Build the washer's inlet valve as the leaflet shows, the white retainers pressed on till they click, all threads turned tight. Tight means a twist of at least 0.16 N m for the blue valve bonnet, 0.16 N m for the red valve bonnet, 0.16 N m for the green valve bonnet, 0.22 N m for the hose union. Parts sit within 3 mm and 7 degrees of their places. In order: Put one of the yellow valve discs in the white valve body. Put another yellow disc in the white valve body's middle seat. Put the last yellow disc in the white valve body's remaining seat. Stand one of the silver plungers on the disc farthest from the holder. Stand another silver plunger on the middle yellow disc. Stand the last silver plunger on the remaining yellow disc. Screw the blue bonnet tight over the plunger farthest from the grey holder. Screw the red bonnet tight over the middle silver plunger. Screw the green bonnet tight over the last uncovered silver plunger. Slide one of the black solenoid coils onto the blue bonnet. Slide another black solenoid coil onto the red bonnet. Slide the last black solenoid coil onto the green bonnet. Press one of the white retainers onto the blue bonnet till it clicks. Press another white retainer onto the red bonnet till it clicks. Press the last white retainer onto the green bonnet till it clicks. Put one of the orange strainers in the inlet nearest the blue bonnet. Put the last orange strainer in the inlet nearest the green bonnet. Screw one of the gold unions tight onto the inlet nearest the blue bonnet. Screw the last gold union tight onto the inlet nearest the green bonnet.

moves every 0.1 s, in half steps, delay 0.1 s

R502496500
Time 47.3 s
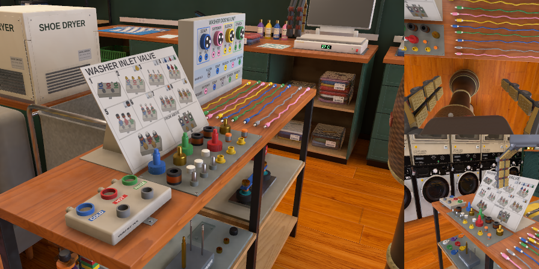C522 R583538566501600500540500591132e642400513

B502503500
B506512500
R499498496 B512524500
B518535500
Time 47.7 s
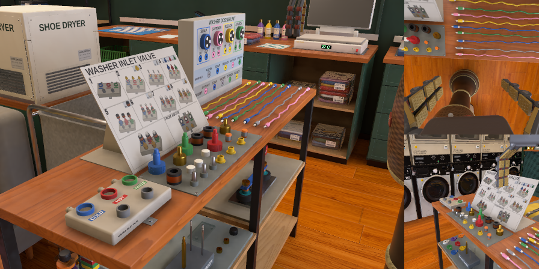C522 R581538565501600500541500591132e640400511

B523544500
B526551500
B528555500
B529556500
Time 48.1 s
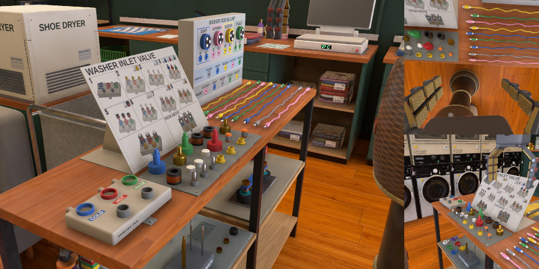C522 R562538549501600500540499592132e624400498

B527554500
B525548500
B521541500
B516532500
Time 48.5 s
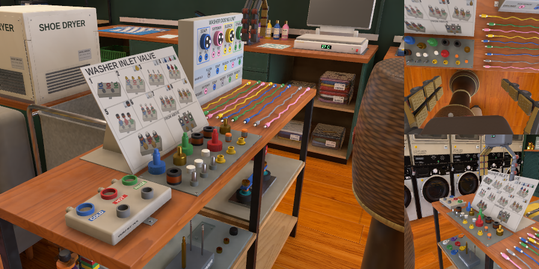C522 R543538533501600500541499591132e605400482

B510520500
B504508500
hold
hold
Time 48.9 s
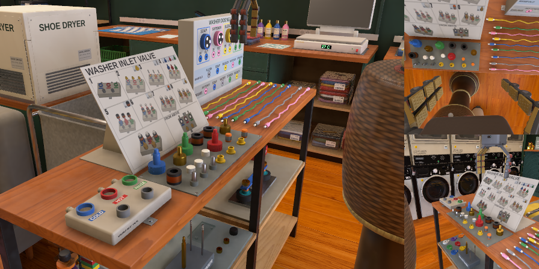C522 R537538528501600500540499591132e597400476

hold
hold
hold
hold
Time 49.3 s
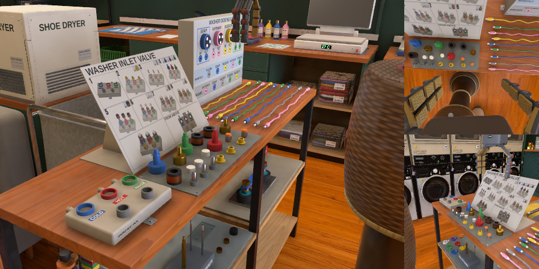C522 R537538529501600500540500591132e596400476

hold
hold
R503508493500500500460
R499524486500500500460
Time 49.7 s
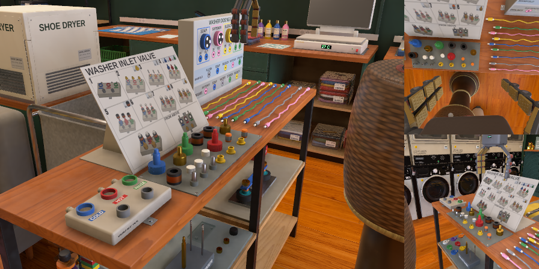C522 R537538528501600500541500591132e596400476

R495554479500500500460
R492580475
R494596473500500500460
R496598474500500502460
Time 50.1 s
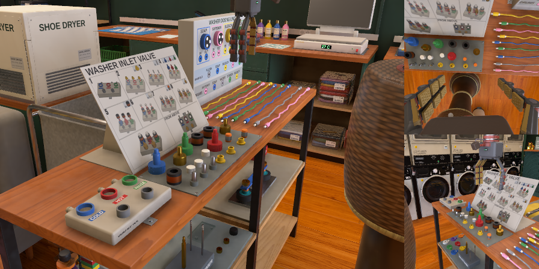C522 R536552524502600500541499591116e591404478

R499600476500500502460
R499598476500500502460
R497596476500500502460
R497592480500500502460
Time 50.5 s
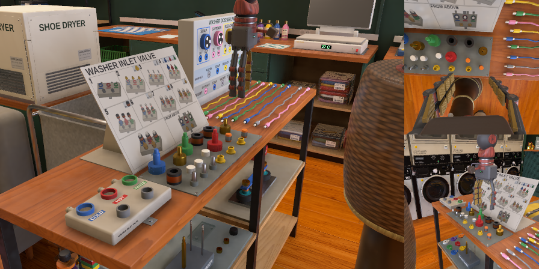C522 R534575519502600500541500591079e580415484

R499570486500500502460
R498544492502500501463
R501522496
R503512495
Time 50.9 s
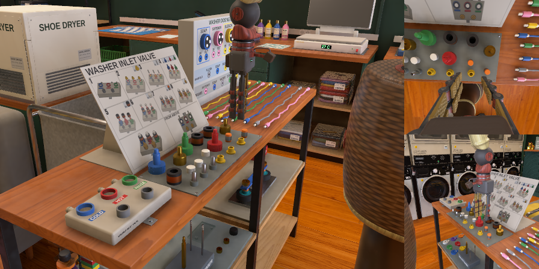C522 R533589516502600500541499591043e572425488

hold
hold
hold
hold
hold
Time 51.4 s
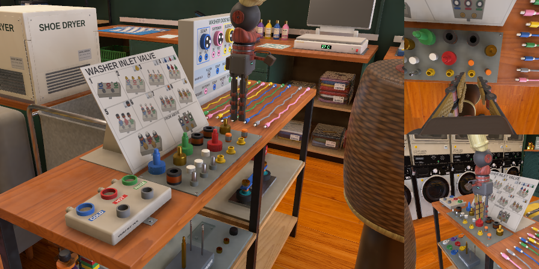C522 R533590516501600500541499591029e571427488

R504494499
hold
hold
hold
hold
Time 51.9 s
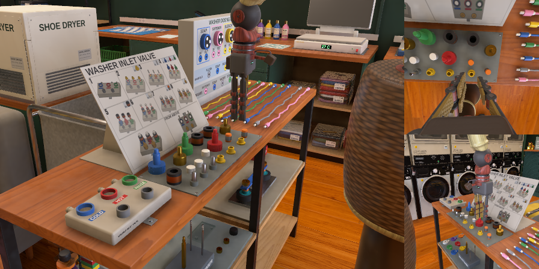C522 R534590516501600500541499591029e571426488

R508508498
R511520495
R511536495
R507546496
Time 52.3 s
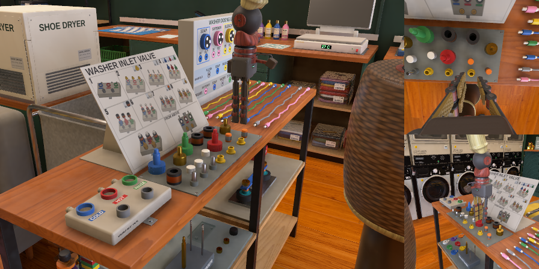C522 R535593515501600500541499591029e571428489

R504552499
R502550500
R502542500
R503530497500500500484
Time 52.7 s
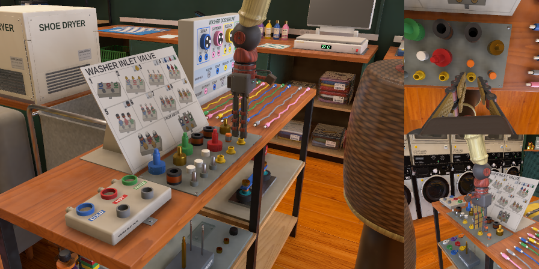C522 R535605515501600500541499591029e566437492

R502516500
R502504500
R502498500500500502500
hold
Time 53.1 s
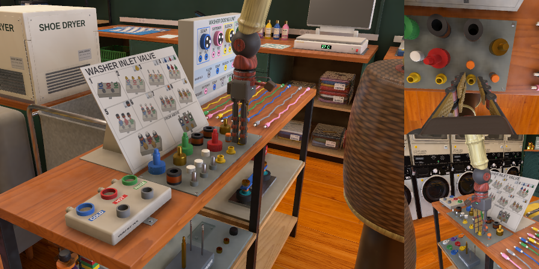C522 R535608515501600500541499591029e564441493

hold
hold
hold
hold
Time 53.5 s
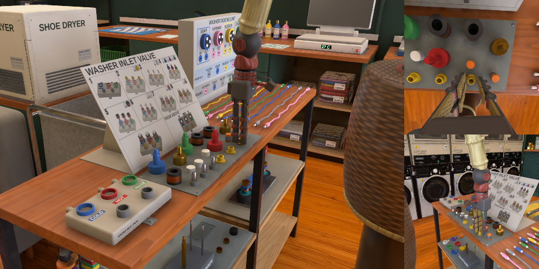C522 R535608515501600500541499591026e564441493

hold
hold
R502476500
R499452496500500500495
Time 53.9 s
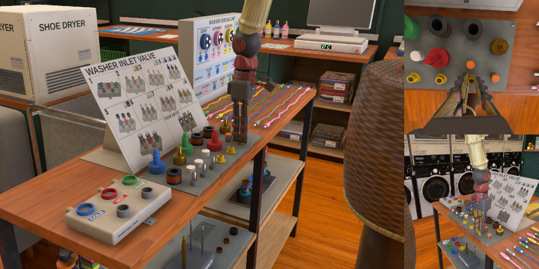C522 R535608515501600500541499591016e564441493

R485428481
R473420461
R454430443
R441448430
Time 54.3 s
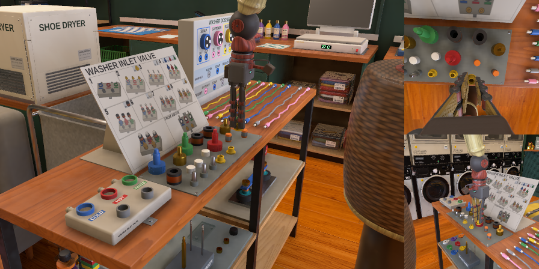C522 R531593510501600501541499591016e568430487

R433464421
R430472420
R432478417
R434484417
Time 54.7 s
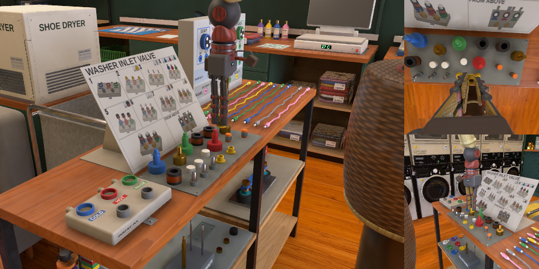C522 R516586493502600501541498591016e564425474

R434488417
R430490418
R432494417
R432498417496500501500
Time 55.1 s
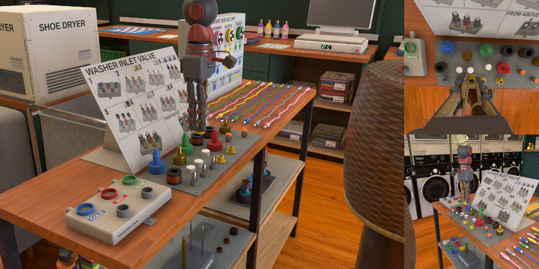C522 R501584475502600501541498591016e558426463

R432498419
R432500419
R432502419
R432504419
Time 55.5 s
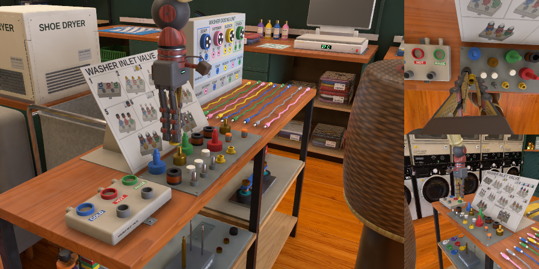C522 R486584458502600501541499591016e550431453

R432504419
R434506419
R434508419
R434510421
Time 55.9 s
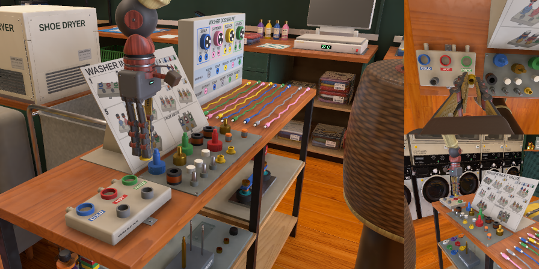C522 R470586440502600501541499591016e543439443

R433510421
R434514421
R435516423
R440520428
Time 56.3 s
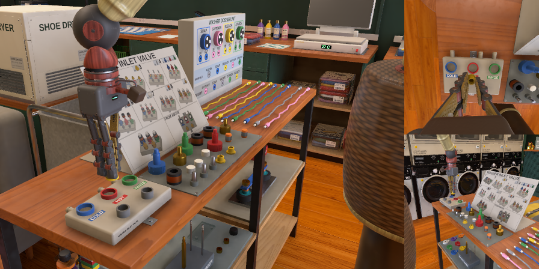C522 R455590422502600501541498591016e535450433

R457518446
R476514467499498502500
R489508486
R494502493
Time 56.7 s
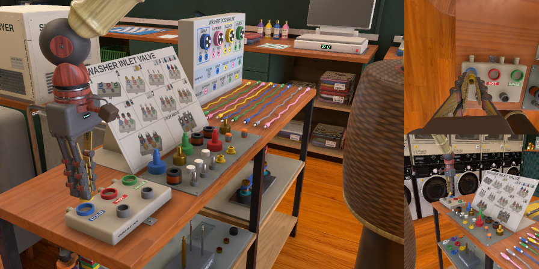C522 R446595412502600501540499592016e530462426

hold
hold
hold
hold
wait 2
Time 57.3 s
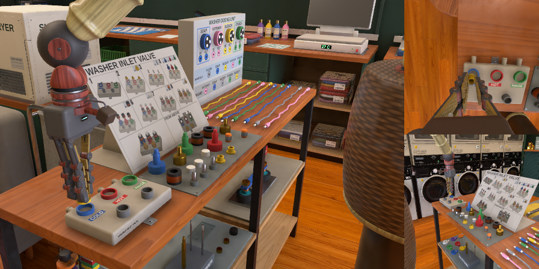C522 R445595411501600500540499592016e530464426

R505494503
hold
hold
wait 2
R503508505
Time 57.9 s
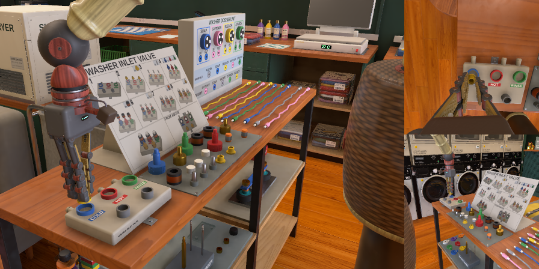C522 R445595411501600500540499592016e530463426

R502518510
R502520508
R501514504
R502516501
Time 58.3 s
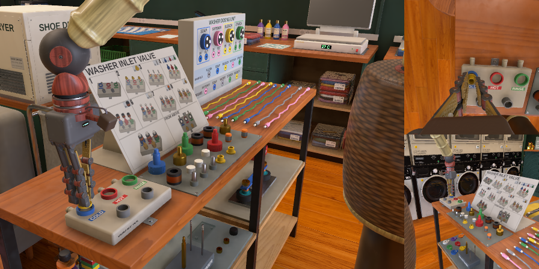C522 R445599412501600500540499592016e529466426

R504516501
R504508501
hold
hold
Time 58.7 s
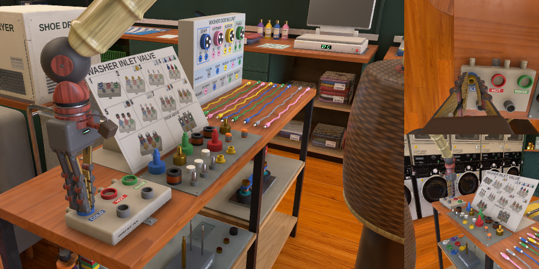C522 R445602412501600500540499592016e528469426

R502498501500500500512
hold
hold
hold
hold
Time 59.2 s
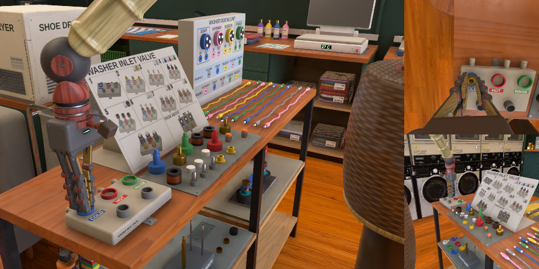C522 R445602412501600500540499592017e528469426

R504496501
hold
hold
R505486503
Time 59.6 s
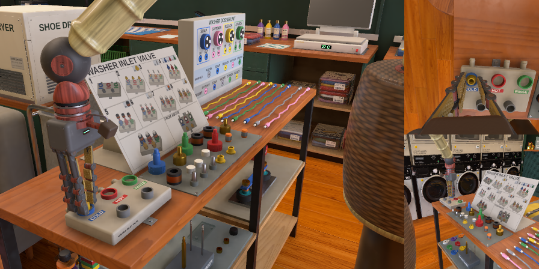C522 R445602412501600500540499592028e528469426

R508466506
R521448520
R545440543
R565446561
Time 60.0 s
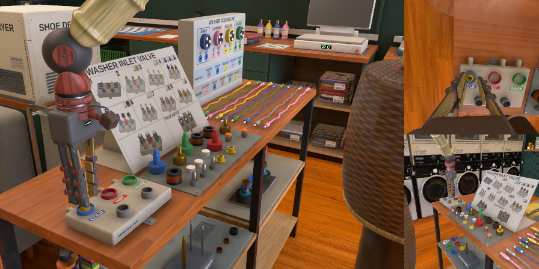C522 R447597414501600500540499592028e530463427

R573458569
R576472573
R575478575
R577484575
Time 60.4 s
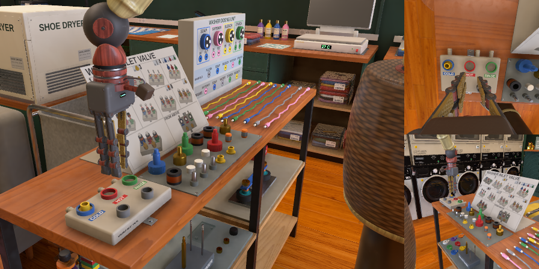C522 R461588428500600500540500592028e538446435

R579486574
R579490576
R579494576
R579498576
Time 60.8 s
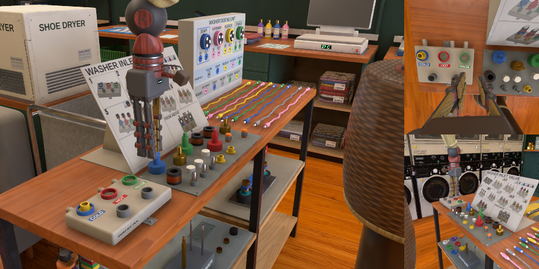C522 R478586444501600500540500592028e546435444

R577500575
R577506575
R577510575502502500500
R579516574
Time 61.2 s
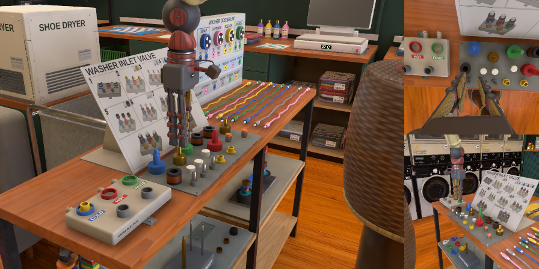C522 R494586461501600499540500592028e553430454

R576520573
R573532569
R566546563
R552550548
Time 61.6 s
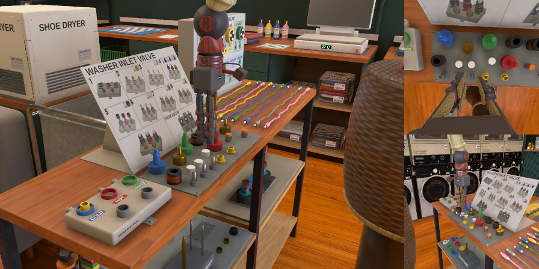C522 R511592476501600499541500591028e557429464

R529542526
R511528512
R507518503
R504508501
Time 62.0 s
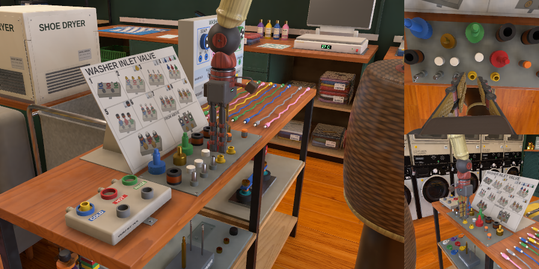C522 R518602483501600499541500591028e556435470

hold
hold
R503506503
R503514505
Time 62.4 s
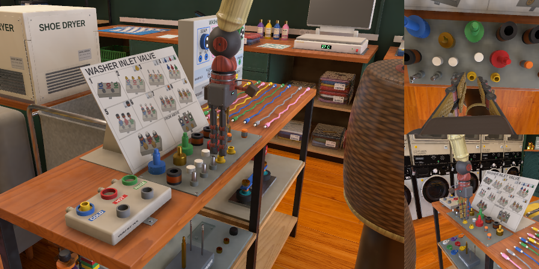C522 R518603483501600500541500591028e555436470

R503520503
R500518502500500500484
R502512501
R502504501
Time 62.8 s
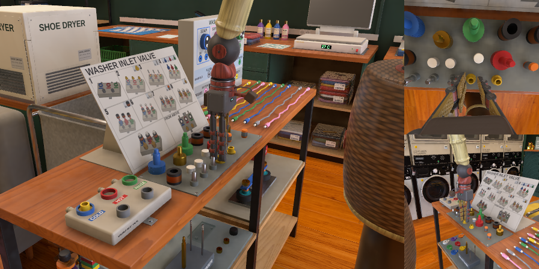C522 R518608484502600500541499591028e553440471

hold
hold
hold
hold
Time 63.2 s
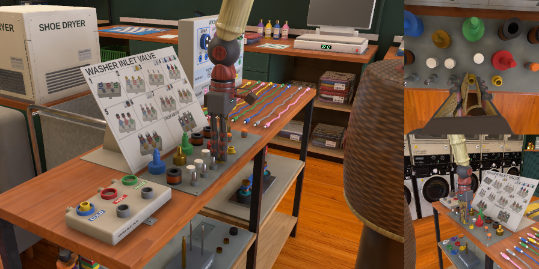C522 R518608484501600500541499591017e553441471

hold
R502496500500500502494
hold
R502496501500500500500
hold
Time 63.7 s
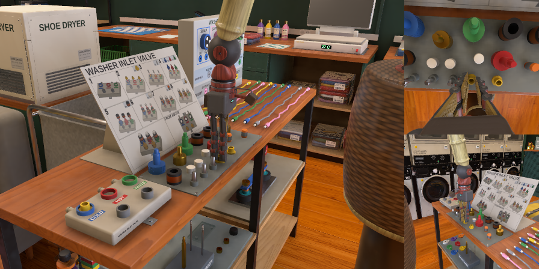C522 R518608484501600500541500591016e553441471

hold
hold
R502476500
R502454500
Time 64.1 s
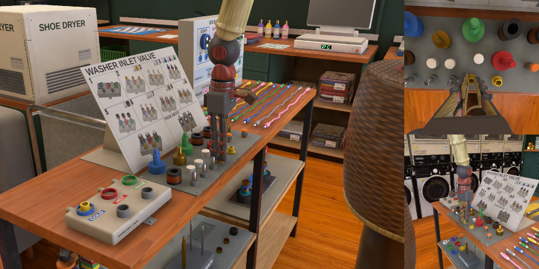C522 R518608484501600500541499591016e553441471

R499438496
R493438489
R466450469
R441464448
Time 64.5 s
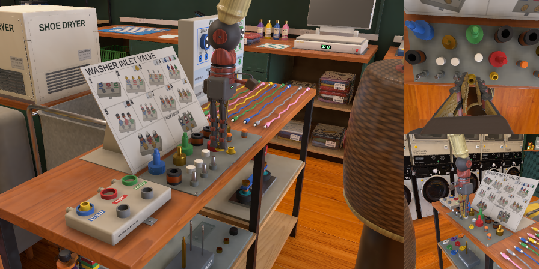C522 R517597483501600500541499591016e558432469

R426474435
R425482431
R425486431
R425488431
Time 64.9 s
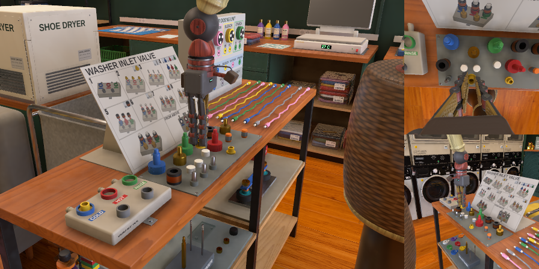C522 R502591470502600501541498591016e553431459

R425492431
R423494432
R423498432
R422500430
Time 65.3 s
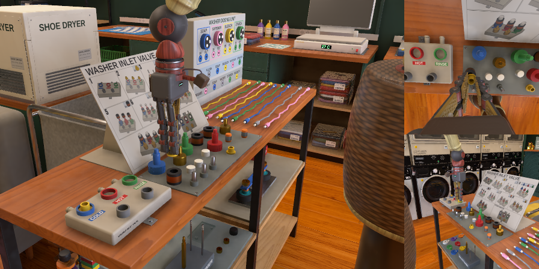C522 R484590455502600501541498591016e546436450

R425502431
R425502431
R425508433
R430512436
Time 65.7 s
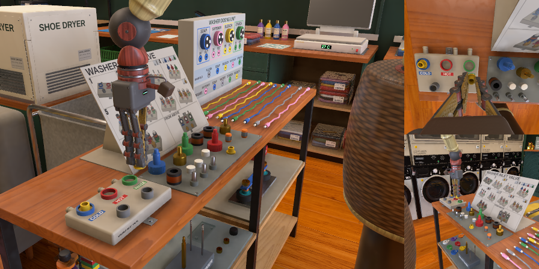C522 R467591439502600501541498591016e539445441

R450514454
R471514474
R487508489497498503500
R495502495
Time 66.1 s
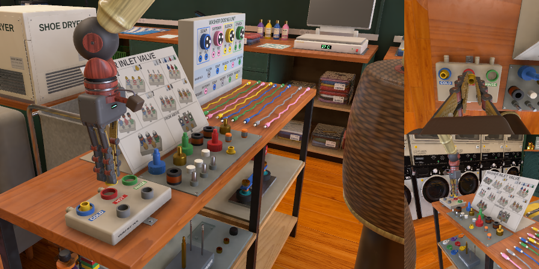C522 R454595428502600501541498591016e533455435

hold
R502498500
hold
hold
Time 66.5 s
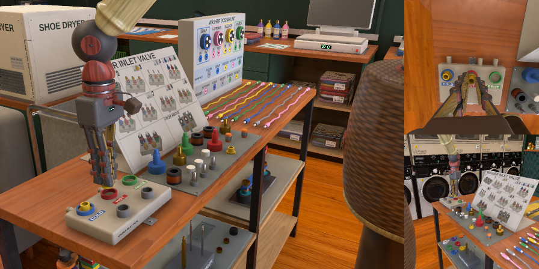C522 R453596428501600500540500592016e532457435

R504504501
R506510501
R506514501
R504512501
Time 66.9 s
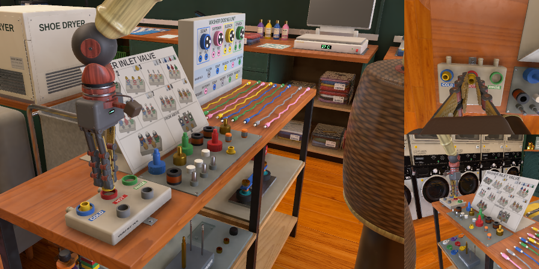C522 R454598427501600500540500592016e532458435

R504514501
R502514501
hold
hold
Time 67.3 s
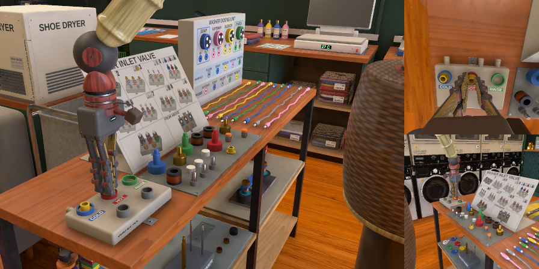C522 R454602427501600500540500592016e531460435

R504496501
hold
R504496501500500500512
hold
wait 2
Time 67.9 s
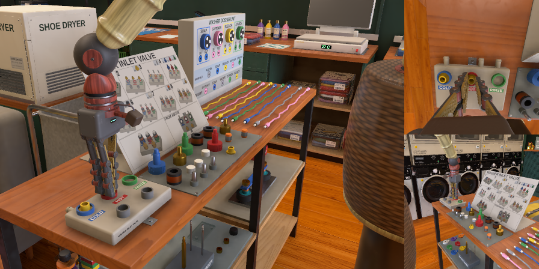C522 R454602427501600500540500592016e531461435

hold
hold
R502494501
R507480504
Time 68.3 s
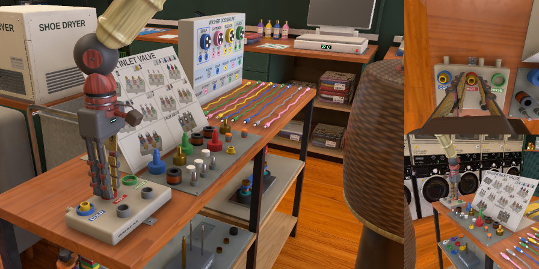C522 R454602427501600500540500592028e531461435

R515466513
R537464537
R563472559
R574478573
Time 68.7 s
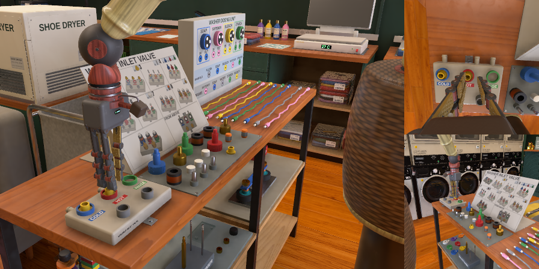C522 R457597431501600500540500592028e534454437

R580486578
R582492580
R582496578
R580498578
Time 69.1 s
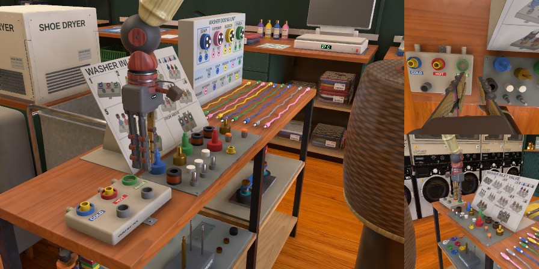C522 R474595447500600499540500592028e541443446

R580500578
R582500578
R582502580502502500500
R582504580
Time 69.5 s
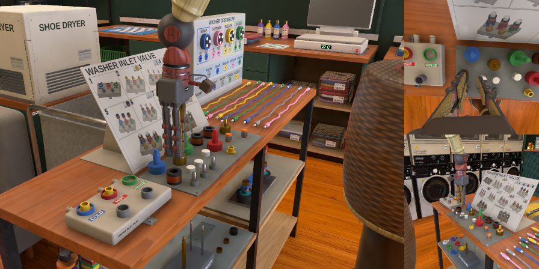C522 R491595464500600499540501592028e548437456

R582506578501500498500
R580506578
R580510578
R580514578502500500500
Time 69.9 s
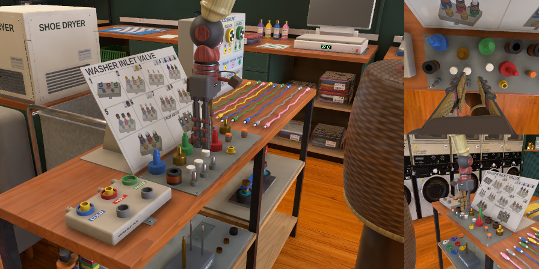C522 R509597481501600499540500591028e555434467

R576518573
R556516555
R534516533
R518512516
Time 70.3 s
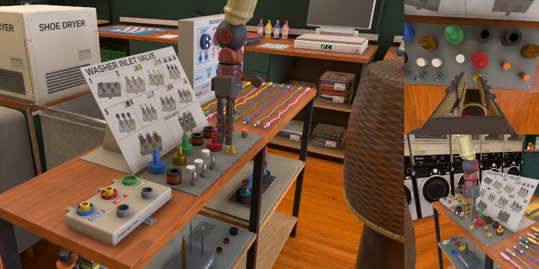C522 R524601496500600499540501591028e560435479

R510506508
R505500505
R504498501
hold
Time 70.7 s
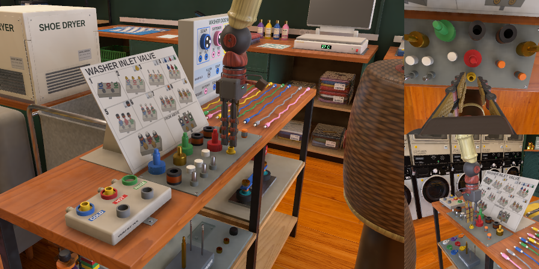C522 R526603498501600500540500591028e560436481

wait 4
R502498500
hold
hold
hold
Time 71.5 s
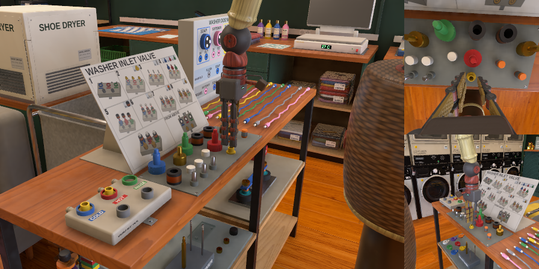C522 R526603498501600500540500591028e560436481

R502506500
R501514498
R504518499
R502518501500500500484
R502512501
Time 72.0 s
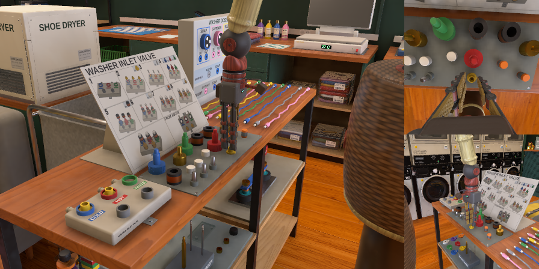C522 R526606498501600500540500591028e559439481

R502504500
hold
R504498499
hold
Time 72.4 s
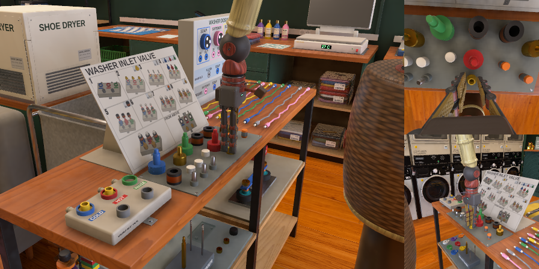C522 R526608498501600500540500591025e558440482

hold
hold
hold
R500476498500500500495
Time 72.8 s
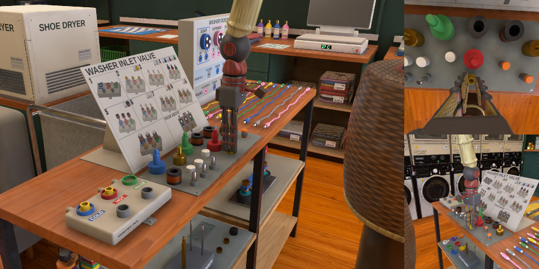C522 R526608498501600500540500591016e558440482

R492454492
R469438474
R448436452
R432446438500500500500
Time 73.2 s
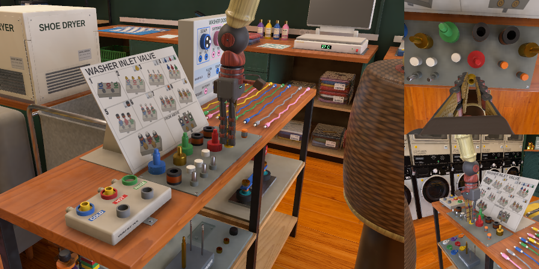C522 R523601496501600500540500591016e560434478

R425462433
R421474432
R420480430
R422486430
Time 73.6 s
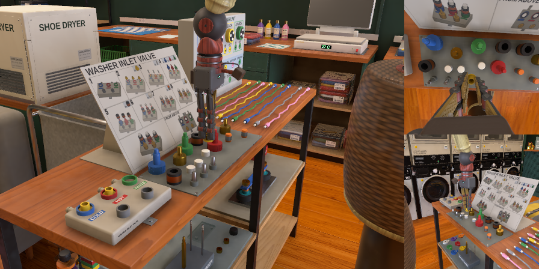C522 R507592481502600501540498591016e556431466

R422490430
R420494430
R420498430
R420502430
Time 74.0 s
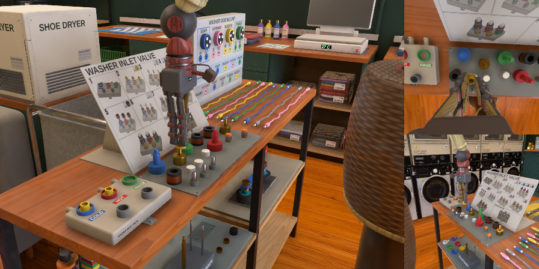C522 R489590466502600501541498591016e549435456

R420506430
R423510432
R427514435
R448516452
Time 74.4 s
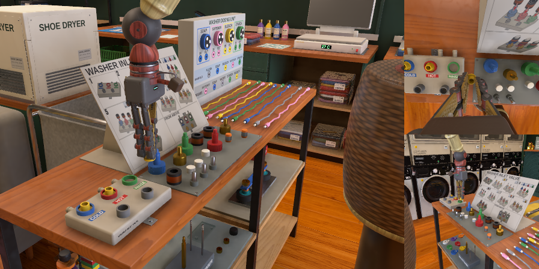C522 R471592451502600501541498591016e540444447

R471516474
R487510489497500503500
R495504495
R500500498
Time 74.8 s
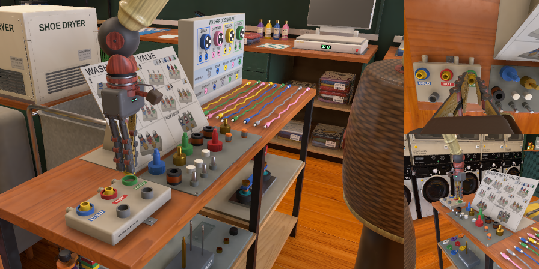C522 R462596443502600500541499591016e536451443

R502498500
hold
hold
R505504503
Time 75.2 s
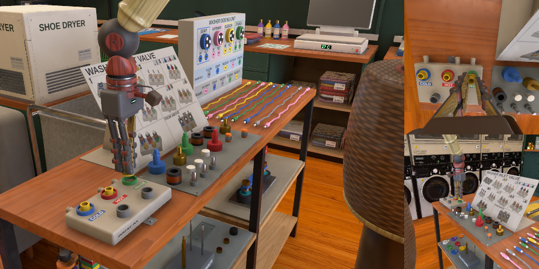C522 R462597442501600500541500591016e535451443

R507510504
R507512503
R504510501
R504512501
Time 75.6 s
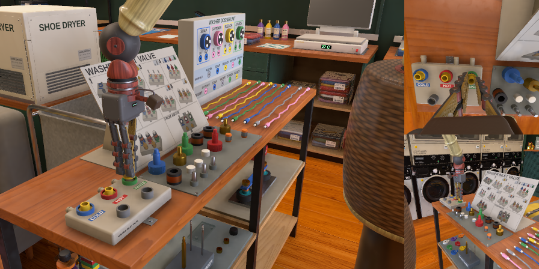C522 R462599443501600500541500591016e535453443

R504514501
R502508501
hold
hold
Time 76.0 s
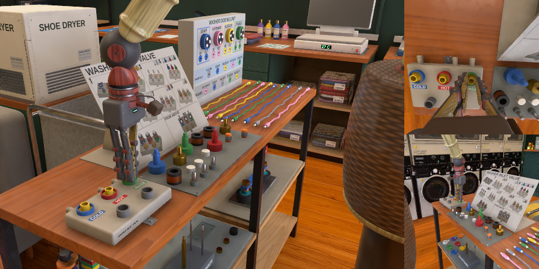C522 R462602443501600500541500591016e534455443

R504498501500500500512
hold
hold
hold
hold
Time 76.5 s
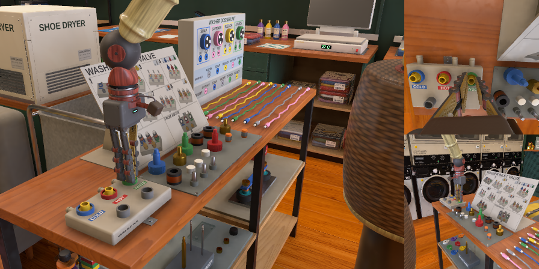C522 R462602443501600500541500591021e534455443

hold
R502494501
R507482503
R517468504
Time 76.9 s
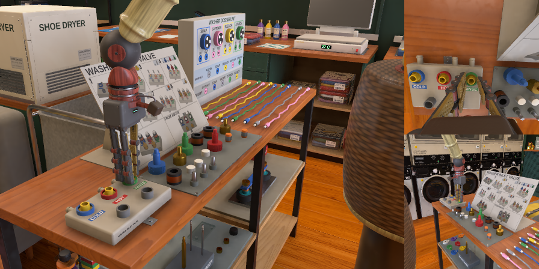C522 R462602443501600500541500591028e534455443

R545460510
R578466517500500500494
R598474523
R606486525
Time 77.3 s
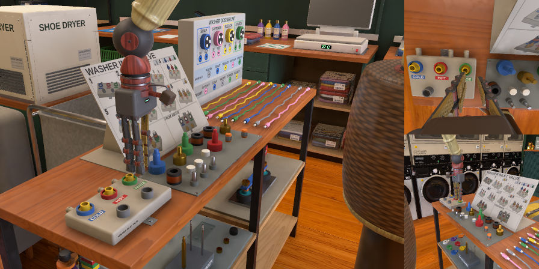C522 R471596445501600500540500591028e540445444

R606496523
R600506522
R572514516
R543518509
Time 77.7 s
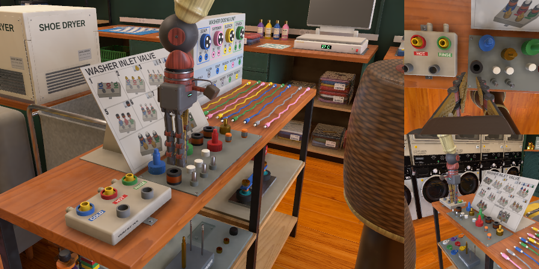C522 R494595450500600500540500591022e549436447

R520514506
R513508503
R509500502
hold
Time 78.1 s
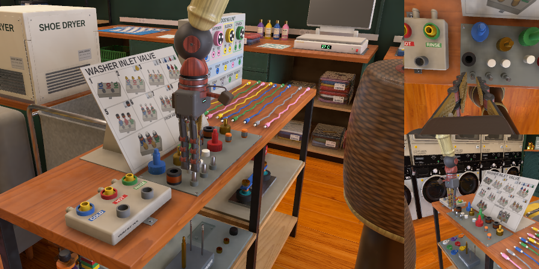C522 R499599451501600500540500591022e549437448

hold
hold
R501510504
R501526506
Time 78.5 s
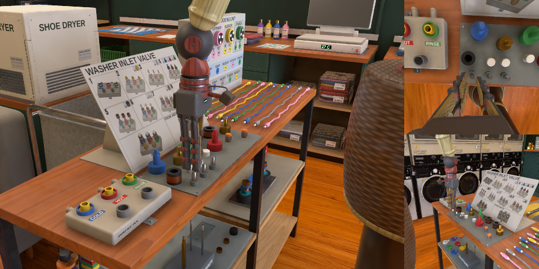C522 R500598451501600500540500591022e549436448

R503532505
R500530502500500502478
R502518501
R504506501
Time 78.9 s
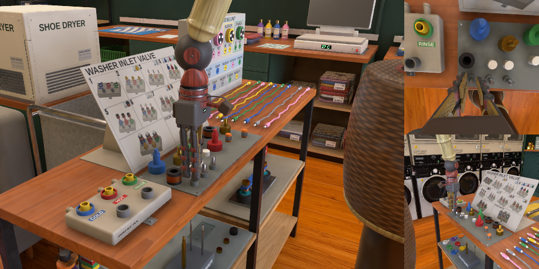C522 R500605452501600500540500591022e546442449

hold
hold
hold
hold
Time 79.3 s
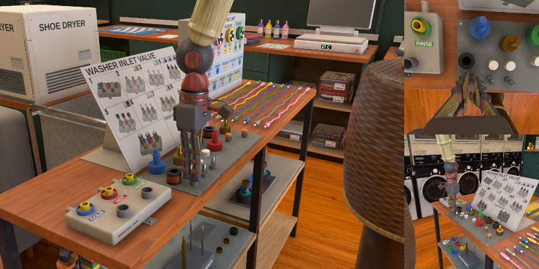C522 R500606452501600500540500591011e546442449

hold
hold
R502478500
R499460496
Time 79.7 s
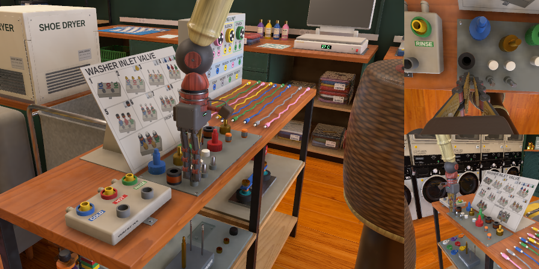C522 R500606452501600500540500591009e546443449

R479448482
R455448467
R433456452
R425466443500500498500
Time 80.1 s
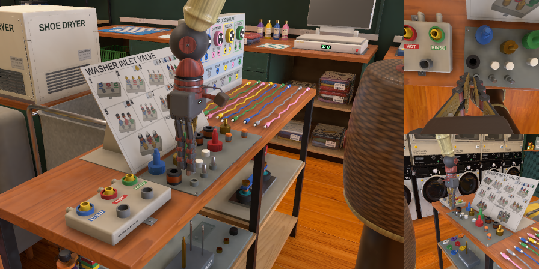C522 R495597448500600500540500591009e548437446

R421472440
R421476442
R421480442
R421482440
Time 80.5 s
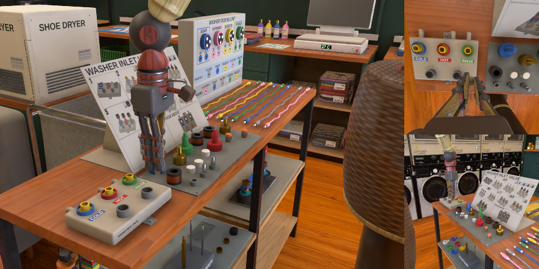C522 R477592435502600501541499591009e543440439

R421486440
R421492440
R419498441
R423502444
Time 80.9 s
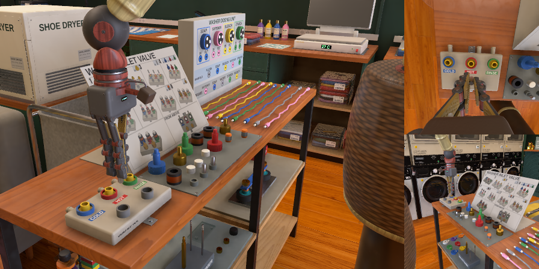C522 R459590422502600501541499591009e536450432

R447506459
R472510478
R488506491
R493500496
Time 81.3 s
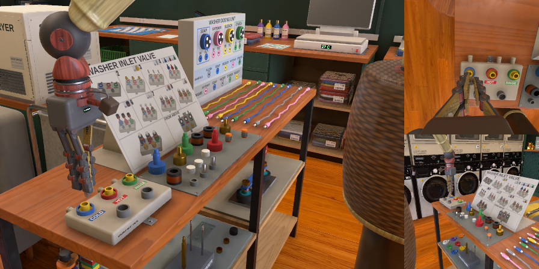C522 R446592413502600501541498591009e531461427

hold
hold
hold
R503506503
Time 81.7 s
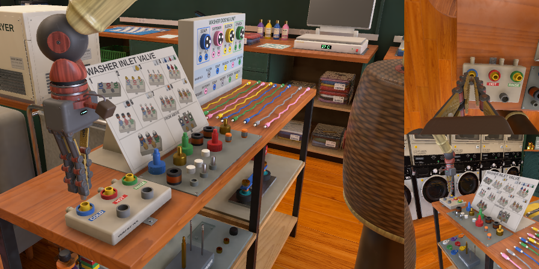C522 R445593412501600500541499591009e530462426

R503512503
R503516503
R503512503
R505514503
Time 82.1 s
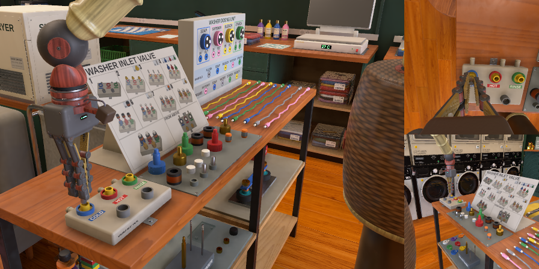C522 R445596412501600500541499591009e529464426

R504516501
R504510501
hold
hold
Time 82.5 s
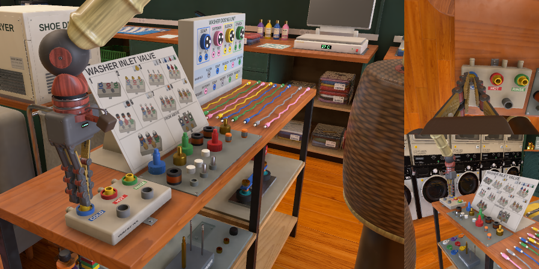C522 R445599413501600500541499591009e529467426

R502498501500500500513
hold
hold
hold
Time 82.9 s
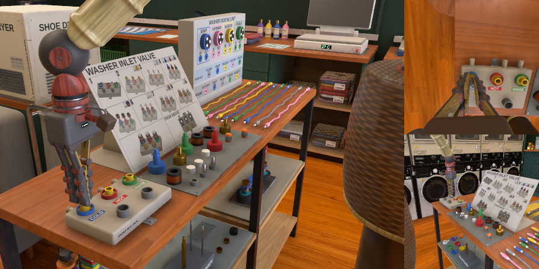C522 R445599413501600500541499591009e529467426

hold
hold
R504494501
hold
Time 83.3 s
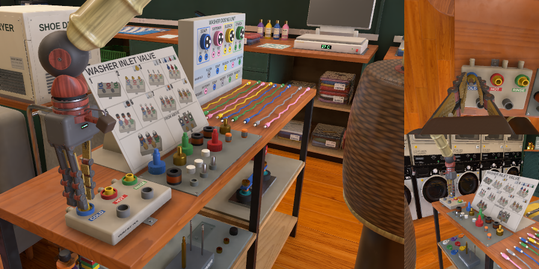C522 R444599413501600500541499591022e529467426

R504484501
R502462501
R507446504
R517442510
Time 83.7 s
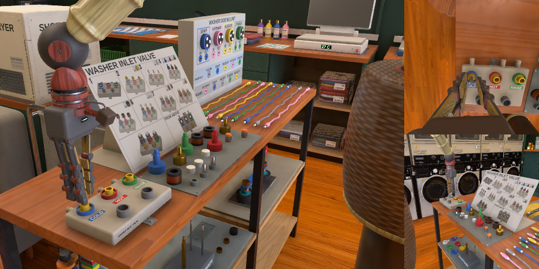C522 R445595413501600500541499591022e529465427

R537452528
R563468551
R581486567
R588494570
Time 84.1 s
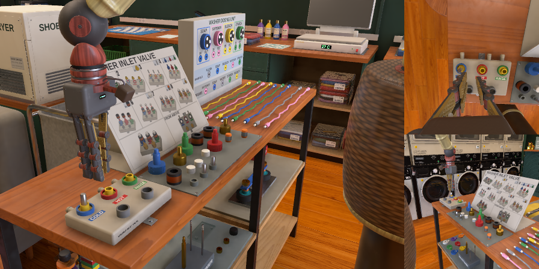C522 R454587420501600500541499591022e535452430

R588500572
R588504570
R588508570
R588512570
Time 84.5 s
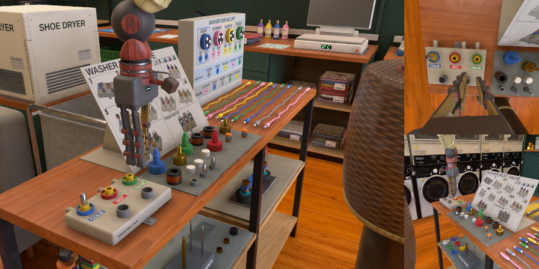C522 R473588436500600500540500591022e542440438

R588514572
R588514572
R586518570
R586524569
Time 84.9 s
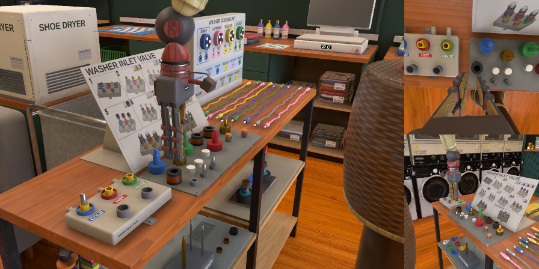C522 R492591451501600500540500591022e549434447

R573526557
R548522538
R525518521
R516512509
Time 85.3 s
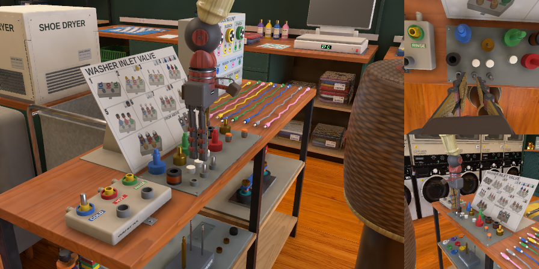C522 R505597462501600499540500591022e552434455

R509504504
R505498503
hold
hold
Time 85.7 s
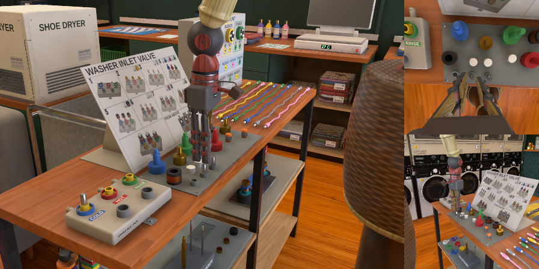C522 R506599462501600500540500591022e552435456

R502496501
hold
R502498501
R502510501
R502524501
R502532501
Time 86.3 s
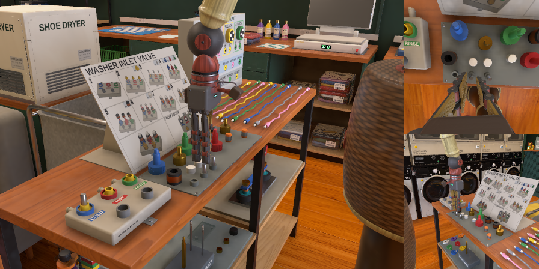C522 R506600462501600500540500591022e551436456

R502530501500500502478
R502518500
R502504500
R504498501500500500500
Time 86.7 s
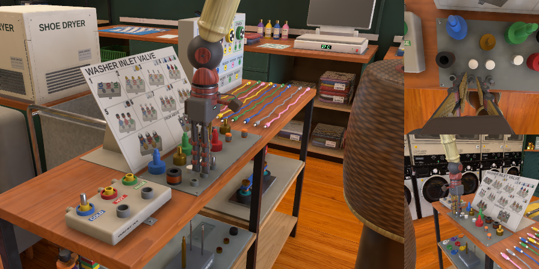C522 R506606462501600500540500592022e548441456

hold
hold
hold
hold
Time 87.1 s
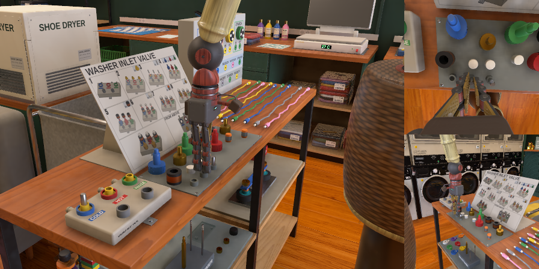C522 R506606462501600500540499592010e548441456

hold
R502474500
R497452497
R471438480
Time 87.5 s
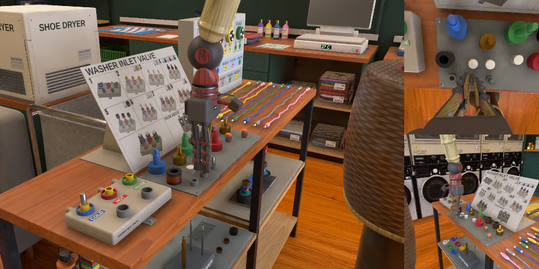C522 R506605462501600500540499592009e549440456

R446440461
R422452448
R413468442
R410480441
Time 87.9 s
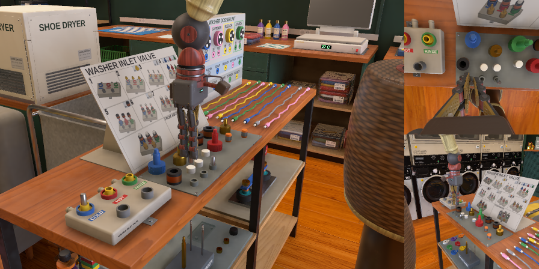C522 R495593455501600501540499591009e550435450

R410486441
R412490440
R412494438
R412498438
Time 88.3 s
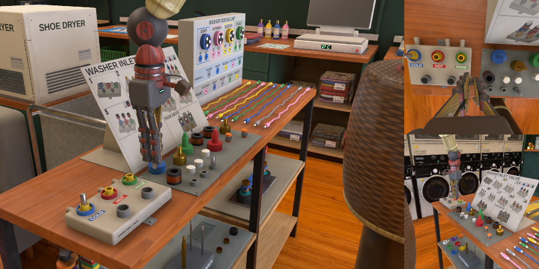C522 R475591442502600501540498591009e542441442

R417502443
R437504457
R461504474
R480502486
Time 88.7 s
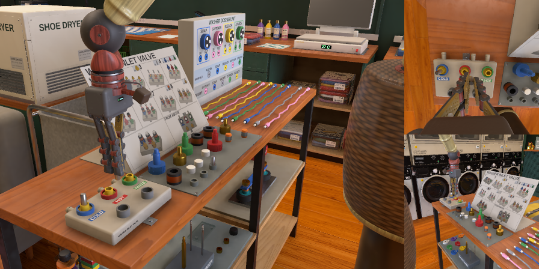C522 R457592430502600501541498591009e535452436

R490498494
R498496499
R502496500498500500500
hold
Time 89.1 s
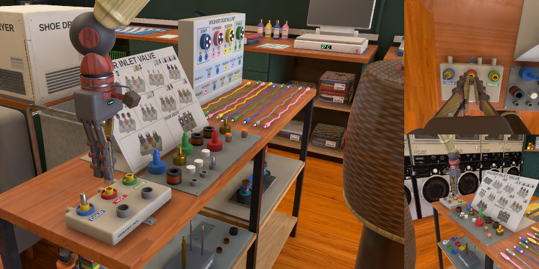C522 R453593428501600501541499591009e533454435

hold
hold
hold
R505496503
hold
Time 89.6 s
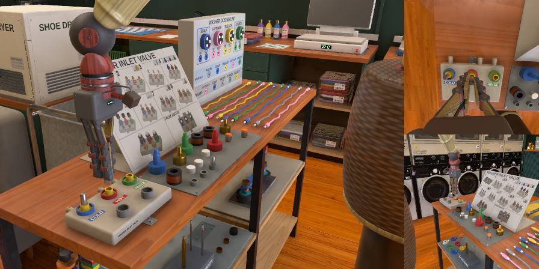C522 R453593427501600500541500591009e533455435

hold
hold
R504502501
R504510501
R504514501
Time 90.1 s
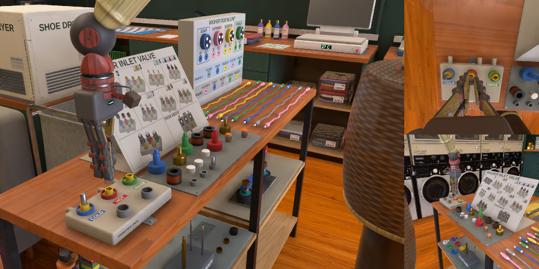C522 R453593428501600500541500591009e533455435

R504512501
R504514501
R502514501
R502508501
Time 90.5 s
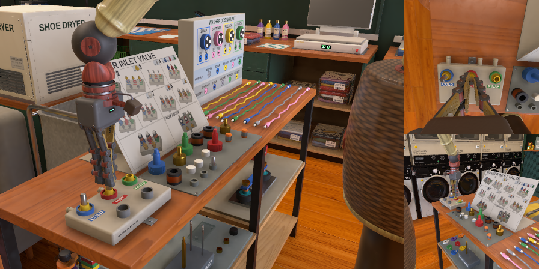C522 R454597428501600500541500591009e532457435

R502500501
hold
hold
R504496501500500500513
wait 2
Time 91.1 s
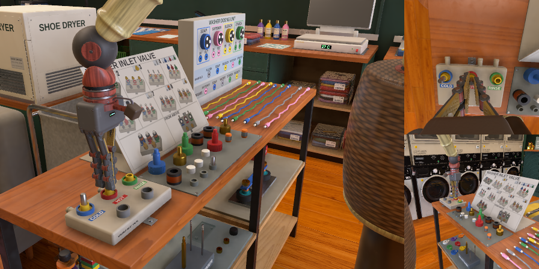C522 R454599428501600500541500591009e532459435

hold
hold
hold
hold
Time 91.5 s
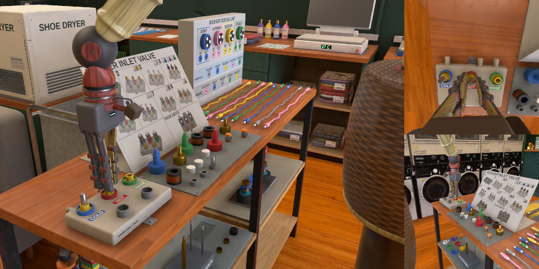C522 R454599428501600500541500591022e532459435

hold
R502484501
R502464501
R507448503
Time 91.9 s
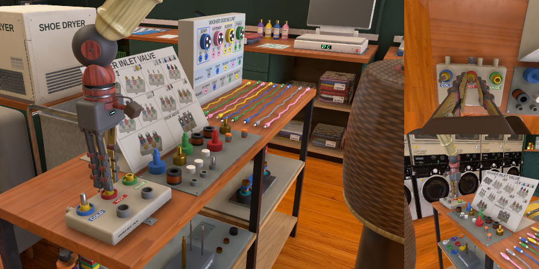C522 R454597428501600500541500591022e532458435

R514442507
R532452523
R555468545
R578484560
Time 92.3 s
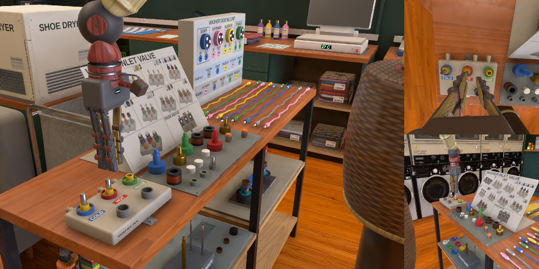C522 R458587431501600500541500591022e536449436

R585494567
R586500569
R587506566
R587508566
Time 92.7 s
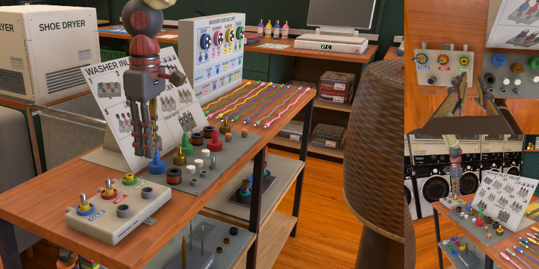C522 R476587445501600499540500591022e544438444

R585510567502500500500
R585512567
R587516564
R585520565
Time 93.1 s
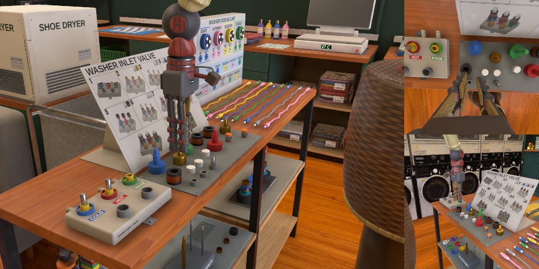C522 R494590460500600500540500591022e551433452

R580526564
R567526552
R545522535
R527516518
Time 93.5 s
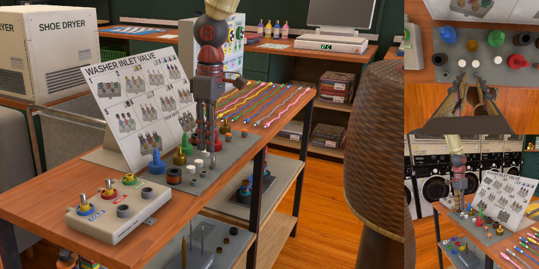C522 R510596472500600499540500591022e555432461

R514510509
R507504504
R505500503
hold
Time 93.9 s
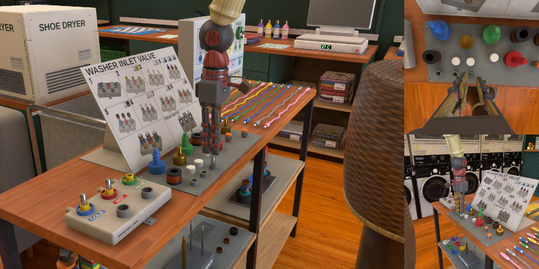C522 R512598473501600500540500591022e555434463

hold
hold
R502510500
R501524498
R502532500
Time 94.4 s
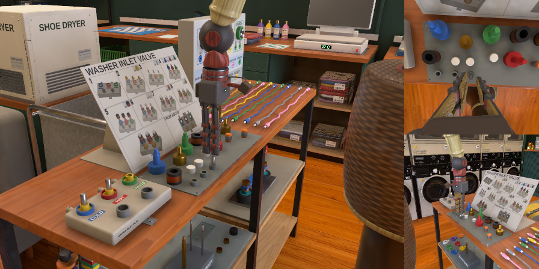C522 R512599473501600500540500591022e554434463

R502530501500500500478
R504520501
hold
R502498500
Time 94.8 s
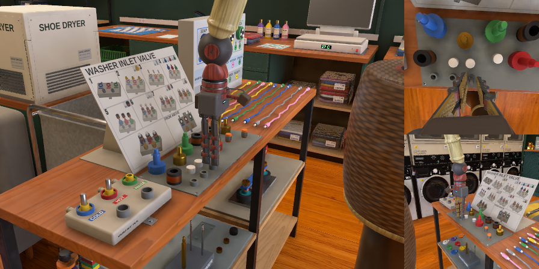C522 R512606473501600500540500591022e551440464

hold
hold
R502496501
hold
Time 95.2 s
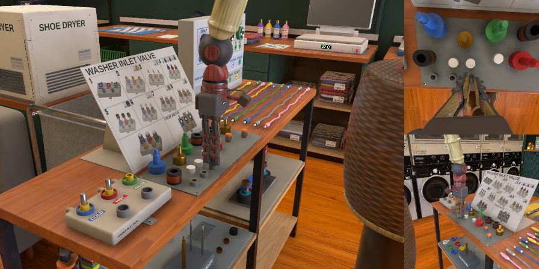C522 R512606473501600500540500591010e551440464

hold
R502478501
R497456497
R474444484
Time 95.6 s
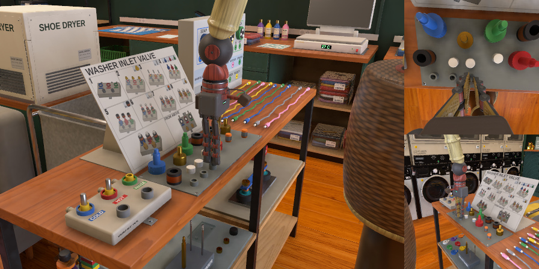C522 R512605473501600500540500591009e552439463

R450446469
R430456455
R416464448
R414474446
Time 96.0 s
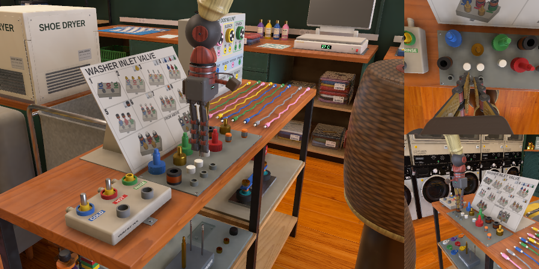C522 R502594467501600500540499591009e552433458

R412478448
R414482448
R414484446
R414492446
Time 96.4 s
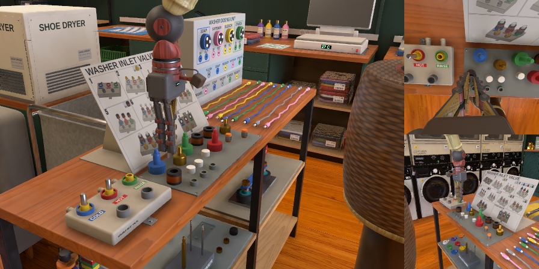C522 R482590455502600501541499591009e546437450

R418500449
R440508463
R466510479
R486508491
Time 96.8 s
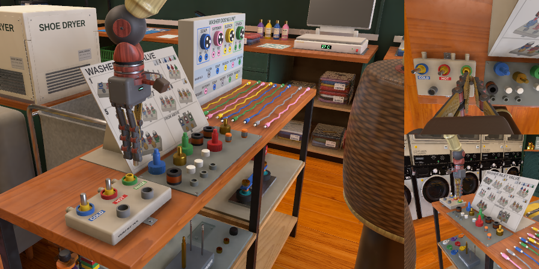C522 R465591444502600501541498591009e538446444

R495502497
R500498498
hold
hold
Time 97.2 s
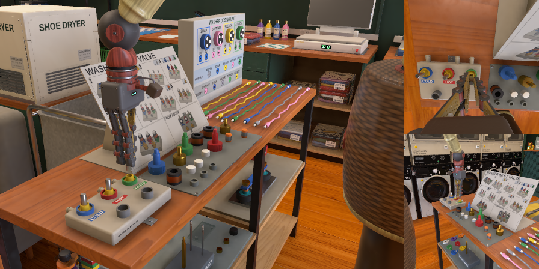C522 R462592443501600500541499591009e537448443

R502498501
hold
hold
R505504503
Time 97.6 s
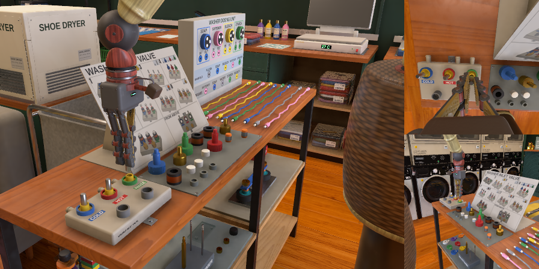C522 R462593443501600500541499591009e537449443

R507512503
R506514501
R504512501
R502516501
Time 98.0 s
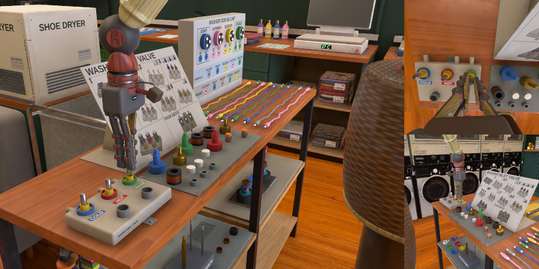C522 R462595443501600500541499591009e536450443

R502518501
hold
hold
R504498501
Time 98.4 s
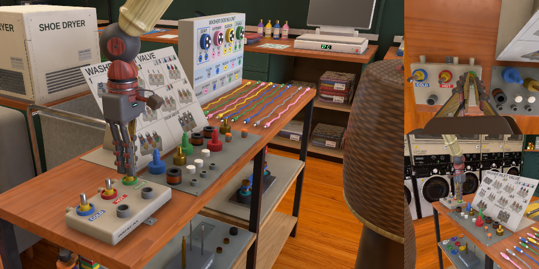C522 R462599443501600500541499591009e535453443

hold
R504498501500500500513
hold
hold
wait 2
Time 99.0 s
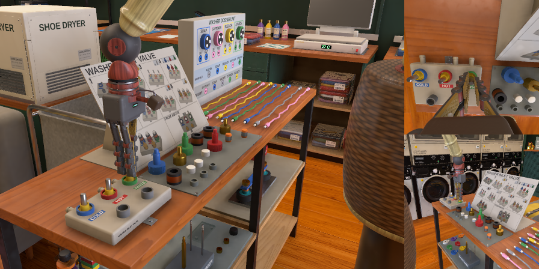C522 R462599443501600500541499591014e535453443

hold
R502492500
R502472500
R505448503500496500500
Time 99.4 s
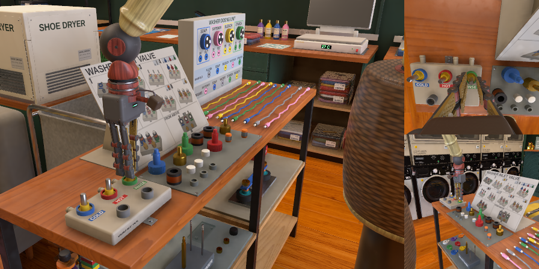C522 R462598443501600500541499591022e535453443

R513422520500482500500
R524414542500470500507
R534430568500466500500
R545464588500466500500
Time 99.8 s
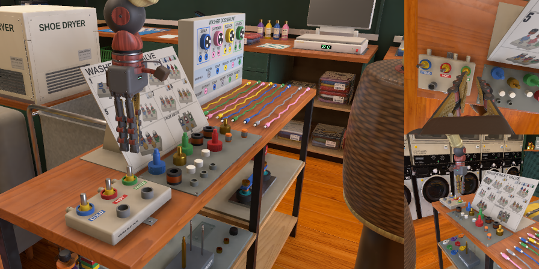C522 R465583449500600501526499597022e541442445

R546506594500466498500
R542536583500466498500
R529546553502474500500
R514538524502484500500
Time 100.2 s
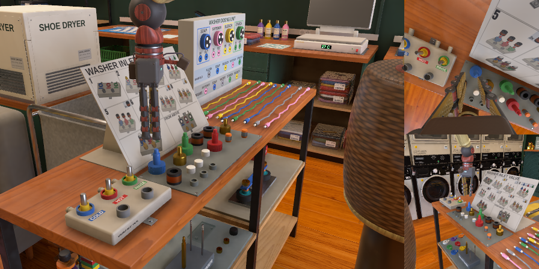C522 R474586467501600500501500600029e545438456

R507524505502490500500
R507512503
R505502503500498502500
hold
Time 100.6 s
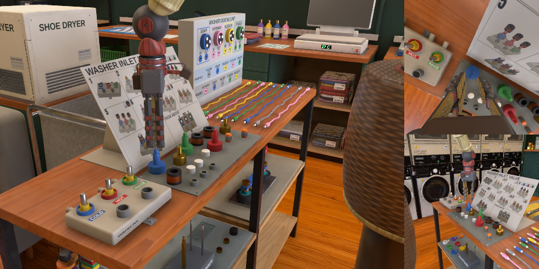C522 R475591469501600501495500600029e543442458

hold
hold
hold
hold
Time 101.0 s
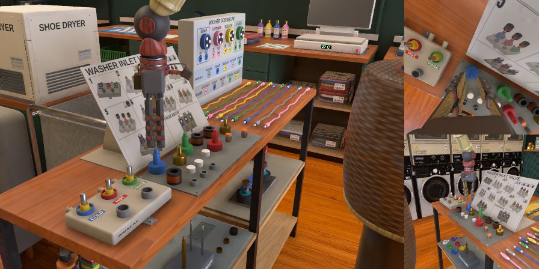C522 R475591469501600500494500600029e543442458

R502496500
hold
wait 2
R501510504
R501524504
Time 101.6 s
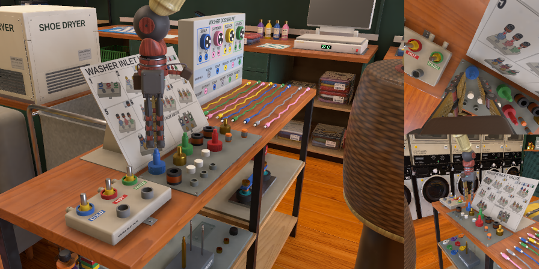C522 R475591469501600500494500600029e543442458

R503536503
R502540501
R504538501
R502528501500500500471
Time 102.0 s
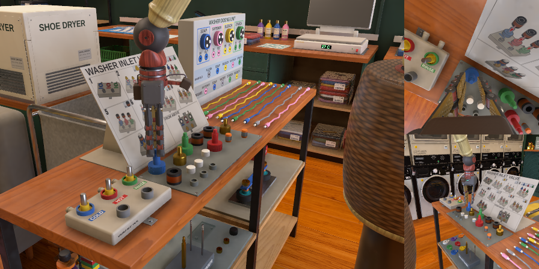C522 R475599469501600500494500600029e540448458

R502516501
R502506501
R502498501500500502500
hold
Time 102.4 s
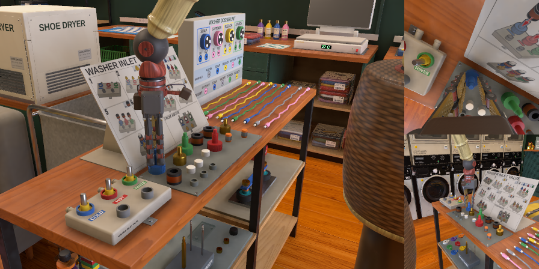C522 R475604469501600500494500600026e538451459

hold
hold
hold
hold
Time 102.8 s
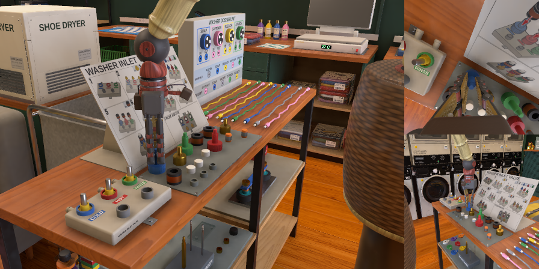C522 R475604469501600501494499600018e539451459

R501476498500494500500
R501454494500486500500
R491430478500478500500
R482420459500470500500
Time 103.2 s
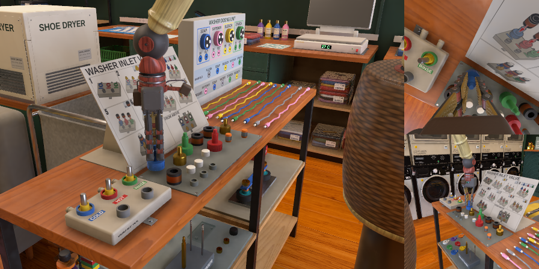C522 R474600469501600501490499599017e540448458

R470424439500464500500
R464442426500464498500
R458456417500464500500
R455466414498464500500
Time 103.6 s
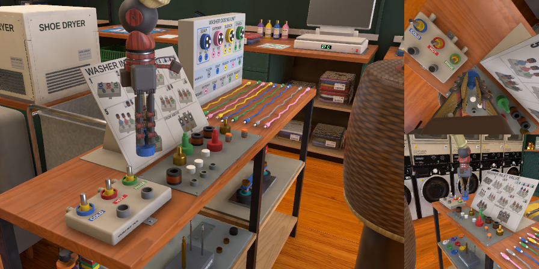C522 R468585456501600501466499594017e542440450

R455474412498464500500
R457482409498464500500
R457488409499464502500
R457494409499466502500
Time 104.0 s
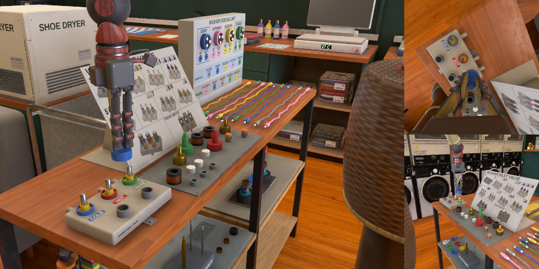C522 R458580437501600501441500581017e539443440

R457502411499466502500
R460510417500466500500
R472516441500474500500
R484514467499484502500
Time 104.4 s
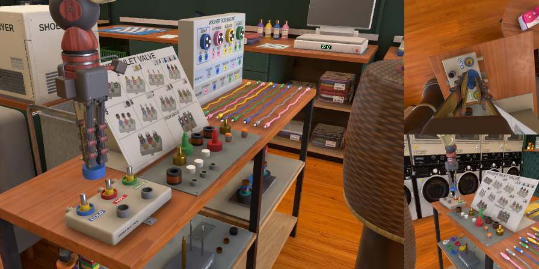C522 R448581418501600502422500563017e534452429

R494510485497492503500
R501502494499494502500
R501498498
hold
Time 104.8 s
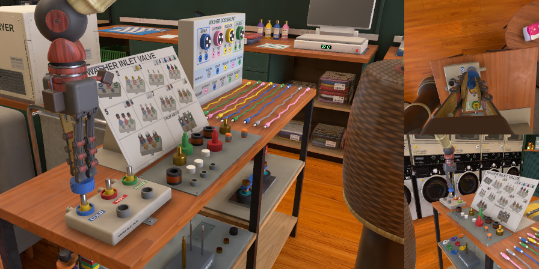C522 R445584412500600501417500556017e532456427

hold
hold
hold
hold
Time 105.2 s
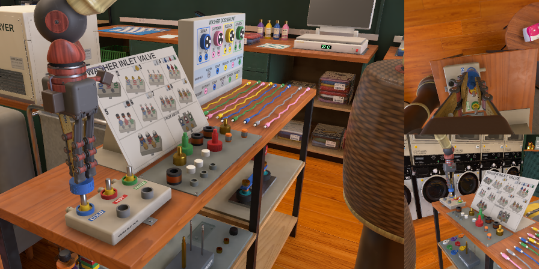C522 R445585412500600501417499555017e532456426

R505494503
hold
R505494503
hold
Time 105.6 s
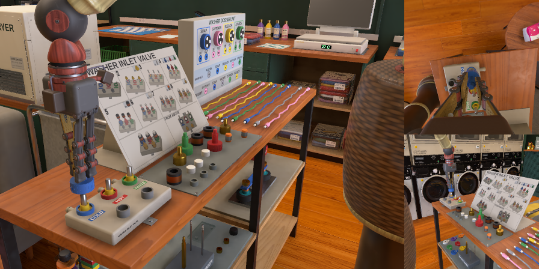C522 R445584412500600501417499556017e532456427

R504496501
hold
R502500500
R502510500
R502518500
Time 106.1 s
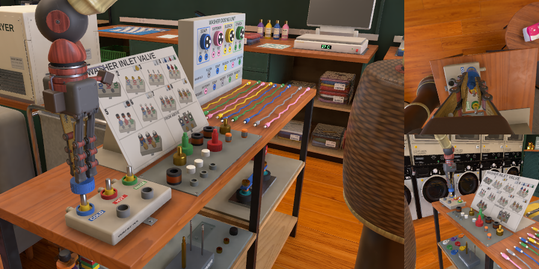C522 R445585412500600501417499556017e532456426

R504522501
R504522501
R504526501
R502528501
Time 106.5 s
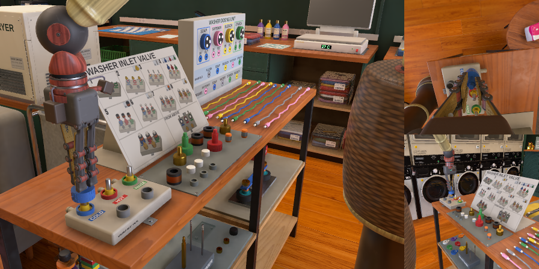C522 R445590412500600501417500556017e531460426

R502522501
R502510501500494502500
R504502501500480500500
R504498501500470500500
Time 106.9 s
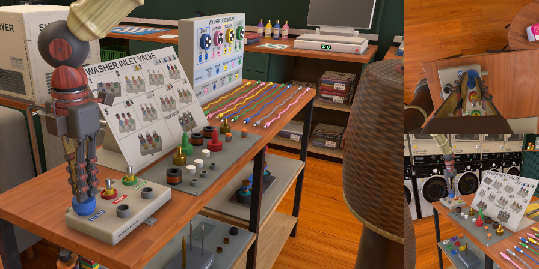C522 R444596412500600501416499554017e530464426

R504498501500464500500
R504498501500462502500
R502498500499460502500
R502498500500470500500
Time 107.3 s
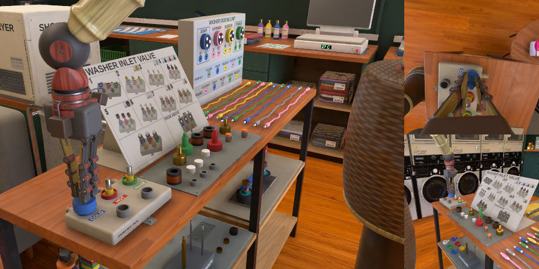C522 R445596412500600501405499531017e530464426

R502496501500486500500
R502496500
hold
hold
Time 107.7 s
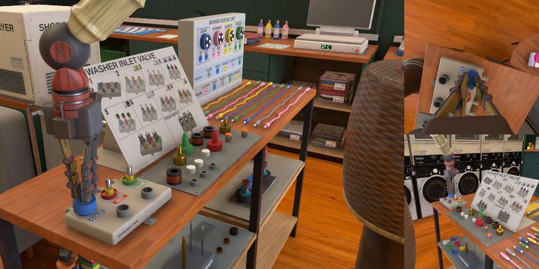C522 R445596412500600501402500518017e530464426

R502498500500516500500
R502498500500536500500
R502498500500556500500
R502498500500574500500
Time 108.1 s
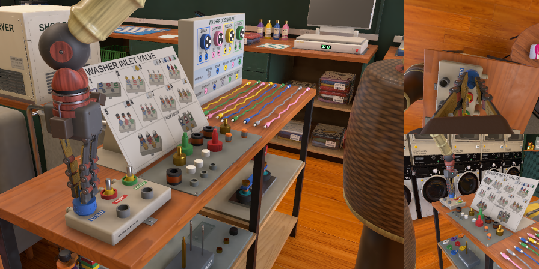C522 R445596412500600501406500534017e530465426

R502498500498588500500
R504498499498596500500
R504498499500600500500
R504498499498602500500
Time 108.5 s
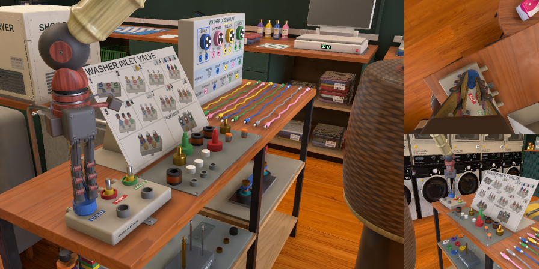C522 R445596412500600501447499585017e530465426

R504498499498602500500
R504498499498602499500
R504498499498602500500
R504498499498602500500
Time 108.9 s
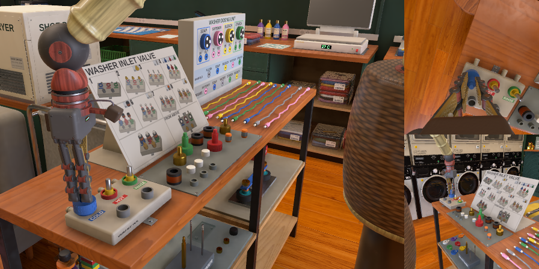C522 R445596412501600501519499598017e529465426

R504498499498602500500
R504498499498602500500
R503498497498602500500
R503498497498602500500
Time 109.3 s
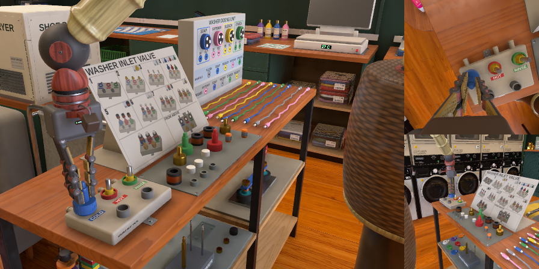C522 R445597412501600501581499559017e529465426

R503498497496602501500
R503498497496602501500
R503498497498602500500
R503498497498602500500
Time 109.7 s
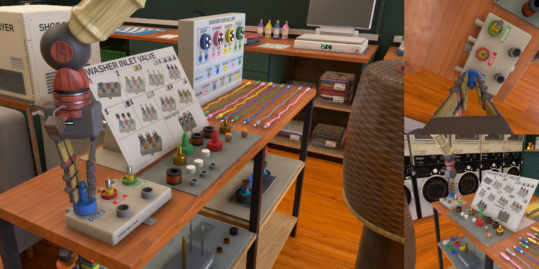C522 R445597412501600500599499488017e529465427

R501496498498602500500
R501496498498598500500
R501496498498584500500
R501496498498566500500
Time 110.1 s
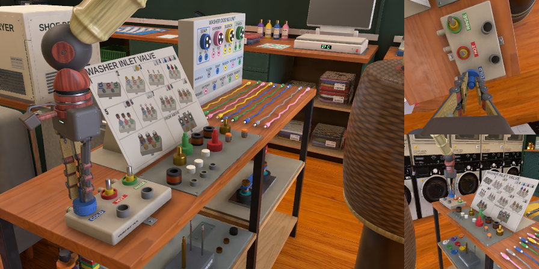C522 R445597412500600500566500425017e530464426

R501496498498538500500
R501496498498514500500
hold
hold
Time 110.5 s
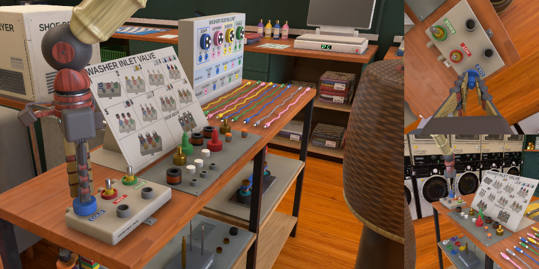C522 R445597412500600500547500412017e530464426

R501496498498502500510
hold
hold
hold
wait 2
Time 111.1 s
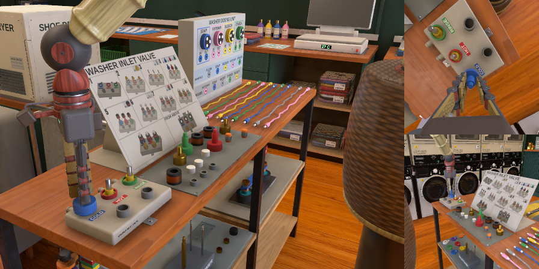C522 R445597412500600500547500412027e530464426

R505494503498476500500
R505494503500432500500
R505496503500400502500
R502498501500390502500
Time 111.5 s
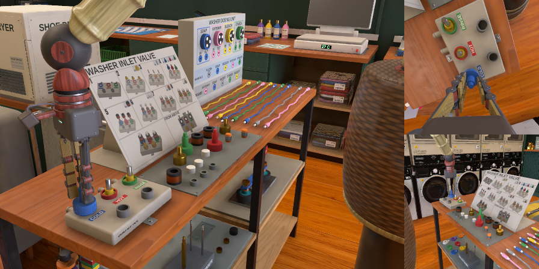C522 R445597412500600499573499432027e530464427

R502496501500390502500
R504496501500390500500
R504494501500390500500
R502496501500390502500
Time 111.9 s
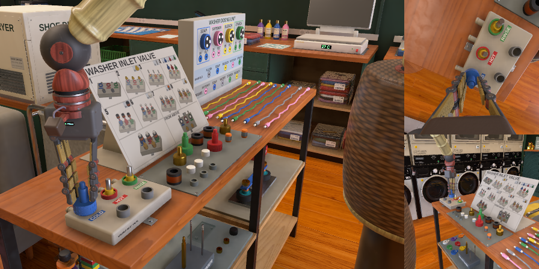C522 R445597412501600499600499508027e529464427

R502494501500390502500
R504496501500390500500
R502496501500390500500
R502496501500390502500
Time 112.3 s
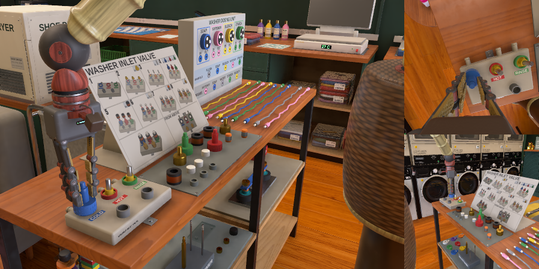C522 R445597412501600500562499579027e529465426

R502496501500390502500
R504496501500390500500
R504496501500390500500
R502496501500390502500
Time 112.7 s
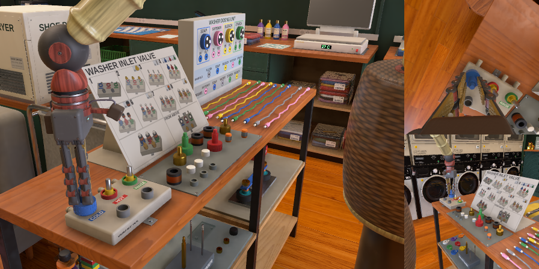C522 R445597412501600500484500599027e529465426

R502496501500390502500
R504494501500390502500
R504494499500390502500
R502496500500390502500
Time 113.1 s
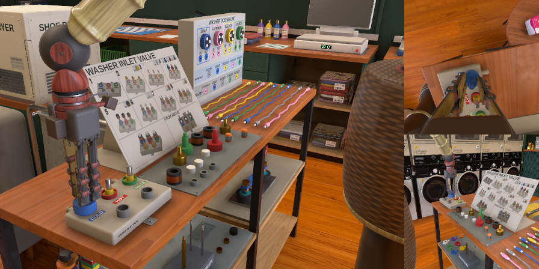C522 R445597412500600501416500554027e529465426

R502496500500390502500
R502496501500390502500
R502494501500390502500
R504496501500390500500
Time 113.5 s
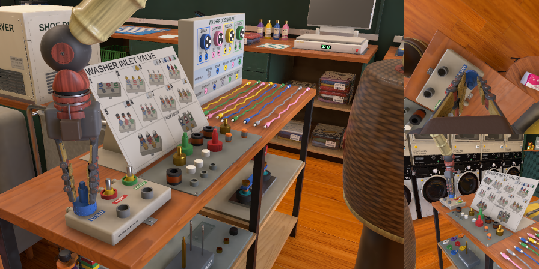C522 R445597412499600501403499475027e530464426

R504496501500400500500
R504496501500416502500
R502494501500442502473
R504496501500468500500
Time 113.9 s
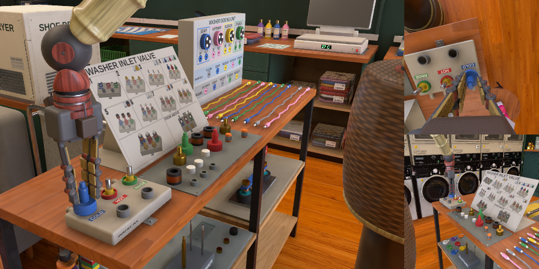C522 R445597412499600500441499419027e530464426

R504496501500488500500
R502496501500502500500
R502496501500522500500
R502496500500546500500
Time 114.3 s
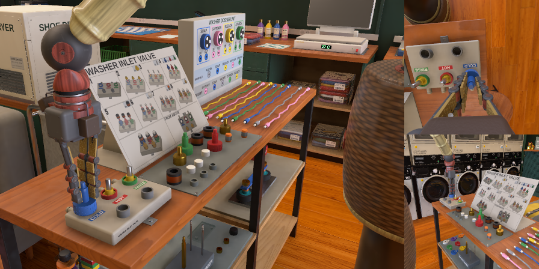C522 R445597412500600500446500416018e530464426

R502496500500568500500
R502496500500590500500
R502496500500602500500
R502496500498606500500
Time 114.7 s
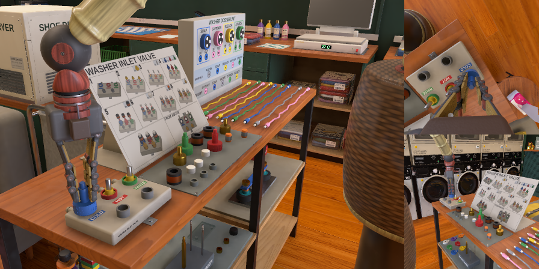C522 R445597412500600501410500457017e530464426

R502496500498608500500
R502496500498608500500
R502496500498606500500
R502496500498606500500
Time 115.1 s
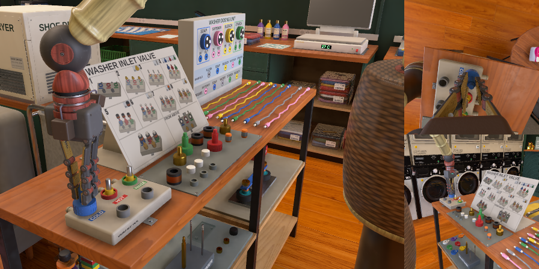C522 R445597412500600501406499535017e530465426

R502496500498606500500
R502496500498606500500
R504496499498606500500
R504496499498606500500
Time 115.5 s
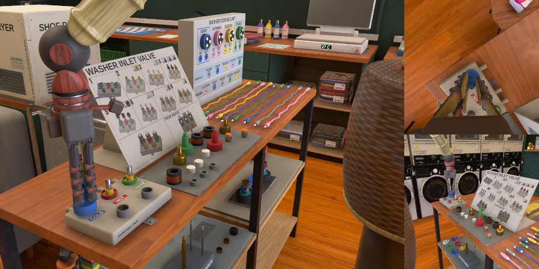C522 R445597412501600502459499591017e529465426

R504496499498606500500
R504496499498608500500
R504496499498608500500
R504496499496606501500
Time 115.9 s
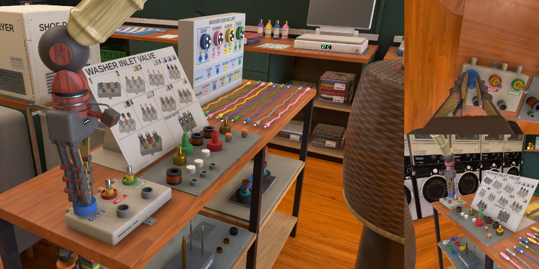C522 R445597412501600501537498593017e529465426

R504496499496606501500
R504496499498606500500
R503496497498606500500
R503496497498606500500
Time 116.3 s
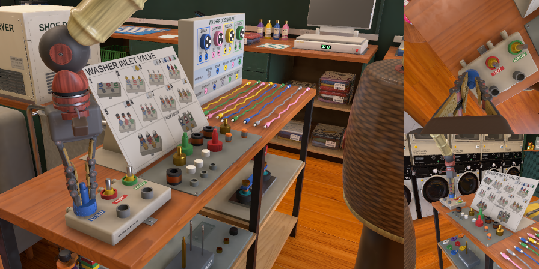C522 R445597412501600501592499538017e529465426

R501496498498606500500
R502496500498606500500
R502496500498606500500
R501496498498606500500
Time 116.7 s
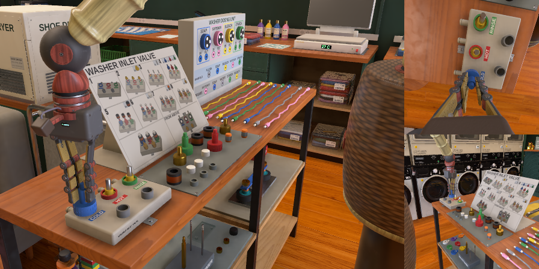C522 R445597412501600500592499461017e529465426

R501496498498596500510
R501496498498574500500
R502496500499546502500
R504496499499520502500
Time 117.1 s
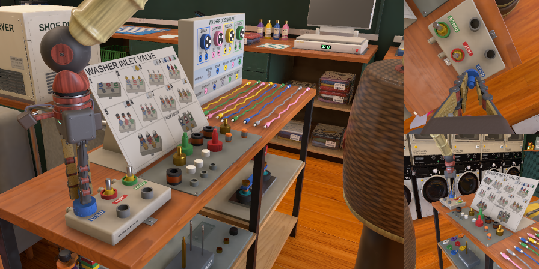C522 R445597412500600500551500414021e529465426

hold
hold
hold
hold
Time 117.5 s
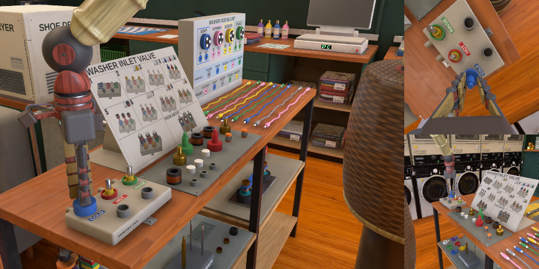C522 R445598412499600499547500412027e530464426

hold
R502496501500454500526
R502496501500408500500
R504496501500392500500
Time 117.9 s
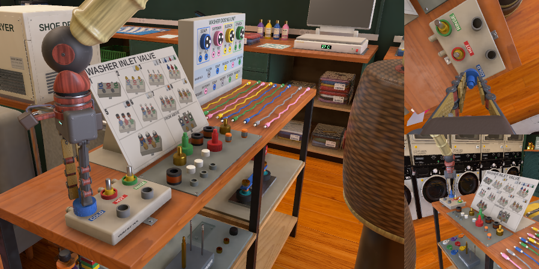C522 R445598412500600499566500425027e529464426

R504496501500392502500
R502496501500392502500
R502496501500392500500
R502498501500390500500
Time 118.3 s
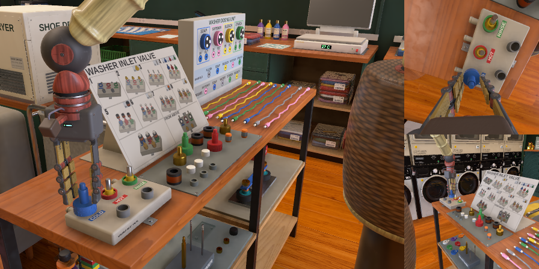C522 R445598412500600499600500496044e529465426

R503498503500390502500
R505498503500392502500
R504496501500392500500
R504496501500392500500
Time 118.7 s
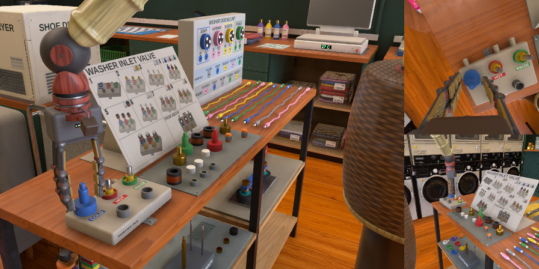C522 R445598412501600500571500571053e529465426

R502496501500390502500
R502496501500390502500
R502496501500392502500
R502498501500392500500
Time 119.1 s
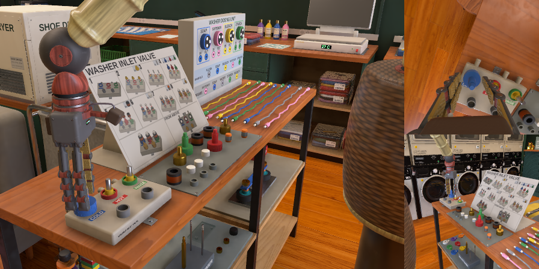C522 R445598412501600500496500600053e529466426

R504498499500392500500
R504496499500392502500
R502496501500392502500
R502496501500390502500
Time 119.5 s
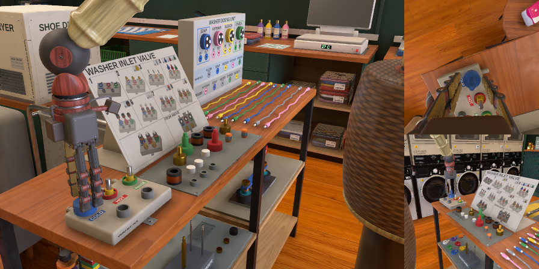C522 R445598412500600501425500566053e529466426

R502496501500390502500
R504496499500392502500
R504498499500392502500
R504498501500392502500
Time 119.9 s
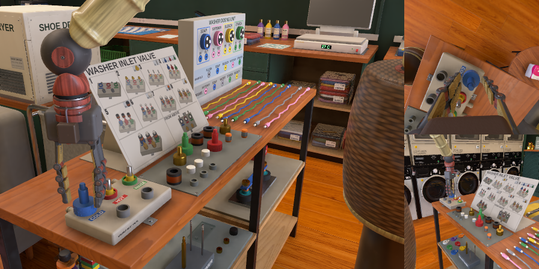C522 R445599412499600501401500490053e529465426

R504496501500392500500
R502494501500392500500
R502496501500394502500
R504496501500408502500
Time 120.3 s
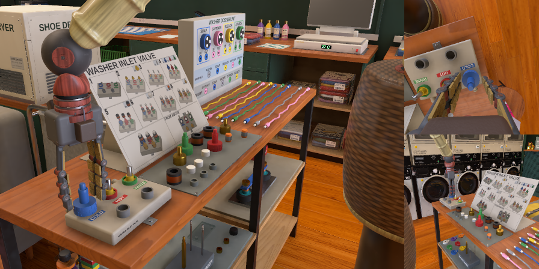C522 R445599412499600500439500420053e529465426

R504498501500428502500
R502506500500456500500
R504514501500478500473
R504510501
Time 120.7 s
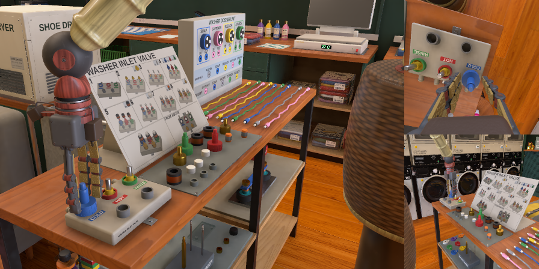C522 R445600412500600500481500402053e529466426

R502502501500502500500
R502496501500508500500
R504494501500514500500
R504494501500532502500
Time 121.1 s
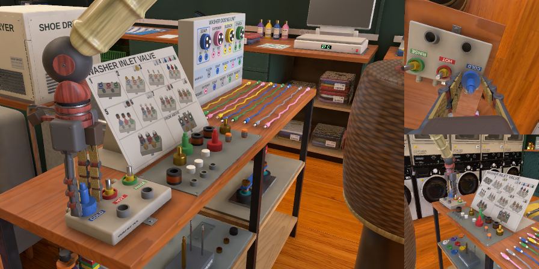C522 R445602412500600500479500402045e529468426

R504496499500552500500
R501496498500576500500
R501496498498592500500
R501496498498600500500
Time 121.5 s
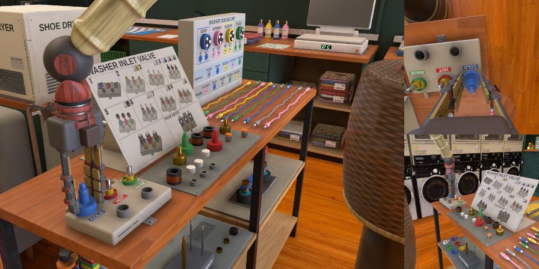C522 R445602412499600501439500421041e529467426

R501496498498602500500
R501496498498600500500
R501496498498600500500
R501496498498602500500
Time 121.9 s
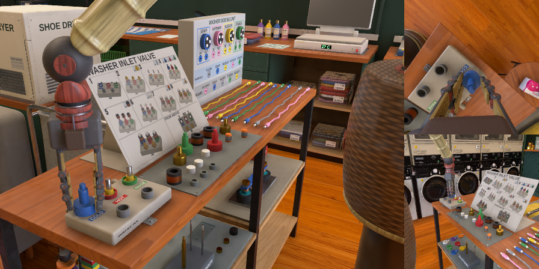C522 R445602412499600501401500484041e529468426

R502496500498602500500
R502496500498600500500
R502496500498600500500
R502496500498600500500
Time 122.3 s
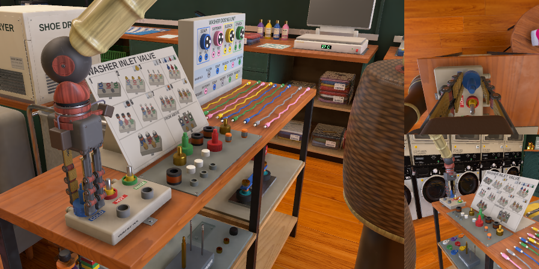C522 R445602412500600502417499556041e528468426

R502496500498602500500
R502496500498602500500
R502496500498600500500
R502496500498600500500
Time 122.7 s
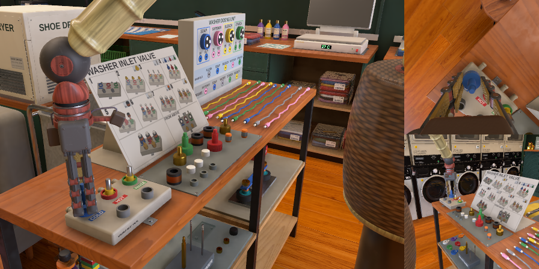C522 R445602412501600502478499598041e528469426

R502496500498602500500
R502496500498602500500
R502496500498598500500
R502496500498584500500
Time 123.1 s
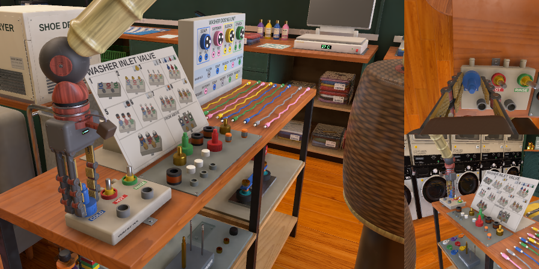C522 R445602412502600501550498586041e528469426

R504496499498570500500
R504496499498552500500
R503496497499536502500
R502496500500524502500
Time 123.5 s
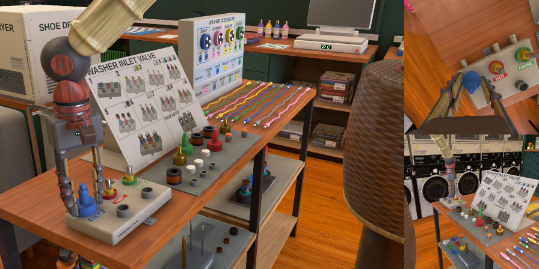C522 R445602412501600500582499557043e528469426

R502496500500516500500
hold
hold
R500496500498502500511
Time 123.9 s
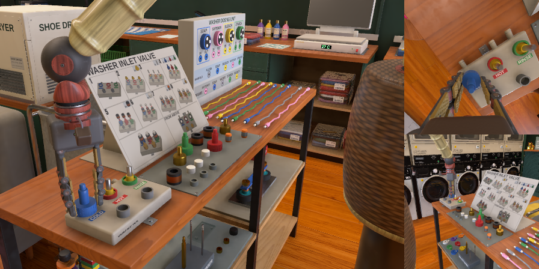C522 R445602412501600500587499550042e528468426

hold
hold
R500496500500502502500
hold
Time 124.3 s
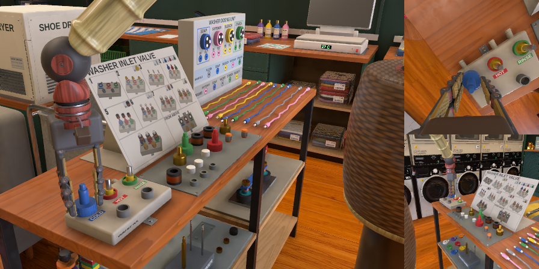C522 R445602412501600499587499550044e528469426

R504496501
R507492503
R505472503
R505448503
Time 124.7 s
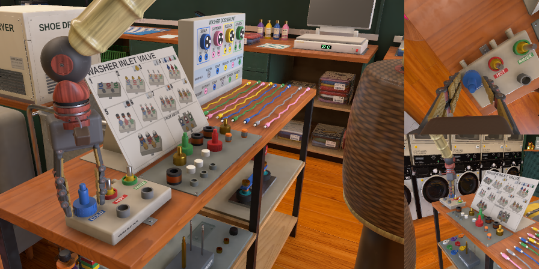C522 R445601412501600500587499549053e528468426

R505424503500498500500
R510416510500492500500
R526426533500480500500
R546446559500470498476
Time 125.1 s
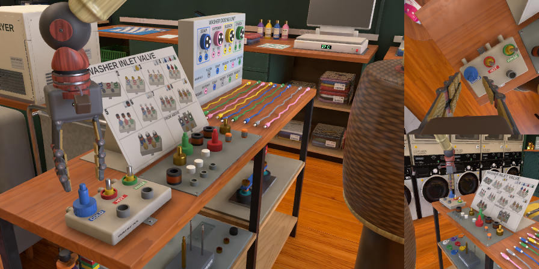C522 R446586413500600500585500553053e531457427

R559466577500464498500
R560478583500462500500
R565488586502462500500
R565492586502462500500
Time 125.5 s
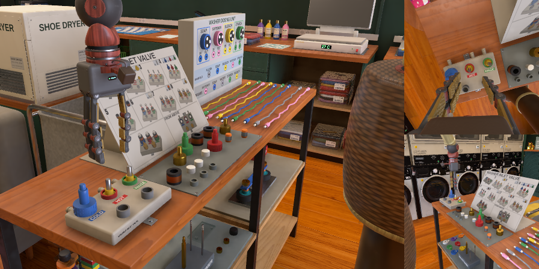C522 R458580430500600499567500574052e538443436

R564494584502462500500
R564496584502462500500
R565500586502460500500
R565502586501460498500
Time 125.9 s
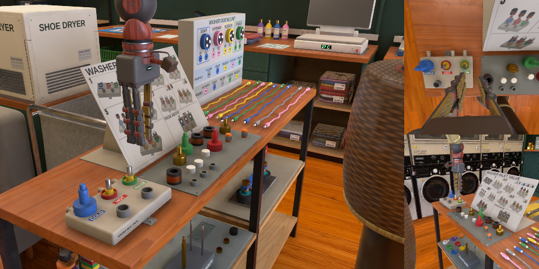C522 R472580448500600500543500590029e545435445

R564502584501462498500
R564504584502462500500
R565506586502462500500
R565508586502462500500
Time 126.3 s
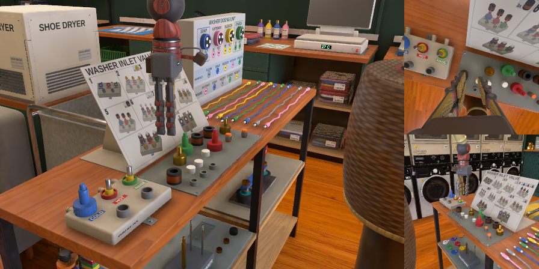C522 R485581466501600500515500599029e551430455

R563508584502462500500
R564510584502462500500
R564512584502462500500
R563516584502462500500
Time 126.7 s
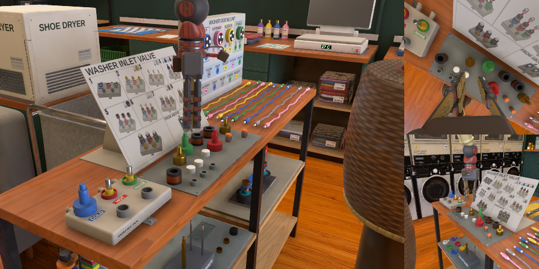C522 R499584485501600500486500599029e556428466

R562518582502462500500
R559520577502464500500
R544518558502472500500
R527516535502482500500
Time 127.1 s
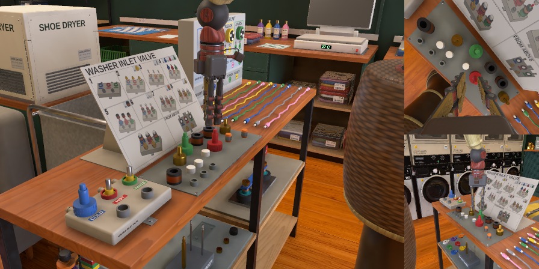C522 R512589502500600500460500592029e561429477

R514512517502488500500
R508506508
R505500503
R504498501500500500500
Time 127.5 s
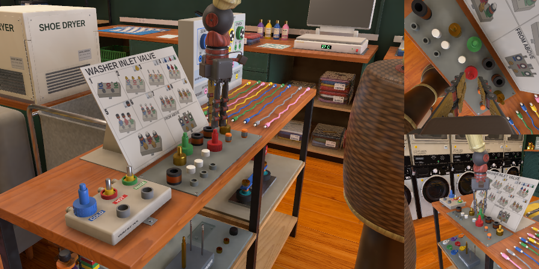C522 R514591505501600501453500588029e561431480

hold
hold
hold
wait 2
R500498498
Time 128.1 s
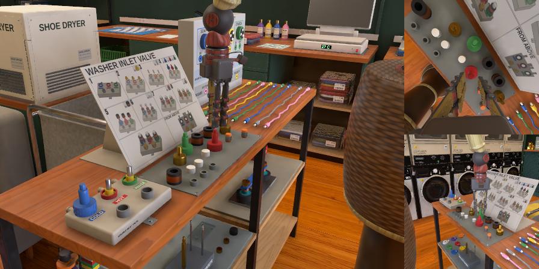C522 R514591505501600501453500588029e561431481

hold
hold
hold
R504510499
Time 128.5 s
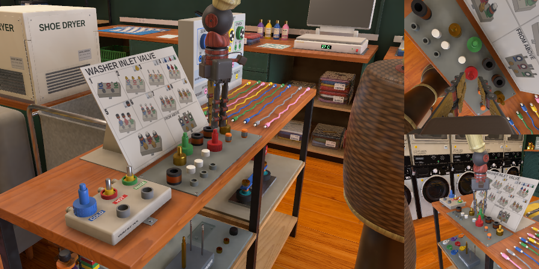C522 R514591505501600501453500588029e561431480

R506524499
R506536499
R502538500
R502536500
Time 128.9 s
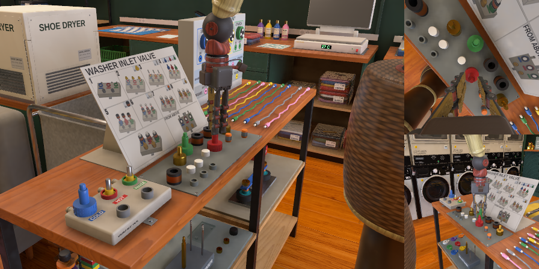C522 R514598505501600500453500588029e559435482

R502528501500500502471
R506518501
R504506499
hold
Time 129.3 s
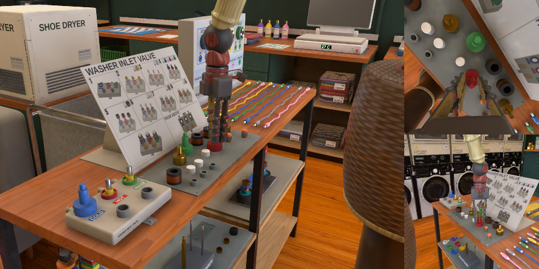C522 R514604505500600501453500588029e556440483

hold
hold
hold
hold
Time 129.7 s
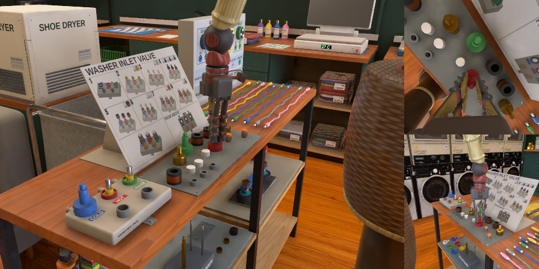C522 R514604505500600501453500588018e556440483

hold
R502476501500498500500
R501452498500494500500
R488430482500484500500
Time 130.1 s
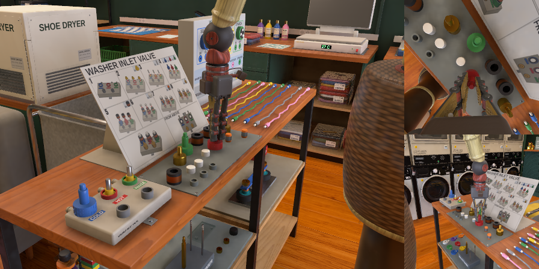C522 R514601505500600501452499588017e557439483

R475422463500470500500
R458430444500464498500
R447446432500462498500
R439460424500462500500
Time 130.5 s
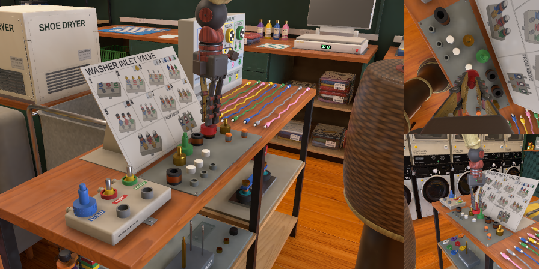C522 R508586496501600501434500575017e560429475

R437468422498464500500
R441476421498464500500
R441480421499462502500
R440484419499462502500
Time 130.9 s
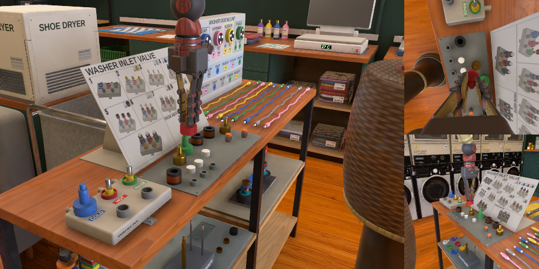C522 R493581479501600502416500554017e556427464

R440488419498464500500
R440490419498464500500
R438492420499464502500
R438496420499462502500
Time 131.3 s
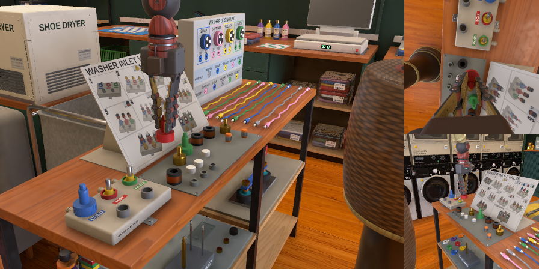C522 R480579461500600501404500529017e550430454

R438498420498462500500
R440500419498464500500
R438504420499464502500
R441508421499464502500
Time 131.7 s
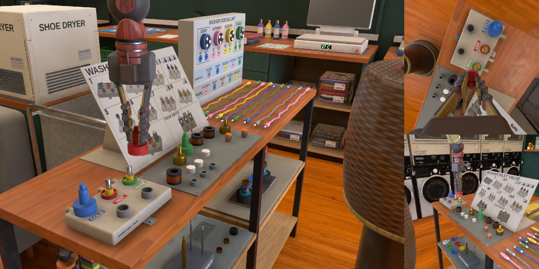C522 R465579443501600501400501501017e543436444

R444512427499466502500
R461512447499474502500
R478512468499482502500
R491508486499490502500
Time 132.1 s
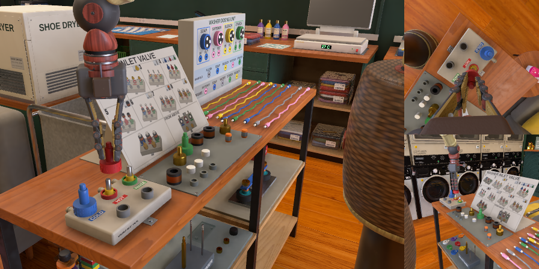C522 R454583429500600501402500479017e537445436

R496502493500496502500
R500498498500498500500
hold
hold
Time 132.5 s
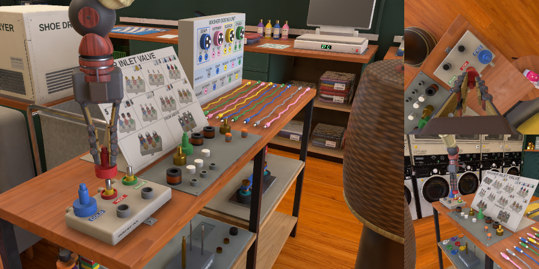C522 R453584427500600501403500475017e536448435

hold
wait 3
R505494503
hold
hold
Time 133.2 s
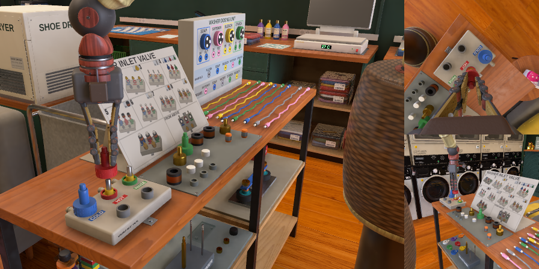C522 R453584428500600501403500475017e536448435

hold
R504506499
R505516497
R506522499
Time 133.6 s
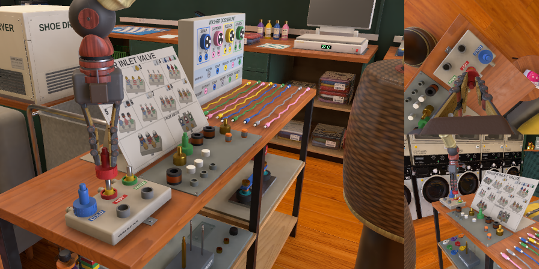C522 R453585427500600501403500475017e536448435

R502520500
R502524501
R504528501
R504524501
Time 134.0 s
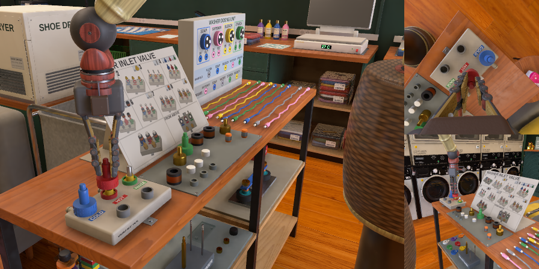C522 R453592427500600501403500475017e534452434

R502516501500498502500
R502506501500486502500
R504500501500474502500
R504496499500466500500
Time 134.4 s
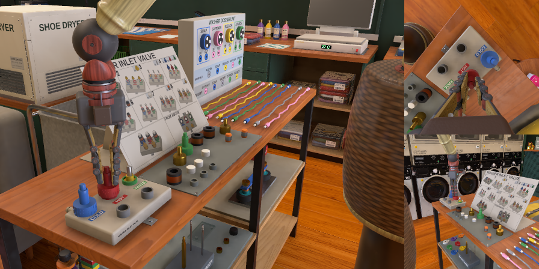C522 R453595427499600501405500468017e533455434

R504498501500462500500
R502498501498462500500
R502498501498464500500
R504496499500478502500
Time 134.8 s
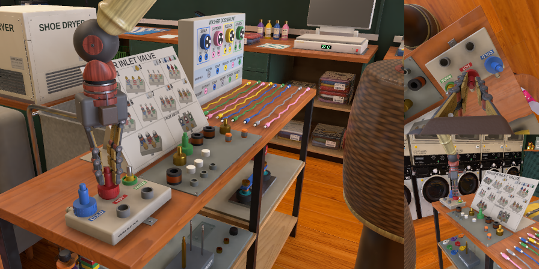C522 R454596427500600500417500444017e533455434

R504496499500490502500
hold
hold
R502496500500516500500
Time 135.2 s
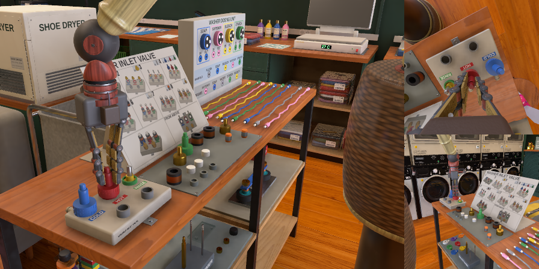C522 R454596427499600500421500438017e533455434

R502498500500534500500
R502498500500556500500
R502498500498576500500
R502498501498592500500
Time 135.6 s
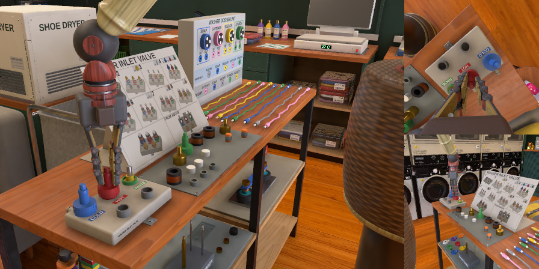C522 R453596427499600501406500465017e533456434

R502498501498602500500
R504498501498604500500
R504498501498604499500
R504498501498604499500
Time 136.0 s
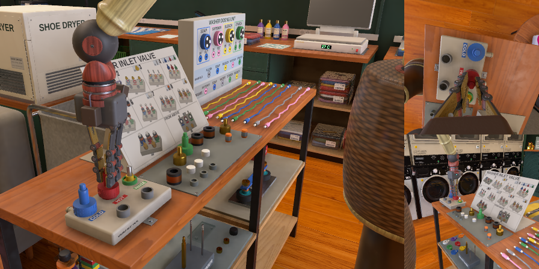C522 R453596427500600501408499538017e533456434

R504498501498604500500
R504498501498604500500
R506498501498604499500
R506498501498604499500
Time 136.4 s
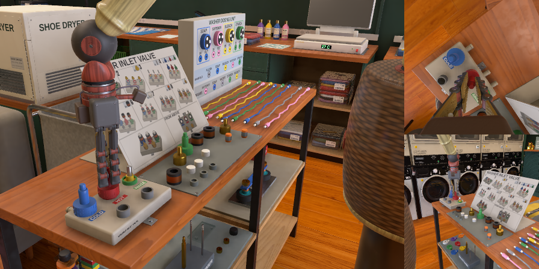C522 R453596428500600501461499592017e532456434

R506498501498604499500
R506496501498604499500
R506496501498604500500
R506496501498604500500
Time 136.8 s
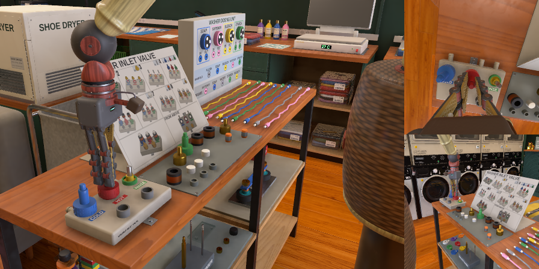C522 R453596428501600501537499593017e532456434

R506496499498602499500
R506496499498602499500
R506496499498604500500
R506496499498604500500
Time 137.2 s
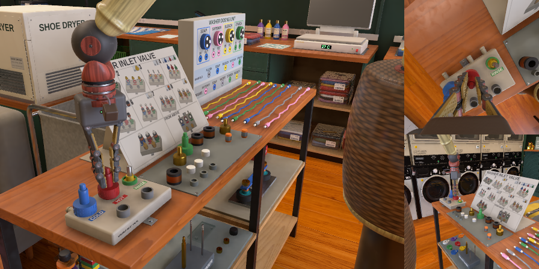C522 R454596428501600500591499541017e532456435

R506496499496604501500
R506496499496604501500
R505496497498604500500
R505496497498604500500
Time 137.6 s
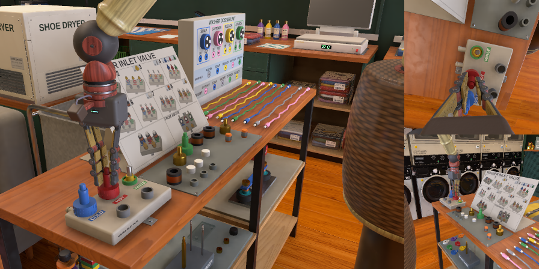C522 R454596428500600500593500464017e533456435

R505496497498600500500
R503496497498586500500
R503496497498566500500
R504496499498538500500
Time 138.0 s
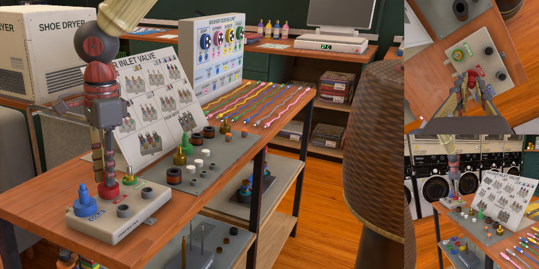C522 R454596427500600500550500413017e533455434

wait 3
R503496497498500500510
hold
hold
R504496499498498500500
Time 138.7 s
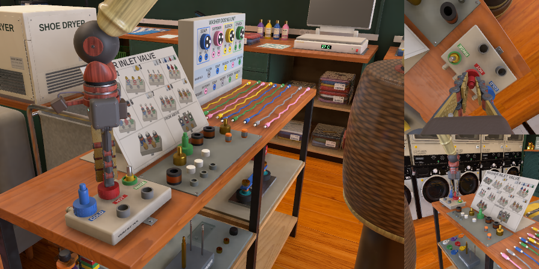C522 R454596427500600500539500408017e533456434

hold
hold
R502494501
hold
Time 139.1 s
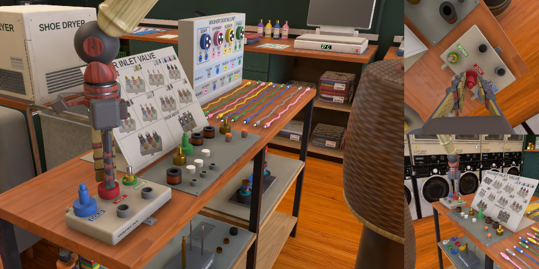C522 R454597427500600500540500408027e533456434

R502496502500474500500
R504496501500432500500
R504496501500402502500
R502494501500390502500
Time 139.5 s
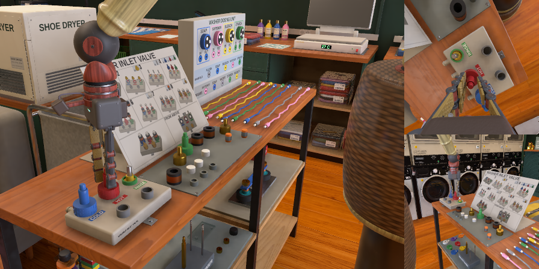C522 R454597427500600499560499420027e533456435

R503496503500388500500
R503496503500390500500
R502496501500390502500
R502494501500390502500
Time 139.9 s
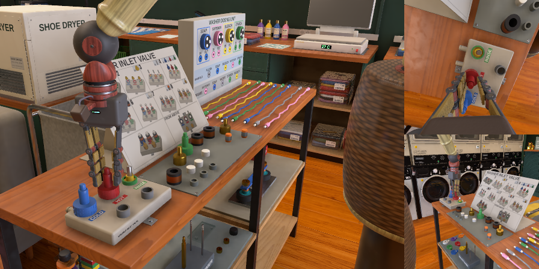C522 R454597427501600499600499490027e532456435

R504496501500390500500
R502496501500390500500
R502496501500390502500
R502496501500390502500
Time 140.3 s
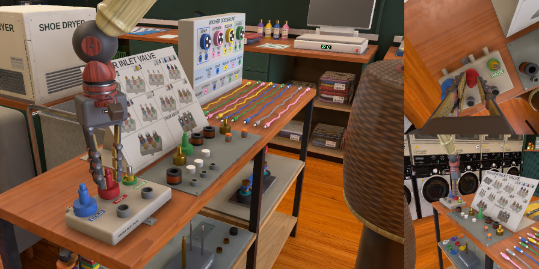C522 R454596427501600500574499567027e532456435

R502496501500390500500
R502496501500390500500
R502496501500390502500
R502496501500390502500
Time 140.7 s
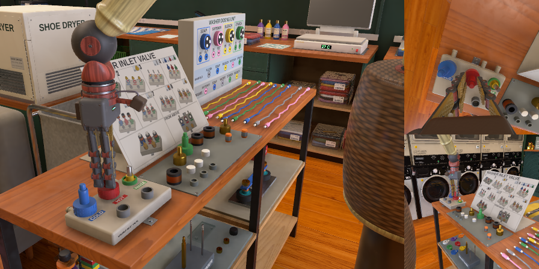C522 R454596427501600500501500600027e532456435

R502496500500390502500
R502496500500390502500
R504496499502390501500
R502496500502390501500
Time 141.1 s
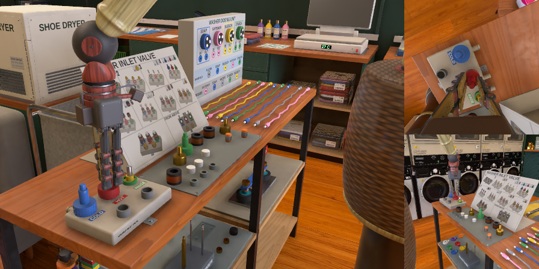C522 R454597427500600501427500568027e532456434

R502496500500390500500
R502496501500390500500
R504496501500390502500
R504496501500390502500
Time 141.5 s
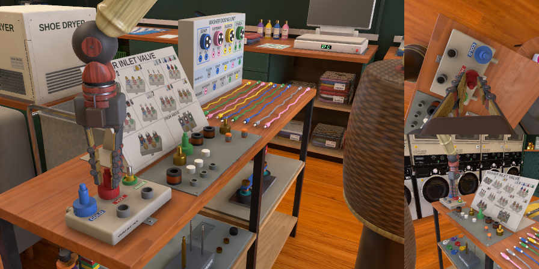C522 R453597427500600501400500492027e532456434

R504494499500400500500
R504494499500418500500
R504496501500442502473
R502496501500466502500
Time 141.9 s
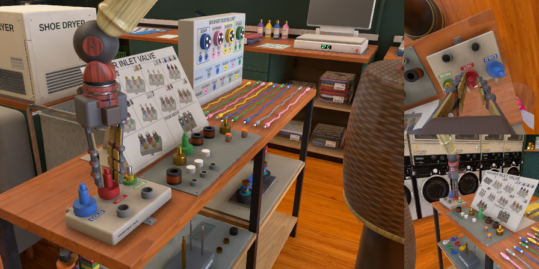C522 R454596427499600500431500428027e533456434

R502496501500488500500
R504496501500504500500
R504496501500522500500
R502496501500544500500
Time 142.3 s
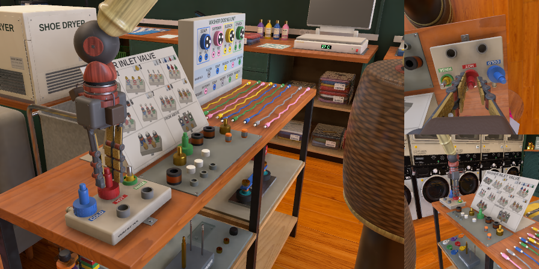C522 R454596427499600500441500419024e533456434

R502496500498568500500
R502496500498590500500
R502496500500602500500
R502496501500606498500
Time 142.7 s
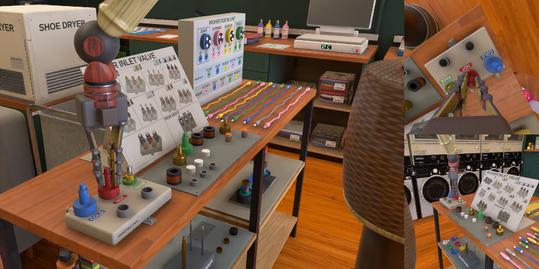C522 R454596427499600501411499455017e533456434

R502496501498606499500
R504496501498606500500
R504496501500606500500
R504496501498606499500
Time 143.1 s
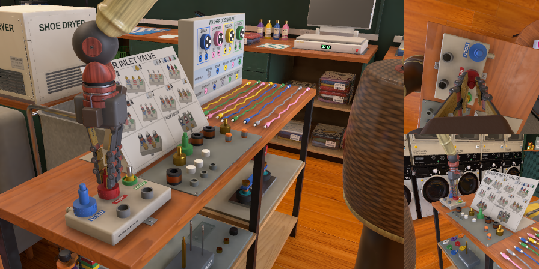C522 R453597427500600501405499533017e533456434

R504496501498606500500
R504496501498606499500
R506496501498606499500
R506496501498608499500
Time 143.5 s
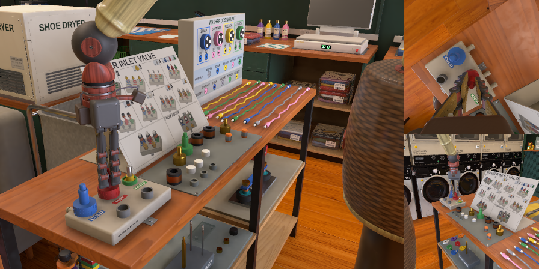C522 R453597427500600501457499590017e532456434

R506496501498608499500
R506496501498606499500
R506496501498606499500
R506496499498606499500
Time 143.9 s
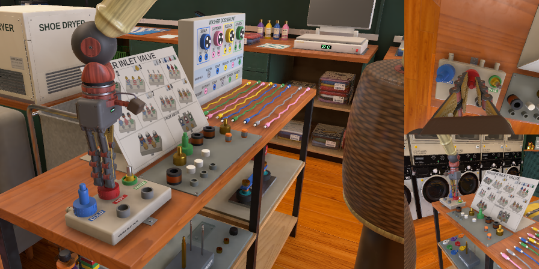C522 R453597428501600501535499594017e532456434

R508496498498606499500
R508496498498606500500
R506496499498606500500
R506496499498606500500
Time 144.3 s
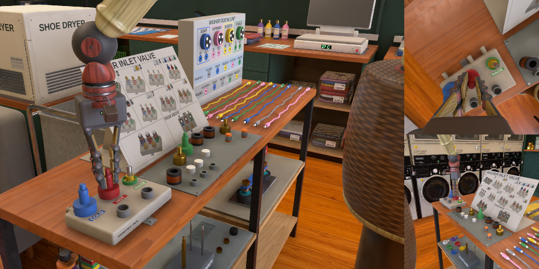C522 R454597428501600500591499541017e532456434

R506496499498606500500
R506496499498606500500
R505496497496606501500
R505496497496606501500
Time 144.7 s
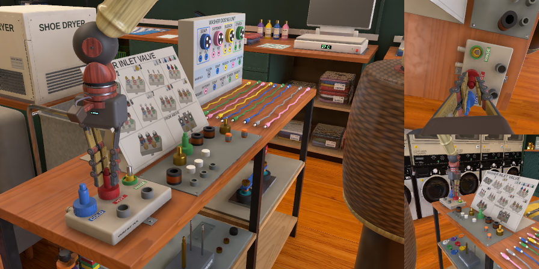C522 R454597428500600500593500463017e532456435

R505496497498596500510
R503496497498574500500
R503496497498546500500
R504496499498520500500
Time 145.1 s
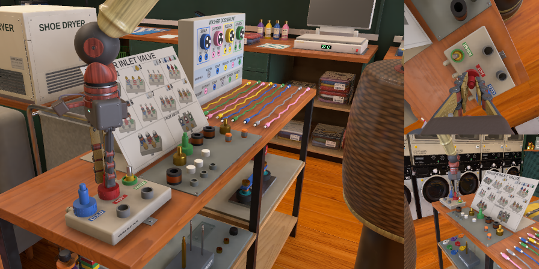C522 R454597427499600500548500412017e533456435

hold
hold
R502496502
hold
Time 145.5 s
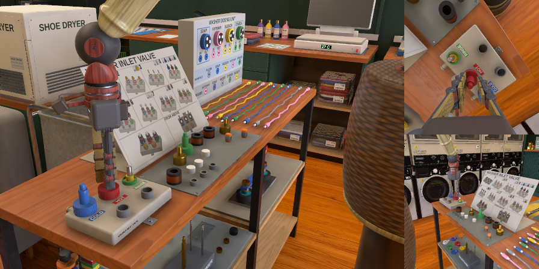C522 R454597427499600499540500408027e533456435

hold
R502496502500500500500
R502496501500492500525
R504496501500454500500
R504496501500414500500
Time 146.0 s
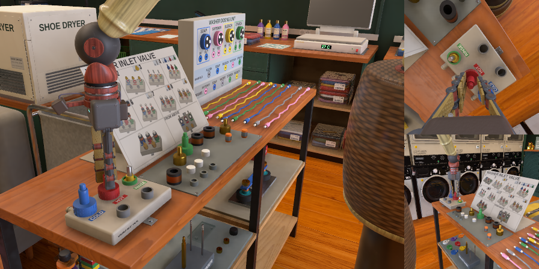C522 R454597427499600499542499409027e533456435

R502496501500396502500
R502496501500392502500
R504496501500390500500
R504498501500390500500
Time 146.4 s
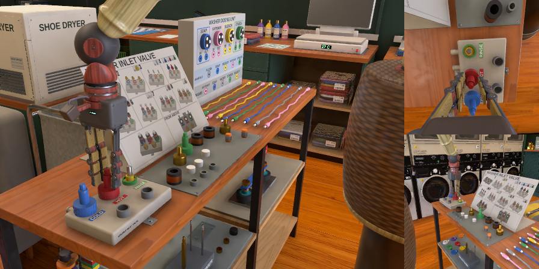C522 R454597427500600499591500459035e532456435

R502498501500392502500
R503498503500392502500
R502496501500390502500
R502496501500390500500
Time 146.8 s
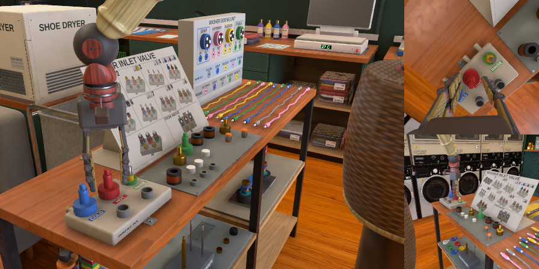C522 R454598427501600499592500539052e532457435

R502496501500392500500
R502498501500392502500
R502498501500392502500
R502498501502392501500
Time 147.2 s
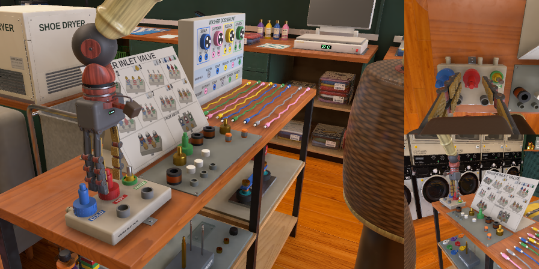C522 R454598427501600500534500594052e532457435

R502498501500392502500
R502498501500390500500
R502496501500390500500
R502496500500392502500
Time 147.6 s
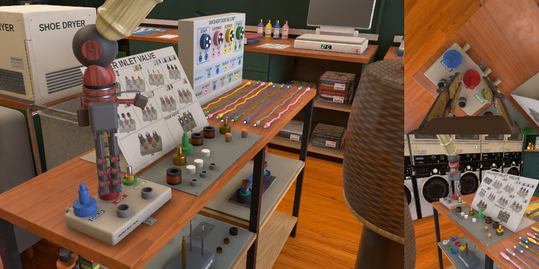C522 R454598427501600501454500589052e532458434

R502496500500392502500
R504498499500392502500
R504498499500392502500
R504498501500392502500
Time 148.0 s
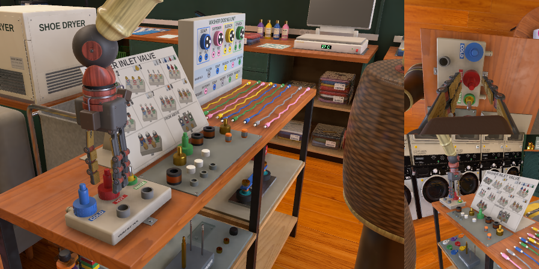C522 R453598427500600501404500527052e532457434

R502496501500390500500
R504496501500394500500
R504496499500410502500
R504498501500430502500
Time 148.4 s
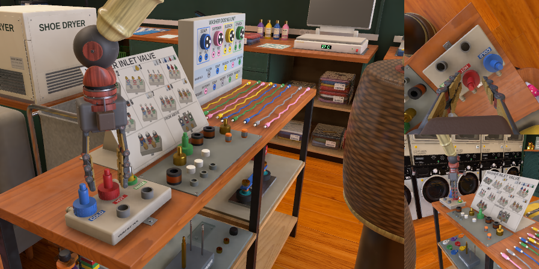C522 R453599427500600500414500449052e532457434

R502508501500456502500
R502516501500478500474
R504512501
hold
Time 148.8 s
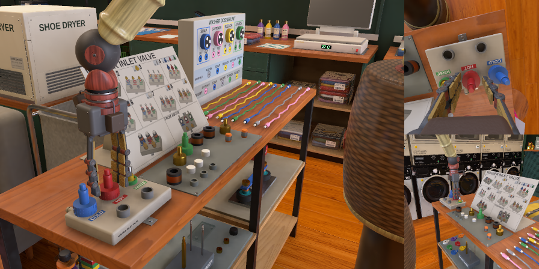C522 R454601427499600500438500421052e532459434

R502494500500508502500
R504494501500516502500
R502496500500534500500
R500496500500556500500
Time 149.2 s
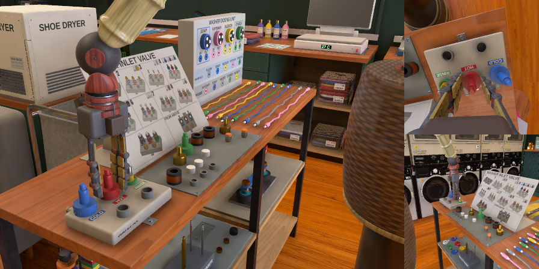C522 R454602427499600500434500425043e532459434

R500496502498580500500
R500496502498598500500
R502496501498606500500
R502496501500608500500
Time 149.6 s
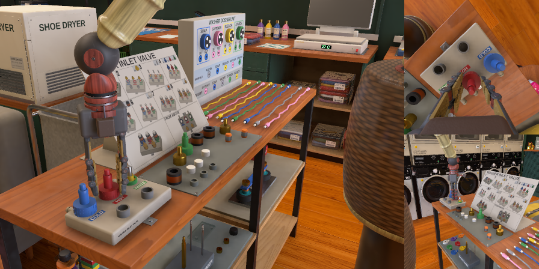C522 R454602427500600501404500471042e531460434

R503496503500608500500
R505496503498608500500
R505496503498608500500
R507496503500608500500
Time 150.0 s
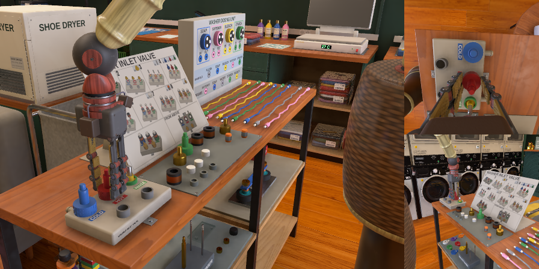C522 R453602427500600501413499550042e531460434

R507496503500606498500
R507496503498606499500
R509496502498608500500
R509496502498606500500
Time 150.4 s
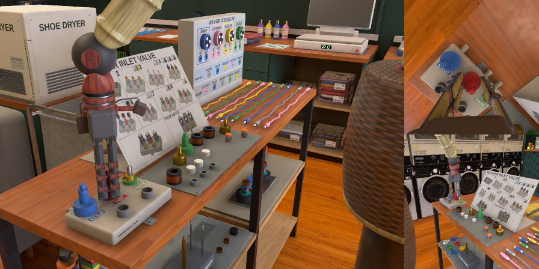C522 R453602427501600501476499597042e531460434

R508496500498590499500
R508496500498572499500
R506496499500554498500
R504496499500538498500
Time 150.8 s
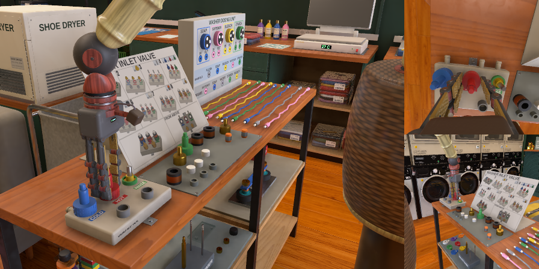C522 R454602428501600500540499592043e531460434

R502498501498524500500
R500498502499516502500
hold
R500496502500504500500
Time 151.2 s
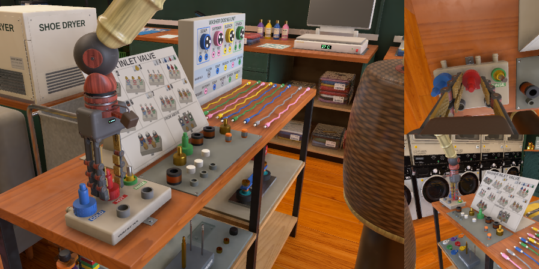C522 R454602427501600500557499582042e531460434

hold
hold
R501496504500532502500
R501496504500562502500
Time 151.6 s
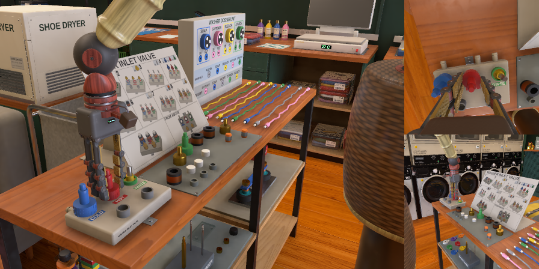C522 R454602427502600500558499581041e531460434

R499496506500560500500
R501498506500550500500
R503498503500538500500
R506496501500526500500
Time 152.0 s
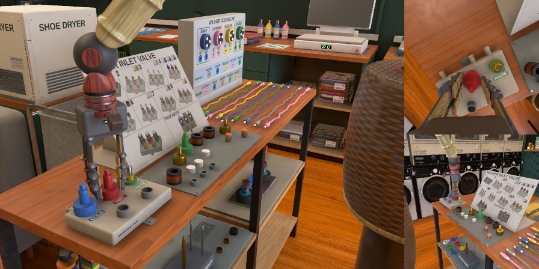C522 R454602427501600499584500554044e531460435

R506496499502514500500
hold
hold
R506498499500502500511
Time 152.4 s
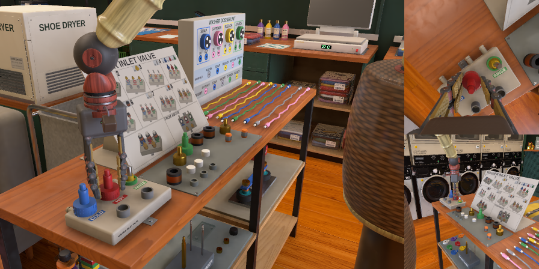C522 R454602428501600500590499544042e531460435

hold
hold
hold
hold
hold
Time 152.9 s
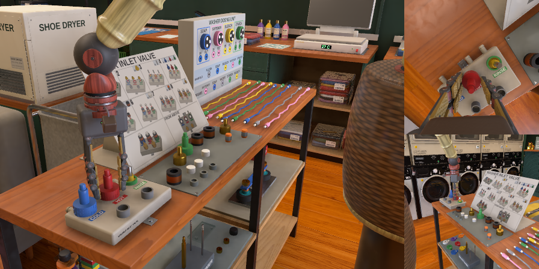C522 R454602427501600500590499544047e531460434

R503490503
R503472503
R502450502
R503424503498496500500
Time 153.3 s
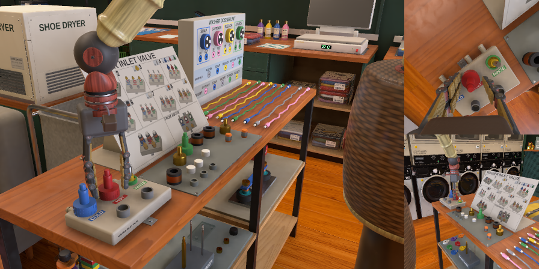C522 R454600427501600500590499544053e532459435

R509412510500490500500
R520420534500480500500
R537444561500470500476
R546466582500464500500
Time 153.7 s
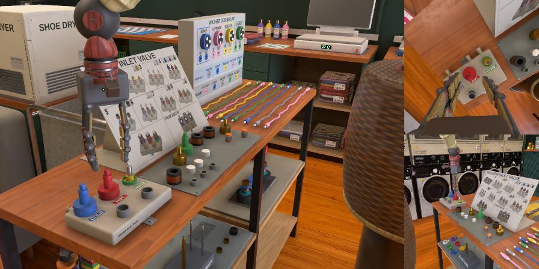C522 R456584430500600500586500551053e537446437

R550480591500462498500
R550492593501462498500
R552498591502462500500
R553502588502462500500
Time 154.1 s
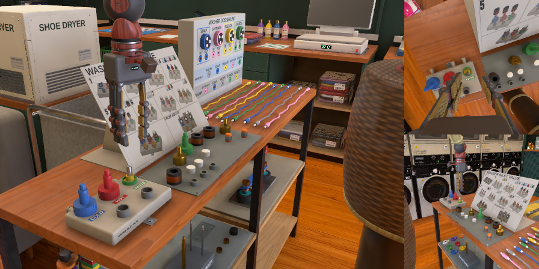C522 R466580449501600499569500573042e543438447

R552504591502464500500
R552510591502464500500
R552510591502462500500
R552514591502462500500
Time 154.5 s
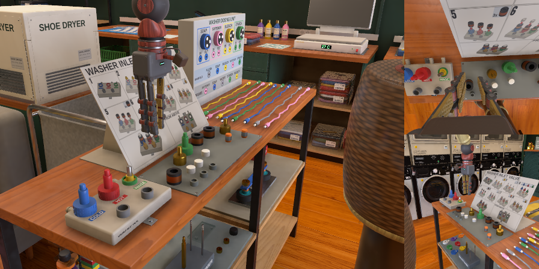C522 R476581469501600500546500589029e547434458

R551518589502462500500
R549522587502462500500
R548524581502464500500
R536524559500472500500
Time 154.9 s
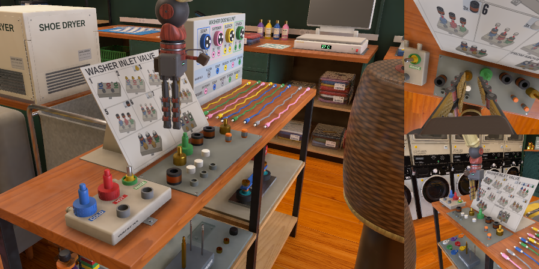C522 R487586488501600500519500598029e550434469

R523520536500482500500
R510512518502490501500
R506506509502494501500
hold
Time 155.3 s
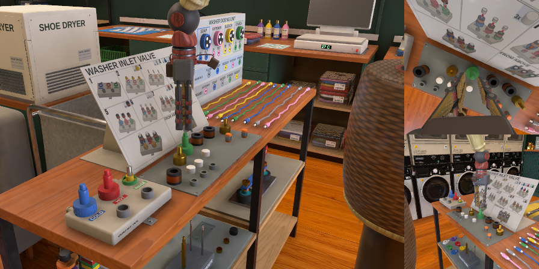C522 R492591497501600500503500600029e551437475

R504498501
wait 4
R502498500
hold
hold
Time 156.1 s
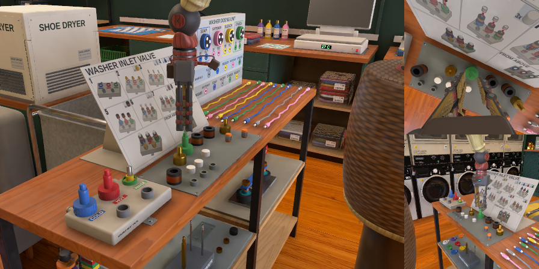C522 R492592498501600500502500600029e551437475

hold
R504510501
R506524501
R506536501
R500538502
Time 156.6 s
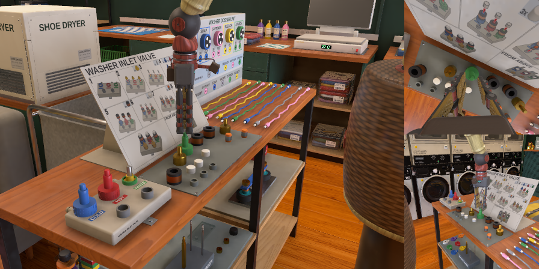C522 R493595497501600500502500600029e550439475

R502536501500500500500
R502528501500500500471
R504516501
R502504501
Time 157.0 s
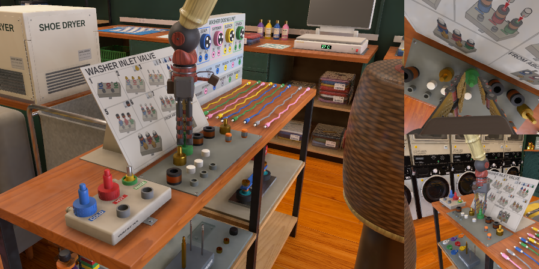C522 R493603498501600500502500600029e547446476

hold
hold
hold
hold
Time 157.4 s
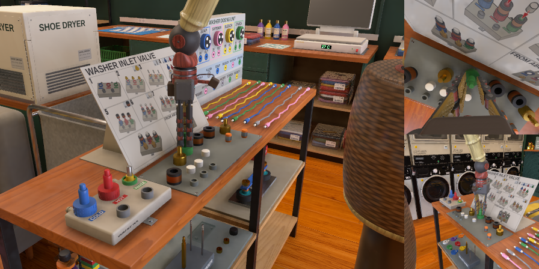C522 R493604498501600500502500600022e547446477

hold
hold
R502476501
R501452498500496500500
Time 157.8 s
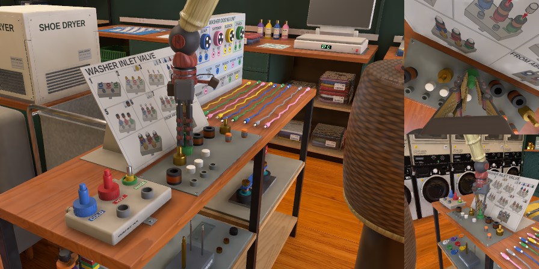C522 R493604498501600500502500600017e547446477

R494426485500482500500
R488418468500470500500
R471426447500464500500
R463444428500464498500
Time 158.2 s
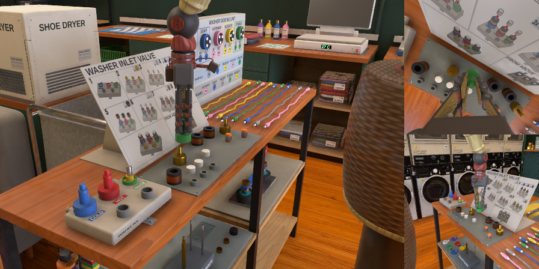C522 R491591494500600501490499599017e551437472

R454462418500464500500
R452474415500464500500
R455484414498462500500
R455488414498462500500
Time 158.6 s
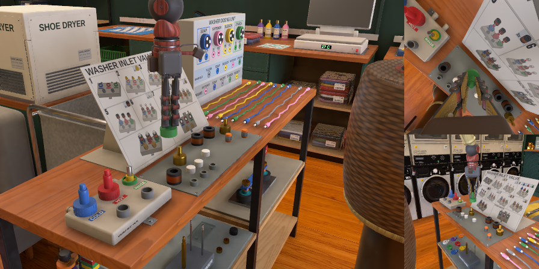C522 R481582477501600502463499593017e549433462

R455492412498464500500
R453498412499464502500
R454504414499464502500
R457508420498466500500
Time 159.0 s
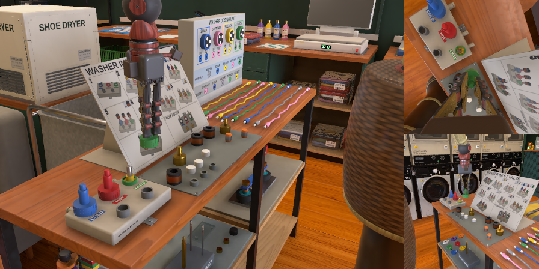C522 R470581458501600501439499579017e544436451

R470510439498474500500
R481508463499484502500
R492502481499490502500
R498498490
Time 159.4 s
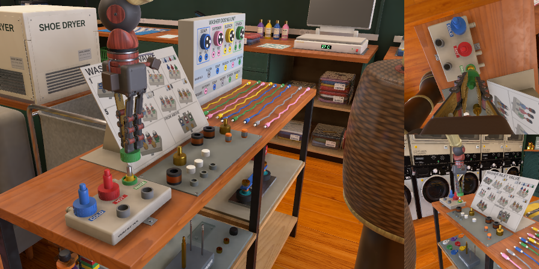C522 R463584444501600501424500565017e540442444

R501498496500498500500
hold
hold
hold
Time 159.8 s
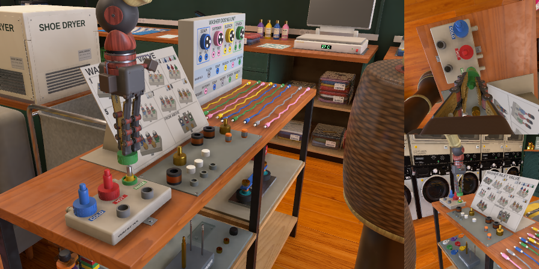C522 R462584443501600501423500563017e539443443

R507506503
R507516503
R507522503
R502522501
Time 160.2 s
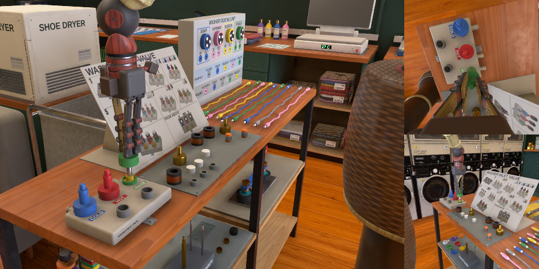C522 R462587443501600501423500563017e539444443

R502526501
R502528501
R502524501
R504516501500498502500
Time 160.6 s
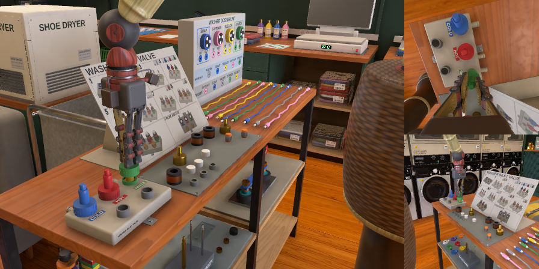C522 R462593443501600501423500563017e537448443

R504506501500486502500
R502498500500474502500
R502496500500466500500
R502498501500462500500
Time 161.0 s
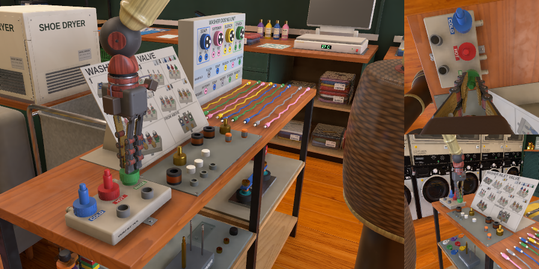C522 R462596443500600501417499555017e536450443

R502498501500462500500
R502498501500464500500
R502498501500478500500
hold
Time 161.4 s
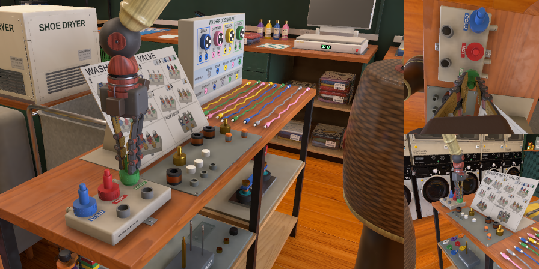C522 R462596443500600501405500530017e536450443

hold
hold
R504496501500516502500
R504498501500536500500
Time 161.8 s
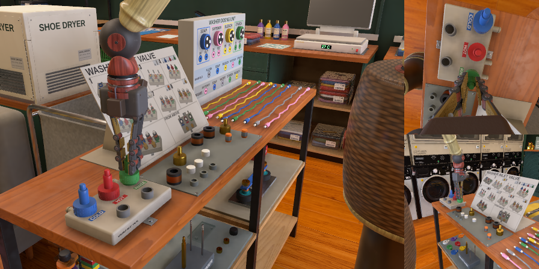C522 R462597443500600501404500528017e536451443

R504498501500556500500
R504498501500574500500
R504498501500588500500
R504498501500596500500
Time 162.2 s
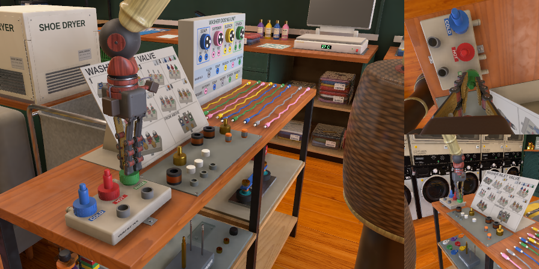C522 R462597443500600501427500568017e536451443

R504498501500600500500
R504498501498602500500
R504498499498602500500
R504498499498602500500
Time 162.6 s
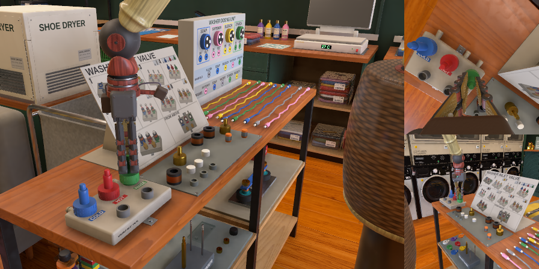C522 R462597443501600501494499600017e536451443

R504496499498600500500
R504496499498600500500
R504496499498602500500
R504496499498602500500
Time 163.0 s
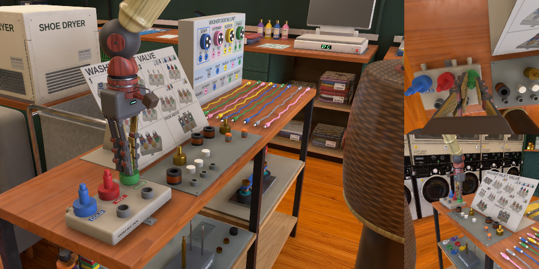C522 R462597443501600501564499577017e535451443

R503496497498602500500
R503496497498602500500
R501496498498602500500
R501496498496602501500
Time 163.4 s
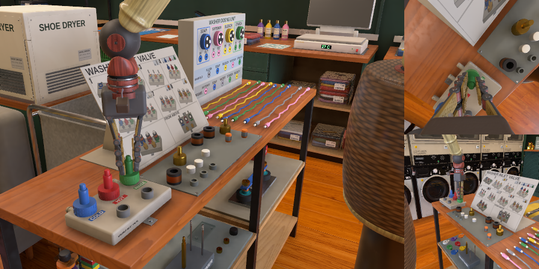C522 R462597443501600500599499511017e535451443

R501496498496602501500
R501496498498600500500
R501496498498600500500
R502496500498598500500
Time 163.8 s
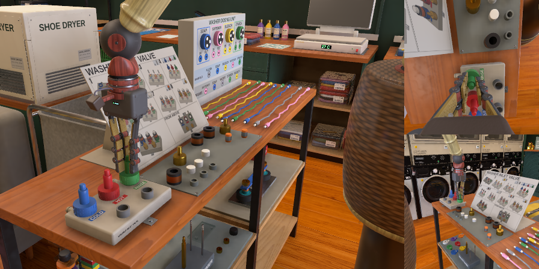C522 R462597443500600500580500440017e535451443

R502496500498586500500
R502496500498566500500
R502496500498536500500
R502496500498512500500
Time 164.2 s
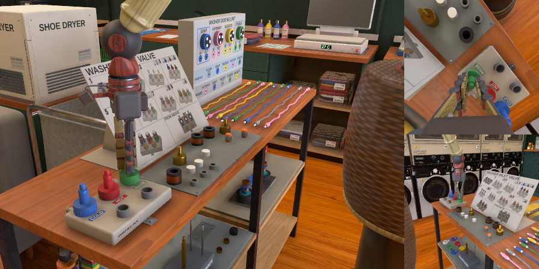C522 R462597443500600500535500406017e536451443

hold
hold
R502496500498500500510
R502496500498500500509
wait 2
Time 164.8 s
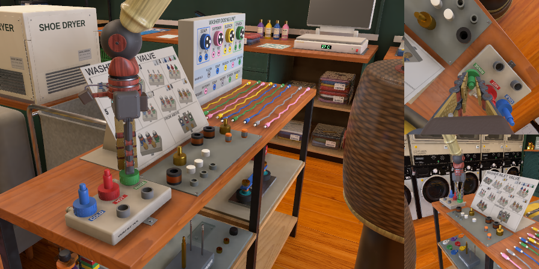C522 R462597443500600500532500405017e535451443

hold
hold
R502494501500474502500
R502494501500430502500
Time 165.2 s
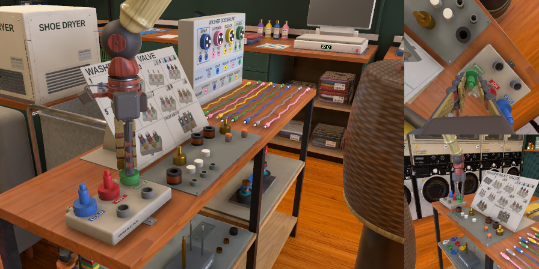C522 R462597442500600499534500406026e535451443

R504496499500400500500
R504496501500390500500
R502496501500390500500
R502496501500390500500
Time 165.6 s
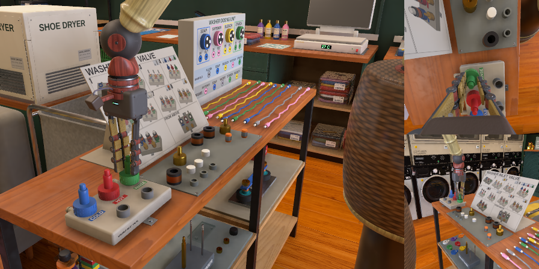C522 R462597442500600499588499453026e535451443

R504496501500390502500
R504496501500390502500
R504496501500390500500
R504496501500390500500
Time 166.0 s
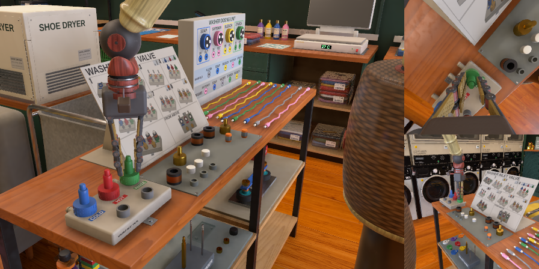C522 R462597442501600499594500533026e535451443

R503496503500390502500
R503496503500390502500
R502496501500390500500
R502496501502390500500
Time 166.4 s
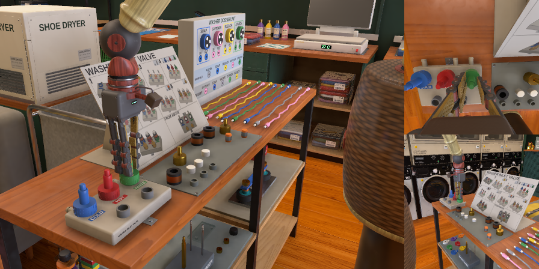C522 R462597443501600500539500592026e535451443

R502496501500390502500
R502496501500390502500
R502496501500390502500
R502496501500390500500
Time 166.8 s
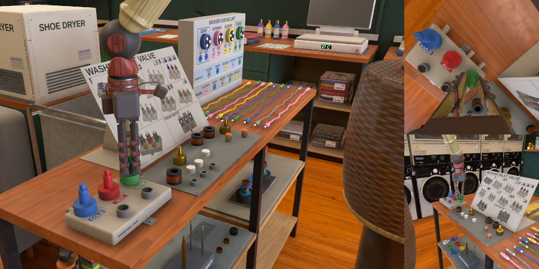C522 R462597443500600501459499591026e536451443

R502496501500390500500
R502496501500390502500
R502496501500390502500
R502496500502390501500
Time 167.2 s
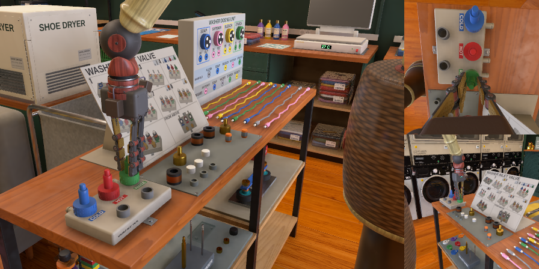C522 R462597443500600501405500531026e536451443

R502496500502390501500
R502496500500390500500
R502496501500400500500
R502496501500418502500
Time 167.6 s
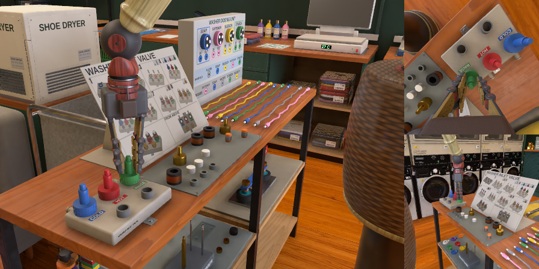C522 R462597443500600501412500452026e536451443

R502496500500442502474
R502496500500466500500
hold
R502496501500504500500
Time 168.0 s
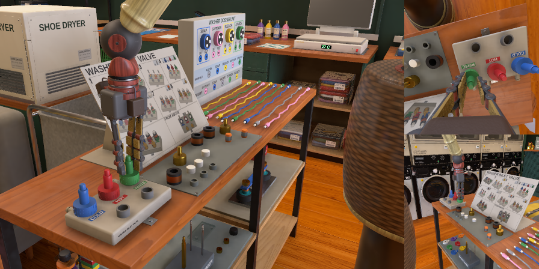C522 R462597442499600500436500423025e536451443

R502496501500522500500
R502494501498544500500
R502494501498568500500
R502494501500590500500
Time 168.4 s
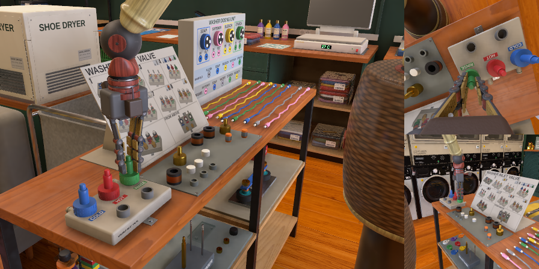C522 R462597443500600500420500440017e536451443

R502494501500602500500
R504494501500606500500
R504494501500606500500
R504494501498606500500
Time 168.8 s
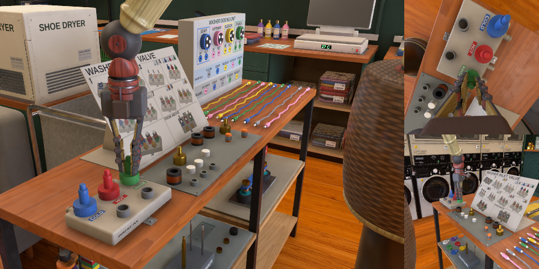C522 R462597443500600501401500511017e536451443

R504494501498606500500
R504494499498606500500
R504494499498606499500
R504494499498606499500
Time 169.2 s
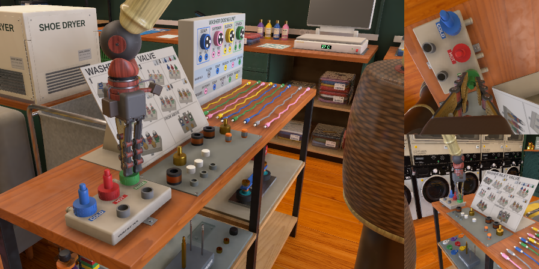C522 R462597443500600501439499579017e536451443

R504494499498606500500
R504494499498606500500
R504494499498608500500
R504494499498608500500
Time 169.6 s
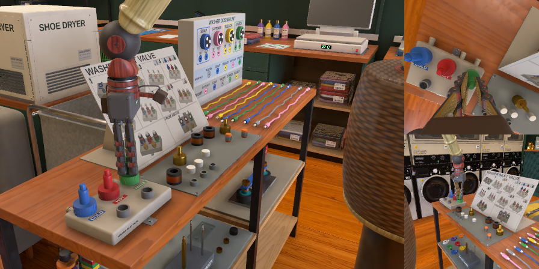C522 R462598443501600501514499599017e535451443

R504494499498606500500
R502494500498606500500
R502494500498606500500
R502494500498606500500
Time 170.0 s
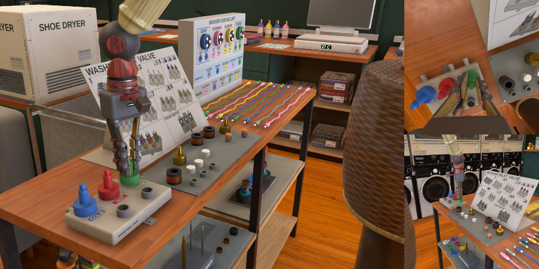C522 R462598443501600501581499559017e535451443

R502494500498606500500
R502494500498606500500
R502494500498606500500
R502494500498606500500
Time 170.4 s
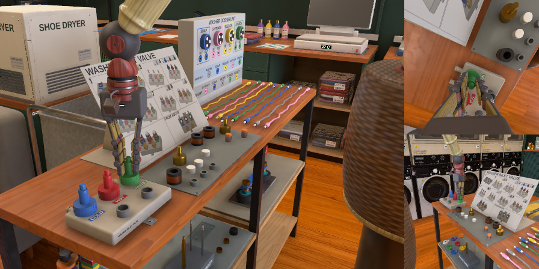C522 R462598442501600500599499484017e535452443

R502494500498606500500
R502494500498606500500
R502494500498594500510
R502494500498574500509
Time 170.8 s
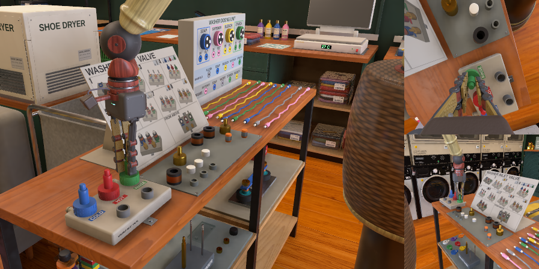C522 R462598442500600499558499419017e535451443

R502494500498546500500
R502494500500520500500
hold
hold
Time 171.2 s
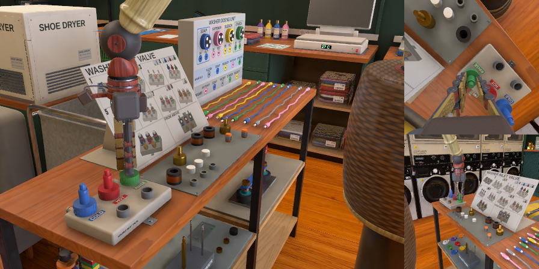C522 R462597442500600500532500405026e535451443

hold
hold
hold
hold
R504498501500454502526
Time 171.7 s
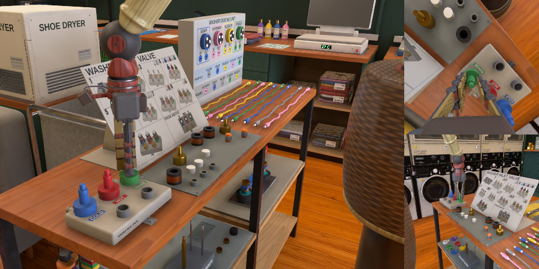C522 R462598442500600500533500405026e535451443

R504498501500408502500
R504496501500390500500
R504496501500390500500
R504498501500390500500
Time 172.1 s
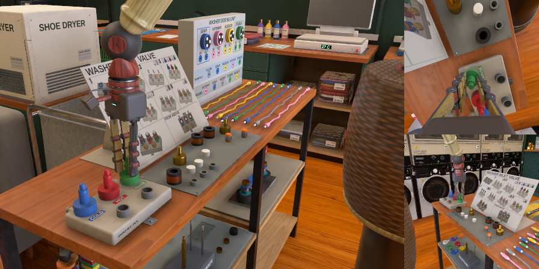C522 R462598442500600499577500436026e535451443

R504498501500390500500
R502496501500390500500
R502496501500390502500
R504498501500390502500
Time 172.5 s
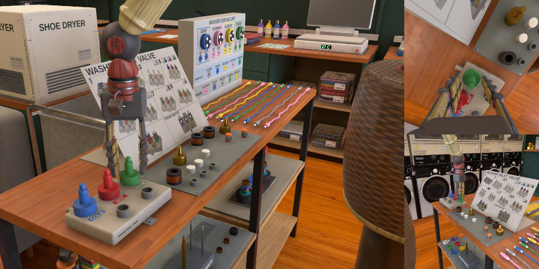C522 R462598442501600499599499513052e535452443

R504498501500390500500
R504498501500390500500
R503496503500390500500
R503496503500390502500
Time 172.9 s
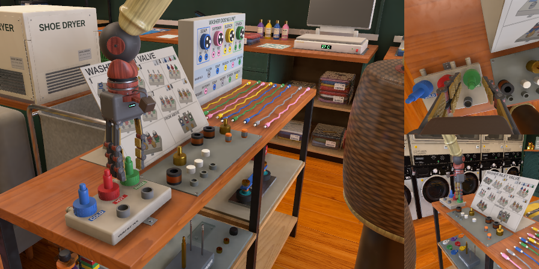C522 R462598442501600500557500582052e535452443

R502496501500390502500
R504498501500390500500
R502498501500390500500
R500498502500390502500
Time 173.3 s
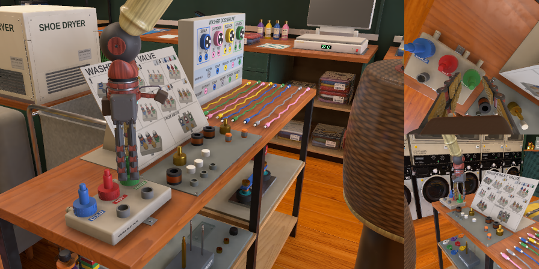C522 R462599443501600500478500598052e535452443

R500498502500390502500
R502496501500390502500
R502496501500390502500
R502496500502390501500
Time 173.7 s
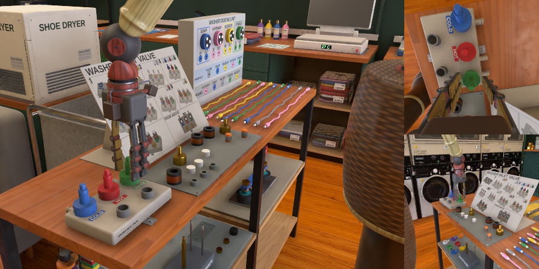C522 R462599443500600501413500549052e535452443

R502498500502394501500
R502498500500410500500
R502500501500428500500
R502506501500454500500
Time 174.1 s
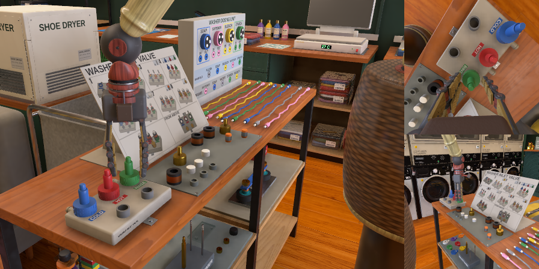C522 R462599443500600501403500475052e535452443

R504514501500478500474
R504510501
R502500500500502502500
R502494500500508502500
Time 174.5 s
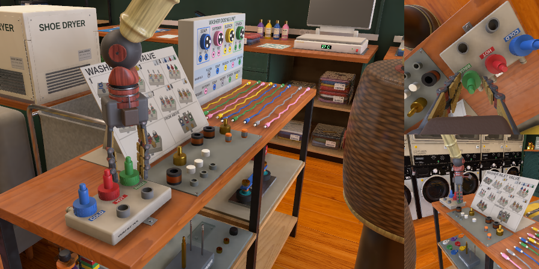C522 R462602443500600501411500454052e534454443

R504496501500514500500
R502496501498534500500
R502498501498558500500
R502498501500582500500
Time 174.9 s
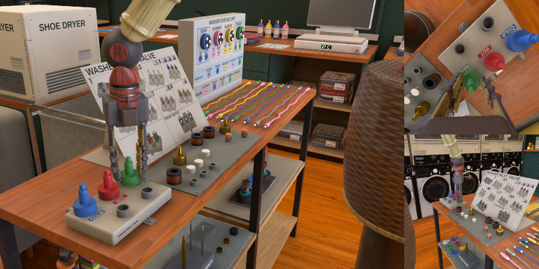C522 R462602443499600501406500467042e534454443

R502498501500600500500
R502498501500608500500
R502498501500610500500
R502498501498610500500
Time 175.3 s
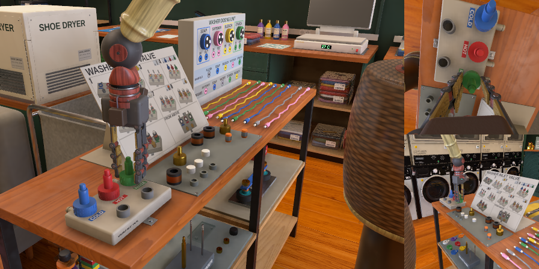C522 R462602443500600501406499535041e534454443

R502498501498610500500
R502498501498608499500
R504498501498608499500
R504498499498610500500
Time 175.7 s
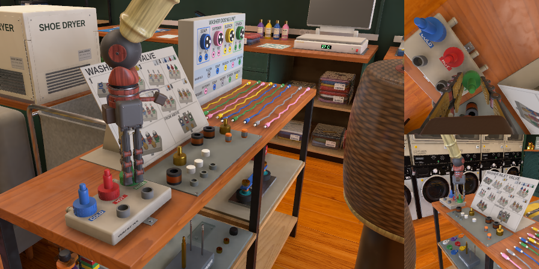C522 R462602443501600501462499592041e534455443

R504498499498610500500
R504498499498608500500
R504498499498608500500
R504498499498608500500
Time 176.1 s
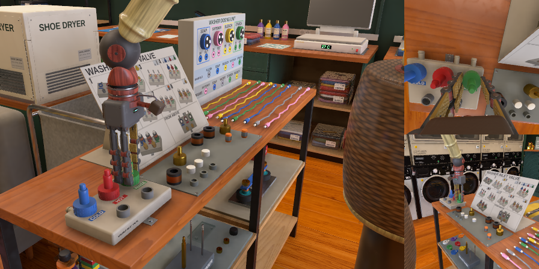C522 R462602443501600501541499591041e534455443

R504498499498608500500
R504498499498610500500
R504498499498608500500
R504500499496594501500
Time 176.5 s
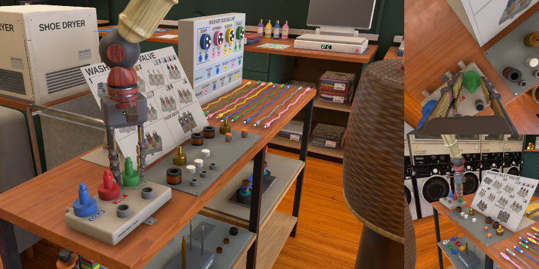C522 R462602442501600500594499533042e534455443

R502500501498578500500
R501500498500554500500
R502500501500536500500
R503500503498524500500
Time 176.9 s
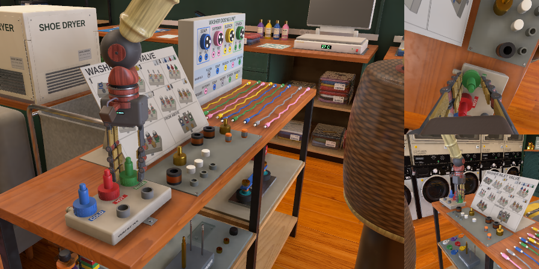C522 R462602442501600500598499479042e534455443

R503500505498516500500
R505500505500508500500
hold
hold
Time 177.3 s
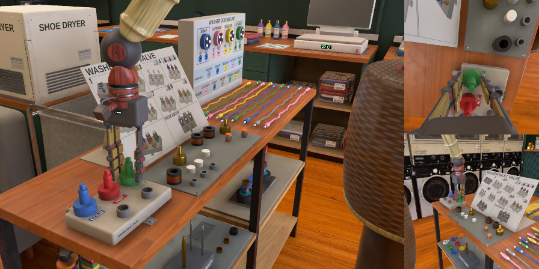C522 R462602442500600498594500467040e534455443

R505500505502502500513
hold
hold
hold
hold
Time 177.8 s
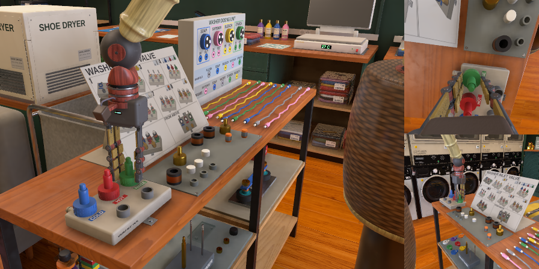C522 R462602442500600499594500467041e534455443

hold
R502492500
R504474499
R504454501
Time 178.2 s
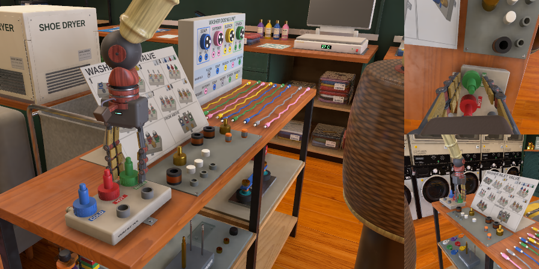C522 R462602442500600499594500466054e534455443

R502432501
R505422503500496500500
R521430512500484500500
R542452523500474500495
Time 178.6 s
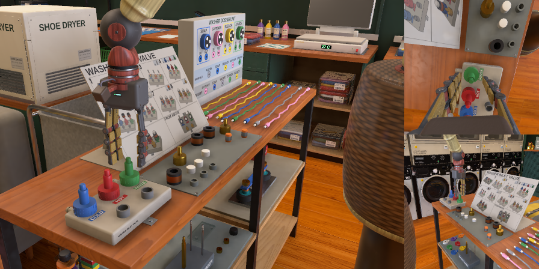C522 R462590442500600499594500467054e538445443

R561480531500468498500
R570500535500464498500
R572520535500464500500
R567532532500464500500
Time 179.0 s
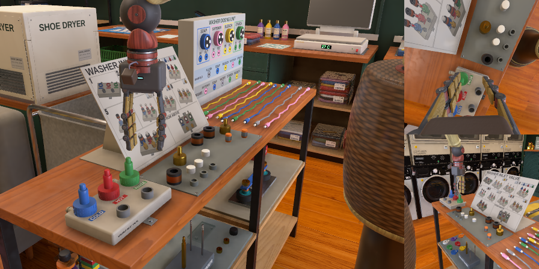C522 R474585448500600499599500490053e545436447

R555544526502466500500
R544552523502468500500
R530544514500476498500
R514528507500484500500
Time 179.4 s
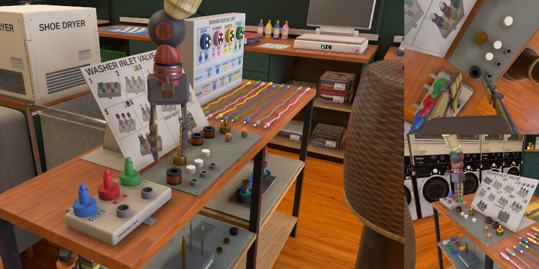C522 R486594454500600499599500516049e546438450

R505516503500490500500
R506508501500494500500
R504500501
hold
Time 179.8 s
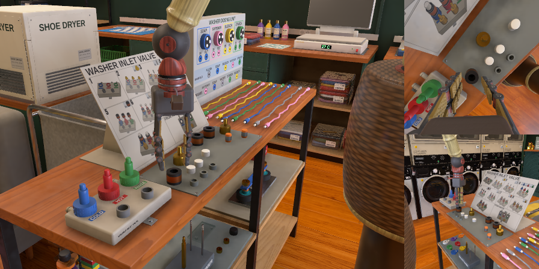C522 R487600455501600499597499525049e544441451

hold
R502512501
R502528501
R502536501
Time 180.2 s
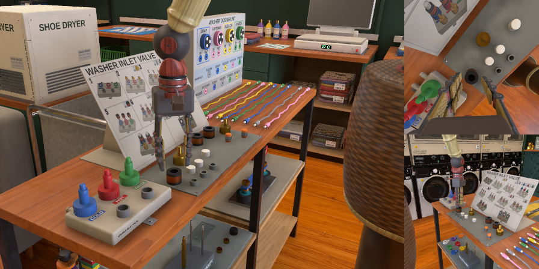C522 R487601455501600499597500525049e544442451

R500532502500500502484
R502520501
R504506499
R502498500500500500500
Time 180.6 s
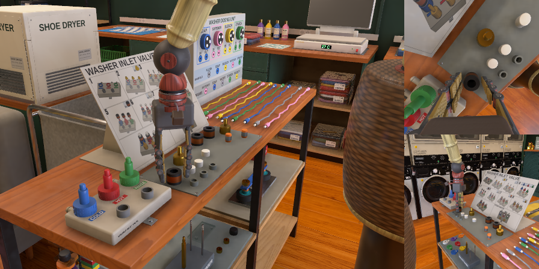C522 R487608455501600499597499525049e541448451

hold
R502496501
hold
hold
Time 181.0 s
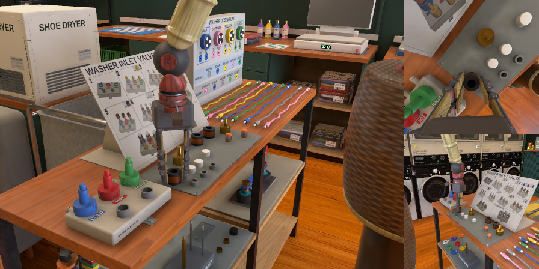C522 R487608455501600499597499525036e541448451

R502496501500500500494
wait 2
R502476500
R499454496500498500500
R489428486500494500500
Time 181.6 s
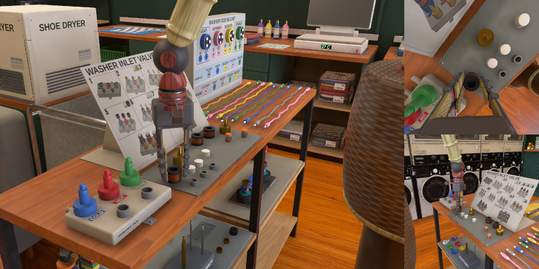C522 R487606455501600499597499525036e541447451

R480414474500492500500
R464416459500492500500
R451428450500492500500
R441442440500490500500
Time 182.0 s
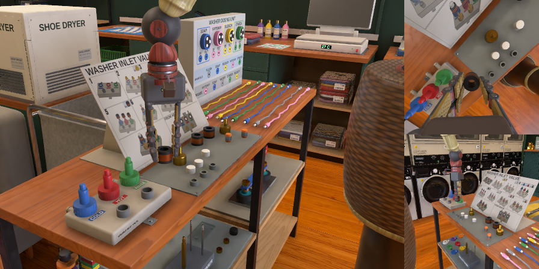C522 R481589448500600500595500530036e546437447

R436454435498490500500
R435466433498492500500
R433472431498492500500
R432478429498492500500
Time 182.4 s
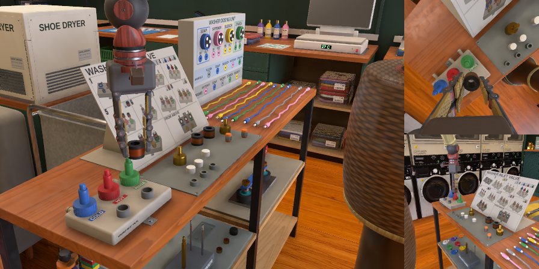C522 R466581434501600500593499537036e543438439

R432486427499492502500
R434496429499492502500
R440504434500492502500
R456512453500494502500
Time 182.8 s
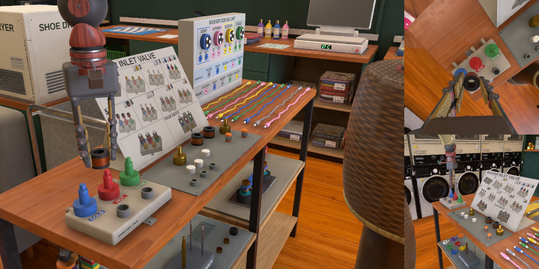C522 R451580418502600500591499542036e536447431

R475514473499496502500
R490508490
R497502497
hold
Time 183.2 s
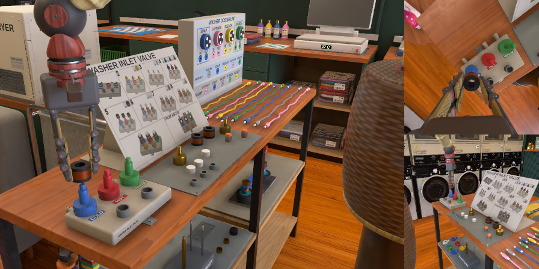C522 R445583412501600500590499544036e532455427

hold
R502496500500498500500
hold
hold
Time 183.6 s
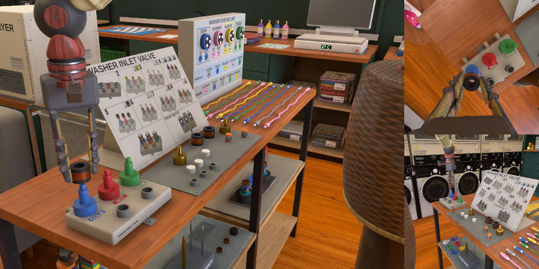C522 R445583412501600499589499545036e532455427

hold
hold
R505494503
hold
hold
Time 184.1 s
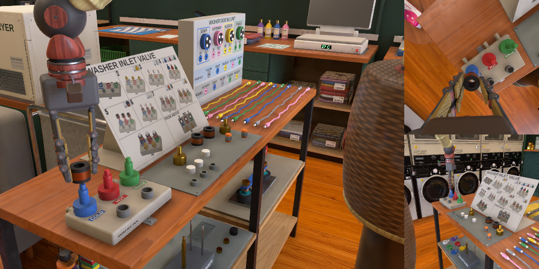C522 R445583412501600499589499545036e532455427

hold
R503504503
R503514505
R505520505
R502520501
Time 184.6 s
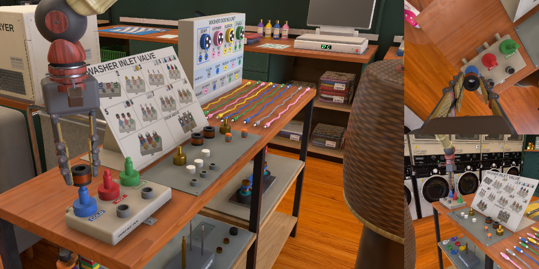C522 R445586413501600499589499545036e532457427

R502528501
R504534501
R504536501
R502530501
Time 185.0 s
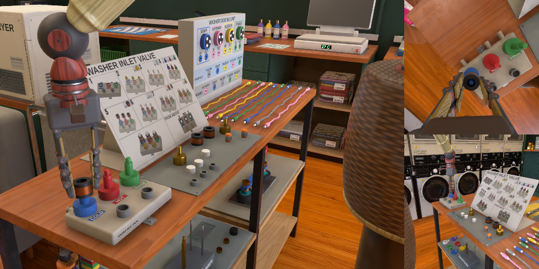C522 R445593412501600499589499545036e530461427

R502516501
hold
hold
R502496501500500500512
hold
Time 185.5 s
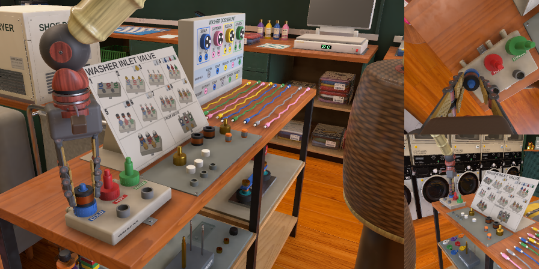C522 R445597412501600499589499545036e529465427

hold
hold
hold
hold
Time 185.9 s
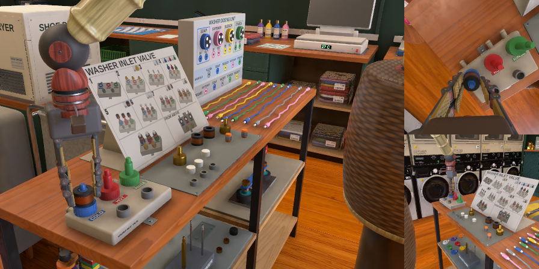C522 R445597412501600499589499545043e529465427

hold
hold
R504482501
R502460501
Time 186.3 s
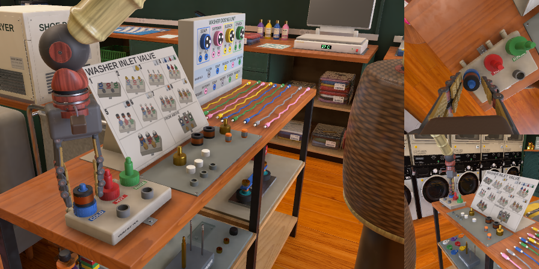C522 R445597412501600499589499545048e529465427

R506440507
R512434518
R526442541
R541460571
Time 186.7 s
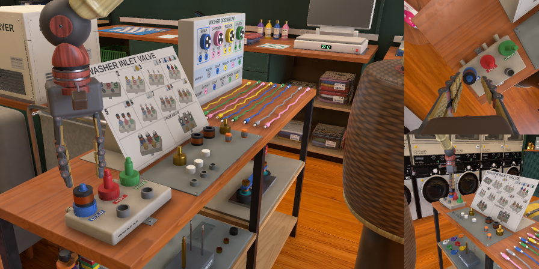C522 R446585415501600499589500545048e532456428

R552480593500500500500
R556494600
R556500600
R557506598
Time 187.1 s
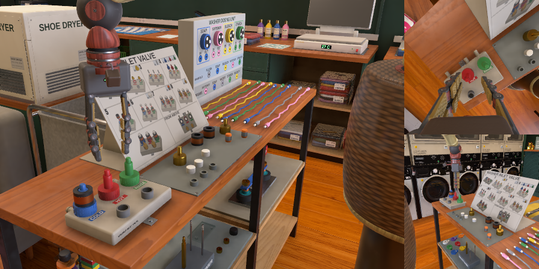C522 R457582435500600499589500545048e537445438

R557508596
R555510596
R555512598
R557516598
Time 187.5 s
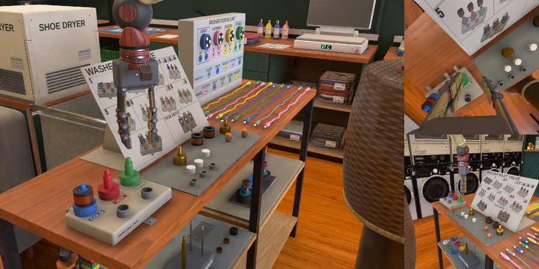C522 R469585456501600499589500545048e542440449

R555516598
R555516598
R555516596
R557518596
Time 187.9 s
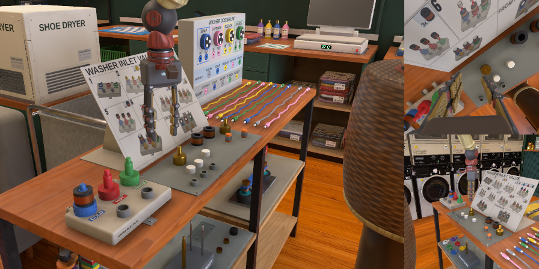C522 R480589477501600498589500545048e546438462

R557520596
R553520597
R555522596
R555524594
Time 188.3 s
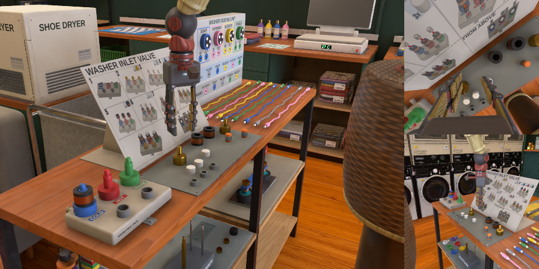C522 R492594498501600498589500545048e550439474

R547522579
R533518556
R520510532
R510504518
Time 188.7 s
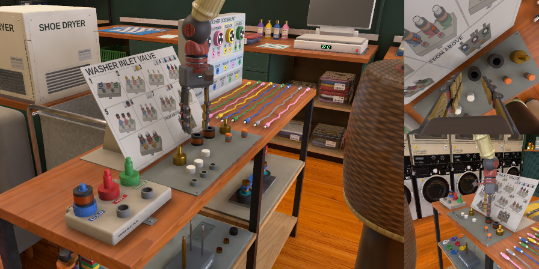C522 R501599513501600498589500545048e553443485

R506500509
R505498503502502501500
hold
hold
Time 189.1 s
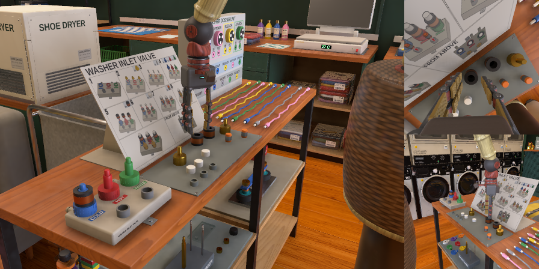C522 R502600515500600499590500544048e553443487

hold
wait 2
R500498498
hold
hold
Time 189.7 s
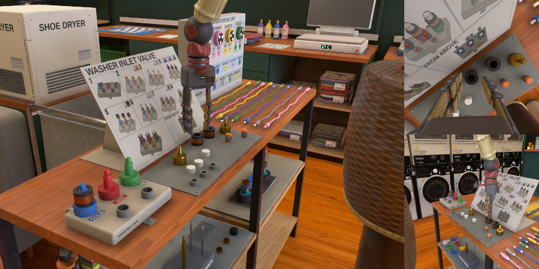C522 R501600514500600499590500544048e553443487

hold
R502512500
R502526500
R504536499
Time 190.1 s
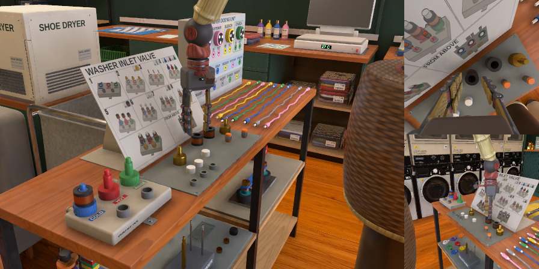C522 R501602514501600499590500544048e553444487

R502532500500500500484
R502520500
R504506499
hold
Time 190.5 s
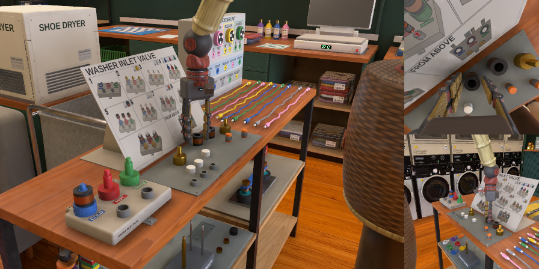C522 R501608514501600499590499544048e550450488

hold
hold
hold
hold
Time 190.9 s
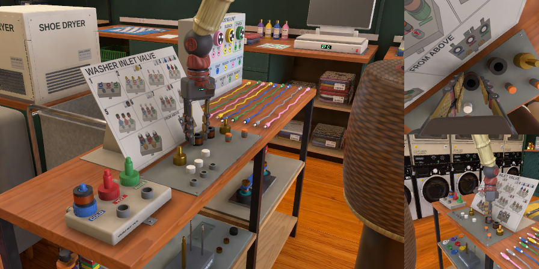C522 R501608514501600499590500544036e550450488

R502498500500500500495
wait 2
R499474496
R495452487
R481432463500502500500
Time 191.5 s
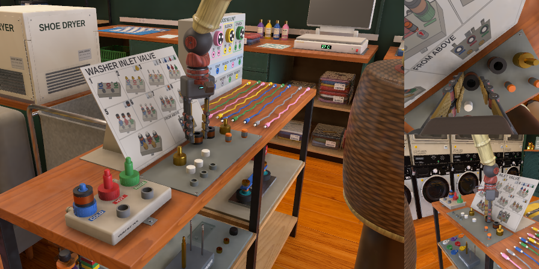C522 R501605514501600499590500544036e551449487

R471428437
R457432420500502500500
R451446411500504500500
R450458407
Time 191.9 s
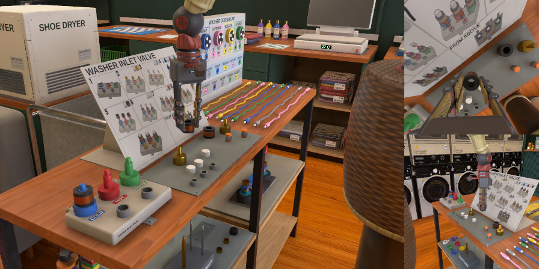C522 R493592500501600500590499543036e552438478

R450466407498504500500
R450468407
R449470405498504500500
R451474403498504500500
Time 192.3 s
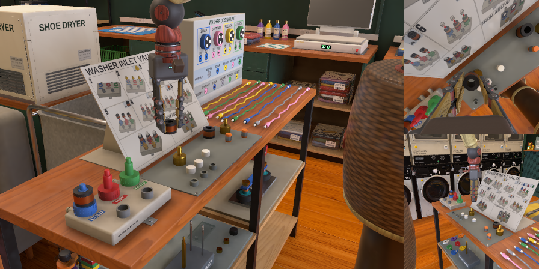C522 R482585479501600500591499540036e549435465

R451480403498504500500
R449482405
R449484405498502500500
R449488403498504500500
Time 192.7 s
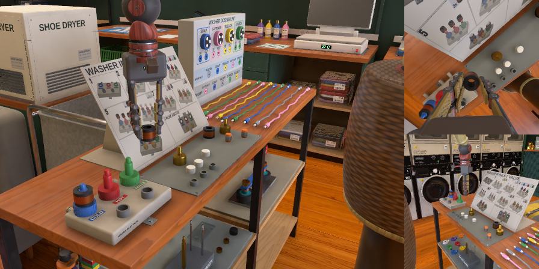C522 R470581458502600500592498538036e544436453

R449490403499504502500
R451494403499504502500
R452498408
R466506432
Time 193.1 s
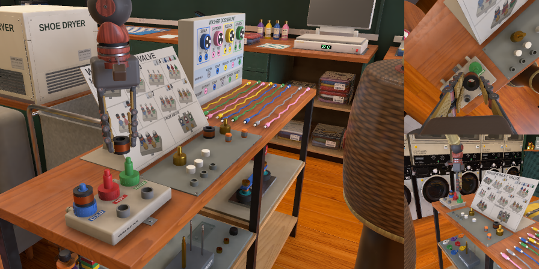C522 R458580436501600500594499535036e539442441

R480508459
R490506482497502503500
R496500491
hold
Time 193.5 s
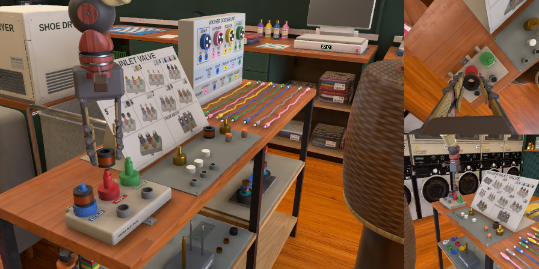C522 R453583428501600499594500534036e536447436

R502496500500500500500
hold
hold
hold
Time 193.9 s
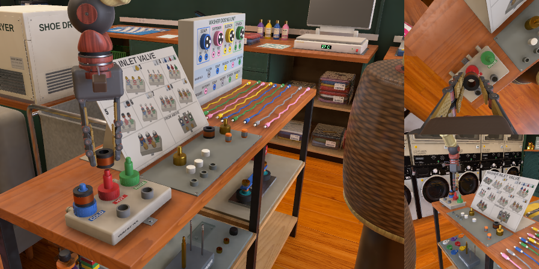C522 R453583427501600499594500534036e536448435

hold
R505496503
R507494503
hold
hold
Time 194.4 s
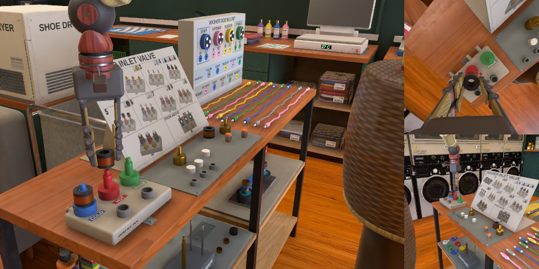C522 R453583428501600499594500534036e536447435

R502496501
hold
R502500501
R504508499
R506516499
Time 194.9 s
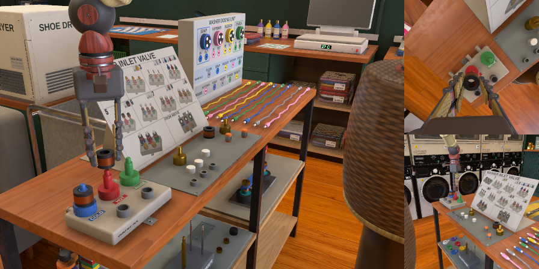C522 R453584428501600499594500534036e536448435

R506520499
R504524501
R502532501
R502536501
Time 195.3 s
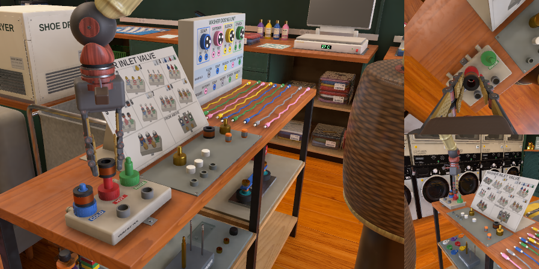C522 R454589427501600499594499534036e535451435

R504536501
R502522501
R504508501
hold
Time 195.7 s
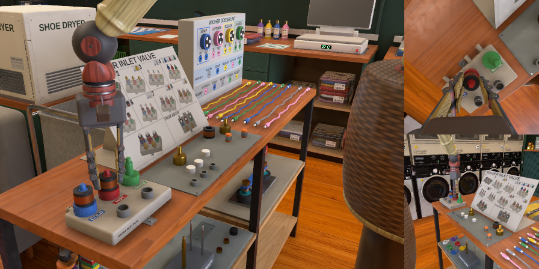C522 R454597427501600499594500534036e532456435

hold
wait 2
R502496500
hold
hold
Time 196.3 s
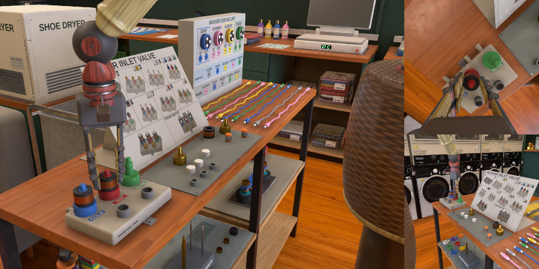C522 R454597427501600499594500534036e532457435

R502498500500500500512
hold
hold
hold
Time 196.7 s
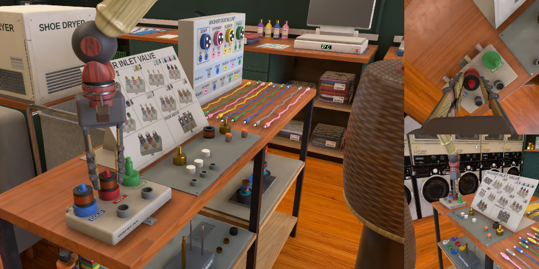C522 R454597427501600499594499534038e532457435

hold
hold
R505490503
R504472501
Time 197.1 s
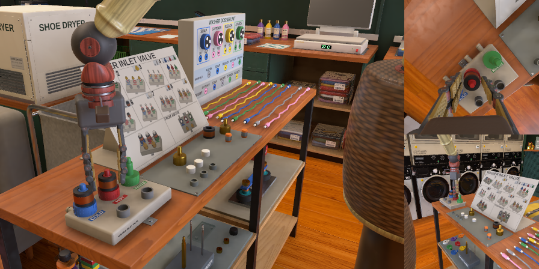C522 R453597427501600499594499534048e532457435

R505450503
R509436512
R518436527500498500500
R533452556
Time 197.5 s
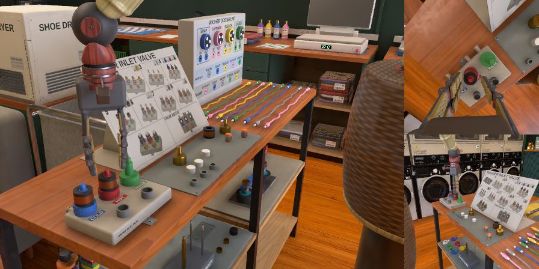C522 R454587429501600499594500535048e535450436

R548472583500498500500
R555488598500496500500
R555496598
R557504598501498498500
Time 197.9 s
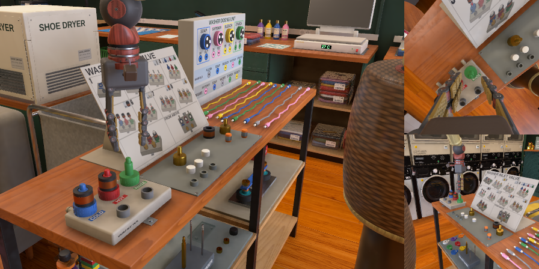C522 R464582447500600499593500537048e541440444

R557508598501496498500
R557510596
R557510598502498500500
R557514598502498500500
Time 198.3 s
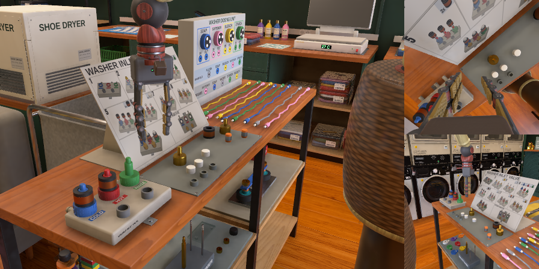C522 R476584467501600499592500539048e545436456

R555514598500496500500
R555518596502496500500
R555518596502496500500
R555518596
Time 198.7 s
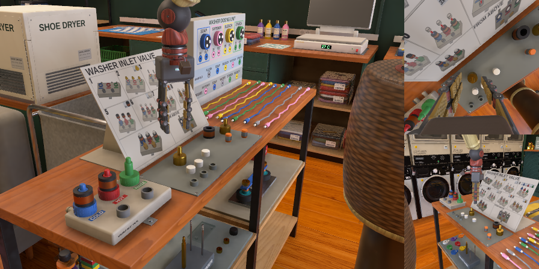C522 R488589489501600499591500541048e550436468

R557518596502498500500
R557520596502496500500
R555522596
R555524596502498500500
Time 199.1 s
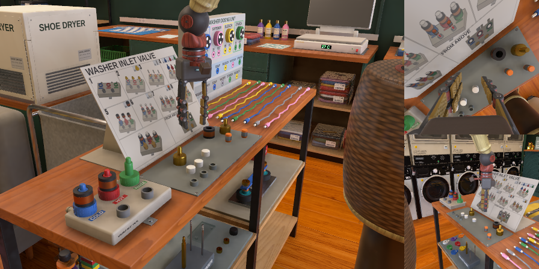C522 R500593509501600499590500544048e554438481

R552524591502498500500
R540518567
R526512541502498500500
R513508522
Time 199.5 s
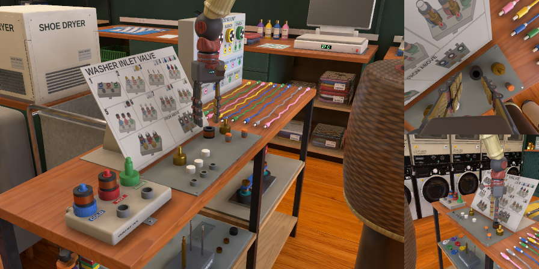C522 R509599526501600499589500545048e558442493

R509502512
hold
R502496500
hold
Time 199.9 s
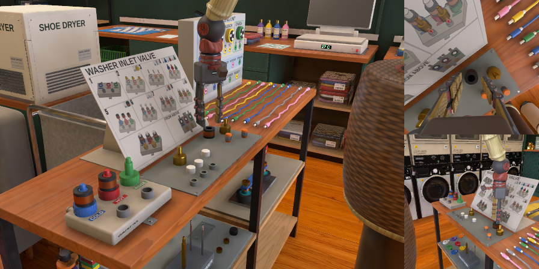C522 R511600529501600499589499545048e559443495

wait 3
R501498498
hold
hold
R501496498
hold
R502498500
R502512500
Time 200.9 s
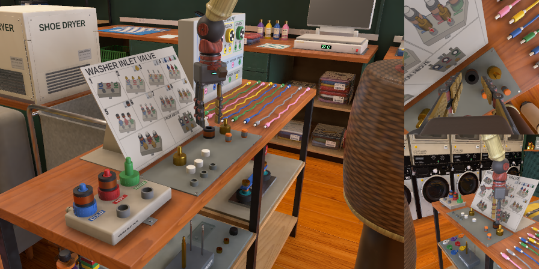C522 R511600529501600499589499545048e559443495

R502526500
R504534499
R502530500500500502484
R502518500
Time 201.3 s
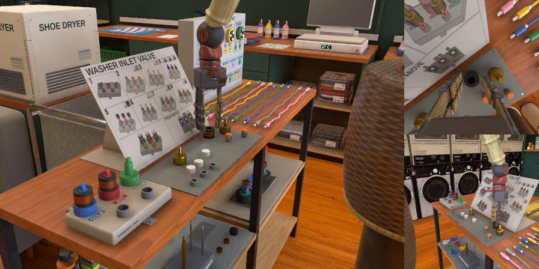C522 R511605529501600499589499545048e557447496

R504508499
hold
hold
hold
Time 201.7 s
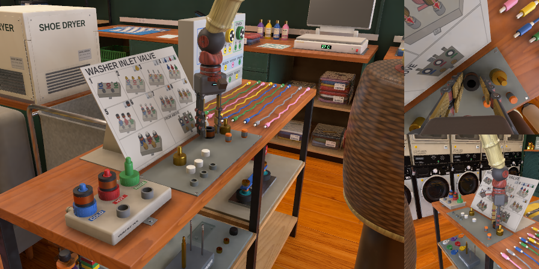C522 R511608529501600499589500545038e556450497

hold
hold
R501496498500500500495
hold
R502496500
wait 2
R499474494500498500500
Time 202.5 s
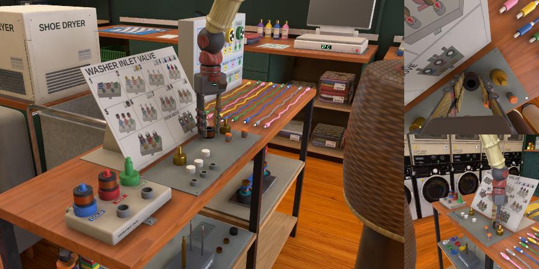C522 R511608529501600499589500545036e556450497

R494450485500494500500
R481432461500492500500
R469428435500490500500
R457434420500490500500
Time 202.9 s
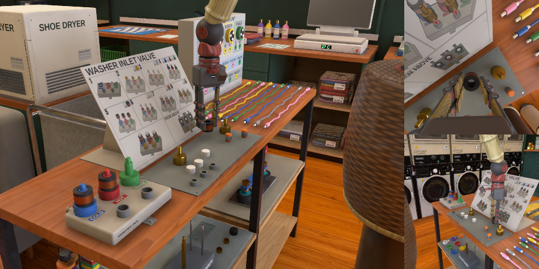C522 R509600525500600499588500548036e558443493

R453448410500490498500
R450460407498488499500
R448464407498488500500
R448470407498490500500
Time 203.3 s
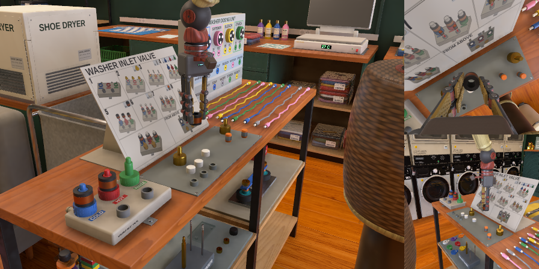C522 R498589507501600500583499556036e555435480

R449472405498490500500
R449476403498488500500
R447478403499488502500
R449482405498490500500
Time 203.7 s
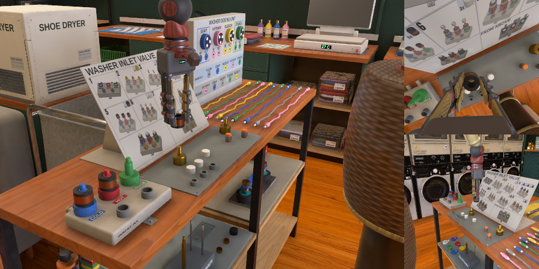C522 R486583486501600500578499562036e551433467

R449484405498490500500
R449488403498488500500
R447490403499488502500
R449496405498490500500
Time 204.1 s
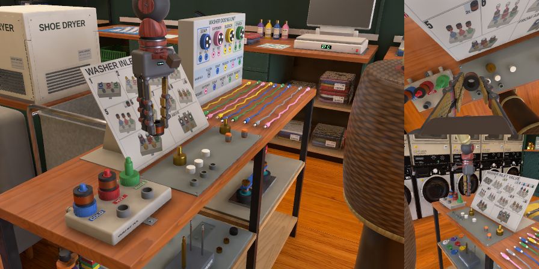C522 R474580465502600501573499569036e546435455

R451500411498490500500
R464506432499492502500
R480510459499494502500
R491506479
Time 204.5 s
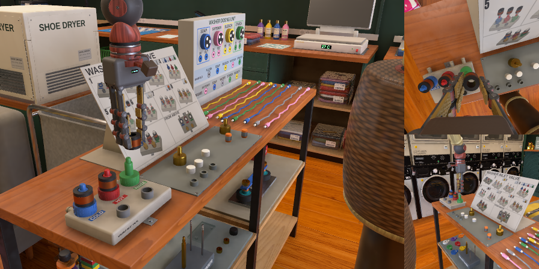C522 R464582446502600501567498574036e541440445

R496500491
hold
R502498500
hold
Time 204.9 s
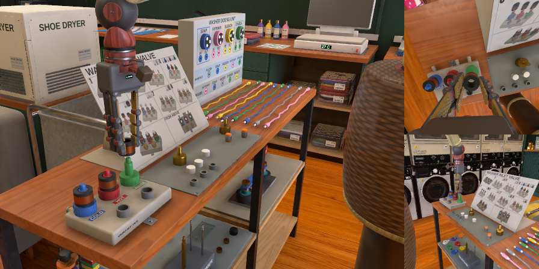C522 R462583442501600500567499575036e540442443

hold
hold
hold
R505494503
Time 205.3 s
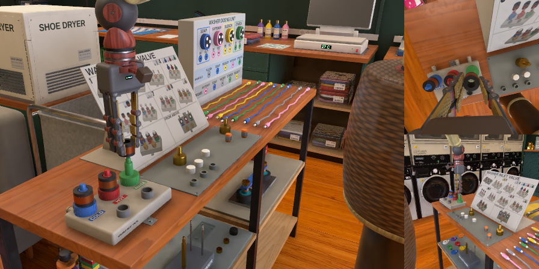C522 R462583442501600500567499575036e540442443

R505494505
hold
hold
hold
R504504501
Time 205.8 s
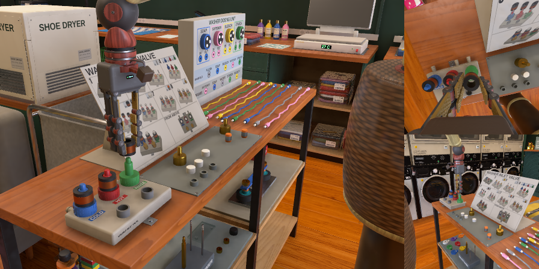C522 R462583443501600500567499575036e540442443

R504514501
R504520501
R504522501
R502528501
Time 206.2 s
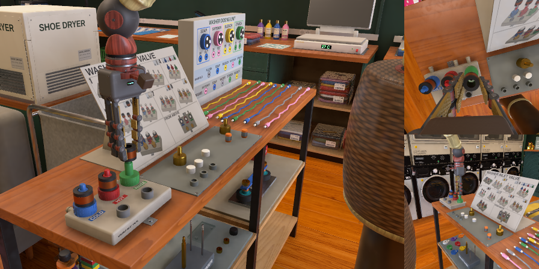C522 R462587443501600500567499575036e539444443

R502534501
R504534501
R504528501
R504516501
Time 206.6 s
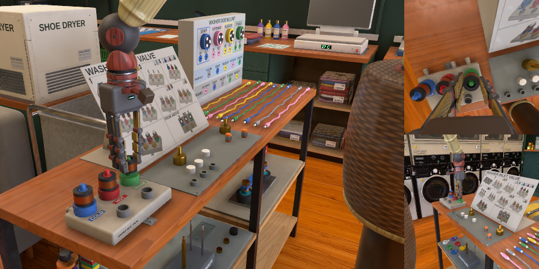C522 R462595443501600500567499575036e536449443

hold
hold
R502496501500500500512
hold
hold
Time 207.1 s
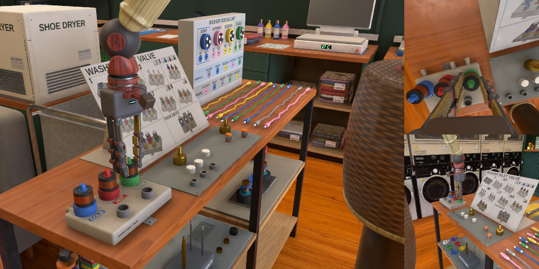C522 R462597443501600500566499575036e536451443

hold
hold
hold
hold
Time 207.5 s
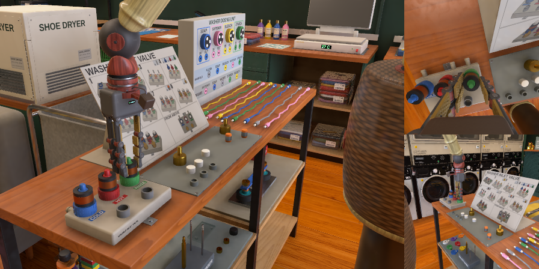C522 R462597443501600500567499575041e536451443

hold
R504492501
R504476501
R504456501
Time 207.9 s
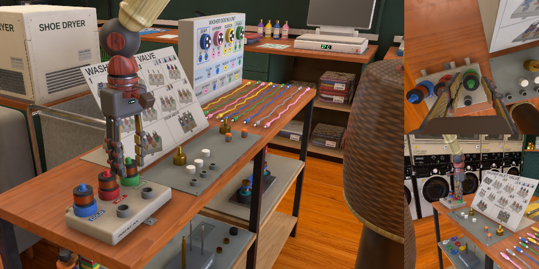C522 R462596443501600500566499575048e536451443

R507440504500502500500
R519440512500508500500
R542458529500516500500
R569482548500522498486
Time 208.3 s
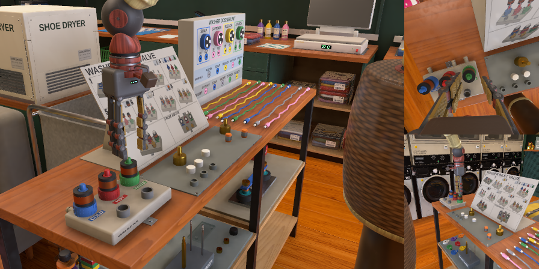C522 R465585445500600500570500572048e540442444

R583504559500526498500
R582516561500528500500
R581530559500530500500
R580540555500530498500
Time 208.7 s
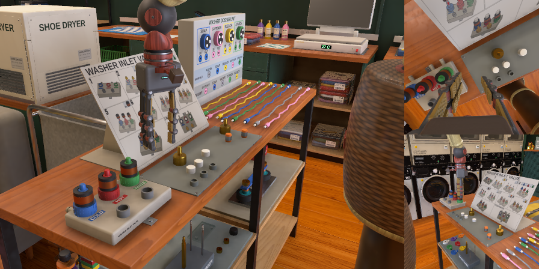C522 R482587457500600499582500557047e547435450

R573550551500528498500
R564556545502526500500
R542550529502520500500
R522536513500512500500
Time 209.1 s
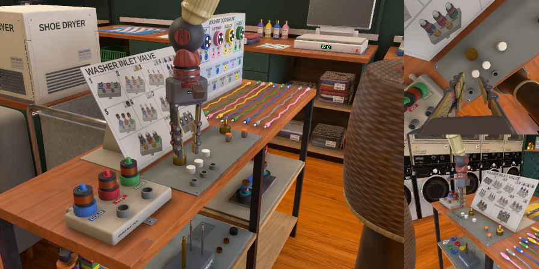C522 R496599467501600499592499538034e548437458

R507520504500506500500
R507510503502504500500
R505502503
hold
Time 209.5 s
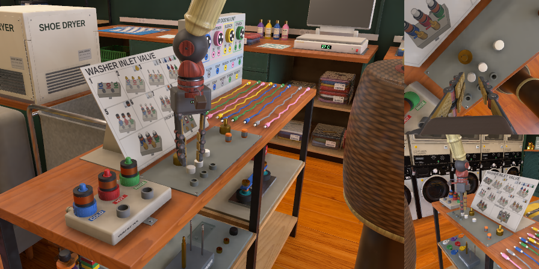C522 R497603468501600500594499534034e547441459

hold
hold
R502508500
R502520500
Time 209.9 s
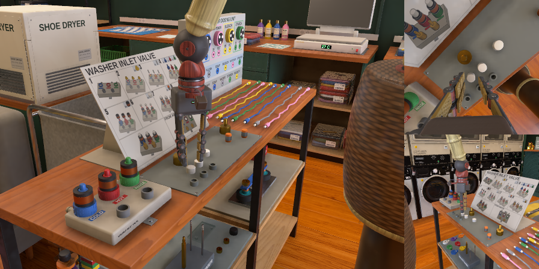C522 R498604468501600500594499534034e547442459

R502526500
R502524500500500500466
R502514501
R504504501
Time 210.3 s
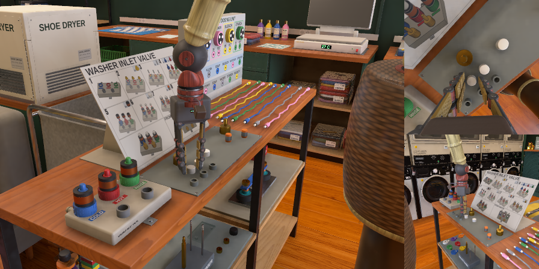C522 R497610468502600500594499534034e544446460

hold
hold
hold
hold
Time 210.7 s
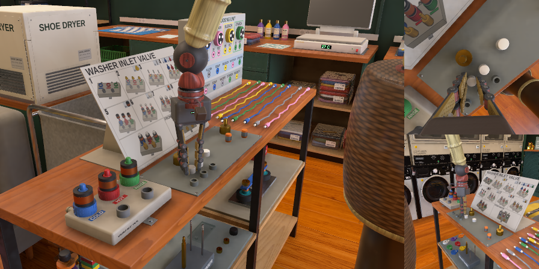C522 R498610468501600500594499534023e544447460

hold
hold
R502476501
R500452498
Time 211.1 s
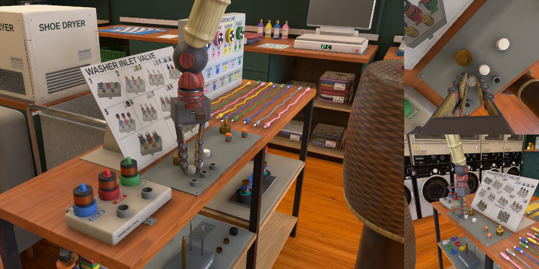C522 R498610468501600500594499534022e544447460

R486430485499498502500
R474420467498496500500
R455426449500496498500
R442440437500496498500
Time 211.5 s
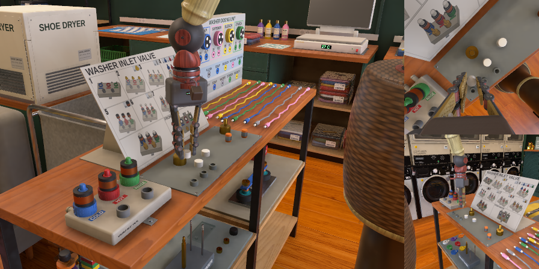C522 R493595463500600499593500536022e548437457

R435454431500494500500
R432462427
R434468427498496500500
R436472427498494500500
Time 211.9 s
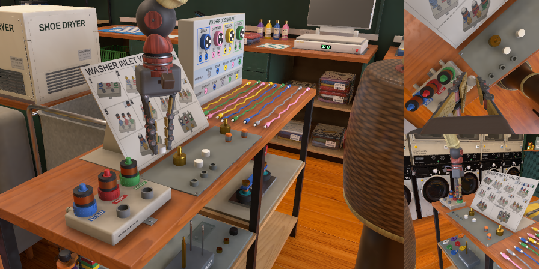C522 R478586448501600500592499539022e546435447

R433476425499494502500
R431480425499496502500
R431484424498496500500
R431490424498494500500
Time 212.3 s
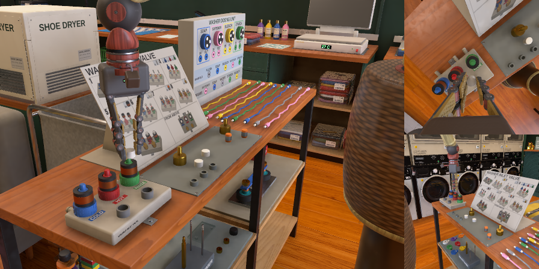C522 R463582431501600500591499542022e541440438

R433496425499494502500
R437500430499496502500
R455504449
R475510471499498502500
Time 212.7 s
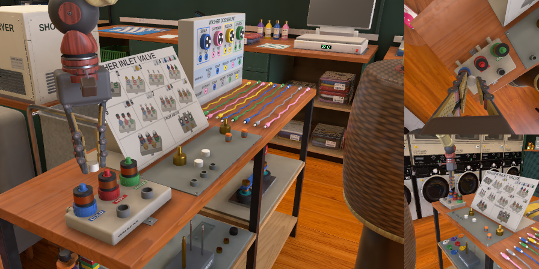C522 R448582415502600500589498545022e534451430

R489508488
R495502495
R500498498
hold
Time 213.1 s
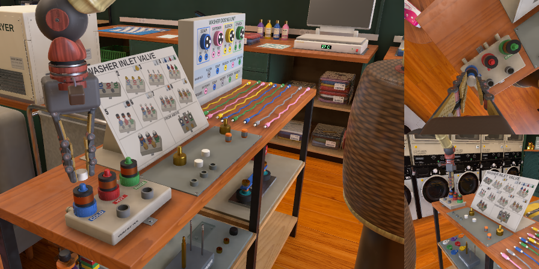C522 R445584412501600499589500546022e532456427

hold
hold
R502504501
R503514503
R505518503
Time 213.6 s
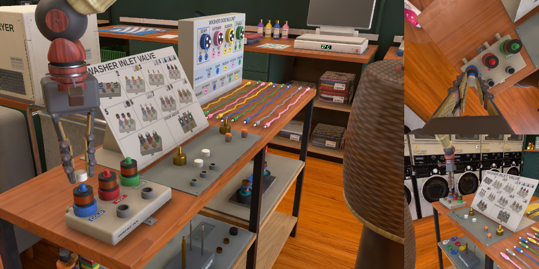C522 R445585412501600499589500546022e532457427

R503516503
R502516501
R504522501
R504524501
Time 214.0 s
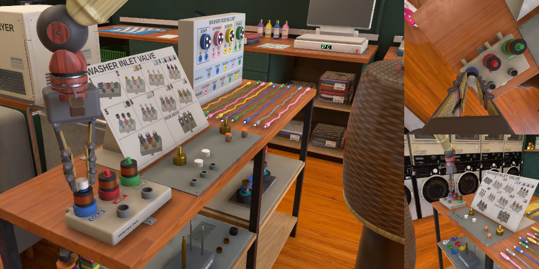C522 R445590413501600499589499546022e531460427

R504526501
R504528501
hold
R504528501
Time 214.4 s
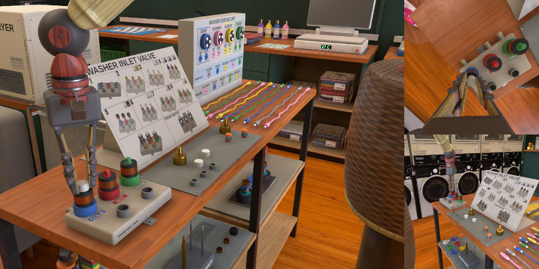C522 R445591412501600499589500546022e530462427

hold
R504524501
R504512501
R504500501
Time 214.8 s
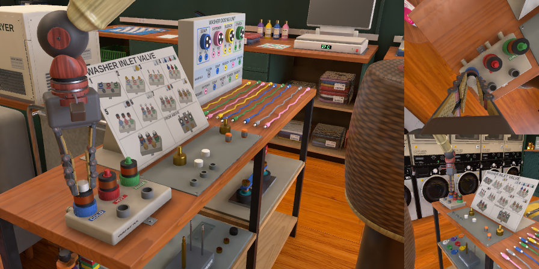C522 R445591412501600499589499546022e529463427

R504492501
R504486501
hold
hold
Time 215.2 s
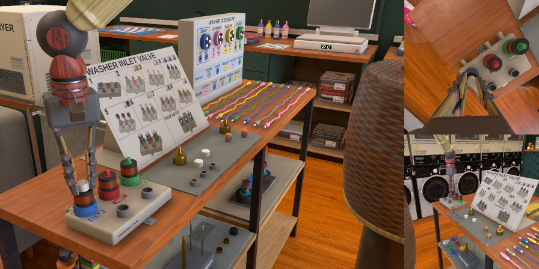C522 R445591412502600500589499546022e530461427

R502486501500500502512
hold
hold
hold
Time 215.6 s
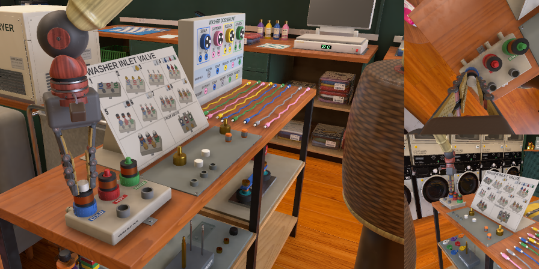C522 R445591412501600500589499546022e531460427

hold
hold
R504492501
R504472501
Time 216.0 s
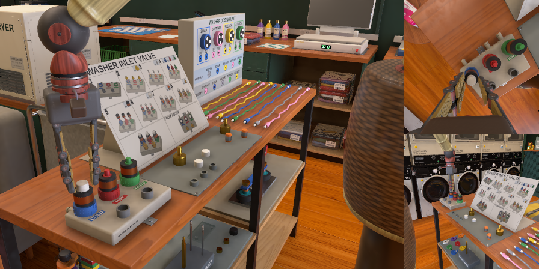C522 R445590413501600500589500546034e531460427

R515462513500498500500
R535464535500494500500
R554476557500492500500
R564484572500492500500
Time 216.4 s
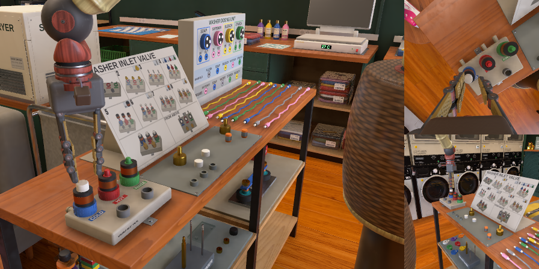C522 R448584416501600500588499548034e534453429

R569496576500492500500
R571502578500490498500
R571508578500490498500
R569510578502490500500
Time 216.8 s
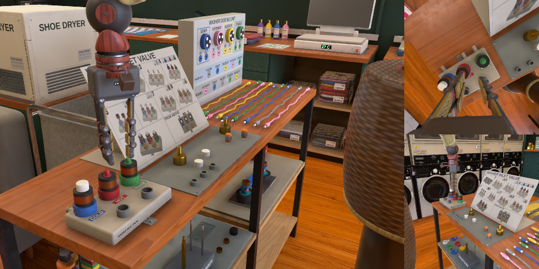C522 R462583432500600499584500554034e540442438

R571512578502490500500
R571512578502490500500
R571516578501492498500
R571520578501492498500
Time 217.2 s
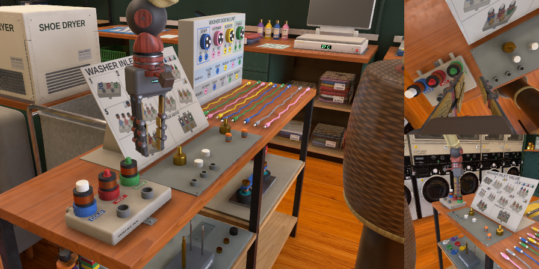C522 R477586448500600499580500560034e546436447

R569524576500490500500
R569528575500490500500
R566532573502490500500
R563540570502490500500
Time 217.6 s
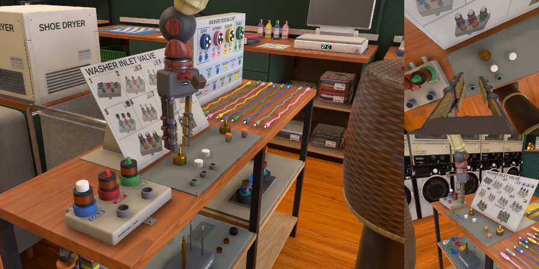C522 R492592465501600499576500565034e549435457

R549540554502492500500
R532534532
R516524515502498500500
R508516506
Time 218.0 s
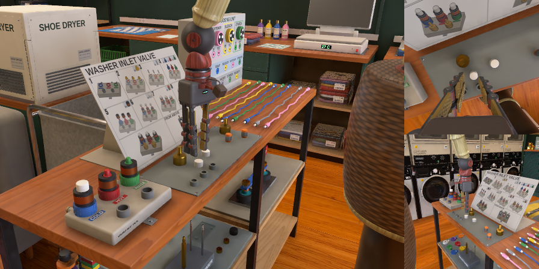C522 R502601477501600499572500570034e550439465

R505506503500498500500
hold
hold
hold
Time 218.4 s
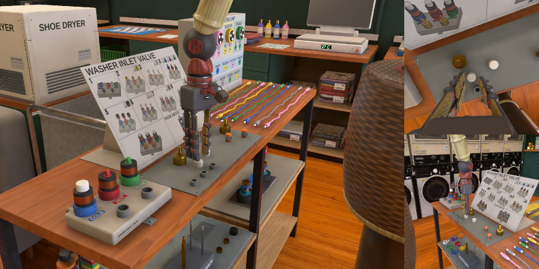C522 R503604477501600499571500570034e549441465

R502496501
R502502501
R500514502
R500522500
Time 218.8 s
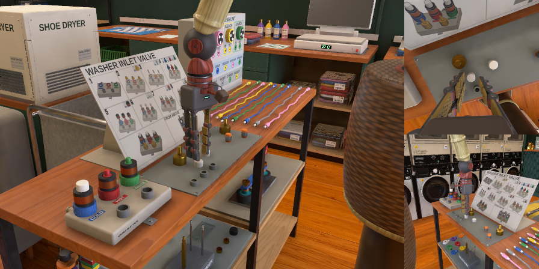C522 R503604477501600500571500570034e549441466

R500524500
R502518501500500502466
R504510501
hold
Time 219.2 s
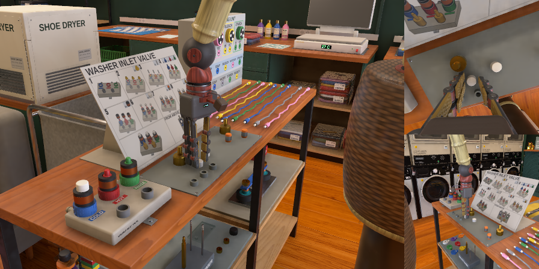C522 R503609477501600500571499570034e547445466

R502498500500500500500
hold
hold
R502496501
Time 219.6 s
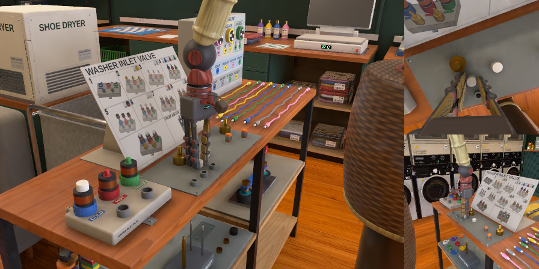C522 R503610477501600500571500570027e546446466

hold
hold
R502474501
R500450498
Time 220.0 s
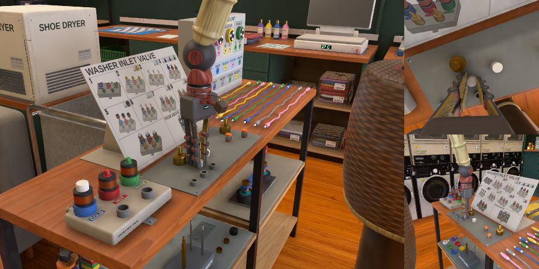C522 R502610477501600500571500570022e546446466

R483430479
R464424459
R446432443
R435446433
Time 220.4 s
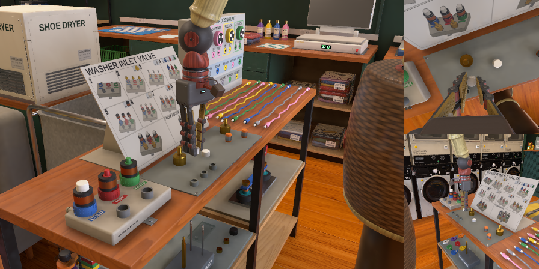C522 R498597473500600500571500570022e550437462

R430458428
R430462426
R430466426
R430470426
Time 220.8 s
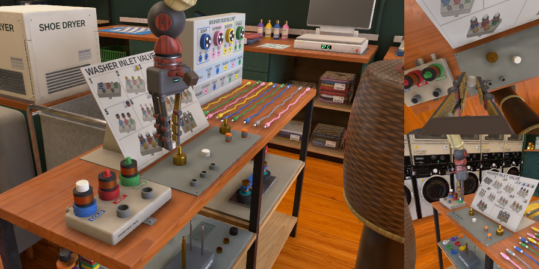C522 R483588458502600501571498570022e547435451

R429476424
R427480423
R427486422
R432492427
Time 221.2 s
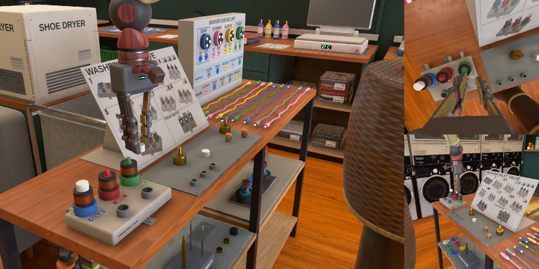C522 R467583441502600501571498570022e542440442

R451502448
R470508470
R487506487
R494502493
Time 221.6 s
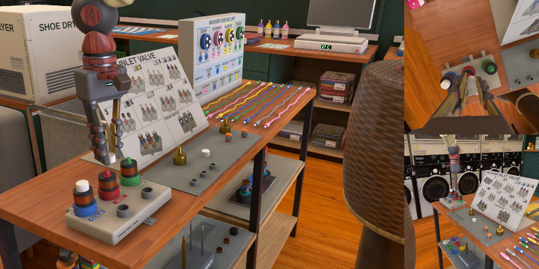C522 R455584429502600501571498570022e536447436

R499498496
hold
hold
hold
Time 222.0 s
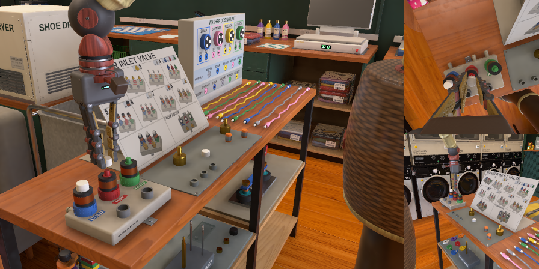C522 R453585427501600500571499570022e536449435

R505506503
R505514503
R505516503
R502514501
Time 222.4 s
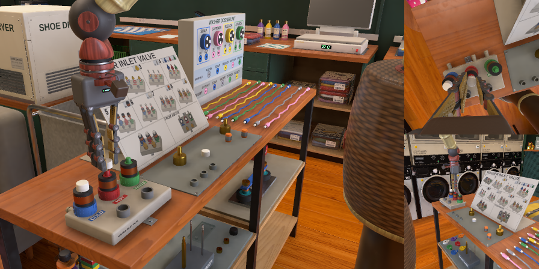C522 R454587428501600500571499570022e535450435

R502518501
R502522501
R502522501
R502526501
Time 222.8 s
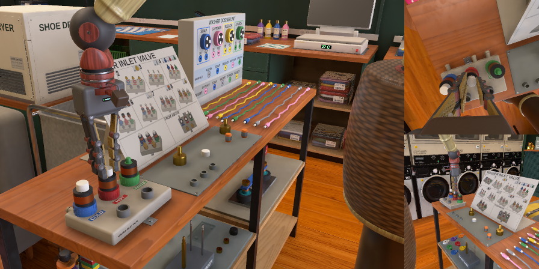C522 R453591428501600500571499570022e534453435

R502528501
hold
hold
hold
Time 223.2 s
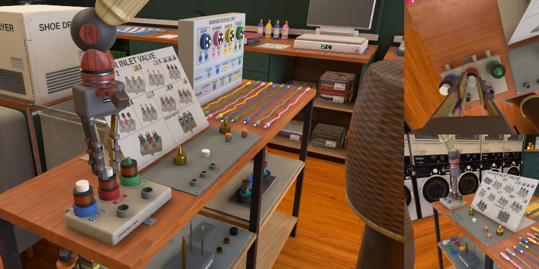C522 R453591428501600500571499570022e533455435

R502512501
R504500501
R502492501
R502488501
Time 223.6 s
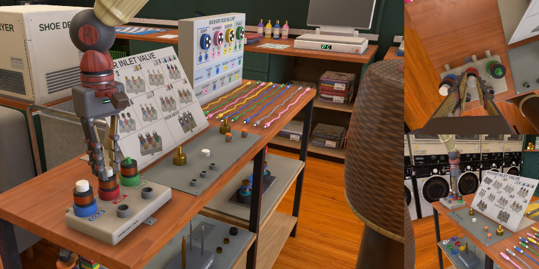C522 R453592428501600500571499570022e533455435

R503486503
hold
R502486501
hold
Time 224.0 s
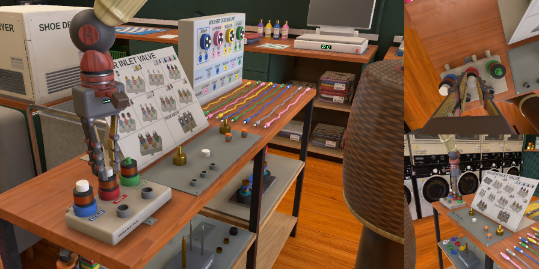C522 R453592428501600500571499570022e534453435

R502486501498500500512
hold
hold
hold
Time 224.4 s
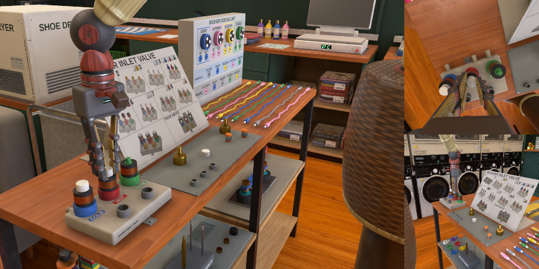C522 R454592428501600499571499570022e534453435

hold
hold
R502498500
R502482501
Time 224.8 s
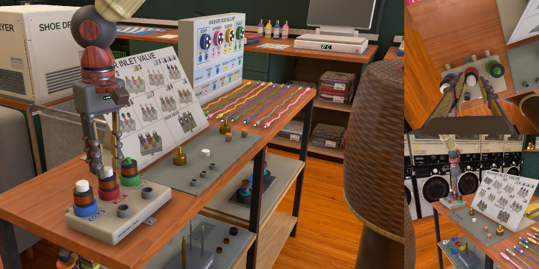C522 R454590428501600499571500570034e534452435

R507464504
R521458522
R541466544
R556480565
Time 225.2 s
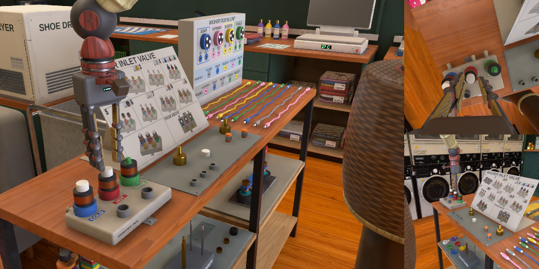C522 R455585429501600499571500570034e536447436

R563492578
R566502581502500500500
R566504579
R567508579
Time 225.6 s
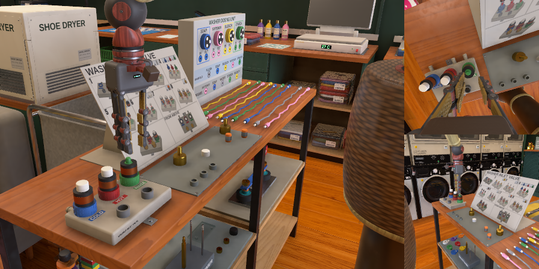C522 R467583445500600499571500570034e542439445

R568510581
R568514581
R567514579
R565518579
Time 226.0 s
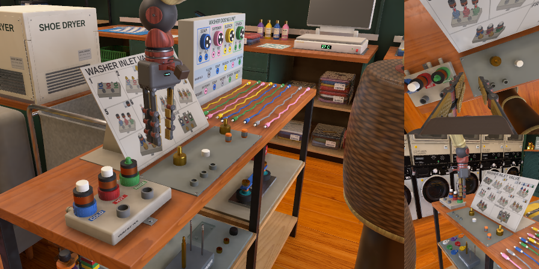C522 R482586462501600499571500570034e548435454

R565522579
R565526577
R565530575
R562536572
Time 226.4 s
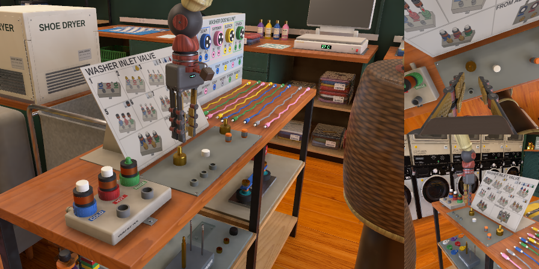C522 R495591479501600499571500570034e552434465

R556540565
R539538544
R520530524
R510520510
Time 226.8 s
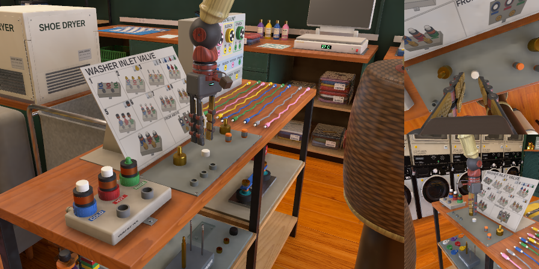C522 R506600492501600499571500570034e553438475

R505510505
hold
hold
hold
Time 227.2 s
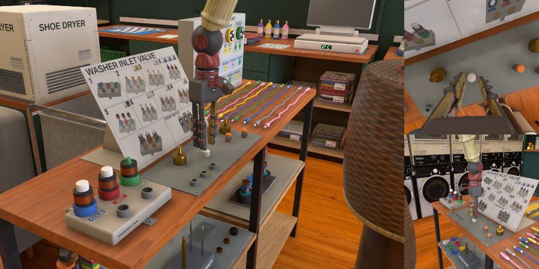C522 R507603494501600499571500570034e552441476

R502508500
R502520500
R504526499
R502524500500500500466
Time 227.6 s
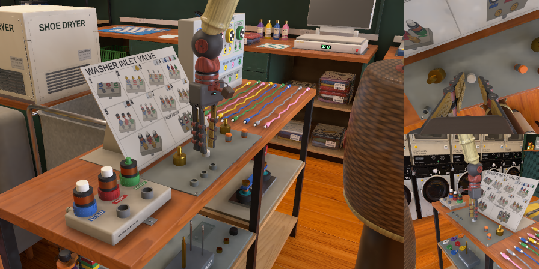C522 R508607494501600500571499570034e551443476

R502516500
R502504501500500502500
R502498501
hold
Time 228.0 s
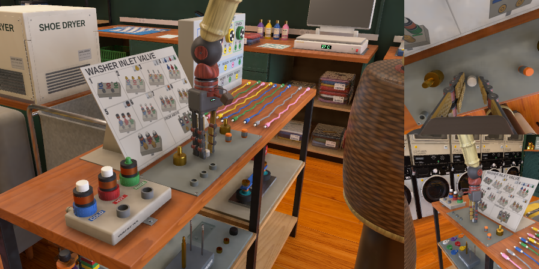C522 R507610494501600500571500570033e550446477

hold
hold
hold
R502496501
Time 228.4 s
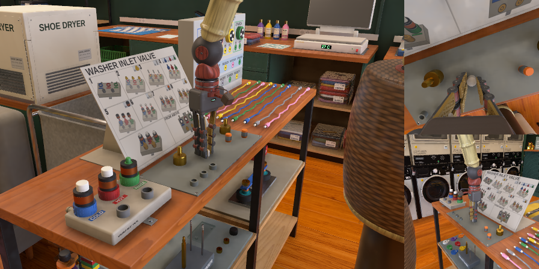C522 R508610493501600500571500570022e550446477

hold
hold
R501476498
R496452493
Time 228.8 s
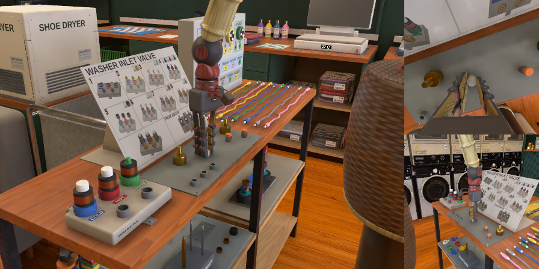C522 R508610493501600500571500570022e550446477

R481430478
R466424459
R450428442
R443440433
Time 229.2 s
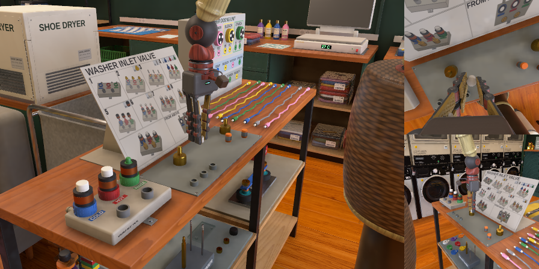C522 R502595487500600500571499570022e553437471

R436452428
R436460427
R435466425
R435472423
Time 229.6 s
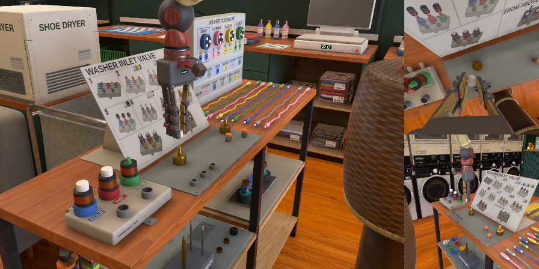C522 R487586471501600501571499570022e551433460

R435478423
R433482421
R433488421
R436496427
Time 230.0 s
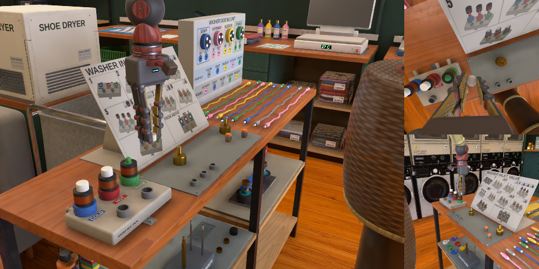C522 R472582454501600501571498570022e545436450

R455504447
R474510469
R489508486
R497502495
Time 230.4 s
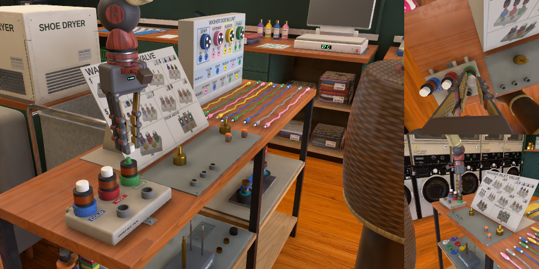C522 R463584443501600501571499570022e540442444

R500498498498500500500
hold
hold
hold
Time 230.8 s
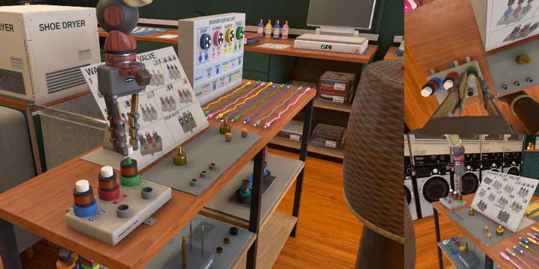C522 R462585443501600500571499570022e539443443

R504504499
R506512499
R504516499
R502514501
R502518501
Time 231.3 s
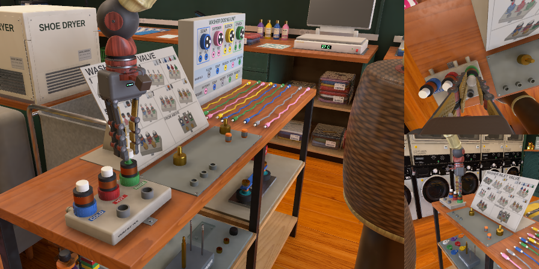C522 R462588442501600500571499570022e538445443

R504524501
R504524499
R502524500
R502526500
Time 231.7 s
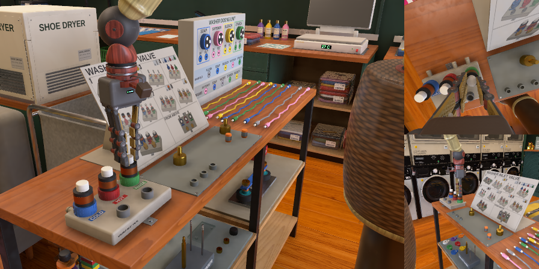C522 R462591443501600500571500570022e537448443

hold
hold
hold
R504510499
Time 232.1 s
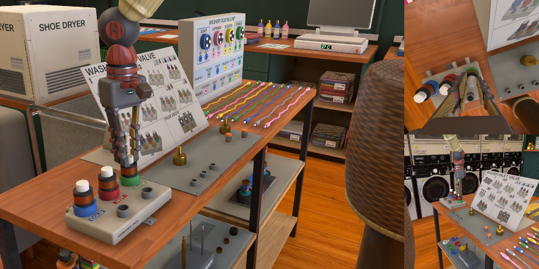C522 R462591443501600500571499570022e536449443

R504498499
R504492499
R504486499
hold
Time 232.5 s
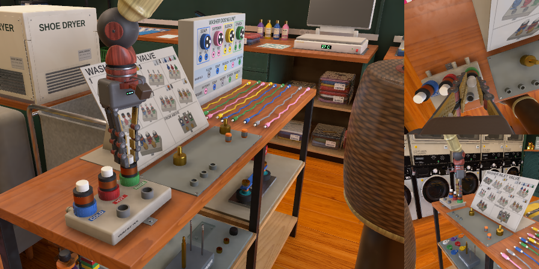C522 R462592443502600500571499570022e537448443

hold
R504486499500500500512
hold
hold
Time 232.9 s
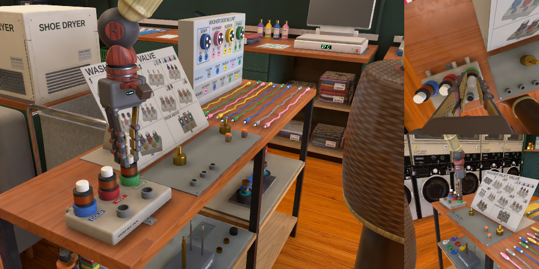C522 R462592443501600500571499570022e537447443

hold
hold
hold
R500488502
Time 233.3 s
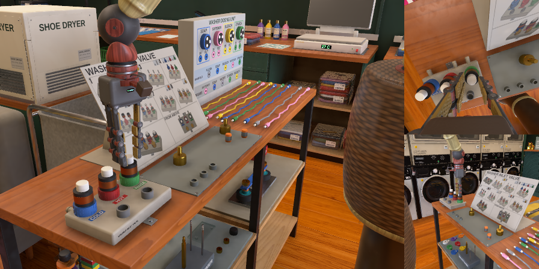C522 R462590442501600500571499570034e538447443

R500470502
R511460512
R530466532
R548476555500500500496
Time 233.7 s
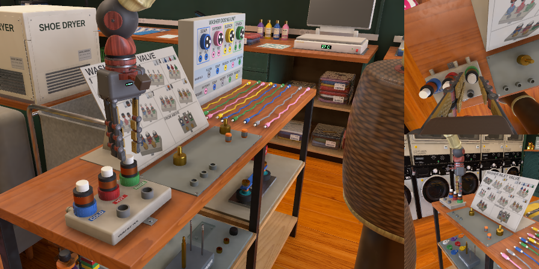C522 R463586443501600500571499570034e539443444

R560488572
R567498579500500500500
R568504581
R568506581
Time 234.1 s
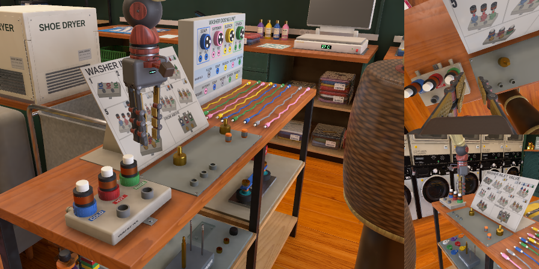C522 R474583457501600499571500570030e545436451

R567508579
R567510579
R568512581
R568512581
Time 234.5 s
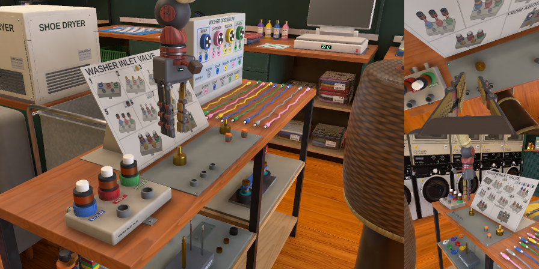C522 R489586475501600499571500570030e551433461

R567512579
R567516579
R567518579502500500500
R566518579
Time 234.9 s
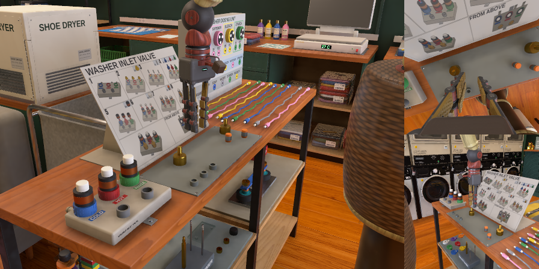C522 R503589492501600499571500570030e556432472

R567520579
R566522579
R565526577
R553526562
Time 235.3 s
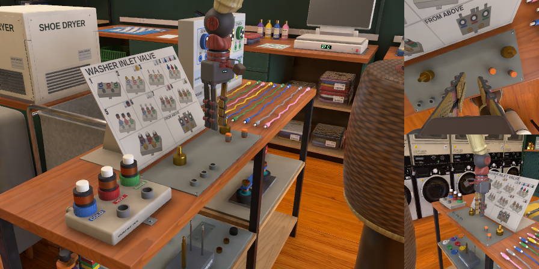C522 R517594509501600499571500570030e562433484

R536522539
R518516523
R510510510
R507504503
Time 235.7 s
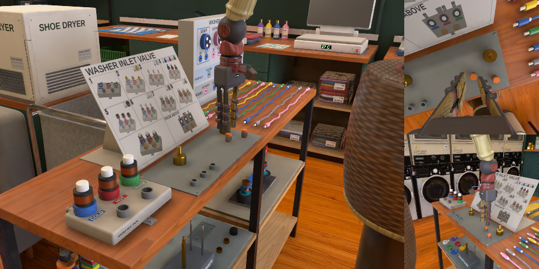C522 R525600519501600499571500570030e564437492

hold
hold
R502496500
hold
hold
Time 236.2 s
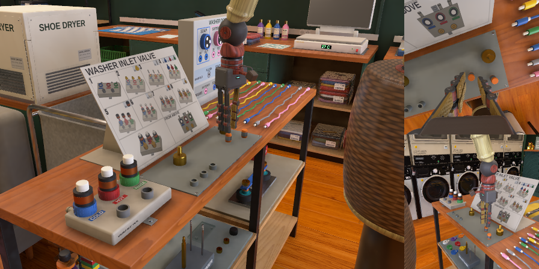C522 R526601520501600499571500570030e564438492

hold
R500498498
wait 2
R501496498
hold
R502498500
R504506499
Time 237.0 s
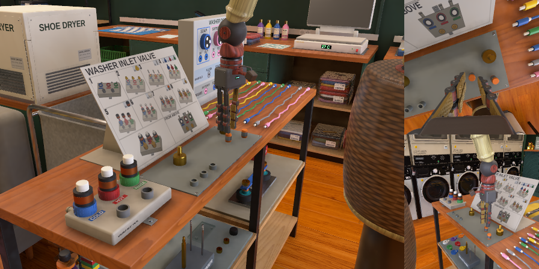C522 R525601519501600500571500570030e564438492

R504516499
R504522499
R502520500500500500485
R502512500
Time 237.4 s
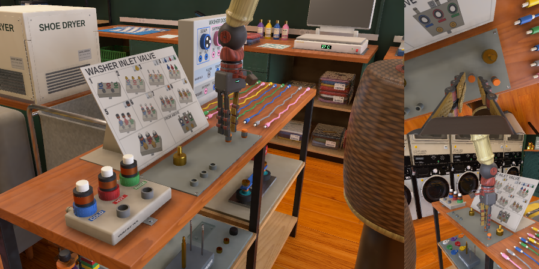C522 R526604519501600499571500570030e563440493

R502504500
hold
hold
hold
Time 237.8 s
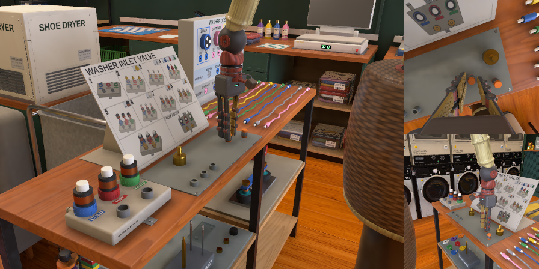C522 R526607519501600499571500570024e562442494

hold
hold
R502498500500500500496
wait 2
R498478490
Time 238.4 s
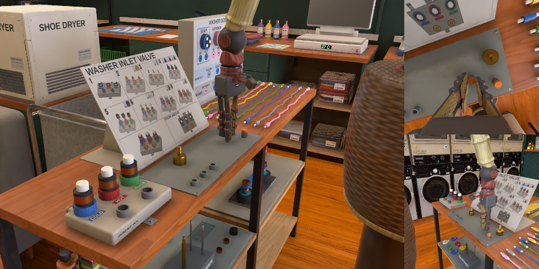C522 R526607519501600499571500570018e562442494

R491458478
R474450451
R462454423500500500500
R450460409
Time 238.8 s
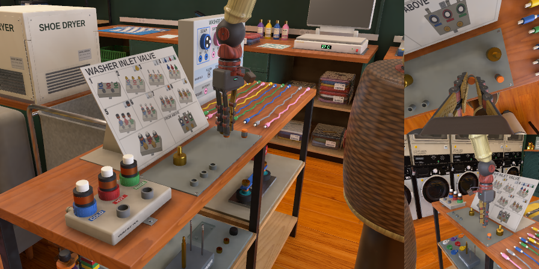C522 R523600514501600500571500570018e562437488

R447468405
R449476405
R449480405
R449482405
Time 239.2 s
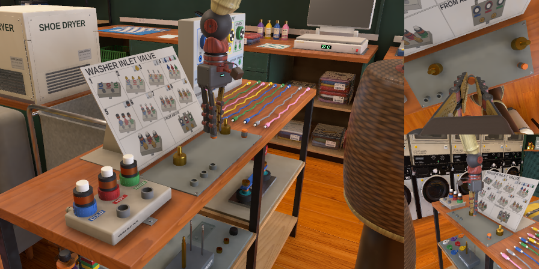C522 R512593494502600501571498570018e558432474

R449484405
R449486405
R449488403
R447490403
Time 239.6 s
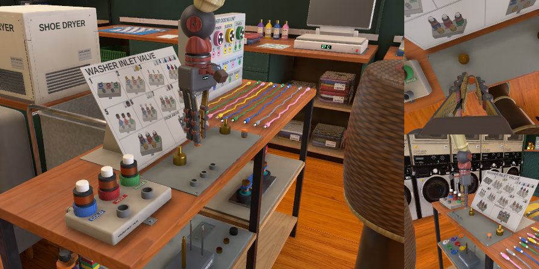C522 R500591473502600501571498570018e554431461

R449492405
R447492405
R449494405
R449494405
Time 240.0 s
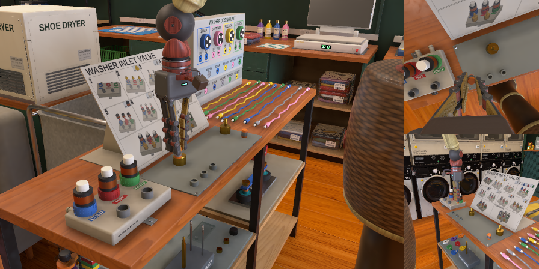C522 R488589452502600501571498570018e549434448

R449496405
R447496405
R449500405
R452504406496500501500
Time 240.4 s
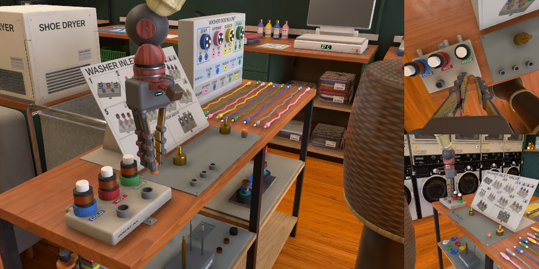C522 R477589431502600501571498570018e544439436

R455506412
R466508434
R478510460
R492508481
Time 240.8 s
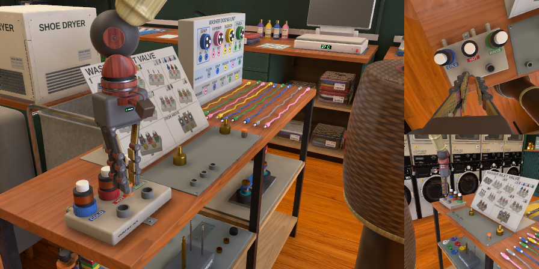C522 R466591413502600500571498570018e539447426

R496502493
R499498496
hold
hold
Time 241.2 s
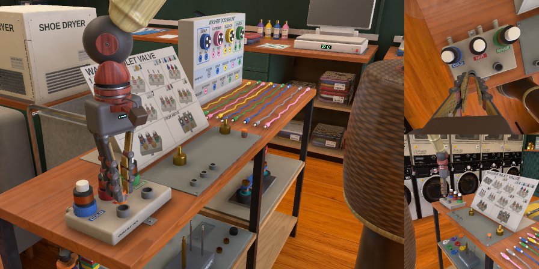C522 R464593409501600499571499570018e538449425

hold
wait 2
R505494503
hold
R505496503
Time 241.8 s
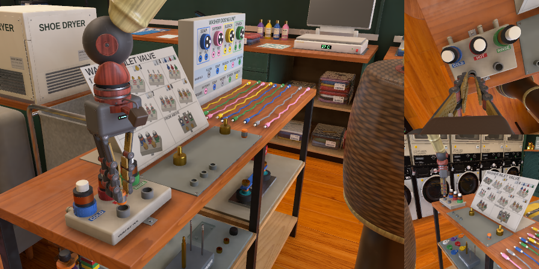C522 R465593409501600500571499570018e538449425

hold
R502496501
hold
R502500501
R504508501
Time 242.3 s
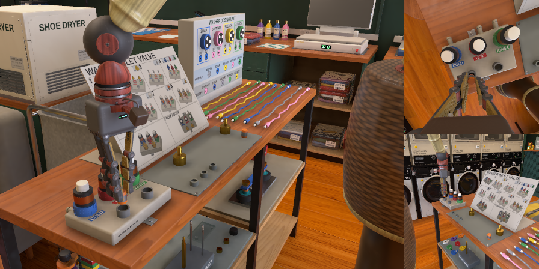C522 R465593410501600500571499570018e538449425

R504514501
R502514501
R502516501
R502520501
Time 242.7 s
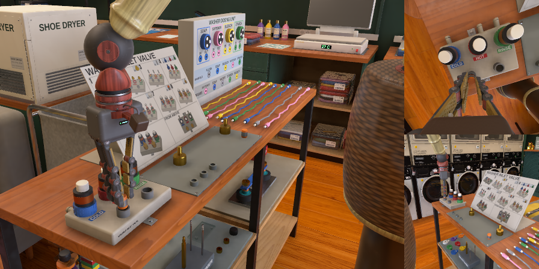C522 R465596410501600500571499570018e537451425

R504518501
R502506501500500502500
hold
hold
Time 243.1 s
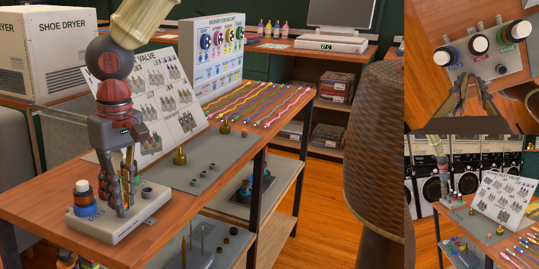C522 R465600410501600500571499570018e536454424

R502496501500500500512
hold
hold
hold
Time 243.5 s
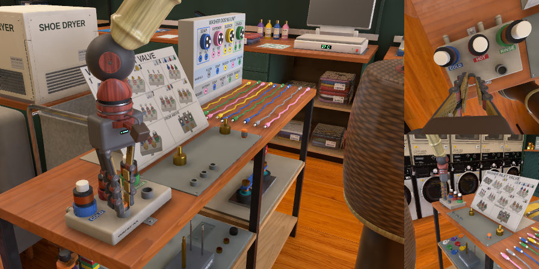C522 R465600410501600500571499570018e536454424

hold
hold
R504494501
R505480503
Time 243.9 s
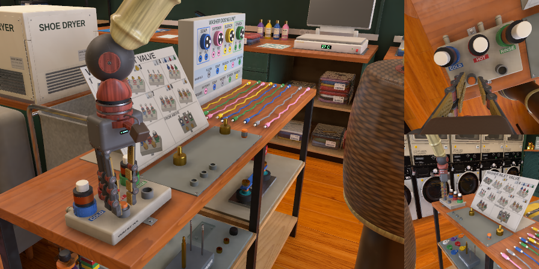C522 R465600410501600500571499570030e536454424

R509468510
R525464535
R543472562
R551478580
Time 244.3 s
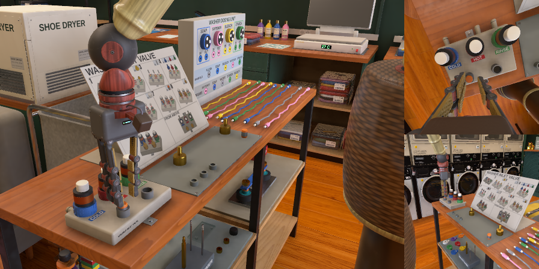C522 R467595413501600500571500570030e539449426

R555486588
R558492589
R558492589
R558494589
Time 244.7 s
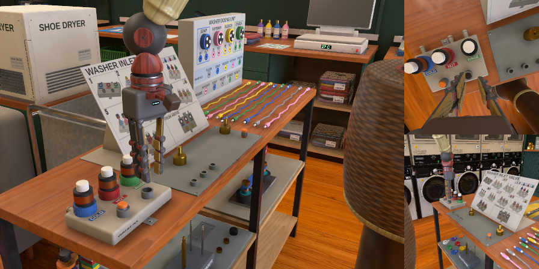C522 R478593431501600499571500570030e544440437

R560496589
R560496589
R558496591
R556498592
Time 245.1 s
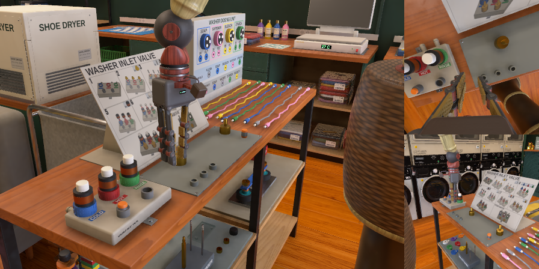C522 R491592450501600499571500570030e549435448

R558500589
R558500589
R558500589
R560502591
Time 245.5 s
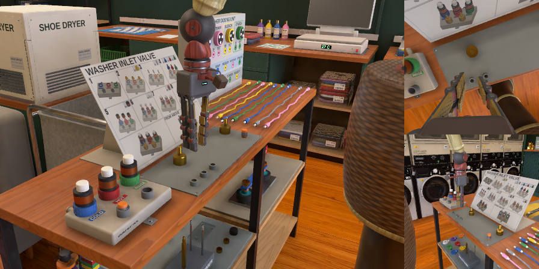C522 R502593470501600499571500570030e554432460

R560502591
R558502589
R558504589
R558504591504500499500
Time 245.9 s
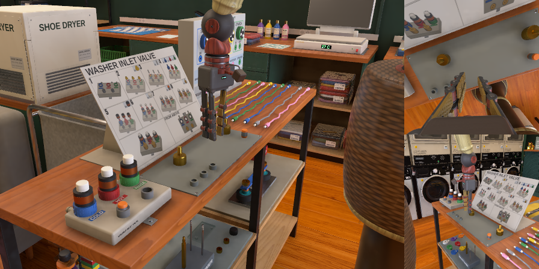C522 R515594489501600498571501570030e560431473

R558506591
R556506590
R556508590
R556512590
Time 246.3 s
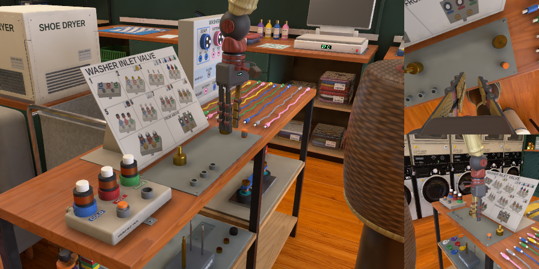C522 R527595509501600499571500570030e566432485

R554514584
R541514560
R523512536
R512510518
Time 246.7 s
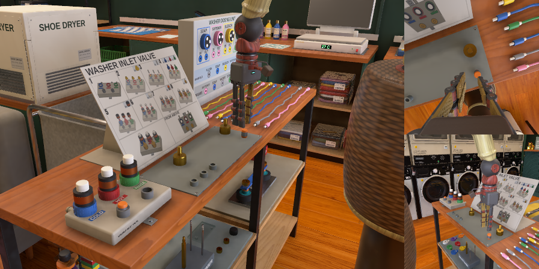C522 R538599526501600499571500570030e572435497

R506504509
R503500503
hold
hold
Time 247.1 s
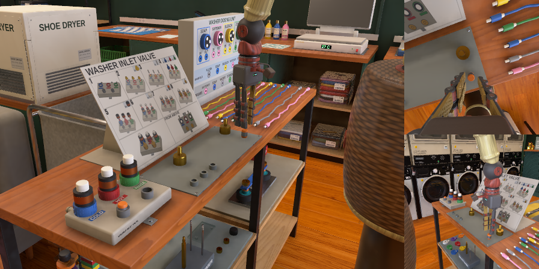C522 R540601529501600499571500570030e572436499

hold
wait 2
R499496496
R499496494
hold
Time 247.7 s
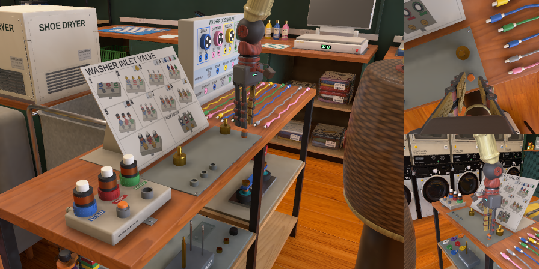C522 R539601529501600500571499570030e572436499

R501498498
hold
hold
R502506500
R502516500
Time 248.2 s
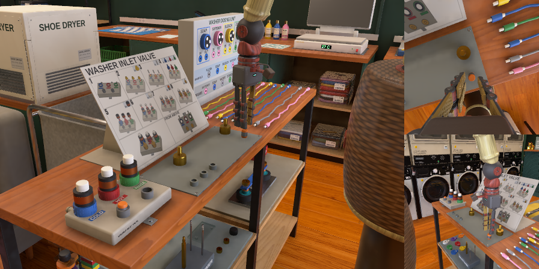C522 R539601529501600500571499570030e572436499

R501522498
R501522498500500500485
R501514498
R502504500
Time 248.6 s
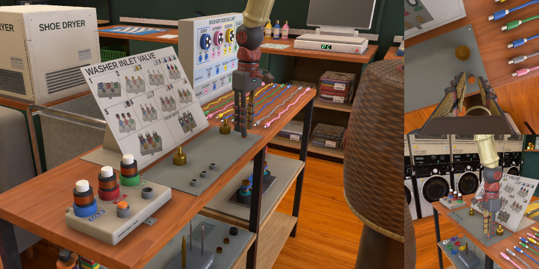C522 R539606529501600500571499570030e570440500

hold
R503498497
hold
hold
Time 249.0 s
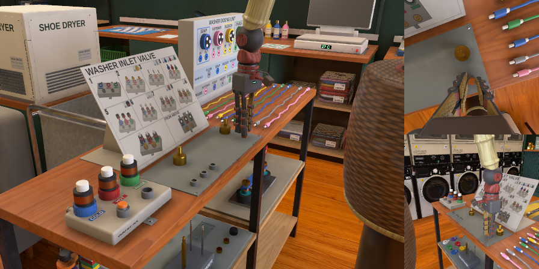C522 R539607529501600500571499570019e570441501

hold
R501498498500500500495
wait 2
R496478491
R489460480
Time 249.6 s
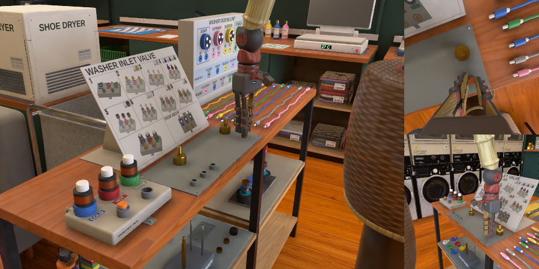C522 R539607529501600500571499570018e570441501

R474450457
R461454429
R448460416
R445468412
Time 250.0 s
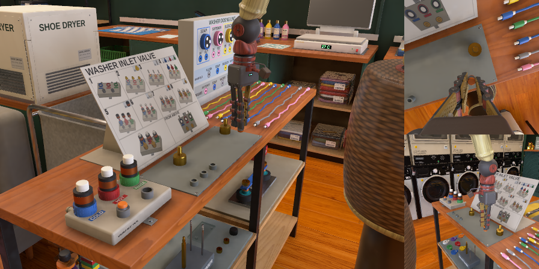C522 R534598520501600500571499570018e569434492

R444474410
R444478410
R444482410
R446484410
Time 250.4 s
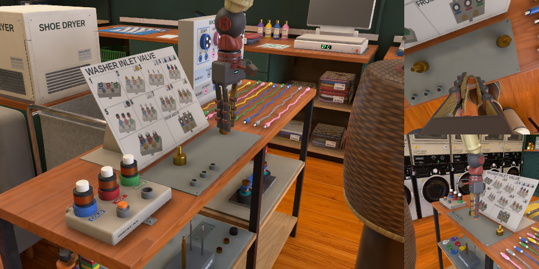C522 R521593501502600501571498570018e563430478

R446488410
R444490410
R445490412
R445490412
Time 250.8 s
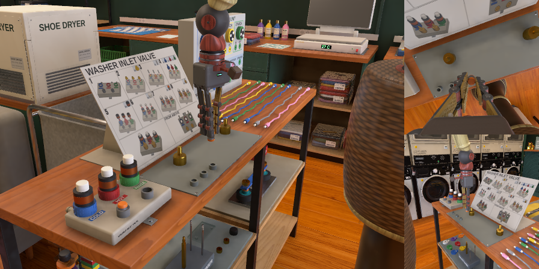C522 R509590481502600501571498570018e558429466

R444492410
R444494410
R444494410
R445496412
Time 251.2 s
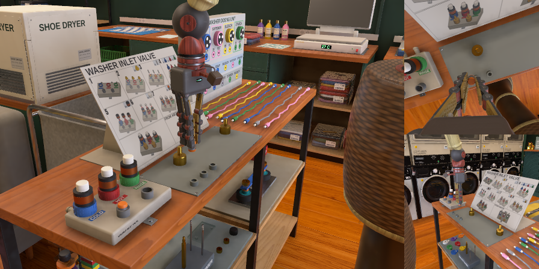C522 R496589461502600501571498570018e552431454

R445498412
R445500412497500503500
R447504412
R450506417
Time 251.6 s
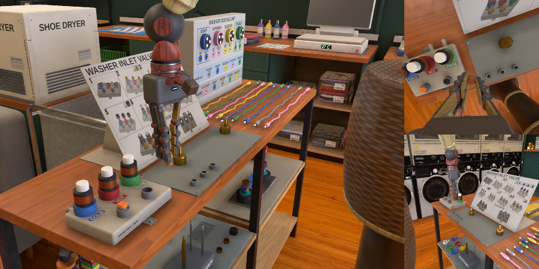C522 R484589442502600501571498570018e547436442

R464508441498500500500
R477510464
R490508484
R496502493
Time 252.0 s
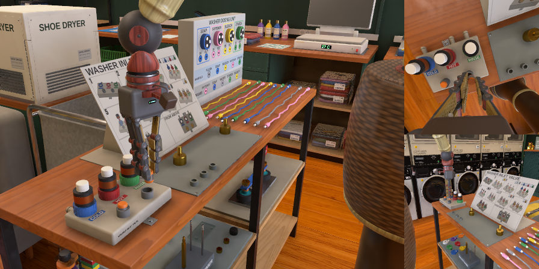C522 R475592428502600500571499570018e542442435

hold
R502496500
hold
R502498500
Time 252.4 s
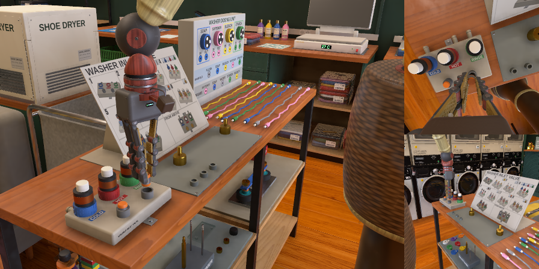C522 R474593427501600500571499570018e542443434

hold
hold
R505496503
R505496505
hold
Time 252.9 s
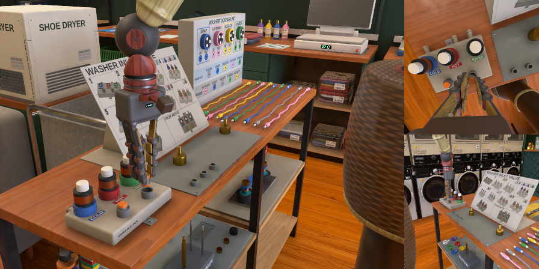C522 R474593427501600500571499570018e542443434

hold
hold
R504504501
R507512503
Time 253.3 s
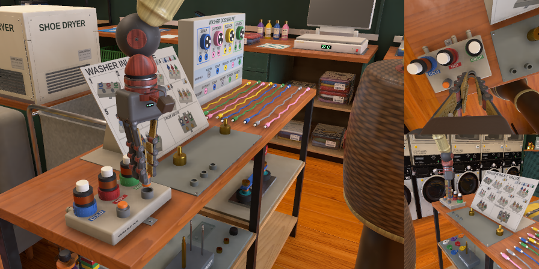C522 R474593427501600500571499570018e542443434

R505516503
R502514501
R504518501
R504520501
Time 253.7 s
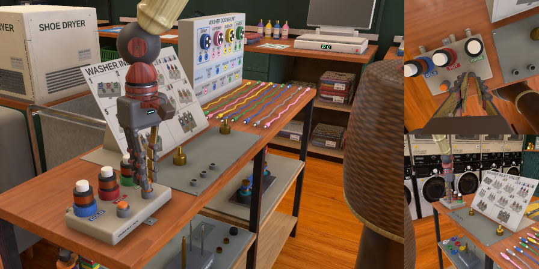C522 R475597427501600500571499570018e541445434

R502512501
hold
hold
hold
R504496499500500500512
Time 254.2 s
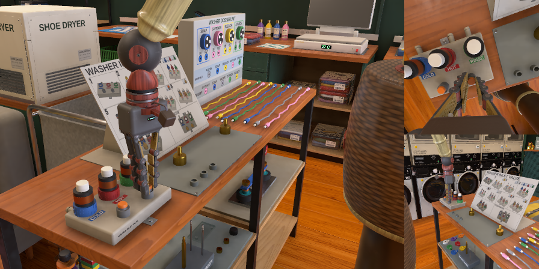C522 R475600427501600500571499570018e540448434

hold
hold
R502496501
hold
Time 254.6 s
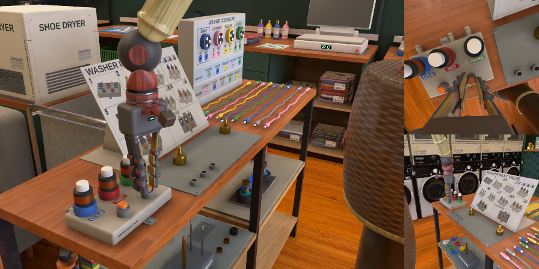C522 R475600427501600500571499570025e540448434

hold
R503488503500498500500
R503474505500496500500
R510464524500488502500
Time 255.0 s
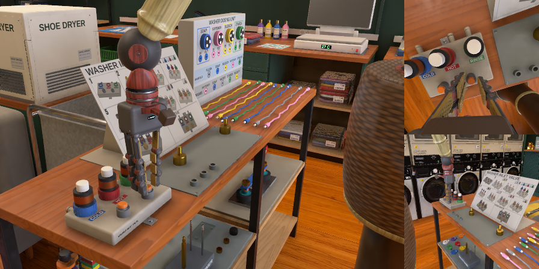C522 R475599427501600500570499571030e540447434

R518464553500476502500
R524470579500468500516
R527478590500464500500
R527484592500464500500
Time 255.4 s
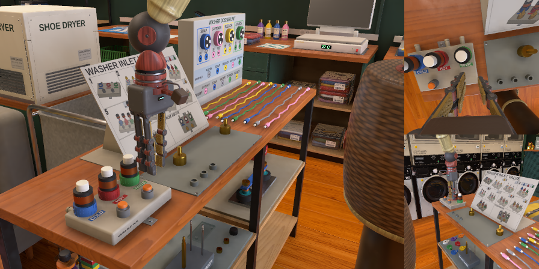C522 R478592440500600500556500583030e543441440

R527490592502464500500
R525490593502462500500
R530494594502462500500
R528498594502462500500
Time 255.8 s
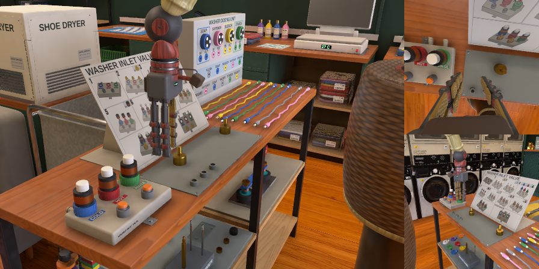C522 R484591460501600500530500595046e546437452

R527504592502462500500
R524510577502468500500
R518514549502478500500
R510514526502486500500
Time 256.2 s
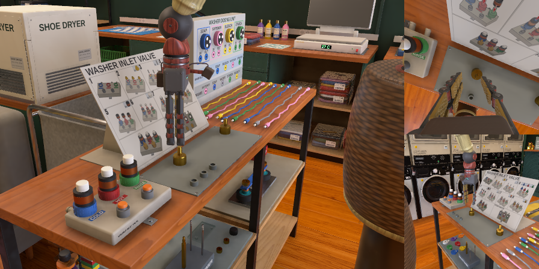C522 R489593478501600500505500600046e548437463

R505508513
R504502507500496500500
hold
hold
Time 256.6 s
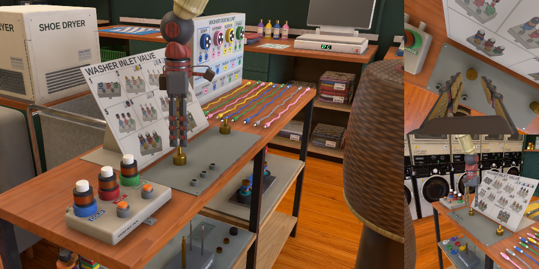C522 R489595481501600500500500600046e548439465

hold
R504512501
R504530501
R504542501
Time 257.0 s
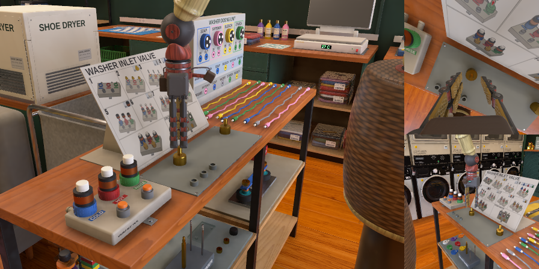C522 R490597481501600500500500600046e547440466

R500544502
R504542501
R502534501500500502460
R502518501500500502460
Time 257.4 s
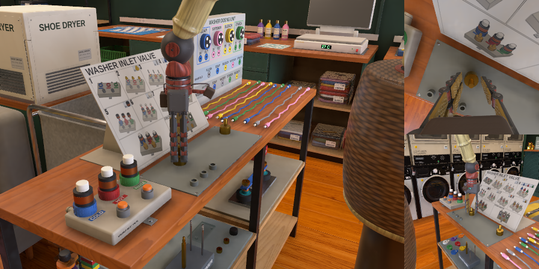C522 R490607481502600500500500600046e544448467

R504506499500500502460
hold
hold
R502498501500500500460
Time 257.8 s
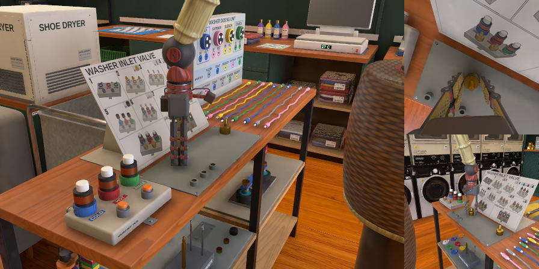C522 R490609481501600500500500600037e543450467

R502498501
hold
hold
hold
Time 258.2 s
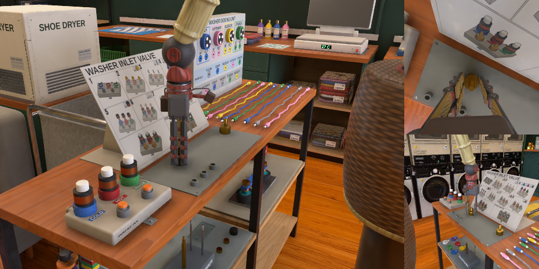C522 R490609481501600501500499600034e543450467

hold
hold
R501478496500496500500
R497458486500488500500
R489440461500478500500
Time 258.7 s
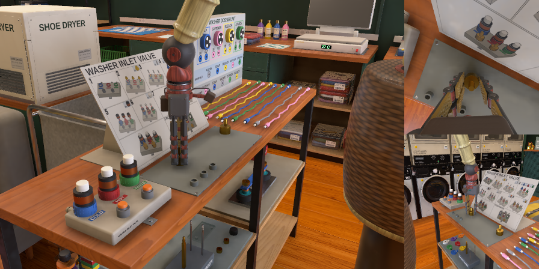C522 R490608480501600501499500600034e543449466

R481434437500470500500
R475438419500464500500
R472446414500464500500
R472454412498464499500
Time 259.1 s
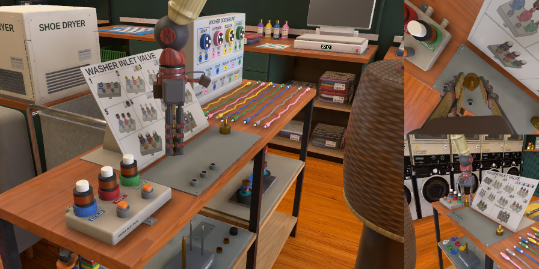C522 R485595468500600501478499597034e546440457

R469458411498464499500
R469462409498464500500
R470466406498466500500
R472472406498466500500
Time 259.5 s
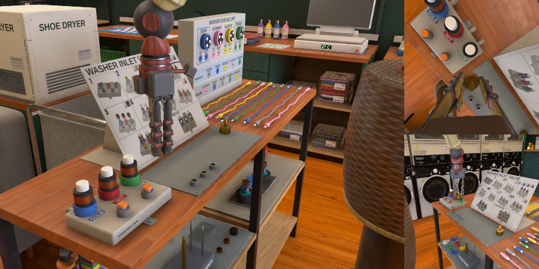C522 R478587448501600501452499588034e546436446

R470476404499464502500
R470486404500464500500
R468494405500464500500
R471516410498466500500
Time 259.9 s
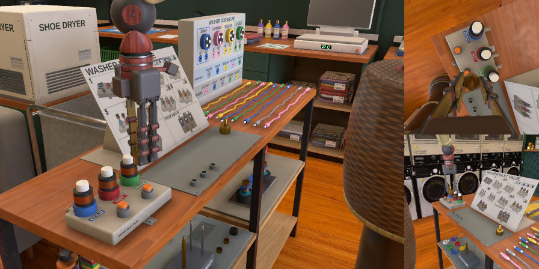C522 R471583427501600502431499572034e544438434

R476534421499468502500
R485538452499474502500
R496532481499484502500
R501520496497492503500
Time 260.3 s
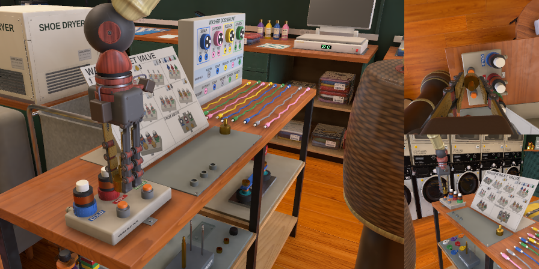C522 R465589411501600502416500554034e540446425

R504510499498494500500
hold
hold
hold
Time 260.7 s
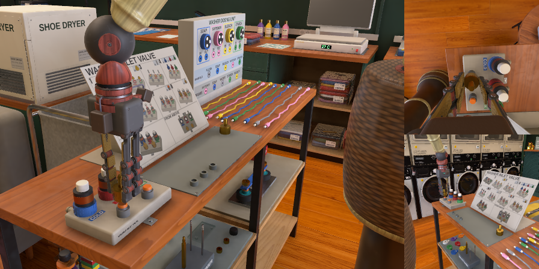C522 R465593410500600501413500549034e539449424

hold
R503504503
R503514503
R503518503
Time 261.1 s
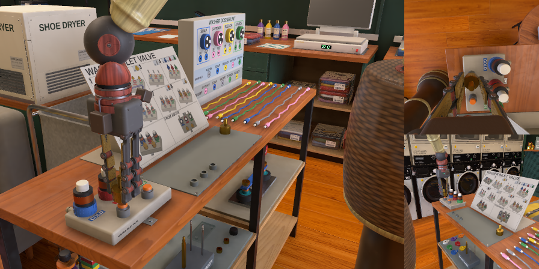C522 R465593410500600501413500549034e538449424

R502516501
R502512501
R504510501500498502500
R504504501500488502500
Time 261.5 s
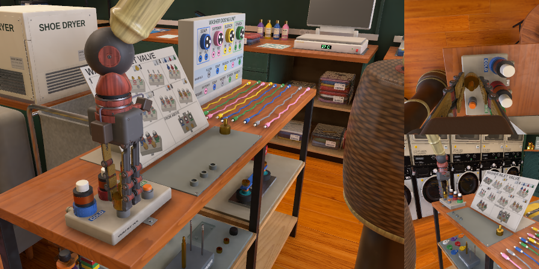C522 R465598410501600501413500549034e537452424

R504498501500474500500
R502498501500466500500
R502498501500462500500
R502498501500460502500
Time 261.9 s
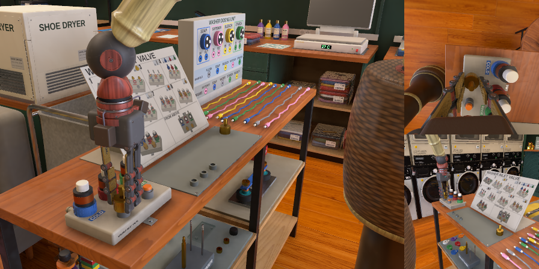C522 R465599410500600501406500534034e537453424

R502498501500464502500
R502496501500478500500
hold
hold
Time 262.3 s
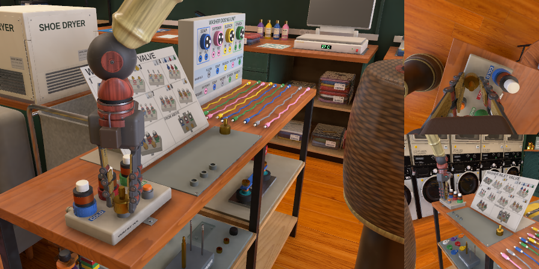C522 R465599410500600501401500511034e537453424

R502500501500518500500
R502504501500536500500
R502504501500556500500
R502500501500574500500
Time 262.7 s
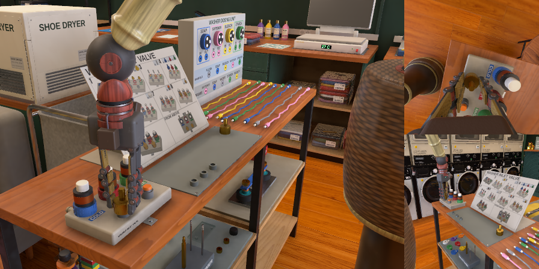C522 R465600410500600501403500523034e536454424

R502500501500588500500
R502500501500596500500
R502498501500600500500
R502498501500602500500
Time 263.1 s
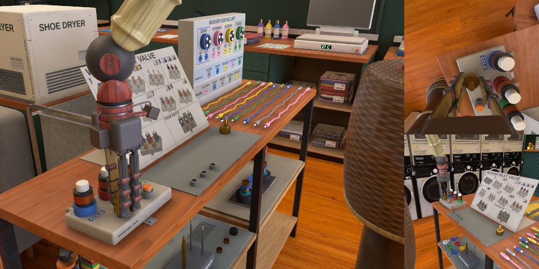C522 R465600410501600501434500575034e536455424

R504498501498602500500
R504498501498602500500
R504498501498602500500
R504498501498600500500
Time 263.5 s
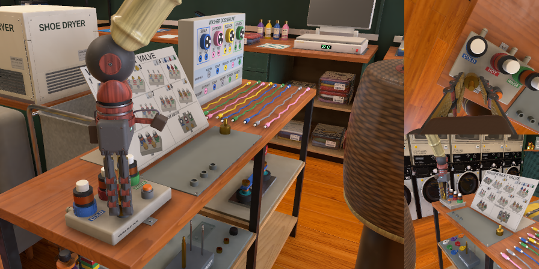C522 R465600410501600501505499600034e536455424

R502498501498600500500
R502498501498602500500
R502498500498602500500
R502498500498600500500
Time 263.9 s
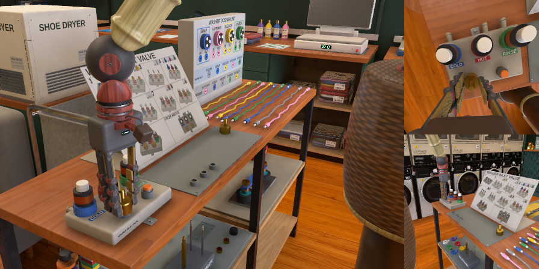C522 R465601410501600500572499569034e536455424

R502498500498600500500
R502498500498600500500
R502498500498600500500
R502498500498602500500
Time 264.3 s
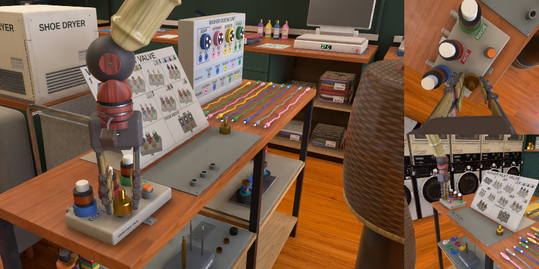C522 R465601410501600500600499501034e536455424

R502498500500602500500
R502498500500598500500
R502498500498584500500
R502498500498564500500
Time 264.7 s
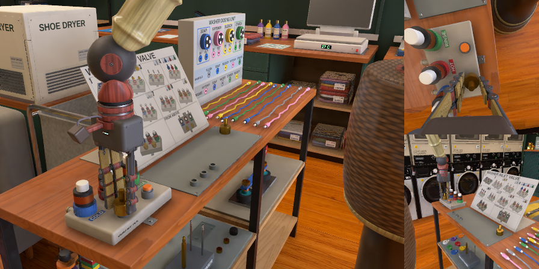C522 R465601410500600499574500432034e536454424

R502498500500536500500
hold
hold
hold
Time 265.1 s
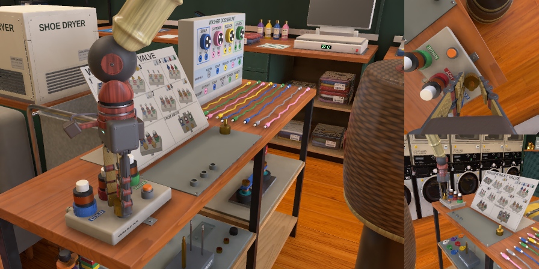C522 R465601410500600500549500413034e536454424

R502498500498500500510
R502498500498500500509
R502498500500498500500
hold
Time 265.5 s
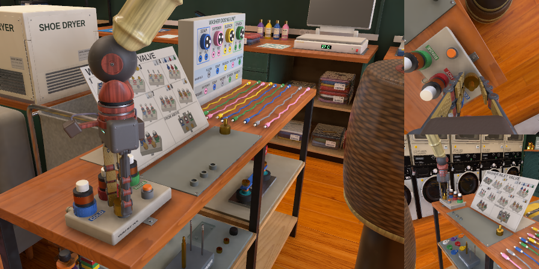C522 R465601410500600499549499413036e536454424

hold
hold
R503494503500476502500
R502494501500432502500
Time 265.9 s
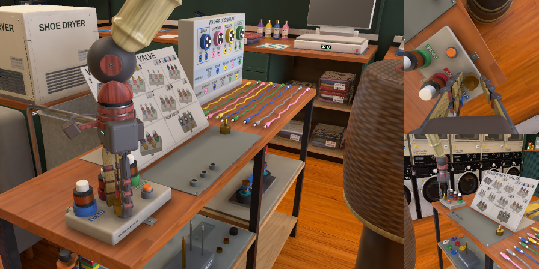C522 R465601409500600499552500414043e536454424

R504496501500400500500
R504496501500390500500
R502496501500390500500
R502496501500390500500
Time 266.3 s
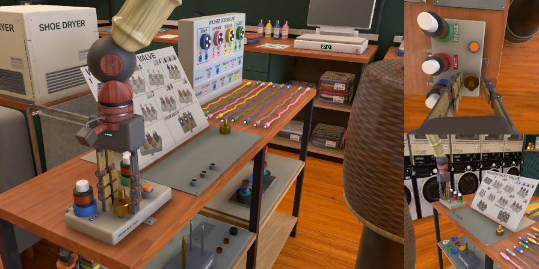C522 R465601410500600499596499470043e536454424

R504496501500390502500
R504496501500390502500
R504496501500390500500
R502496501500390500500
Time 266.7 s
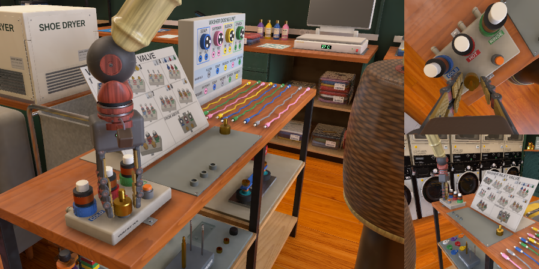C522 R465601410501600500586500550043e536454424

R503496503500390500500
R503496503500390502500
R502496501500390502500
R504496501500390500500
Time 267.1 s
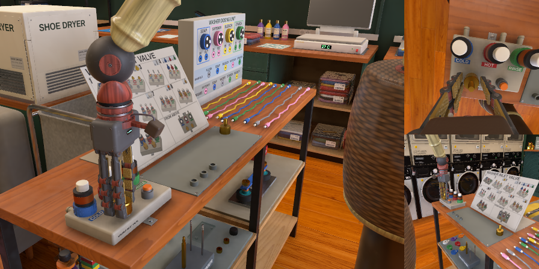C522 R465601410501600500521500598043e536455424

R502496501500390500500
R502496501500390502500
R502496501500390502500
R502496501500390502500
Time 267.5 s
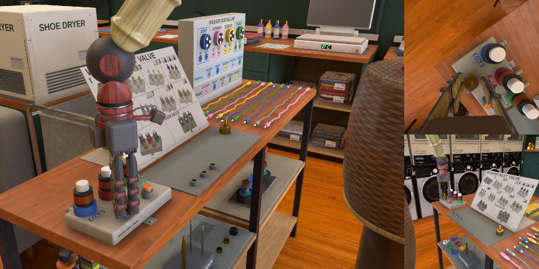C522 R465601410500600501442500582043e536455424

R502496500500390502500
R502496500500390502500
R502496500500390500500
R502496501500390500500
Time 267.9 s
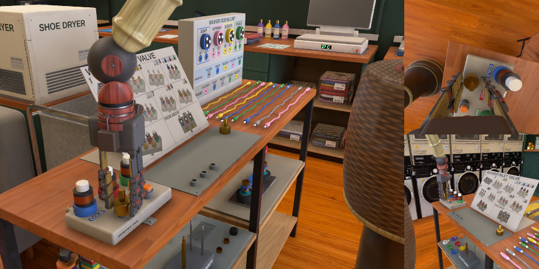C522 R465601410500600501401500512043e536454424

R502496501500390502500
R502496501500390502500
R502494500500400502500
R502494500500418502500
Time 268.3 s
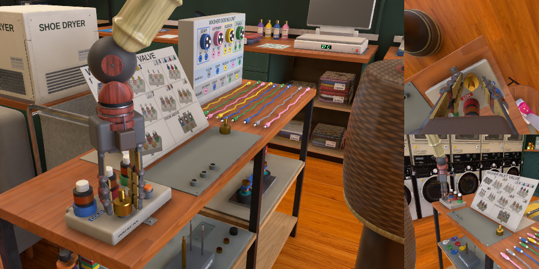C522 R464601410499600500423500436043e536454424

R502496500500442502474
R504496501500468500500
hold
R502496501500504500500
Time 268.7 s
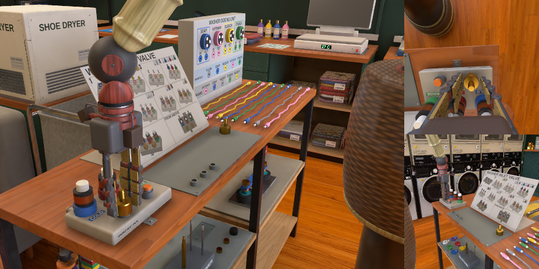C522 R464601410499600500452500413043e536454424

R502496501500522500500
R502496501500544500500
R502496501500568500500
R502496501500590500500
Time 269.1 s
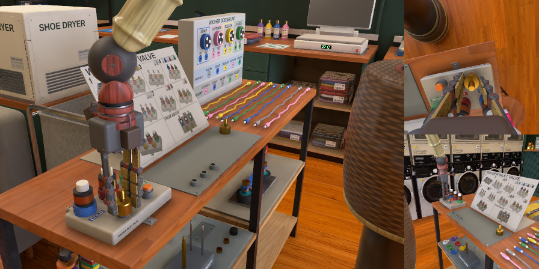C522 R464601410499600500433500426035e536454424

R502496501500602500500
R502496501500606500500
R502496501500606500500
R502496501498606500500
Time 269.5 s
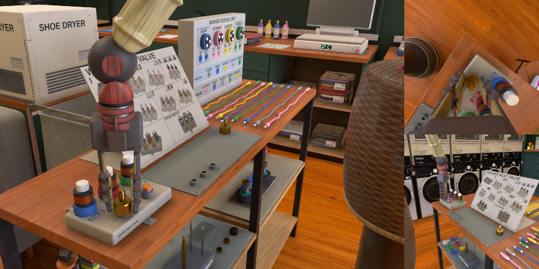C522 R465601410499600501400499493034e536454424

R502496501498606499500
R502496501498606499500
R502496500500606498500
R502496500500606498500
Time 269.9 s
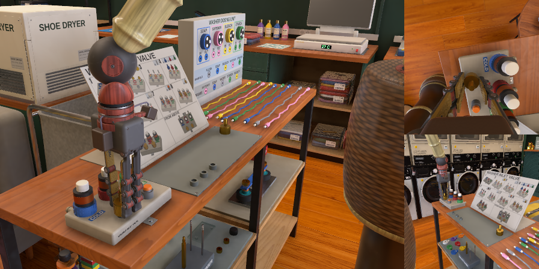C522 R465601410500600501425499566034e536455424

R502496500498606499500
R502496501498606500500
R502496501498606500500
R502496501498606500500
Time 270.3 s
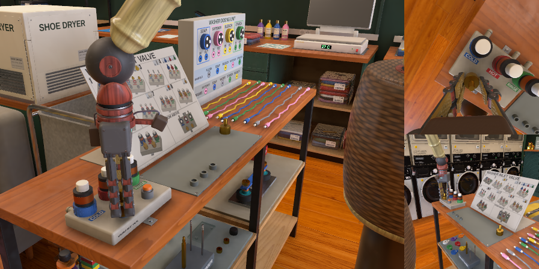C522 R465601410501600502495498600034e536455424

R502496501498606500500
R502496501498606500500
R502496501498606500500
R502496501499606502500
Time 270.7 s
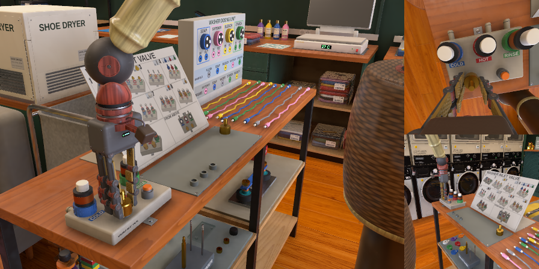C522 R465601410502600501568498573034e536455424

R502496501499606502500
R502496501499606502500
R502496501499606502500
R502496501499606502500
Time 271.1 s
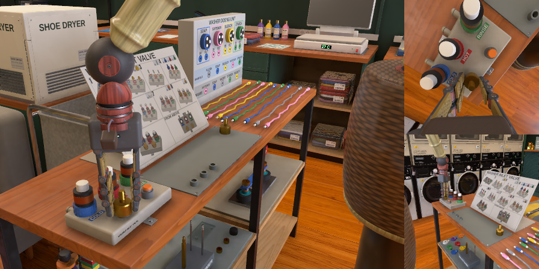C522 R465602409501600499600499502034e536455424

R502496501500606500500
R502496501500606500500
R502496501500594500510
R502496501500572500509
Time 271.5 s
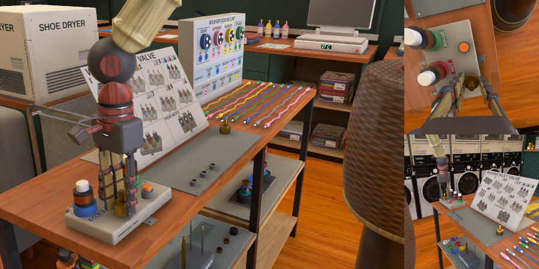C522 R465602410500600499572499431034e536455425

R502496501500546500500
R502496501500520500500
hold
R502496501500500500500
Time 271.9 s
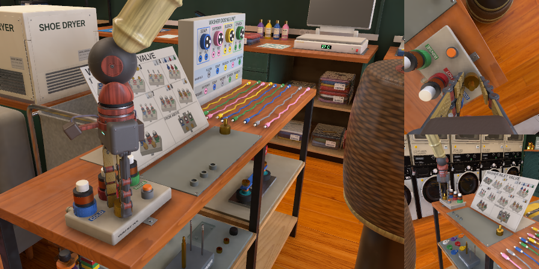C522 R464602410499600499550500413039e536455424

hold
hold
hold
R504496499500454500500
R504496501500408500500
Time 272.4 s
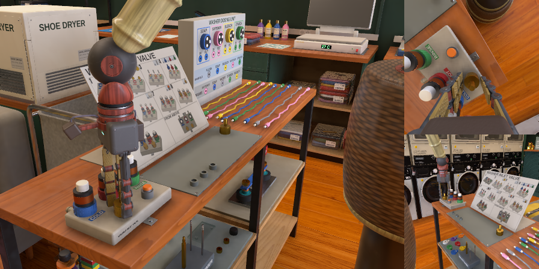C522 R464602410500600499553499415043e536455424

R504494501500392502500
R504494501500392502500
R504494501500392500500
R502496501500392500500
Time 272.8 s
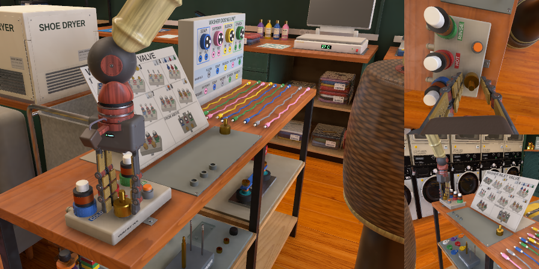C522 R465601410500600499598500480043e536454424

R502496501500392502500
R504494501500392502500
R504494501500390500500
R502494501500390500500
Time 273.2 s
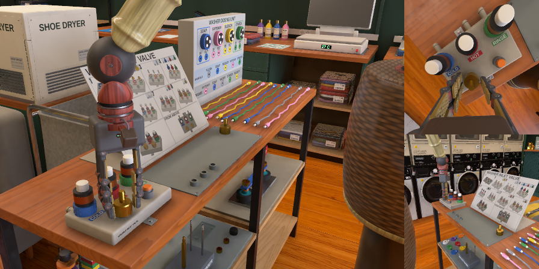C522 R465601410501600500582500557043e536455424

R503496503500392500500
R503494503500392502500
R502494501500392502500
R502494501500392502500
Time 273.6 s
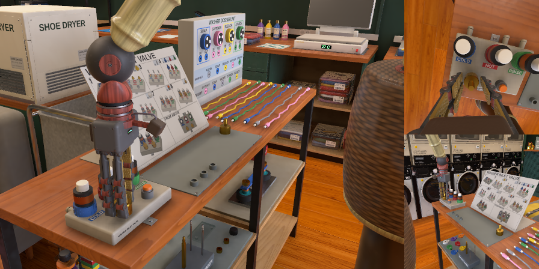C522 R465601410501600500514500599043e536455424

R502496501500392500500
R502496501500390500500
R502494501500390502500
R502494501500392502500
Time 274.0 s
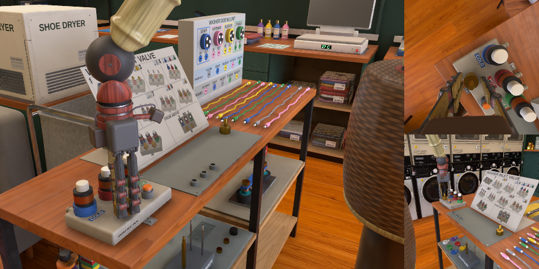C522 R465601410501600501437500578043e536455424

R502494500500392502500
R502494500500392502500
R502494500500392502500
R502496501500392502500
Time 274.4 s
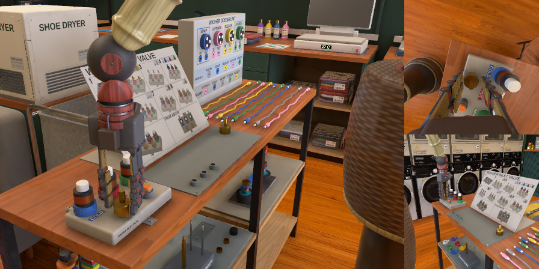C522 R465600410500600501400500507043e536454424

R502496501500390502500
R502494500500390500500
R502494500502392500500
R502496501500396502500
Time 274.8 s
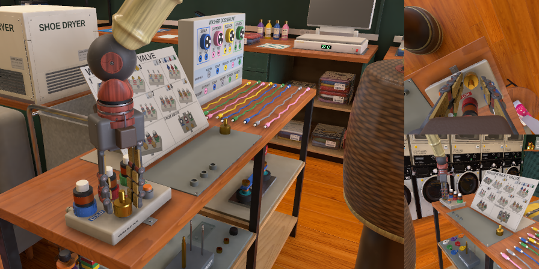C522 R464600410500600500427500432043e537454424

R504496499500410502500
R504494501500428502474
R504494501500454500500
R502496501500478500500
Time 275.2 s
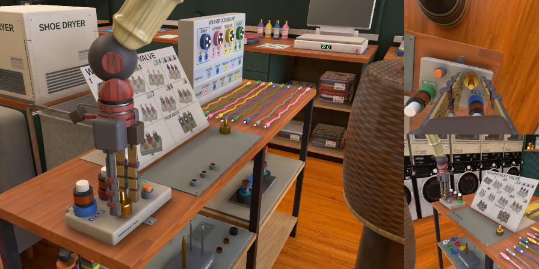C522 R464600410499600500480500402043e537453424

R502496501500498500500
R502496501500512500500
R502496501500534500500
R504496501500558500500
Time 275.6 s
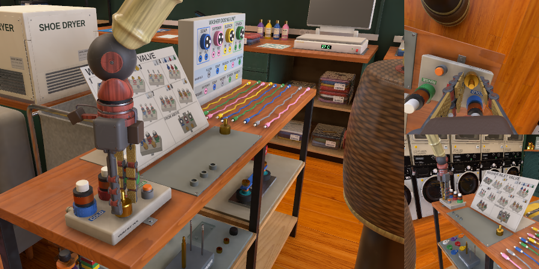C522 R464600410499600500478500402035e537453424

R504496499498582500500
R502496500498598500500
R502496500500606500500
R502496500500608500500
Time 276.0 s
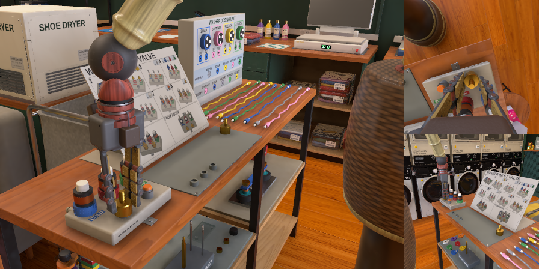C522 R464600410499600501424500435034e537453424

R502496500498608500500
R502496500498608500500
R502496500498608500500
R502496500498608500500
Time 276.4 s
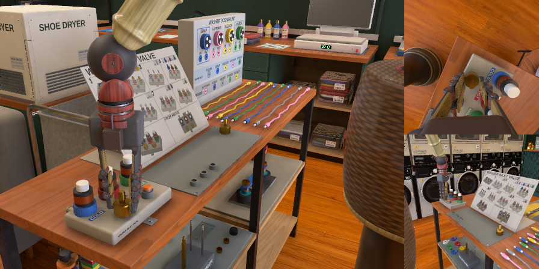C522 R465600410500600502401500510034e537454424

R502496500498608500500
R502496500498608500500
R500496500498608500500
R500496500498608500500
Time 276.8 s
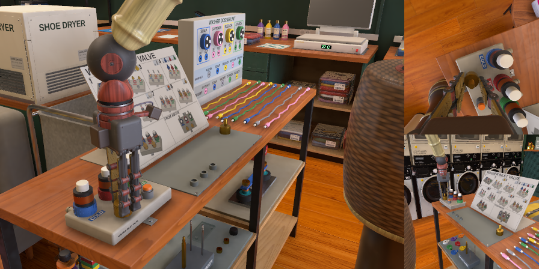C522 R465600410500600501439499579034e536454424

R500496500498608500500
R500496500498608500500
R500496502498608500500
R500496502498606500500
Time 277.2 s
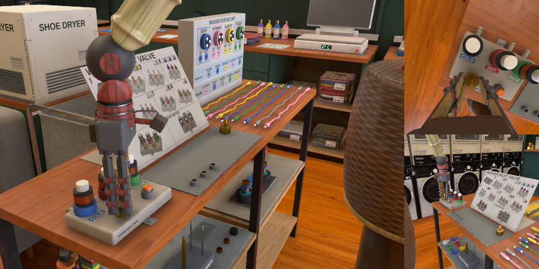C522 R465600410501600501516499599034e536454424

R502496501500592500500
R502496501500574500500
R502496502500560500500
R502496501498550500500
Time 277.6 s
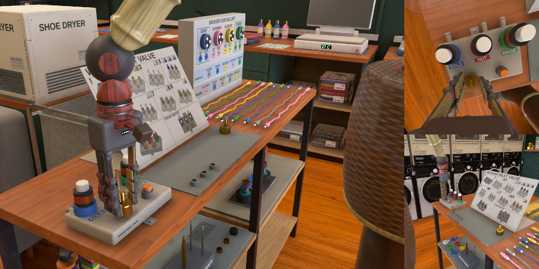C522 R465600410501600500570499571035e536454424

R500496502498542500500
R500496502499534502500
R501496504499528502500
R502496501499524502500
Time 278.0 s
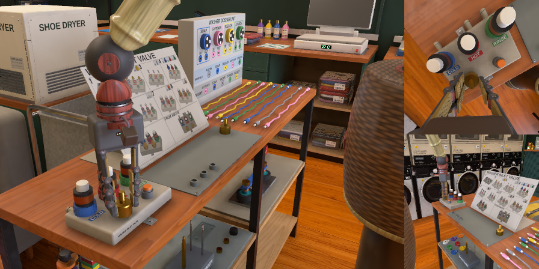C522 R465600409501600500587499549034e536454424

R502496501500522500500
R501496504502518500500
R501496504500512500500
hold
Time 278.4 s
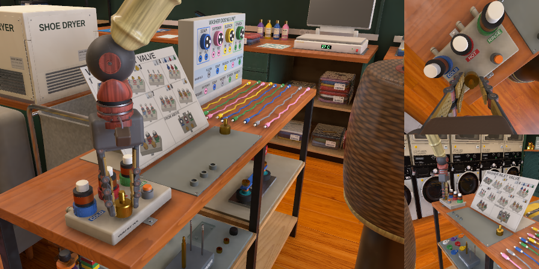C522 R465600409501600499593499538034e536454424

hold
R502496501502502500511
hold
hold
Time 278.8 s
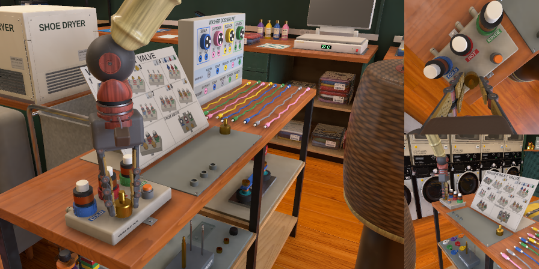C522 R465600409501600499593499537033e536454424

R502496501500502500500
hold
hold
R504492501
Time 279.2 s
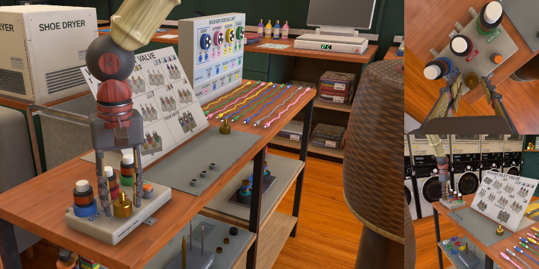C522 R465601410501600499593499536045e536454424

R504472501
R503450503
R506440509500494500500
R513446520500488500500
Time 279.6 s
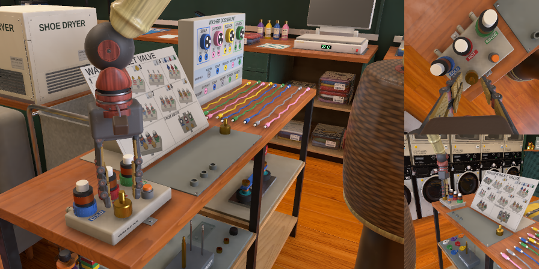C522 R465594410501600499593499536045e538450425

R523458548500480500500
R536470576500470500500
R543480591500464500500
R545482596500462500500
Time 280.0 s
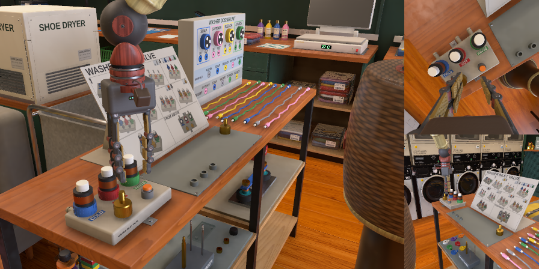C522 R470586422501600499585500553045e542441431

R547486596502462500500
R546488594502462500500
R546492594502462500500
R547494596502460500500
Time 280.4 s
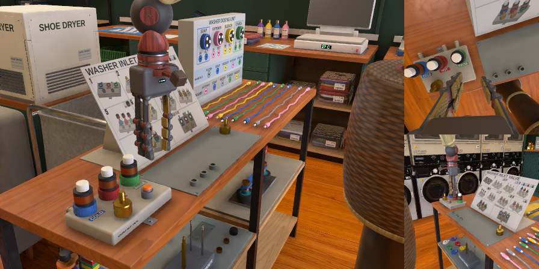C522 R480584442501600499566500575045e547434442

R547494596502460500500
R547494598502462500500
R547494598502462500500
R545496596502462500500
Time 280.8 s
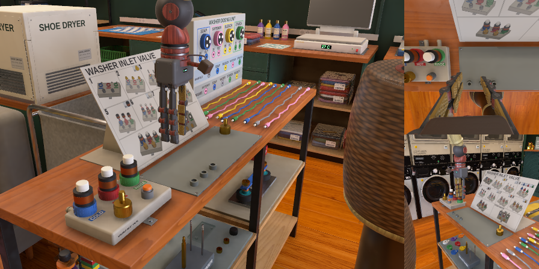C522 R490584463501600499542500591045e552430453

R544498594502462500500
R547500596502462500500
R547500596502460500500
R547500596502460500500
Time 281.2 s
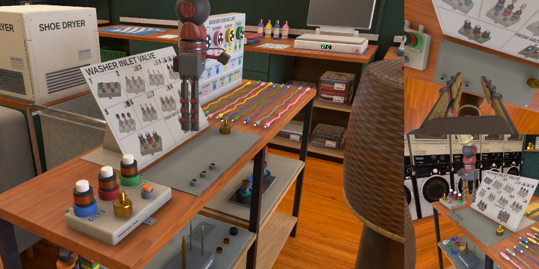C522 R499584484501600500514500599045e556428465

R547502596502462500500
R545502596502462500500
R545504596502462500500
R545506596502462501500
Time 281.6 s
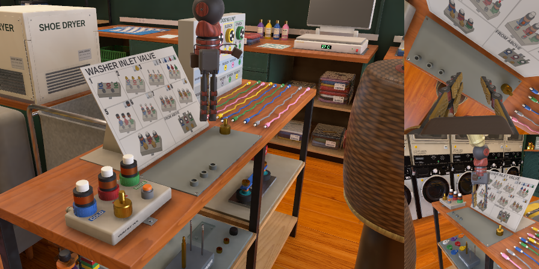C522 R509585505501600500484501599045e561428477

R547510596502462501500
R546514594504460499500
R544520592504460499500
R540524585502464500500
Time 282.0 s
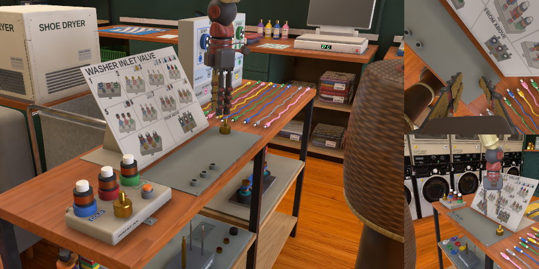C522 R519588525501600500456500590045e566431489

R528524561502474500500
R516522535502482500500
R507516515502488500500
R503508505502494500500
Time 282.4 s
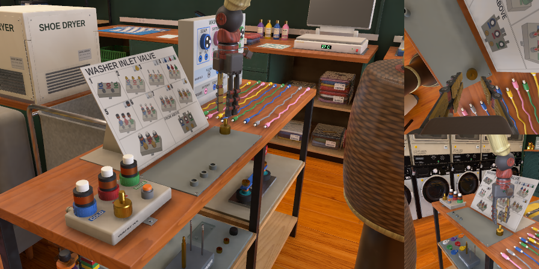C522 R524594538501600500440501580045e568436499

hold
R502498500
hold
hold
hold
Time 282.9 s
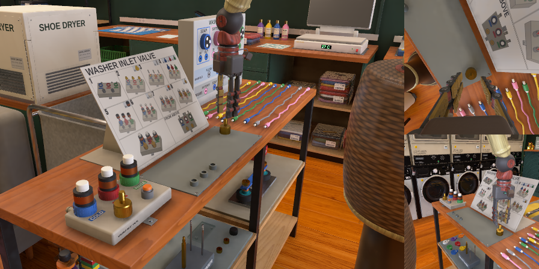C522 R524595538501600501439500579045e568437500

hold
R501496496
R501496494
hold
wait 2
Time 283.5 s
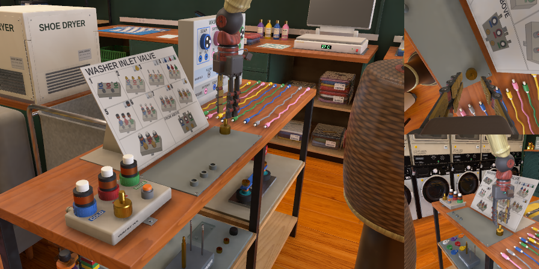C522 R524595538501600501439500579045e567437499

R501512498
R501530498
R501542498
R500544500
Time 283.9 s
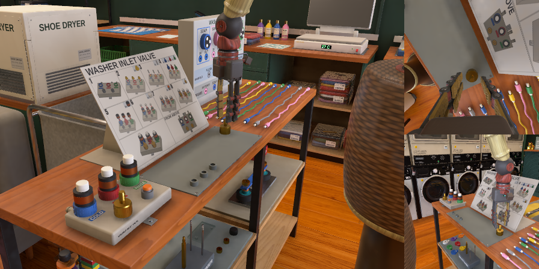C522 R524600538501600500439500579045e566440500

R501542498
R503534497500500502460
R503520497500500502460
R502506500502500501460
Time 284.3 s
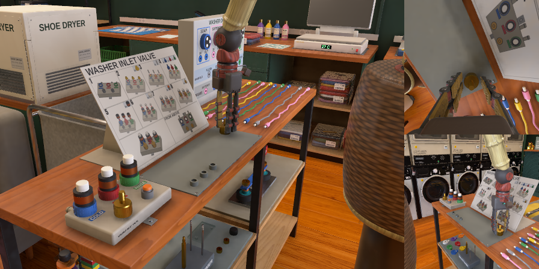C522 R524609538501600500439500579045e564447503

R500498500
R501496498500500500460
R501498498500500500465
R500498498500500500500
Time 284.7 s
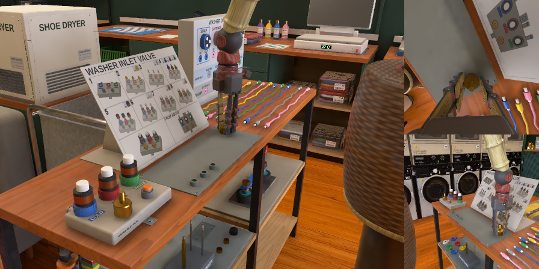C522 R524609538500600501439500579035e563448503

hold
hold
R502498500
hold
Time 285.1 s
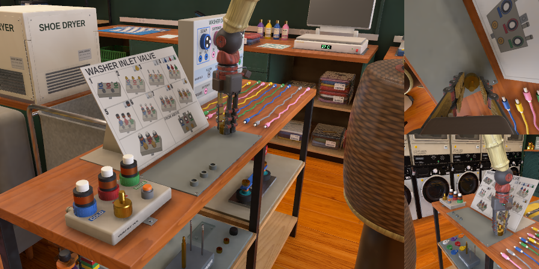C522 R524609538500600501439500579034e563448503

hold
R498480492500494500500
R494460483500486500500
R484448458500478500500
R476448432500470500500
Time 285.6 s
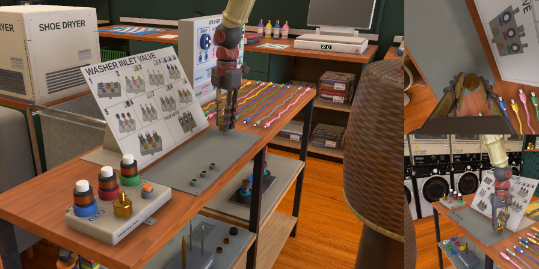C522 R523604535500600501434499575034e564445501

R467456417500466500500
R461466412500464500500
R461474412498464499500
R461476412498464500500
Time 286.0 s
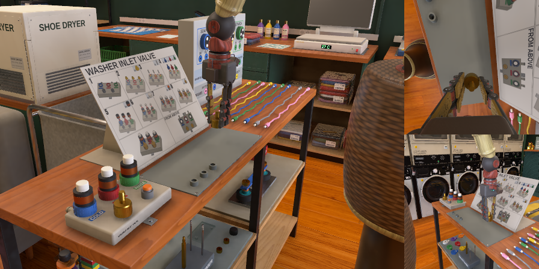C522 R515596518500600502417499555034e561437490

R463480410498464500500
R463480410498464500500
R461482411498464500500
R461486411498464500500
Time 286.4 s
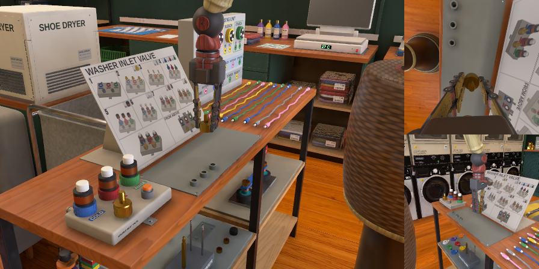C522 R506592498500600501405500531034e557433477

R463488410498464500500
R463488410499464502500
R463488412499464502500
R463490412498464500500
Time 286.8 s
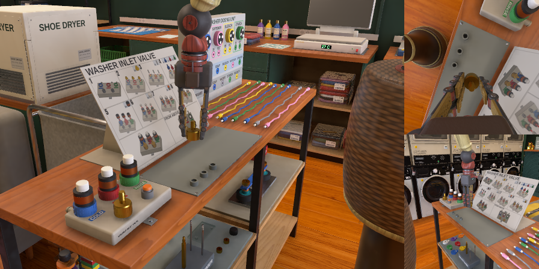C522 R498590478500600501400500504034e554432465

R461492412498464500500
R461494412498464500500
R463494412498466500500
R463494410499466502500
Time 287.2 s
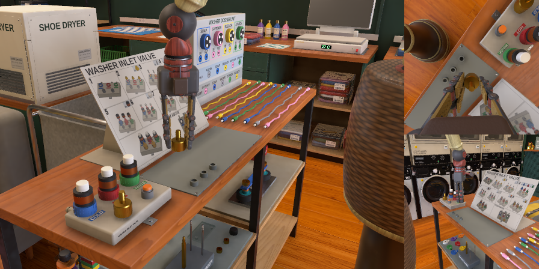C522 R489590459500600501403500477034e550433454

R463498410499464502500
R463498412498464500500
R464502414500464500500
R465506420498466500500
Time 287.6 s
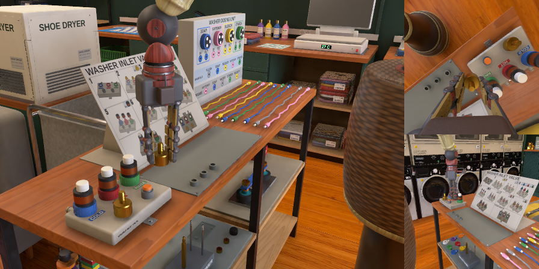C522 R480590439500600501413500452034e546437442

R476508440499476502500
R486508464499484502500
R494506483499490502500
R498500492
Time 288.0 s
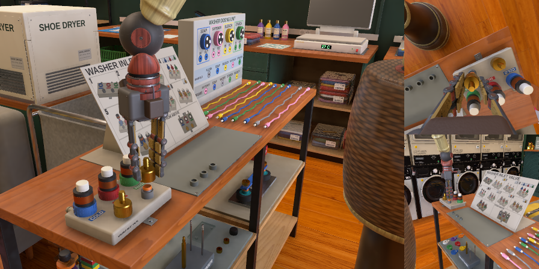C522 R474593427499600501422500437034e543441434

R501498498
R504498499500500500500
hold
hold
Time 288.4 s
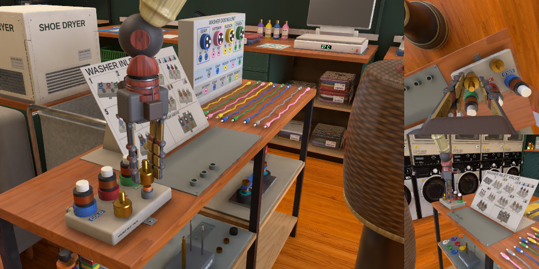C522 R474593427499600500423499436034e542442434

hold
hold
R503494503
R505494505
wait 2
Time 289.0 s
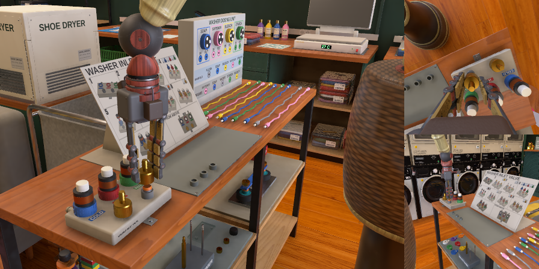C522 R474593427499600500423499436034e542442434

hold
R504504501
R504512499
R504518499
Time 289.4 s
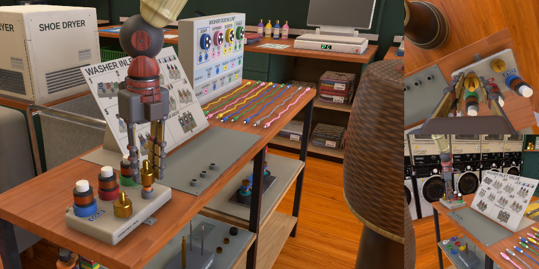C522 R475594427499600501423500436034e542442434

R502516501
R504512501
R502508501500498500500
R502502501500486500500
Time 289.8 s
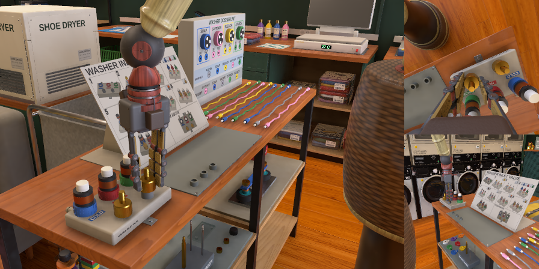C522 R475598427499600500423500436034e541445434

R502498501500474500500
R502496500500466502500
R502498500500462502500
R502498501500460500500
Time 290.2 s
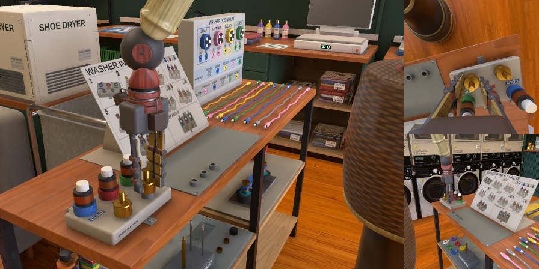C522 R475599427499600501438500422034e540446434

R502498501500464500500
R502496501498478500500
hold
hold
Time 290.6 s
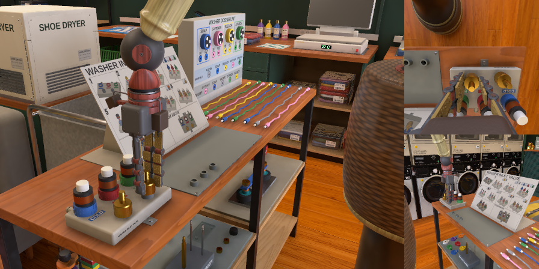C522 R475599427499600500456499410034e540447434

hold
R502500500500516500500
R502506500500536500500
R502504501500558500500
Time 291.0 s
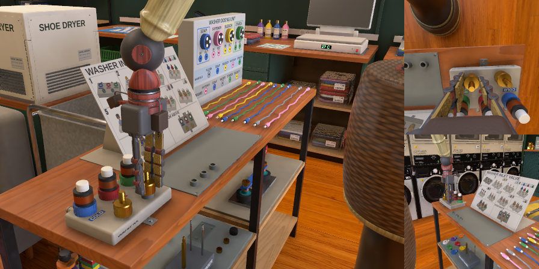C522 R475600427499600500448500415034e540447434

R504498501500576500500
R504498501500590500500
R504498501500598500500
R504498501500602500500
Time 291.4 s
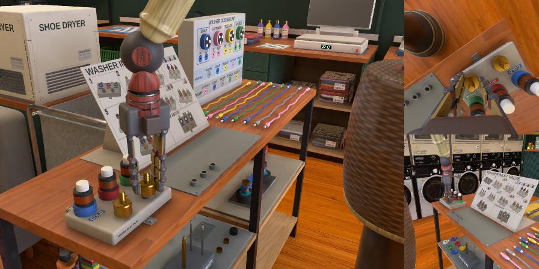C522 R475600427499600501409500458034e540447434

R504498501500604500500
R504498501498604500500
R505498503498604500500
R505498503498604499500
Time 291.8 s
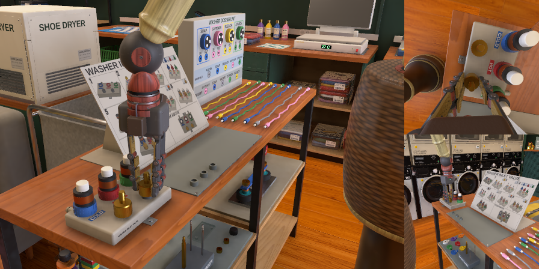C522 R474601427500600501406499534034e540447433

R507498503500604498500
R506498501500604498500
R506498501498604499500
R506498501498604499500
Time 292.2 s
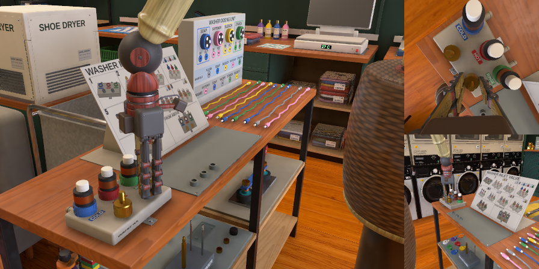C522 R474601427500600501457499590034e539448433

R506498501498604499500
R506498501498606499500
R506498501498606499500
R508498500498604499500
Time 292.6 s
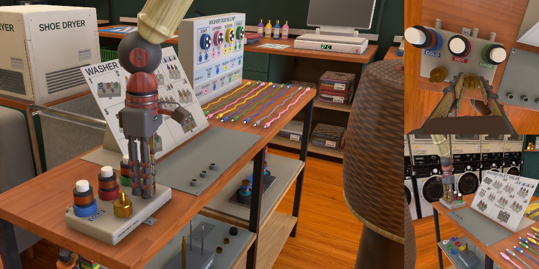C522 R474601427501600501534499594034e539448434

R508496500498604500500
R508496498498604500500
R508496498498604500500
R506496499496604501500
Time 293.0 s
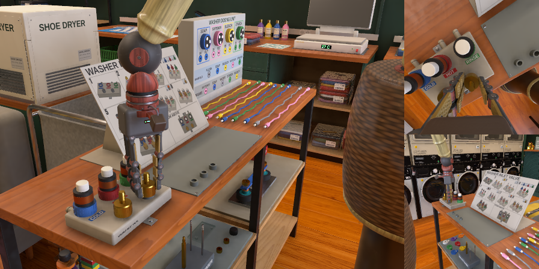C522 R475601427501600501590499543034e539448434

R506496499496604501500
R506496499498604500500
R506496499498604500500
R506496499498604500500
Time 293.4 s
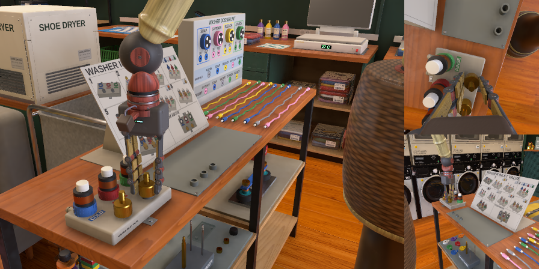C522 R475601427500600500594500467034e539448434

R503496497498602500500
R503496497498586500500
R504496499498566500500
R504496499498538500500
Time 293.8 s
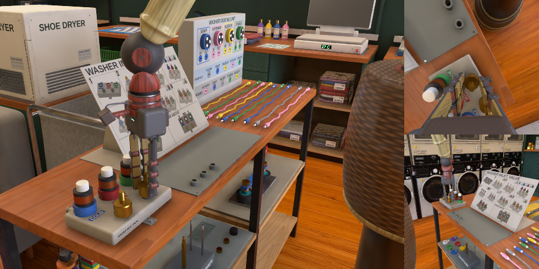C522 R475601427499600500552500414034e539447434

hold
hold
R504496499498500500510
R504496499498500500509
hold
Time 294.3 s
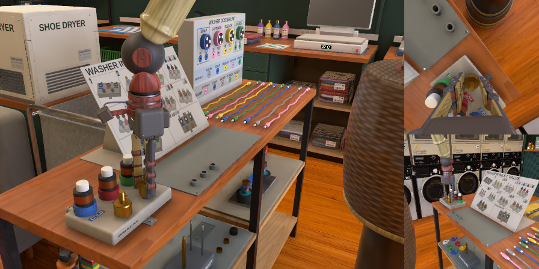C522 R475601427499600500541500409034e540447434

hold
hold
hold
R502496502500492500500
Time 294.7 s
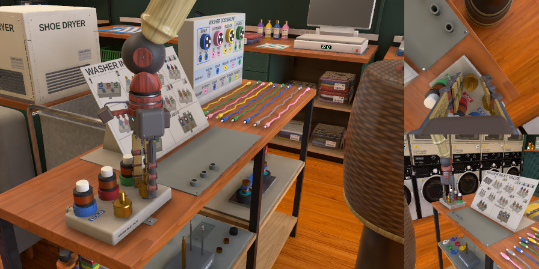C522 R475601427499600499542500409043e540447434

R502496500500454500500
R502496500500412500500
R504496501500394500500
R504496501500390500500
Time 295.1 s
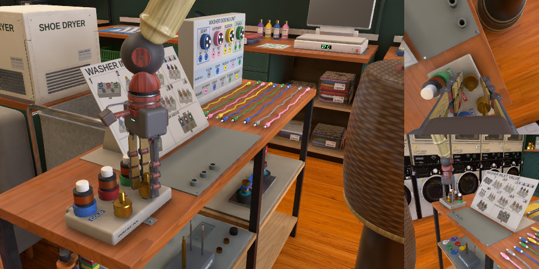C522 R475601427500600499569499428043e539448434

R502496501500390502500
R502496501500390502500
R504496501500390502500
R502496501500390500500
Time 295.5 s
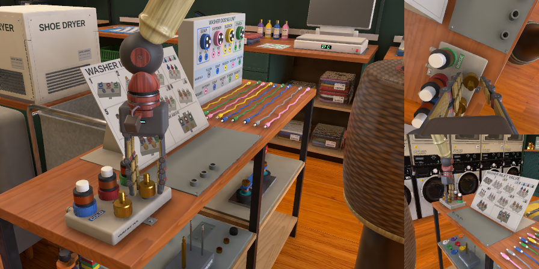C522 R475601427500600499600500502043e539448434

R503496503500390500500
R503496503500390502500
R502496501500390502500
R502496501502390501500
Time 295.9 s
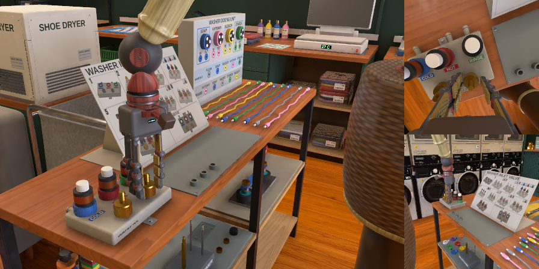C522 R475601427501600499566500575043e539448434

R502496501502390500500
R502496501500390500500
R502496500500390500500
R502496501500390502500
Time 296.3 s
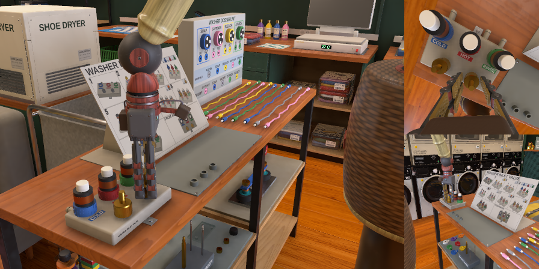C522 R475601427501600501489500599043e539448434

R502496500500390502500
R502496501500390502500
R502496501500390500500
R502496501500390500500
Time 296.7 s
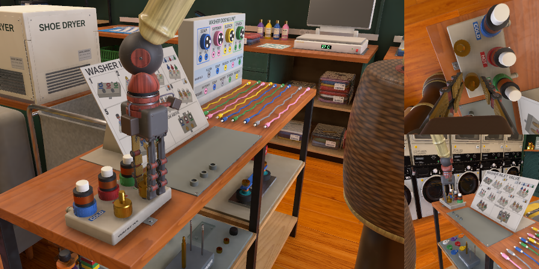C522 R475601427500600501419499559043e539448434

R502496500500390502500
R502496500500390502500
R504496499500390502500
R504496501500394502500
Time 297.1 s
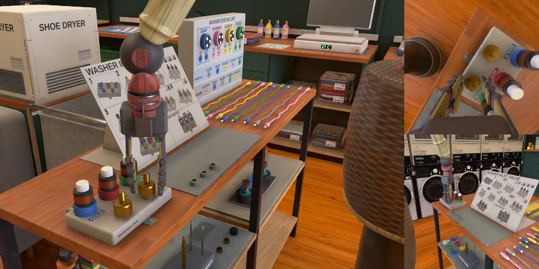C522 R475601427499600501402500480043e540448434

R504496501500410500500
R502496501500428500474
R502496500500454500500
R502496501500478500500
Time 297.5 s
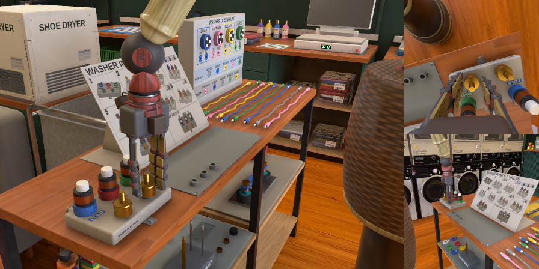C522 R475601427499600500437499423043e540448434

R502496501500498502500
R502496501500512502500
R504496501500532500500
R502496501500556500500
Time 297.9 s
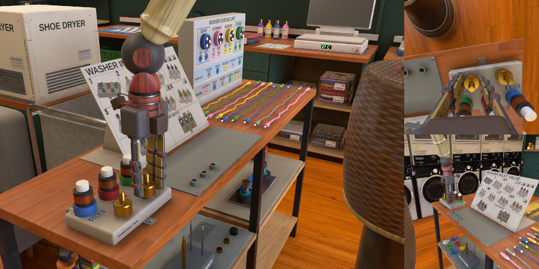C522 R475601427499600500441499419036e540448434

R502496501500580500500
R502496501500598498500
R504496501500604498500
R504496501500606500500
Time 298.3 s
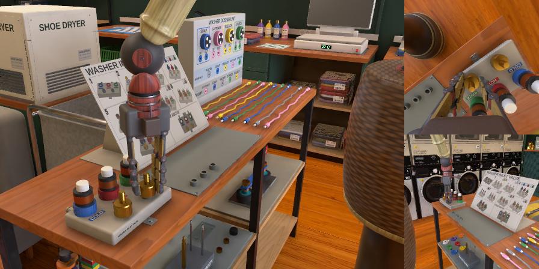C522 R475601427499600501407500463034e540448434

R504496501500606500500
R505496503498606499500
R505496503498606500500
R507496503500606498500
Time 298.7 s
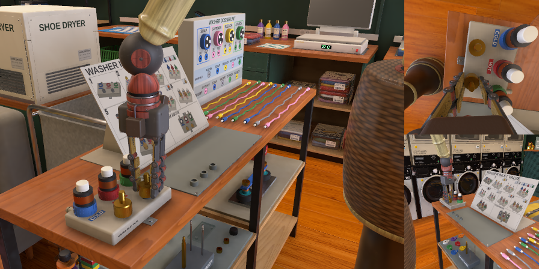C522 R474601427500600501409499541034e540448433

R506496501500606498500
R506496501500606498500
R506496501498606499500
R506496501498606499500
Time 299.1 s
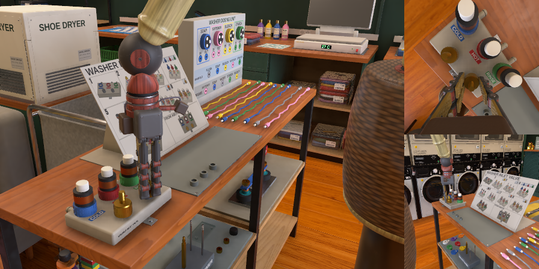C522 R474601427500600501465499594034e539448433

R506496501498606499500
R508496500498606499500
R508496500498606499500
R508496498496606499500
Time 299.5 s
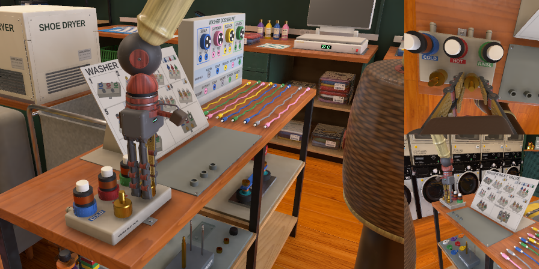C522 R474601427501600501543499590034e539448433

R508496498496606501500
R508496498498606500500
R506496499498606500500
R506496499498606500500
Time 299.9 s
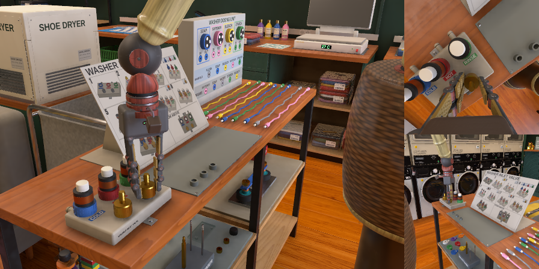C522 R475602427501600500594499533034e539448434

R506496499498606500500
R505496497498606500500
R505496497498606500500
R503496497498602500510
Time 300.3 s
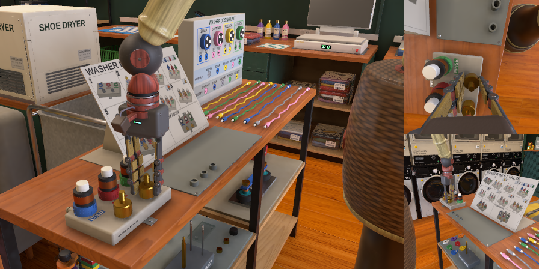C522 R475602427501600500589500455034e539448434

R504496499498584500509
R504496499498562500500
R504496499498534500500
hold
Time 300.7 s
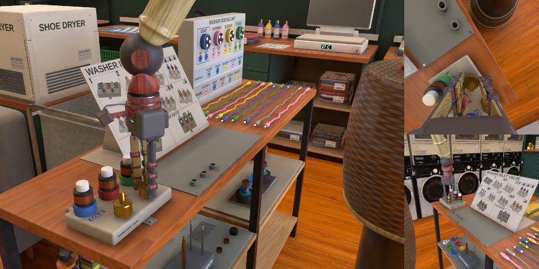C522 R475602427500600500546500411034e539448434

hold
hold
hold
hold
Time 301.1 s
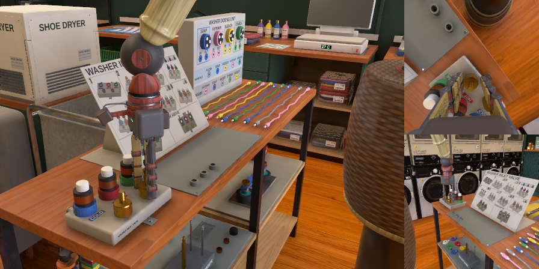C522 R475602427500600499542500409043e539448434

hold
hold
R504496499500456502500
R504494501500410502500
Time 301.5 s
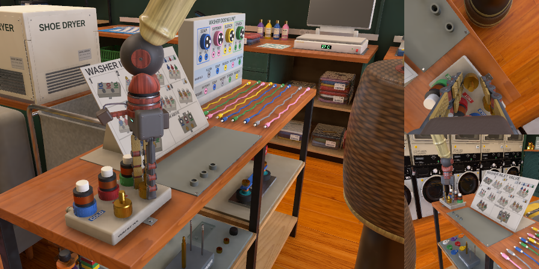C522 R475602427500600499545499411043e539448434

R504494501500394500500
R502494501500394500500
R502496501500394500500
R502494501500394502500
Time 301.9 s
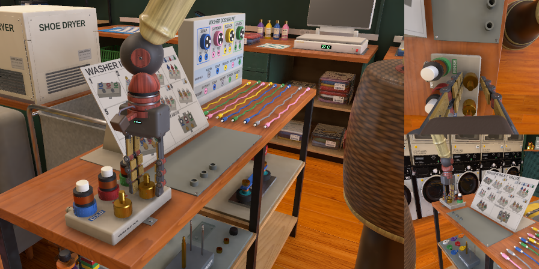C522 R475601427500600499595499469043e539448434

R502494501500394502500
R502494501500394500500
R504496501500394500500
R502496501500394500500
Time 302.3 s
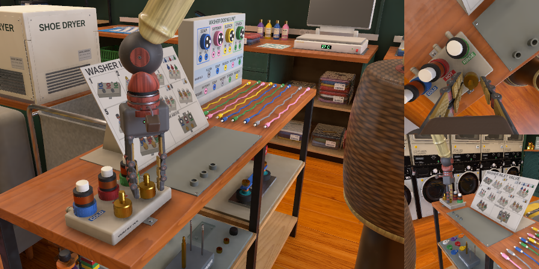C522 R475601427501600499589499547043e539448434

R502494501500394502500
R502494501500394502500
R504494501500394500500
R502494501502394500500
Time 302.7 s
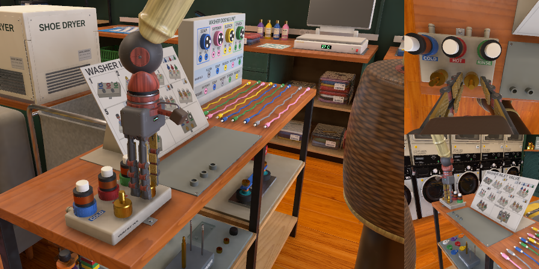C522 R475601427501600500528500596043e539448434

R500494502500394502500
R502494501500394502500
R502494501500394500500
R502494500500396500500
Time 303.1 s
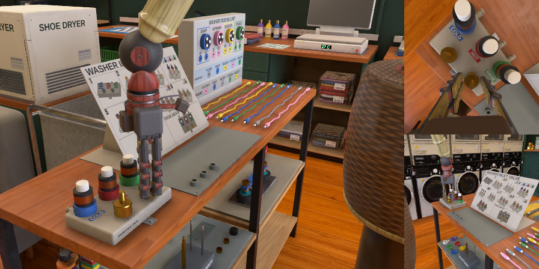C522 R475600427501600501451500587043e540447434

R502496501500410502500
R504496501500430502474
R504496501500456500500
R502494500500480500500
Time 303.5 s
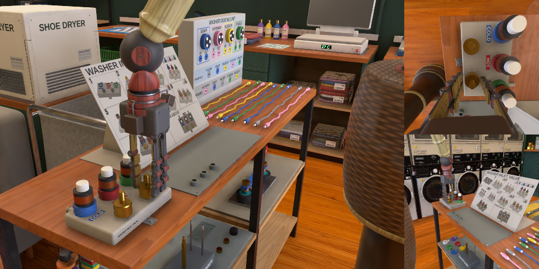C522 R475600427500600501410500543043e540447434

R502496500500498500500
R502496501500512500500
R502496501500534500500
R506496501500556500500
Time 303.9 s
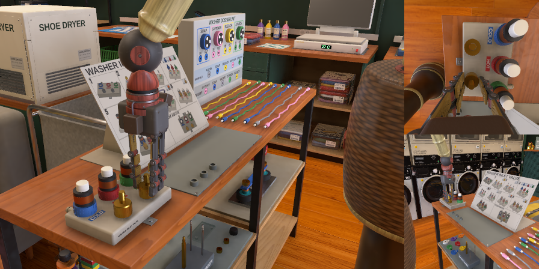C522 R474600427500600501411500545035e540447434

R506496501500578500500
R506498501500596500500
R506498501500604498500
R506498501498606499500
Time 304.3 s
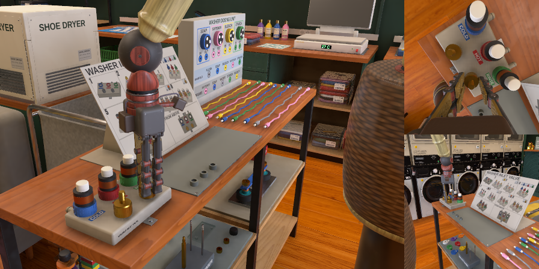C522 R474600427500600501453499588034e540447433

R506498501498606499500
R506498501498606499500
R508498500498606499500
R508498500498606500500
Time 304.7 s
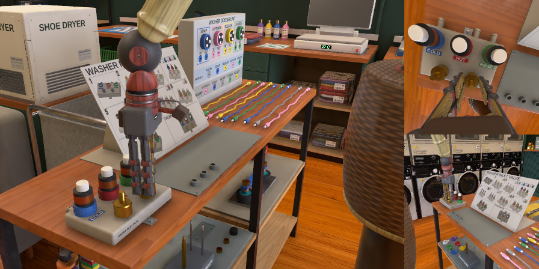C522 R474600427501600501530499595034e540448433

R508498498498606500500
R506498499496604501500
R506498499496590501500
R506496499496572501500
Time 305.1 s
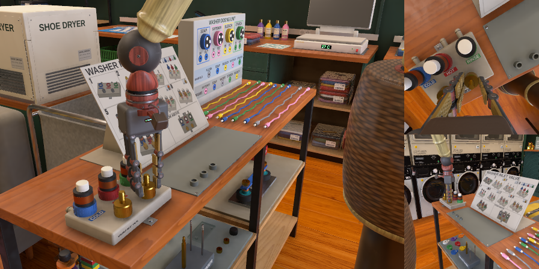C522 R475600427501600500587499549034e540448434

R504496501498558500500
R505496503498548500500
R505496503500540500500
R505496503500534500500
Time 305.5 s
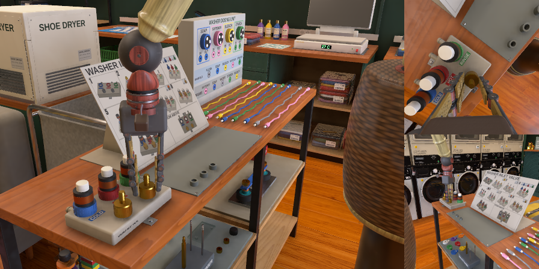C522 R475600427501600499599500512034e540447434

R506496501500530500500
R506496501500526500500
R506496501500524500500
R507496503500522498500
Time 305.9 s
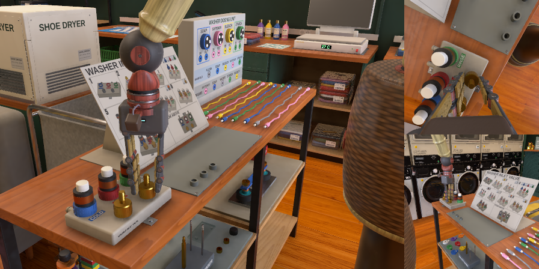C522 R475600427500600499600500493034e540447434

R507496503500518498500
R507496503500516498500
R507496503500516500500
R507496503500514500500
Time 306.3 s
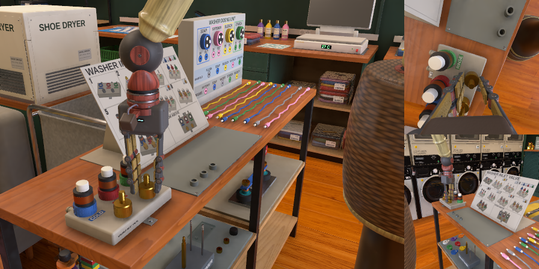C522 R475600427500600499598500482034e540447434

R507496503500510498500
hold
hold
R506496501500504498510
hold
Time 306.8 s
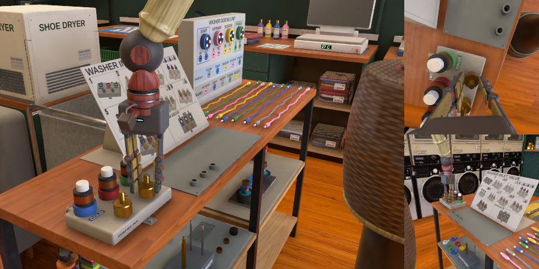C522 R475600427500600499598500478034e540447434

hold
hold
hold
hold
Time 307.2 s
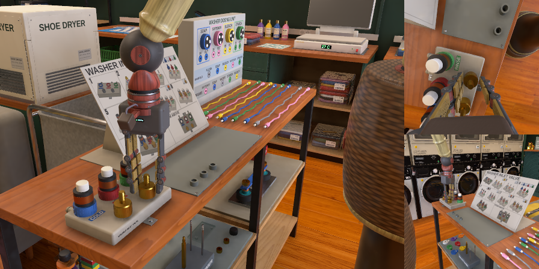C522 R475600427500600499597499477043e540447434

R500494502
R502476501
R504450501
R508418498
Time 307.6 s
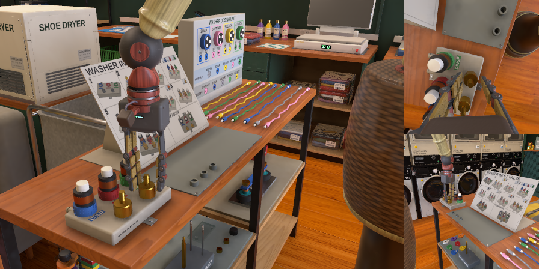C522 R475597427501600499597499477045e540446434

R517400494500500500540
R533396484500500500540
R551404474500500500540
R564416465500500500540
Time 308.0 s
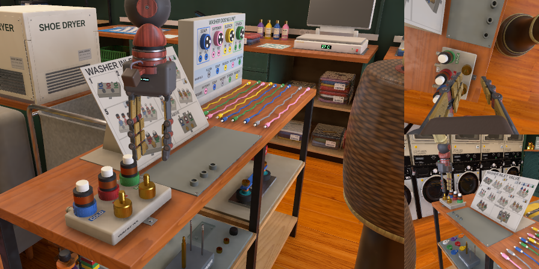C522 R480577424500600499597500477046e549431434

R570428463501500498540
R562448467501500498540
R546466477500500498540
R526484488499498496540
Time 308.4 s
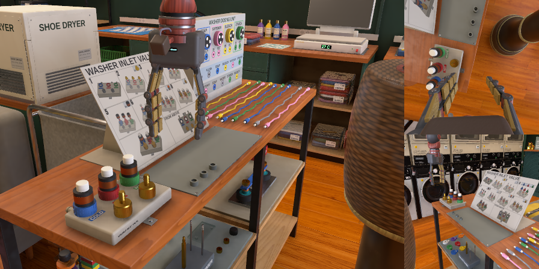C522 R493564417499600500597501476076e563418431

R510494498500498498540
R502498501500500498540
R502496501500500500540
R502494501500500500540
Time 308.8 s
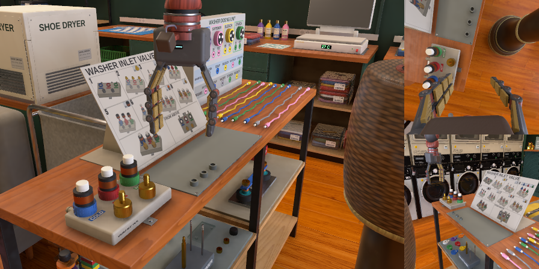C522 R495563416501600499597499477095e565416430

hold
R504496501
hold
hold
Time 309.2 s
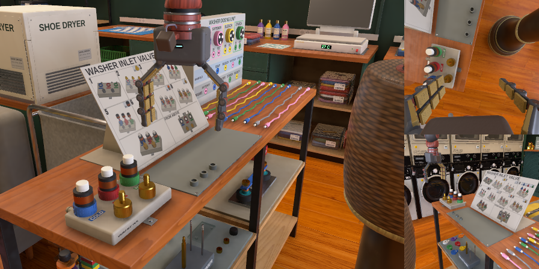C522 R495563416501600499597499477129e565416430

hold
hold
hold
hold
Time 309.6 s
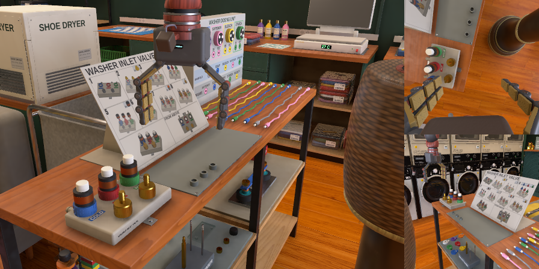C522 R495563416501600499597499477132e565416430

hold
hold
hold
hold
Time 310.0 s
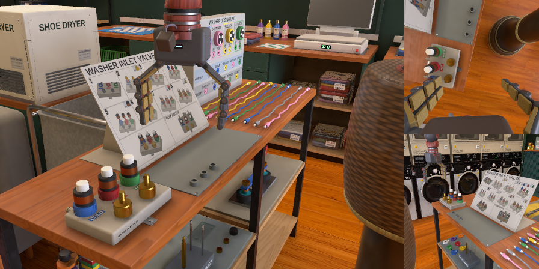C522 R495563416501600499597499477132e565416430

done
